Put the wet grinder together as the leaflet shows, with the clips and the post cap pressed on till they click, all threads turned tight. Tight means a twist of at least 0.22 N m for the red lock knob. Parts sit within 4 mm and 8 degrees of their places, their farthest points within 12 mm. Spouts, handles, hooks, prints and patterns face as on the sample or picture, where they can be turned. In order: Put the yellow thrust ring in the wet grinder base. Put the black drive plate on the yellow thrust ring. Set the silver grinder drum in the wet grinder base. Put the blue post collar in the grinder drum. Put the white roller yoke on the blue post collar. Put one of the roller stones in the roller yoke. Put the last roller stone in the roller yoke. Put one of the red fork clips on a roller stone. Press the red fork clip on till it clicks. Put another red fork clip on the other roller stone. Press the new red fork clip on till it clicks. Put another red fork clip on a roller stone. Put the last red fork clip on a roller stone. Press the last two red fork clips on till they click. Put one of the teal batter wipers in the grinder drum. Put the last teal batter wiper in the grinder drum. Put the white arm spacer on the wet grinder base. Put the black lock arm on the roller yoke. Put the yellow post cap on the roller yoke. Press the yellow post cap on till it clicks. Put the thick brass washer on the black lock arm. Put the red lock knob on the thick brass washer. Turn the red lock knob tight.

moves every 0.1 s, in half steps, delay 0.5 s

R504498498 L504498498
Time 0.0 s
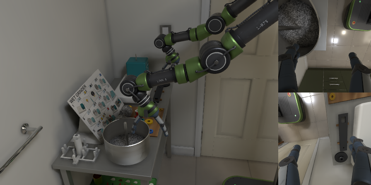C528 R545663617500600500404500529126t500425646i512574647m488574647e603578587 L501664469500600500596500471126t500575645i512426647m488426647e565578462

L504498498
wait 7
R504496495t500501500i500499500m500499500 L505498496500498500500t500499500i500501500m500501500
R500500483500496500500t500509500i500491500m500491500 L510504483500492500500t500491500i500509500m500509500
R495504462500488500500t500512500i500488500m500488500 L516512464500480497500t500488500i500512500m500512500
R487510429500472500500t500511499i500489499m500489499 L525518441499454494500t500489500i500511500m500511500
R480514402501458498500t500510499i500490499m500490499 L529522425499430492500t500489500i500511500m500511500
R475518384500444497500t500511500i500489500m500489500 L534524416501412488500t500489500i500511500m500511500
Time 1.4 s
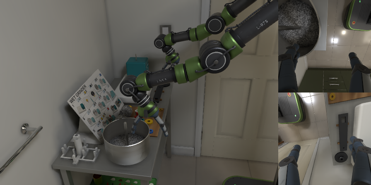C528 R545663617500600500404500529126t500425646i512574647m488574647e602578587 L501664469500600500596500471126t500575645i512426647m488426647e565578462

R474518375500434497500t500512500i500488500m500488500 L534522416504404488500t500489500i500511500m500511500
R475518374500424497500t500512500i500488499m500488499 L531516419505402489500t500489500i500511500m500511500
R475516374501418498500t500512495i500488494m500488494 L533512423505402489500t500489500i500511500m500511500
R478512376501414498500t500512490i500487489m500487489 L533504423507404490500t500489500i500511500m500511500
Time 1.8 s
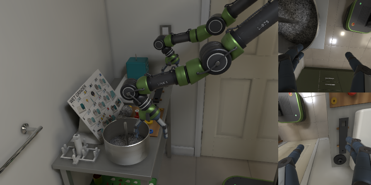C528 R544665611500600500402500522108t500437646i512562647m488562647e602579584 L503666464502600500598498483109t500564646i512438647m488438647e565578459

R482506378501410498500t500513485i500487486m500487486 L538500424510404490500t500489500i500511500m500511500
R493494384500410500500t500508494i500497498m500497498 L538492424511404491500t500489500i500512500m500512500
R505482390500410500500t500508498i500495499m500495499 L540484423512404494500t500488500i500512500m500512500
R529468405500412500500t500503496i500497496m500497496 L541474426511406495500t500488500i500512500m500512500
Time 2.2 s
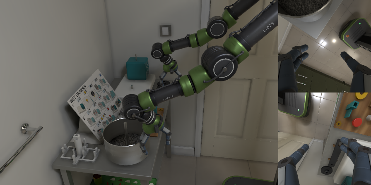C528 R538668590502600500401502484080t500451645i512548646m488548646e599579571 L508670449508600504592491538082t500550646i512451647m488451647e566579447

R551456419499414502500t500505497i500495497m500495497 L546464429512408497500t500497499i500502499m500502499
R570456423497412500500t500496498i500503498m500503498 L551456429513408499500t500490497i500508498m500508498
R579460421497410500500t500499499i500501498m500501498 L560450423514408501500t500494500i500505500m500505500
R582468416497410500500i500500498m500500498 L572446417513410502500t500496501
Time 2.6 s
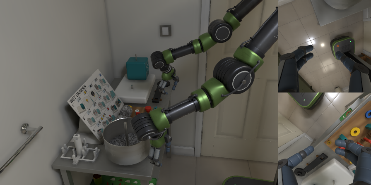C528 R534670568503600502424503435050t500466633i512533634m488533634e600582557 L513671436509599514555483582056t500537646i512464647m488464647e576587436

R582474414496412499500 L580448412510414503500t500499500i500501500m500501500
R568480426496432499500 L587454410509424504500t500488496i500509497m500509497
R551486443497454500500 L589460411506436505500t500499500i500501500m500501500
R529492467497478500500 L575470426503454502500t500503501
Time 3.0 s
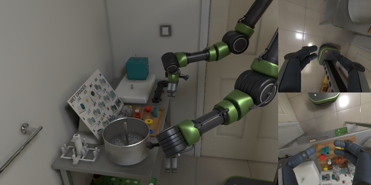C528 R540663552501600503468503405043t500470631i512530633m488530633e619596550 L520666422500597525501475597036t500527645i512473646m488473646e595597432

L559478446502472501500t500506502
L535488469
L518494486
hold
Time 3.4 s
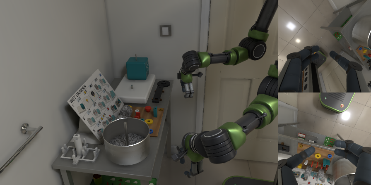C528 R554658537500600501519501402044t500469630i512530631m488530631e639604549 L533657407484595528453468582023t500519644i512479646m488479646e614604435

R504498501500500500500
hold
hold
hold
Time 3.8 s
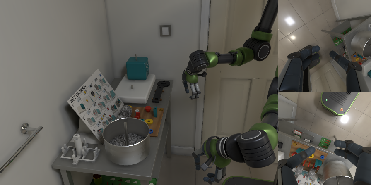C528 R558658532500600500529500404044t500469630i512530631m488530631e643605549 L543652396477594526437465570026t500522645i512479646m488479646e621606437

hold
R503500502 L503496502
hold
R505498504
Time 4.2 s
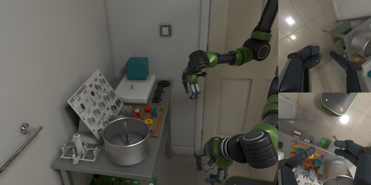C528 R558658532500600500529500404044t500469630i512530631m488530631e643605549 L544652395477594526437466570026t500522645i512479646m488479646e621606437

hold
hold
hold
B501500500
B507498500
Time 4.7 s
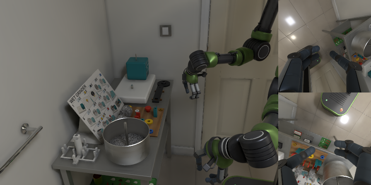C528 R558658532500600500529500404044t500469630i512530631m488530631e643605549 L544652395477594526437466570026t500522645i512479646m488479646e621606437

B516494500
B526490500
B534488500
B542485500
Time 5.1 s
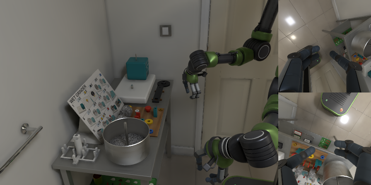C528 R558657533500600500529500404044t500469630i512530631m488530631e643605549 L544652395477594526437466570026t500522645i512479646m488479646e622606437

B548483500
B552482500
B555481500
B557480501
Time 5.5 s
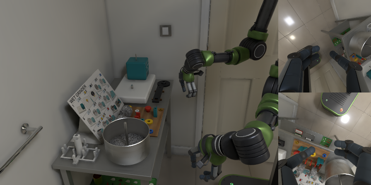C528 R552657537499600501529501404044t500469630i512530631m488530631e638605553 L538652400477594526437465570026t500522645i512479646m488479646e616606441

B556480501
B554481500
B551482500
B547483500
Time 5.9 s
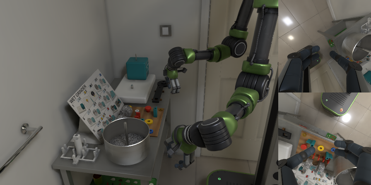C528 R533658551500600500529500404044t500469630i512530631m488530631e620605565 L519652414477594526437466570026t500522645i512479646m488479646e599606453

L506498499 B541485500
B533489500
B524492500
B515495500
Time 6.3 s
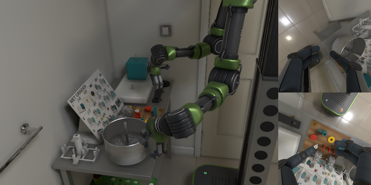C528 R514658564500600500529500404044t500469630i512530631m488530631e600605581 L501652427477594525437466570026t500522645i512479646m488479646e578606469

hold
hold
hold
hold
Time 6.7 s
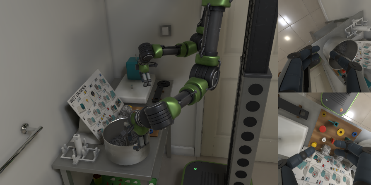C528 R497658577500600500529500404044t500469630i512530631m488530631e584605592 L484652440477594525437466570026t500522645i512479646m488479646e563606480

hold
R496502505
hold
hold
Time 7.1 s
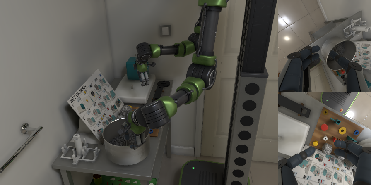C528 R496657578500600500529500404044t500469630i512530631m488530631e581605594 L483652440477594526437466570026t500522645i512479646m488479646e559606482

hold
hold
R504502501 L503502502
R500516503e498516499 L500514503e498516499
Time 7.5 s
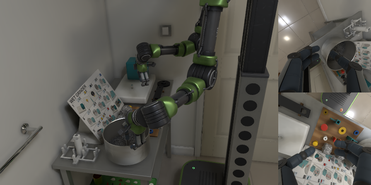C528 R496657578500600500529500404044t500469630i512530631m488530631e581605594 L482652441477594526437466570026t500522645i512479646m488479646e559606482

R500534503e498534499 L500532503e498534499
R500550503e498548499 L502550501e498548499
R502560501e498552499 L502560501e498552499
R503560500e498552499 L503558500e498552499
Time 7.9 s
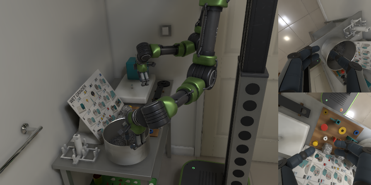C528 R496657578500600500529500404044t500469630i512530631m488530631e581605594 L482652441477594526437466570026t500522645i512479646m488479646e559606482

R503554500e500552500 L504554501e500552500
R503548502e500552500 L504548501e500552500
R503546502e500552500 L503546502e500552500
R503540502e498552499 L502540501e498552499
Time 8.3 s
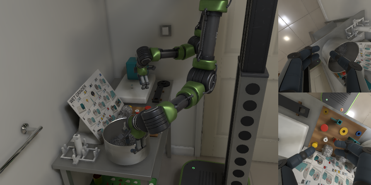C528 R495664578500600500529500404044t500469630i512530631m488530631e581610594 L482659441477594526437466570026t500522645i512479646m488479646e559611482

R502526501e498538499 L502524501e498538499
L502510501
hold
hold
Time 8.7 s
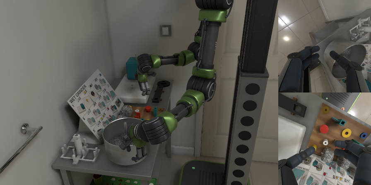C528 R495674578500600500529500404044t500469630i512530631m488530631e581619594 L482669441477594526437466570026t500522645i512479646m488479646e559620482

R507504487
R510510473
R514520446
R519526425502500501500
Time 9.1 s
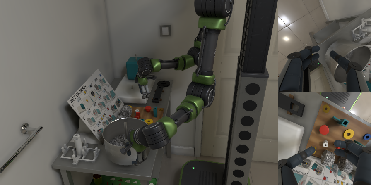C528 R495678578500600500529500404044t500469630i512530631m488530631e581626594 L482673441477594526437466570026t500522645i512479646m488479646e559627482

R521534406
R520538401
R518542407498500499500
R513544421
R510540448
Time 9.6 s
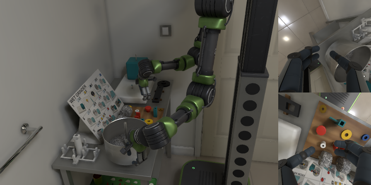C528 R497680573500600500529500404044t500469630i512530631m488530631e580626593 L482673441477594526437466570026t500522645i512479646m488479646e559627482

R507532473497500500500
R504518491
hold
hold
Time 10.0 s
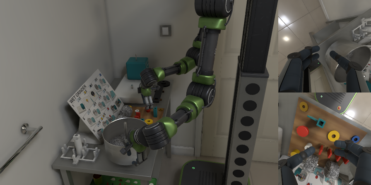C528 R499687557499600501529501404044t500469630i512530631m488530631e577624586 L482673441477594526437466570026t500522645i512479646m488479646e559627482

hold
R503516502
R506534502
R508556503
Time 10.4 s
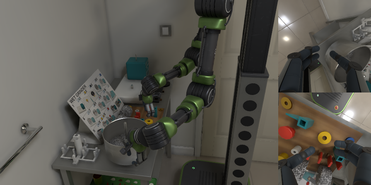C528 R500693549500600500529500404044t500469630i512530631m488530631e575622583 L482673441477594526437466570026t500522645i512479646m488479646e559627482

R506564502
R503556502
R502538501
R503520502
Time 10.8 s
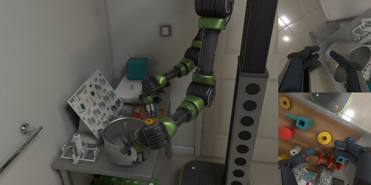C528 R500694549500600500529500404044t500469630i512530631m488530631e575622583 L482673441477594526437466570026t500522645i512479646m488479646e559627482

hold
hold
hold
hold
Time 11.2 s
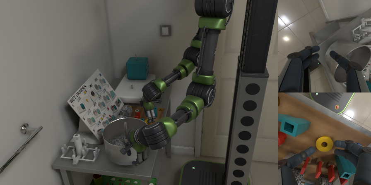C528 R501703550500600500529500404044t500469630i512530631m488530631e573621581 L482673441477594526437466570026t500522645i512479646m488479646e559627482

Rt500505500i500495500m500495500
hold
Rt500505500i500495500m500495500
Rt500506500i500495500m500495500
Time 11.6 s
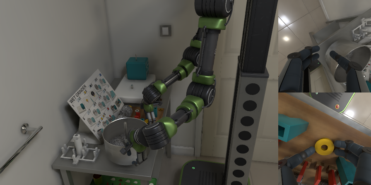C528 R501707550500600500529500404044t500469630i512530631m488530631e572621581 L482673441477594526437466570026t500522645i512479646m488479646e559627482

Ri500495500m500499500
Rt500505500i500500499
Rt500502498i500498498m500497498
R502502501498500499500t500504497i500495498m500495498
Rt500505497i500494498m500494498
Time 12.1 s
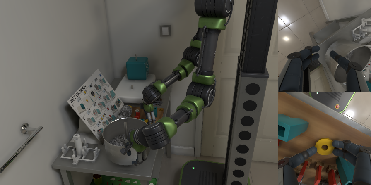C528 R501707550500600500529500404035t500474630i512525631m488526631e572621581 L482673441477594526437466570026t500522645i512479646m488479646e559627482

hold
hold
hold
R502490501
R503480502
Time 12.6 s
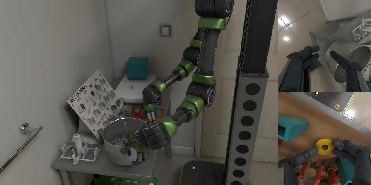C528 R501707550500600500529500404033t500475630i512525631m488526631e572621581 L482673441477594526437466570026t500522645i512479646m488479646e559627482

R501466506
R500456517
R493444547502500501500
R488438578
R482438603503500500500
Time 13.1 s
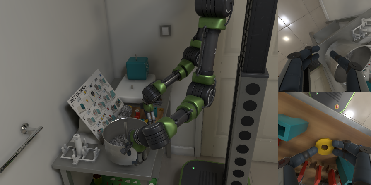C528 R501706550500600500529500404033t500475629i512525631m488526631e572621581 L482673441477594526437466570026t500522645i512479646m488479646e559627482

R480444616503500500500
R476450623504500501500
R476456626
R473460626504500501500
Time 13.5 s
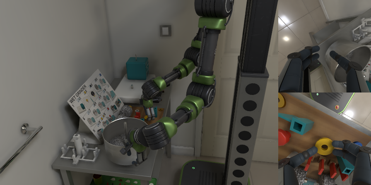C528 R501701551500600500529500404033t500475630i512525631m488525631e575623584 L482673441477594526437466570026t500522645i512479646m488479646e559627482

R472462628504500501500
R468464627
R466468626503500502500
R460472624
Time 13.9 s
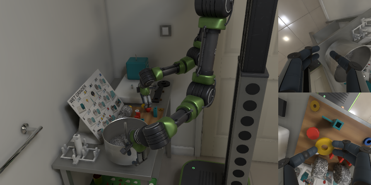C528 R497689572500600501529501404033t500475630i512525631m488525631e579625592 L482673441477594526437466570026t500522645i512479646m488479646e559627482

R456478626502500501500
R452486625500500500500
R450496624497500500500
R454512619496500499500
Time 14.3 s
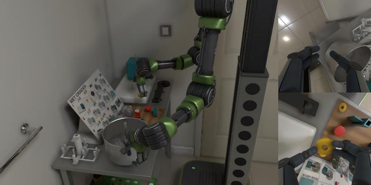C528 R492683591500600502529502404033t500475630i512525631m488525631e581626598 L482673441477594526437466570026t500522645i512479646m488479646e559627482

R461522610
R473528582497500500500
R487526549
R498518523
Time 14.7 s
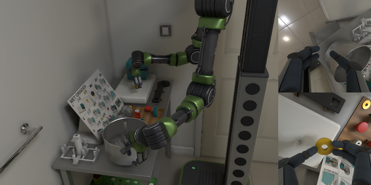C528 R484679616500600503529503404033t500475630i512525631m488525631e575625602 L482673441477594526437466570026t500522645i512479646m488479646e559627482

R501508508
hold
hold
hold
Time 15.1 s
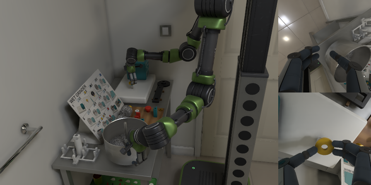C528 R476682635501600500529500404033t500475630i512525631m488525631e567622608 L482673441477594526437466570026t500522645i512479646m488479646e559627482

R502502501
R503506502502500501500
R503510502
R503512502
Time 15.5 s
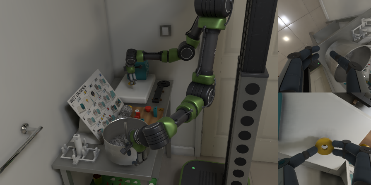C528 R475684638500600500529500404033t500475630i512525631m488525631e566621609 L482673441477594526437466570026t500522645i512479646m488479646e559627482

R503512502
R502512501
R502512501
R502512501
R503514500
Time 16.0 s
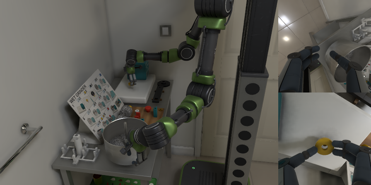C528 R475685638500600500529500404033t500475630i512525631m488525631e566621609 L482673441477594526437466570026t500522645i512479646m488479646e559627482

R503514502
R502514501
R502512501
R502512501
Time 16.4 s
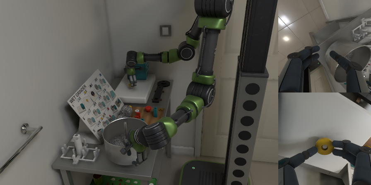C528 R475688638500600501529501404033t500475630i512525631m488525631e566621609 L482673441477594526437466570026t500522645i512479646m488479646e559627482

R503512502
R503512502
R502512501
hold
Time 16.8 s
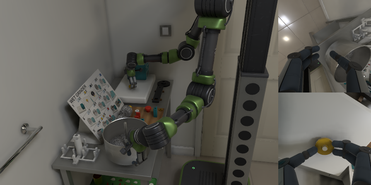C528 R475690638500600501529501404033t500475630i512525631m488525631e565621609 L482673441477594526437466570026t500522645i512479646m488479646e559627482

hold
hold
R503498502t500504499i500497499m500497499
R503496502t500501500i500499500m500499500
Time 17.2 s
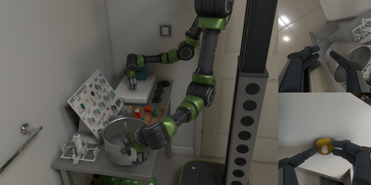C528 R476693639500600501529501404033t500475630i512525631m488525631e565621609 L482673441477594526437466570026t500522645i512479646m488479646e559627482

R502494501t500499500i500501500m500501500
R503490500t500497500i500503500m500503500
R506480502t500496500i500504500m500504500
R518468503t500490504i500510504m500510505
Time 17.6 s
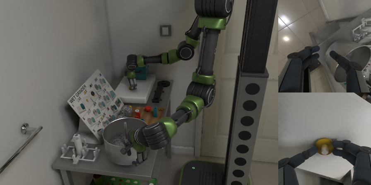C528 R475694638500600501529501404033t500475629i512525631m488526631e565621609 L482673441477594526437466570026t500522645i512479646m488479646e559627482

R546460508t500488508i500509507m500509507
R579456513i500508507m500508506
R609456517498500499500
R624460520498498499500
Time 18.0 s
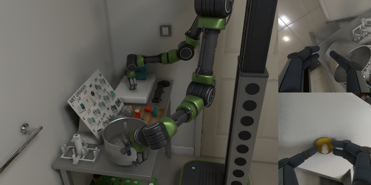C528 R475693638500600501529501404036t500473630i512527631m488527631e565621609 L482673441477594526437466570026t500522645i512479646m488479646e559627482

R630466525498496499500
R628472531498494499500
R614480550
R595490571
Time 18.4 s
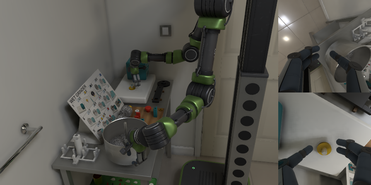C528 R484686640500600501529501404059t500461637i512537638m488538638e573624609 L482673441477594526437466570026t500522645i512479646m488479646e559627482

R572500596
R552508609503502500500
R533512598503504500500
R521510574502506501500
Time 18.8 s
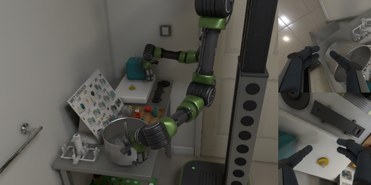C528 R506680644500600500531500405060t500461638i512538639m488538638e593629606 L482673441477594526437466570026t500522645i512479646m488479646e559627482

R511506543
hold
hold
hold
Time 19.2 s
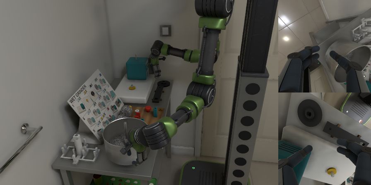C528 R518680660500600500531500405060t500461638i512538639m488538638e601629605 L482673441477594526437466570026t500522645i512479646m488479646e559627482

hold
hold
hold
hold
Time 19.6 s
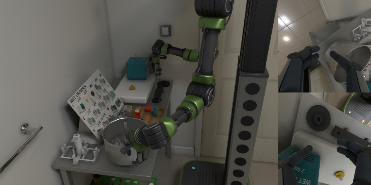C528 R520681668500600500529500404060t500461638i512538639m488538638e599629606 L482673441477594525437466570026t500522645i512479646m488479646e559627482

R500500500
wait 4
Rt500495503i500505503m500505503
Rt500484508i500515507m500516508
Rt500474508i500527507m500527508
Rt500474505i500524505m500524505
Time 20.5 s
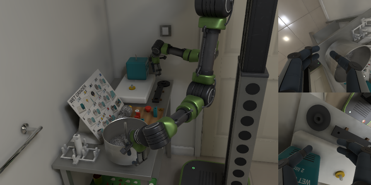C528 R520681668500600500529500404060t500461638i512538639m488538638e599629606 L482673441477594526437466570026t500522645i512479646m488479646e559627482

Ri500520501m500519501
Rt500490499
hold
hold
R513506507t500504500i500496500m500496500
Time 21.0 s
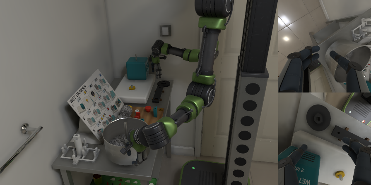C528 R520681668500600500529500404103t500440646i512559647m488560647e599629606 L482673441477594526437466570026t500522645i512479646m488479646e559627482

R527512514t500509500i500491500m500491500
R549524528t500503502i500498501m500498501
R567534541t500501499i500499499m500500499
R569542545t500503499i500497499m500497499
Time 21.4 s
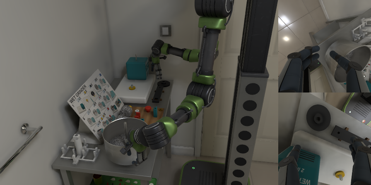C528 R520681668500600500529500404126t500426646i512574647m488574647e599629606 L482673441477594526437466570026t500522645i512479646m488479646e559627482

R561546542t500502499i500497499m500497499
R542542528t500504499i500496499m500497499
R522536514t500502500i500499500m500499500
R508520506t500506501i500495501m500496501
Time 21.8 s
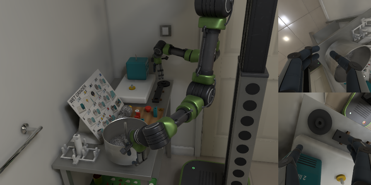C528 R525684671500600500529500404121t500431647i512569647m488569648e601629605 L482673441477594526437466570026t500522645i512479646m488479646e559627482

Rt500502500i500498500m500498500
Rt500499500i500499500
R503500500
Rt500499500i500501500
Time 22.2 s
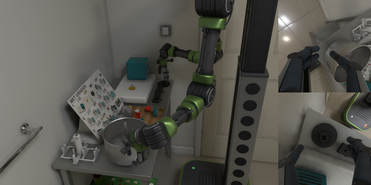C528 R534691677499600500529500404114t500434646i512565646m488566647e604629603 L482673441477594526437466570026t500522645i512479646m488479646e559627482

R503502500
R503516500
R503534500
R500552500
R500560500
R500554500
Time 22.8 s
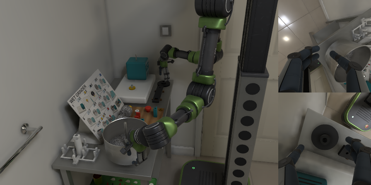C528 R535694677500600500529500404110t500436646i512562647m488563647e604629603 L482673441477594525437466570026t500522645i512479646m488479646e559627482

R503540500
R503522500
hold
hold
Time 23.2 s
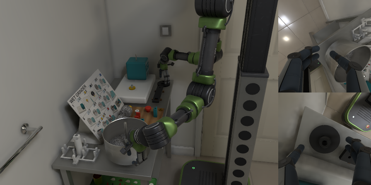C528 R535699677500600500529500404109t500436646i512563647m488563647e603629603 L482673441477594526437466570026t500522645i512479646m488479646e559627482

hold
Rt500504500i500495500m500495500
hold
R503500500t500504500i500494500m500494500
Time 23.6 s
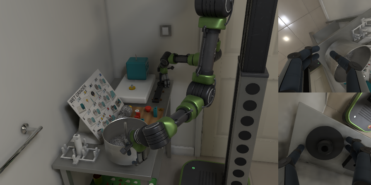C528 R535706677500600500529500404110t500436646i512563647m488563647e602629604 L482673441477594525437466570026t500522645i512479646m488479646e559627482

Rt500504499i500494500m500494500
Rt500504500i500494501m500494501
Rt500505500i500493501m500493501
Rt500506500
Ri500494500
Rt500502500i500497500m500497500
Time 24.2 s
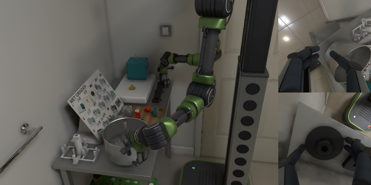C528 R535707677500600500529500404104t500439646i512560646m488560646e602629604 L482673441477594526437466570026t500522645i512479646m488479646e559627482

Rt500508501i500493501m500492501
Rt500515501i500488501m500487501
Rt500517500i500486501m500485501
Rt500517500i500484501m500484501
hold
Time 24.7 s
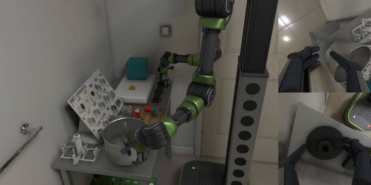C528 R535706677500600499529500404094t500445645i512556646m488556646e602629604 L482673441477594526437466570026t500522645i512479646m488479646e559627482

hold
R502484501
R501464498
R494434488502498501500
R487412471500494500500
R471408447500492500500 L503498500
R458414428498490499500
R449430414498490499500
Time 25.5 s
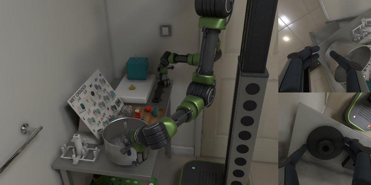C528 R535706677500600500529500404091t500447645i512555646m488555647e602629604 L482673441477594526437466570026t500522645i512479646m488479646e559627482

R442440409497490498500
R435446409496492499500
R428448411496494499500
R418450422
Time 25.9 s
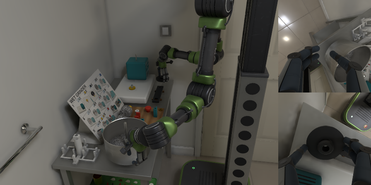C528 R531691671500600500532501405091t500446645i512555646m488555647e605629602 L482673441477594525437466570026t500522645i512479646m488479646e559627482

R406456435497500500500
R393470453497504500500
R384486466498508499500
R381502474500510500500
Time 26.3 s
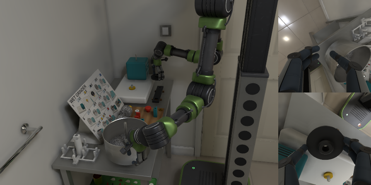C528 R522682657501600500537499407091t500446645i512555646m488555647e605629602 L482673441477594525437466570026t500522645i512479646m488479646e559627482

R382514476502512501500
R389526479503510502500
R401530483505508504500
R431532487
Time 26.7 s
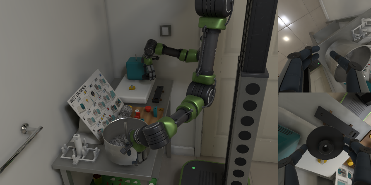C528 R503674644501600498537498407091t500446645i512555646m488555647e595629606 L482673441477594525437466570026t500522645i512479646m488479646e559627482

R461530492
R487520498
hold
hold
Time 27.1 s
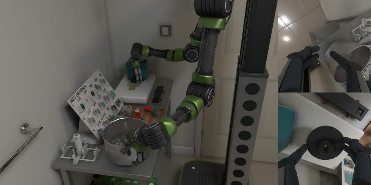C528 R485676641501600499532499405091t500446645i512555646m488555647e575625609 L482673441477594525437466570026t500522645i512479646m488479646e559627482

hold
hold
R502500501
R502504501
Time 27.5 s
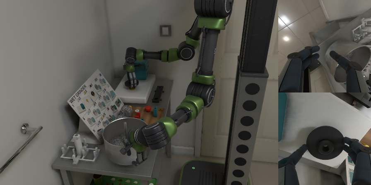C528 R475682639500600501530501405091t500446645i512555646m488555647e566621609 L482673441477594526437466570026t500522645i512479646m488479646e559627482

R503508502
R503510502498502499500
R503512502
R502512501
R503512500
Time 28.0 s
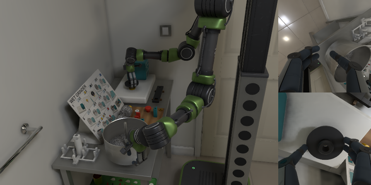C528 R475682639500600501530501405091t500446645i512555646m488555647e566621609 L482673441477594526437466570026t500522645i512479646m488479646e559627482

R504512501
R504512501
R503512502
R502512501
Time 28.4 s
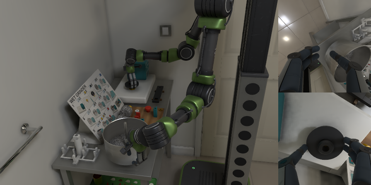C528 R475684639500600500529500404091t500446645i512555646m488555647e565621609 L482673441477594526437466570026t500522645i512479646m488479646e559627482

R502512501
R502512501
hold
hold
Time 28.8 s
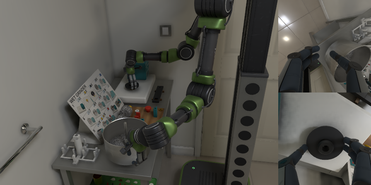C528 R475687639501600500529500404091t500446645i512555646m488555647e565621609 L482673441477594526437466570026t500522645i512479646m488479646e559627482

hold
Rt500513501i500488501m500489501
Rt500504500i500496500m500496500
Rt500499500i500501500m500501500
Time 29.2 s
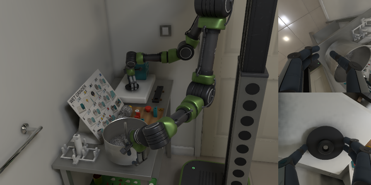C528 R475689639501600500529500404091t500446645i512555646m488555647e565621609 L482673441477594526437466570026t500522645i512479646m488479646e559627482

Rt500498500i500502500m500502500
Rt500497500i500503500m500503500
Rt500497500i500503500m500503500
hold
Rt500498500i500500501m500501500
Ri500499500m500499500
R502496501m500499500
R502492501
R503484500
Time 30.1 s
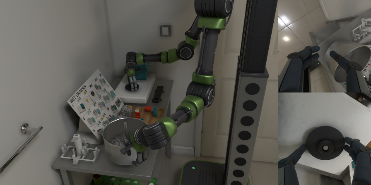C528 R475690639501600500529500404100t500442645i512559646m488559646e565621609 L482673441477594526437466570026t500522645i512479646m488479646e559627482

R503474500
R503456500
R502444501
R503446502
R503458502
R503474502
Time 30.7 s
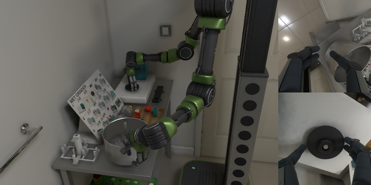C528 R475688639500600500529500404100t500441645i512558646m488558646e565621609 L482673441477594526437466570026t500522645i512479646m488479646e559627482

hold
hold
hold
R503500482494510505500t500505500i500495500m500495500 L502490511496504502500
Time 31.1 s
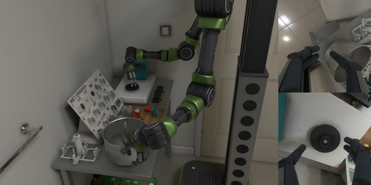C528 R475680639500600500529500404100t500441645i512558646m488558646e566621609 L482673441477594526437466570026t500522645i512479646m488479646e559627482

R504498461487522511500t500512500i500488500m500488500 L501480526491508506500
R503496428479542519500t500513500i500487500m500488500 L502466548475518514500
R498490403470560525500t500512500i500488500m500488500 L505456565459526522500
R495486388465574529500t500512500i500488500m500488500 L507456579446530527500
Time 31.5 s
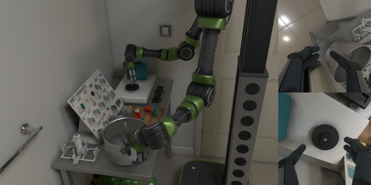C528 R475677639501600500529500404100t500441645i512558646m488558646e566621609 L482673441477594526437466570026t500522645i512479646m488479646e559627482

R493482384460580528500t500512500i500488500m500488500 L509464583439532530500
R490478384459582527500t500512500i500488500m500488500 L508482582442532530500
R486474386456584523500t500512500i500488500m500488500 L506500573450530525500
R484472385456584517500t500512500i500488500m500488500 L505516551467522518500
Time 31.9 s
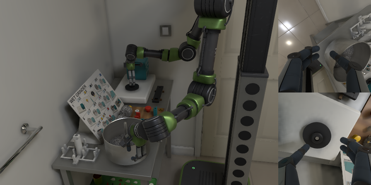C528 R475677630492599492513493401077t500452645i512547646m488547646e567622608 L482669446474595518444470577026t500522645i512479646m488479646e561628486

R481470386455584512500t500501500i500499500m500499500 L503522527
R480470384452582505500t500505499i500496499m500496499 L501516508
R476470382451582499500t500504500i500497500m500497500
R478472380450582494500i500496500m500495500 L502502501500500500500
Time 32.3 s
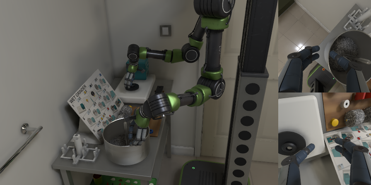C528 R472674609468592479469469410049t500467645i512533647m488533647e571623604 L482664459458591492464492593026t500522645i512479646m488479646e575629501

R480474380451582487500i500496500m500496500
R483476380451582482500t500504499
R484478378455582477500t500509497i500493498m500494498
R486480376458582472500t500502500i500499500m500499500
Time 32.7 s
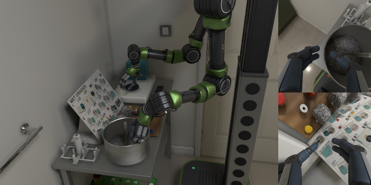C528 R469669592451584476438448441037t500473645i512527646m488527646e571623601 L483667464452587485471500596026t500522645i512479646m488479646e583628507

R487484377461582469500t500497501m500500501
R490490380465584467500
R495494380467584467500i500501501
R500498380470584463500
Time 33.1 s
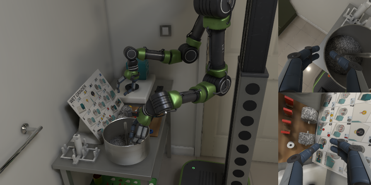C528 R465665570445581479418443495027t500478645i512522646m488522646e566621597 L483667464452587485471500596026t500522645i512479646m488479646e583628507

R506502381471582462500
R511508385472578463500
R513514396477570466500
R511522427483550476500
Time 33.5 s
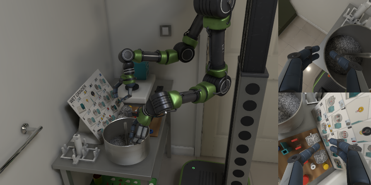C528 R462662546452587488424465554025t500479645i512520646m488521647e558617590 L482667464452587485471500596026t500522645i512479646m488479646e583628507

R508526459489528487500
R503520485495512496500
R502510497
hold
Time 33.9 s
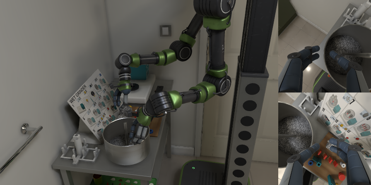C528 R463663525469595493454492589026t500478645i512521647m488521647e552611582 L482667464452587485471500596026t500522645i512479646m488479646e583628507

hold
hold
hold
hold
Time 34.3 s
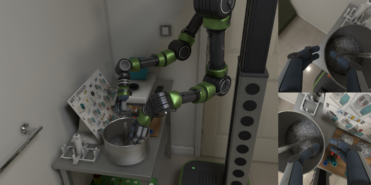C528 R464668518475597492471500596026t500478645i512521647m488521647e550609577 L482667464452587485471500596026t500522645i512479646m488479646e583628507

hold
R503496502
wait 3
R504514501 L500514500
R506532499 L500534500
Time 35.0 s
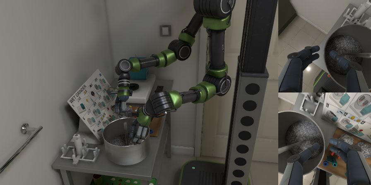C528 R464668518475597492471500596026t500478645i512521647m488521647e550609577 L482667464452587485471500596026t500522645i512479646m488479646e583628507

R506552499 L500554500
R504558498 L500562500
R503552500 L502554501
R503536500 L502540501
R503518502 L503520502
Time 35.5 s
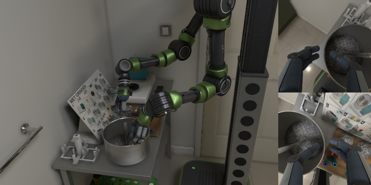C528 R464668518475597492471500596026t500478645i512521647m488521647e551609577 L482668464452587485471500596026t500522645i512479646m488479646e583628507

L503508502
hold
hold
hold
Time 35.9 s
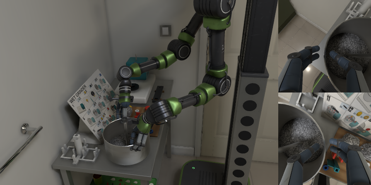C528 R465678517475597493471500596026t500478645i512521647m488521647e549608577 L482678464452587485471500596026t500522645i512479646m488479646e583628507

Rt500504500i500495500m500495500 Lt500495500i500505500m500505500
hold
Rt500504500i500494500m500495500 Lt500495500i500505500m500505500
Rt500504500i500494500m500494500 Lt500495500i500505500m500505500
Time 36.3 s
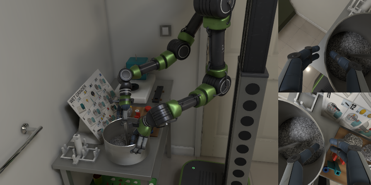C528 R465680517475597492471500596026t500478645i512521647m488521647e549607576 L482681464452587485471500596026t500522645i512479646m488479646e583628507

Rt500504500i500494500m500495500 Lt500495500i500505500m500505500
Rt500504500i500494500m500494500 Lt500495500i500505500m500505500
Rt500504500i500494500m500494500 Lt500495500i500505500m500505500
Rt500504501i500494500m500494500 Lt500495500i500505500m500505500
Rt500504500i500495499m500494499 Lt500495500i500505500m500505500
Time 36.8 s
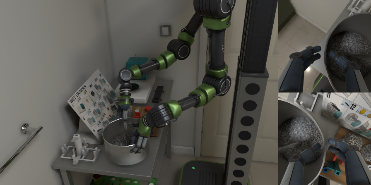C528 R465680517475597492471500596017t500482645i512516647m488517647e549607576 L482681464452587485471500596017t500517645i512483646m488483646e583628507

Rt500505500m500496500 Lt500500499i500505500m500505500
Rt500506500i500499500m500499500 Lt500497498i500502499m500502499
Rt500509496i500492497m500493497 Lt500488494i500508496m500508496
Rt500518490i500484492m500485492 Lt500478489i500514492m500514492
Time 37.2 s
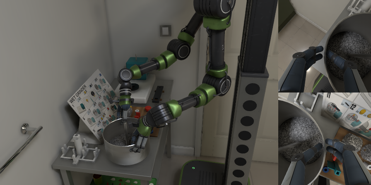C528 R465680517475597492471500596006t500487645i512509647m488510647e549607576 L482681464452587485471500596005t500511645i512489647m488489647e583628507

Rt500524484i500478488m500479488 Lt500475485i500517490m500517490
Lt500476486i500517491m500517491
Rt500523486i500479489m500480489
hold
hold
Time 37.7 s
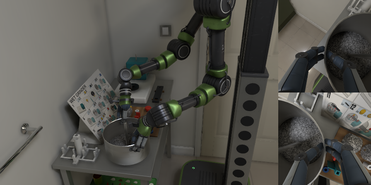C528 R465680517475597492471500596000t500492646i512507647m488507647e549607576 L482681464452587485471500596000t500509645i512494646m488494646e583628507

hold
R504494501
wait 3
R503484500 L503486500
R504470501500502500500 L503472500500502500500
R510446507499508502500 L496448502499508502500
R517422517499514502500 L490424510499516502500
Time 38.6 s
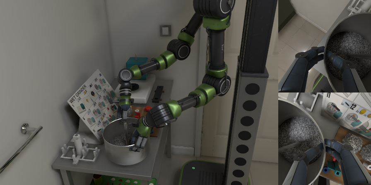C528 R465681517475597493471500596000t500493645i512505646m488505646e549607576 L482681464453587485471500596000t500507644i512494646m488494645e583628507

R530410541499522502500 L491404530500522503500
R540398564499528502500 L490402552502528501500
R546406583499530502500 L489412573500530500500
R547418595499530502500 L489426588500530500500
R547438605500530500500 L491442602500530500500
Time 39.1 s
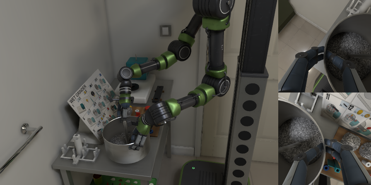C528 R465676517475597493473500596000t500492645i512505647m488505646e551609577 L481677464453587487473500596000t500507644i512494646m488494646e583628506

R547448610500530500500 L491452609502530501500
R549458614500530500500 L491460615502532501500t500478487i500518490m500518490
R547464615500530500500 L492464617502532501500
R547468615499530502500 L492468620502530501500
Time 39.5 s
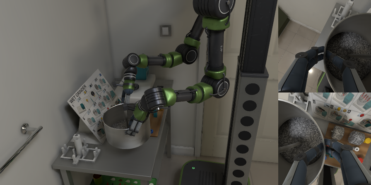C528 R471663526474596497487500599000t500492645i512505647m488505646e561617584 L479664471451587493487500599000t500507644i512494646m488494646e581629504

R546472614499530502500 L493472623502530501500
R546476614500530500500 L492476625502530501500
R541478614500528500500 L490480626502530501500
R538480611502528501500 L489482625502528501500
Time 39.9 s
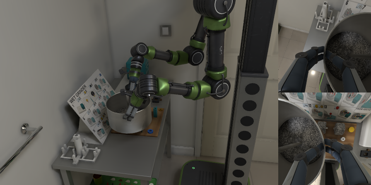C528 R480654548474597502507500600000t500492645i512505647m488505646e573623592 L476655492451587504508500600000t500507644i512494646m488494646e581629502

R535482609502526501500 L489484625502526501500
R533486608502526501500 L489484625502526501500
R532488607500524500500 L487486624502526501500
R528490604499524502500 L486488623502526501500
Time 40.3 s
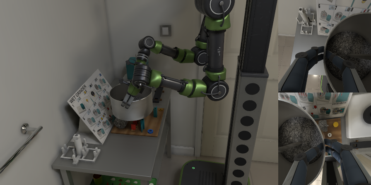C528 R488651568475597506525501597000t500492645i512505647m488505646e584627599 L474652514452587512526500597000t500507644i512494646m488494646e579629499

R524490604500524503500 L486492623502524501500
R521492601502524501500 L483492623502524501500
R519494600502524501500 L481494622502524501500
R515496599500522500500 L478496622502524501500
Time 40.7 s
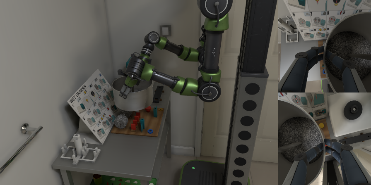C528 R493649585476597510539500592000t500492645i512505647m488505646e593629603 L471651534455587519539500592000t500507644i512494646m488494646e572629498

R512498597500522500500 L478496622502522501500
R510498596500522500500 L477496621502522501500
R508498595502522501500 L478496620500522500500
R505498595502520501500 L476498618502522501500
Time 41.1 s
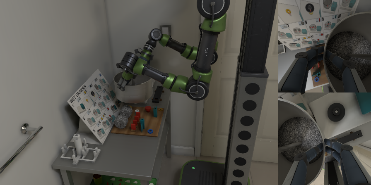C528 R497649606478597513554501584000t500492645i512505647m488505646e598629604 L467650559458587526554500584000t500507644i512494646m488494646e561629501

R504500594502520501500t500522487i500478488 L476498618502520501500
R499500593502520501500 L475500617503520500500
R499500590502518501500 L475500617503518500500
R499498583502516501500 L477498607502518501500
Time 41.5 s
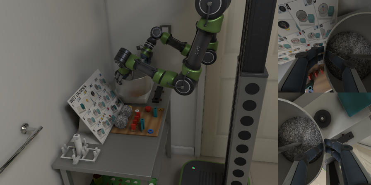C528 R499650624480597516565501576000t500492645i512505647m488505646e599629605 L463652581462587532565500576000t500507644i512494646m488494646e549626509

R500498572500514500500 L481498595502516501500
R501498553500512500500 L487496569502512501500
R503494534502508501500 L494494545502508501500
R504492515502504501500 L498490520t500479488i500519489
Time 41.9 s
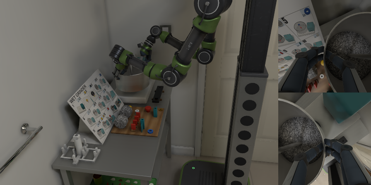C528 R499652639482597518573501569000t500492645i512505647m488505646e596629607 L459653600466587536573500569000t500507644i512494646m488494646e536619521

hold
L504490495
hold
hold
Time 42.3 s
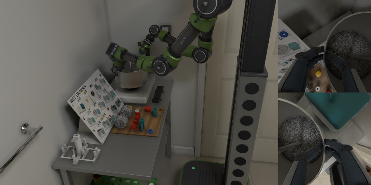C528 R498653653484597520579501562000t500492645i512505646m488505646e592628610 L454655619470587539579500561000t500507644i512494646m488494646e527610532

R502492497
R502494494 L504494495
R503498492 L503498492
R503502490 L503502490
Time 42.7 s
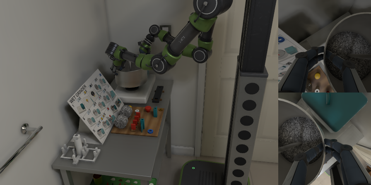C528 R498654656484597520580501560000t500492645i512505646m488505646e591628611 L454655622470587540580500560000t500507644i512494646m488494646e525608535

R503504490 L503504490
R501504491 L503504492
R502504494 L504504495
R504504495 L504504495
R504504495 L505504496
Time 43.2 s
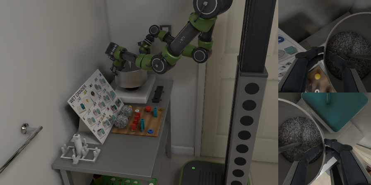C528 R498654656484597520580501560000t500492645i512505646m488505646e592628611 L454655622470587540580500560000t500507644i512494646m488494646e525608535

R504504495 L506504495
R504504495 L506504495
R504504495 L504504495
R504504495 L504504495
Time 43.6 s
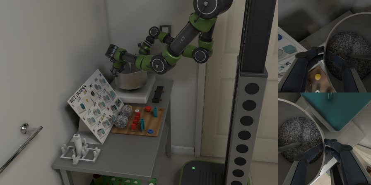C528 R498656655484597521580500560000t500492645i512505646m488505646e592628610 L453658621470587540580500560000t500507644i512494646m488494646e525608534

R504502495 L504502495
hold
L506498495
hold
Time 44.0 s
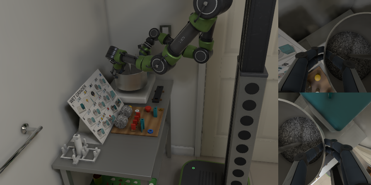C528 R498659655484597521580501560000t500492645i512505646m488505646e593628610 L453660621470587540580500560000t500507644i512494646m488494646e525608534

hold
L502496497
R502488497 L502490497
hold
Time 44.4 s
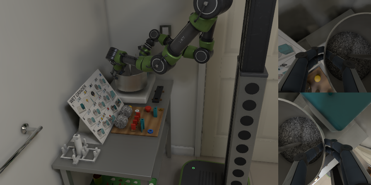C528 R498661655484596521580501560000t500492645i512505646m488505646e593628610 L453662621470587540580500560000t500507644i512494646m488494646e525608534

hold
hold
hold
R504486495 L505490494
hold
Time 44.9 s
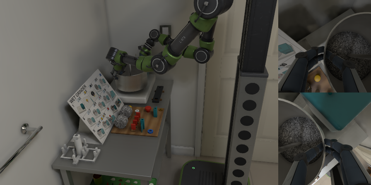C528 R498661655484597521580501560000t500492645i512505646m488505646e593628610 L454662621470587540580500560000t500507644i512494646m488494645e525608534

hold
hold
hold
R502500497t500517491i500483491m500485493 L504496498t500484492i500515492m500514493
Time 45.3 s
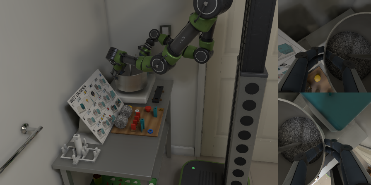C528 R498661655484597520580501560000t500492645i512505646m488505646e593629610 L454662621470587540580500560000t500507644i512494646m488494646e525608534

R502504497t500506498i500494498m500495498 L503500500t500494498i500505498m500505498
R502506497t500499500i500501500m500501500 L503500500t500501500i500499500m500499500
R502504497t500498500i500502500m500502500 L502504497t500502500i500498500m500498500
Rt500497499i500503499m500503499 Lt500503500i500497500m500497500
Rt500496499i500503499m500504499 Lt500504500i500496500m500496500
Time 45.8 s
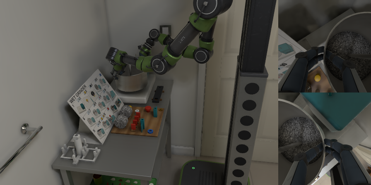C528 R498660655484597520580501560000t500492645i512505646m488505646e593628610 L454662621470587540580500560000t500507644i512494646m488494646e525609534

R501502498t500488500i500515499m500513500 Lt500513500i500488500m500488500
Rt500483501i500519500m500518501 L502498497t500518500i500482500m500482500
Rt500487501
Lt500508500
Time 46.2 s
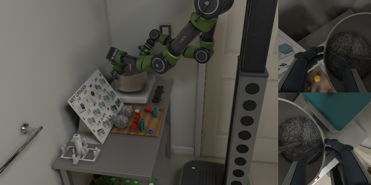C528 R498661655483596521580501560001t500490645i512507647m488507647e593628610 L454662621470586540580500560001t500509645i512492646m488492646e525608535

Ri500503500
Lm500498501
Rm500501500
R501496498 L501494498
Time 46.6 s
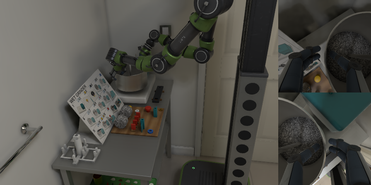C528 R498662655484596520580501560028t500476645i512522646m488521647e593628610 L453663621470587540580500560028t500524645i512478646m488478646e524608535

R501490498 L501490498
R502476497503498500500 L504478498
R504462495510490500500 L506464495
R506454492528470498500 L519448487498496496500
R509454487547450497500 L533438475496492495500
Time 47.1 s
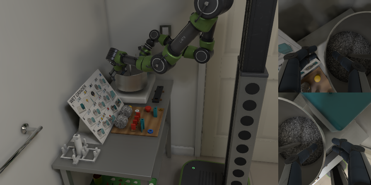C528 R498662655484596520580501560037t500472646i512527646m488527647e593628610 L454663621470587540580500560039t500529645i512472646m488472647e524608535

R510458483560436496500 L559442456496486492500
R508462481562430496500 L576456439494482491500
R506464477562428496500 L585476426493482490500
R505466476561426494500 L584490418494482488500
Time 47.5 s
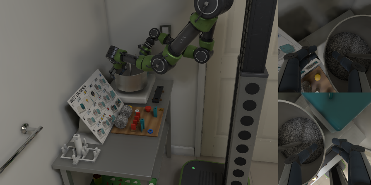C528 R498659655483596522579499562037t500472646i512527646m488527647e593628610 L454660621470587540580500560040t500529645i512472646m488472647e525608534

R504468471559424493500 L575498413495482489500
R503468468557424492500 L566502415497484490500
R503468465557422492500 L551500429497488493500
R507472463556422491500 L536498447
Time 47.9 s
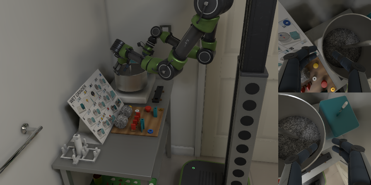C528 R499650653472584547549471582037t500472646i512527646m488527647e596629607 L464650613471589535574498567040t500529645i512472646m488472647e532615529

R508474461554422490500 L519496470
R511478461554420490500
R514482463551420490500
R517488466551418490500
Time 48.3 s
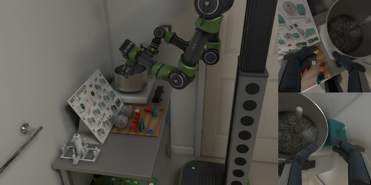C528 R499644648450566556508440579037t500472646i512527646m488527647e603629604 L477649598473592529567496574040t500529645i512472646m488472647e544623519

R522494466551418487500
R527500470551418487500
R531508473549420486500
R535514476551420485500
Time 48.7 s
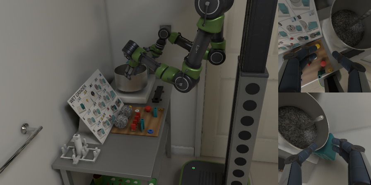C528 R500640641428552546472418550037t500472646i512527646m488527647e610629601 L480649593474592529566495575040t500529645i512472646m488472647e549625514

R535522476549420483500
R538530475550418482500
R539536474548418481500
R541540470548420478500
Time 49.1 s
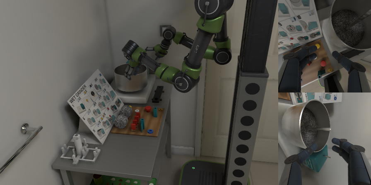C528 R503639636416548525453412509037t500472646i512527646m488527647e618628599 L480649593474592528566496575040t500529645i512472646m488472647e549625514

R542544469548420475500
R543546467548420475500
R545546468547420472500
R547546469547422472500
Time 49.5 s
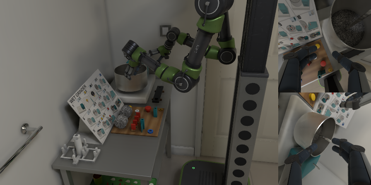C528 R509643631416554494454424454037t500472646i512527646m488527647e624626595 L480649593474592528566496575040t500529645i512472646m488472647e549625514

R548544475547422472500
R547542479545422471500
R545538486547422469500
R544534490548422468500
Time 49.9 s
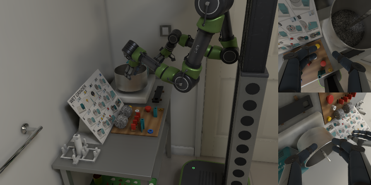C528 R516650626430568476473445421037t500472646i512527646m488527647e627625594 L480649593474592528566496575040t500529645i512472646m488472647e549625514

R541530495549422469500
R537524500548424471500
R529518504544432473500
R523512506539442476500
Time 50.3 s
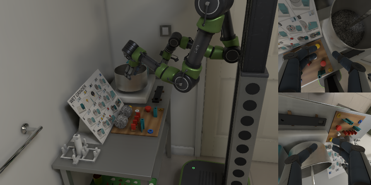C528 R525660621461587471514475404037t500472646i512527646m488527647e630625595 L480649593474592528566496575040t500529645i512472646m488472647e549625514

R514506505526462484500
hold
hold
hold
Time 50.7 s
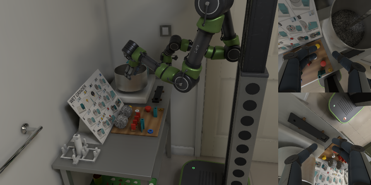C528 R533665621489599487555496416037t500472646i512527646m488527647e632624598 L480649593474592528566496575040t500529645i512472646m488472647e549625514

hold
hold
hold
R501500496 L502500497
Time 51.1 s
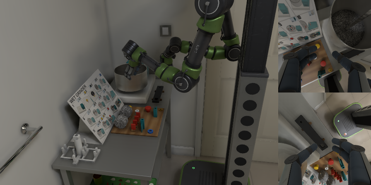C528 R535667622499600501571501430037t500472646i512527646m488527647e633624601 L480649593474592528566496575040t500529645i512472646m488472647e549625514

R501502496
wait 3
Lt500502501i500498501m500499500
Lt500512504i500488504m500489503
Lt500527504i500477504m500477503
Lt500535501i500463500m500463500
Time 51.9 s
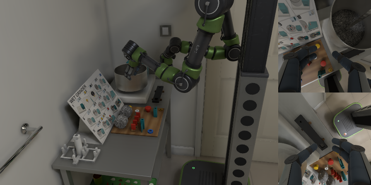C528 R535667621499600501571501430037t500472646i512527646m488527647e633624601 L480649593474592528566496575040t500529645i512472646m488472647e549625514

Lt500531497i500466497m500466497
Lt500521496m500477496
Lt500511497i500489497
Li500496499
hold
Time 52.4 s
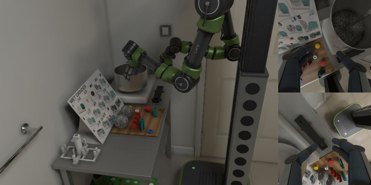C528 R535667621499600501571501430037t500472646i512527646m488527647e633624601 L480649593474592528566496575074t500547649i512456650m488456650e549625514

L504502491500498500500t500492500i500508500m500508500
L508510479498498499500t500488500i500512500m500512500
L516524457497494498500t500489500i500511500m500511500
L528538434494488495500t500489499i500510499m500511499
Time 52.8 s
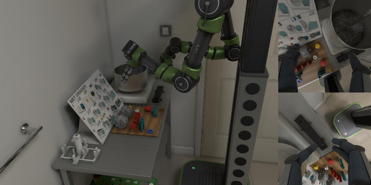C528 R535667621499600501571501430037t500472646i512527646m488527647e633624601 L480649593474592528566496575126t500574646i512426647m488427647e549625514

L536550412491480491500t500489500i500511500m500511500
L540556400488474489500t500489500i500511500m500512500
L539558398488470486500t500488500i500511500m500512499
L538560396486466485500t500488496i500511497m500512495
L538560396487464483500t500488491i500511492m500512489
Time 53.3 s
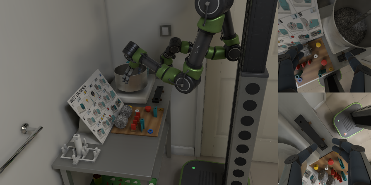C528 R535667622499600501571501430037t500472646i512527646m488527647e633624601 L481651589474593527564496576109t500563646i512437647m488438647e551626512

L536560395488464482500t500487485i500513486m500513486
L537560394490464480500t500489488i500512487m500511489
L536560395490464480500t500490492i500511491m500510494
L536560395491466481500t500495498i500505498m500504499
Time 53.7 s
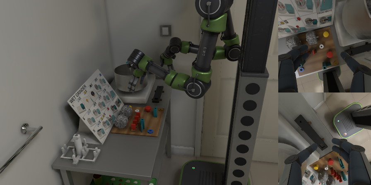C528 R535667621499600501571501430037t500472646i512527646m488527647e633624601 L487659575476595519555497584085t500552646i512449647m488450647e562629504

L533562396494468481500t500494497i500504498m500504498
L531566402496472482500t500497500i500503500m500503500
L528570409498476486500t500496499i500503499m500503499
L523566428497482490500t500491496i500508498m500507498
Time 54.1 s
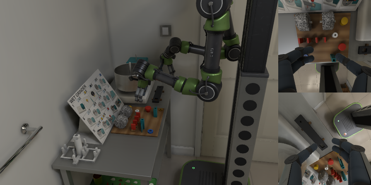C528 R535667621499600501571501430037t500472646i512527646m488527647e633624601 L494671554485599507533498594048t500533632i512467634m488469632e573629497

L514554453t500499500i500501500m500501500
L508536476t500495498i500504499m500504499
L503518492t500503502i500499501m500498501
Lt500503502
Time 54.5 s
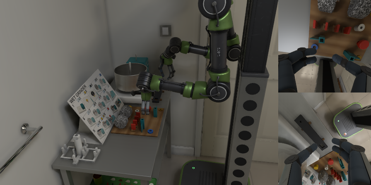C528 R535667621499600501571501430037t500472646i512527646m488527647e633624601 L499683536496600501513499599035t500526629i512474630m488475630e583628495

L500500500m500498501
hold
hold
hold
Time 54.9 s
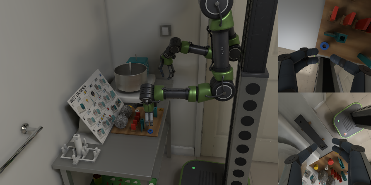C528 R535667621499600501571501430037t500472646i512527646m488527647e633624601 L502692526500600500505500600026t500521627i512478630m488479629e586628496

hold
L500500500
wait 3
L502516501
L502532501
L503552502
L502560501
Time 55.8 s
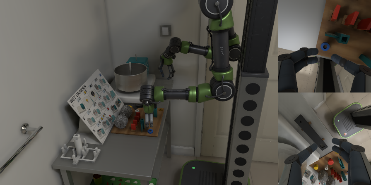C528 R535667621499600501571501430037t500472646i512527646m488527647e633624601 L502694526500600500505500600030t500524629i512477630m488477630e586628496

L502554501
L503540500
hold
L501508498
hold
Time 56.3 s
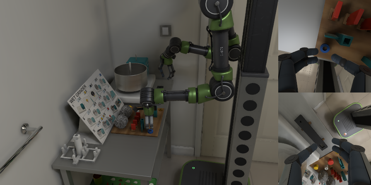C528 R535667621499600501571501430037t500472646i512527646m488527647e633624601 L502697526500600500506500600030t500524629i512477630m488477630e585628496

hold
hold
Lt500495500i500505500m500505500
hold
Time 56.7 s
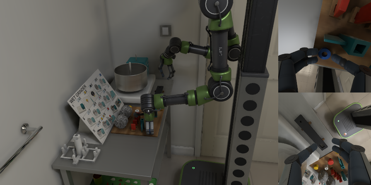C528 R535667621499600501571501430037t500472646i512527646m488527647e633624601 L502706526500600500505500600030t500524629i512477630m488477630e584628496

Lt500495500i500505500m500505500
Lt500495500i500505500m500505500
Lt500495500i500505500m500505500
Lt500499500i500500501m500501500
Lt500498498i500500499m500502498
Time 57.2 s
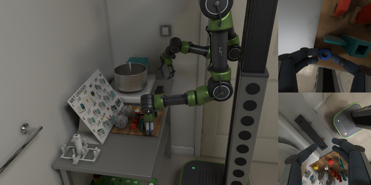C528 R535667621499600501571501430037t500472646i512527646m488527647e633624601 L502707526500600500505500600025t500522629i512480630m488479630e584628496

Lt500496497i500501499m500504498
Lt500495497i500502498m500504498
Li500502499m500505498
hold
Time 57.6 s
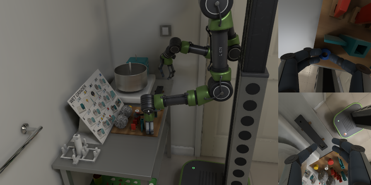C528 R535667621499600501571501430037t500472646i512527646m488527647e633624601 L502707526500600500505500600018t500518630i512485630m488482631e584628496

hold
L502490501
L502480501
L502468501
L501456506
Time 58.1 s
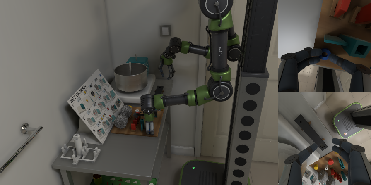C528 R535667621499600501571501430037t500472646i512527646m488527647e633624601 L502707526500600500505500600017t500518629i512486629m488482631e584628496

L502436521
L501416543500502500500
L500408564500504500500
L498408582498506499500
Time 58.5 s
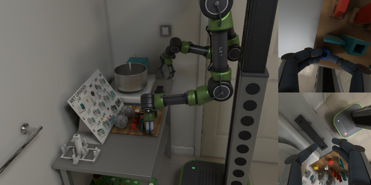C528 R535667621499600501571501430037t500472646i512527646m488527647e633624601 L502705526500600500505500600016t500518629i512487629m488482631e584628496

L493412591
L490416599498504499500
L486420601498504499500m500506497
L482422603497504500500
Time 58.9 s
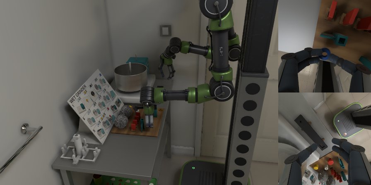C528 R535667621499600501571501430037t500472646i512527646m488527647e633624601 L502697528500600500506500600016t500518629i512487629m488482631e585628495

L480424604497502500500
L477424604497500500500
L475426603496500499500
L472428603496500499500
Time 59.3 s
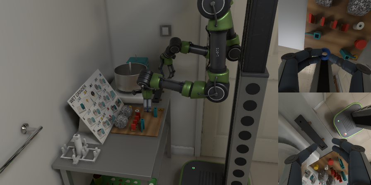C528 R535667621499600501571501430037t500472646i512527646m488527647e633624601 L501679545500600498509502600016t500517629i512487629m488482631e579629495

L471430605494500501500
L470432607497498500500
L468434605
L468438605500498500500
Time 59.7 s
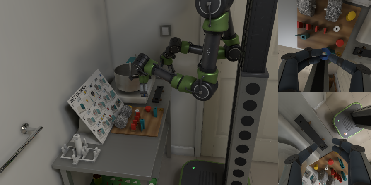C528 R535667621499600501571501430037t500472646i512527646m488527647e633624601 L498666563500600496510504599016t500518629i512487629m488482631e566629501

L467442607502498501500
L467446611502496501500
L465452613504496501500
L467458614507496500500
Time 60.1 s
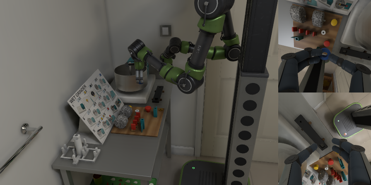C528 R535667621499600501571501430037t500472646i512527646m488527647e633624601 L493655579500600493510507599016t500518629i512487629m488482631e552626515

L468468617510498500500
L468478617510498500500
L470490614509498501500t500496499m500507496
L475502603509498501500
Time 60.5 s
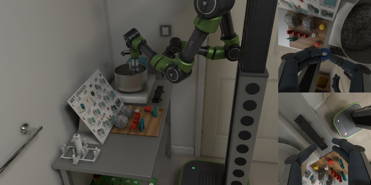C528 R535667622499600501571501430037t500472646i512527646m488527647e633624601 L486644601500600492508508599016t500518629i512487629m488482631e541618530

L483512574
L491518543
L496514516
hold
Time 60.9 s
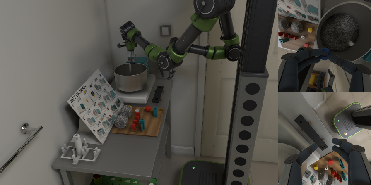C528 R535667622499600501571501430037t500472646i512527646m488527647e633624601 L480638622501600496506504600016t500518629i512487629m488482631e532607544

hold
L502500497
hold
hold
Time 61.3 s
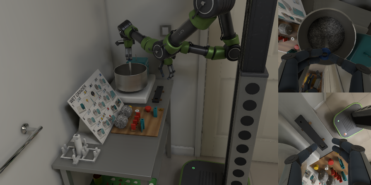C528 R535667622499600501571501430037t500472646i512527646m488527647e633624601 L477639637501600499506501600016t500518630i512487629m488482630e528598553

hold
hold
hold
hold
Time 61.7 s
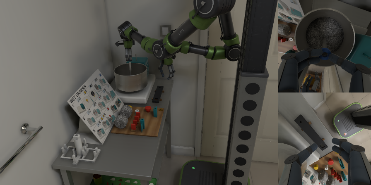C528 R535667622499600501571501430037t500472646i512527646m488527647e633624601 L476640638500600500506500600016t500518630i512487629m488482630e528597554

L501500496503500502500
L499506494508500503500
L497510493509500504500
L497510493509498504500
L499512494
L500512497503500502500
L501512498
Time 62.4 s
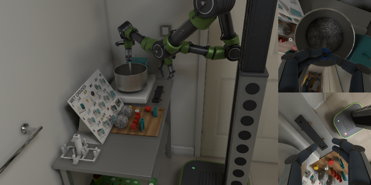C528 R535667622499600501571501430037t500472646i512527646m488527647e633624601 L476641638500600501506499600016t500518630i512487629m488482630e528598553

L502510497
L502506497
L502502497
Lt500495497m500505498
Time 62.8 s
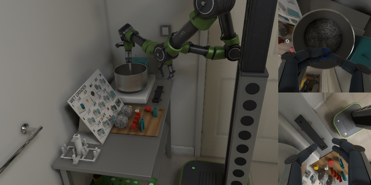C528 R535667622499600501571501430037t500472646i512527646m488527647e633624601 L476643638498600505505495600016t500518630i512487629m488482630e529601551

hold
hold
L501514498
L502532497
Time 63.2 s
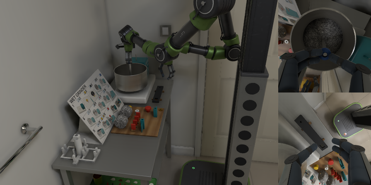C528 R535667622499600501571501430037t500472646i512527646m488527647e633624601 L476645638497600505505495600016t500518630i512487629m488482630e530601550

L502556497
L502570497
L501578496
L501574496
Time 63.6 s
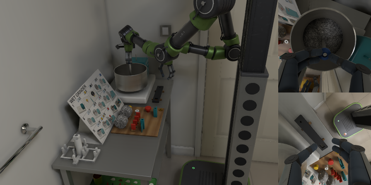C528 R535667622499600501571501430037t500472646i512527646m488527647e633624601 L476645638497600505505495600016t500518630i512487629m488482631e530601550

L502556497
L502538497
L502520497
hold
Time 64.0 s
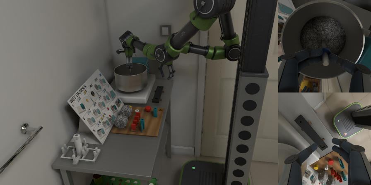C528 R535667622499600501571501430037t500472646i512527646m488527647e633624601 L476655638497600505505495600016t500518629i512487629m488482631e530602550

hold
hold
L501496496t500497499m500505498
L501494496t500499499m500502499
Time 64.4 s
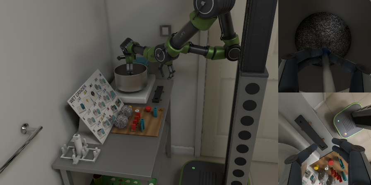C528 R535667622499600501571501430037t500472646i512527646m488527647e633624601 L476665638497600505505495600016t500518629i512487629m488482631e530602550

L501492498t500501500i500499500m500499500
L501488498t500502500i500498500m500497500
L501472498t500504500i500496500m500495500
L500452497t500509500i500489501m500491500
L494420495t500516504i500481505m500484506
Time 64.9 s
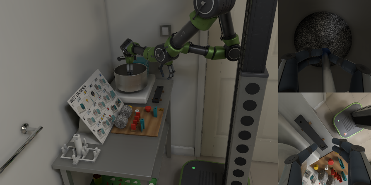C528 R535667622499600501571501430037t500472646i512527646m488527647e633624601 L476666638497600505505495600016t500518630i512487629m488482631e530602550

L486396492t500516508i500483507m500487507
L468396482500496500500t500512507i500487507m500489507
L452418468500494500500i500493505m500495503
L437454437500492500500
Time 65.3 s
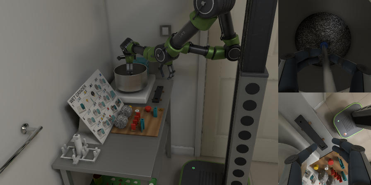C528 R535667622499600501571501430037t500472646i512527646m488527647e633624601 L476664638497600505505495600021t500520630i512485629m488480631e530602550

L432482409500492500500i500498501
L436502387
L447512375500496500500
L455516371500500500500
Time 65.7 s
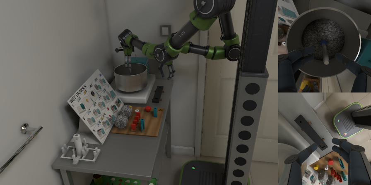C528 R535667622499600501571501430037t500472646i512527646m488527647e633624601 L473648637497600506505494600055t500537636i512466636m488464638e529601550

L461518369500502500500
L464518368500506500500
L467520368498508499500
L467522368498508499500
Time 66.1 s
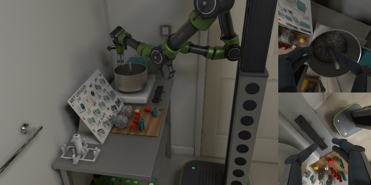C528 R535667622499600501571501430037t500472646i512527646m488527647e633624601 L463643627497600506501494600060t500539638i512462639m488462639e524603543

L469524369498508499500
L467528371
L469532379497504500500
L475528401
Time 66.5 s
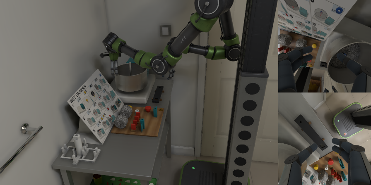C528 R535667621499600501571501430037t500472646i512527646m488527647e633624601 L453646601496600506501494600060t500540638i512462639m488462639e524609531

L483524428499498502500
L491514461
L496506482
hold
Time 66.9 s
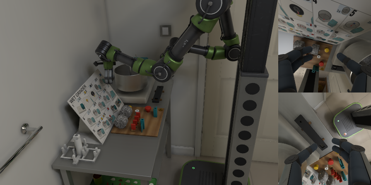C528 R535667621499600501571501430037t500472646i512527646m488527647e633624601 L447651578497600506506494600060t500540638i512462639m488462639e524613521

hold
hold
hold
hold
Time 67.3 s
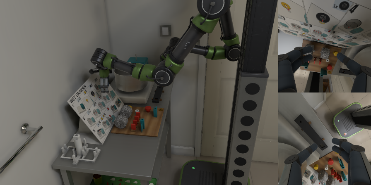C528 R535667621499600501571501430037t500472646i512527646m488527647e633624601 L443655565497600505506495600060t500540638i512462639m488462639e524615515

L502498501
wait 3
L503498500
Lt500505503i500495503m500495503
Lt500516508i500484508m500483508
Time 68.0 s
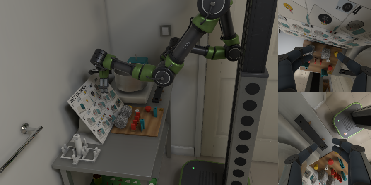C528 R535667621499600501571501430037t500472646i512527646m488527647e633624601 L443656563497600505505495600060t500540638i512462639m488462639e524615515

Lt500526508i500473508m500473508
Lt500526505i500476505m500476505
Li500481500m500481500
Lt500510499i500490499
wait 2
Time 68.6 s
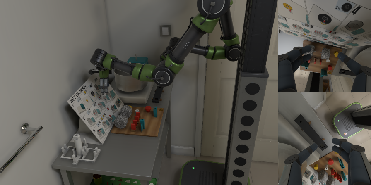C528 R535667621499600501571501430037t500472646i512527646m488527647e633624601 L443655564497600505505495600074t500546641i512455643m488455643e524615515

L502492484500498500500t500496500i500505500m500505500
L501484464501492498500t500488500i500513500m500513500
L500474431501480498500i500512500m500512500
L497468404501468498500t500489500i500512500m500511500
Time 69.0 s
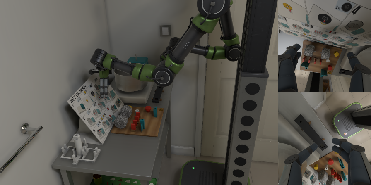C528 R535667621499600501571501430037t500472646i512527646m488527647e633624601 L443655564497600505505495600125t500571646i512429647m488429647e524615515

L496466386501458498500t500489500i500512500m500512500
L492466378503450500500t500489500i500512500m500512500
L488472376503444500500t500490500i500512500m500512500
L485478373500440500500t500490500i500512500m500512500
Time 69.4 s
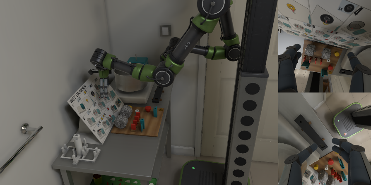C528 R535667621499600501571501430037t500472646i512527646m488527647e633624601 L443654562497600505504495600119t500569646i512433647m488433647e525615514

L478488376498436499500t500489500i500512500m500512500
L472496379498434499500t500489500i500512500m500512500
L459506382498434499500t500489500i500512500m500512500
L449512387498434499500t500489500i500505500m500505500
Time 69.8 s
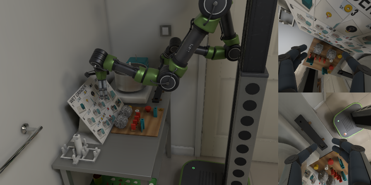C528 R535667621499600501571501430037t500472646i512527646m488527647e633624601 L442649543496600506481493598089t500555646i512448647m488448647e528618506

L437522396498434496500t500495500i500505500m500505500
L428532404498436496500t500499499i500501500m500501500
L419544417496442495500t500496498i500505499m500505499
L417556428496446495500t500499500i500501500m500501500
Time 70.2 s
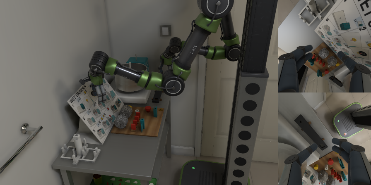C528 R535667621499600501571501430037t500472646i512527646m488527647e633624601 L438646521495600505446493584063t500542646i512462647m488462647e531620500

L425570443496452495500t500496500i500502500m500502500
L437582457497460498500t500493499i500504499m500504499
L461576475498474499500t500499500i500499500m500499500
L483560490i500499500m500499500
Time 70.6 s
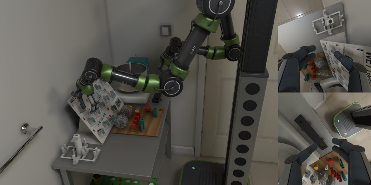C528 R535667621499600501571501430037t500472646i512527646m488527647e633624601 L427650502496600503417495555047t500533646i512469647m488469647e527618495

L496536499
hold
Lt500501500
L503498502499500502500
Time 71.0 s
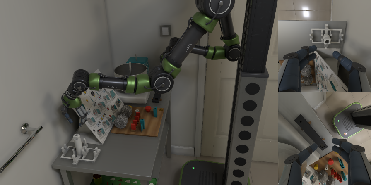C528 R535667621499600501571501430037t500472646i512527646m488527647e633624601 L413662491500600501404500528040t500529645i512472646m488472646e516611493

hold
hold
L504514501
L506532502
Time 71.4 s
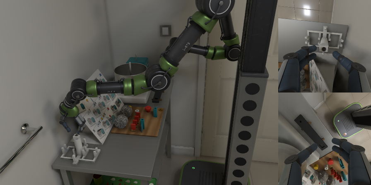C528 R535667621499600501571501430037t500472646i512527646m488527647e633624601 L410670489500600500403500522042t500530645i512471646m488471646e514609493

L506552502
L504560501
L504552501500500500500
L503538500
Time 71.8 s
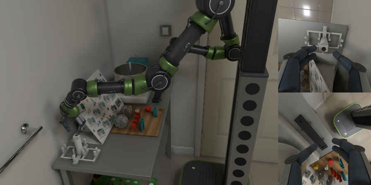C528 R535667621499600501571501430037t500472646i512527646m488527647e633624601 L411670490499600500403499522042t500530645i512471646m488471646e514610493

L503520500
hold
hold
hold
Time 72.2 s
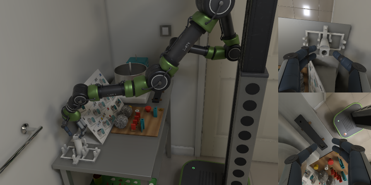C528 R535667621499600501571501430037t500472646i512527646m488527647e633624601 L411678490500600500403500523042t500531645i512471646m488471646e514609493

Lt500496500i500504500m500504500
hold
Lt500495500i500504500m500504500
Lt500496500i500504500m500504500
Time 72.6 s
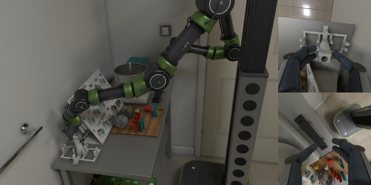C528 R535667621499600501571501430037t500472646i512527646m488527647e633624601 L411683490500600500403500522042t500531645i512471646m488471646e513608493

Lt500496500i500504500m500504500
Lt500501500i500504500m500504500
Lt500501500i500504500m500504500
Li500504500m500504500
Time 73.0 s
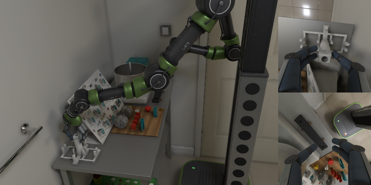C528 R535667621499600501571501430037t500472646i512527646m488527647e633624601 L411683490500600500403500522037t500528645i512474646m488474646e513609493

Li500504500m500499500
Li500504500
Lt500496499i500502499m500503499
Lt500490497i500506498m500508498
hold
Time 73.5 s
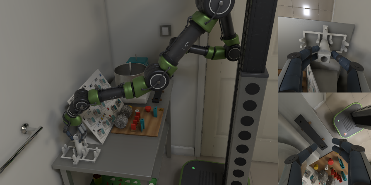C528 R535667621499600501571501430037t500472646i512527646m488527647e633624601 L411683490500600500403500522029t500526645i512480646m488479646e513609493

Li500506498
Lt500490497i500508497m500508498
Lt500488496i500510496m500509497
Li500509497
Li500509497m500510497
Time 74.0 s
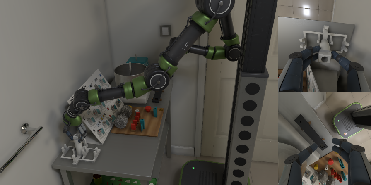C528 R535667621499600501571501430037t500472646i512527646m488527647e633624601 L411683490500600500403500522026t500524645i512481646m488481646e513609493

L502496501
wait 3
L502496501
hold
hold
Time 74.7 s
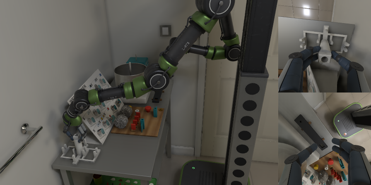C528 R535667621499600501571501430037t500472646i512527646m488527647e633624601 L411683490500600500403500522025t500523644i512482646m488481646e513609493

L503476502
L505454504498502499500
L513420509485508494500
L529398518469516488500
L547384531451524482500t500487496i500511497m500511497
L562384540439526476500t500485495i500512496m500513496
L570388550434524475500t500483494i500514495m500514495
L571392559438520477500
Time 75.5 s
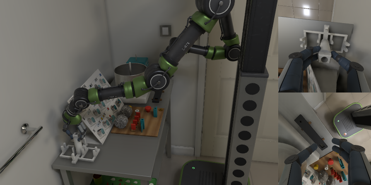C528 R535667621499600501571501430037t500472646i512527646m488527647e633624601 L411680490500600500403500523025t500523644i512482646m488481646e513609493

L569396569445520480500
L564402578454520482500
L558410591463520483500
L551418601473522483500
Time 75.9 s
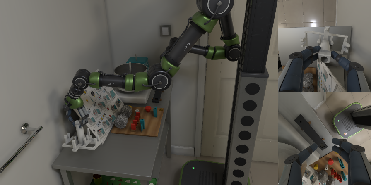C528 R535667621499600501571501430037t500472646i512527646m488527647e633624601 L418662494507597475407515533024t500523644i512482646m488481646e517612499

L545428612483526483500
L538436618490530483500
L534446623498532482500
L530452625504536481500
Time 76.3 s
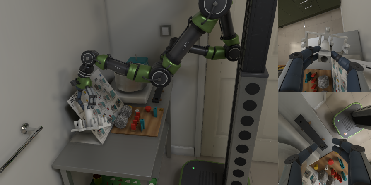C528 R535667621499600501571501430037t500472646i512527646m488527647e633624601 L428646502512583446413535535024t500523644i512482646m488481646e520613510

L529458627510538480500
L528462629511540481500
L528466629514542481500
L528470629516542482500
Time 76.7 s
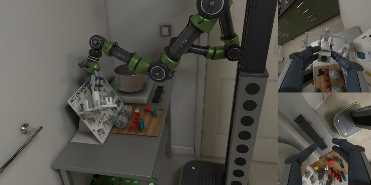C528 R535667621499600501571501430037t500472646i512527646m488527647e633624601 L437631522510572432424550542024t500523644i512482646m488481646e520611520

L532470627518544481500
L534470628522544484500
L538472626523544482500
L539472624524542483500
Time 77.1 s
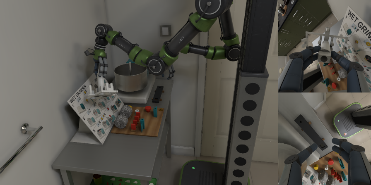C528 R535667621499600501571501430037t500472646i512527646m488527647e633624601 L442624545503574433442556560024t500523644i512482646m488481646e519606530

L542472624524540483500
L546472622526540484500
L550472619527538487500t500484495m500515495
L552472619528534485500
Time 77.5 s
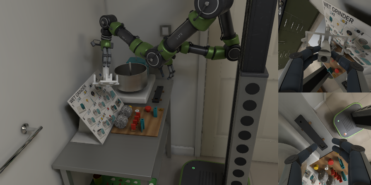C528 R535667622499600501571501430037t500472646i512527646m488527647e633624601 L446619565495580440464555575024t500523644i512483646m488481646e518601539

L556476617529530487500
L559476616529528487500
L560482615532522486500
L560486615534516487500
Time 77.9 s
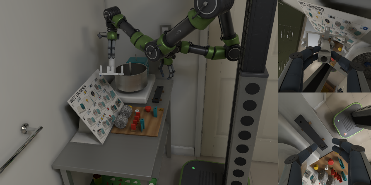C528 R535667622499600501571501430037t500472646i512527646m488527647e633624601 L454615591490589456494544590024t500523644i512483646m488481646e518595547

L558498608535508486500
L552510599532502486500
L535524567524498490500
L520532537515498493500
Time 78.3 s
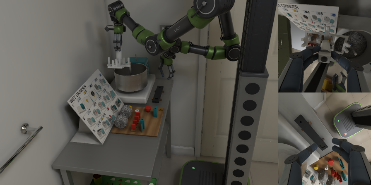C528 R535667622499600501571501430037t500472646i512527646m488527647e633624601 L464611613490596473515528595024t500523644i512483646m488481646e519590554

L508526513
hold
hold
L501498496502500501500
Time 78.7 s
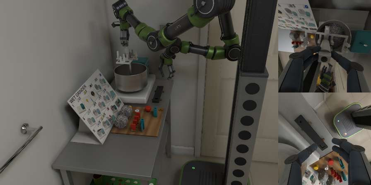C528 R535667622499600501571501430037t500472646i512527646m488527647e633624601 L474610633497600493524507597024t500523644i512483646m488481646e522587558

hold
hold
hold
L499500494500498500500
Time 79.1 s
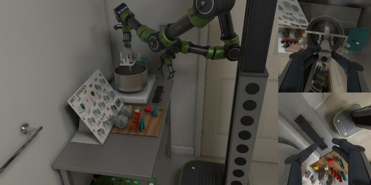C528 R535667622499600501571501430037t500472646i512527646m488527647e633624601 L476615639500600499523501597024t500523644i512483646m488481646e523588558

L496504495499496502500
L495508494499494502500m500515494
L496510495498494503500
L498510496
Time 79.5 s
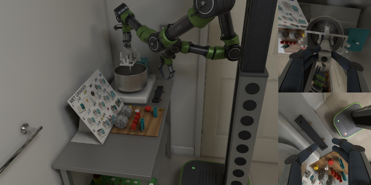C528 R535667622499600501571501430037t500472646i512527646m488527647e633624601 L476615639500600500523500597024t500523644i512483646m488481646e523589558

L501510496
L501510496500498500500
L502510497
L502506497
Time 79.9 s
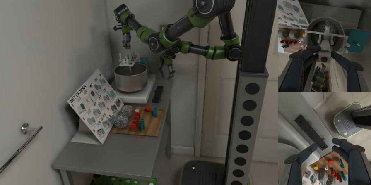C528 R535667622499600501571501430037t500472646i512527646m488527647e633624601 L475616638499600499521501598024t500523644i512483646m488481646e523589558

L502502497
hold
hold
hold
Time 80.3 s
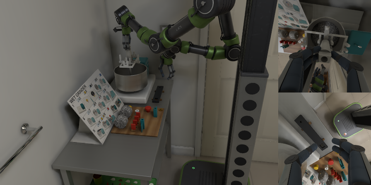C528 R535667622499600501571501430037t500472646i512527646m488527647e633624601 L475619638499600499519502598024t500523644i512483646m488482646e524590558

hold
L501498496
L502498494
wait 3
L502512497
L502528497
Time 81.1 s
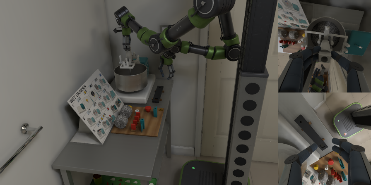C528 R535667622499600501571501430037t500472646i512527646m488527647e633624601 L475620638499600498519502598024t500523644i512483646m488482646e524590557

L502552497
L501566496
L501578496
L501580496
L502580497t500485495m500516493
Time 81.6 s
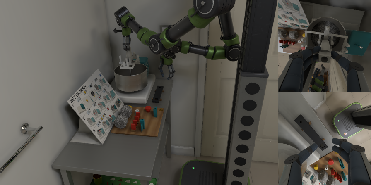C528 R535667622499600501571501430037t500472646i512527646m488527647e633624601 L475620638499600499519502598024t500523644i512483646m488482646e524591557

L504580495
L502576497
L502568497
L501552496
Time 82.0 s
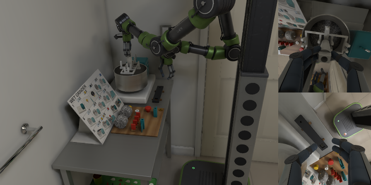C528 R535667622499600501571501430037t500472646i512527646m488527647e633624601 L475629638499600498519502598024t500523644i512483646m488482646e525594555

L501536496
L501518496
hold
hold
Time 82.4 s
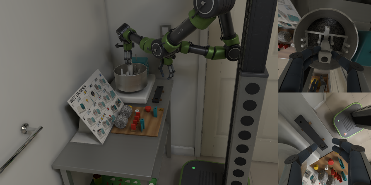C528 R535667622499600501571501430037t500472646i512527646m488527647e633624601 L475644638499600498519502598024t500523644i512483646m488482646e526596554

hold
Lt500492498i500506498m500508497
Lt500499500i500501500m500501500
Lt500501500i500498500m500498500
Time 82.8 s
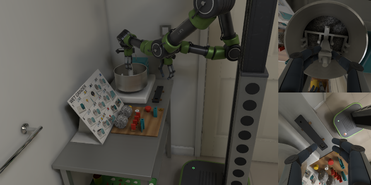C528 R535667622499600501571501430037t500472646i512527646m488527647e633624601 L475654638499600498519502598024t500524644i512483646m488482646e527596554

Lt500502500i500497500m500497500
Lt500503500i500496500m500496500
Lt500508500i500488500m500490500
Lt500518500i500481501m500482501
Lt500523500i500475500m500476500
Li500479500m500479500
Lt500508500
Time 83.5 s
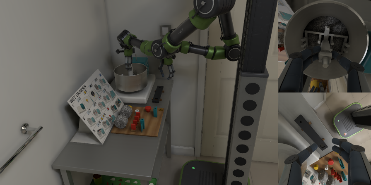C528 R535667622499600501571501430037t500472646i512527646m488527647e633624601 L475654638499600499519502598028t500526645i512482646m488480646e527596554

hold
hold
L501496498
L501494498i500499500
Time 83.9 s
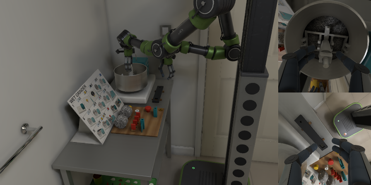C528 R535667622499600501571501430037t500472646i512527646m488527647e633624601 L475654638499600498519502598054t500539645i512468647m488467647e527596554

L502482497500502500500
L502466497
L497442493499516509500
L491420486496536519500
L483412476494558533500
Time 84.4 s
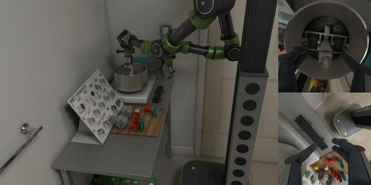C528 R535667622499600501571501430037t500472646i512527646m488527647e633624601 L475654638499600498519502598083t500551645i512451646m488451646e527596554

L477422471492574541500
L472440467492582546500
L468454469492586549500
L465462473493586547500
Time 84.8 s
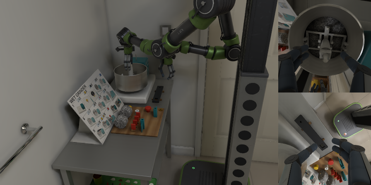C528 R535667622499600501571501430037t500472646i512527646m488527647e633624601 L475649638497600498522502598083t500551645i512450646m488450646e527596554

L464470474493588547500
L463476473493588544500
L464482472493590544500
L463488466493590544500
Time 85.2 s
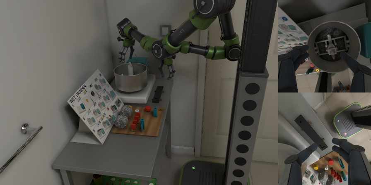C528 R535667622499600501571501430037t500472646i512527646m488527647e633624601 L470635633474597500557515581083t500551645i512450646m488450646e527598553

L460496459493590544500
L459506451491588543500
L458514442488588543500
L463526434487588542500
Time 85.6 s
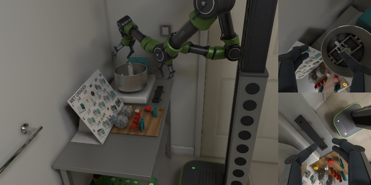C528 R535667622499600501571501430037t500472646i512527646m488527647e633624601 L464630630454587515581535547083t500551645i512450646m488450646e528601549

L468534428485588541500
L477542422484588540500
L486548416482590539500
L499556413480590538500
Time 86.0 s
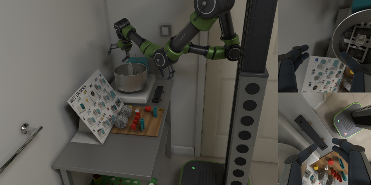C528 R535667622499600501571501430037t500472646i512527646m488527647e633624601 L456628624447573543579561494083t500551645i512450646m488450646e528606542

L509560413479590536500
L519564415476590537500
L527566418474590536500
L534566421473590535500
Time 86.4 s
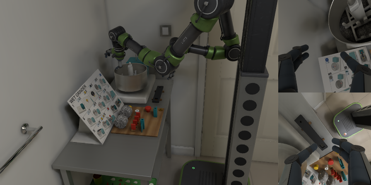C528 R535667622499600501571501430037t500472646i512527646m488527647e633624601 L450633614456566561552574457083t500551645i512450646m488450646e528611533

L540564428473590535500
L542562434473590535500
L545560441473590535500
L543558444470588535500
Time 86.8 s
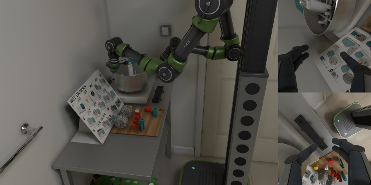C528 R535667621499600501571501430037t500472646i512527646m488527647e633624601 L450643599478566572504574433083t500551645i512450646m488450646e531616524

L540556448472586536500
L534554453470586538500
L527556455471586541500
L522558462470584542500
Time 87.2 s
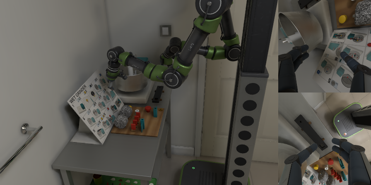C528 R535667621499600501571501430037t500472646i512527646m488527647e633624601 L456655586502575566451558435083t500551645i512450646m488450646e538621517

L516564467470580545500
L512564477475566539500
L508562486483544527500
L506548492492522514500
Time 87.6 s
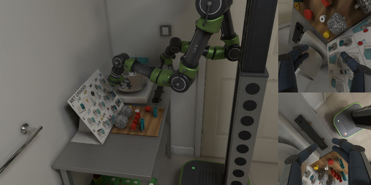C528 R535667621499600501571501430037t500472646i512527646m488527647e633624601 L463665576515587547413535464083t500551645i512450646m488450646e545624513

L502528497
L501510498499502502500
hold
hold
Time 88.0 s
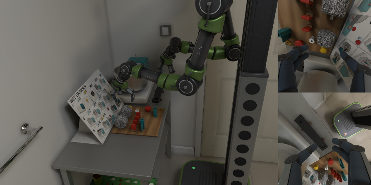C528 R535667621499600501571501430037t500472646i512527646m488527647e633624601 L466678568508597521401505514083t500551645i512450646m488450646e553627509

L503498500
hold
hold
L502500501
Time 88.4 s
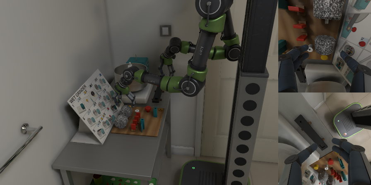C528 R535667621499600501571501430037t500472646i512527646m488527647e633624601 L467684567504598517403500523083t500551645i512450646m488450646e555627508

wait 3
L502514501
L503530502
L503550502
L503560502
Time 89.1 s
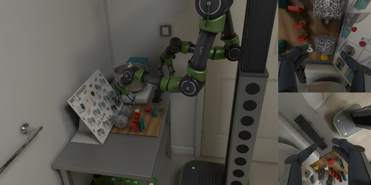C528 R535667621499600501571501430037t500472646i512527646m488527647e633624601 L467685568504599517403500523083t500551645i512450646m488450646e555627508

L503554500
L503538500
L503520500
hold
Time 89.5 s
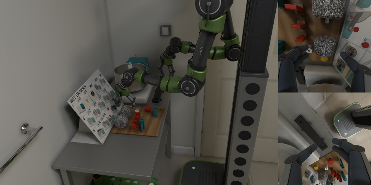C528 R535667621499600501571501430037t500472646i512527646m488527647e633624601 L467687568504599517403500523083t500551645i512450646m488450646e555627508

hold
L501498498
hold
hold
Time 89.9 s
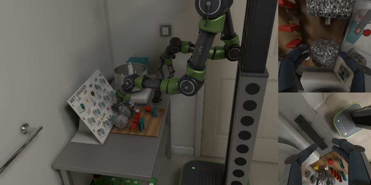C528 R535667621499600501571501430037t500472646i512527646m488527647e633624601 L467697568504599517403500523083t500551645i512450646m488450646e554627509

hold
Lt500495500i500505500m500506500
hold
Lt500495500i500505500m500506500
Lt500495500i500505500m500505500
Lt500495500i500505500m500505500
Lt500495500i500505500m500505500
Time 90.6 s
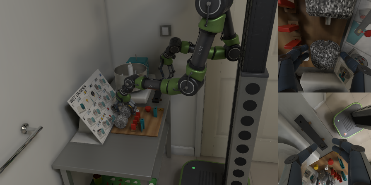C528 R535667621499600501571501430037t500472646i512527646m488527647e633624601 L467697568504599517403500523083t500551645i512450646m488450646e554627509

Lt500499500i500501500m500501500
Lt500489499i500508500m500508500
Lt500478496i500516498m500516498
Lt500470493i500522496m500522496
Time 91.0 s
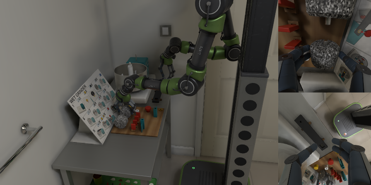C528 R535667621499600501571501430037t500472646i512527646m488527647e633624601 L467697568504599517403500523070t500544645i512457646m488457646e554627509

Lm500522496
Li500524496m500524496
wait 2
L501482498
L502462501
L502432511
L502410524
L505390538
L505380551
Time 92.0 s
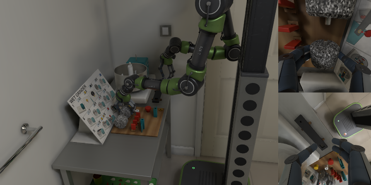C528 R535667621499600501571501430037t500472646i512527646m488527647e633624601 L467697568504599517403500523065t500541645i512459647m488459646e554627509

L507378559
L507382562
L508384567
L509388570
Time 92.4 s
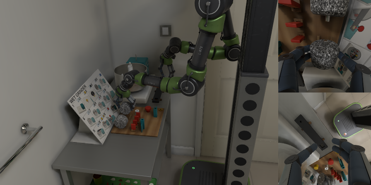C528 R535667621499600501571501430037t500472646i512527646m488527647e633624601 L467689570504599517403500523065t500541645i512459647m488459646e554627509

L511394577
L514402584
L514418597
L515438607
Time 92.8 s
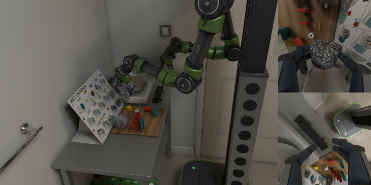C528 R535667621499600501571501430037t500472646i512527646m488527647e633624601 L468671578503599517403499523065t500541645i512459647m488459646e551626514

L515466617
L514494618
L511530604503498500500
L507556579
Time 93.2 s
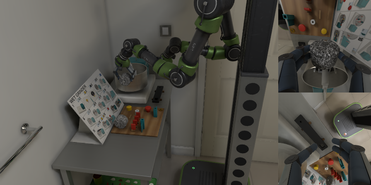C528 R535667621499600501571501430037t500472646i512527646m488527647e633624601 L470650593503599517403499523065t500541645i512459647m488459646e545622523

L504564545
L504556518502500501500
L502532501
L502514497
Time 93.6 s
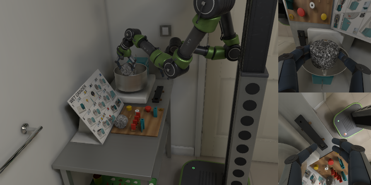C528 R535667622499600501571501430037t500472646i512527646m488527647e633624601 L472643610504599516403500523065t500541645i512459647m488459646e539615536

hold
hold
hold
hold
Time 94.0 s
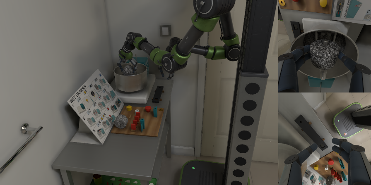C528 R535667622499600501571501430037t500472646i512527646m488527647e633624601 L473654624504598517403500522065t500541645i512459647m488459646e539611542

hold
L501494496
L500492493
hold
L501494496
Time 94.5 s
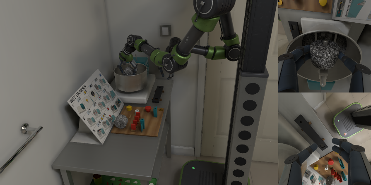C528 R535667622499600501571501430037t500472646i512527646m488527647e633624601 L473656625504598517403500522065t500541645i512459647m488459646e539612542

hold
hold
hold
L501504498
L500514497498500499500
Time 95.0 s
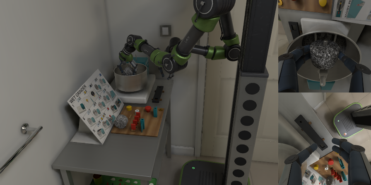C528 R535667622499600501571501430037t500472646i512527646m488527647e633624601 L473656624504598517403500522065t500541645i512459647m488459646e539612541

L500528497
L500536497
L502540497
L502540497
L502536497
L502532497
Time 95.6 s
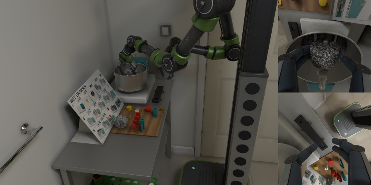C528 R535667622499600501571501430037t500472646i512527646m488527647e633624601 L472658624504599517403500523065t500541645i512459647m488459646e539612542

L502526497
L502520497
hold
hold
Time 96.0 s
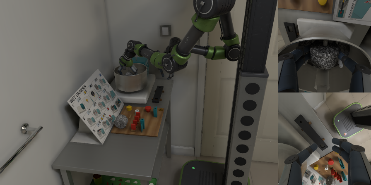C528 R535667622499600501571501430037t500472646i512527646m488527647e633624601 L472666624504599516403501522065t500541645i512459647m488459646e539612542

hold
L502498497t500479496i500518497m500519497
Lt500493500i500506500m500506500
Lt500501500i500499500m500499500
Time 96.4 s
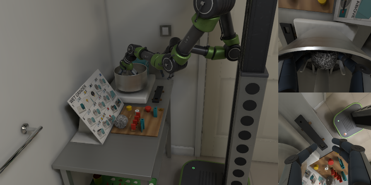C528 R535667622499600501571501430037t500472646i512527646m488527647e633624601 L472672624504599516403501522065t500541645i512459647m488459646e539612542

Lt500502500i500498500m500498500
L501498498t500502500i500497500m500497500
Lt500503500i500496500m500496500
Lt500505500i500496500m500496500
Lt500503500i500498500m500498500
hold
L502496497
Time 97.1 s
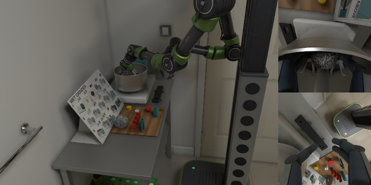C528 R535667622499600501571501430037t500472646i512527646m488527647e633624601 L472672624504599517403500522069t500543645i512457647m488457647e539612542

L502490497
L502476497
L501458498
L501432496497500500500
L497412493494502501500
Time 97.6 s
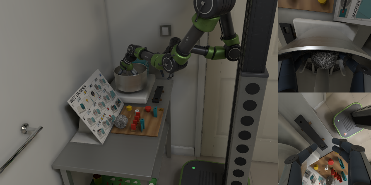C528 R535667622499600501571501430037t500472646i512527646m488527647e633624601 L472672624504599517403500522077t500547645i512453647m488454647e539612542

L491402479488502499500
L482406460482504497500
L474436430477504498500
L470472402474504499500
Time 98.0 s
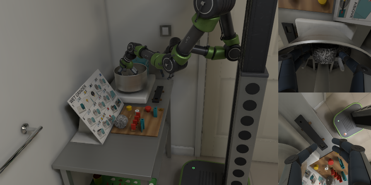C528 R535667622499600501571501430037t500472646i512527646m488527647e633624601 L472667624504599516403500522077t500547645i512453647m488454647e539612541

L474506382473504503500
L480526374472504505500
L488542373473506507500
L492548374474504509500
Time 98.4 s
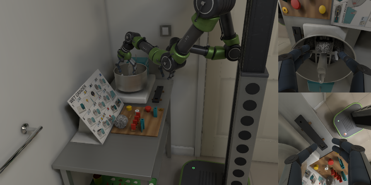C528 R535667622499600501571501430037t500472646i512527646m488527647e633624601 L470651620505599509403502524077t500547645i512453647m488454647e537610543

L494552375479502509500
L496552376481500509500
L496554376484500508500
L497556374487498508500
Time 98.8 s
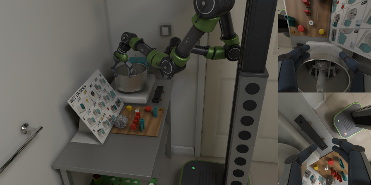C528 R535667622499600501571501430037t500472646i512527646m488527647e633624601 L465652600503600493403505526077t500547645i512453647m488454647e537613537

L496558376490498507500
L494560378493496507500
L493566384494494505500
L493570394
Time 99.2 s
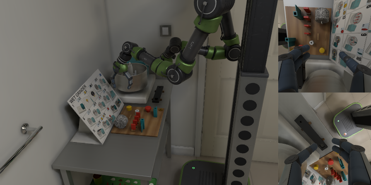C528 R535667622499600501571501430037t500472646i512527646m488527647e633624601 L464661578498598480404503526077t500547645i512453647m488454647e542620526

L493568424497496500500
L497558456
L500536483499498502500
L501516496
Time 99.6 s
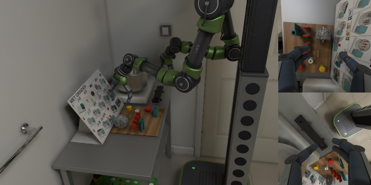C528 R535667621499600501571501430037t500472646i512527646m488527647e633624601 L463670558494597475403501525077t500547645i512453647m488454647e550625515

hold
hold
hold
hold
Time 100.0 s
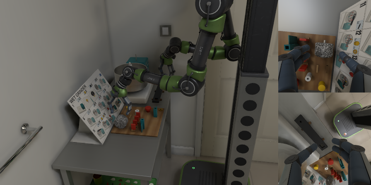C528 R535667621499600501571501430037t500472646i512527646m488527647e633624601 L461683543495596473403501523077t500547645i512453647m488454647e554627509

hold
L502498501
hold
L502500501
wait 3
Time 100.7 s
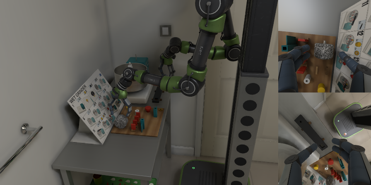C528 R535667621499600501571501430037t500472646i512527646m488527647e633624601 L461684543494596473402500522077t500547645i512453647m488454647e555627508

L503514500500502500500t500504501i500497500m500496500
L503532500
L506550499502502501500t500503500m500497500
L503558500502502501500
L504552498
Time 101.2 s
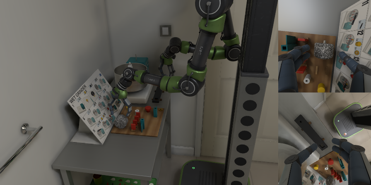C528 R535667621499600501571501430037t500472646i512527646m488527647e633624601 L461685543494596473402500522077t500547645i512453647m488454647e554627509

L501538498
L503522500
hold
hold
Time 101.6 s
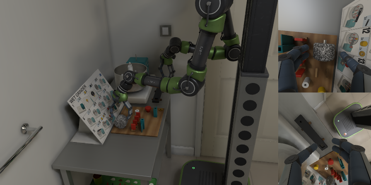C528 R535667621499600501571501430037t500472646i512527646m488527647e633624601 L461691543493596473403500523083t500551646i512451647m488450647e554627509

hold
Lt500495500i500504500m500504500
Li500505500m500505500
L501498498t500494500m500505500
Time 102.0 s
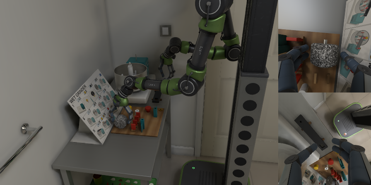C528 R535667621499600501571501430037t500472646i512527646m488527647e633624601 L461697543493596473403500524084t500551645i512451647m488450647e554627509

Lt500494500i500505500m500505500
Lt500495500i500505500m500505500
Lt500495500i500505500m500505500
Lt500500501i500500499m500505500
Lt500490499i500507499m500507499
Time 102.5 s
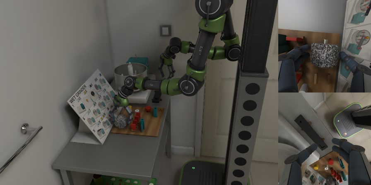C528 R535667621499600501571501430037t500472646i512527646m488527647e633624601 L461697543493596473403500524076t500547645i512454647m488454647e554627509

Lt500479496i500515498m500515498
Lt500470493i500522497m500521497
Li500522497m500522497
Lt500471493i500524496m500524496
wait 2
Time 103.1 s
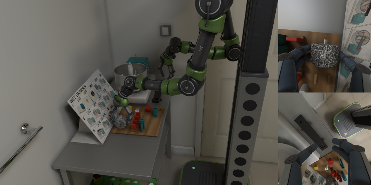C528 R535667621499600501571501430037t500472646i512527646m488527647e633624601 L461697543493596473403500524068t500543646i512458646m488458647e554627509

L503486500
L503472500
L500450500
L500436500500498500500
L502434501
L502446501
L502468501
hold
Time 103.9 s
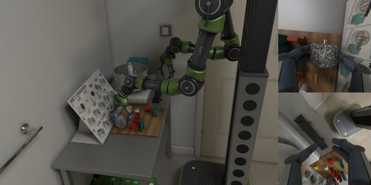C528 R535667621499600501571501430037t500472646i512527646m488527647e633624601 L462697543493596473403500524065t500540645i512458646m488458647e554627509

L501492498
hold
hold
L503496500 B500499500
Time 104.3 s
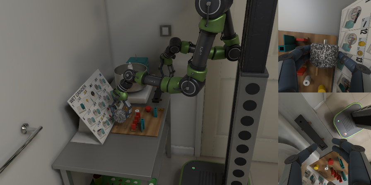C528 R535667621499600501571501430037t500472646i512527646m488527647e633624601 L461687543493596473403500523065t500540645i512458646m488458647e555627508

B500492500
B501479500
B503465500
B503453500
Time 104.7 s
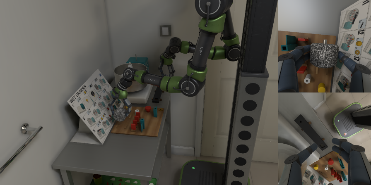C528 R535667621499600501571501430037t500472646i512527646m488527647e633624601 L461685543494596473403500523065t500540645i512458646m488458647e555627508

B503446499
B503444499
B504448500
B503456500
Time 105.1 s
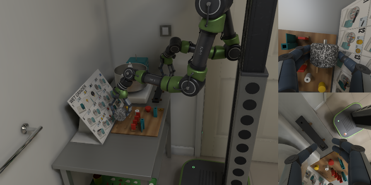C528 R536667624499600501571501430037t500472646i512527646m488527647e634624605 L462685546494596474403500523065t500540645i512458646m488458647e556627512

B502468500
B501482500
hold
hold
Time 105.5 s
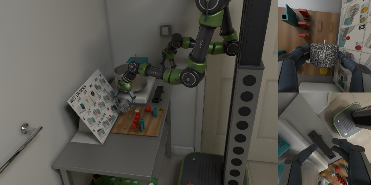C528 R541667648499600500571501430037t500472646i512527646m488527647e639624626 L467685570493596473403500523065t500540645i512458646m488458647e561627534

hold
hold
hold
hold
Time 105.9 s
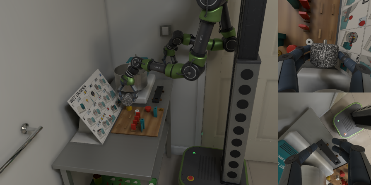C528 R544667662499600500571501430037t500472646i512527646m488527647e643624641 L471685584493596473403500523065t500540645i512458646m488458647e564627548

hold
hold
hold
hold
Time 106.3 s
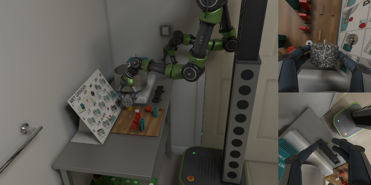C528 R544667660499600501571501430037t500472646i512527646m488527647e643624641 L470685582494596473403500523065t500540645i512458646m488458647e564627548

hold
hold
L505478504
L508456506
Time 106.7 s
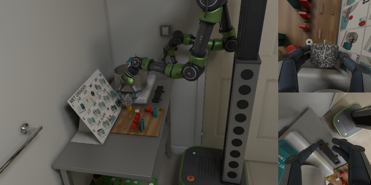C528 R544667662499600501571501430037t500472646i512527646m488527647e643624641 L471685584494596473403500523065t500540645i512458646m488458647e564627548

L516424516
L525402528
L532388541500502500500
L537382548
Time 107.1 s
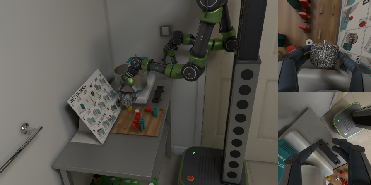C528 R544667661499600501571501430037t500472646i512527646m488527647e643624641 L471685583494596473403500523065t500540645i512458646m488458647e564627548

L538384557
L539388565498502499500
L539396575498504499500
L538404584
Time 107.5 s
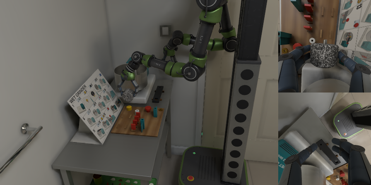C528 R544667661499600501571501430037t500472646i512527646m488527647e643624641 L472677585493596473403500523065t500540645i512458646m488458647e565627548

L535416595501504498500
L531426604501506498500
L525440612501506498500
L520450620500506500500
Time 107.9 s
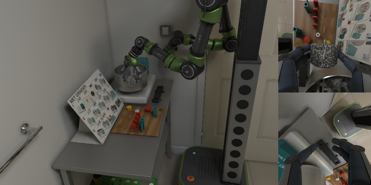C528 R544667661499600501571501430037t500472646i512527646m488527647e643624641 L479655595493596473403500524065t500540645i512458646m488458647e563626553

L512464624
L503472626
L490484621
L477496614
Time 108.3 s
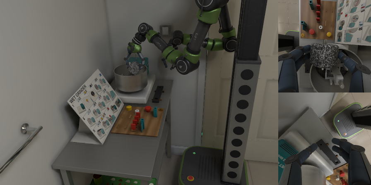C528 R544667661499600501571501430037t500472646i512527646m488527647e643624641 L485640611493596473404500527065t500540645i512458646m488458647e558623563

L469524588502496501500
L466554564502492501500
L473586535502490501500
L481602516502490501500
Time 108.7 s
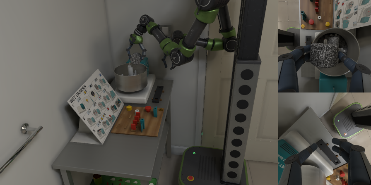C528 R544667662499600501571501430037t500472646i512527646m488527647e643624641 L487634633492596473404500529065t500540645i512458646m488458647e553615578

L490594503
L497570498
L501536496
L501514496
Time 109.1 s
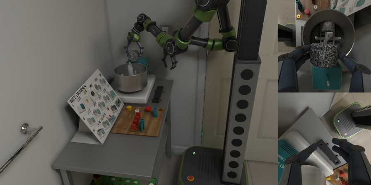C528 R544667662499600501571501430037t500472646i512527646m488527647e643624641 L482637651493596472404500527065t500540645i512458646m488458647e548606590

hold
L502496497
hold
L502496497
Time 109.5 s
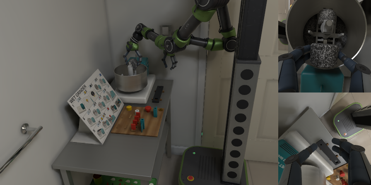C528 R544667662499600501571501430037t500472646i512527646m488527647e643624641 L479654653494596472403500523065t500540645i512458646m488458647e547604592

L497502493503498500500
L495512489
L495524489
L497534493
L501540496
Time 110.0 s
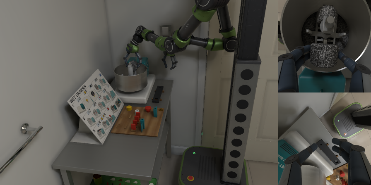C528 R544667662499600501571501430037t500472646i512527646m488527647e643624641 L479656653493596473403500523065t500540645i512458646m488458647e547605591

L501540498
L502538497
L501534498
L502526497
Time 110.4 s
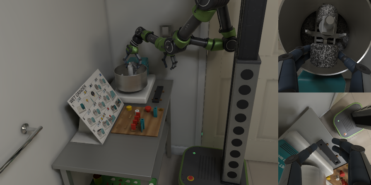C528 R544667662499600501571501430037t500472646i512527646m488527647e643624641 L479659652494596474403500522065t500540645i512458646m488458647e546605590

L501520498
hold
L501502498
hold
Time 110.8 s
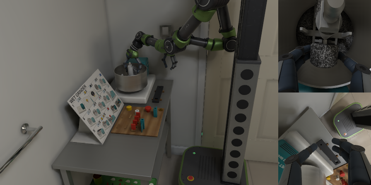C528 R544667662499600501571501430037t500472646i512527646m488527647e643624641 L478667652494596473402500522065t500540645i512458646m488458647e546605591

hold
hold
hold
L504494495
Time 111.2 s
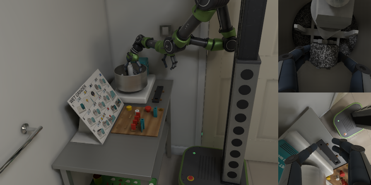C528 R544667662499600501571501430037t500472646i512527646m488527647e643624641 L478672652494596474402500522065t500540645i512458646m488458647e546604591

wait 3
L501498498t500478496i500518498m500518497
Lt500493500i500506500m500506500
Lt500501500i500499500m500499500
Lt500502500i500498500m500498500
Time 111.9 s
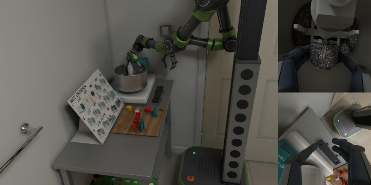C528 R544667662499600501571501430037t500472646i512527646m488527647e643624641 L478672652494596474402500522065t500540645i512458646m488458647e546605591

Lt500503500i500497500m500497500
Lt500503500i500496500m500496500
Lt500505500
L502498497t500503500i500499500m500499500
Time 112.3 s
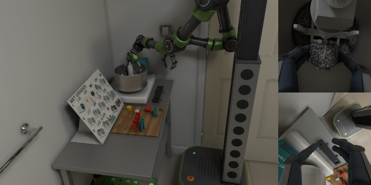C528 R544667662499600501571501430037t500472646i512527646m488527647e643624641 L478672652494596474402500522067t500542645i512457646m488457647e546604591

hold
L502496497
L502490497
L502476497
L501460496
L501438496
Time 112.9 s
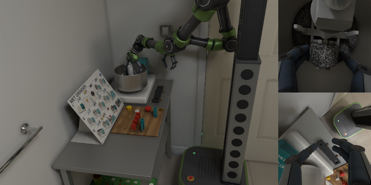C528 R544667662499600501571501430037t500472646i512527646m488527647e643624641 L478672652494596474402500522077t500547645i512453646m488453647e546604591

L500420493501500498500
L501398486502498497500
L500386473504496498500
L503388451504492498500
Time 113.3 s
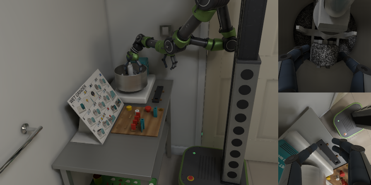C528 R544667662499600501571501430037t500472646i512527646m488527647e643624641 L479670652494596474402500522077t500547645i512453646m488454647e546605591

L509402425505490496500
L525426404505488496500
L537452391505488496500
L551482384507488497500
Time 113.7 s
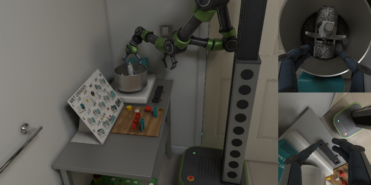C528 R544667662499600501571501430037t500472646i512527646m488527647e643624641 L478655651495597475402500522077t500547645i512453646m488454647e546606589

L560506386506490499500
L564530391506490499500
L562548397504490501500
L557566403506488502500
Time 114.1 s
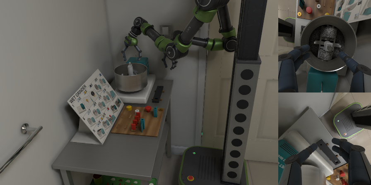C528 R544667662499600501571501430037t500472646i512527646m488527647e643624641 L481639638498598478401501516077t500547645i512453646m488454647e548611583

L553578410505488504500
L544590421505490504500
L537596435503492502500
L526584457
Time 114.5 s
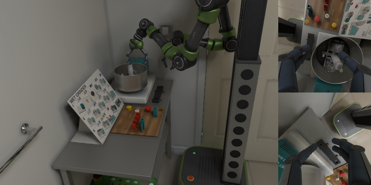C528 R544667661499600501571501430037t500472646i512527646m488527647e643624641 L491640619499598483400501510077t500547645i512453646m488454647e556621568

L515564476502496501500
L506536492
L502518497
hold
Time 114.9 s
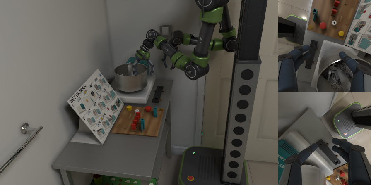C528 R544667661499600501571501430037t500472646i512527646m488527647e642624641 L499654604498599486400499503077t500547645i512453646m488454647e569627551

hold
hold
B500501500
B500510500
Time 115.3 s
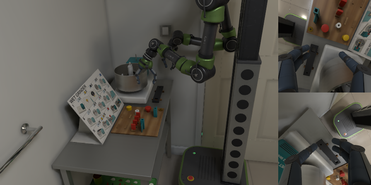C528 R544667661499600501571501430037t500472646i512527646m488527647e642624641 L501665599498599487400498501077t500547645i512453646m488454647e575629544

B499524500
B498538500
B498543500
B499538500
B499523500
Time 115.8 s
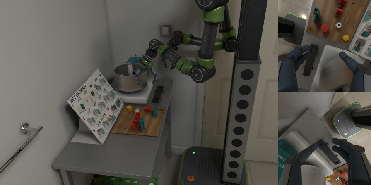C528 R544667661499600501571501430037t500472646i512527646m488527647e642624641 L501665599498599487400498501077t500547645i512453646m488454647e576629543

hold
hold
L508496520
hold
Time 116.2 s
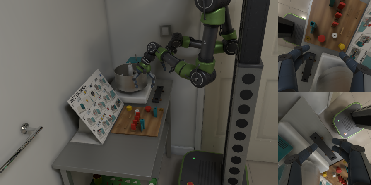C528 R540667645499600501571501430037t500472646i512527646m488527647e639624628 L497665583498599487400498501077t500547645i512453646m488454647e572629530

hold
hold
hold
hold
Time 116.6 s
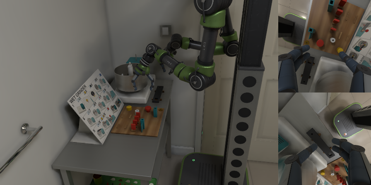C528 R540667643499600501571501430037t500472646i512527646m488527647e638624621 L497665581498599487400498501077t500547645i512453646m488454647e570629524

hold
hold
hold
hold
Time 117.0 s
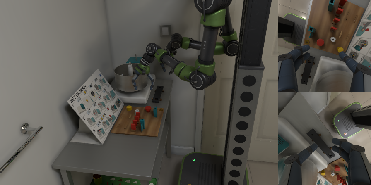C528 R539667642499600501571501430037t500472646i512527646m488527647e638624622 L496665580498599487400498501077t500547645i512453646m488454647e571629524

L500502480500498500500t500496500i500504500m500503500
L496508460503494500500t500488500i500512500m500512500
L493516431504490498500t500487500i500512500m500512500
L490524404507486497500t500488500i500512500m500512500
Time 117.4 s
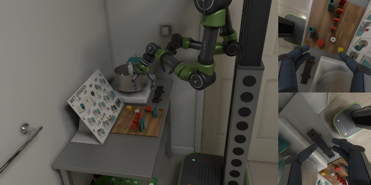C528 R540667642499600501571501430037t500472646i512527646m488527647e638624622 L496665581498599487400498501077t500547645i512453646m488454647e571629524

L487528387510486497500t500489500i500512500m500512500
L487530377511486498500t500494499i500505499m500505499
L486534376512486501500t500498500i500502500m500503500
L486538379512484504500t500496499i500503499m500504499
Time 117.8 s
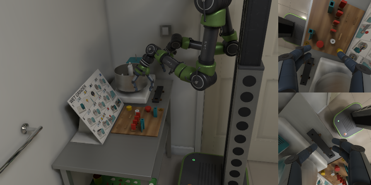C528 R539667642499600501571501430037t500472646i512527646m488527647e638624622 L496666577499599488400499499063t500540645i512460646m488460647e572629523

L489546391509484504500t500487497i500510498m500511498
L493550407509486504500t500498500i500501500m500502500
L497548436t500492498i500507499m500507499
L498540464502494501500t500506502i500497501m500496501
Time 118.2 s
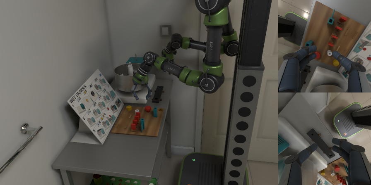C528 R540667642499600501571501430037t500472646i512527646m488527647e638624622 L493671557502600494400501491040t500529645i512471646m488471646e579629516

L499524487i500498501
hold
L501502498
hold
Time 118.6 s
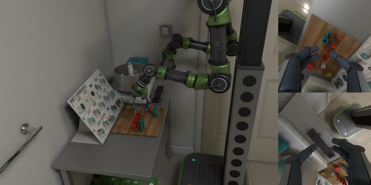C528 R540667642499600501571501430037t500472646i512527646m488527647e638624622 L491679539500600500402500482029t500522644i512476645m488477646e589628514

hold
L503514500499502502500
L503532502
L503552502
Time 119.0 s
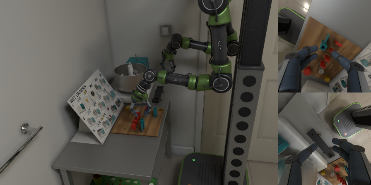C528 R540667642499600501571501430037t500472646i512527646m488527647e638624622 L491684536500600501402500480034t500526645i512475646m488475646e590628514

L503560502502502501500
L504554501
L503540500
hold
L501508498
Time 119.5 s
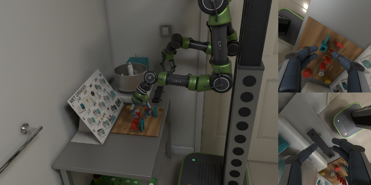C528 R540667642499600501571501430037t500472646i512527646m488527647e638624622 L491686536500600500402500481035t500527645i512474646m488474646e591628514

hold
hold
hold
hold
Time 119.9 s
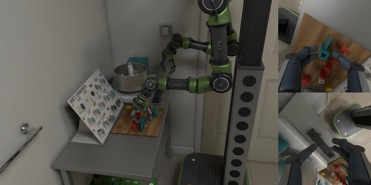C528 R540667642499600501571501430037t500472646i512527646m488527647e638624622 L491696537499600501402500481036t500527645i512474646m488474646e591628514

hold
L500500503
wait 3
Lt500496500i500503500m500503500
Lt500488500i500511500m500511500
Li500511500m500511500
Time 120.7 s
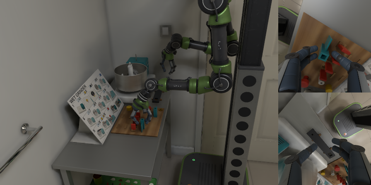C528 R540667642499600501571501430037t500472646i512527646m488527647e638624622 L491697537499600501402499481036t500527645i512474646m488474646e590628514

Lt500496500i500507500
Lt500496499i500503499m500503499
Lt500492497i500505498m500504498
Lt500487495i500508497m500507497
Li500509497
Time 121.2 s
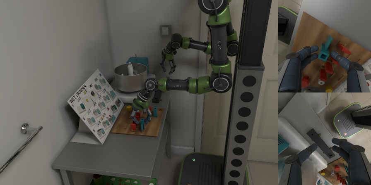C528 R540667642499600501571501430037t500472646i512527646m488527647e638624622 L491697537499600501402499481028t500522645i512478646m488477646e590628514

Li500512496m500505498
Li500513496m500504499
Lt500496499i500510497m500501501
hold
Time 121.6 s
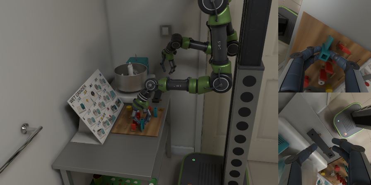C528 R540667642499600501571501430037t500472646i512527646m488527647e638624622 L491697537499600501402499481014t500515645i512484646m488486645e590628514

hold
Lt500494498i500511497
L501496498
L503484500
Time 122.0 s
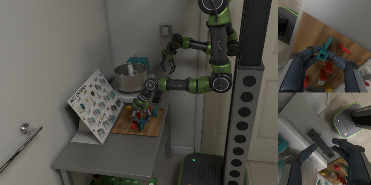C528 R540667642499600501571501430037t500472646i512527646m488527647e638624622 L491697537499600501402499481010t500513644i512483647m488489644e590628514

L510474497
L529476494
L549486491500498500500m500502499
L558496488
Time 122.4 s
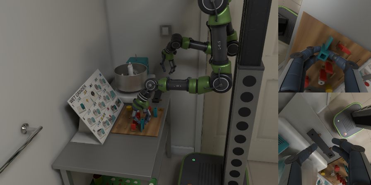C528 R540667642499600501571501430037t500472646i512527646m488527647e638624622 L491697537499600501402499481010t500514645i512483647m488489645e590628514

L553498489
L535500493
L517500497
hold
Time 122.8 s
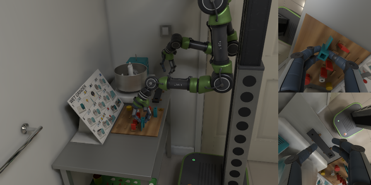C528 R540667642499600501571501430037t500472646i512527646m488527647e638624622 L493694536499600501402499481010t500514645i512483647m488489645e592628513

hold
hold
L500508500495494494500
L499516502490488490500
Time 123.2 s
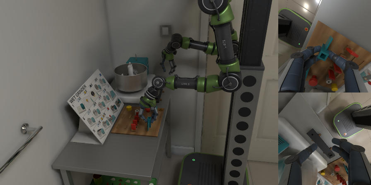C528 R540667642499600501571501430037t500472646i512527646m488527647e638624622 L502693535499600501402499481010t500514645i512484647m488489645e600626510

L499520502490490490500
L499518502495494494500
L501512498
hold
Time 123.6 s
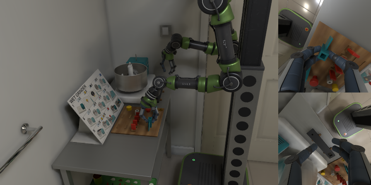C528 R540667642499600501571501430037t500472646i512527646m488527647e638624622 L502693534499600501402499481010t500514645i512484647m488489645e601625510

hold
Li500511495
hold
Lt500495499i500508497m500501500
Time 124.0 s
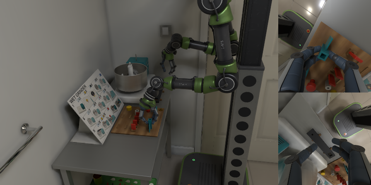C528 R540667642499600501571501430037t500472646i512527646m488527647e638624622 L502696535504600496403503475010t500514645i512484647m488489645e596627511

Lt500498500i500503500m500501500
Lt500501500i500499501m500499500
Lt500502499i500498500m500497500
Lt500503500i500497500m500496500
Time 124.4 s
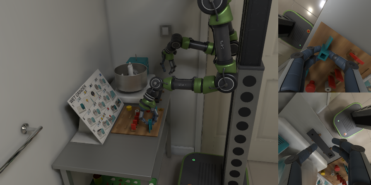C528 R540667642499600501571501430037t500472646i512527646m488527647e638624622 L502697534505600496403504475010t500514645i512484647m488489645e596627511

Lt500504500i500496499m500495500
Lt500508501i500494500m500491501
Lm500491501
Lt500505500i500498500m500493501
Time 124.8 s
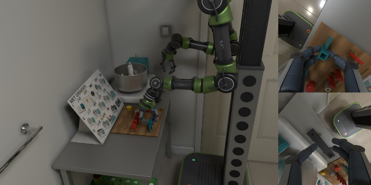C528 R540667642499600501571501430037t500472646i512527646m488527647e638624622 L502697534505600496403504475012t500515645i512482647m488489645e596627511

hold
hold
L500496500t500501500
L500492500
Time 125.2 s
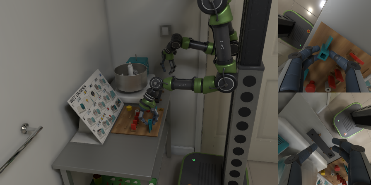C528 R540667642499600501571501430037t500472646i512527646m488527647e638624622 L502697534505600496403504475022t500520645i512478647m488483645e596627511

L502478501
L500462500
L494442501
L483430503502502501500
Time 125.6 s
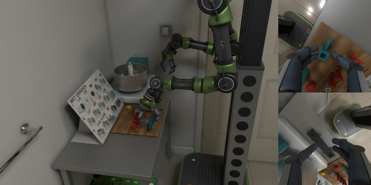C528 R540667642499600501571501430037t500472646i512527646m488527647e638624622 L502697534505600496403504475031t500524645i512476647m488477646e596627511

L453428513503508502500
L422436526505514504500
L403460536506520505500
L403488539505520506500
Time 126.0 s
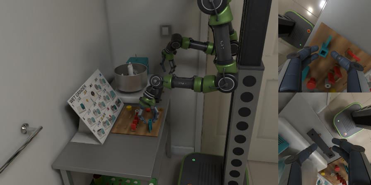C528 R540667642499600501571501430037t500472646i512527646m488527647e638624622 L502693535505600496403504475031t500525645i512476647m488477646e596627511

L430512529504516505500
L461522516
L486518505
L499508502500500503500
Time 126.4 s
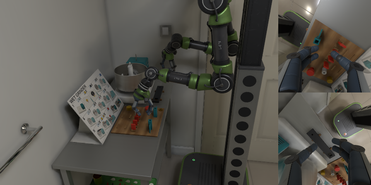C528 R540667642499600501571501430037t500472646i512527646m488527647e638624622 L493681538503600498402502480031t500525645i512476647m488477646e591628513

L502502501500500503500
hold
hold
L501516498t500503500i500497499m500496500
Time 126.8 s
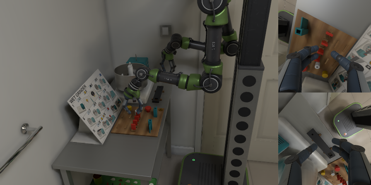C528 R539667642499600501571501430037t500472646i512527646m488527647e638624622 L481682542501600499401501489031t500525645i512476647m488477646e580629517

L501534498502498501500
L501552498i500497500
L503558500
L503552500
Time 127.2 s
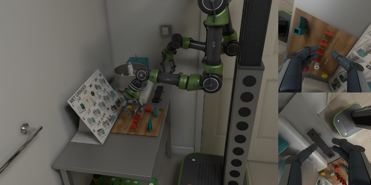C528 R540667642499600501571501430037t500472646i512527646m488527647e638624622 L480683543500600500401500489031t500525645i512476647m488477646e580629517

L503538500
L501520498
hold
hold
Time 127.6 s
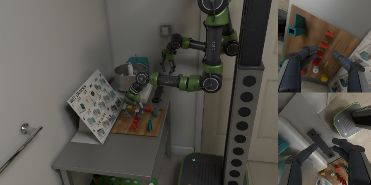C528 R540667642499600501571501430037t500472646i512527646m488527647e638624622 L480690543499600500401500488037t500528645i512473646m488473646e580629517

L502500501
hold
Lt500496500i500504500m500503500
Lt500488500i500512500m500511500
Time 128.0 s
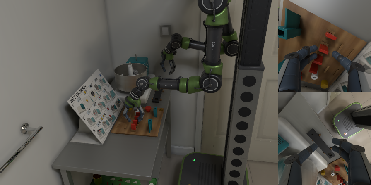C528 R540667642499600501571501430037t500472646i512527646m488527647e638624622 L480696542499600500401499488038t500528645i512473647m488473646e579629517

Li500512500m500511500
Lt500493500i500504500
Lt500497498i500504498m500502499
Lt500491496i500509496m500505498
Lt500486493i500515494m500509496
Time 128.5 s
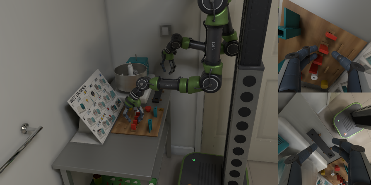C528 R540667642499600501571501430037t500472646i512527646m488527647e638624622 L480697543499600500401499488034t500526645i512475647m488474646e579629517

Li500514495m500508497
Lt500487495i500517494m500506498
Lt500489496
Lt500490497i500519494
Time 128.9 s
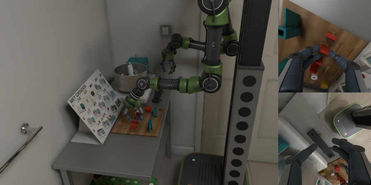C528 R540667642499600501571501430037t500472646i512527646m488527647e638624622 L480697543499600500401499488019t500518645i512480647m488484646e579629517

Li500519493
hold
hold
L501480498
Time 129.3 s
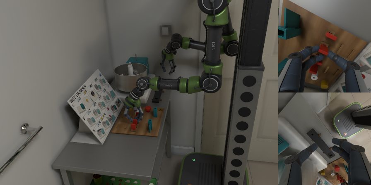C528 R540667642499600501571501430037t500472646i512527646m488527647e638624622 L480697543499600500401499488011t500514643i512479647m488492643e579629517

L502458501
L503430520
L505410541t500489496i500520493m500501500
L504400562
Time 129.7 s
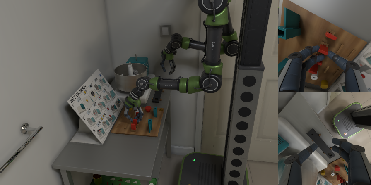C528 R540667642499600501571501430037t500472646i512527646m488527647e638624622 L480697543499600500401499488011t500514644i512479647m488493642e579629517

L506398578
L506400591
L507404596500500497500
L505408600
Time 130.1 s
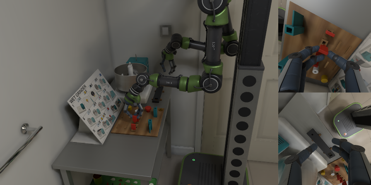C528 R540667642499600501571501430037t500472646i512527646m488527647e638624622 L480689544499600500401499488011t500514644i512479647m488493642e580629517

L504410601
L502412603501500498500
L503412606
L503414606i500521492
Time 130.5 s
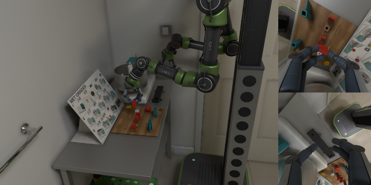C528 R540667642499600501571501430037t500472646i512527646m488527647e638624622 L481673556499600500401499488010t500514644i512479647m488494642e575629519

L500416606501502498500
L496420608
L493422609
L491426612501500498500
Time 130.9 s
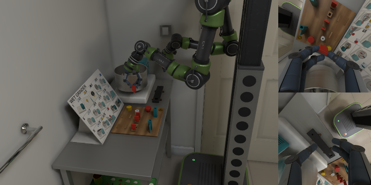C528 R539667642499600501571501430037t500472646i512527646m488527647e638624622 L482655576500600500401500488010t500514644i512479647m488494642e565628527

L491430615
L490434616501502498500
L491440619
L488450622
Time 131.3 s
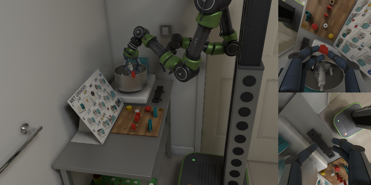C528 R540667642499600501571501430037t500472646i512527646m488527647e638624622 L481641595500600500401500489010t500514644i512479647m488494642e554624540

L488466622
L490496613500502503500t500490497i500522492
L493532599
L497572569
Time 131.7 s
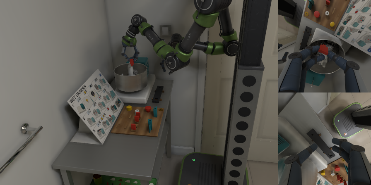C528 R540667642499600501571501430037t500472646i512527646m488527647e638624622 L479629616501600500401501489010t500514644i512479647m488494642e545615557

L498598543502500504500
L499596519
L501576506
L501544498
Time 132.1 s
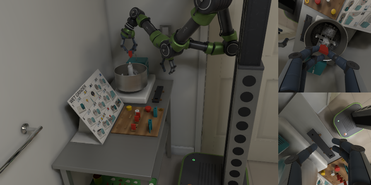C528 R540667643499600501571501430037t500472646i512527646m488527647e638624622 L477625638501600500400501490011t500515644i512480647m488494642e539603572

L502520497
hold
hold
hold
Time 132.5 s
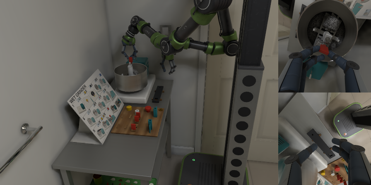C528 R540667643499600501571501430037t500472646i512527646m488527647e638624622 L477638646500600499400500490011t500515645i512481647m488494642e540600576

hold
hold
L501498496
hold
hold
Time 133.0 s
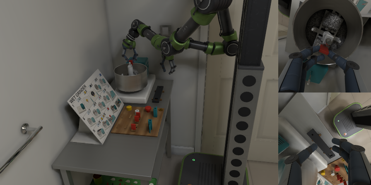C528 R540667642499600501571501430037t500472646i512527646m488527647e638624622 L477644646499600500400499490011t500515645i512481647m488494642e540601575

hold
L501506496500502500500
L501516496
L500524497498504499500
L500528497
L500532497
L501538498
L501540498
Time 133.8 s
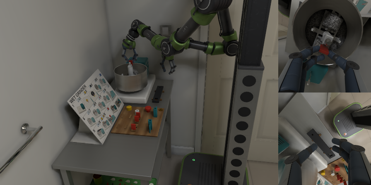C528 R540667642499600501571501430037t500472646i512527646m488527647e638624622 L476645646499600500400499491011t500515645i512481647m488494642e540602575

L501540498
L502536497
L502532497503500500500
L502526497
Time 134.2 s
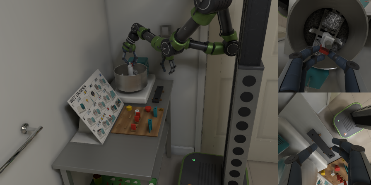C528 R540667642499600501571501430037t500472646i512527646m488527647e638624622 L476650646500600499400500493011t500515645i512481647m488494642e540602575

L501520498
hold
L502504497
hold
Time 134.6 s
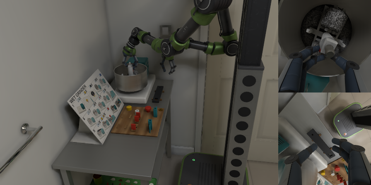C528 R540667642499600501571501430037t500472646i512527646m488527647e638624622 L476658646500600499400500492011t500515645i512481647m488494642e540602574

hold
L501502496
L501498498
hold
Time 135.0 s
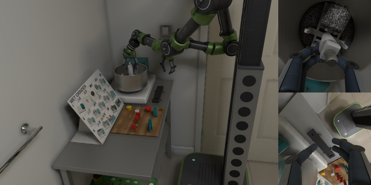C528 R540667642499600501571501430037t500472646i512527646m488527647e638624622 L476661646500600500400500492011t500515645i512481647m488494642e540602574

hold
hold
hold
hold
hold
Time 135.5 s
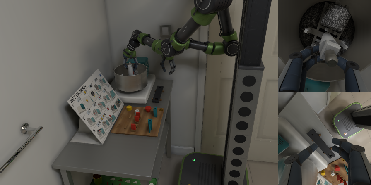C528 R540667642499600501571501430037t500472646i512527646m488527647e638624622 L476661646500600500400500492011t500515645i512481647m488494642e540602574

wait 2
Lt500493498i500514495
Lt500498499i500503499
Lt500501500i500499500m500499500
Lt500502500i500498500m500497500
Lt500503500i500497500m500496500
Lt500505500i500496500m500492501
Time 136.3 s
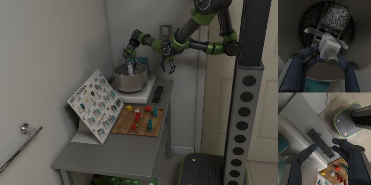C528 R540667642499600501571501430037t500472646i512527646m488527647e638624622 L476661646500600500400500492011t500515645i512481647m488494642e540602574

Lt500505501m500490503
Li500501499m500490503
L502494497t500502500m500492502
L502484497m500495502
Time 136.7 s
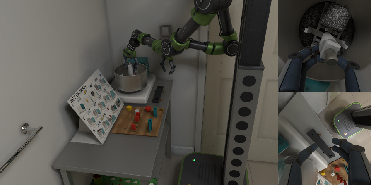C528 R540667642499600501571501430037t500472646i512527646m488527647e638624622 L476661646500600500400500492013t500517645i512479647m488494642e540602574

L504476495t500501500i500501500
L504474495m500498501
L502478497498498499500
L502484497496490499500
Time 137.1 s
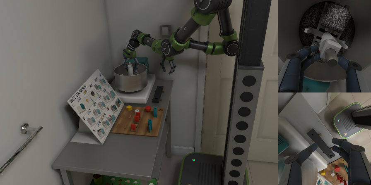C528 R540667642499600501571501430037t500472646i512527646m488527647e638624622 L476661646500600500400500492026t500522646i512475647m488483645e540602574

L502490497494480498500
L501492498492474497500
L501494498494476495500
L501494498497484498500
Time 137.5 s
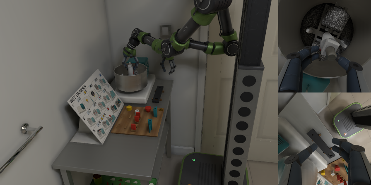C528 R540667642499600501571501430037t500472646i512527646m488527647e638624622 L476658646500600500400500492028t500523645i512477646m488478647e541603574

hold
hold
hold
L502498497t500494500i500506500m500506500
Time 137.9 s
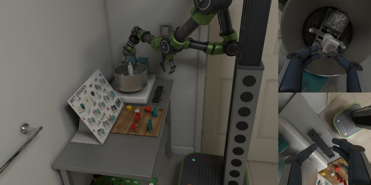C528 R540667642499600501571501430037t500472646i512527646m488527647e638624622 L477656646502600497401501483029t500523646i512477647m488478647e539600577

Li500505500m500505500
Lt500494498i500504499m500504499
Lt500496500i500504500m500504500
Lt500496500i500504500m500505500
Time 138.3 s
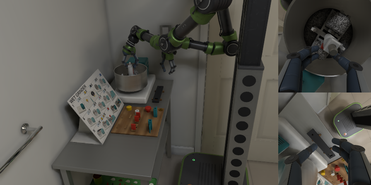C528 R540667643499600501571501430037t500472646i512527646m488527647e638624622 L477655646503600496403502476029t500523646i512477647m488478647e538597579

Lt500497501i500504501
Lt500497500i500505500m500504500
Lt500495498i500504499m500504499
Lt500499500i500501500m500501500
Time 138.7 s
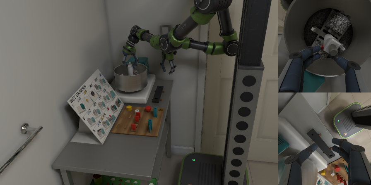C528 R540667642499600501571501430037t500472646i512527646m488527647e638624622 L477655646503600496403502476020t500518645i512481647m488482647e538597579

Lt500497499i500503499m500502499
L502502497t500493497i500506498m500506498
L502512497t500501501i500500501m500500501
L502522497i500498501m500498501
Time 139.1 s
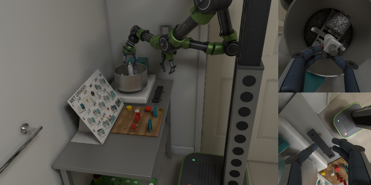C528 R540667642499600501571501430037t500472646i512527646m488527647e638624622 L477655646503600496403502476011t500514645i512485647m488486646e538597579

L502522497
L504524495t500504501
L502522494t500505502i500497501
Lt500506503i500496502
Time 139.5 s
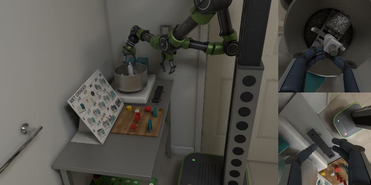C528 R540667642499600501571501430037t500472646i512527646m488527647e638624622 L477656646503600496403502476000t500508643i512491645m488491645e538597579

Lt500507503
Lt500508504i500495503
L503522492
L503516492t500517504i500487503m500493500
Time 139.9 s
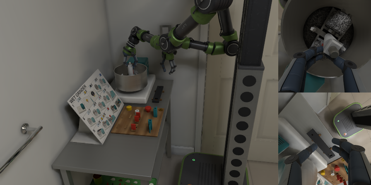C528 R540667642499600501571501430037t500472646i512527646m488527647e638624622 L477657646502600497403501476002t500509643i512491645m488489646e538597579

L503502492t500528503i500476502m500485500
L503486492t500532502i500472502m500486500
L500468493t500530501i500484500
L500446497t500505500i500499499
L504426495t500492500i500506499
L509414487t500488500
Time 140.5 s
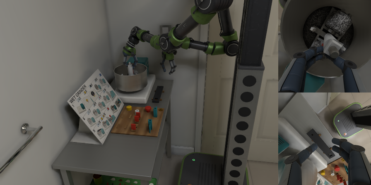C528 R540667642499600501571501430037t500472646i512527646m488527647e638624622 L477657646502600497403501476003t500509644i512490645m488487646e538596579

L519408467499500502500
L528416441498500503500
L540440413499502504500
L550466393498502506500
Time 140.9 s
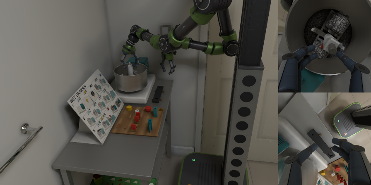C528 R539667643499600501571501430037t500472646i512527646m488527647e638624622 L476653646503600496403502476052t500540646i512467647m488474647e538597579

L556492380498502506500
L562508377497500508500
L562522377496502509500
L560530378497502510500
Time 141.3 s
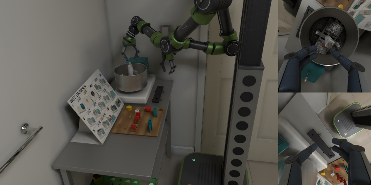C528 R540667643499600501571501430037t500472646i512527646m488527647e638624622 L479638641502600496403501476039t500529646i512472646m488473647e540601576

L558536382496502512500
R497500493 L560538383496502512500
R491502479500496500500 L561540384496504512500
R479504458500494500500 L560542386498504513500
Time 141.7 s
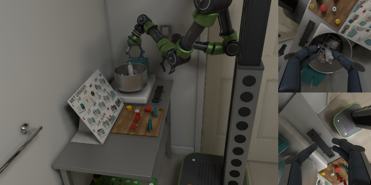C528 R540667642499600501571501430037t500472646i512527646m488527647e638624622 L488634622497600496403497477038t500528646i512473646m488473647e549614562

R462506426500490500500 L559544384498504513500
R448506404500488500500 L557546386499502514500
R439504390498486499500 L557546386499502514500
R435502384498488499500 L557546386499504514500
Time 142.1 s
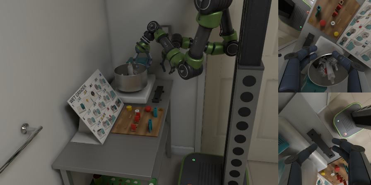C528 R540667642499600501571501430037t500472646i512527646m488527647e638624622 L497639604491599495403490478038t500528646i512473646m488473647e561625542

R431500384498490499500 L557546386498504513500
R431498384498490499500 L556546385498502513500
R430498385498492499500 L557546386499502512500
R430498385498492499500 L556546388499502512500
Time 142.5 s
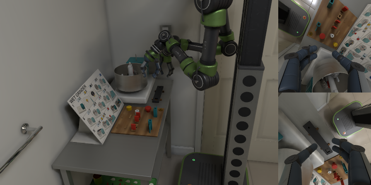C528 R535668634499600501574501433037t500472646i512527646m488527647e632626626 L507646584483598494404482481038t500528646i512473646m488473647e575629519

R430500388 L555546389499500509500
R430504388498496499500 L550544396500500507500
R429510390 L541536419499498504500
R429514390497498500500 L531526443
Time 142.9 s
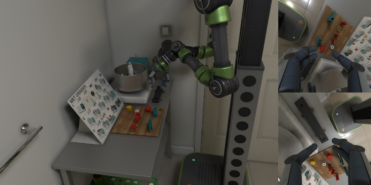C528 R521669612500600500579500439037t500472646i512527646m488527647e616629627 L517656561473596494405473483038t500528646i512473646m488473647e589625494

R431520391499498502500 L515512472
R431526391
R432530392500498503500 L503500500
R434534396499498504500
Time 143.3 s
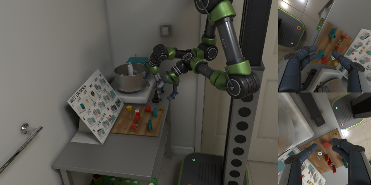C528 R509669591501600500581499442037t500472646i512527646m488527647e598629619 L526664541467594494407467483038t500528646i512473646m488473647e599613471

R440538402
R448540415499500504500
R466536441
R482530467
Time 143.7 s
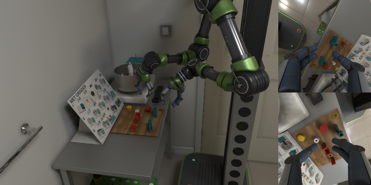C528 R496673572501600500582499443037t500472646i512527646m488527647e582624608 L530667534467594494408466483038t500528646i512473646m488473647e602607464

hold
hold
R502500501
R502500501500498500500
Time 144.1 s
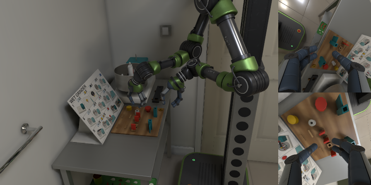C528 R484679554500600501582500443037t500472646i512527646m488527647e568615595 L530667534467594493408466483038t500528646i512473646m488473647e602607464

hold
hold
R503498502
hold
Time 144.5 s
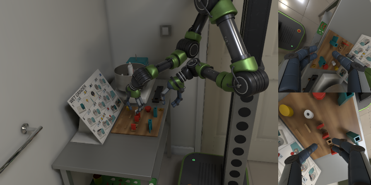C528 R482683549499600501582501443037t500472646i512527646m488527647e564612591 L530667534467594493408466483038t500528646i512473646m488473647e601607464

L504500505
L505500506
L504500505
hold
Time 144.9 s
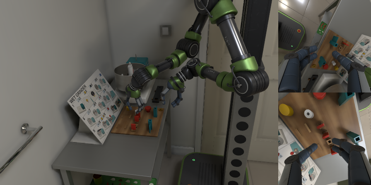C528 R481684549499600501583501444037t500472646i512527646m488527647e564611591 L530667534467594493408466483038t500528646i512473646m488473647e602607464

hold
R502514501
R504532501498502499500
R504550501
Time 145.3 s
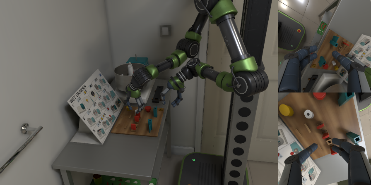C528 R482683550499600501583501444037t500472646i512527646m488527647e564612591 L530667534467594494408466483038t500528646i512473646m488473647e601608464

R504558501
R502552501
R502538501
hold
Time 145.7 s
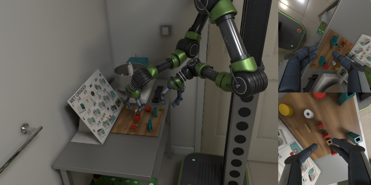C528 R482685549499600501583501444037t500472646i512527646m488527647e564611591 L530667534467594493408466483038t500528646i512473646m488473647e601608464

hold
R503500502
hold
hold
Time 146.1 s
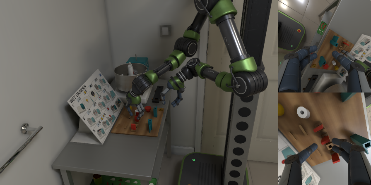C528 R482694549500600500582500443037t500472646i512527646m488527647e561609589 L530667534467594493408466483038t500528646i512473646m488473647e601608464

hold
hold
hold
R500498503
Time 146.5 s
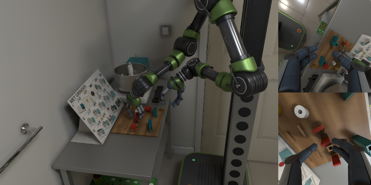C528 R482696549500600500582500443037t500472646i512527646m488527647e560608588 L530667534467594493408466483038t500528646i512473646m488473647e600608464

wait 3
Rt500504500i500496500m500495500
Rt500512500i500488500m500487500
Rt500512500
Rt500502500i500499500m500498500
Rt500505498i500496498m500497498
Rt500511495i500490496m500493496
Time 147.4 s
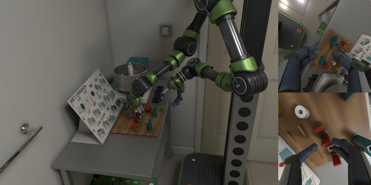C528 R482696550500600500582500443037t500472646i512527646m488527647e560608588 L530667534467594493408466483038t500528646i512473646m488473647e601608464

Rt500516492i500487495m500488495
Rt500514494i500486496
Ri500484495
Rt500509497i500482494m500498500
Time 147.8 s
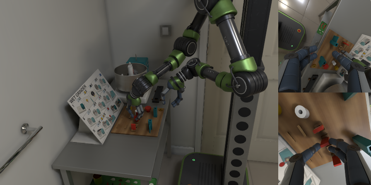C528 R482696550500600500582500443019t500482646i512519647m488516647e560608588 L530667534467594493408466483038t500528646i512473646m488473647e601608464

Ri500480493m500499500
Rm500499500
R503494502
R503480502
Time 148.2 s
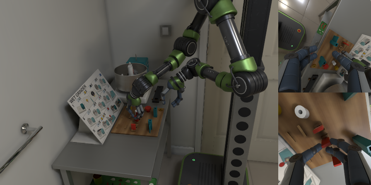C528 R482696550500600500582500443011t500487643i512521647m488507642e560608588 L530667534467594493408466483038t500528646i512473646m488473647e601608464

R502462504
R499434514500498500500
R497414532
R490402555500496500500
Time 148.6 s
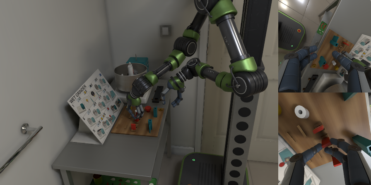C528 R482696550500600500582500443010t500487643i512521647m488505642e560608588 L530667534467594493408466483038t500528646i512473646m488473647e601608464

R486402574500494500500
R486406588500494500500
R485410596500494500500
R485414600500492500500
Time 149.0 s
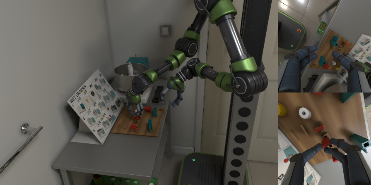C528 R482691550500600500582500443009t500486643i512521647m488505642e563610590 L530667534467594494408466483038t500528646i512473646m488473647e601608464

R485418600501492498500
R488420602501492498500
R490420603500492500500
R492424607500492500500
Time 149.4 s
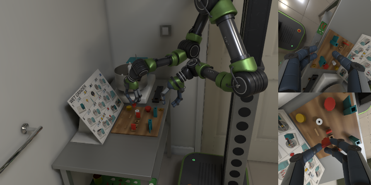C528 R479674562500600500584500446009t500486643i512521647m488505642e567616599 L530667534467594494408466483038t500528646i512473646m488473647e601608464

R492426610500492500500
R494436614
R496446618t500509497i500480492m500499500
R497462624502502501500
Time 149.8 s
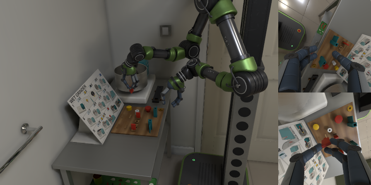C528 R477661577500600500586500449009t500486643i512521647m488505642e568619606 L530667534467594493408466483038t500528646i512473646m488473647e601608464

R496476625502504501500
R496492623502506501500
R495504613502508501500
R499514583500508500500
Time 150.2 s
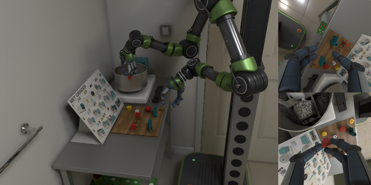C528 R474646598500600499589500454009t500486643i512521647m488505642e568620613 L530667534467594494408466483038t500528646i512473646m488473647e601608464

R500518552500506500500
R501514523500504500500
hold
hold
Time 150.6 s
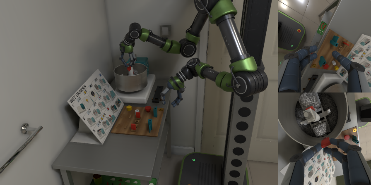C528 R473641620500600500588500452009t500486644i512521646m488504642e568620620 L530667534467594493408466483038t500528646i512473646m488473647e601608464

R503498500502500501500
hold
hold
R502506501
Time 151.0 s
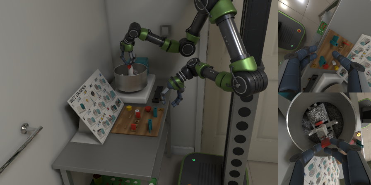C528 R473644631500600500586500449009t500486644i512521646m488504642e568621624 L530667535467594493408466483038t500528646i512473646m488473647e601608464

R500516500500498500500
R501526498
R503530500500498500500
R503534500
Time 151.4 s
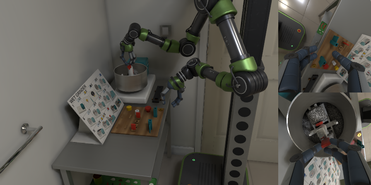C528 R473644631500600500586500449009t500486644i512521646m488504642e568621624 L530667534467594493408466483038t500528646i512473646m488473647e601608464

R502538501
R502540501
R503540502
R504536501
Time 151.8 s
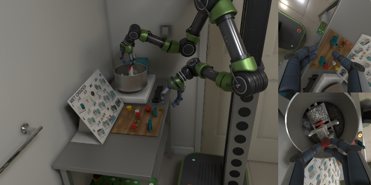C528 R473647631500600501586500449009t500486644i512521646m488504642e569621624 L530667534467594493408466483038t500528646i512473646m488473647e601608464

R504532501t500509497i500479492
R503526500
R502520501
R502512501
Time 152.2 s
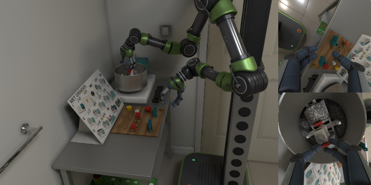C528 R473653631500600500586500450009t500486644i512521646m488504642e571622624 L530667534467594493408466483038t500528646i512473646m488473647e601608464

hold
hold
R502500501
hold
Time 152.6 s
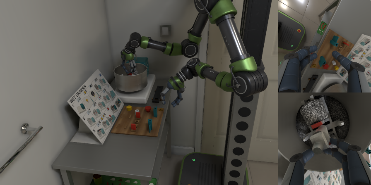C528 R473659631500600500586500450010t500485644i512520646m488504642e572622624 L530667534467594493408466483038t500528646i512473646m488473647e601608464

hold
hold
Rt500509497i500483493
Rt500504499i500493498
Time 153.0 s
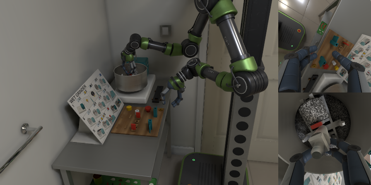C528 R473661631500600501586501450010t500485644i512520646m488504642e573622624 L530667534467594493408466483038t500528646i512473646m488473647e601608464

Rt500499500i500501500
Rt500498500i500502500m500502500
Rt500497500i500502500m500504500
Rt500496500i500503500m500505501
Ri500503500
Rt500497500i500501500m500508502
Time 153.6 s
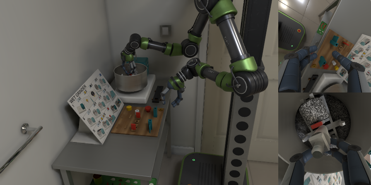C528 R472661631500600501586501450010t500485644i512521646m488504642e572622624 L530667534467594493408466483038t500528646i512473646m488473647e601608464

R503496500t500497501i500498500m500510503
R504488501m500510503
R506476499m500508502
R506472499t500499500
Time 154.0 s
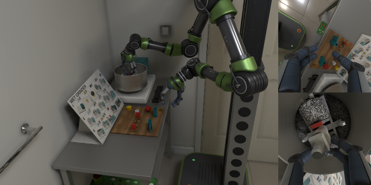C528 R472661631500600501586500450018t500481645i512524647m488508642e572622624 L530667534467594493408466483038t500528646i512473646m488473647e601608464

R503476500t500499500m500503501
R503482500501506498500m500502501
R503488500502514497500
R503492500505522494500
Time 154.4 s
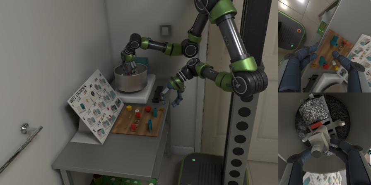C528 R473660631500600501586500450025t500478645i512523646m488518645e573622624 L530667534467594493408466483038t500528646i512473646m488473647e601608464

R501494498505526494500
R500494500504520495500
hold
hold
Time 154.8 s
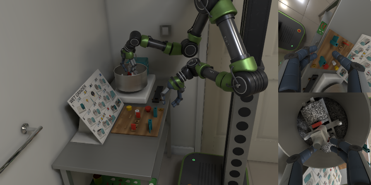C528 R473656631500600501586500449028t500477645i512522646m488522646e572622623 L530667534467594493408466483038t500528646i512473646m488473647e601608464

hold
Rt500502500i500498500m500497500
Rt500511500i500489500m500489500
Rt500504499i500497499m500497499
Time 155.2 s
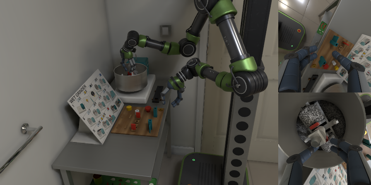C528 R473655631504600503578499437028t500477645i512522646m488522647e568621622 L530667534467594493408466483038t500528646i512473646m488473647e601608464

Rt500501500i500499500m500498500
Rt500502500i500498500m500498500
Rt500508498i500494499m500494499
Rt500501500i500499500m500499500
Rt500501500i500499500m500499500
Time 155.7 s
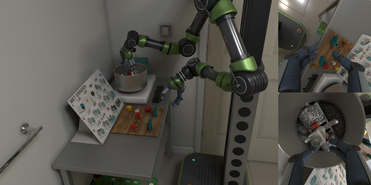C528 R473655631504600503577499437017t500482646i512517647m488517647e568620622 L530667534467594493408466483038t500528646i512473646m488473647e601608464

Rt500505498i500495498m500495498
Rt500500501i500499500m500501500
Rt500504499i500497499m500496499
Rt500498501i500502501m500501501
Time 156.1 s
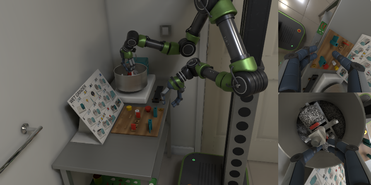C528 R473655631504600503577499437010t500487644i512514646m488513646e568620622 L530667534467594493408466483038t500528646i512473646m488473647e601608464

Rt500501499i500499500m500499500
Rt500507497i500495498m500495498
Rt500499501i500501501m500501501
Rt500503499i500498499m500497499
Rt500496503i500502502m500502502
R504508501t500501500i500499500m500499500
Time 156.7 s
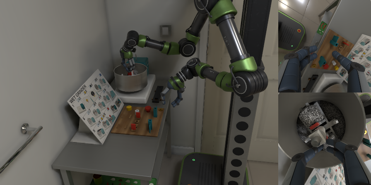C528 R473655631504600503577499437006t500488644i512512646m488511646e568620622 L530667534467594493408466483038t500528646i512473646m488473647e601608464

R504518501t500497501i500501501m500502501
R504524501t500498501
R503524500
Rt500497501i500501501
R503522502t500496502
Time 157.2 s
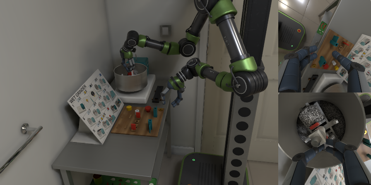C528 R473655631504600503577499437002t500491644i512511645m488509645e568620622 L530667534467594493408466483038t500528646i512473646m488473647e601608464

hold
Rt500495503i500501502
hold
Rt500491503i500505502m500504500
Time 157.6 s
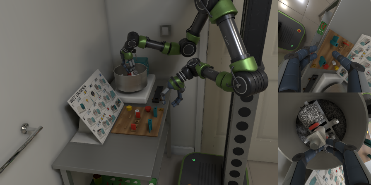C528 R473657631503600503578499437004t500490644i512511646m488511646e568621622 L530667534467594493408466483038t500528646i512473646m488473647e601607464

R505510504t500480502i500515502m500512500 L486500505
R505492504t500473502i500522502m500515500 L471502506
R503474502t500471502i500525502 L443506511501498498500
R500456503t500487500i500509499 L419508510501498496500
R504442498t500503499i500499499 L398510508500498493500
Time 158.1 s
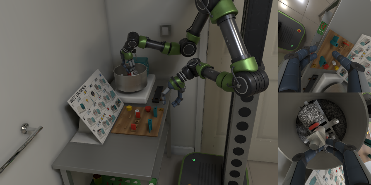C528 R473657630503600504578500437004t500490644i512511646m488511646e568621622 L531667534467594494408466483038t500528646i512473646m488473647e601608464

R509436494t500508499i500495499 L387512503500500490500
R533442475504496508500t500507500 L384516497501502486500
R560454454510490517500i500498500 L381520491500504483500
R592482441515484523500 L382524486500506480500
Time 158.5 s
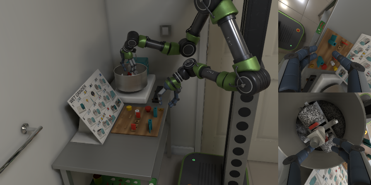C528 R473656630504600503577499437042t500467646i512529648m488524646e568621622 L526668535467594493407467482038t500528646i512473646m488473647e607610470

R612504440516482529500 L386528484500508480500
R623526448515480528500 L397534485498508482500
R625542460513480527500 L411542487498508486500
R623556473511482523500 L437542492499506492500
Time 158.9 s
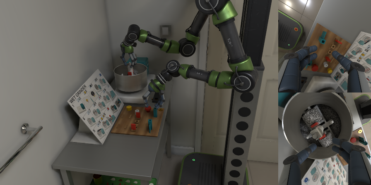C528 R476644628501600504578502438039t500471645i512528646m488527646e567620622 L504671536475597493405475482038t500528646i512473646m488473647e610620496

R618566484506484519500 L464538496
R610574495504488515500 L486524499
R603580505502490511500 L497512500
R582574510
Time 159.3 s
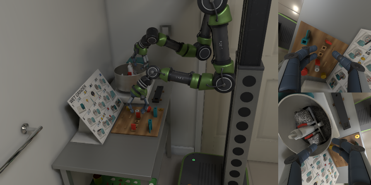C528 R494645618484598513583521448038t500471646i512527647m488527646e591628621 L485677534487599494402487486038t500528646i512473646m488473647e594627513

R558558512500496503500
R533536509
hold
hold
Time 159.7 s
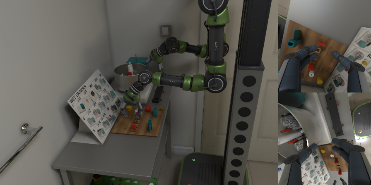C528 R512655615472595515584532456038t500472646i512527647m488527646e620628629 L478683533490599494401489489038t500528646i512473646m488473647e584629516

hold
L503498500
hold
hold
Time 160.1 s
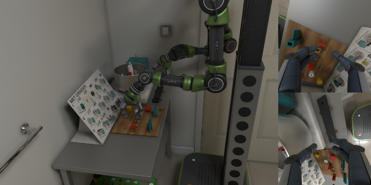C528 R524667617469594515584535459038t500472646i512527647m488527646e634625636 L478684533490599494401489488038t500528646i512473646m488473647e584629516

L501498498
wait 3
L504514498
L504532498
L506552499
L504562498
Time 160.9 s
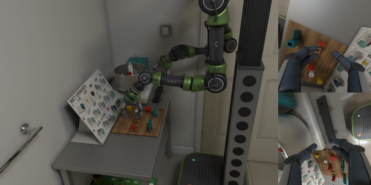C528 R524667617469594515584535459038t500472646i512527647m488527646e635624636 L478683533490599494401489488038t500528646i512473646m488473647e584629516

L503554500
L503540500
hold
L503508500
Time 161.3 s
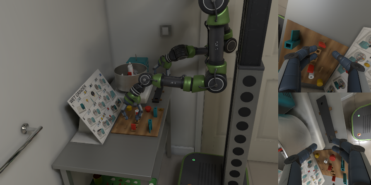C528 R524667617469594515584535459038t500472646i512527647m488527646e635624636 L478687533490599494401489488038t500528646i512473646m488473647e585629516

hold
hold
hold
Lt500491500i500508500m500508500
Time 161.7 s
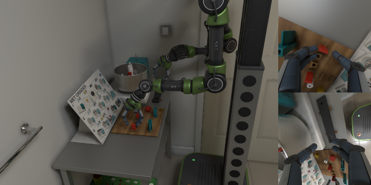C528 R524667617469594515584535459038t500472646i512527647m488527646e635624636 L478695533490599494401489488038t500528646i512473646m488473647e584629516

Lt500487500i500512500m500512500
Lt500488500i500512500m500512500
Lt500494500i500505500m500505500
Lt500498499i500502499
Lt500492496i500507497m500503498
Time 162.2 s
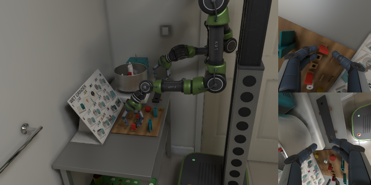C528 R524667617469594515584535459038t500472646i512527647m488527646e635624636 L478696533490599494401489488038t500528646i512473646m488473647e584629516

Lt500486494i500512496m500508497
Lt500483492i500516494m500511495
Lt500486494i500517494m500508497
Li500519493m500505498
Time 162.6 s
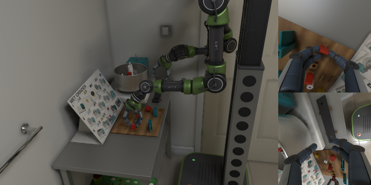C528 R524667617469594515584535459038t500472646i512527647m488527646e635624636 L478696533490599494401489488018t500518646i512480648m488485647e584629516

Lt500489496i500521493
Lm500501500
hold
hold
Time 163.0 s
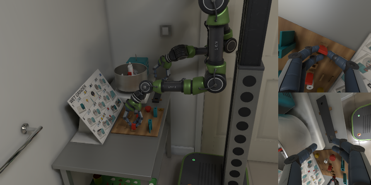C528 R524667617469594515584535459038t500472646i512527647m488527646e635624636 L478696532490599494401489488012t500514644i512479647m488491644e584629516

hold
hold
L500500500
hold
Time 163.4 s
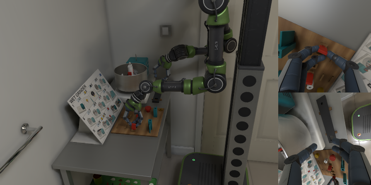C528 R524667617469594515584535459038t500472646i512527647m488527646e635624636 L478696532490599494401489488009t500513644i512478647m488496642e584629516

hold
L500482500
L500464503
L497442518500502500500
L496428536500506500500
L494416560500508500500
L494408577500508497500t500490496i500521492
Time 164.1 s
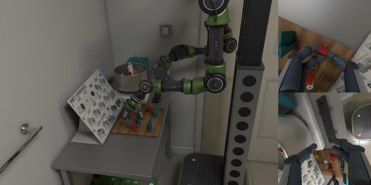C528 R524667617469594515584535459038t500472646i512527647m488527646e635624636 L478696533490599494401489488009t500513644i512478647m488496642e584629516

L493404589500506497500
L491404595500504497500
L493408599
L491412602
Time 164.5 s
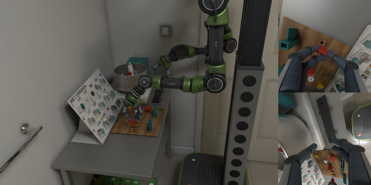C528 R524667617469594515584535459038t500472646i512527647m488527646e635624636 L478688535490599494401489490009t500513644i512478647m488496642e584629516

L491416605501500498500
L492420607502498497500
L492424610501496498500
L491430615
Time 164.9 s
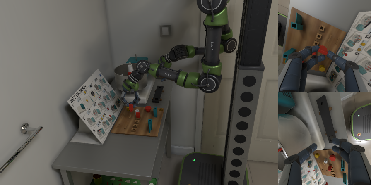C528 R524667617469594515584535459038t500472646i512527647m488527646e635624636 L476672550490599494401490494009t500513644i512478647m488496642e577629518

L492438617500496500500
L492444620502496501500t500490497i500522491
L492454625500494503500
L492466627
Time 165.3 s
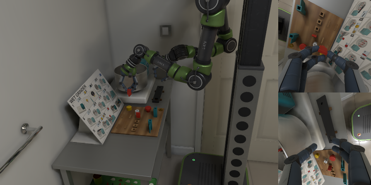C528 R524667617469594515584535459038t500472646i512527647m488527646e635624636 L475659566491599494401490494009t500513644i512478647m488496642e565628526

L492480625500498503500
L494494614500500503500
L498508585500502503500
L500516552
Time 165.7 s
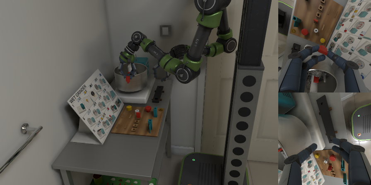C528 R524667617469594515584535459038t500472646i512527647m488527646e635624636 L473646589491599494401491491009t500513644i512479647m488496642e554624539

L500514520502502501500
hold
L501500498
hold
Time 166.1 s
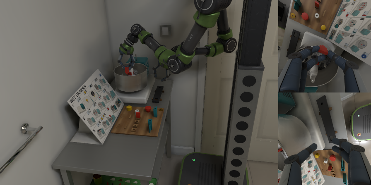C528 R524667618469594515584535459038t500472646i512527647m488527646e635624637 L471642611490599493401489489009t500514645i512479647m488496642e546617554

hold
L500506500500502500500
L500516500
L498524499500504500500
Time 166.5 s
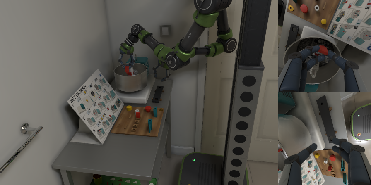C528 R524667618469594515584535459038t500472646i512527647m488527646e635624637 L471644618489599493401489490009t500514645i512479647m488496642e545615558

L498528499
L500534497
L501538498
L502542497
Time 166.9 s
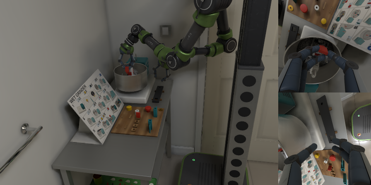C528 R524667618469594515584535459038t500472646i512527647m488527646e635624637 L471644618489599493401489490009t500514645i512479647m488496642e545615558

L501540498
L502536497
L501530498
L501524498
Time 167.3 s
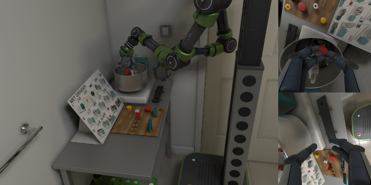C528 R524667618469594515584535459038t500472646i512527647m488527646e635624637 L470649618489599493401489492009t500514645i512479647m488496642e546615557

L501520498
hold
hold
hold
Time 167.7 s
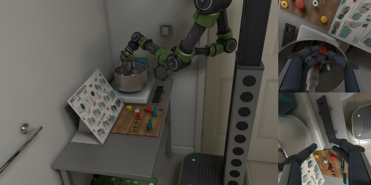C528 R524667618469594515584535459038t500472646i512527647m488527646e635624637 L470656618489599493401489492009t500514645i512479647m488496642e546616556

Lt500492497i500516494
Lt500497499i500505498
Lt500501500i500499500m500499500
Lt500502500i500498500m500498500
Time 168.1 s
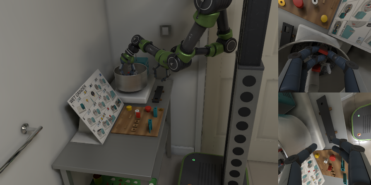C528 R524667618469594515584535459038t500472646i512527647m488527646e635624637 L470661618489599493401489492009t500514645i512480647m488496642e547617556

Lt500503500i500497500m500496500
Lt500504500i500496500m500495501
Lt500507500i500496500m500488503
Li500499500m500488503
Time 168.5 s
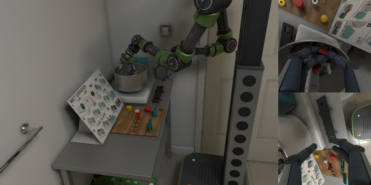C528 R524667618469594515584535459038t500472646i512527647m488527646e635624636 L470661618489599493401489492011t500515645i512479647m488496642e547617556

Li500502500m500489503
Lt500501500i500504500m500493502
hold
L503490500m500497501
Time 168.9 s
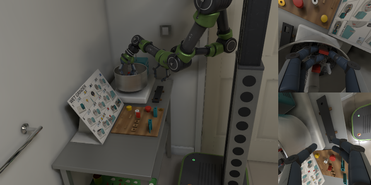C528 R524667618469594515584535459038t500472646i512527647m488527646e635624636 L470661618489599493401489492019t500519645i512475647m488492643e547617556

L503480500
L504474501
L506474499
L505472496
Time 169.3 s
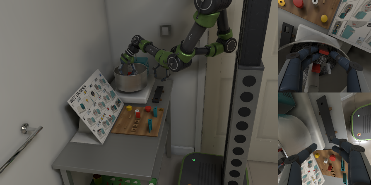C528 R524667618469594515584535459038t500472646i512527647m488527646e635624637 L470661618489599493401489492028t500524645i512476647m488480646e547617556

L508466489
L515454472502502501500
R501500496 L525442451502506504500
R494502481 L534434429503508507500
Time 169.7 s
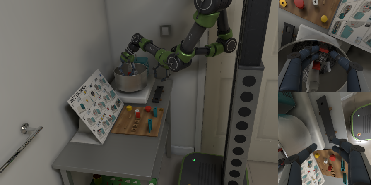C528 R524667618469594515584535459038t500472646i512527647m488527646e635624637 L471658618489599493401489492029t500524645i512478647m488478647e547616556

R484506464 L539432412502510511500
R468512435 L543436403502510514500
R454520413500502497500 L542442400501510516500
R444524396499502494500 L542444400503510517500
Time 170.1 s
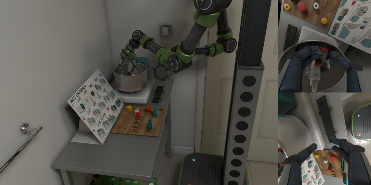C528 R524667618469594515584535459038t500472646i512527647m488527646e635624637 L472653617489599494401488493029t500524645i512478647m488477647e547617555

R442526389499504492500 L542446400503510520500
R441528386497504490500 L543446403503510520500
R441526386497506488500 L542448407503508517500
R436524390495508486500 L534456426502504511500
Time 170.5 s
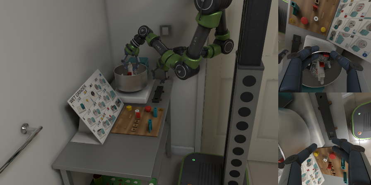C528 R520669611469594515584535459038t500472646i512527647m488527646e630626636 L479640601481598497402481499029t500524645i512478647m488477647e555623544

R428520394494510484500 L525468449500502507500
R419518400493510483500 L513482472
R416514405493510483500
R420516413493508483500
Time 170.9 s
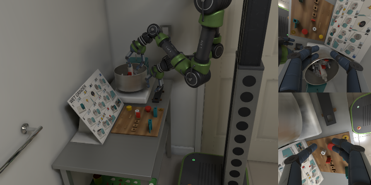C528 R509674591474595515585530456038t500472646i512527647m488527646e611629627 L485630584470595501405470504029t500524645i512478647m488477647e566628530

R430518423493508485500
R453522446
R475522470
R493516490
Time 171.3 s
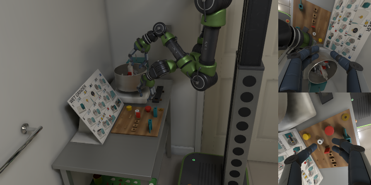C528 R496678573484598513585520451038t500472646i512527647m488527646e591627611 L489625575466594502406466506029t500524645i512478647m488477647e572629522

hold
hold
R502500501500500500500
hold
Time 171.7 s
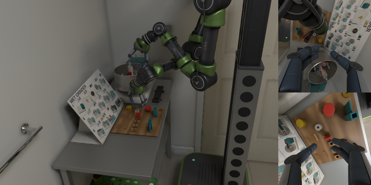C528 R485682560493599511584512446038t500472646i512527647m488527646e572618597 L489625575466594501406466506029t500524645i512478647m488477647e572629522

hold
R503514500
R504530501500502500500
R503550502
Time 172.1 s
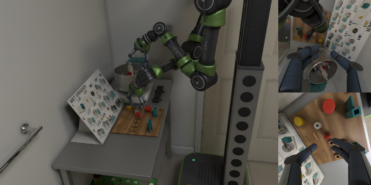C528 R484683559493599511584512446038t500472646i512527647m488527646e571617596 L489625575466594501406466506029t500524645i512478647m488477647e572629522

R503558502
R503554502
R503538502
R502520501
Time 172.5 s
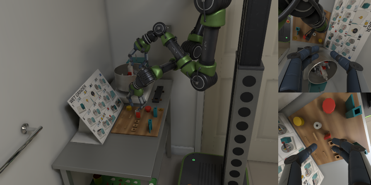C528 R484684559493599511584512446038t500472646i512527647m488527646e570617596 L489625575466594501406466506029t500524645i512478647m488477647e572629522

hold
hold
hold
Rt500505500i500496500m500496500
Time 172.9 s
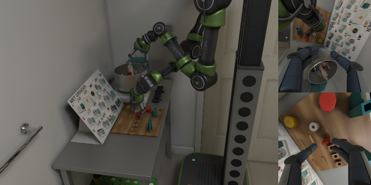C528 R484694559493599511583512446038t500472646i512527647m488527646e568615594 L489625575466594501406466506029t500524645i512478647m488477647e572629522

Rt500512500i500488500m500488500
Rt500512500i500488500
Rt500502500i500499500m500499500
Rt500506497i500495498m500496498
Rt500512495i500489496m500492497
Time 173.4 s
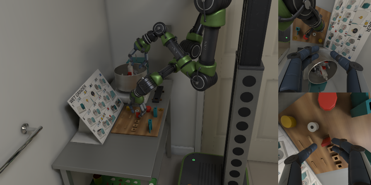C528 R484696559493599511583512446038t500472646i512527647m488527646e567614593 L489625575466594501406466506029t500524645i512478647m488477647e572629522

Rt500516493i500486495m500488496
Rt500513495i500485495m500492497
Rt500512495i500482494m500494498
Rt500510496m500497499
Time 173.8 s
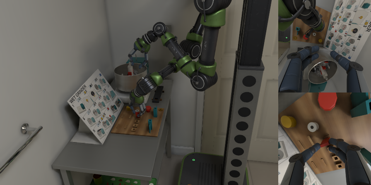C528 R484696559493599511583512446022t500480646i512520647m488518647e567614593 L489625575466594501406466506029t500524645i512478647m488477647e572629522

Ri500480493
hold
R502496501 Lt500496500i500504500m500504500
R502482501 Lt500489500i500511500m500511500
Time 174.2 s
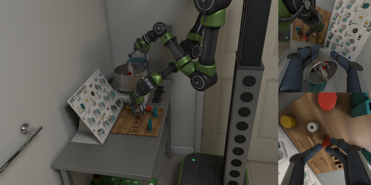C528 R484696559493599511583512446011t500486643i512521647m488508643e567614593 L489625575466594501406466506029t500524645i512478647m488477647e572629522

R503468502 Lt500496499i500504499m500504499
R516460512 Lt500498500i500503500m500503500
R533460526 Lt500499500i500502500m500502500
R559462548 Lt500492497i500507498m500507498
R576458565 Lt500498500i500503500m500503500
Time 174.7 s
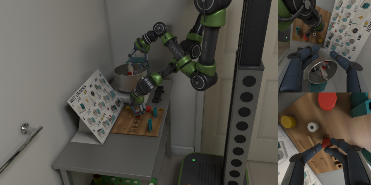C528 R484696559493599511583511446010t500486643i512521647m488505642e567614593 L489625575466594501406466506025t500521645i512480647m488479647e572629522

R589456579500498500500 Lt500498499i500502499m500502499
R590452584502498501500 Lt500494498i500505498m500505498
R587450587502498501500 Lt500501501i500500501m500500501
R583446587502498501500 Lt500497499i500504499m500504499
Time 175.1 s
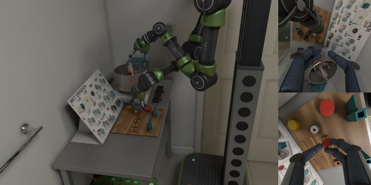C528 R486690561493599511583512446010t500486643i512521647m488505642e572618597 L489625575466594501406466506016t500517645i512484647m488484647e572629522

R576442589 Lt500502502i500498501m500498501
R567436592502498501500t500509497i500479492 Lt500498500i500502500m500502500
R553428595 Lt500502502i500498501m500498501
R537422596501498498500 Lt500498499i500502499m500502499
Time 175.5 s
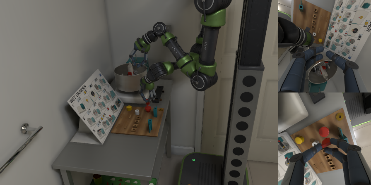C528 R502682575492599511584512446010t500486643i512521647m488505642e588626610 L489625575466594501406466506003t500510643i512490645m488490645e572629522

R515418595501498498500 Lt500502501i500498501m500498501
R495418595
R475420596502498501500 Lm500498501
R461426595500498500500
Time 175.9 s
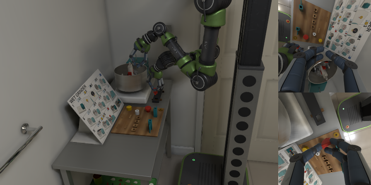C528 R515671591491599511584513448010t500486643i512521647m488505642e604629622 L489625575466594501406466506003t500511644i512490646m488490646e572629522

R449430594
R441436593501498498500
R435444594
R429450595
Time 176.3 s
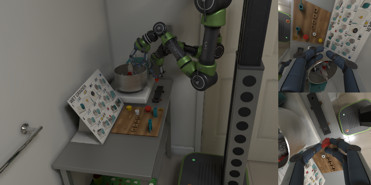C528 R517657608492599510585513449010t500486644i512521647m488505642e612629626 L489625575466594501406466506006t500512645i512489646m488489646e572629522

R425456597502498501500
R424462596
R421472596500498500500
R421484593
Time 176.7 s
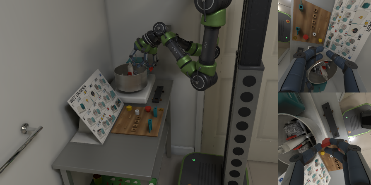C528 R509646623492599510585512449010t500486644i512520647m488505642e605629624 L489625575466594501406466506007t500513645i512489647m488489647e572629522

R425502587
R436522575
R459536550
R480542525
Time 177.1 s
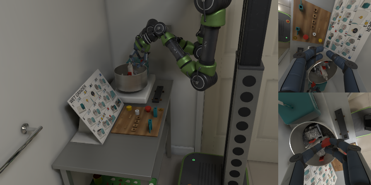C528 R494638642492599510586512451010t500486644i512520647m488505642e591628624 L489625575466594501406466506007t500513645i512489647m488488647e572629522

R495530506t500510497i500479491
hold
hold
hold
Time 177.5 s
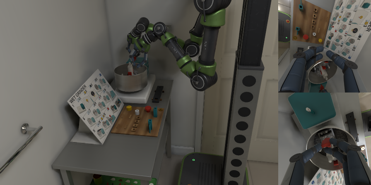C528 R481639657493599510586511451010t500485644i512520647m488505642e577624629 L489625575466594501406466506007t500513645i512489647m488488647e572629522

hold
hold
hold
R502498497
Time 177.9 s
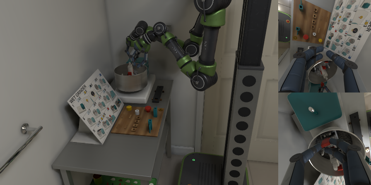C528 R479644659493599510586511451011t500485644i512520646m488505642e577624630 L489625575466594501406466506007t500513645i512489647m488488647e572629522

hold
hold
hold
R501508498
R500520497
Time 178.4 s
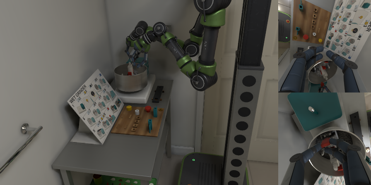C528 R479644659493599510586511451011t500485645i512520646m488505642e577624630 L489625575466594501406466506007t500513645i512489647m488488647e572629522

R501532498
R501538498
R501544498
R501546498
R503544500
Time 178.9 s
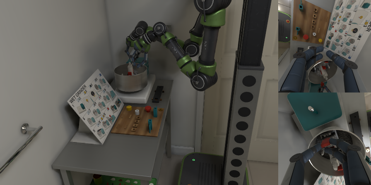C528 R479644659492599510586512451011t500485645i512520646m488505642e577624630 L489625575466594501406466506007t500513645i512489647m488488647e572629522

R503540500
R503532500
R503526500
R501514498
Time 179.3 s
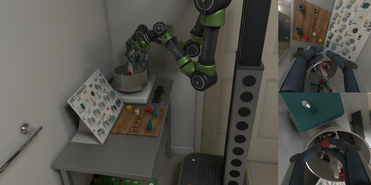C528 R479651658493599510586511451011t500485645i512520646m488505642e579625629 L489625575466594501406466506007t500513645i512489647m488488647e572629522

hold
hold
hold
Rt500506498i500489496
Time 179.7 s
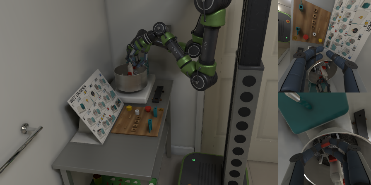C528 R479658658493599510586511451011t500485645i512520646m488505642e581625629 L489625575466594501406466506007t500513645i512489647m488488647e572629522

R503500500t500501500i500499500
Rt500498500i500501500m500502500
Rt500497500i500502500m500503500
Rt500496500i500503500m500505501
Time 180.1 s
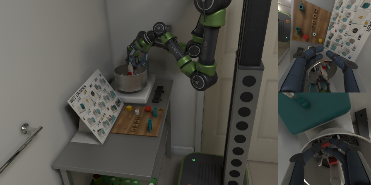C528 R479660658493599510586511451011t500485645i512520646m488505642e582625629 L489625575466594501406466506007t500513645i512489647m488488647e572629522

Ri500503500
Rt500497500m500507502
Rt500497501i500499500m500509503
R501498498m500509503
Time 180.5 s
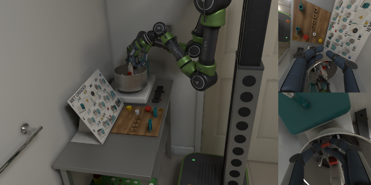C528 R479660658493599510586512451013t500483645i512521647m488506642e582625629 L489625575466594501406466506007t500513645i512489647m488488647e572629522

Rt500498500m500507502
R501492498t500499500m500505501
R504478498
R504470498
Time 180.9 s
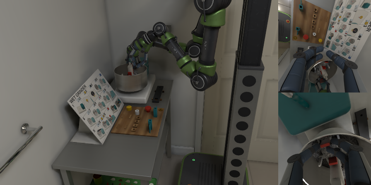C528 R479661658493599510586511451022t500479645i512524647m488512643e582625629 L489625575466594501406466506007t500513645i512489647m488488647e572629522

R504472498
R503480500497502498500
R502488501489508495500
R499492502481514492500
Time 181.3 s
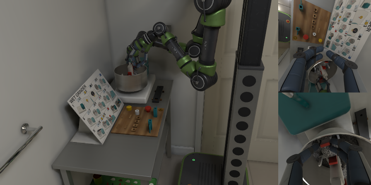C528 R479660658493599510586511451027t500477645i512523647m488520646e582625629 L489625575466594501406466506007t500513645i512489647m488488647e572629522

R499494502477518491500
R499494502475518490500
R500494503477518491500
R502496501481514492500
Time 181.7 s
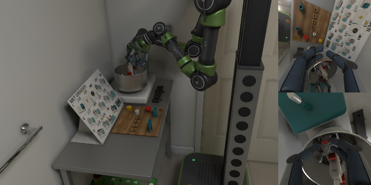C528 R479656658493599510586511451028t500477646i512523647m488522646e581625629 L489625575466594501406466506007t500513645i512489647m488488647e572629522

hold
hold
R503498500
hold
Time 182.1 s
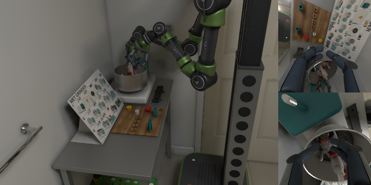C528 R479655658498600498581500442028t500477646i512523647m488522646e576623631 L489625575466594501406466506007t500513645i512489647m488488647e572629522

hold
Rt500508500i500491500m500493501 L495508514
Rt500502499i500498499m500500501 L488518531502500497500
Rt500508497i500494498m500495498 L475532559501498491500
Rt500505500i500495500m500494500 L464542580503494485500
Rt500502501i500497501m500496500 L457550597504486478500
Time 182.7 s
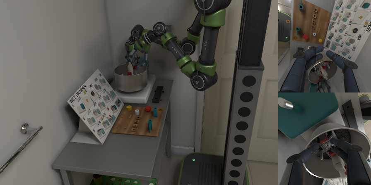C528 R479655658502599489578492437028t500477646i512523647m488522646e573622633 L489625575466594501406466506007t500513645i512489647m488488647e572629522

Rt500502502i500497501m500497501 L452550604505482472500
Rt500501500i500499500m500498500 L455548601508478469500
Rt500509497i500493498m500493498 L457546594511474468500
Rt500503499i500498499m500498499 L460550590511474468500
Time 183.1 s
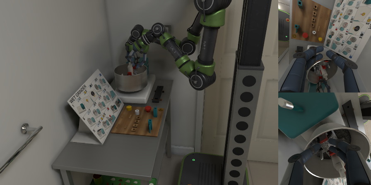C528 R479655658502599489578492437020t500482644i512518646m488519646e573622633 L487628580468595502405468505007t500513645i512489647m488488647e570629525

Rt500507497i500494498m500495498 L462554584512474469500
Rt500499500i500500501m500500501 L467556573511478474500
Rt500504499i500496499m500496499 L472556556508484481500
Rt500495502i500503501m500503501 L483550534505490489500
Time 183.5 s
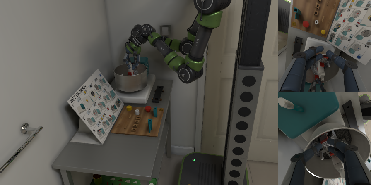C528 R479655659502599489578492437012t500485646i512514647m488514647e573622633 L479637598483599502402483495007t500513645i512489647m488488647e557625540

R501500498t500496502i500502501m500502501 L494544515
R502510497t500496502 L500536503
R502520497 L502532497
R504524498 L502526497
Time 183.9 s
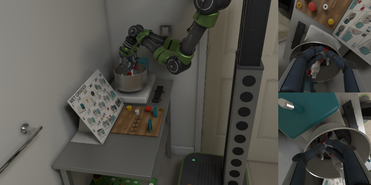C528 R479655659502599489578492437001t500491643i512509645m488509645e573622633 L473647614502600507402503479007t500513645i512489647m488488647e545617553

R503522500 L502526497
R501522498
L501524498
Ri500502502 L501524498t500502502i500502500
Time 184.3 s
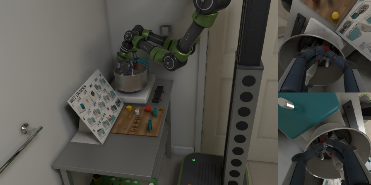C528 R479655659502599489578492437006t500488645i512511646m488511646e573622633 L470655618506599509404508475007t500513645i512489647m488488647e542615555

Ri500503502 Lt500501500i500502499m500502499
Rt500504499i500500501m500497499 Lt500498499i500505498m500504498
R503518500t500505498i500499500m500496498 L504522498t500496499i500506498m500505498
R504504498t500500499i500502501m500501499 L504506498t500499500i500504499m500501499
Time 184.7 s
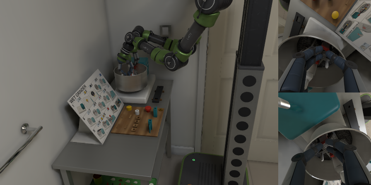C528 R479656658501599490578493437007t500487645i512510645m488511646e573622633 L470657618505599509403507475006t500511644i512487647m488488647e542615555

R504488498t500491501i500509502m500511501 L504490498t500505502i500499501m500495501
R502474497t500486501i500514502m500516502 L502474497t500509503i500496502m500491502
R509462491t500486501i500515502m500514501 L505460489t500509502i500495501
R526454467t500492500i500509500 L510448463499498504500t500505501
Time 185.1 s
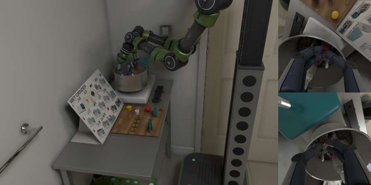C528 R479657659501600490578493437007t500487645i512511645m488511646e573622633 L470657618505599509403507475006t500511644i512486646m488489646e542615555

R545456441499496502500i500503500 L515444432498496506500
R559462414500494500500 L517444404496494512500
R562468400500490500500 L518448390495490514500
R559478387501488498500 L516454381492488514500
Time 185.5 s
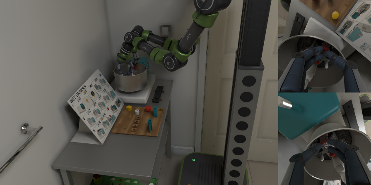C528 R479656659502599489578492437020t500481645i512518646m488518646e573622633 L470656618506599509404508475009t500513644i512487646m488488646e542615555

R555486382501486498500 L516458378491488516500
R548498379501484498500 L514462377491486516500
R542504377501480498500 L516466376488486516500
R534512374501478498500 L514472375488484516500
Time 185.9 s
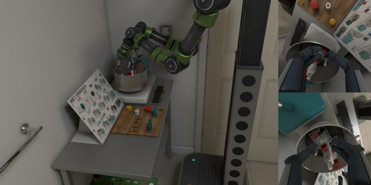C528 R485648651501599489579492439036t500473645i512526647m488526647e577624630 L472647609502600508404504473017t500518645i512483646m488484647e545618550

R528518372500476500500 L514478375488484516500
R521526372500474500500 L512482373489484515500
R515530373500472500500 L511482372488484513500
R512534373503470500500 L511484372489484512500
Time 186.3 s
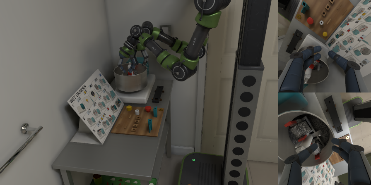C528 R495645630502600491583493445036t500473645i512526647m488526647e586627625 L474639588492600504406494466017t500518645i512483646m488484647e552624540

R510536374502470501500 L511484375489484512500
R508540375502468501500 L511482375490484510500
R507542377502466501500 L514480375489484509500
R506544379502464504500 L514478375490486507500
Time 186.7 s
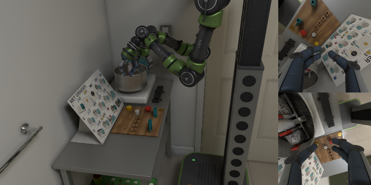C528 R499648608504600492590493458036t500473645i512526647m488526647e590627621 L476634565482598497411483458017t500518645i512483646m488484647e560627530

R505546380502464504500 L516478376490488507500
R505550380502466504500 L514476377493488507500
R505552380501466506500 L514476384494490505500
R504554382501466506500 L512480405495492504500
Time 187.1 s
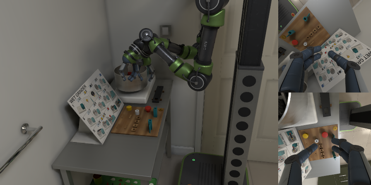C528 R501655586505600495597494475036t500473645i512526647m488526647e590627617 L477631543476597489417474451017t500518645i512483646m488484647e568629523

R504556385501468506500 L510486431
R504562392501472506500 L507492463
R503566404499476504500
R502562432498484503500
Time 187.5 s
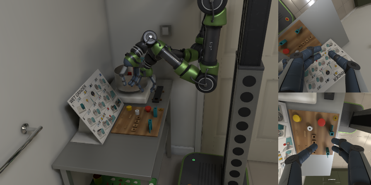C528 R501663564504600499600496496036t500473645i512526647m488526647e587626611 L479628520473595482422468446017t500518645i512483646m488484647e575629519

R502550462
R502532487
L503498502
hold
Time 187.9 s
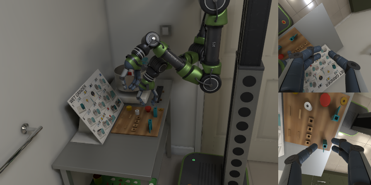C528 R502672546502600501599498514036t500473645i512526647m488526647e583623603 L480625507473594480425466444017t500518645i512483646m488484647e578629518

hold
hold
hold
hold
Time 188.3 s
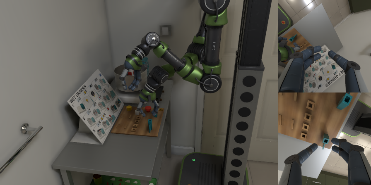C528 R502683534500600501597500523036t500473645i512526647m488526647e581621598 L480625506472594479425466444017t500518645i512483646m488484647e578629518

R502500504 L503498502
hold
hold
L503498502
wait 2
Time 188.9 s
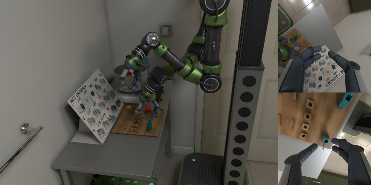C528 R501683534500600500597500522036t500473645i512526647m488526647e581621598 L480625506472594479425466444017t500518645i512483646m488484647e578629518

R503514502
R506532502
R506550502
R504560501
R503552500
R503538502
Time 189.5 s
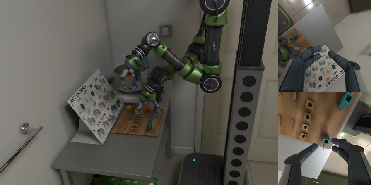C528 R501684534500600500597500522036t500473645i512526647m488526647e581621598 L480625506472594479425466444017t500518645i512483646m488484647e578629518

R502520501
R503508502
hold
hold
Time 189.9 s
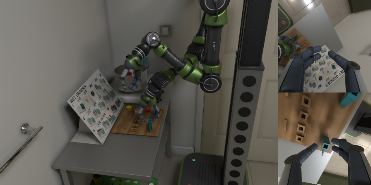C528 R502693534500600500597500522036t500473645i512526647m488526647e580621598 L480625506472594479425466444017t500518645i512483646m488484647e578629518

hold
Rt500504500i500495500m500496500
Rt500512500i500488500m500488500
Ri500488500m500488500
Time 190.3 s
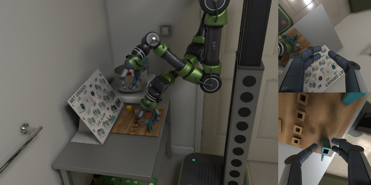C528 R502697534500600500597500522036t500473645i512526647m488526647e580621597 L480625506472594479425466444017t500518645i512483646m488484647e578629518

Rt500501500i500498500m500499500
Rt500505498i500495498m500495498
Rt500510496i500491497m500491497
Rt500514495i500489496m500488496
hold
Rt500509497i500496499m500488496
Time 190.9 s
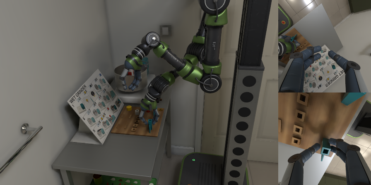C528 R502697534500600500597500522022t500480645i512519647m488520647e580621597 L480625506472594479425466444017t500518645i512483646m488484647e578629518

Ri500498500
Rt500505499i500501501m500490497
hold
hold
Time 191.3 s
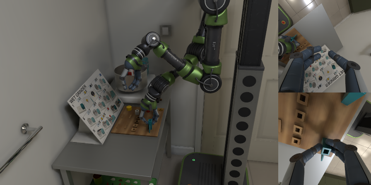C528 R502697534500600500597500522010t500486644i512510645m488516646e580621597 L480625506472594479425466444017t500518645i512483646m488484647e578629518

R502484501
R499466504499502502500
R492446524499508502500
R486434547500516500500
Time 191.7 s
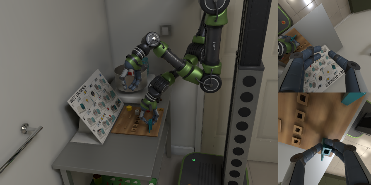C528 R502697534500600500597500522009t500486644i512509645m488516646e580621597 L480625506472594479425466444017t500518645i512483646m488484647e578629518

R477424572500526500500
R470418587500534500500t500506497i500499499
R467418597500540500500t500507497m500489496
R466418599503544500500t500509496i500498499m500488495
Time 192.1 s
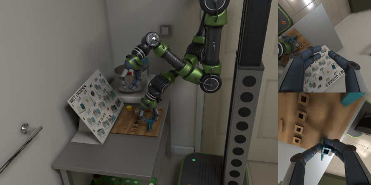C528 R502694534500600500597500522010t500486645i512509645m488516647e580621598 L480625506472594479425466444017t500518645i512483646m488484647e578629518

R467420597503546500500i500497499m500487495
R468424595503546500500
R469428594500546500500
R472432593500546500500
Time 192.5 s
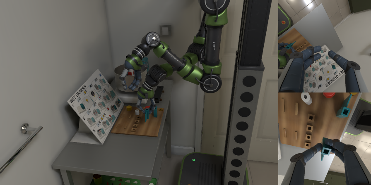C528 R498682545500600499600501509010t500486644i512509645m488516647e582623603 L480625506472594479425466444017t500518645i512483646m488484647e578629518

R472434593500546500500
R472438593503546500500
R469442594503546500500
R468446593502546501500
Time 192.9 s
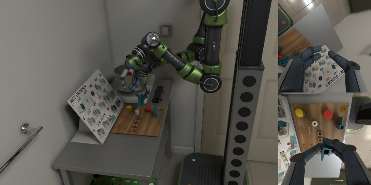C528 R492668562500600500598500482009t500486644i512509644m488516647e581624606 L480625506472594479425466444017t500518645i512483646m488484647e578629518

R469450594500546500500t500508497i500499500
R468452595500546500500t500505499i500501501m500489496
R467454597501544498500
R464454598502544501500
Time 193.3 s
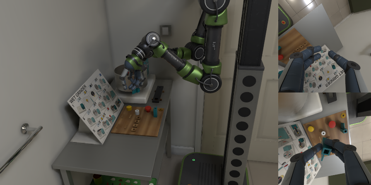C528 R487658576500600499591500458009t500486644i512508644m488516647e577623609 L480625506472594479425466444017t500518645i512483646m488484647e578629518

R462456601502546501500t500506498
R461458602500546500500
R459464608501546498500
R458474613501544498500
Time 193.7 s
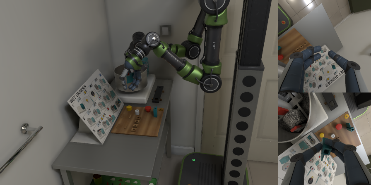C528 R481648593500600500576500434009t500486644i512509645m488516647e570621611 L480625506472594479425466444017t500518645i512483646m488484647e578629518

R456490616502544501500
R457510614502542501500
R463544596502536501500
R473572572500528500500t500507497i500499499m500488495
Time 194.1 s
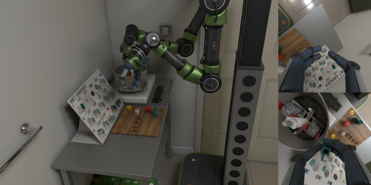C528 R474640612499600500552500414010t500486645i512509645m488516647e561617614 L480625506472594479425466444017t500518645i512483646m488484647e578629518

R487578542500518500500t500508497i500498499m500487495
R496566519t500510496i500497499m500486495
R501540506
Ri500497499
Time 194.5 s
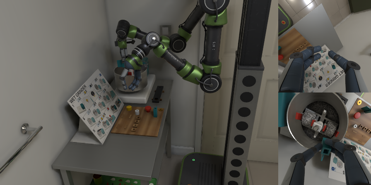C528 R466638632500600500527500404010t500486645i512509645m488516647e552611621 L480625506472594479425466444017t500518645i512483646m488484647e578629518

hold
hold
hold
R502500501499500502500
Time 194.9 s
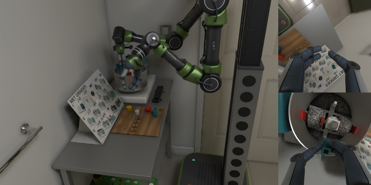C528 R462649642501600500514500401009t500486645i512509645m488516646e549609624 L480625506472594479425465444017t500518645i512483646m488484647e579629518

R502504501496498505500
R500508500495498506500
R500512500495496506500
R500512500
R502512501
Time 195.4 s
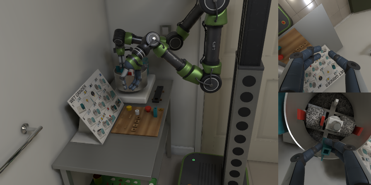C528 R462653642500600500514500401009t500486644i512508645m488516646e550609624 L480625506472594479425465444017t500518645i512483646m488484647e578629518

R502512501
R503514500
R503514500
R503512500m500485494
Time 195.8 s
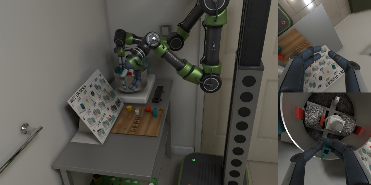C528 R461654642498600498515498401009t500486644i512508645m488516646e551610625 L480625506472594479425465444017t500518645i512483646m488484647e578629518

R503508500
hold
hold
hold
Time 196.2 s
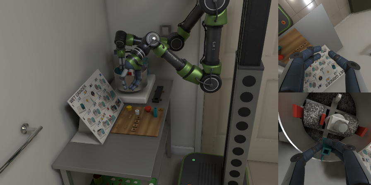C528 R461656642497600497516498401009t500486644i512508645m488516646e552611625 L480625506472594479425465444017t500518645i512483646m488484647e578629518

R502508501
R502520501
R502532501
R503538500
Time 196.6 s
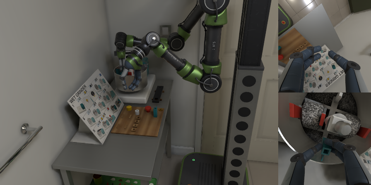C528 R461658642497600497516498401009t500486644i512508645m488516646e552611625 L480625506472594479425465444017t500518645i512483646m488484647e578629518

R503534500
R503526500
R503514500499500502500
hold
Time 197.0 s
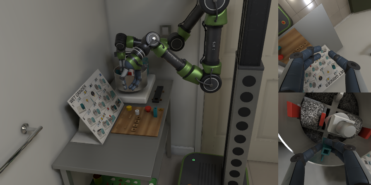C528 R461661642497600497516498401009t500486644i512508645m488516646e552611625 L480625506472594479425465444017t500518645i512483646m488484647e578629518

hold
hold
Rt500505498i500499500m500492497
Rt500499500i500499500m500499500
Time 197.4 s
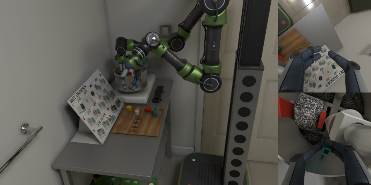C528 R461667642497600497516498401009t500486644i512508645m488516646e552611625 L480625506472594479425465444017t500518645i512483646m488484647e578629518

Rt500498500i500502500m500501500
Rt500498500i500503500m500503500
Rt500497500i500505500m500504500
R502498501t500492500i500512501m500508500
Ri500512501m500506500
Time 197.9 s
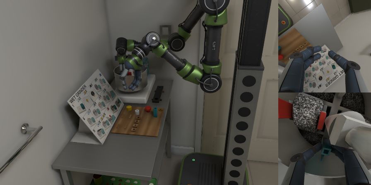C528 R461667642496600497516497401009t500486644i512508645m488516646e553611625 L480625506472594479425465444017t500518645i512483646m488484647e578629518

Rt500495501m500503500
Ri500505501
Rt500499501
Rt500499500
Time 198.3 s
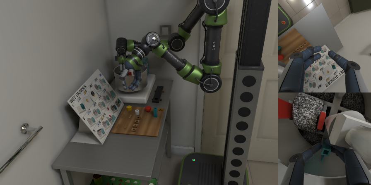C528 R461667642496600497516497401015t500483645i512511645m488519647e553611625 L480625506472594479425465444017t500518645i512483646m488484647e578629518

R502494501
R503484500i500501500
R503468500
R505454496
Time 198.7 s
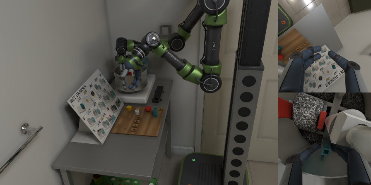C528 R461667642496600497516497401030t500476645i512522646m488524647e552611625 L480625506472594479425465444017t500518645i512483646m488484647e578629518

R506440492500498500500
R512436469500494500500
R523436438498488499500
R535442410498482499500
R543452393498478499500
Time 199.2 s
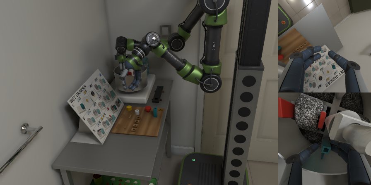C528 R461665642496600497516497401032t500475645i512524646m488524647e552611625 L480625506472594479425465444017t500518645i512483646m488484647e578629518

R550464386497476498500
R556476385497474498500
R562492387495472496500
R567508390495472496500
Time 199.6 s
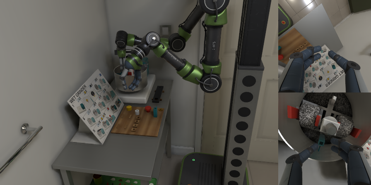C528 R463654637496600497519497402032t500475645i512524646m488524647e553612623 L480625506472594479425465444017t500518645i512483646m488484647e578629518

R572524397495470496500
R575540403496470495500
R575550409496470495500
R576560412498470496500
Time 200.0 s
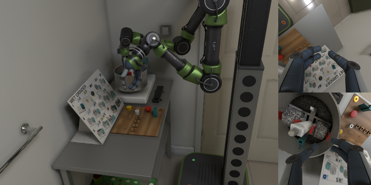C528 R469648620497600495531496405032t500475645i512524646m488524647e559616617 L480625506472594479425466444017t500518645i512483646m488484647e578629518

R575564416498470499500
R574570418502470501500
R571572418503470502500
R571574418506468505500
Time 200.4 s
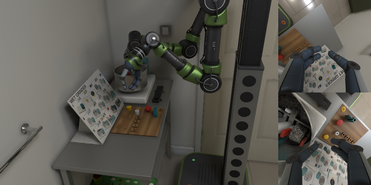C528 R482650599501600493549493413032t500475645i512524646m488524647e569620612 L480625506472594479425466444017t500518645i512483646m488484647e578629518

R567576420508468506500
R564578425508470506500
R550570440505478506500
R535558461502486504500
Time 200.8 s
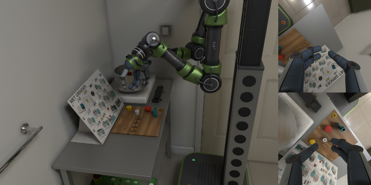C528 R494660585503600493562492422032t500475645i512524646m488524647e580624611 L480625506472594479425466444017t500518645i512483646m488484647e578629518

R518540481500492503500
hold
hold
R502500501
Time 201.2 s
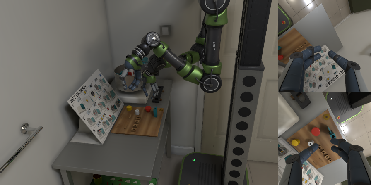C528 R505674570502600498576497435032t500475645i512524646m488524647e588626610 L480625506472594479425465444017t500518645i512483646m488484647e578629518

hold
hold
R502514501t500498500i500502500m500502500
R502532501
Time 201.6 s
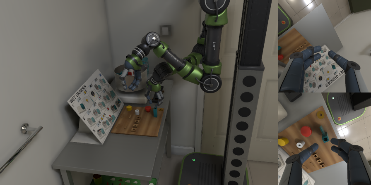C528 R511683564500600501581501442032t500475645i512524646m488524647e591627610 L480625506472594479425466444017t500518645i512483646m488484647e578629518

R503552502
R503560502498498499500
R504552501
R503538500
R502520501
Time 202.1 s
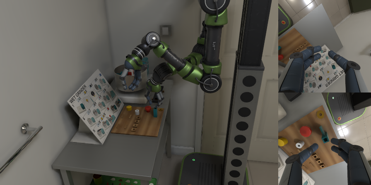C528 R511685564500600500582501442034t500474645i512525646m488525647e591627610 L480625506472594479425466444017t500518645i512483646m488484647e578629518

hold
hold
hold
Rt500504500i500496500m500495500
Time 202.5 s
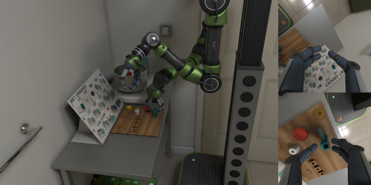C528 R511694564500600500582500443036t500473646i512526647m488526647e590626609 L480625506472594479425466444017t500518645i512483646m488484647e578629518

Rt500512500i500488500m500488500
Rt500512500m500488500
Rt500502500i500499500m500498500
Rt500506498i500495498m500495498
Rt500510496i500492497m500492497
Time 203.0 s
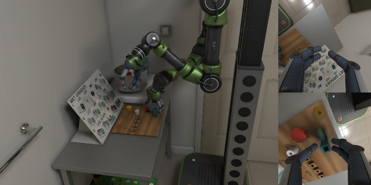C528 R511697564500600500582500443036t500473646i512526647m488526647e590626609 L480625506472594479425466444017t500518645i512483646m488484647e578629518

Rt500514495i500489497m500489497
Rt500511496i500489497
Ri500487496m500495498
Rt500507497i500488496m500497499
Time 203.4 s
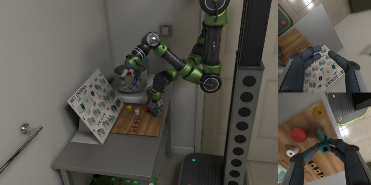C528 R511697564500600500582500443018t500482646i512518647m488517647e590626609 L480625506472594479425466444017t500518645i512483646m488484647e578629518

Rt500505498i500489496m500499499
hold
R503496500t500506498m500499500
R503486500i500490497
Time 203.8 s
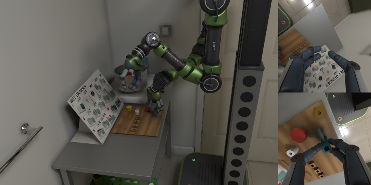C528 R511697564500600500582500443009t500487644i512517647m488510645e590626609 L480625506472594479425466444017t500518645i512483646m488484647e578629518

R503474502
R503464517500504500500
R503460534500510500500
R503456561498518499500
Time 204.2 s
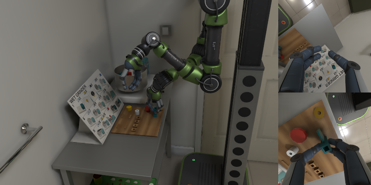C528 R511697564500600500582500443010t500486644i512517647m488511645e590626609 L480625506472594479425466444017t500518645i512483646m488484647e578629518

R504454584498524499500
R504456601498530499500
R503460608501534498500t500507498i500489496m500498499
R500466606503536500500t500509497i500487495m500497499
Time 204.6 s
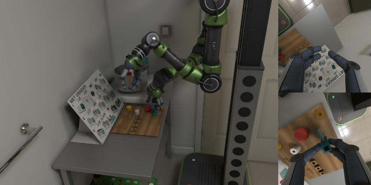C528 R511692565500600500581500442010t500486644i512517647m488511645e591627610 L480625506472594479425466444017t500518645i512483646m488484647e578629518

R496470601503534502500t500510496m500496498
R494478580503526502500i500486495
R494486557503518502500m500496499
R497492532503510500500
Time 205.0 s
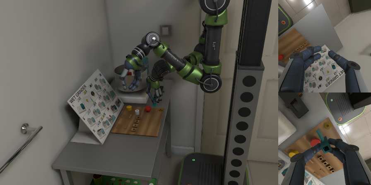C528 R511685579501600498572498430010t500486644i512517647m488511645e595628615 L480625506472594479425466444017t500518645i512483646m488484647e578629518

hold
hold
hold
hold
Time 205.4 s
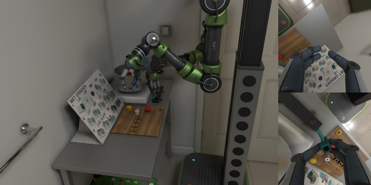C528 R510680596500600499557499418009t500487644i512516647m488510645e598629620 L480625506472594479425465444017t500518645i512483646m488484647e578629518

hold
hold
R501500498
hold
hold
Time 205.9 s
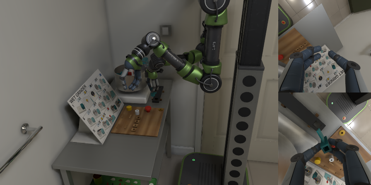C528 R510679599500600500555500416009t500487644i512516647m488510645e598629620 L480625506472594479425465444017t500518645i512483646m488484647e578629518

hold
Ri500485494
B500506500
B499516500
B498527500
B498537500
B497546500
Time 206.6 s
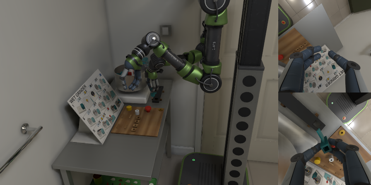C528 R510680598500600500555500416009t500487644i512516647m488510645e598629620 L480625506472594479425465444017t500518645i512483646m488484647e578629518

B497553500
B497558501
B497560501
B496560500
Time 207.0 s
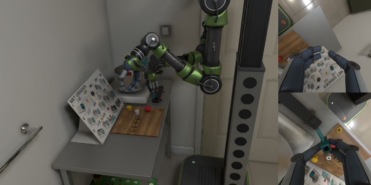C528 R508680592500600500555500416009t500487644i512516647m488510645e596629614 L479624500472594479425465444017t500518645i512483646m488484647e577629512

B496558500
B497554500
B497548500
L504498505 B497541500
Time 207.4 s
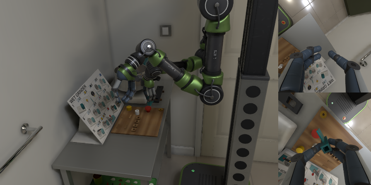C528 R502680567500600500555500417009t500487644i512516647m488510645e591629592 L473625475472594479425465444017t500518645i512483646m488484647e572629491

B498532500
B499522500
B500510500
hold
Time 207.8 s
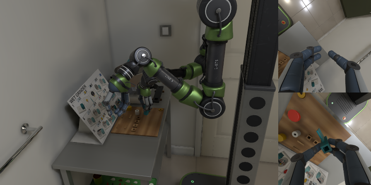C528 R497680545500600501555500416009t500487644i512516647m488510645e585629567 L468625453473594479425466444017t500518645i512483646m488484647e566629466

hold
Rt500508497m500496498
hold
hold
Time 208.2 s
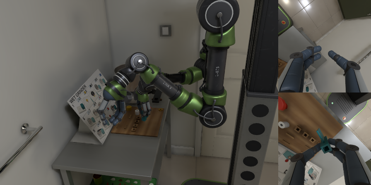C528 R494680530500600501555500416009t500487644i512516647m488510645e582629553 L464625438473594479425466444017t500518645i512483646m488484647e563629451

Ri500484493m500499500
hold
hold
hold
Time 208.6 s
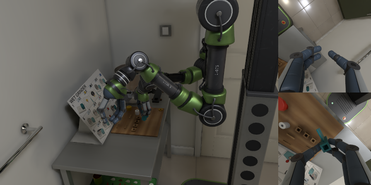C528 R494680532500600500555500416007t500487644i512516647m488506644e582629553 L465625440472594479425465444017t500518645i512483646m488484647e562629451

R499486514
R496472529
R492452556500504500500
R487440579500506500500
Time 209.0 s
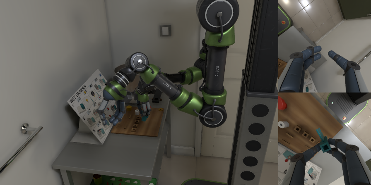C528 R494680531500600500555500417007t500487644i512516646m488506644e582629553 L464625438473594479425466444017t500518645i512483646m488484647e563629451

R483430596500510500500
R481428605498512499500
R479428608498516499500
R478430610498520499500
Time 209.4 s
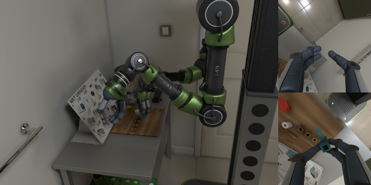C528 R493677534500600500555500416007t500486644i512516646m488506644e582629553 L464625439472594479425465444017t500518645i512483646m488484647e562629451

R475432610498524499500
R477434611498528499500
R474440612498534499500
R473444613500538500500t500509497m500501500
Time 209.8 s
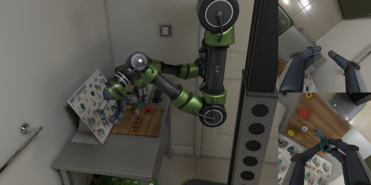C528 R490666548500600499551499414007t500486644i512516646m488506644e581629555 L465625439472594479425465444017t500518645i512483646m488484647e562629451

R473452613500540500500
R474458612500542500500
R478468610500544500500
R480476606501544498500
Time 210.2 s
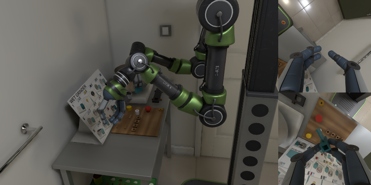C528 R486654568501600497538497408007t500486644i512516646m488506644e573627556 L465625439472594479425465444017t500518645i512483646m488484647e563629451

R490484603501544498500
R495490603503544500500
R509494600503544500500
R522498600504544501500
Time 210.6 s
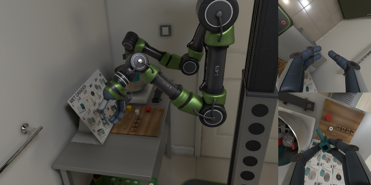C528 R480645590500600496512496401008t500486645i512516646m488507644e562624561 L464625439472594479425465444017t500518645i512483646m488484647e563629451

R535504599504544501500
R546512597506542499500
R552524589504540498500
R553538577504536498500
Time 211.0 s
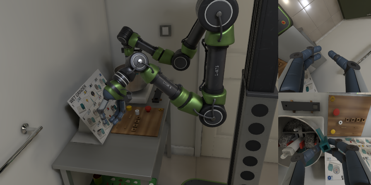C528 R478643606500600496488496401008t500486645i512516646m488507644e552620569 L464625439472594479425465444017t500518645i512483646m488484647e563629451

R540546554504524498500
R525546530
R512530511
hold
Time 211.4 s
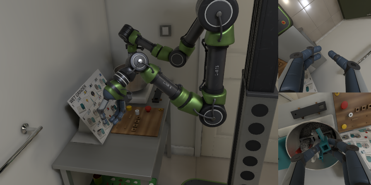C528 R484644626499600498459498409008t500486645i512516646m488507644e550618576 L465625439472594479425465444017t500518645i512483646m488484647e563629451

hold
hold
hold
R501498498500502500500
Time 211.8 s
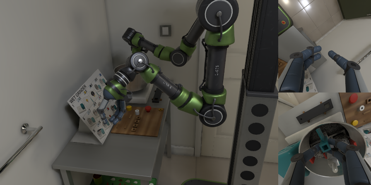C528 R490652636500600500447500415008t500486645i512516646m488507644e553618579 L465625439472594479425465444017t500518645i512483646m488484647e563629451

R501500498
R500502500498502496500
R497506500495504494500
R495508504493506490500
R496512502
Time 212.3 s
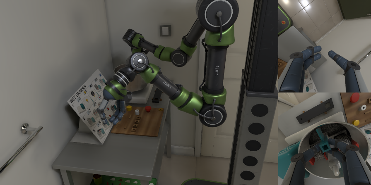C528 R490653636500600500447500415008t500486645i512516646m488507644e554618579 L465625439472594479425465444017t500518645i512483646m488484647e563629451

R499512502
R503512500498502499500
R503512500
R503512500500500500500
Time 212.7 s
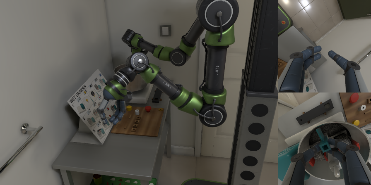C528 R490653636502600499446500416008t500486645i512516646m488507644e552618580 L465625439472594479425465444017t500518645i512483646m488484647e563629451

R501512498
R501510498
hold
hold
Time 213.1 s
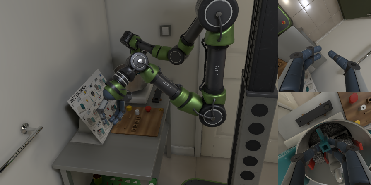C528 R490656636506600496444500417008t500486645i512516646m488507644e550616581 L464625439472594479425465444017t500518645i512483646m488484647e563629451

hold
hold
hold
R501508498
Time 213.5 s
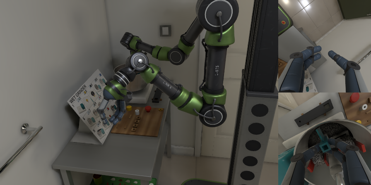C528 R489658636506600496444500417008t500486645i512516646m488507644e550616581 L465625439472594479425465444017t500518645i512483646m488484647e563629451

R501520498m500501501
R503532500
R503538500
R503534500
R501526498m500497498
R501514498
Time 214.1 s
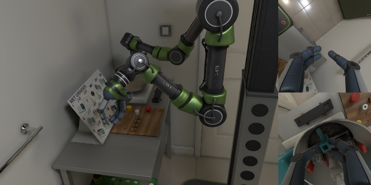C528 R489659636506600496444500417008t500486645i512516646m488507644e550616581 L465625439472594479425465444017t500518645i512483646m488484647e563629451

hold
hold
hold
R502498497500504500500
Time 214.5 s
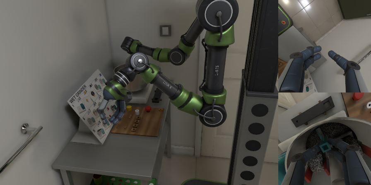C528 R490665636506600496444500417008t500486645i512516646m488508645e551617581 L465625439472594479425465444017t500518645i512483646m488484647e563629451

R502498497500508500500m500499500
hold
hold
hold
Rt500507498i500488495m500499500
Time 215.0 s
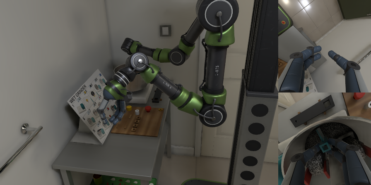C528 R489667636506600496444500417007t500486645i512516646m488506643e551617581 L465625439472594479425465444017t500518645i512483646m488484647e563629451

Rt500502499i500496499m500500499
Rt500499500i500501500m500501500
Rt500498500i500502500m500503500
Rt500497500i500503500m500504501
Rt500496500i500504500m500505501
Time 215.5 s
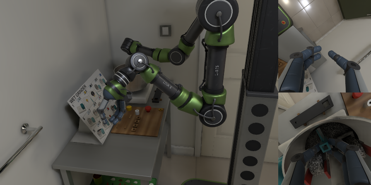C528 R490667636506600496441500419007t500486645i512516646m488506644e551617581 L465625439472594479425465444017t500518645i512483646m488484647e563629451

Rt500492500i500507500m500512502
R501498498i500504500m500513502
hold
Ri500501500m500506501
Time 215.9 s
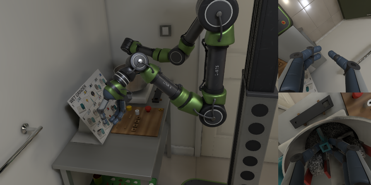C528 R490667636506600496441500419012t500484645i512518647m488507644e551617581 L465625439472594479425465444017t500518645i512483646m488484647e563629451

Rt500499500
R501496498
R501492498m500501500
R501478498m500501500
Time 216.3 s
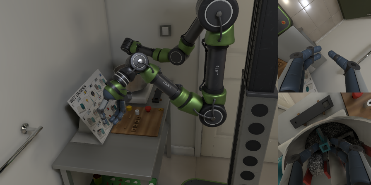C528 R489667636506600496441500419028t500477645i512523647m488519646e551617581 L465625439472594479425465444017t500518645i512483646m488484647e563629451

R503462500
R505442496
R513428492500498500500
R533424475502488501500
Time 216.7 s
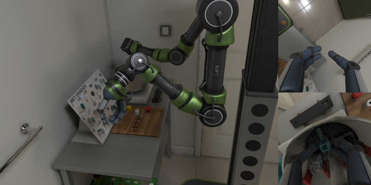C528 R489667636506600496441500419031t500475645i512524647m488523646e551617581 L465625439472594479425465444017t500518645i512483646m488484647e563629451

R556432456502478501500
R572454434503470502500
R576478414503468502500
R561508398503466502500
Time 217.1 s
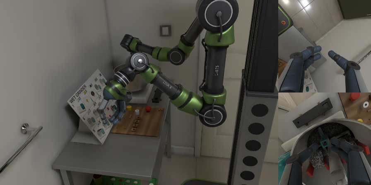C528 R489661636506600496441500419031t500475645i512524647m488524646e550616581 L465625439472594479425465444017t500518645i512483646m488484647e563629451

R539530390502466501500
R512548391500466503500
R489560396499468504500
R472568401499470504500
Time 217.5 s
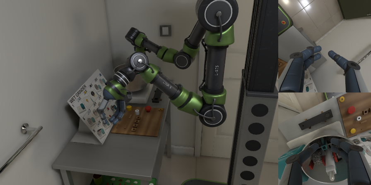C528 R499649628505600498453500412032t500475645i512524647m488524646e558621576 L465625439473594479425465444017t500518645i512483646m488484647e563629451

R462570406498474503500
R454572410498478503500
R449572414498482503500
R445572416498486503500
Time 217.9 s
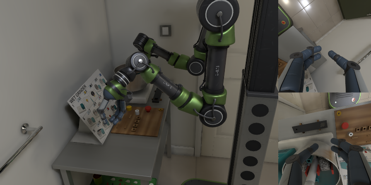C528 R504655609503600501472502404032t500475645i512524647m488524646e573627564 L465625439472594479425465444017t500518645i512483646m488484647e563629451

R444574417499490502500
R445578426499492502500
R451578438
R469570458
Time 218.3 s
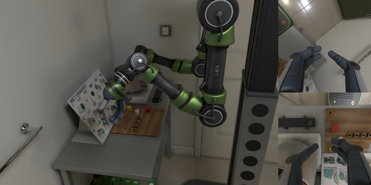C528 R497667592501600501487501401032t500475645i512524647m488524646e578628560 L465625439472594479425465444017t500518645i512483646m488484647e562629451

R484554478
R496532492
hold
hold
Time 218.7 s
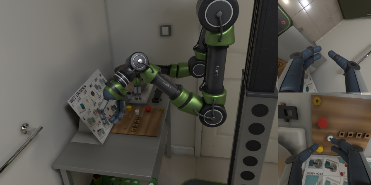C528 R487681578501600500493500400032t500475645i512524647m488524646e572627558 L465625439472594479425465444017t500518645i512483646m488484647e563629451

hold
hold
R503516500499498502500t500498500i500502500m500502500
R504534501
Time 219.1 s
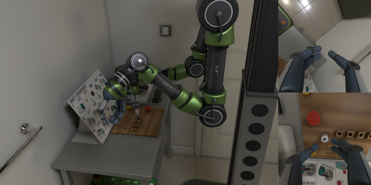C528 R483690574501600500494500400032t500475645i512524647m488524646e568626557 L464625439473594479425465444017t500518645i512483646m488484647e563629451

R506554502
R504560501
R503554500
R503538500
R503520500
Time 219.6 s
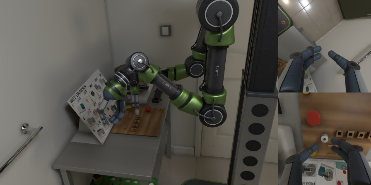C528 R483690574500600500494500400032t500475645i512524647m488524646e568626557 L465625439472594479425465444017t500518645i512483646m488484647e563629451

hold
hold
R502500501
hold
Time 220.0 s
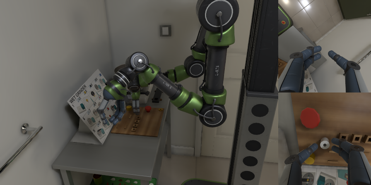C528 R484701574500600499495499400035t500473645i512526647m488526647e567626557 L465625439472594479425465444017t500518645i512483646m488484647e563629451

hold
Rt500504500i500496500m500496500
Ri500495500m500495500
Rt500504500i500495500m500495500
Rt500504500i500495500m500495500
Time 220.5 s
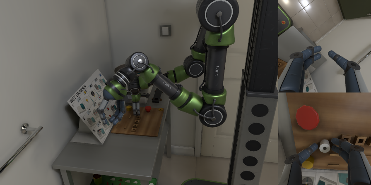C528 R484703574500600499495499400035t500473645i512526647m488526647e567626557 L465625439472594479425465444017t500518645i512483646m488484647e563629451

Rt500504500i500495500m500495500
Rt500504500i500495500m500495500
Rt500504500i500495500m500495500
Rt500499500i500495500m500495500
Rt500502499i500498499m500498499
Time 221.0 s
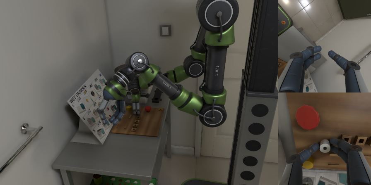C528 R484703574500600499495499400027t500477645i512522647m488521647e567626557 L465625439473594479425465444017t500518645i512483646m488484647e563629451

Rt500509497i500495498m500495498
Rt500515494i500492496m500492496
Rt500515494i500490496m500490496
Ri500489496m500488496
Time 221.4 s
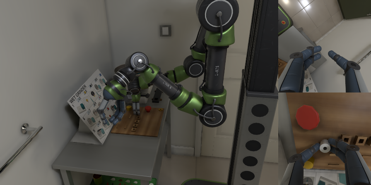C528 R484703574500600499495499400019t500481645i512517647m488517647e567626557 L465625439472594479425465444017t500518645i512483646m488484647e563629451

hold
Rt500512496
Rm500488495
hold
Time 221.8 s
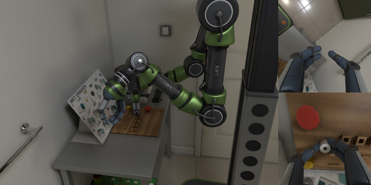C528 R484703574500600499495499400015t500483645i512515646m488515646e567626557 L465625439472594479425465444017t500518645i512483646m488484647e563629451

hold
R503480500
R503460502
R508428513
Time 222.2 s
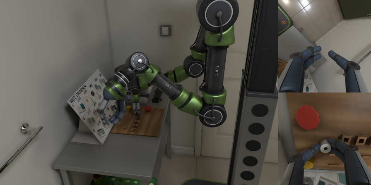C528 R484703574500600499495499400015t500483644i512515646m488515647e567626557 L465625439472594479425465444017t500518645i512483646m488484647e563629451

R513406527
R520390541
R524386552
R527388561
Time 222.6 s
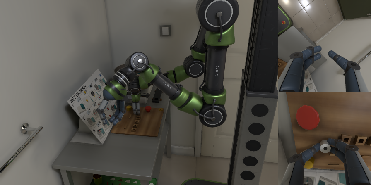C528 R484703574500600499495499400015t500483644i512515646m488515646e567626557 L465625439473594479425465444017t500518645i512483646m488484647e563629451

R527390569
R525394575
R523398578
R518400582
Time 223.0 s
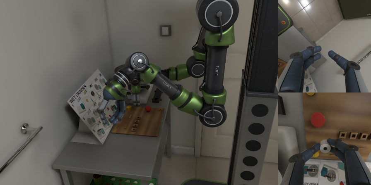C528 R485688578499600499495499400015t500483644i512515646m488515646e571627558 L465625439472594479425465444017t500518645i512483646m488484647e563629451

R512402585
R505408592
R498416599
R489426608500500500500
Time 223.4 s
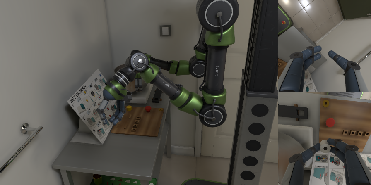C528 R489671588499600499495499400015t500483644i512515646m488515646e574627560 L465625439472594479425465444017t500518645i512483646m488484647e563629451

R483438613
R479452618
R481462622
R484472624
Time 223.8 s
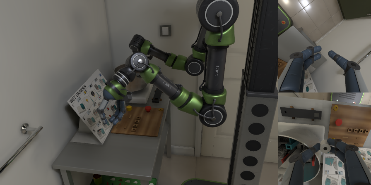C528 R492651605499600499495499400015t500483644i512515646m488515646e569626564 L465625439472594479425465444017t500518645i512483646m488484647e563629451

R488478627
R489486628
R494490629503500500500
R495494630
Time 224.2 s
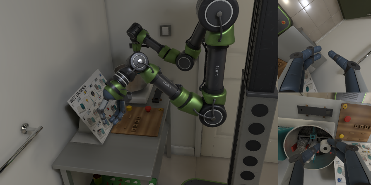C528 R490641622500600498495498400015t500483644i512515646m488515646e558622573 L465625439472594479425465444017t500518645i512483646m488484647e563629451

R497496628
R500500623503500502500
R501504612
R503510581
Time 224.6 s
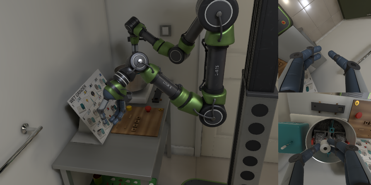C528 R486636647500600498495498400015t500483644i512515646m488515646e551615585 L465625439472594479425465444017t500518645i512483646m488484647e563629451

R502514548
R502512518
hold
R501500498
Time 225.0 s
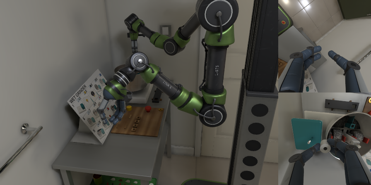C528 R485636670500600499495499400015t500483644i512515646m488515646e546606598 L465625439472594479425465444017t500518645i512483646m488484647e563629451

hold
hold
hold
hold
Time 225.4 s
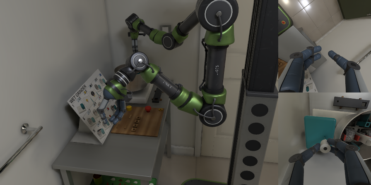C528 R486638682500600499495499400015t500483644i512515646m488515646e545602604 L465625439472594479425465444017t500518645i512483646m488484647e563629451

R501496496
hold
hold
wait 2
R501502496499500502500
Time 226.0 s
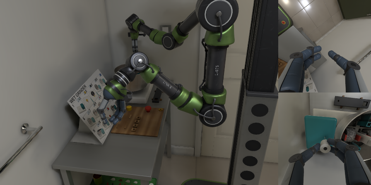C528 R486638682500600500495500400015t500483644i512515646m488515646e545602604 L465625439472594479425465444017t500518645i512483646m488484647e563629451

R501506496496500502500
R501510496
R501510498
R501512498
R502512497
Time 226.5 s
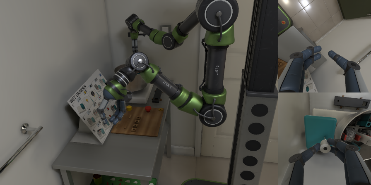C528 R485638682500600500495500400015t500483644i512515646m488515646e545602604 L465625439472594479425465444017t500518645i512483646m488484647e563629451

R502510497
R502506497
hold
hold
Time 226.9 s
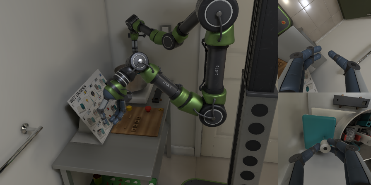C528 R485640681499600498495498400015t500483644i512515646m488515646e545602604 L465625439472594479425465444017t500518645i512483646m488484647e563629451

hold
R501512498
R501528498
R502546497
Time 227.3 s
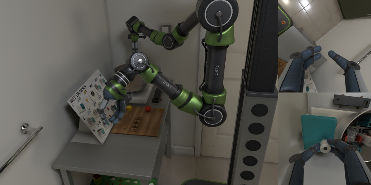C528 R485642681499600498495498400015t500483644i512515646m488515646e545602604 L465625439472594479425465444017t500518645i512483646m488484647e563629451

R502554497
R501548498
R501536498
R502520497
hold
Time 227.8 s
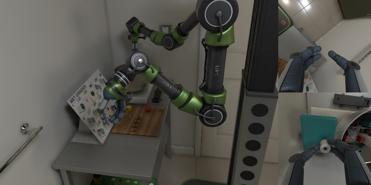C528 R485645681499600498495498400015t500483644i512515646m488515646e545602604 L465625439472594479425465444017t500518645i512483646m488484647e563629451

R502500497
hold
hold
Rt500507498i500495498m500494498
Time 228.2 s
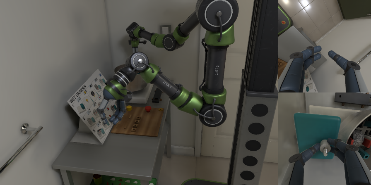C528 R485653681499600498495498400015t500483644i512514646m488515646e546603603 L465625439472594479425465444017t500518645i512483646m488484647e563629451

Rt500500499i500499500m500499500
Rt500499500i500502500m500501500
Rt500498500i500503500m500503500
Rt500497500i500504500m500504500
Rt500492500i500510500m500510500
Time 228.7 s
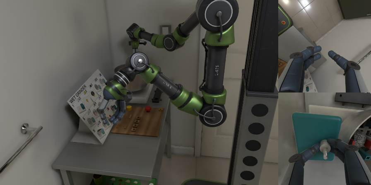C528 R485654681499600498495498400015t500483644i512514646m488515646e546604603 L465625439472594479425465444017t500518645i512483646m488484647e563629451

Rt500483500i500518500m500517500
Rt500477501i500523500m500523500
Rt500478501i500523500m500522500
Rt500486500i500515500m500515500
hold
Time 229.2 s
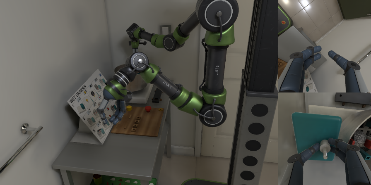C528 R485654681499600498495498400021t500480645i512518646m488518646e546604603 L465625439472594479425465444017t500518645i512483646m488484647e563629451

hold
R501496498
R501492498m500501500
R501482498
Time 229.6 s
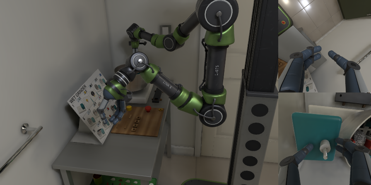C528 R485654681499600498495498400066t500457646i512540647m488540647e546604603 L465625439472594479425465444017t500518645i512483646m488484647e563629451

R504466498500502503500
R508450496499516512500
R516442492497538528500
R522444486497560542500
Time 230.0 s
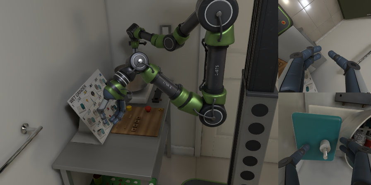C528 R485654681499600498495498400079t500451645i512547647m488547647e546604603 L465625439472594479425465444017t500518645i512483646m488484647e563629451

R526456481494572553500
R528468481492576556500
R528476481491578557500
R530480479491578557500
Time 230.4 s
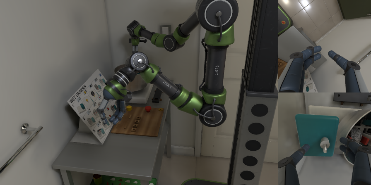C528 R486649681495600498490498401080t500451645i512547647m488548647e547604603 L465625439472594479425465444017t500518645i512483646m488484647e563629451

R531482478489578556500
R533484475486576557500
R535486471485576558500
R540488465482576559500
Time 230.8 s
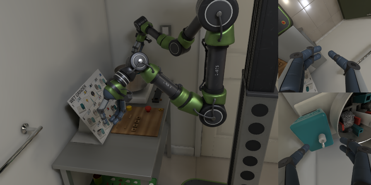C528 R489641678464593504452485414080t500451645i512547647m488548647e554610599 L465625439472594479425465444017t500518645i512483646m488484647e563629451

R541490460479576556500
R543494454476574557500
R543500450472574556500
R544506446467572555500
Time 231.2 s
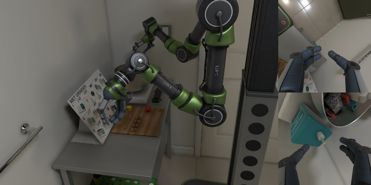C528 R493638676442579519429462441080t500451645i512547647m488548647e564618592 L465625439472594479425465444017t500518645i512483646m488484647e563629451

R545512444464572553500
R546520442461572551500
R546526442458572548500
R546532442455572546500
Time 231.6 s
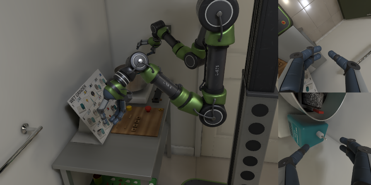C528 R500636669431558544432428486080t500451645i512547647m488548647e574625580 L465625439472594479425465444017t500518645i512483646m488484647e563629451

R547538445453572545500
R546544447451574541500
R545550448449574537500
R542554452448574534500
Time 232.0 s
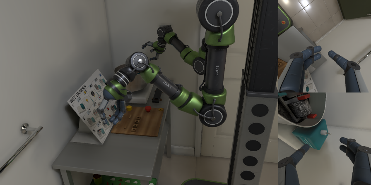C528 R508639659438548562462412529080t500451645i512547647m488548647e584628567 L465625439472594479425465444017t500518645i512483646m488484647e563629451

R542560456446574530500
R538564461447576529500
R535566466447576526500
R529568467447576526500
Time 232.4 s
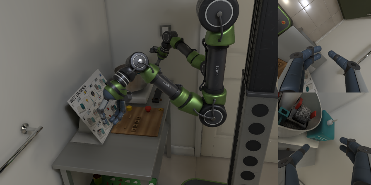C528 R515645651452551571500419558080t500451645i512547647m488548647e592629557 L465625439472594479425465444017t500518645i512483646m488484647e562629451

R524566470446578523500
R518566471446578523500
R513564472446578520500
R504564474448578521500
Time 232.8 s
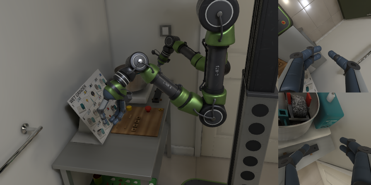C528 R524657642476569568549448570080t500451645i512547647m488548647e597629551 L465625439472594479425465444017t500518645i512483646m488484647e562629451

R498562476448578521500
R492562480448578521500
R486562485446578523500
R484560488454568519500
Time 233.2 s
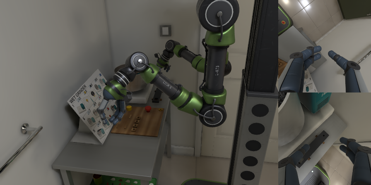C528 R528669636493587549584478550080t500451645i512547647m488548647e597629549 L465625439472594479425465444017t500518645i512483646m488484647e562629451

R485556494467550515500
R492544497481530509500
hold
hold
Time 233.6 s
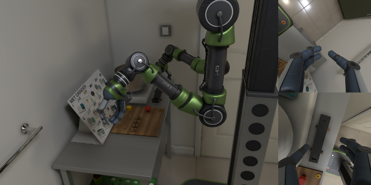C528 R527681632499598520600500508080t500451645i512547647m488548647e596629551 L465625439472594479425465444017t500518645i512483646m488484647e562629451

R501500498500500500500
hold
hold
R502516501
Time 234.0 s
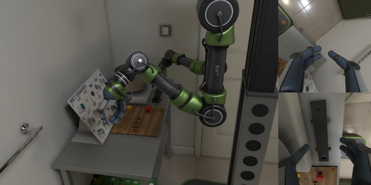C528 R524690631493600502597507479080t500451645i512547647m488548647e594629554 L465625439472594479425465444017t500518645i512483646m488484647e562629451

R502534501
R503552502
R502560501
R503554500
R503540500
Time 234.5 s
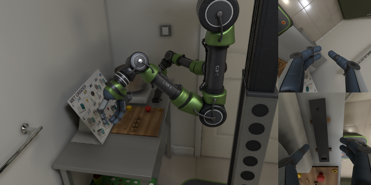C528 R524691631493600502597507478080t500451645i512547647m488548647e593629554 L465625439472594479425465444017t500518645i512483646m488484647e562629451

R503520500
R501508498
hold
hold
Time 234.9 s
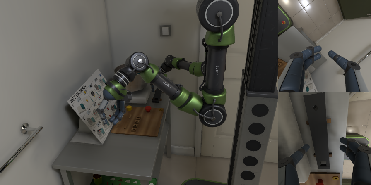C528 R524699631493600502597507478080t500451645i512547647m488548647e593629556 L465625439472594479425465444017t500518645i512483646m488484647e562629451

hold
Rt500505500i500496500m500496500
Ri500495500m500495500
Rt500505500i500495500
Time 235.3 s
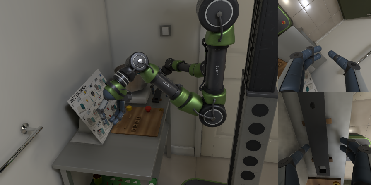C528 R524704631493600502597507478080t500451645i512547647m488548647e592629556 L465625439472594479425465444017t500518645i512483646m488484647e562629451

Rt500505500i500495500m500495500
Rt500500501i500495500m500495500
Rt500499500i500495500m500495500
Ri500495500m500495500
Ri500495500m500495500
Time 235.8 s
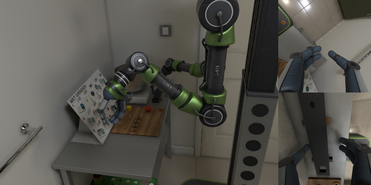C528 R524704631493600502597507478076t500453645i512546647m488546647e592629556 L465625439472594479425465444017t500518645i512483646m488484647e562629451

Ri500495500m500495500
Ri500495500m500495500
Ri500495500m500495500
Ri500495500m500495500
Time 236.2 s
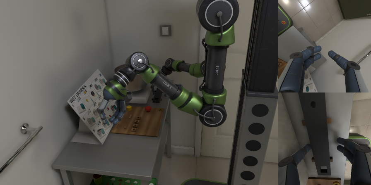C528 R524704631493600502597507478067t500456646i512539647m488540647e592629556 L465625439472594479425465444017t500518645i512483646m488484647e562629451

Ri500495500m500495500
Ri500495500m500495500
Ri500495500m500494500
Ri500495500m500494500
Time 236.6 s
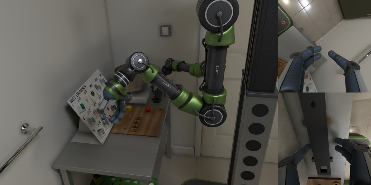C528 R524704631493600502597507478062t500455645i512534647m488535647e592629556 L465625439472594479425465444017t500518645i512483646m488484647e562629451

Ri500495500m500494500
Ri500495500m500494500
Ri500495500m500494500
Ri500495500m500494500
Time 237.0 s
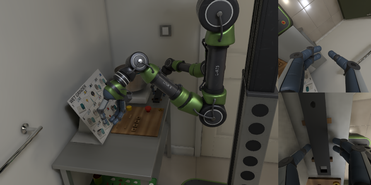C528 R524704631493600502597507478056t500455645i512528647m488528647e592629556 L465625439472594479425465444017t500518645i512483646m488484647e562629451

Ri500495500m500494500
Ri500495500m500499500
Ri500495500
Ri500499500m500498499
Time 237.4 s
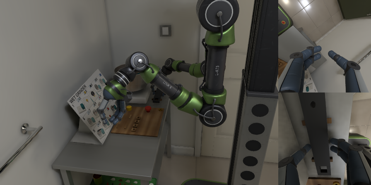C528 R524704631493600502597507478049t500455645i512522647m488521647e592629556 L465625439472594479425465444017t500518645i512483646m488484647e562629451

Rt500512499i500493497m500490497
Rt500523497i500486494m500483494
Rt500530494i500480491m500479491
hold
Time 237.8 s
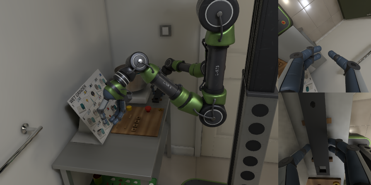C528 R524704631493600502597507478045t500455645i512517647m488516647e592629556 L465625439472594479425465444017t500518645i512483646m488484647e562629451

Rt500529494i500479491m500478491
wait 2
R502480501
R502458501
R502426501500502500500
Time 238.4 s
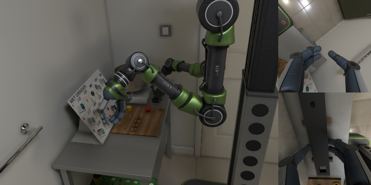C528 R524704631493600502597507478040t500458645i512515646m488515647e592629556 L465625439472594479425465444017t500518645i512483646m488484647e562629451

R503402502
R505382506500506497500
R506372512498508496500
R502366521498508496500
R496366526498508496500
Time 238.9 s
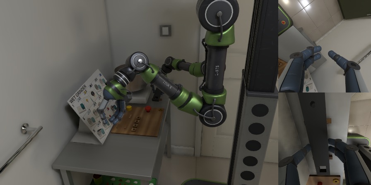C528 R524700631493600502597507478040t500458645i512515646m488515647e592629556 L465625439472594479425465444017t500518645i512483646m488484647e562629451

R482370532
R468376534500504497500
R449384537
R432394540500498500500
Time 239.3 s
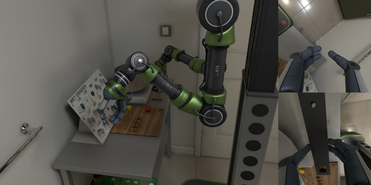C528 R525680633495600501597505474040t500458645i512515646m488515647e593629555 L465625439472594479425465444017t500518645i512483646m488484647e562629451

R415408542500496503500
R403422546500494503500
R397438551502494504500
R391452555502494504500
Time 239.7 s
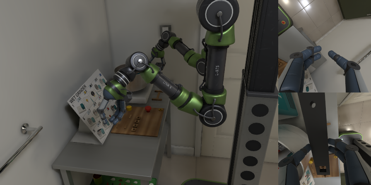C528 R522660637496600501596504472040t500458645i512515646m488515647e588629563 L465625439472594479425465444017t500518645i512483646m488484647e562629451

R393466556502494504500
R400478554501496506500
R426494541m500477490
R455508524502498504500
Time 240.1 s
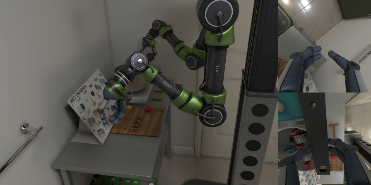C528 R508644645496600501596504473040t500458645i512515646m488515647e575625578 L465625439472594479425465444017t500518645i512483646m488484647e562629451

hold
R496504502
hold
hold
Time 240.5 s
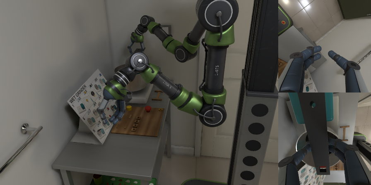C528 R487637656494600501597506477040t500458645i512515646m488515647e562618591 L465625439472594479425465444017t500518645i512483646m488484647e563629451

hold
hold
R502502497500500500500
R504506495
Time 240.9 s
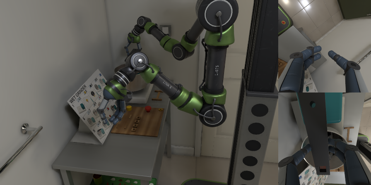C528 R483638659493600502597507477040t500458645i512515646m488515647e558615594 L465625439472594479425465444017t500518645i512483646m488484647e563629451

R505510494
R504510495498498499500
R502512497
R501512498500500500500
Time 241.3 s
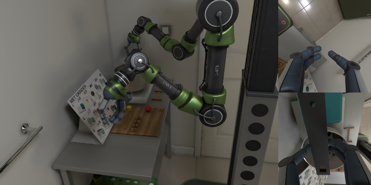C528 R483639659493600502597507477040t500458645i512515646m488515647e559615594 L465625439472594479425465444017t500518645i512483646m488484647e563629451

R502512497
R502510497
R502510497
R501510498
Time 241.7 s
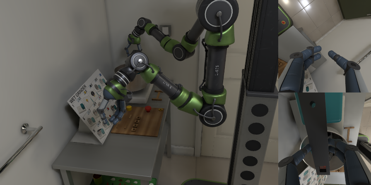C528 R483641658493600501597507478040t500458645i512515646m488515647e559616593 L465625439472594479425465444017t500518645i512483646m488484647e563629451

R501510498
R501510498
R502512497
R502512497
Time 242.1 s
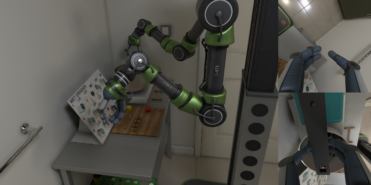C528 R483643658493600501597507478040t500458645i512515646m488515647e559616593 L465625439472594479425465444017t500518645i512483646m488484647e563629451

R502512497
R501510498
R503510500
R503510500
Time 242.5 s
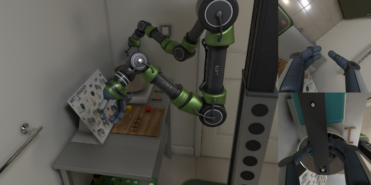C528 R483645658493600501597507478040t500458645i512515646m488515647e560616592 L465625439472594479425465444017t500518645i512483646m488484647e563629451

hold
hold
hold
hold
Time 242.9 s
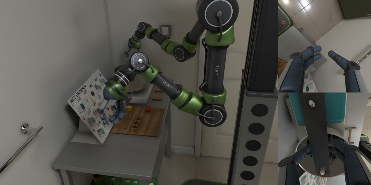C528 R483648658493600501597507478040t500458645i512515646m488515647e560617592 L465625439472594479425465444017t500518645i512483646m488484647e563629451

R501498498t500515498i500489496m500488495
Rt500501500i500499500m500499500
Rt500499500i500501500m500501500
Rt500498500i500503500m500502500
Rt500497500i500503500m500503500
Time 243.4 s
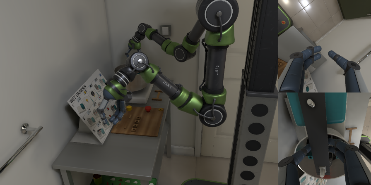C528 R483650658493600501597507478041t500457645i512516647m488515647e561617592 L465625439472594479425465444017t500518645i512483646m488484647e563629451

Rt500493500i500512499m500512499
Rt500485500i500527499m500526499
Rt500484501i500529500m500529500
Rt500491500m500522500
Rt500499500
R502496497t500504500
R502494497t500506500
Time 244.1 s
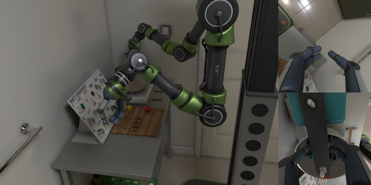C528 R483650658493600501597507478047t500454645i512519647m488518647e561617592 L465625439472594479425465444017t500518645i512483646m488484647e563629451

R502484497t500507500
R502468497t500507500
R507450480500498500500
R516436454500494500500t500502500
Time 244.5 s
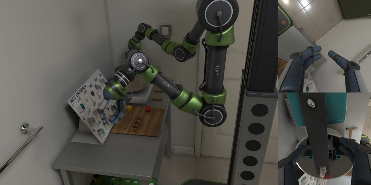C528 R483650658493600501597507478092t500439645i512548647m488548647e561617592 L465625439472594479425465444017t500518645i512483646m488484647e563629451

R524442422500488497500
R527458394500484497500
R524480377500480497500
R516502368500478497500
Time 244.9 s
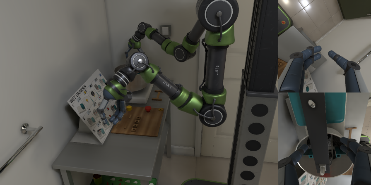C528 R484647658493600501597507478085t500447645i512549647m488550647e560617592 L465625439472594479425465444017t500518645i512483646m488484647e563629451

R505520370500476497500
R493534372498474496500
R484546378498470496500
R476554382500468497500
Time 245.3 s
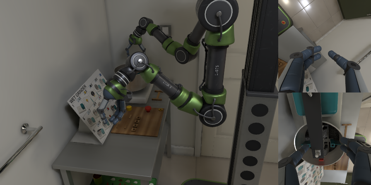C528 R486639650494600501598506482083t500449645i512549647m488550647e562619587 L465625439472594479425465444017t500518645i512483646m488484647e563629451

R470562387500468497500
R465568394500468497500
R460576402500468497500
R455584411500468497500
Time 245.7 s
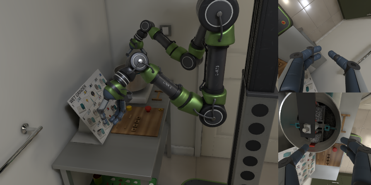C528 R488640624495600501600505497083t500449645i512549647m488550647e568624576 L465625439472594479425465444017t500518645i512483646m488484647e563629451

R454594427501470498500
R453606449500472500500
R461614469500474500500
R471620486500478500500
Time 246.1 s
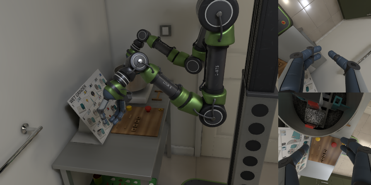C528 R482651604498600500599502517083t500449645i512549647m488550647e572626568 L465625439472594479425465444017t500518645i512483646m488484647e563629451

R484610496500484500500
R493588500
R499556502
hold
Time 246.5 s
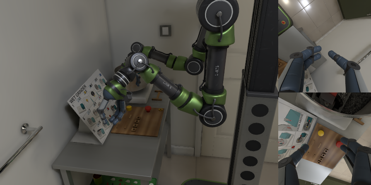C528 R474667591500600501594500535083t500449645i512549647m488550647e570626566 L465625439472594479425465444017t500518645i512483646m488484647e563629451

hold
R503500500
hold
hold
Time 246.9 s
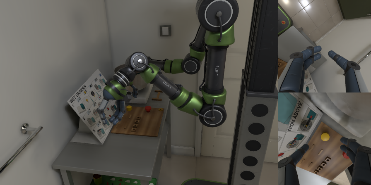C528 R470685589501600501589499545083t500449645i512549647m488550647e566625567 L464625439472594479425465444017t500518645i512483646m488484647e563629451

R502498501500498500500
R503500500t500504500i500496500m500497500
R503506500t500512500i500489500m500489500
R503512500t500512500i500489500
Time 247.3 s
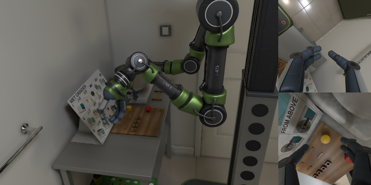C528 R470691589500600501589500545083t500449645i512549647m488550647e566625567 L465625439472594479425465444017t500518645i512483646m488484647e563629451

R503518500t500512500i500488500m500489500
R503520500t500510500i500489500m500489500
R503522500t500507499i500495499m500495499
R503524500t500503500i500497500m500497500
R501532498t500505499i500496499m500496499
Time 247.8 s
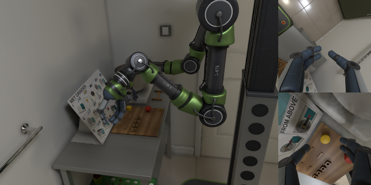C528 R470691589500600501589500546075t500453646i512545647m488546647e566625567 L465625439472594479425465444017t500518645i512483646m488484647e563629451

R501538498t500513497i500489498m500489498
R501538498t500502500i500498500m500498500
R502530501t500496501i500502501
R503518500
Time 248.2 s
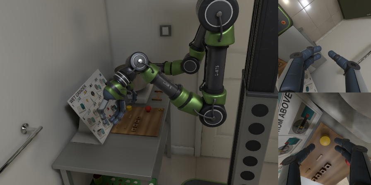C528 R470695589500600501589500546049t500467645i512533647m488534647e566625567 L465625439472594479425465444017t500518645i512483646m488484647e563629451

R503508500
hold
hold
hold
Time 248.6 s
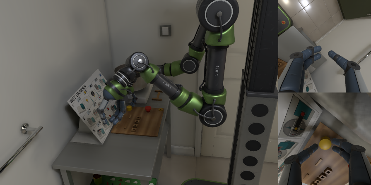C528 R470701589500600501589500546034t500475644i512526645m488527646e564625567 L465625439472594479425465444017t500518645i512483646m488484647e563629451

hold
hold
R502500501
hold
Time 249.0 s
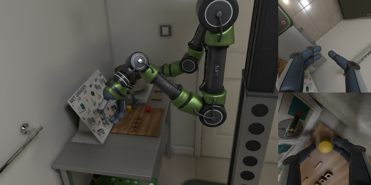C528 R470704589500600501589500546044t500469645i512530647m488530647e564624568 L465625439472594479425465444017t500518645i512483646m488484647e563629451

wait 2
Rt500505500i500495500m500495500
hold
Ri500495500m500495500
Rt500504500i500495500m500495500
Rt500504500i500495500m500495500
Rt500504500i500495500m500495500
Rt500504500i500495500m500495500
Rt500499500i500495500m500499500
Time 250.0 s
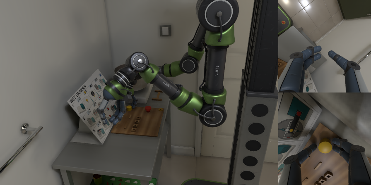C528 R470704589500600501589500546038t500472645i512527647m488527647e564624568 L465625439472594479425465444017t500518645i512483646m488484647e563629451

Rt500502499i500498499m500498499
Rt500508497i500495498m500494498
Rt500514495i500492497m500490497
Rt500511497i500493498m500492498
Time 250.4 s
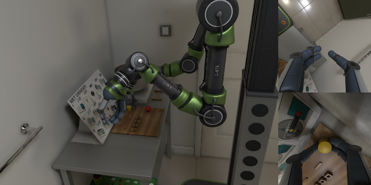C528 R470704589500600501589500546028t500476645i512521647m488522647e564624568 L465625439472594479425465444017t500518645i512483646m488484647e563629451

hold
Ri500492498
Ri500492497m500491497
Ri500491497
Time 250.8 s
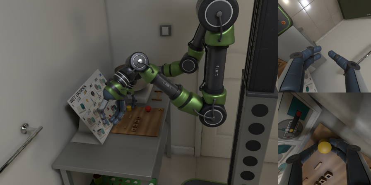C528 R470704589500600501589500546025t500478645i512519647m488520646e564624568 L465625439472594479425465444017t500518645i512483646m488484647e563629451

Rt500510497
Rm500491497
R503490500t500511497i500491497m500490497
R503474500
R511452491i500490497
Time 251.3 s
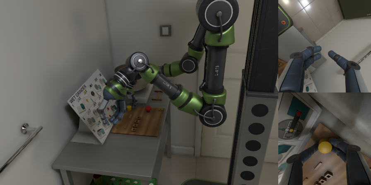C528 R470704589500600501589500546024t500479644i512519647m488521647e564624568 L465625439472594479425465444017t500518645i512483646m488484647e563629451

R527430480500498500500
R544412470500494500500t500512496
R558398463500492500500i500489496m500489496
R561388470t500513495
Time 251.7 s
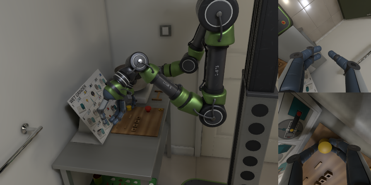C528 R470703589500600501589500546024t500479645i512519646m488520646e564624568 L465625439472594479425465444017t500518645i512483646m488484647e563629451

R561382484499496502500
R550380509
R538382537497502500500
R522388562498504499500
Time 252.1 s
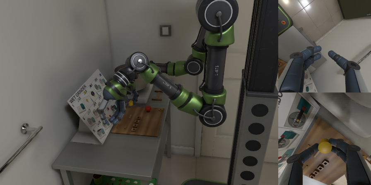C528 R474693587500600501588500547024t500479645i512519646m488520646e570626565 L464625439473594479425465444017t500518645i512483646m488484647e563629451

R506396583498506499500
R496406598498506499500
R488416605
R482424610500502500500
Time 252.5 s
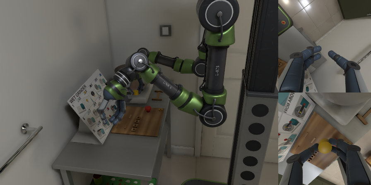C528 R484670584498600501587501550023t500479644i512519646m488520646e580628562 L465625439472594479425465444017t500518645i512483646m488484647e563629451

R477428611
R471434615
R470440617501500498500
R469452615
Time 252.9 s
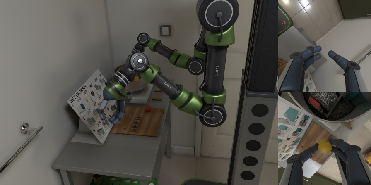C528 R486654596498600499588502547023t500479644i512519646m488520646e574627566 L464625439472594479425465444017t500518645i512483646m488484647e562629451

R469466608
R474488585501500498500
R484510553
R492518524
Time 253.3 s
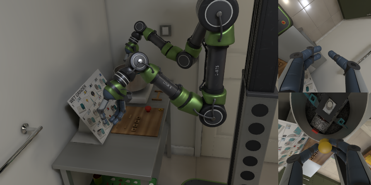C528 R481640618498600499589502546023t500479644i512519646m488520646e562622578 L465625439472594479425465444017t500518645i512483646m488484647e563629451

R500514507
hold
hold
R501498498502500501500
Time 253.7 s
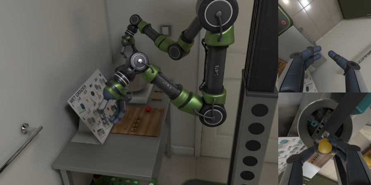C528 R476636636500600499589501546023t500479644i512519646m488520646e552613592 L465625439472594479425465444017t500518645i512483646m488484647e563629451

hold
R501500498503500500500
R502506497502502497500
R502510497504502495500
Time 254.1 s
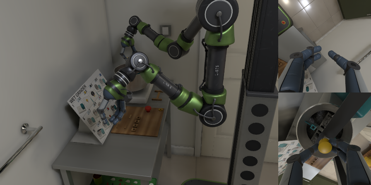C528 R475638639500600499589500546023t500479644i512519646m488520646e551612593 L465625439472594479425465444017t500518645i512483646m488484647e563629451

R502512497
R502512497
R504512498
R503512500
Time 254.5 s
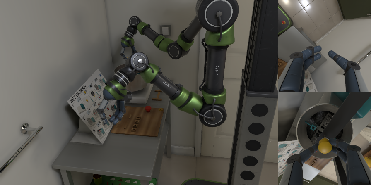C528 R475638639500600500589500546023t500479644i512519646m488520646e552612593 L465625439472594479425465444017t500518645i512483646m488484647e563629451

R503512500
R501512498
R501512498t500512497i500488496
R501510498
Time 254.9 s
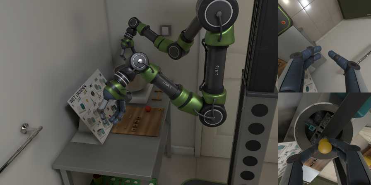C528 R475640638502600502589498546023t500479644i512519646m488520646e551613592 L465625439472594479425465444017t500518645i512483646m488484647e563629451

R503506500
hold
hold
Rt500506498i500494498m500494498
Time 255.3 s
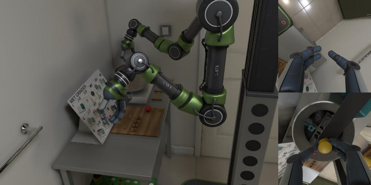C528 R475643638502600502589498545023t500479644i512519646m488520646e552613592 L465625439472594479425465444017t500518645i512483646m488484647e563629451

Rt500501500i500500501m500500501
Rt500499500i500502500m500502500
Rt500498500i500503500m500503500
R501502498t500496500i500504500m500504500
Rt500495500i500507500m500505500
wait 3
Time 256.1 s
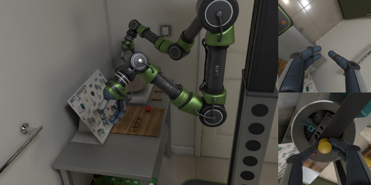C528 R475644638502600502589498545026t500477645i512520647m488521647e552614591 L465625439472594479425465444017t500518645i512483646m488484647e563629451

Rm500501500
R501486498
R501464498
R515456506
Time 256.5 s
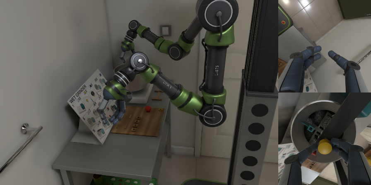C528 R475645638502600502589498545036t500472645i512526647m488526646e552614591 L465625439472594479425465444017t500518645i512483646m488484647e563629451

R542464518
R552488523
R540508516
R521520508
R513528502
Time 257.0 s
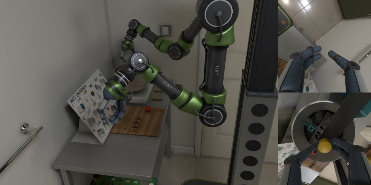C528 R475644638502600502589498545039t500471645i512527647m488527646e552613592 L465625439472594479425465444017t500518645i512483646m488484647e563629451

R510532503t500505500
R512536504501500496500t500507500
R512540504t500508500
Rt500509501
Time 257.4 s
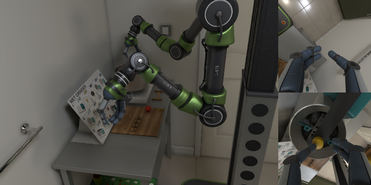C528 R481639642501600502589498546042t500469645i512527647m488527646e555614593 L465625439472594479425465444017t500518645i512483646m488484647e563629451

Rt500510501
Rt500511501
Rt500512500
Rt500512500
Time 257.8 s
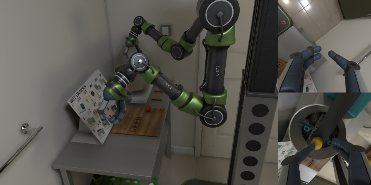C528 R482639642499600502589500546044t500466645i512527647m488527646e556614593 L465625438472594479425466444017t500518645i512483646m488484647e563629451

Rt500512500
Rt500512500
R510526503t500501501i500510500m500510500
R506502502t500499501i500511500m500511500
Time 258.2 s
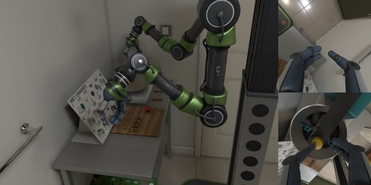C528 R482639642496600501589503546043t500467645i512527647m488527646e556615593 L465625438472594479425466444017t500518645i512483646m488484647e563629451

R504486501t500498501
R504476498t500500501i500504500
R512470487t500500499
R527470465504500495500t500497499
R541480446t500496499
R551494433501502498500
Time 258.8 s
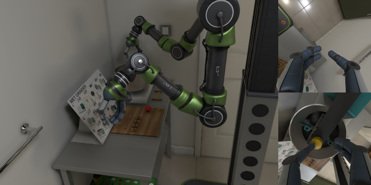C528 R482639642498600501589501546054t500465646i512536647m488535646e556615593 L465625439472594479425466444017t500518645i512483646m488484647e562629451

R548504433
R536510447499500502500
R522510466
R510506483
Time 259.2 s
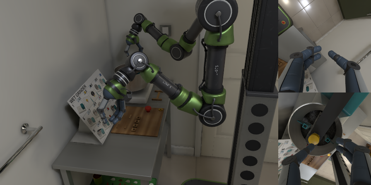C528 R485635639502600502589497545057t500464646i512538647m488538646e555615592 L465625439472594479425465444017t500518645i512483646m488484647e563629451

hold
hold
hold
Rt500499500
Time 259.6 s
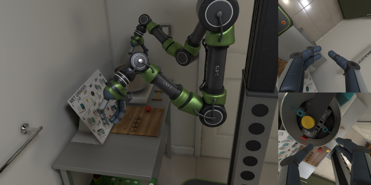C528 R492635628502600503589497545059t500461646i512538647m488538646e562620584 L465625439472594479425465444017t500518645i512483646m488484647e563629451

Rt500494501i500506501m500505501
Rt500483503i500517503m500516503
Rt500472501i500526501m500528501
Rt500473499i500525499m500528499
Ri500519498m500518498
Rt500490498i500512498m500510498
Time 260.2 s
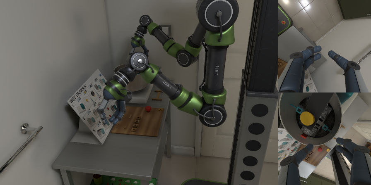C528 R492636627502600502589498545060t500461646i512538647m488538646e563621583 L465625439472594479425465444017t500518645i512483646m488484647e563629451

hold
hold
R512512487500498500500t500504500i500496500m500496500
R520528472t500512500i500488500m500488500
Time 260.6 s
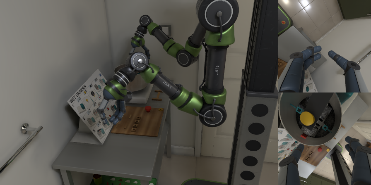C528 R492636627502600502589498545111t500435648i512562649m488564649e563621583 L465625439472594479425465444017t500518645i512483646m488484647e563629451

R536554450500496500500
R546572432500496500500t500510499i500490499m500490499
R554586418501494498500t500510499i500490499m500490499
R556590415500494500500t500511500i500489500m500489500
R556590412500492500500t500511500i500488500m500488500
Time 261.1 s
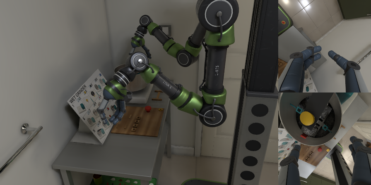C528 R493636627502600502589498546126t500426646i512573647m488572647e564621583 L465625439472594479425465444017t500518645i512483646m488484647e563629451

R556592412500492500500t500512498i500488497m500487496
R555592414499492502500t500511494i500488493m500488492
R554594415499490502500t500512488i500487487m500487485
R551598419498490503500t500513486i500488487m500488488
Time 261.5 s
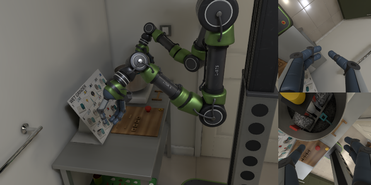C528 R500648616502600502588497548099t500441646i512558647m488557647e574626572 L465625439472594479425465444017t500518645i512483646m488484647e563629451

R549602422498490503500t500512490i500489491m500489493
R545606431498490503500t500511495i500490496m500490498
R539602442498490503500t500501499i500501499m500498499
R529584459499492502500t500504498i500498499m500494498
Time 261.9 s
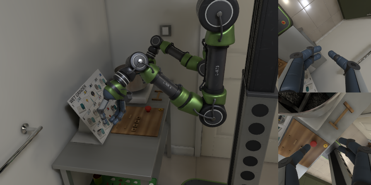C528 R509664601502600503585497552068t500456643i512542644m488541643e590629558 L465625439472594479425465444017t500518645i512483646m488484647e562629451

R518562476t500504500i500496500m500497500
R508534489t500504498i500497499m500498499
R504514495499498502500t500507497i500495498m500496498
Rt500501500i500499500m500499500
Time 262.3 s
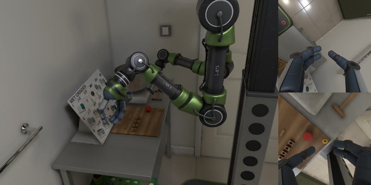C528 R516680589500600502583499556042t500469631i512529631m488528631e604628549 L465625439472594479425465444017t500518645i512483646m488484647e562629451

Rt500503499i500497499m500497499
R503498500500500500500t500499501i500500501m500500501
R502502501t500499501i500499501m500501501
R502516501i500500501m500502501
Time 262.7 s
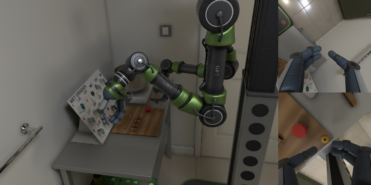C528 R521694582500600501580500560032t500475629i512525631m488522630e608627547 L465625439472594479425465444017t500518645i512483646m488484647e562629451

R502534501
R503552500
R503562500
R503554500500500500500
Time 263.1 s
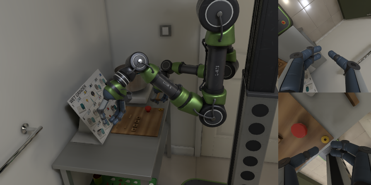C528 R521695581499600501580500560026t500478628i512522630m488520630e608627547 L465625439472594479425465444017t500518645i512483646m488484647e562629451

R503540500
hold
R501508498
hold
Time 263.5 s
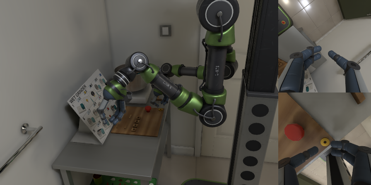C528 R521700582500600500580500560028t500477629i512522630m488522630e607627547 L465625439472594479425465444017t500518645i512483646m488484647e562629451

hold
R502500501t500500501
hold
R502502501
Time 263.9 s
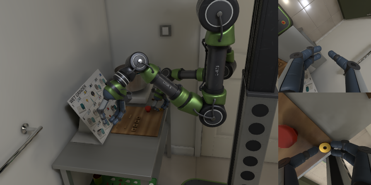C528 R521708582500600500580500560028t500477629i512522630m488522630e606628548 L464625439473594479425465444017t500518645i512483646m488484647e562629451

hold
R502504501t500499501
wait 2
R502502501t500504500i500495500m500495500
hold
Rt500505500i500495500
Rt500505500i500495500m500495500
Ri500495500m500495500
Rt500500501i500499500m500500499
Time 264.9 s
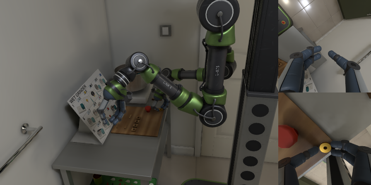C528 R521708581499600500580500561027t500478629i512522630m488522630e605628548 L465625439472594479425465444017t500518645i512483646m488484647e562629451

R504502501t500502499i500499499m500499499
R504500501t500503498i500499498
R504492501
R503482500t500504498i500497498m500497499
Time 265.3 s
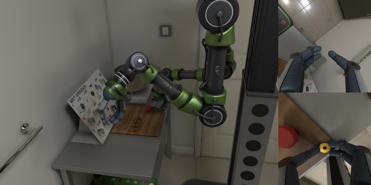C528 R521708581499600500580500560019t500481629i512517631m488517630e605628549 L464625439473594479425466444017t500518645i512483646m488484647e562629451

R500468503i500497499
R499454509500502500500
R494430525500504500500t500502500i500498500m500498500
R487414542500506500500t500501502i500499501m500498501
R488430538t500502502i500497501m500496501
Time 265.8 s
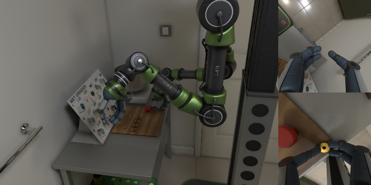C528 R521708582500600500580500560015t500483628i512515630m488516630e606628548 L464625439473594479425465444017t500518645i512483646m488484647e562629451

Rt500503502i500497501m500496501
Rt500504501i500496501m500495500
Rt500505500i500496500m500495500
Rt500501500i500501500m500501500
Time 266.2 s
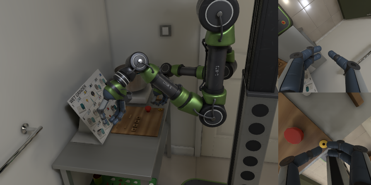C528 R520698584499600500581500559009t500486627i512513629m488513630e606628548 L465625439472594479425465444017t500518645i512483646m488484647e562629451

R503502492500488500500t500489500i500511500m500512500
R506504485501472498500t500486500i500514500m500515500
R506508477501452498500
R509510474501436498500
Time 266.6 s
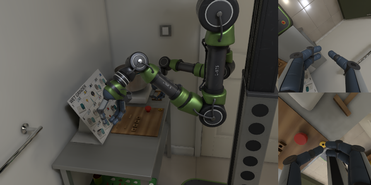C528 R519692588500600500581500558003t500489630i512510630m488509631e604628549 L464625439473594479425465444017t500518645i512483646m488484647e562629451

R510512475500426500500t500498500
R509514477499422502500
R507520483497438500500
R505522489497460500500
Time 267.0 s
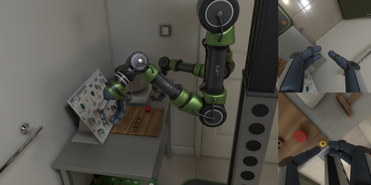C528 R519692587500600501575499566021t500480630i512519630m488518631e603628549 L465625439472594479425465444017t500518645i512483646m488484647e562629451

R504518495497480500500
hold
hold
hold
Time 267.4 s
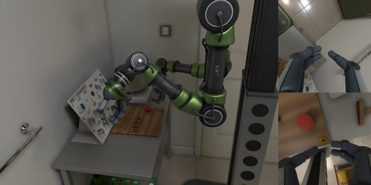C528 R520695582499600501540499592028t500477630i512522630m488522631e601629551 L464625439473594479425465444017t500518645i512483646m488484647e562629451

R501514498
R501528498501500498500
R500542500
R502548501
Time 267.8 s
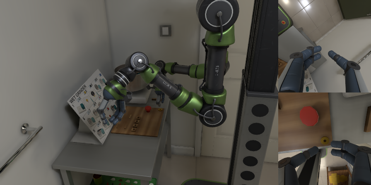C528 R521698581499600500528500596028t500477630i512522630m488522631e598629553 L465625439472594479425465444017t500518645i512483646m488484647e562629451

R502544501
R503532500
R501518498
hold
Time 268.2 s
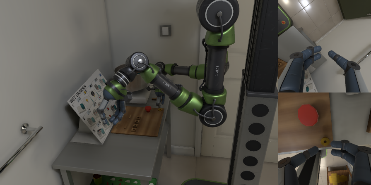C528 R521701581500600500527500596028t500477630i512522630m488522631e598629553 L465625439472594479425465444017t500518645i512483646m488484647e562629451

hold
hold
Rt500499501
Rt500503501i500496500m500496500
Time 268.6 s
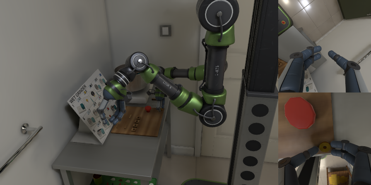C528 R521708582500600500527500596028t500477629i512522630m488522631e596629554 L465625439472594479425465444017t500518645i512483646m488484647e562629451

Rt500504501i500495500m500495500
Ri500495500m500495500
R503502502500500500500t500505500i500495500m500495500
Rt500505500i500495500m500495500
Rt500501500i500498500m500495500
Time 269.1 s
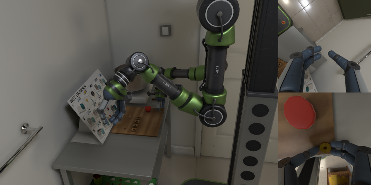C528 R521708581500600500527500596027t500478629i512522630m488522631e596629554 L465625439472594479425465444017t500518645i512483646m488484647e562629451

Rt500502499i500499499m500499499
Rt500504497i500498498m500498498
Rt500504498
Rt500504499
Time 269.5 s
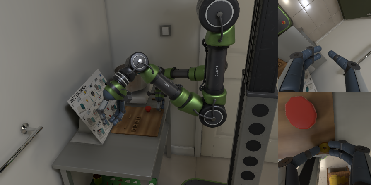C528 R520708581500600500527500596018t500481630i512517631m488516631e596629554 L465625439472594479425466444017t500518645i512483646m488484647e562629451

hold
Rt500504499i500497499m500497499
hold
hold
R503496500t500504498i500496498m500496498
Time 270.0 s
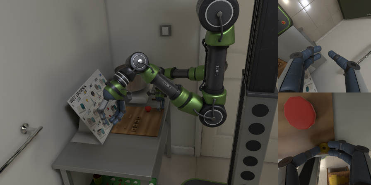C528 R520708581500600500527500596016t500482628i512516630m488515631e596629554 L464625439473594479425465444017t500518645i512483646m488484647e562629451

R503490500
R503484500
R503478500
R503474500
R501474498
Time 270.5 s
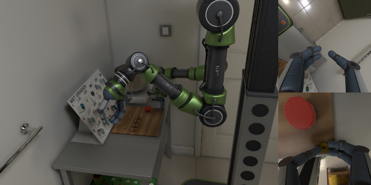C528 R520708581500600500527500596015t500483628i512516630m488515631e596629554 L465625439472594479425465444017t500518645i512483646m488484647e562629451

R500480500
hold
hold
hold
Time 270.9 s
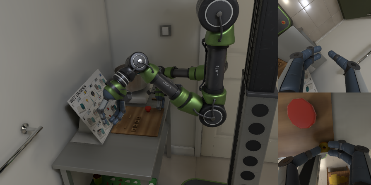C528 R521706581500600500527500596015t500483628i512516630m488515631e597629554 L464625439472594479425465444017t500518645i512483646m488484647e562629451

hold
R507488515500506500500
R511478533500512500500
R517460562500524500500
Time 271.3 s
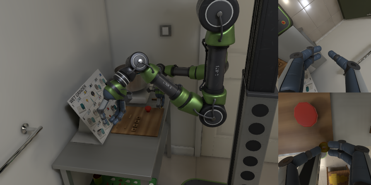C528 R521703581500600500527500596015t500483628i512516630m488515631e597629554 L465625439472594479425465444017t500518645i512483646m488484647e562629451

R521448584502532501500
R521436601503540500500
R521432608503540500500
R517432610501540498500
R513432613501536498500
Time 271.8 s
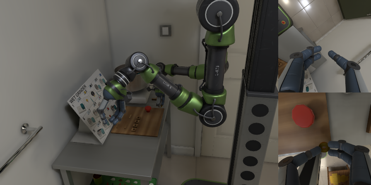C528 R521701584500600500530500595015t500483628i512516630m488515631e597629553 L465625439472594479425465444017t500518645i512483646m488484647e562629451

R507430611501534498500
R501430612503530500500
R495430613503528500500
R489430611503524500500
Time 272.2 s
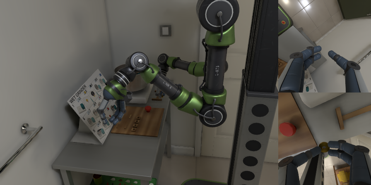C528 R525691600499600500550500587015t500483628i512516630m488515631e595629554 L465625439472594479425465444017t500518645i512483646m488484647e562629451

R482430610501522498500
R475430607500518500500
R464430605500514500500
R456432602502512501500
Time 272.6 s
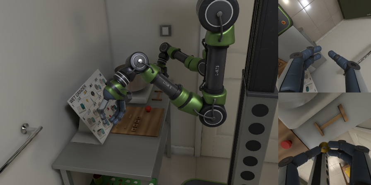C528 R526680617500600501566500576015t500483628i512516630m488515631e588629562 L465625439472594479425465444017t500518645i512483646m488484647e562629451

R445432596502508501500
R436434592500506503500
R427436588
R420440583500502503500
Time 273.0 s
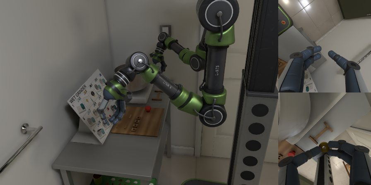C528 R523667640501600501577499564015t500483628i512516630m488515631e580626577 L465625439472594479425465444017t500518645i512483646m488484647e562629451

R414442579500500503500
R410446573i500495498m500499500
R409452568499498504500
R415462557
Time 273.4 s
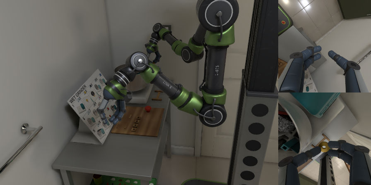C528 R515657656500600501580499560015t500483628i512516630m488514630e570619595 L465625439472594479425465444017t500518645i512483646m488484647e563629451

R436482540500498503500
R464500523502498501500
R484506508
hold
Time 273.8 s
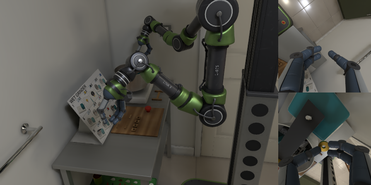C528 R501647671499600500581501559014t500483628i512516630m488513629e559605610 L465625439472594479425465444017t500518645i512483646m488484647e563629451

hold
R502498497
hold
hold
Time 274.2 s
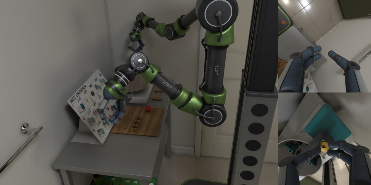C528 R486642681498600499580502560014t500483628i512516630m488513630e550592620 L465625439472594479425465444017t500518645i512483646m488484647e563629451

hold
R504496495
hold
hold
hold
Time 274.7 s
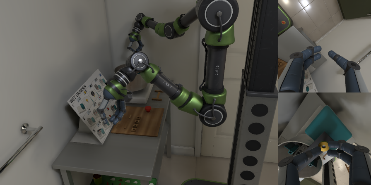C528 R486643682498600500580502560014t500483628i512516630m488513630e549591620 L465625439472594479425465444017t500518645i512483646m488484647e563629451

hold
R501500496499500502500
R502504494
R503506492498500503500
R503510492
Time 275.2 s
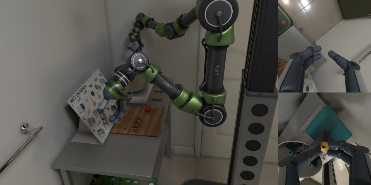C528 R486643681498600500580502560014t500483628i512516630m488513630e550591620 L465625439472594479425465444017t500518645i512483646m488484647e563629451

R504510495t500505498i500494497m500500501
R504512495
R502512497
R502512497m500498498
R502510497
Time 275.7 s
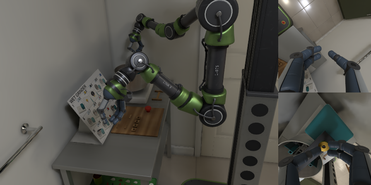C528 R486644681496600499580504560014t500483628i512516630m488513630e550592620 L465625439472594479425465444017t500518645i512483646m488484647e563629451

R502510497
R502512497
hold
hold
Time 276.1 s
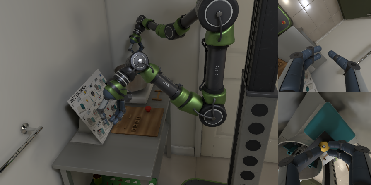C528 R486646681496600498580504560014t500483628i512516630m488513631e550592620 L465625439472594479425465444017t500518645i512483646m488484647e563629451

R500500497
hold
hold
R502498497m500499500
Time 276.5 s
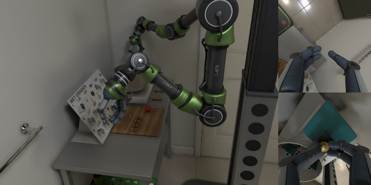C528 R486649681496600498580504560014t500483628i512516630m488513630e550592620 L465625439472594479425465444017t500518645i512483646m488484647e563629451

R502496497t500502499i500497499
R502494497t500499500i500501500m500501500
R502490497t500498500i500502500m500502500
R502488497t500497500i500503500m500503500
R502480497t500491500i500509500m500511500
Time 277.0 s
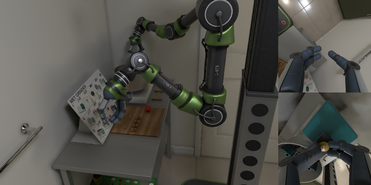C528 R486649681496600499580504560014t500483628i512516630m488513629e550592620 L465625439472594479425465444017t500518645i512483646m488484647e563629451

R505470496t500483504i500516503m500519503
R520458492501508498500t500482509i500516507m500519507
R538450488501516496500i500512507m500513507
R558454480502522494500i500507505m500508506
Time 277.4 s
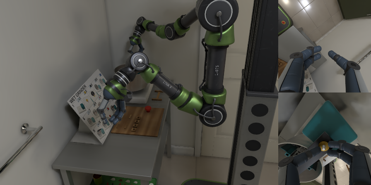C528 R486649681496600499580504560015t500483628i512517630m488513630e550592620 L465625439472594479425465444017t500518645i512483646m488484647e563629451

R568462477502524494500m500504503
R562474478501520496500
R546482481500512497500
R525490489501506498500
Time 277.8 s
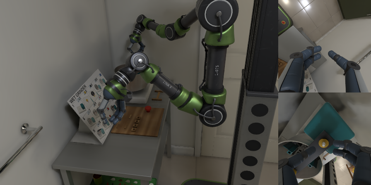C528 R487644680496600499580504559046t500467633i512531634m488530633e551593619 L465625439472594479425465444017t500518645i512483646m488484647e563629451

hold
hold
hold
hold
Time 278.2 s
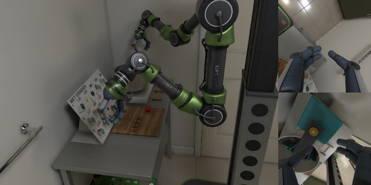C528 R497638677499600500588501548059t500461637i512538639m488538639e557602614 L465625439472594479425465444017t500518645i512483646m488484647e563629451

Rt500499500
Rt500494503i500505503m500505503
Rt500483508i500516508m500516508
Rt500474509i500527508m500527508
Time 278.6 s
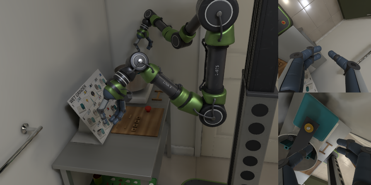C528 R500637676500600501589500546059t500461637i512538639m488538639e559604612 L465625439472594479425465444017t500518645i512483646m488484647e563629451

Rt500474505i500524505m500524505
Rt500484501i500519500m500519500
Rt500490499i500510499m500510499
Rt500495499
hold
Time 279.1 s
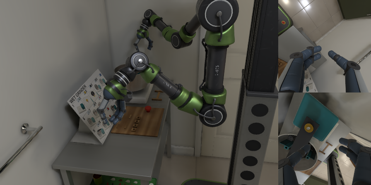C528 R500637676500600501589500546083t500449643i512549645m488549645e559604612 L465625439472594479425465444017t500518645i512483646m488484647e563629451

R502498494t500504500i500495500m500495500
R508502479t500512500i500488500m500488500
R513506458500498500500i500488500m500488500
R522512425t500510500i500489500m500489500
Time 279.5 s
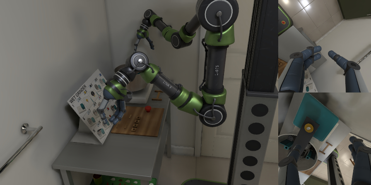C528 R500637676500600501589500546126t500426646i512574646m488574646e559604612 L465625439472594479425465444017t500518645i512483646m488484647e563629451

R528518397500500500500t500510500i500489500m500489500
R533524376500504500500t500511500i500489500m500489500
R532526370t500510500i500489500m500489500
R529528368498504499500t500510500i500489500m500489500
R523528366498504499500t500510500i500488500m500489500
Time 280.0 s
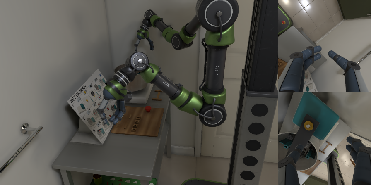C528 R501637674500600501589500546110t500435646i512563647m488563647e560606610 L465625439472594479425465444017t500518645i512483646m488484647e563629451

R517530367t500510500i500488500m500488500
R510530367t500510500i500495500m500495500
R503536369t500504500i500495500m500495500
R496540369t500504500
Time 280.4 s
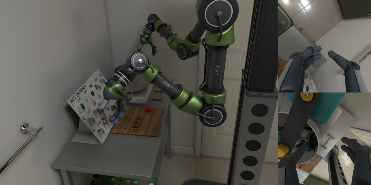C528 R506641654500600501589500545085t500448646i512550647m488550647e567618595 L465625439472594479425465444017t500518645i512483646m488484647e563629451

R490550374t500503499i500496499m500496499
R486558379i500499500m500499500
R483568387
R482576391499498502500
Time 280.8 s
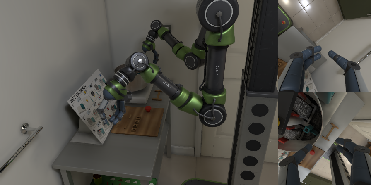C528 R509646634500600501590499543063t500458646i512538647m488538647e575626577 L465625439472594479425465444017t500518645i512483646m488484647e563629451

R480584397
R481592403499498502500
R481598413499498502500
R485600425
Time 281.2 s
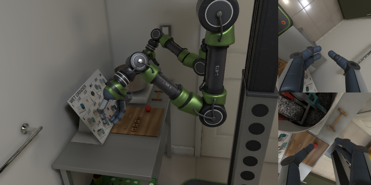C528 R507655609501600501590499543053t500464645i512534646m488535646e585629563 L465625439472594479425465444017t500518645i512483646m488484647e563629451

R490588449499498502500
R497568470
R499540487499498502500
hold
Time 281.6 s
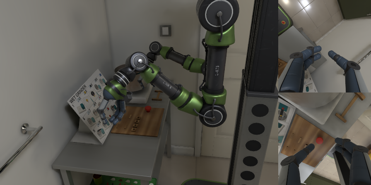C528 R504668592501600501590499544054t500464645i512535647m488535647e593629556 L465625439472594479425465444017t500518645i512483646m488484647e562629451

hold
hold
hold
hold
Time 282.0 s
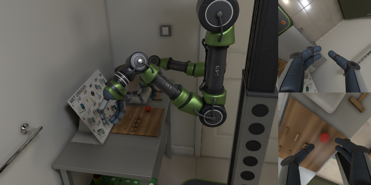C528 R501686580500600500589499545054t500464645i512535647m488535647e596629555 L465625439472594479425465444017t500518645i512483646m488484647e562629451

R503500502
R502500504
hold
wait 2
R503516500
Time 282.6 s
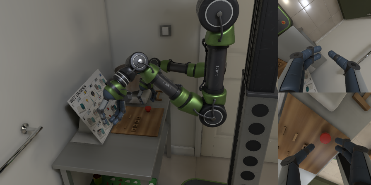C528 R501688579500600500589500545054t500464645i512535647m488535647e597629555 L465625439472594479425465444017t500518645i512483646m488484647e562629451

R503532500
R504552501
R502560501
R502554501
R503540500
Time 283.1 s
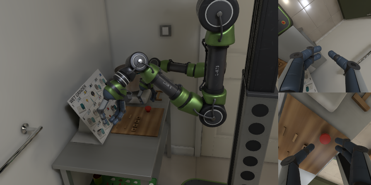C528 R501688580500600500589500545054t500464645i512535647m488535647e596629555 L465625439472594479425465444017t500518645i512483646m488484647e562629451

R503522500502500501500
hold
hold
hold
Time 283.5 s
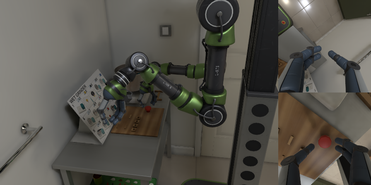C528 R501696580500600500589500545054t500464645i512535647m488535647e596629555 L465625439472594479425465444017t500518645i512483646m488484647e562629451

Rt500504500i500496500m500496500
Rt500505500i500495500m500495500
Ri500495500m500495500
Rt500505500i500495500m500495500
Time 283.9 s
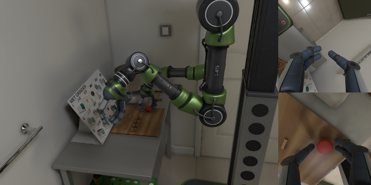C528 R501701580500600500589500545054t500464645i512535647m488535647e595629556 L464625439472594479425465444017t500518645i512483646m488484647e562629451

Rt500505500i500495500m500495500
Ri500494500m500494500
Rt500504500i500494500m500494500
Rt500499500i500494500m500494500
Rt500504499i500497499m500497499
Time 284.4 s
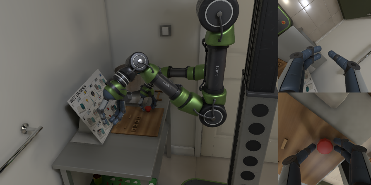C528 R501701580500600501589500546045t500469645i512531647m488531647e595629556 L465625439472594479425465444017t500518645i512483646m488484647e562629451

Rt500513496i500493497m500492497
Rt500521494i500488496m500488496
Rt500520493i500486495m500486495
Ri500485495m500485495
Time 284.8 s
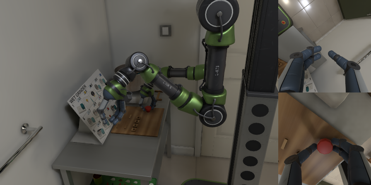C528 R501701580500600501589500546036t500472646i512525647m488526647e595629556 L465625439472594479425465444017t500518645i512483646m488484647e562629451

Rm500484495
Rt500518494
hold
hold
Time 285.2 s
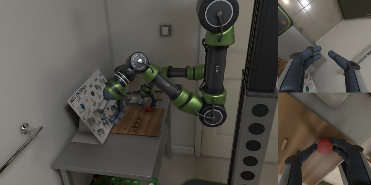C528 R501701580500600501589500546033t500474645i512524646m488525647e595629556 L465625439472594479425465444017t500518645i512483646m488484647e562629451

R502480501
R500458503
R504426515500502500500
R506402529500504500500
R508388550500506500500
R508386565500506500500
R507390576500506500500
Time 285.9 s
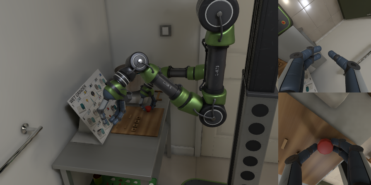C528 R501701580500600501589500546033t500475644i512524646m488525647e596629556 L465625439472594479425465444017t500518645i512483646m488484647e562629451

R506392581500506497500
R505396585500506497500
R502396586
R497400589
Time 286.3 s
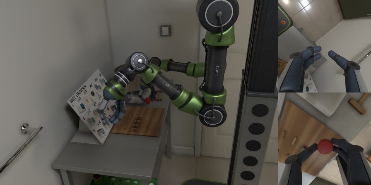C528 R501688583499600501590500544033t500475644i512524646m488525647e596629555 L465625439472594479425465444017t500518645i512483646m488484647e562629451

R492404593
R486414601
R481426609
R476438616500498500500
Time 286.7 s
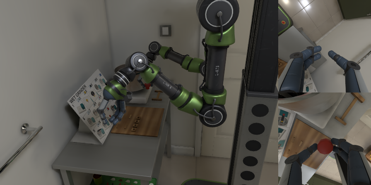C528 R502666598500600500591500540033t500475644i512524646m488525647e589629559 L465625439472594479425465444017t500518645i512483646m488484647e562629451

R474448619
R473456623502496501500
R472462625502494501500
R472468625502494501500
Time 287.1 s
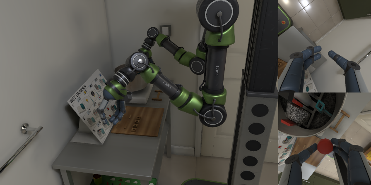C528 R501651612500600500592500540033t500475644i512524646m488525647e577627570 L465625439472594479425465444017t500518645i512483646m488484647e563629451

R469472625502494501500
R469476625502494501500
R469480625502494501500
R472486621
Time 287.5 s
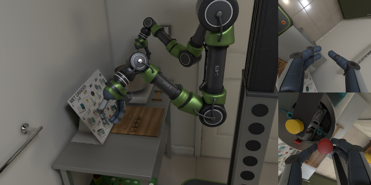C528 R497641633500600500591500541033t500475644i512524646m488525647e565621586 L465625439472594479425465444017t500518645i512483646m488484647e563629451

R473494609
R482504580
R489512546
R496512519
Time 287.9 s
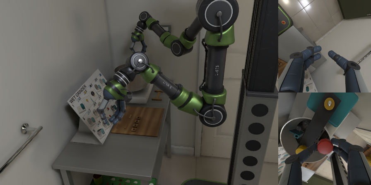C528 R491635658500600500590500545033t500475644i512524646m488525647e556610603 L465625439472594479425465444017t500518645i512483646m488484647e563629451

hold
hold
hold
hold
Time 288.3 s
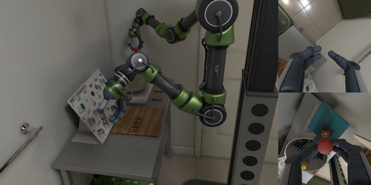C528 R486634678500600500589500546033t500475644i512524646m488525647e550595617 L465625439472594479425465444017t500518645i512483646m488484647e563629451

hold
hold
hold
R502496494
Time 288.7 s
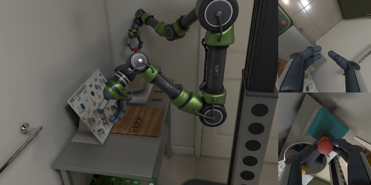C528 R485636681500600500589500546033t500475644i512524646m488525647e550593619 L465625439472594479425465444017t500518645i512483646m488484647e563629451

hold
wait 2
R500498497
R500502497
R500506497498500499500
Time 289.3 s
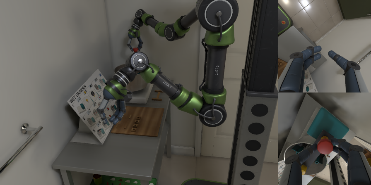C528 R485636681499600500589500546033t500475644i512524646m488525647e550593618 L465625439472594479425465444017t500518645i512483646m488484647e563629451

R500510497
R501510498
R502512497
R502512497
R502512497
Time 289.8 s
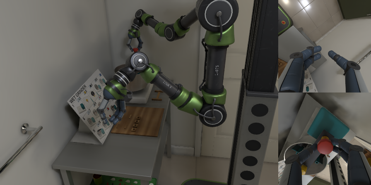C528 R485636681499600500589500546033t500475644i512524646m488525647e550593618 L465625439472594479425465444017t500518645i512483646m488484647e563629451

R501510496
hold
R502498497
hold
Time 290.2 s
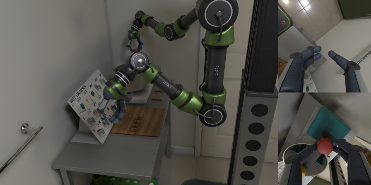C528 R485639681500600500589500546033t500475644i512524646m488525647e549593619 L465625439472594479425465444017t500518645i512483646m488484647e563629451

hold
hold
hold
hold
R500498497500516500500
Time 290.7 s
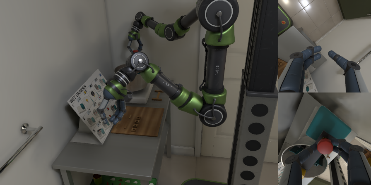C528 R485640681500600500589500546033t500475645i512524646m488525646e550593618 L465625439472594479425465444017t500518645i512483646m488484647e563629451

R500498497500532500500
R500498497500542500500
R501498496500546500500
R501498496502546501500
R500498497502546501500
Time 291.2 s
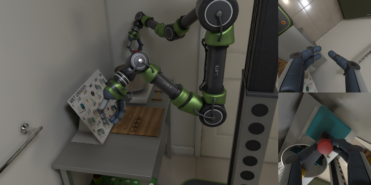C528 R485640681500600500589500546033t500475645i512524646m488525646e550593618 L465625439472594479425465444017t500518645i512483646m488484647e563629451

R500498497500546503500
R500498497499546502500
R501498496500546500500
R500498497500544500500
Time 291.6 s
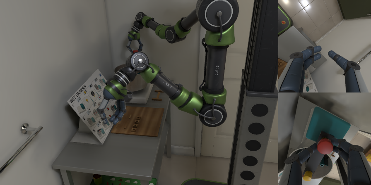C528 R485640681501600499597499526033t500475644i512524646m488525646e551597616 L465625439472594479425465444017t500518645i512483646m488484647e563629451

R500498497502544501500
R500498497502542501500
R501498496502530501500
hold
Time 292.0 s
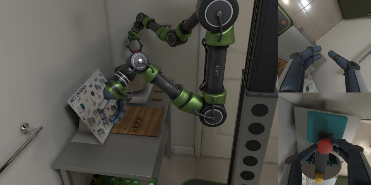C528 R485640681500600499600500498033t500475644i512524646m488525646e552601612 L465625439472594479425465444017t500518645i512483646m488484647e563629451

R500498497
R500498497500502500500
hold
hold
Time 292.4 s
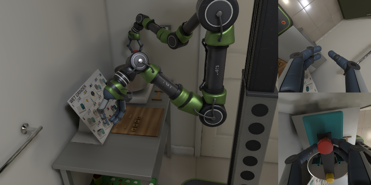C528 R485640681500600499596500471033t500475644i512525646m488525646e553603609 L465625439472594479425465444017t500518645i512483646m488484647e563629451

Rt500513496i500488497m500487496
Rt500504499i500496499m500496499
Rt500499500i500501500m500501500
Rt500498500i500502500m500502500
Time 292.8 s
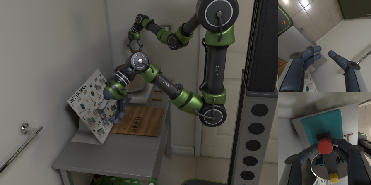C528 R485640681500600499593500464033t500475644i512525646m488525646e553604608 L465625439472594479425465444017t500518645i512483646m488484647e563629451

Rt500497500i500503500m500503500
Rt500496500i500503500m500504500
Rt500491501i500509500m500509500
Ri500509500m500507500
Ri500506500
Ri500502500
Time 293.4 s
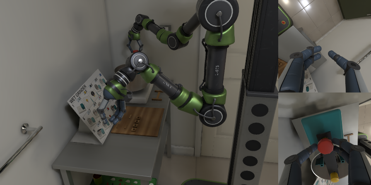C528 R485640681500600499593500464037t500473645i512527646m488528647e553604608 L465625439472594479425465444017t500518645i512483646m488484647e563629451

R504496498t500499500
R508494496t500499500
R512490494
R514488491
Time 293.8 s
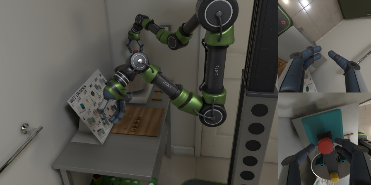C528 R484640681500600499593500464052t500466645i512534647m488535647e553604608 L465625439472594479425465444017t500518645i512483646m488484647e563629451

R517488493503500500500
R529492501
R539496511
R548498512
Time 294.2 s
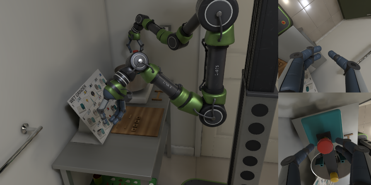C528 R485640681500600499593500464055t500463646i512536647m488536647e553604608 L465625439472594479425465444017t500518645i512483646m488484647e563629451

R551498507
R550498492t500508499
R548498475t500511499
R536498454t500514499
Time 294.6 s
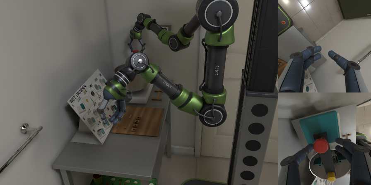C528 R488639681500600501593500464058t500461646i512536647m488536647e554606607 L465625439472594479425465444017t500518645i512483646m488484647e563629451

R516498440t500513499
R490498439t500508499
R471500452t500502500
R460502474t500497501
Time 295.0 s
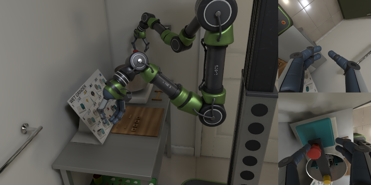C528 R496638683500600501593501463064t500454646i512536647m488536647e558608607 L464625440473594479425465444017t500518645i512483646m488484647e563629451

R457502494t500494501
R461500514t500492501
R466500527t500489501
R478498541t500489501
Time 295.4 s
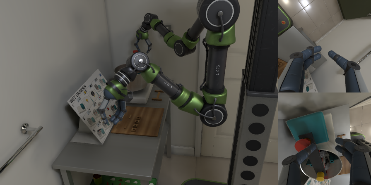C528 R499638674500600501593501464050t500469644i512536647m488536647e561613601 L465625439472594479425465444017t500518645i512483646m488484647e563629451

R493498551t500490501
R513500551
R527500541
R540498524t500502500
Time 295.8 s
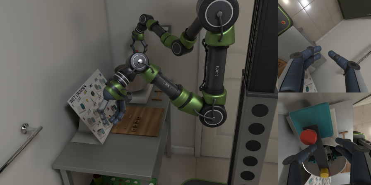C528 R491639672500600500594500465049t500470645i512536647m488536647e558611601 L465625439472594479425465444017t500518645i512483646m488484647e563629451

R546496508t500504500
R547496489t500507500
R545498476t500510500
R533498457t500514499
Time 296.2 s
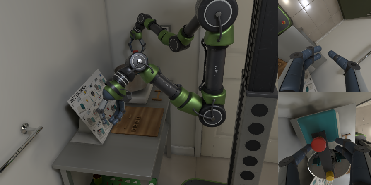C528 R489639680500600500594500465062t500456646i512536647m488536647e555607606 L464625439473594479425465444017t500518645i512483646m488484647e563629451

R518498441t500516499
R492498435t500512499
R471498445
R458500470t500501500
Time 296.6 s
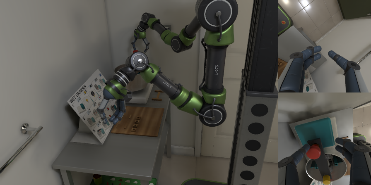C528 R495639683500600501593501464067t500452646i512536647m488536647e558608607 L465625440472594479425465444017t500518645i512483646m488484647e563629451

R455502494t500497500
R461500514t500494501
R467500525t500490501
R479498539t500488501
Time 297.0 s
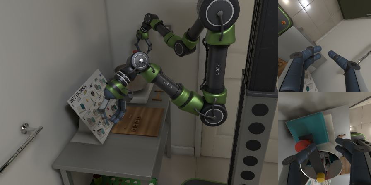C528 R499638675500600501593501463050t500469645i512536647m488536647e562613601 L465625439472594479425465444017t500518645i512483646m488484647e563629451

R494500550t500489501
R513500551t500493501
R528500543
R541500525t500501500
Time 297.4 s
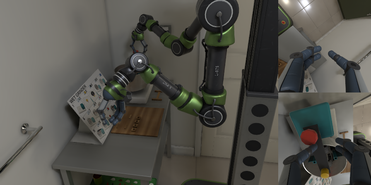C528 R491639672500600500594500465047t500472644i512536647m488536647e558611601 L464625438473594479425466444017t500518645i512483646m488484647e563629451

R547498509t500504500
R547496489t500507500
R543498474t500510500
R532498456t500513499
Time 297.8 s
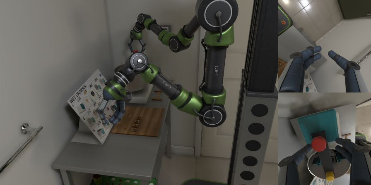C528 R489639680500600500594500465062t500457646i512536647m488536647e555607606 L464625439473594479425465444017t500518645i512483646m488484647e563629451

R518498441t500515499
R493498434t500511499
R471498445
R458500470
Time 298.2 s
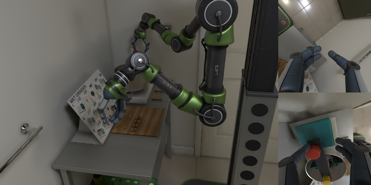C528 R496639683500600501593501463067t500452646i512536647m488536647e558608607 L465625440472594479425465444017t500518645i512483646m488484647e563629451

R455502494t500498500
R459500515t500495501
R466500527t500491501
R479500539t500488502
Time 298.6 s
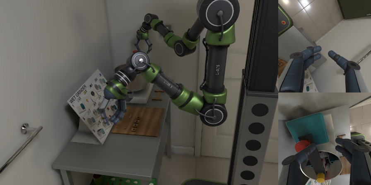C528 R499639675500600501593501463050t500469645i512536647m488536647e562613601 L465625439472594479425465444017t500518645i512483646m488484647e563629451

R494500550t500488501
R514502549
R530502541t500498500
R541500525t500501500
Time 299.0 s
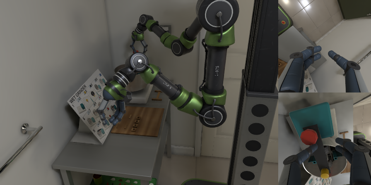C528 R491639672500600500594500465047t500472644i512536647m488536647e558611601 L464625438473594479425466444017t500518645i512483646m488484647e562629451

R547496509t500504500
R549496491t500507500
R546498474t500510500
R536498457t500514500
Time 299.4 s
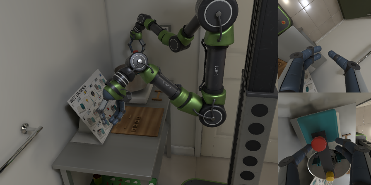C528 R488639679500600500594500465061t500458646i512536647m488536647e555607606 L464625439473594479425466444017t500518645i512483646m488484647e563629451

R522498442t500516499
R507498446t500512499
hold
Rt500499500
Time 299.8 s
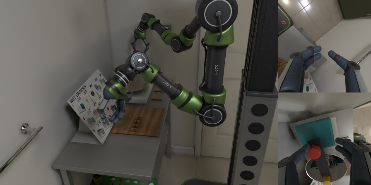C528 R496639683500600501593501463068t500451646i512536647m488536647e558608607 L464625440472594479425465444017t500518645i512483646m488484647e563629451

Rt500495501
hold
R503500500t500493501
R494500488t500493501
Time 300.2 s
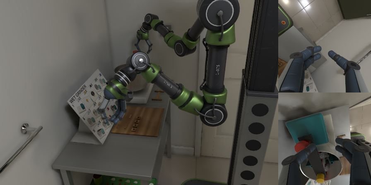C528 R500639675500600501593501463051t500468645i512536647m488536647e562613601 L465625439472594479425465444017t500518645i512483646m488484647e563629451

R483500476t500492500
R468500472
R460500481t500491500
R456500496t500490501
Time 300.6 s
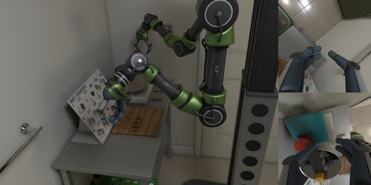C528 R499639675500600501593500464051t500468645i512536647m488536647e562613601 L464625439473594479425465444017t500518645i512483646m488484647e563629451

R457498511t500489501
R465498524
R475498534
R490498537
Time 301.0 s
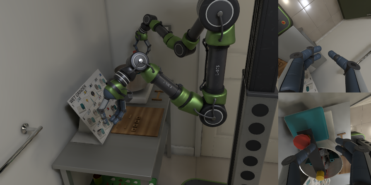C528 R498639672500600500593500464052t500467645i512536647m488536647e561613600 L465625439472594479425465444017t500518645i512483646m488484647e562629451

R500496537t500502500
R511496533t500505500
R519496528t500506500
R530498524t500506500
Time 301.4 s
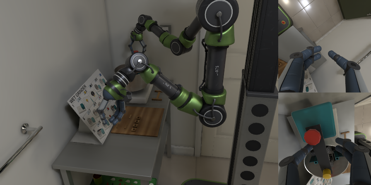C528 R490639673500600501594500465060t500459646i512536647m488536647e557610602 L464625439473594479425466444017t500518645i512483646m488484647e562629451

R538500515t500507499
R544500504t500508499
R546500491t500509499
R543498474t500510499
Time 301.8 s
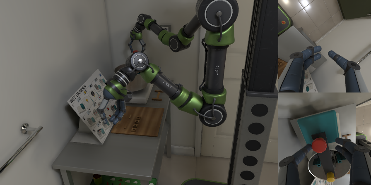C528 R489639680500600500593500464061t500458646i512536647m488536647e555607606 L465625439472594479425465444017t500518645i512483646m488484647e563629451

R535498461
R519498452t500506500
R506498450t500501500
R491500454t500497501
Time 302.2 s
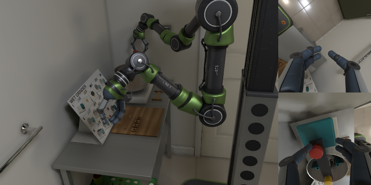C528 R494640684500600501593500464061t500458646i512536647m488536647e557607608 L464625439473594479425465444017t500518645i512483646m488484647e563629451

R479500460t500495501
R469500471t500494501
R463498483t500493500
R458498497t500493500
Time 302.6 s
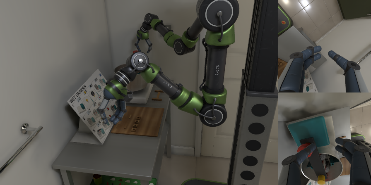C528 R500639678500600501593501464051t500468645i512536647m488536647e561611604 L465625439472594479425465444017t500518645i512483646m488484647e563629451

R459498510t500492500
R464498523t500490501
R473498535t500491501
R487498542t500491501
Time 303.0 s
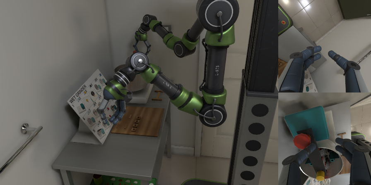C528 R497640672500600501593500464051t500468645i512536647m488536647e561613600 L465625439472594479425465444017t500518645i512483646m488484647e563629451

R497498545
R495498538t500498500
R487496532502496501500t500502500
R486498517502472501500t500505500
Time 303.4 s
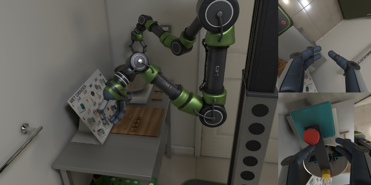C528 R489640673500600500594500465054t500465645i512536647m488536647e557611601 L465625439473594479425466444017t500518645i512483646m488484647e563629451

R490500503500446500500
R495502494500424500500t500504500
R497504490500416500500
R499502492499414502500
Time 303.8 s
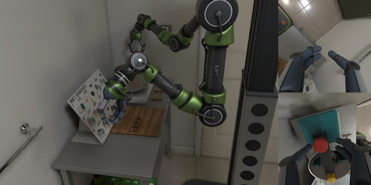C528 R488640681500600500593500464062t500457646i512536647m488536647e555606606 L465625439472594479425465444017t500518645i512483646m488484647e563629451

R499502492499422502500
R499500494499446502500
R499498494
hold
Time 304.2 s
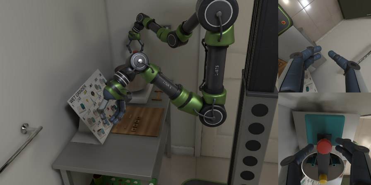C528 R486640682501600501599499490057t500462646i512536647m488536647e553602611 L465625439472594479425465444017t500518645i512483646m488484647e563629451

hold
hold
Rt500505500i500496500m500496500
Ri500495500m500495500
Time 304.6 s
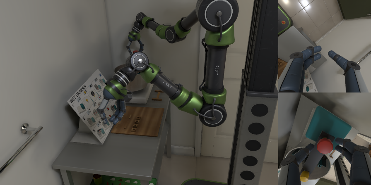C528 R485641681500600500593500538056t500463646i512536647m488536647e551596616 L465625439472594479425465444017t500518645i512483646m488484647e563629451

Rt500505500i500495500m500495500
Rt500506500i500495500m500495500
R502498497t500506500i500495500m500495500
Rt500506500i500495500m500495500
Rt500506500i500495500m500495500
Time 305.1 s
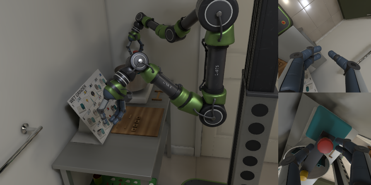C528 R485641681500600500592500539054t500464646i512536647m488535647e550595617 L465625439472594479425465444017t500518645i512483646m488484647e563629451

Rt500503500i500495500m500495500
Rt500503499i500499500m500498500
Rt500512496i500492498m500492498
Rt500521492i500485495m500485495
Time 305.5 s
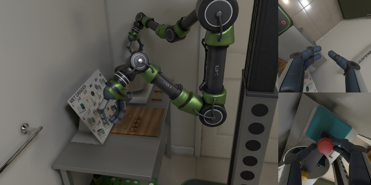C528 R485641681500600500592500539041t500471646i512529647m488529647e550595617 L465625439472594479425465444017t500518645i512483646m488484647e563629451

Rt500525490i500481494m500481494
Rm500482494
Rm500482494
R503496500502498501500
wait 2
R501496498500514500500
R501496498500528500500
R501496498500538500500
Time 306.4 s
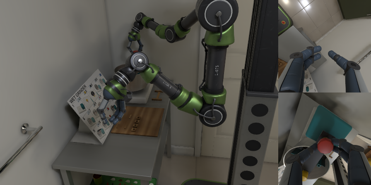C528 R485641681500600500592500539032t500476645i512526646m488525646e550595617 L465625439472594479425465444017t500518645i512483646m488484647e563629451

R504496498502540501500
R504496498502540501500
R504496498500538500500
R502496497500526500500
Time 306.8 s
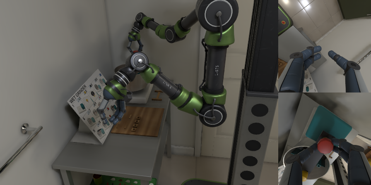C528 R485641681500600500593500538032t500476645i512526646m488525646e551596616 L465625439472594479425465444017t500518645i512483646m488484647e563629451

hold
hold
hold
R504496498500516500500
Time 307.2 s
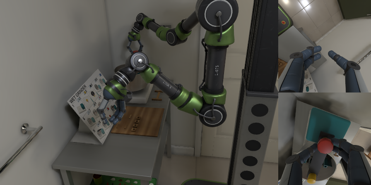C528 R485641681500600501599500516032t500476645i512525646m488525646e552600613 L465625439473594479425465444017t500518645i512483646m488484647e563629451

R504496498500530500500
R504496498500538500500
R504496498502538501500
R504496498502528501500
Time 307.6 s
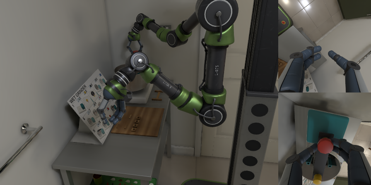C528 R485641681500600501600500505032t500476645i512525646m488525646e552601612 L465625439472594479425465444017t500518645i512483646m488484647e563629451

hold
hold
hold
R504496498500518500500
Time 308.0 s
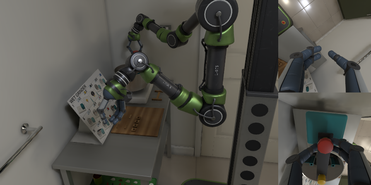C528 R485641681500600500600500492032t500476645i512525646m488525646e553602611 L465625439473594479425465444017t500518645i512483646m488484647e563629451

R504496498500530500500
R504496498500530500500
hold
hold
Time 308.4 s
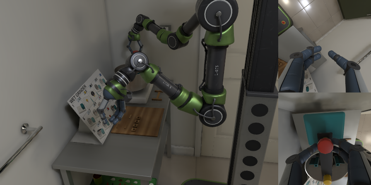C528 R485641681500600501598500481032t500476645i512525646m488525646e553604609 L465625439472594479425465444017t500518645i512483646m488484647e563629451

hold
hold
Rt500512497i500491498m500491498
Rt500501500i500499500m500499500
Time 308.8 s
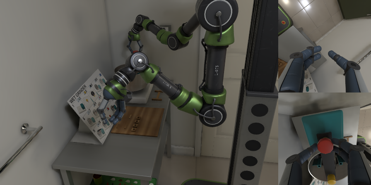C528 R485641681500600501596500471032t500476645i512525646m488525646e553604608 L465625439472594479425465444017t500518645i512483646m488484647e563629451

Rt500499500i500501500m500501500
Rt500498500i500503500m500503500
Rt500497500i500504500m500504500
Rt500492500i500508500m500508500
Rt500482499i500515500m500515500
Rt500485500
Rt500492500
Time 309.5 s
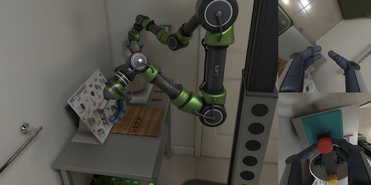C528 R485641681500600501594500467035t500474646i512526647m488526647e553605608 L465625439472594479425465444017t500518645i512483646m488484647e563629451

Rt500498500
hold
hold
R502496497
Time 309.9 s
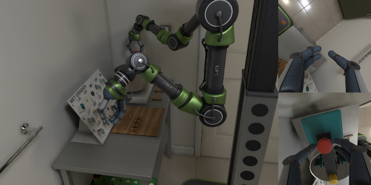C528 R485641681500600501594500466053t500464646i512534647m488534647e553605608 L465625439472594479425465444017t500518645i512483646m488484647e563629451

R502494497
R502484497
R502470497
R508452489
R521438474
R538432454
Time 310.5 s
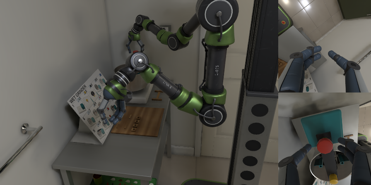C528 R485641681500600501594500466069t500456646i512543647m488542647e553605608 L465625439472594479425465444017t500518645i512483646m488484647e563629451

R553436437
R555448434
R545464444
R530478462
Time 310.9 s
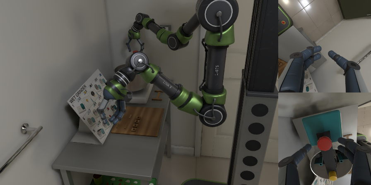C528 R485637681500600501594500466069t500456646i512543647m488542647e553604608 L465625439472594479425465444017t500518645i512483646m488484647e563629451

hold
R506496492
hold
hold
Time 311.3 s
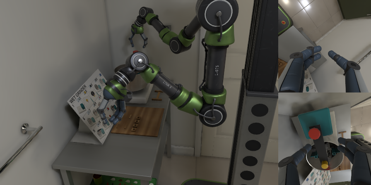C528 R493626672500600501594501466070t500456646i512543647m488543647e557609603 L465625439472594479425465444017t500518645i512483646m488484647e563629451

hold
hold
hold
hold
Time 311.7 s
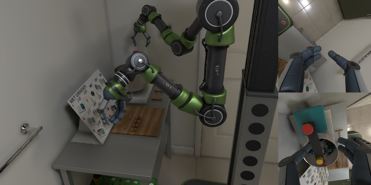C528 R496624667500600501594500466070t500456646i512543647m488543647e558611601 L465625439472594479425465444017t500518645i512483646m488484647e563629451

hold
hold
hold
hold
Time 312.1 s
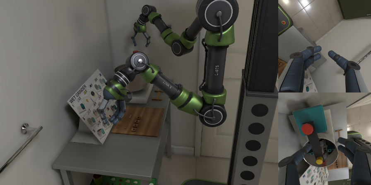C528 R497624667500600501594500466070t500456646i512543647m488543647e558611601 L465625439472594479425465444017t500518645i512483646m488484647e563629451

hold
hold
hold
hold
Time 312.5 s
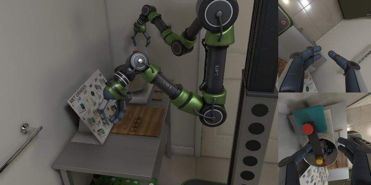C528 R496624667500600501594500466070t500456646i512543647m488543647e558611601 L465625439472594479425465444017t500518645i512483646m488484647e563629451

done
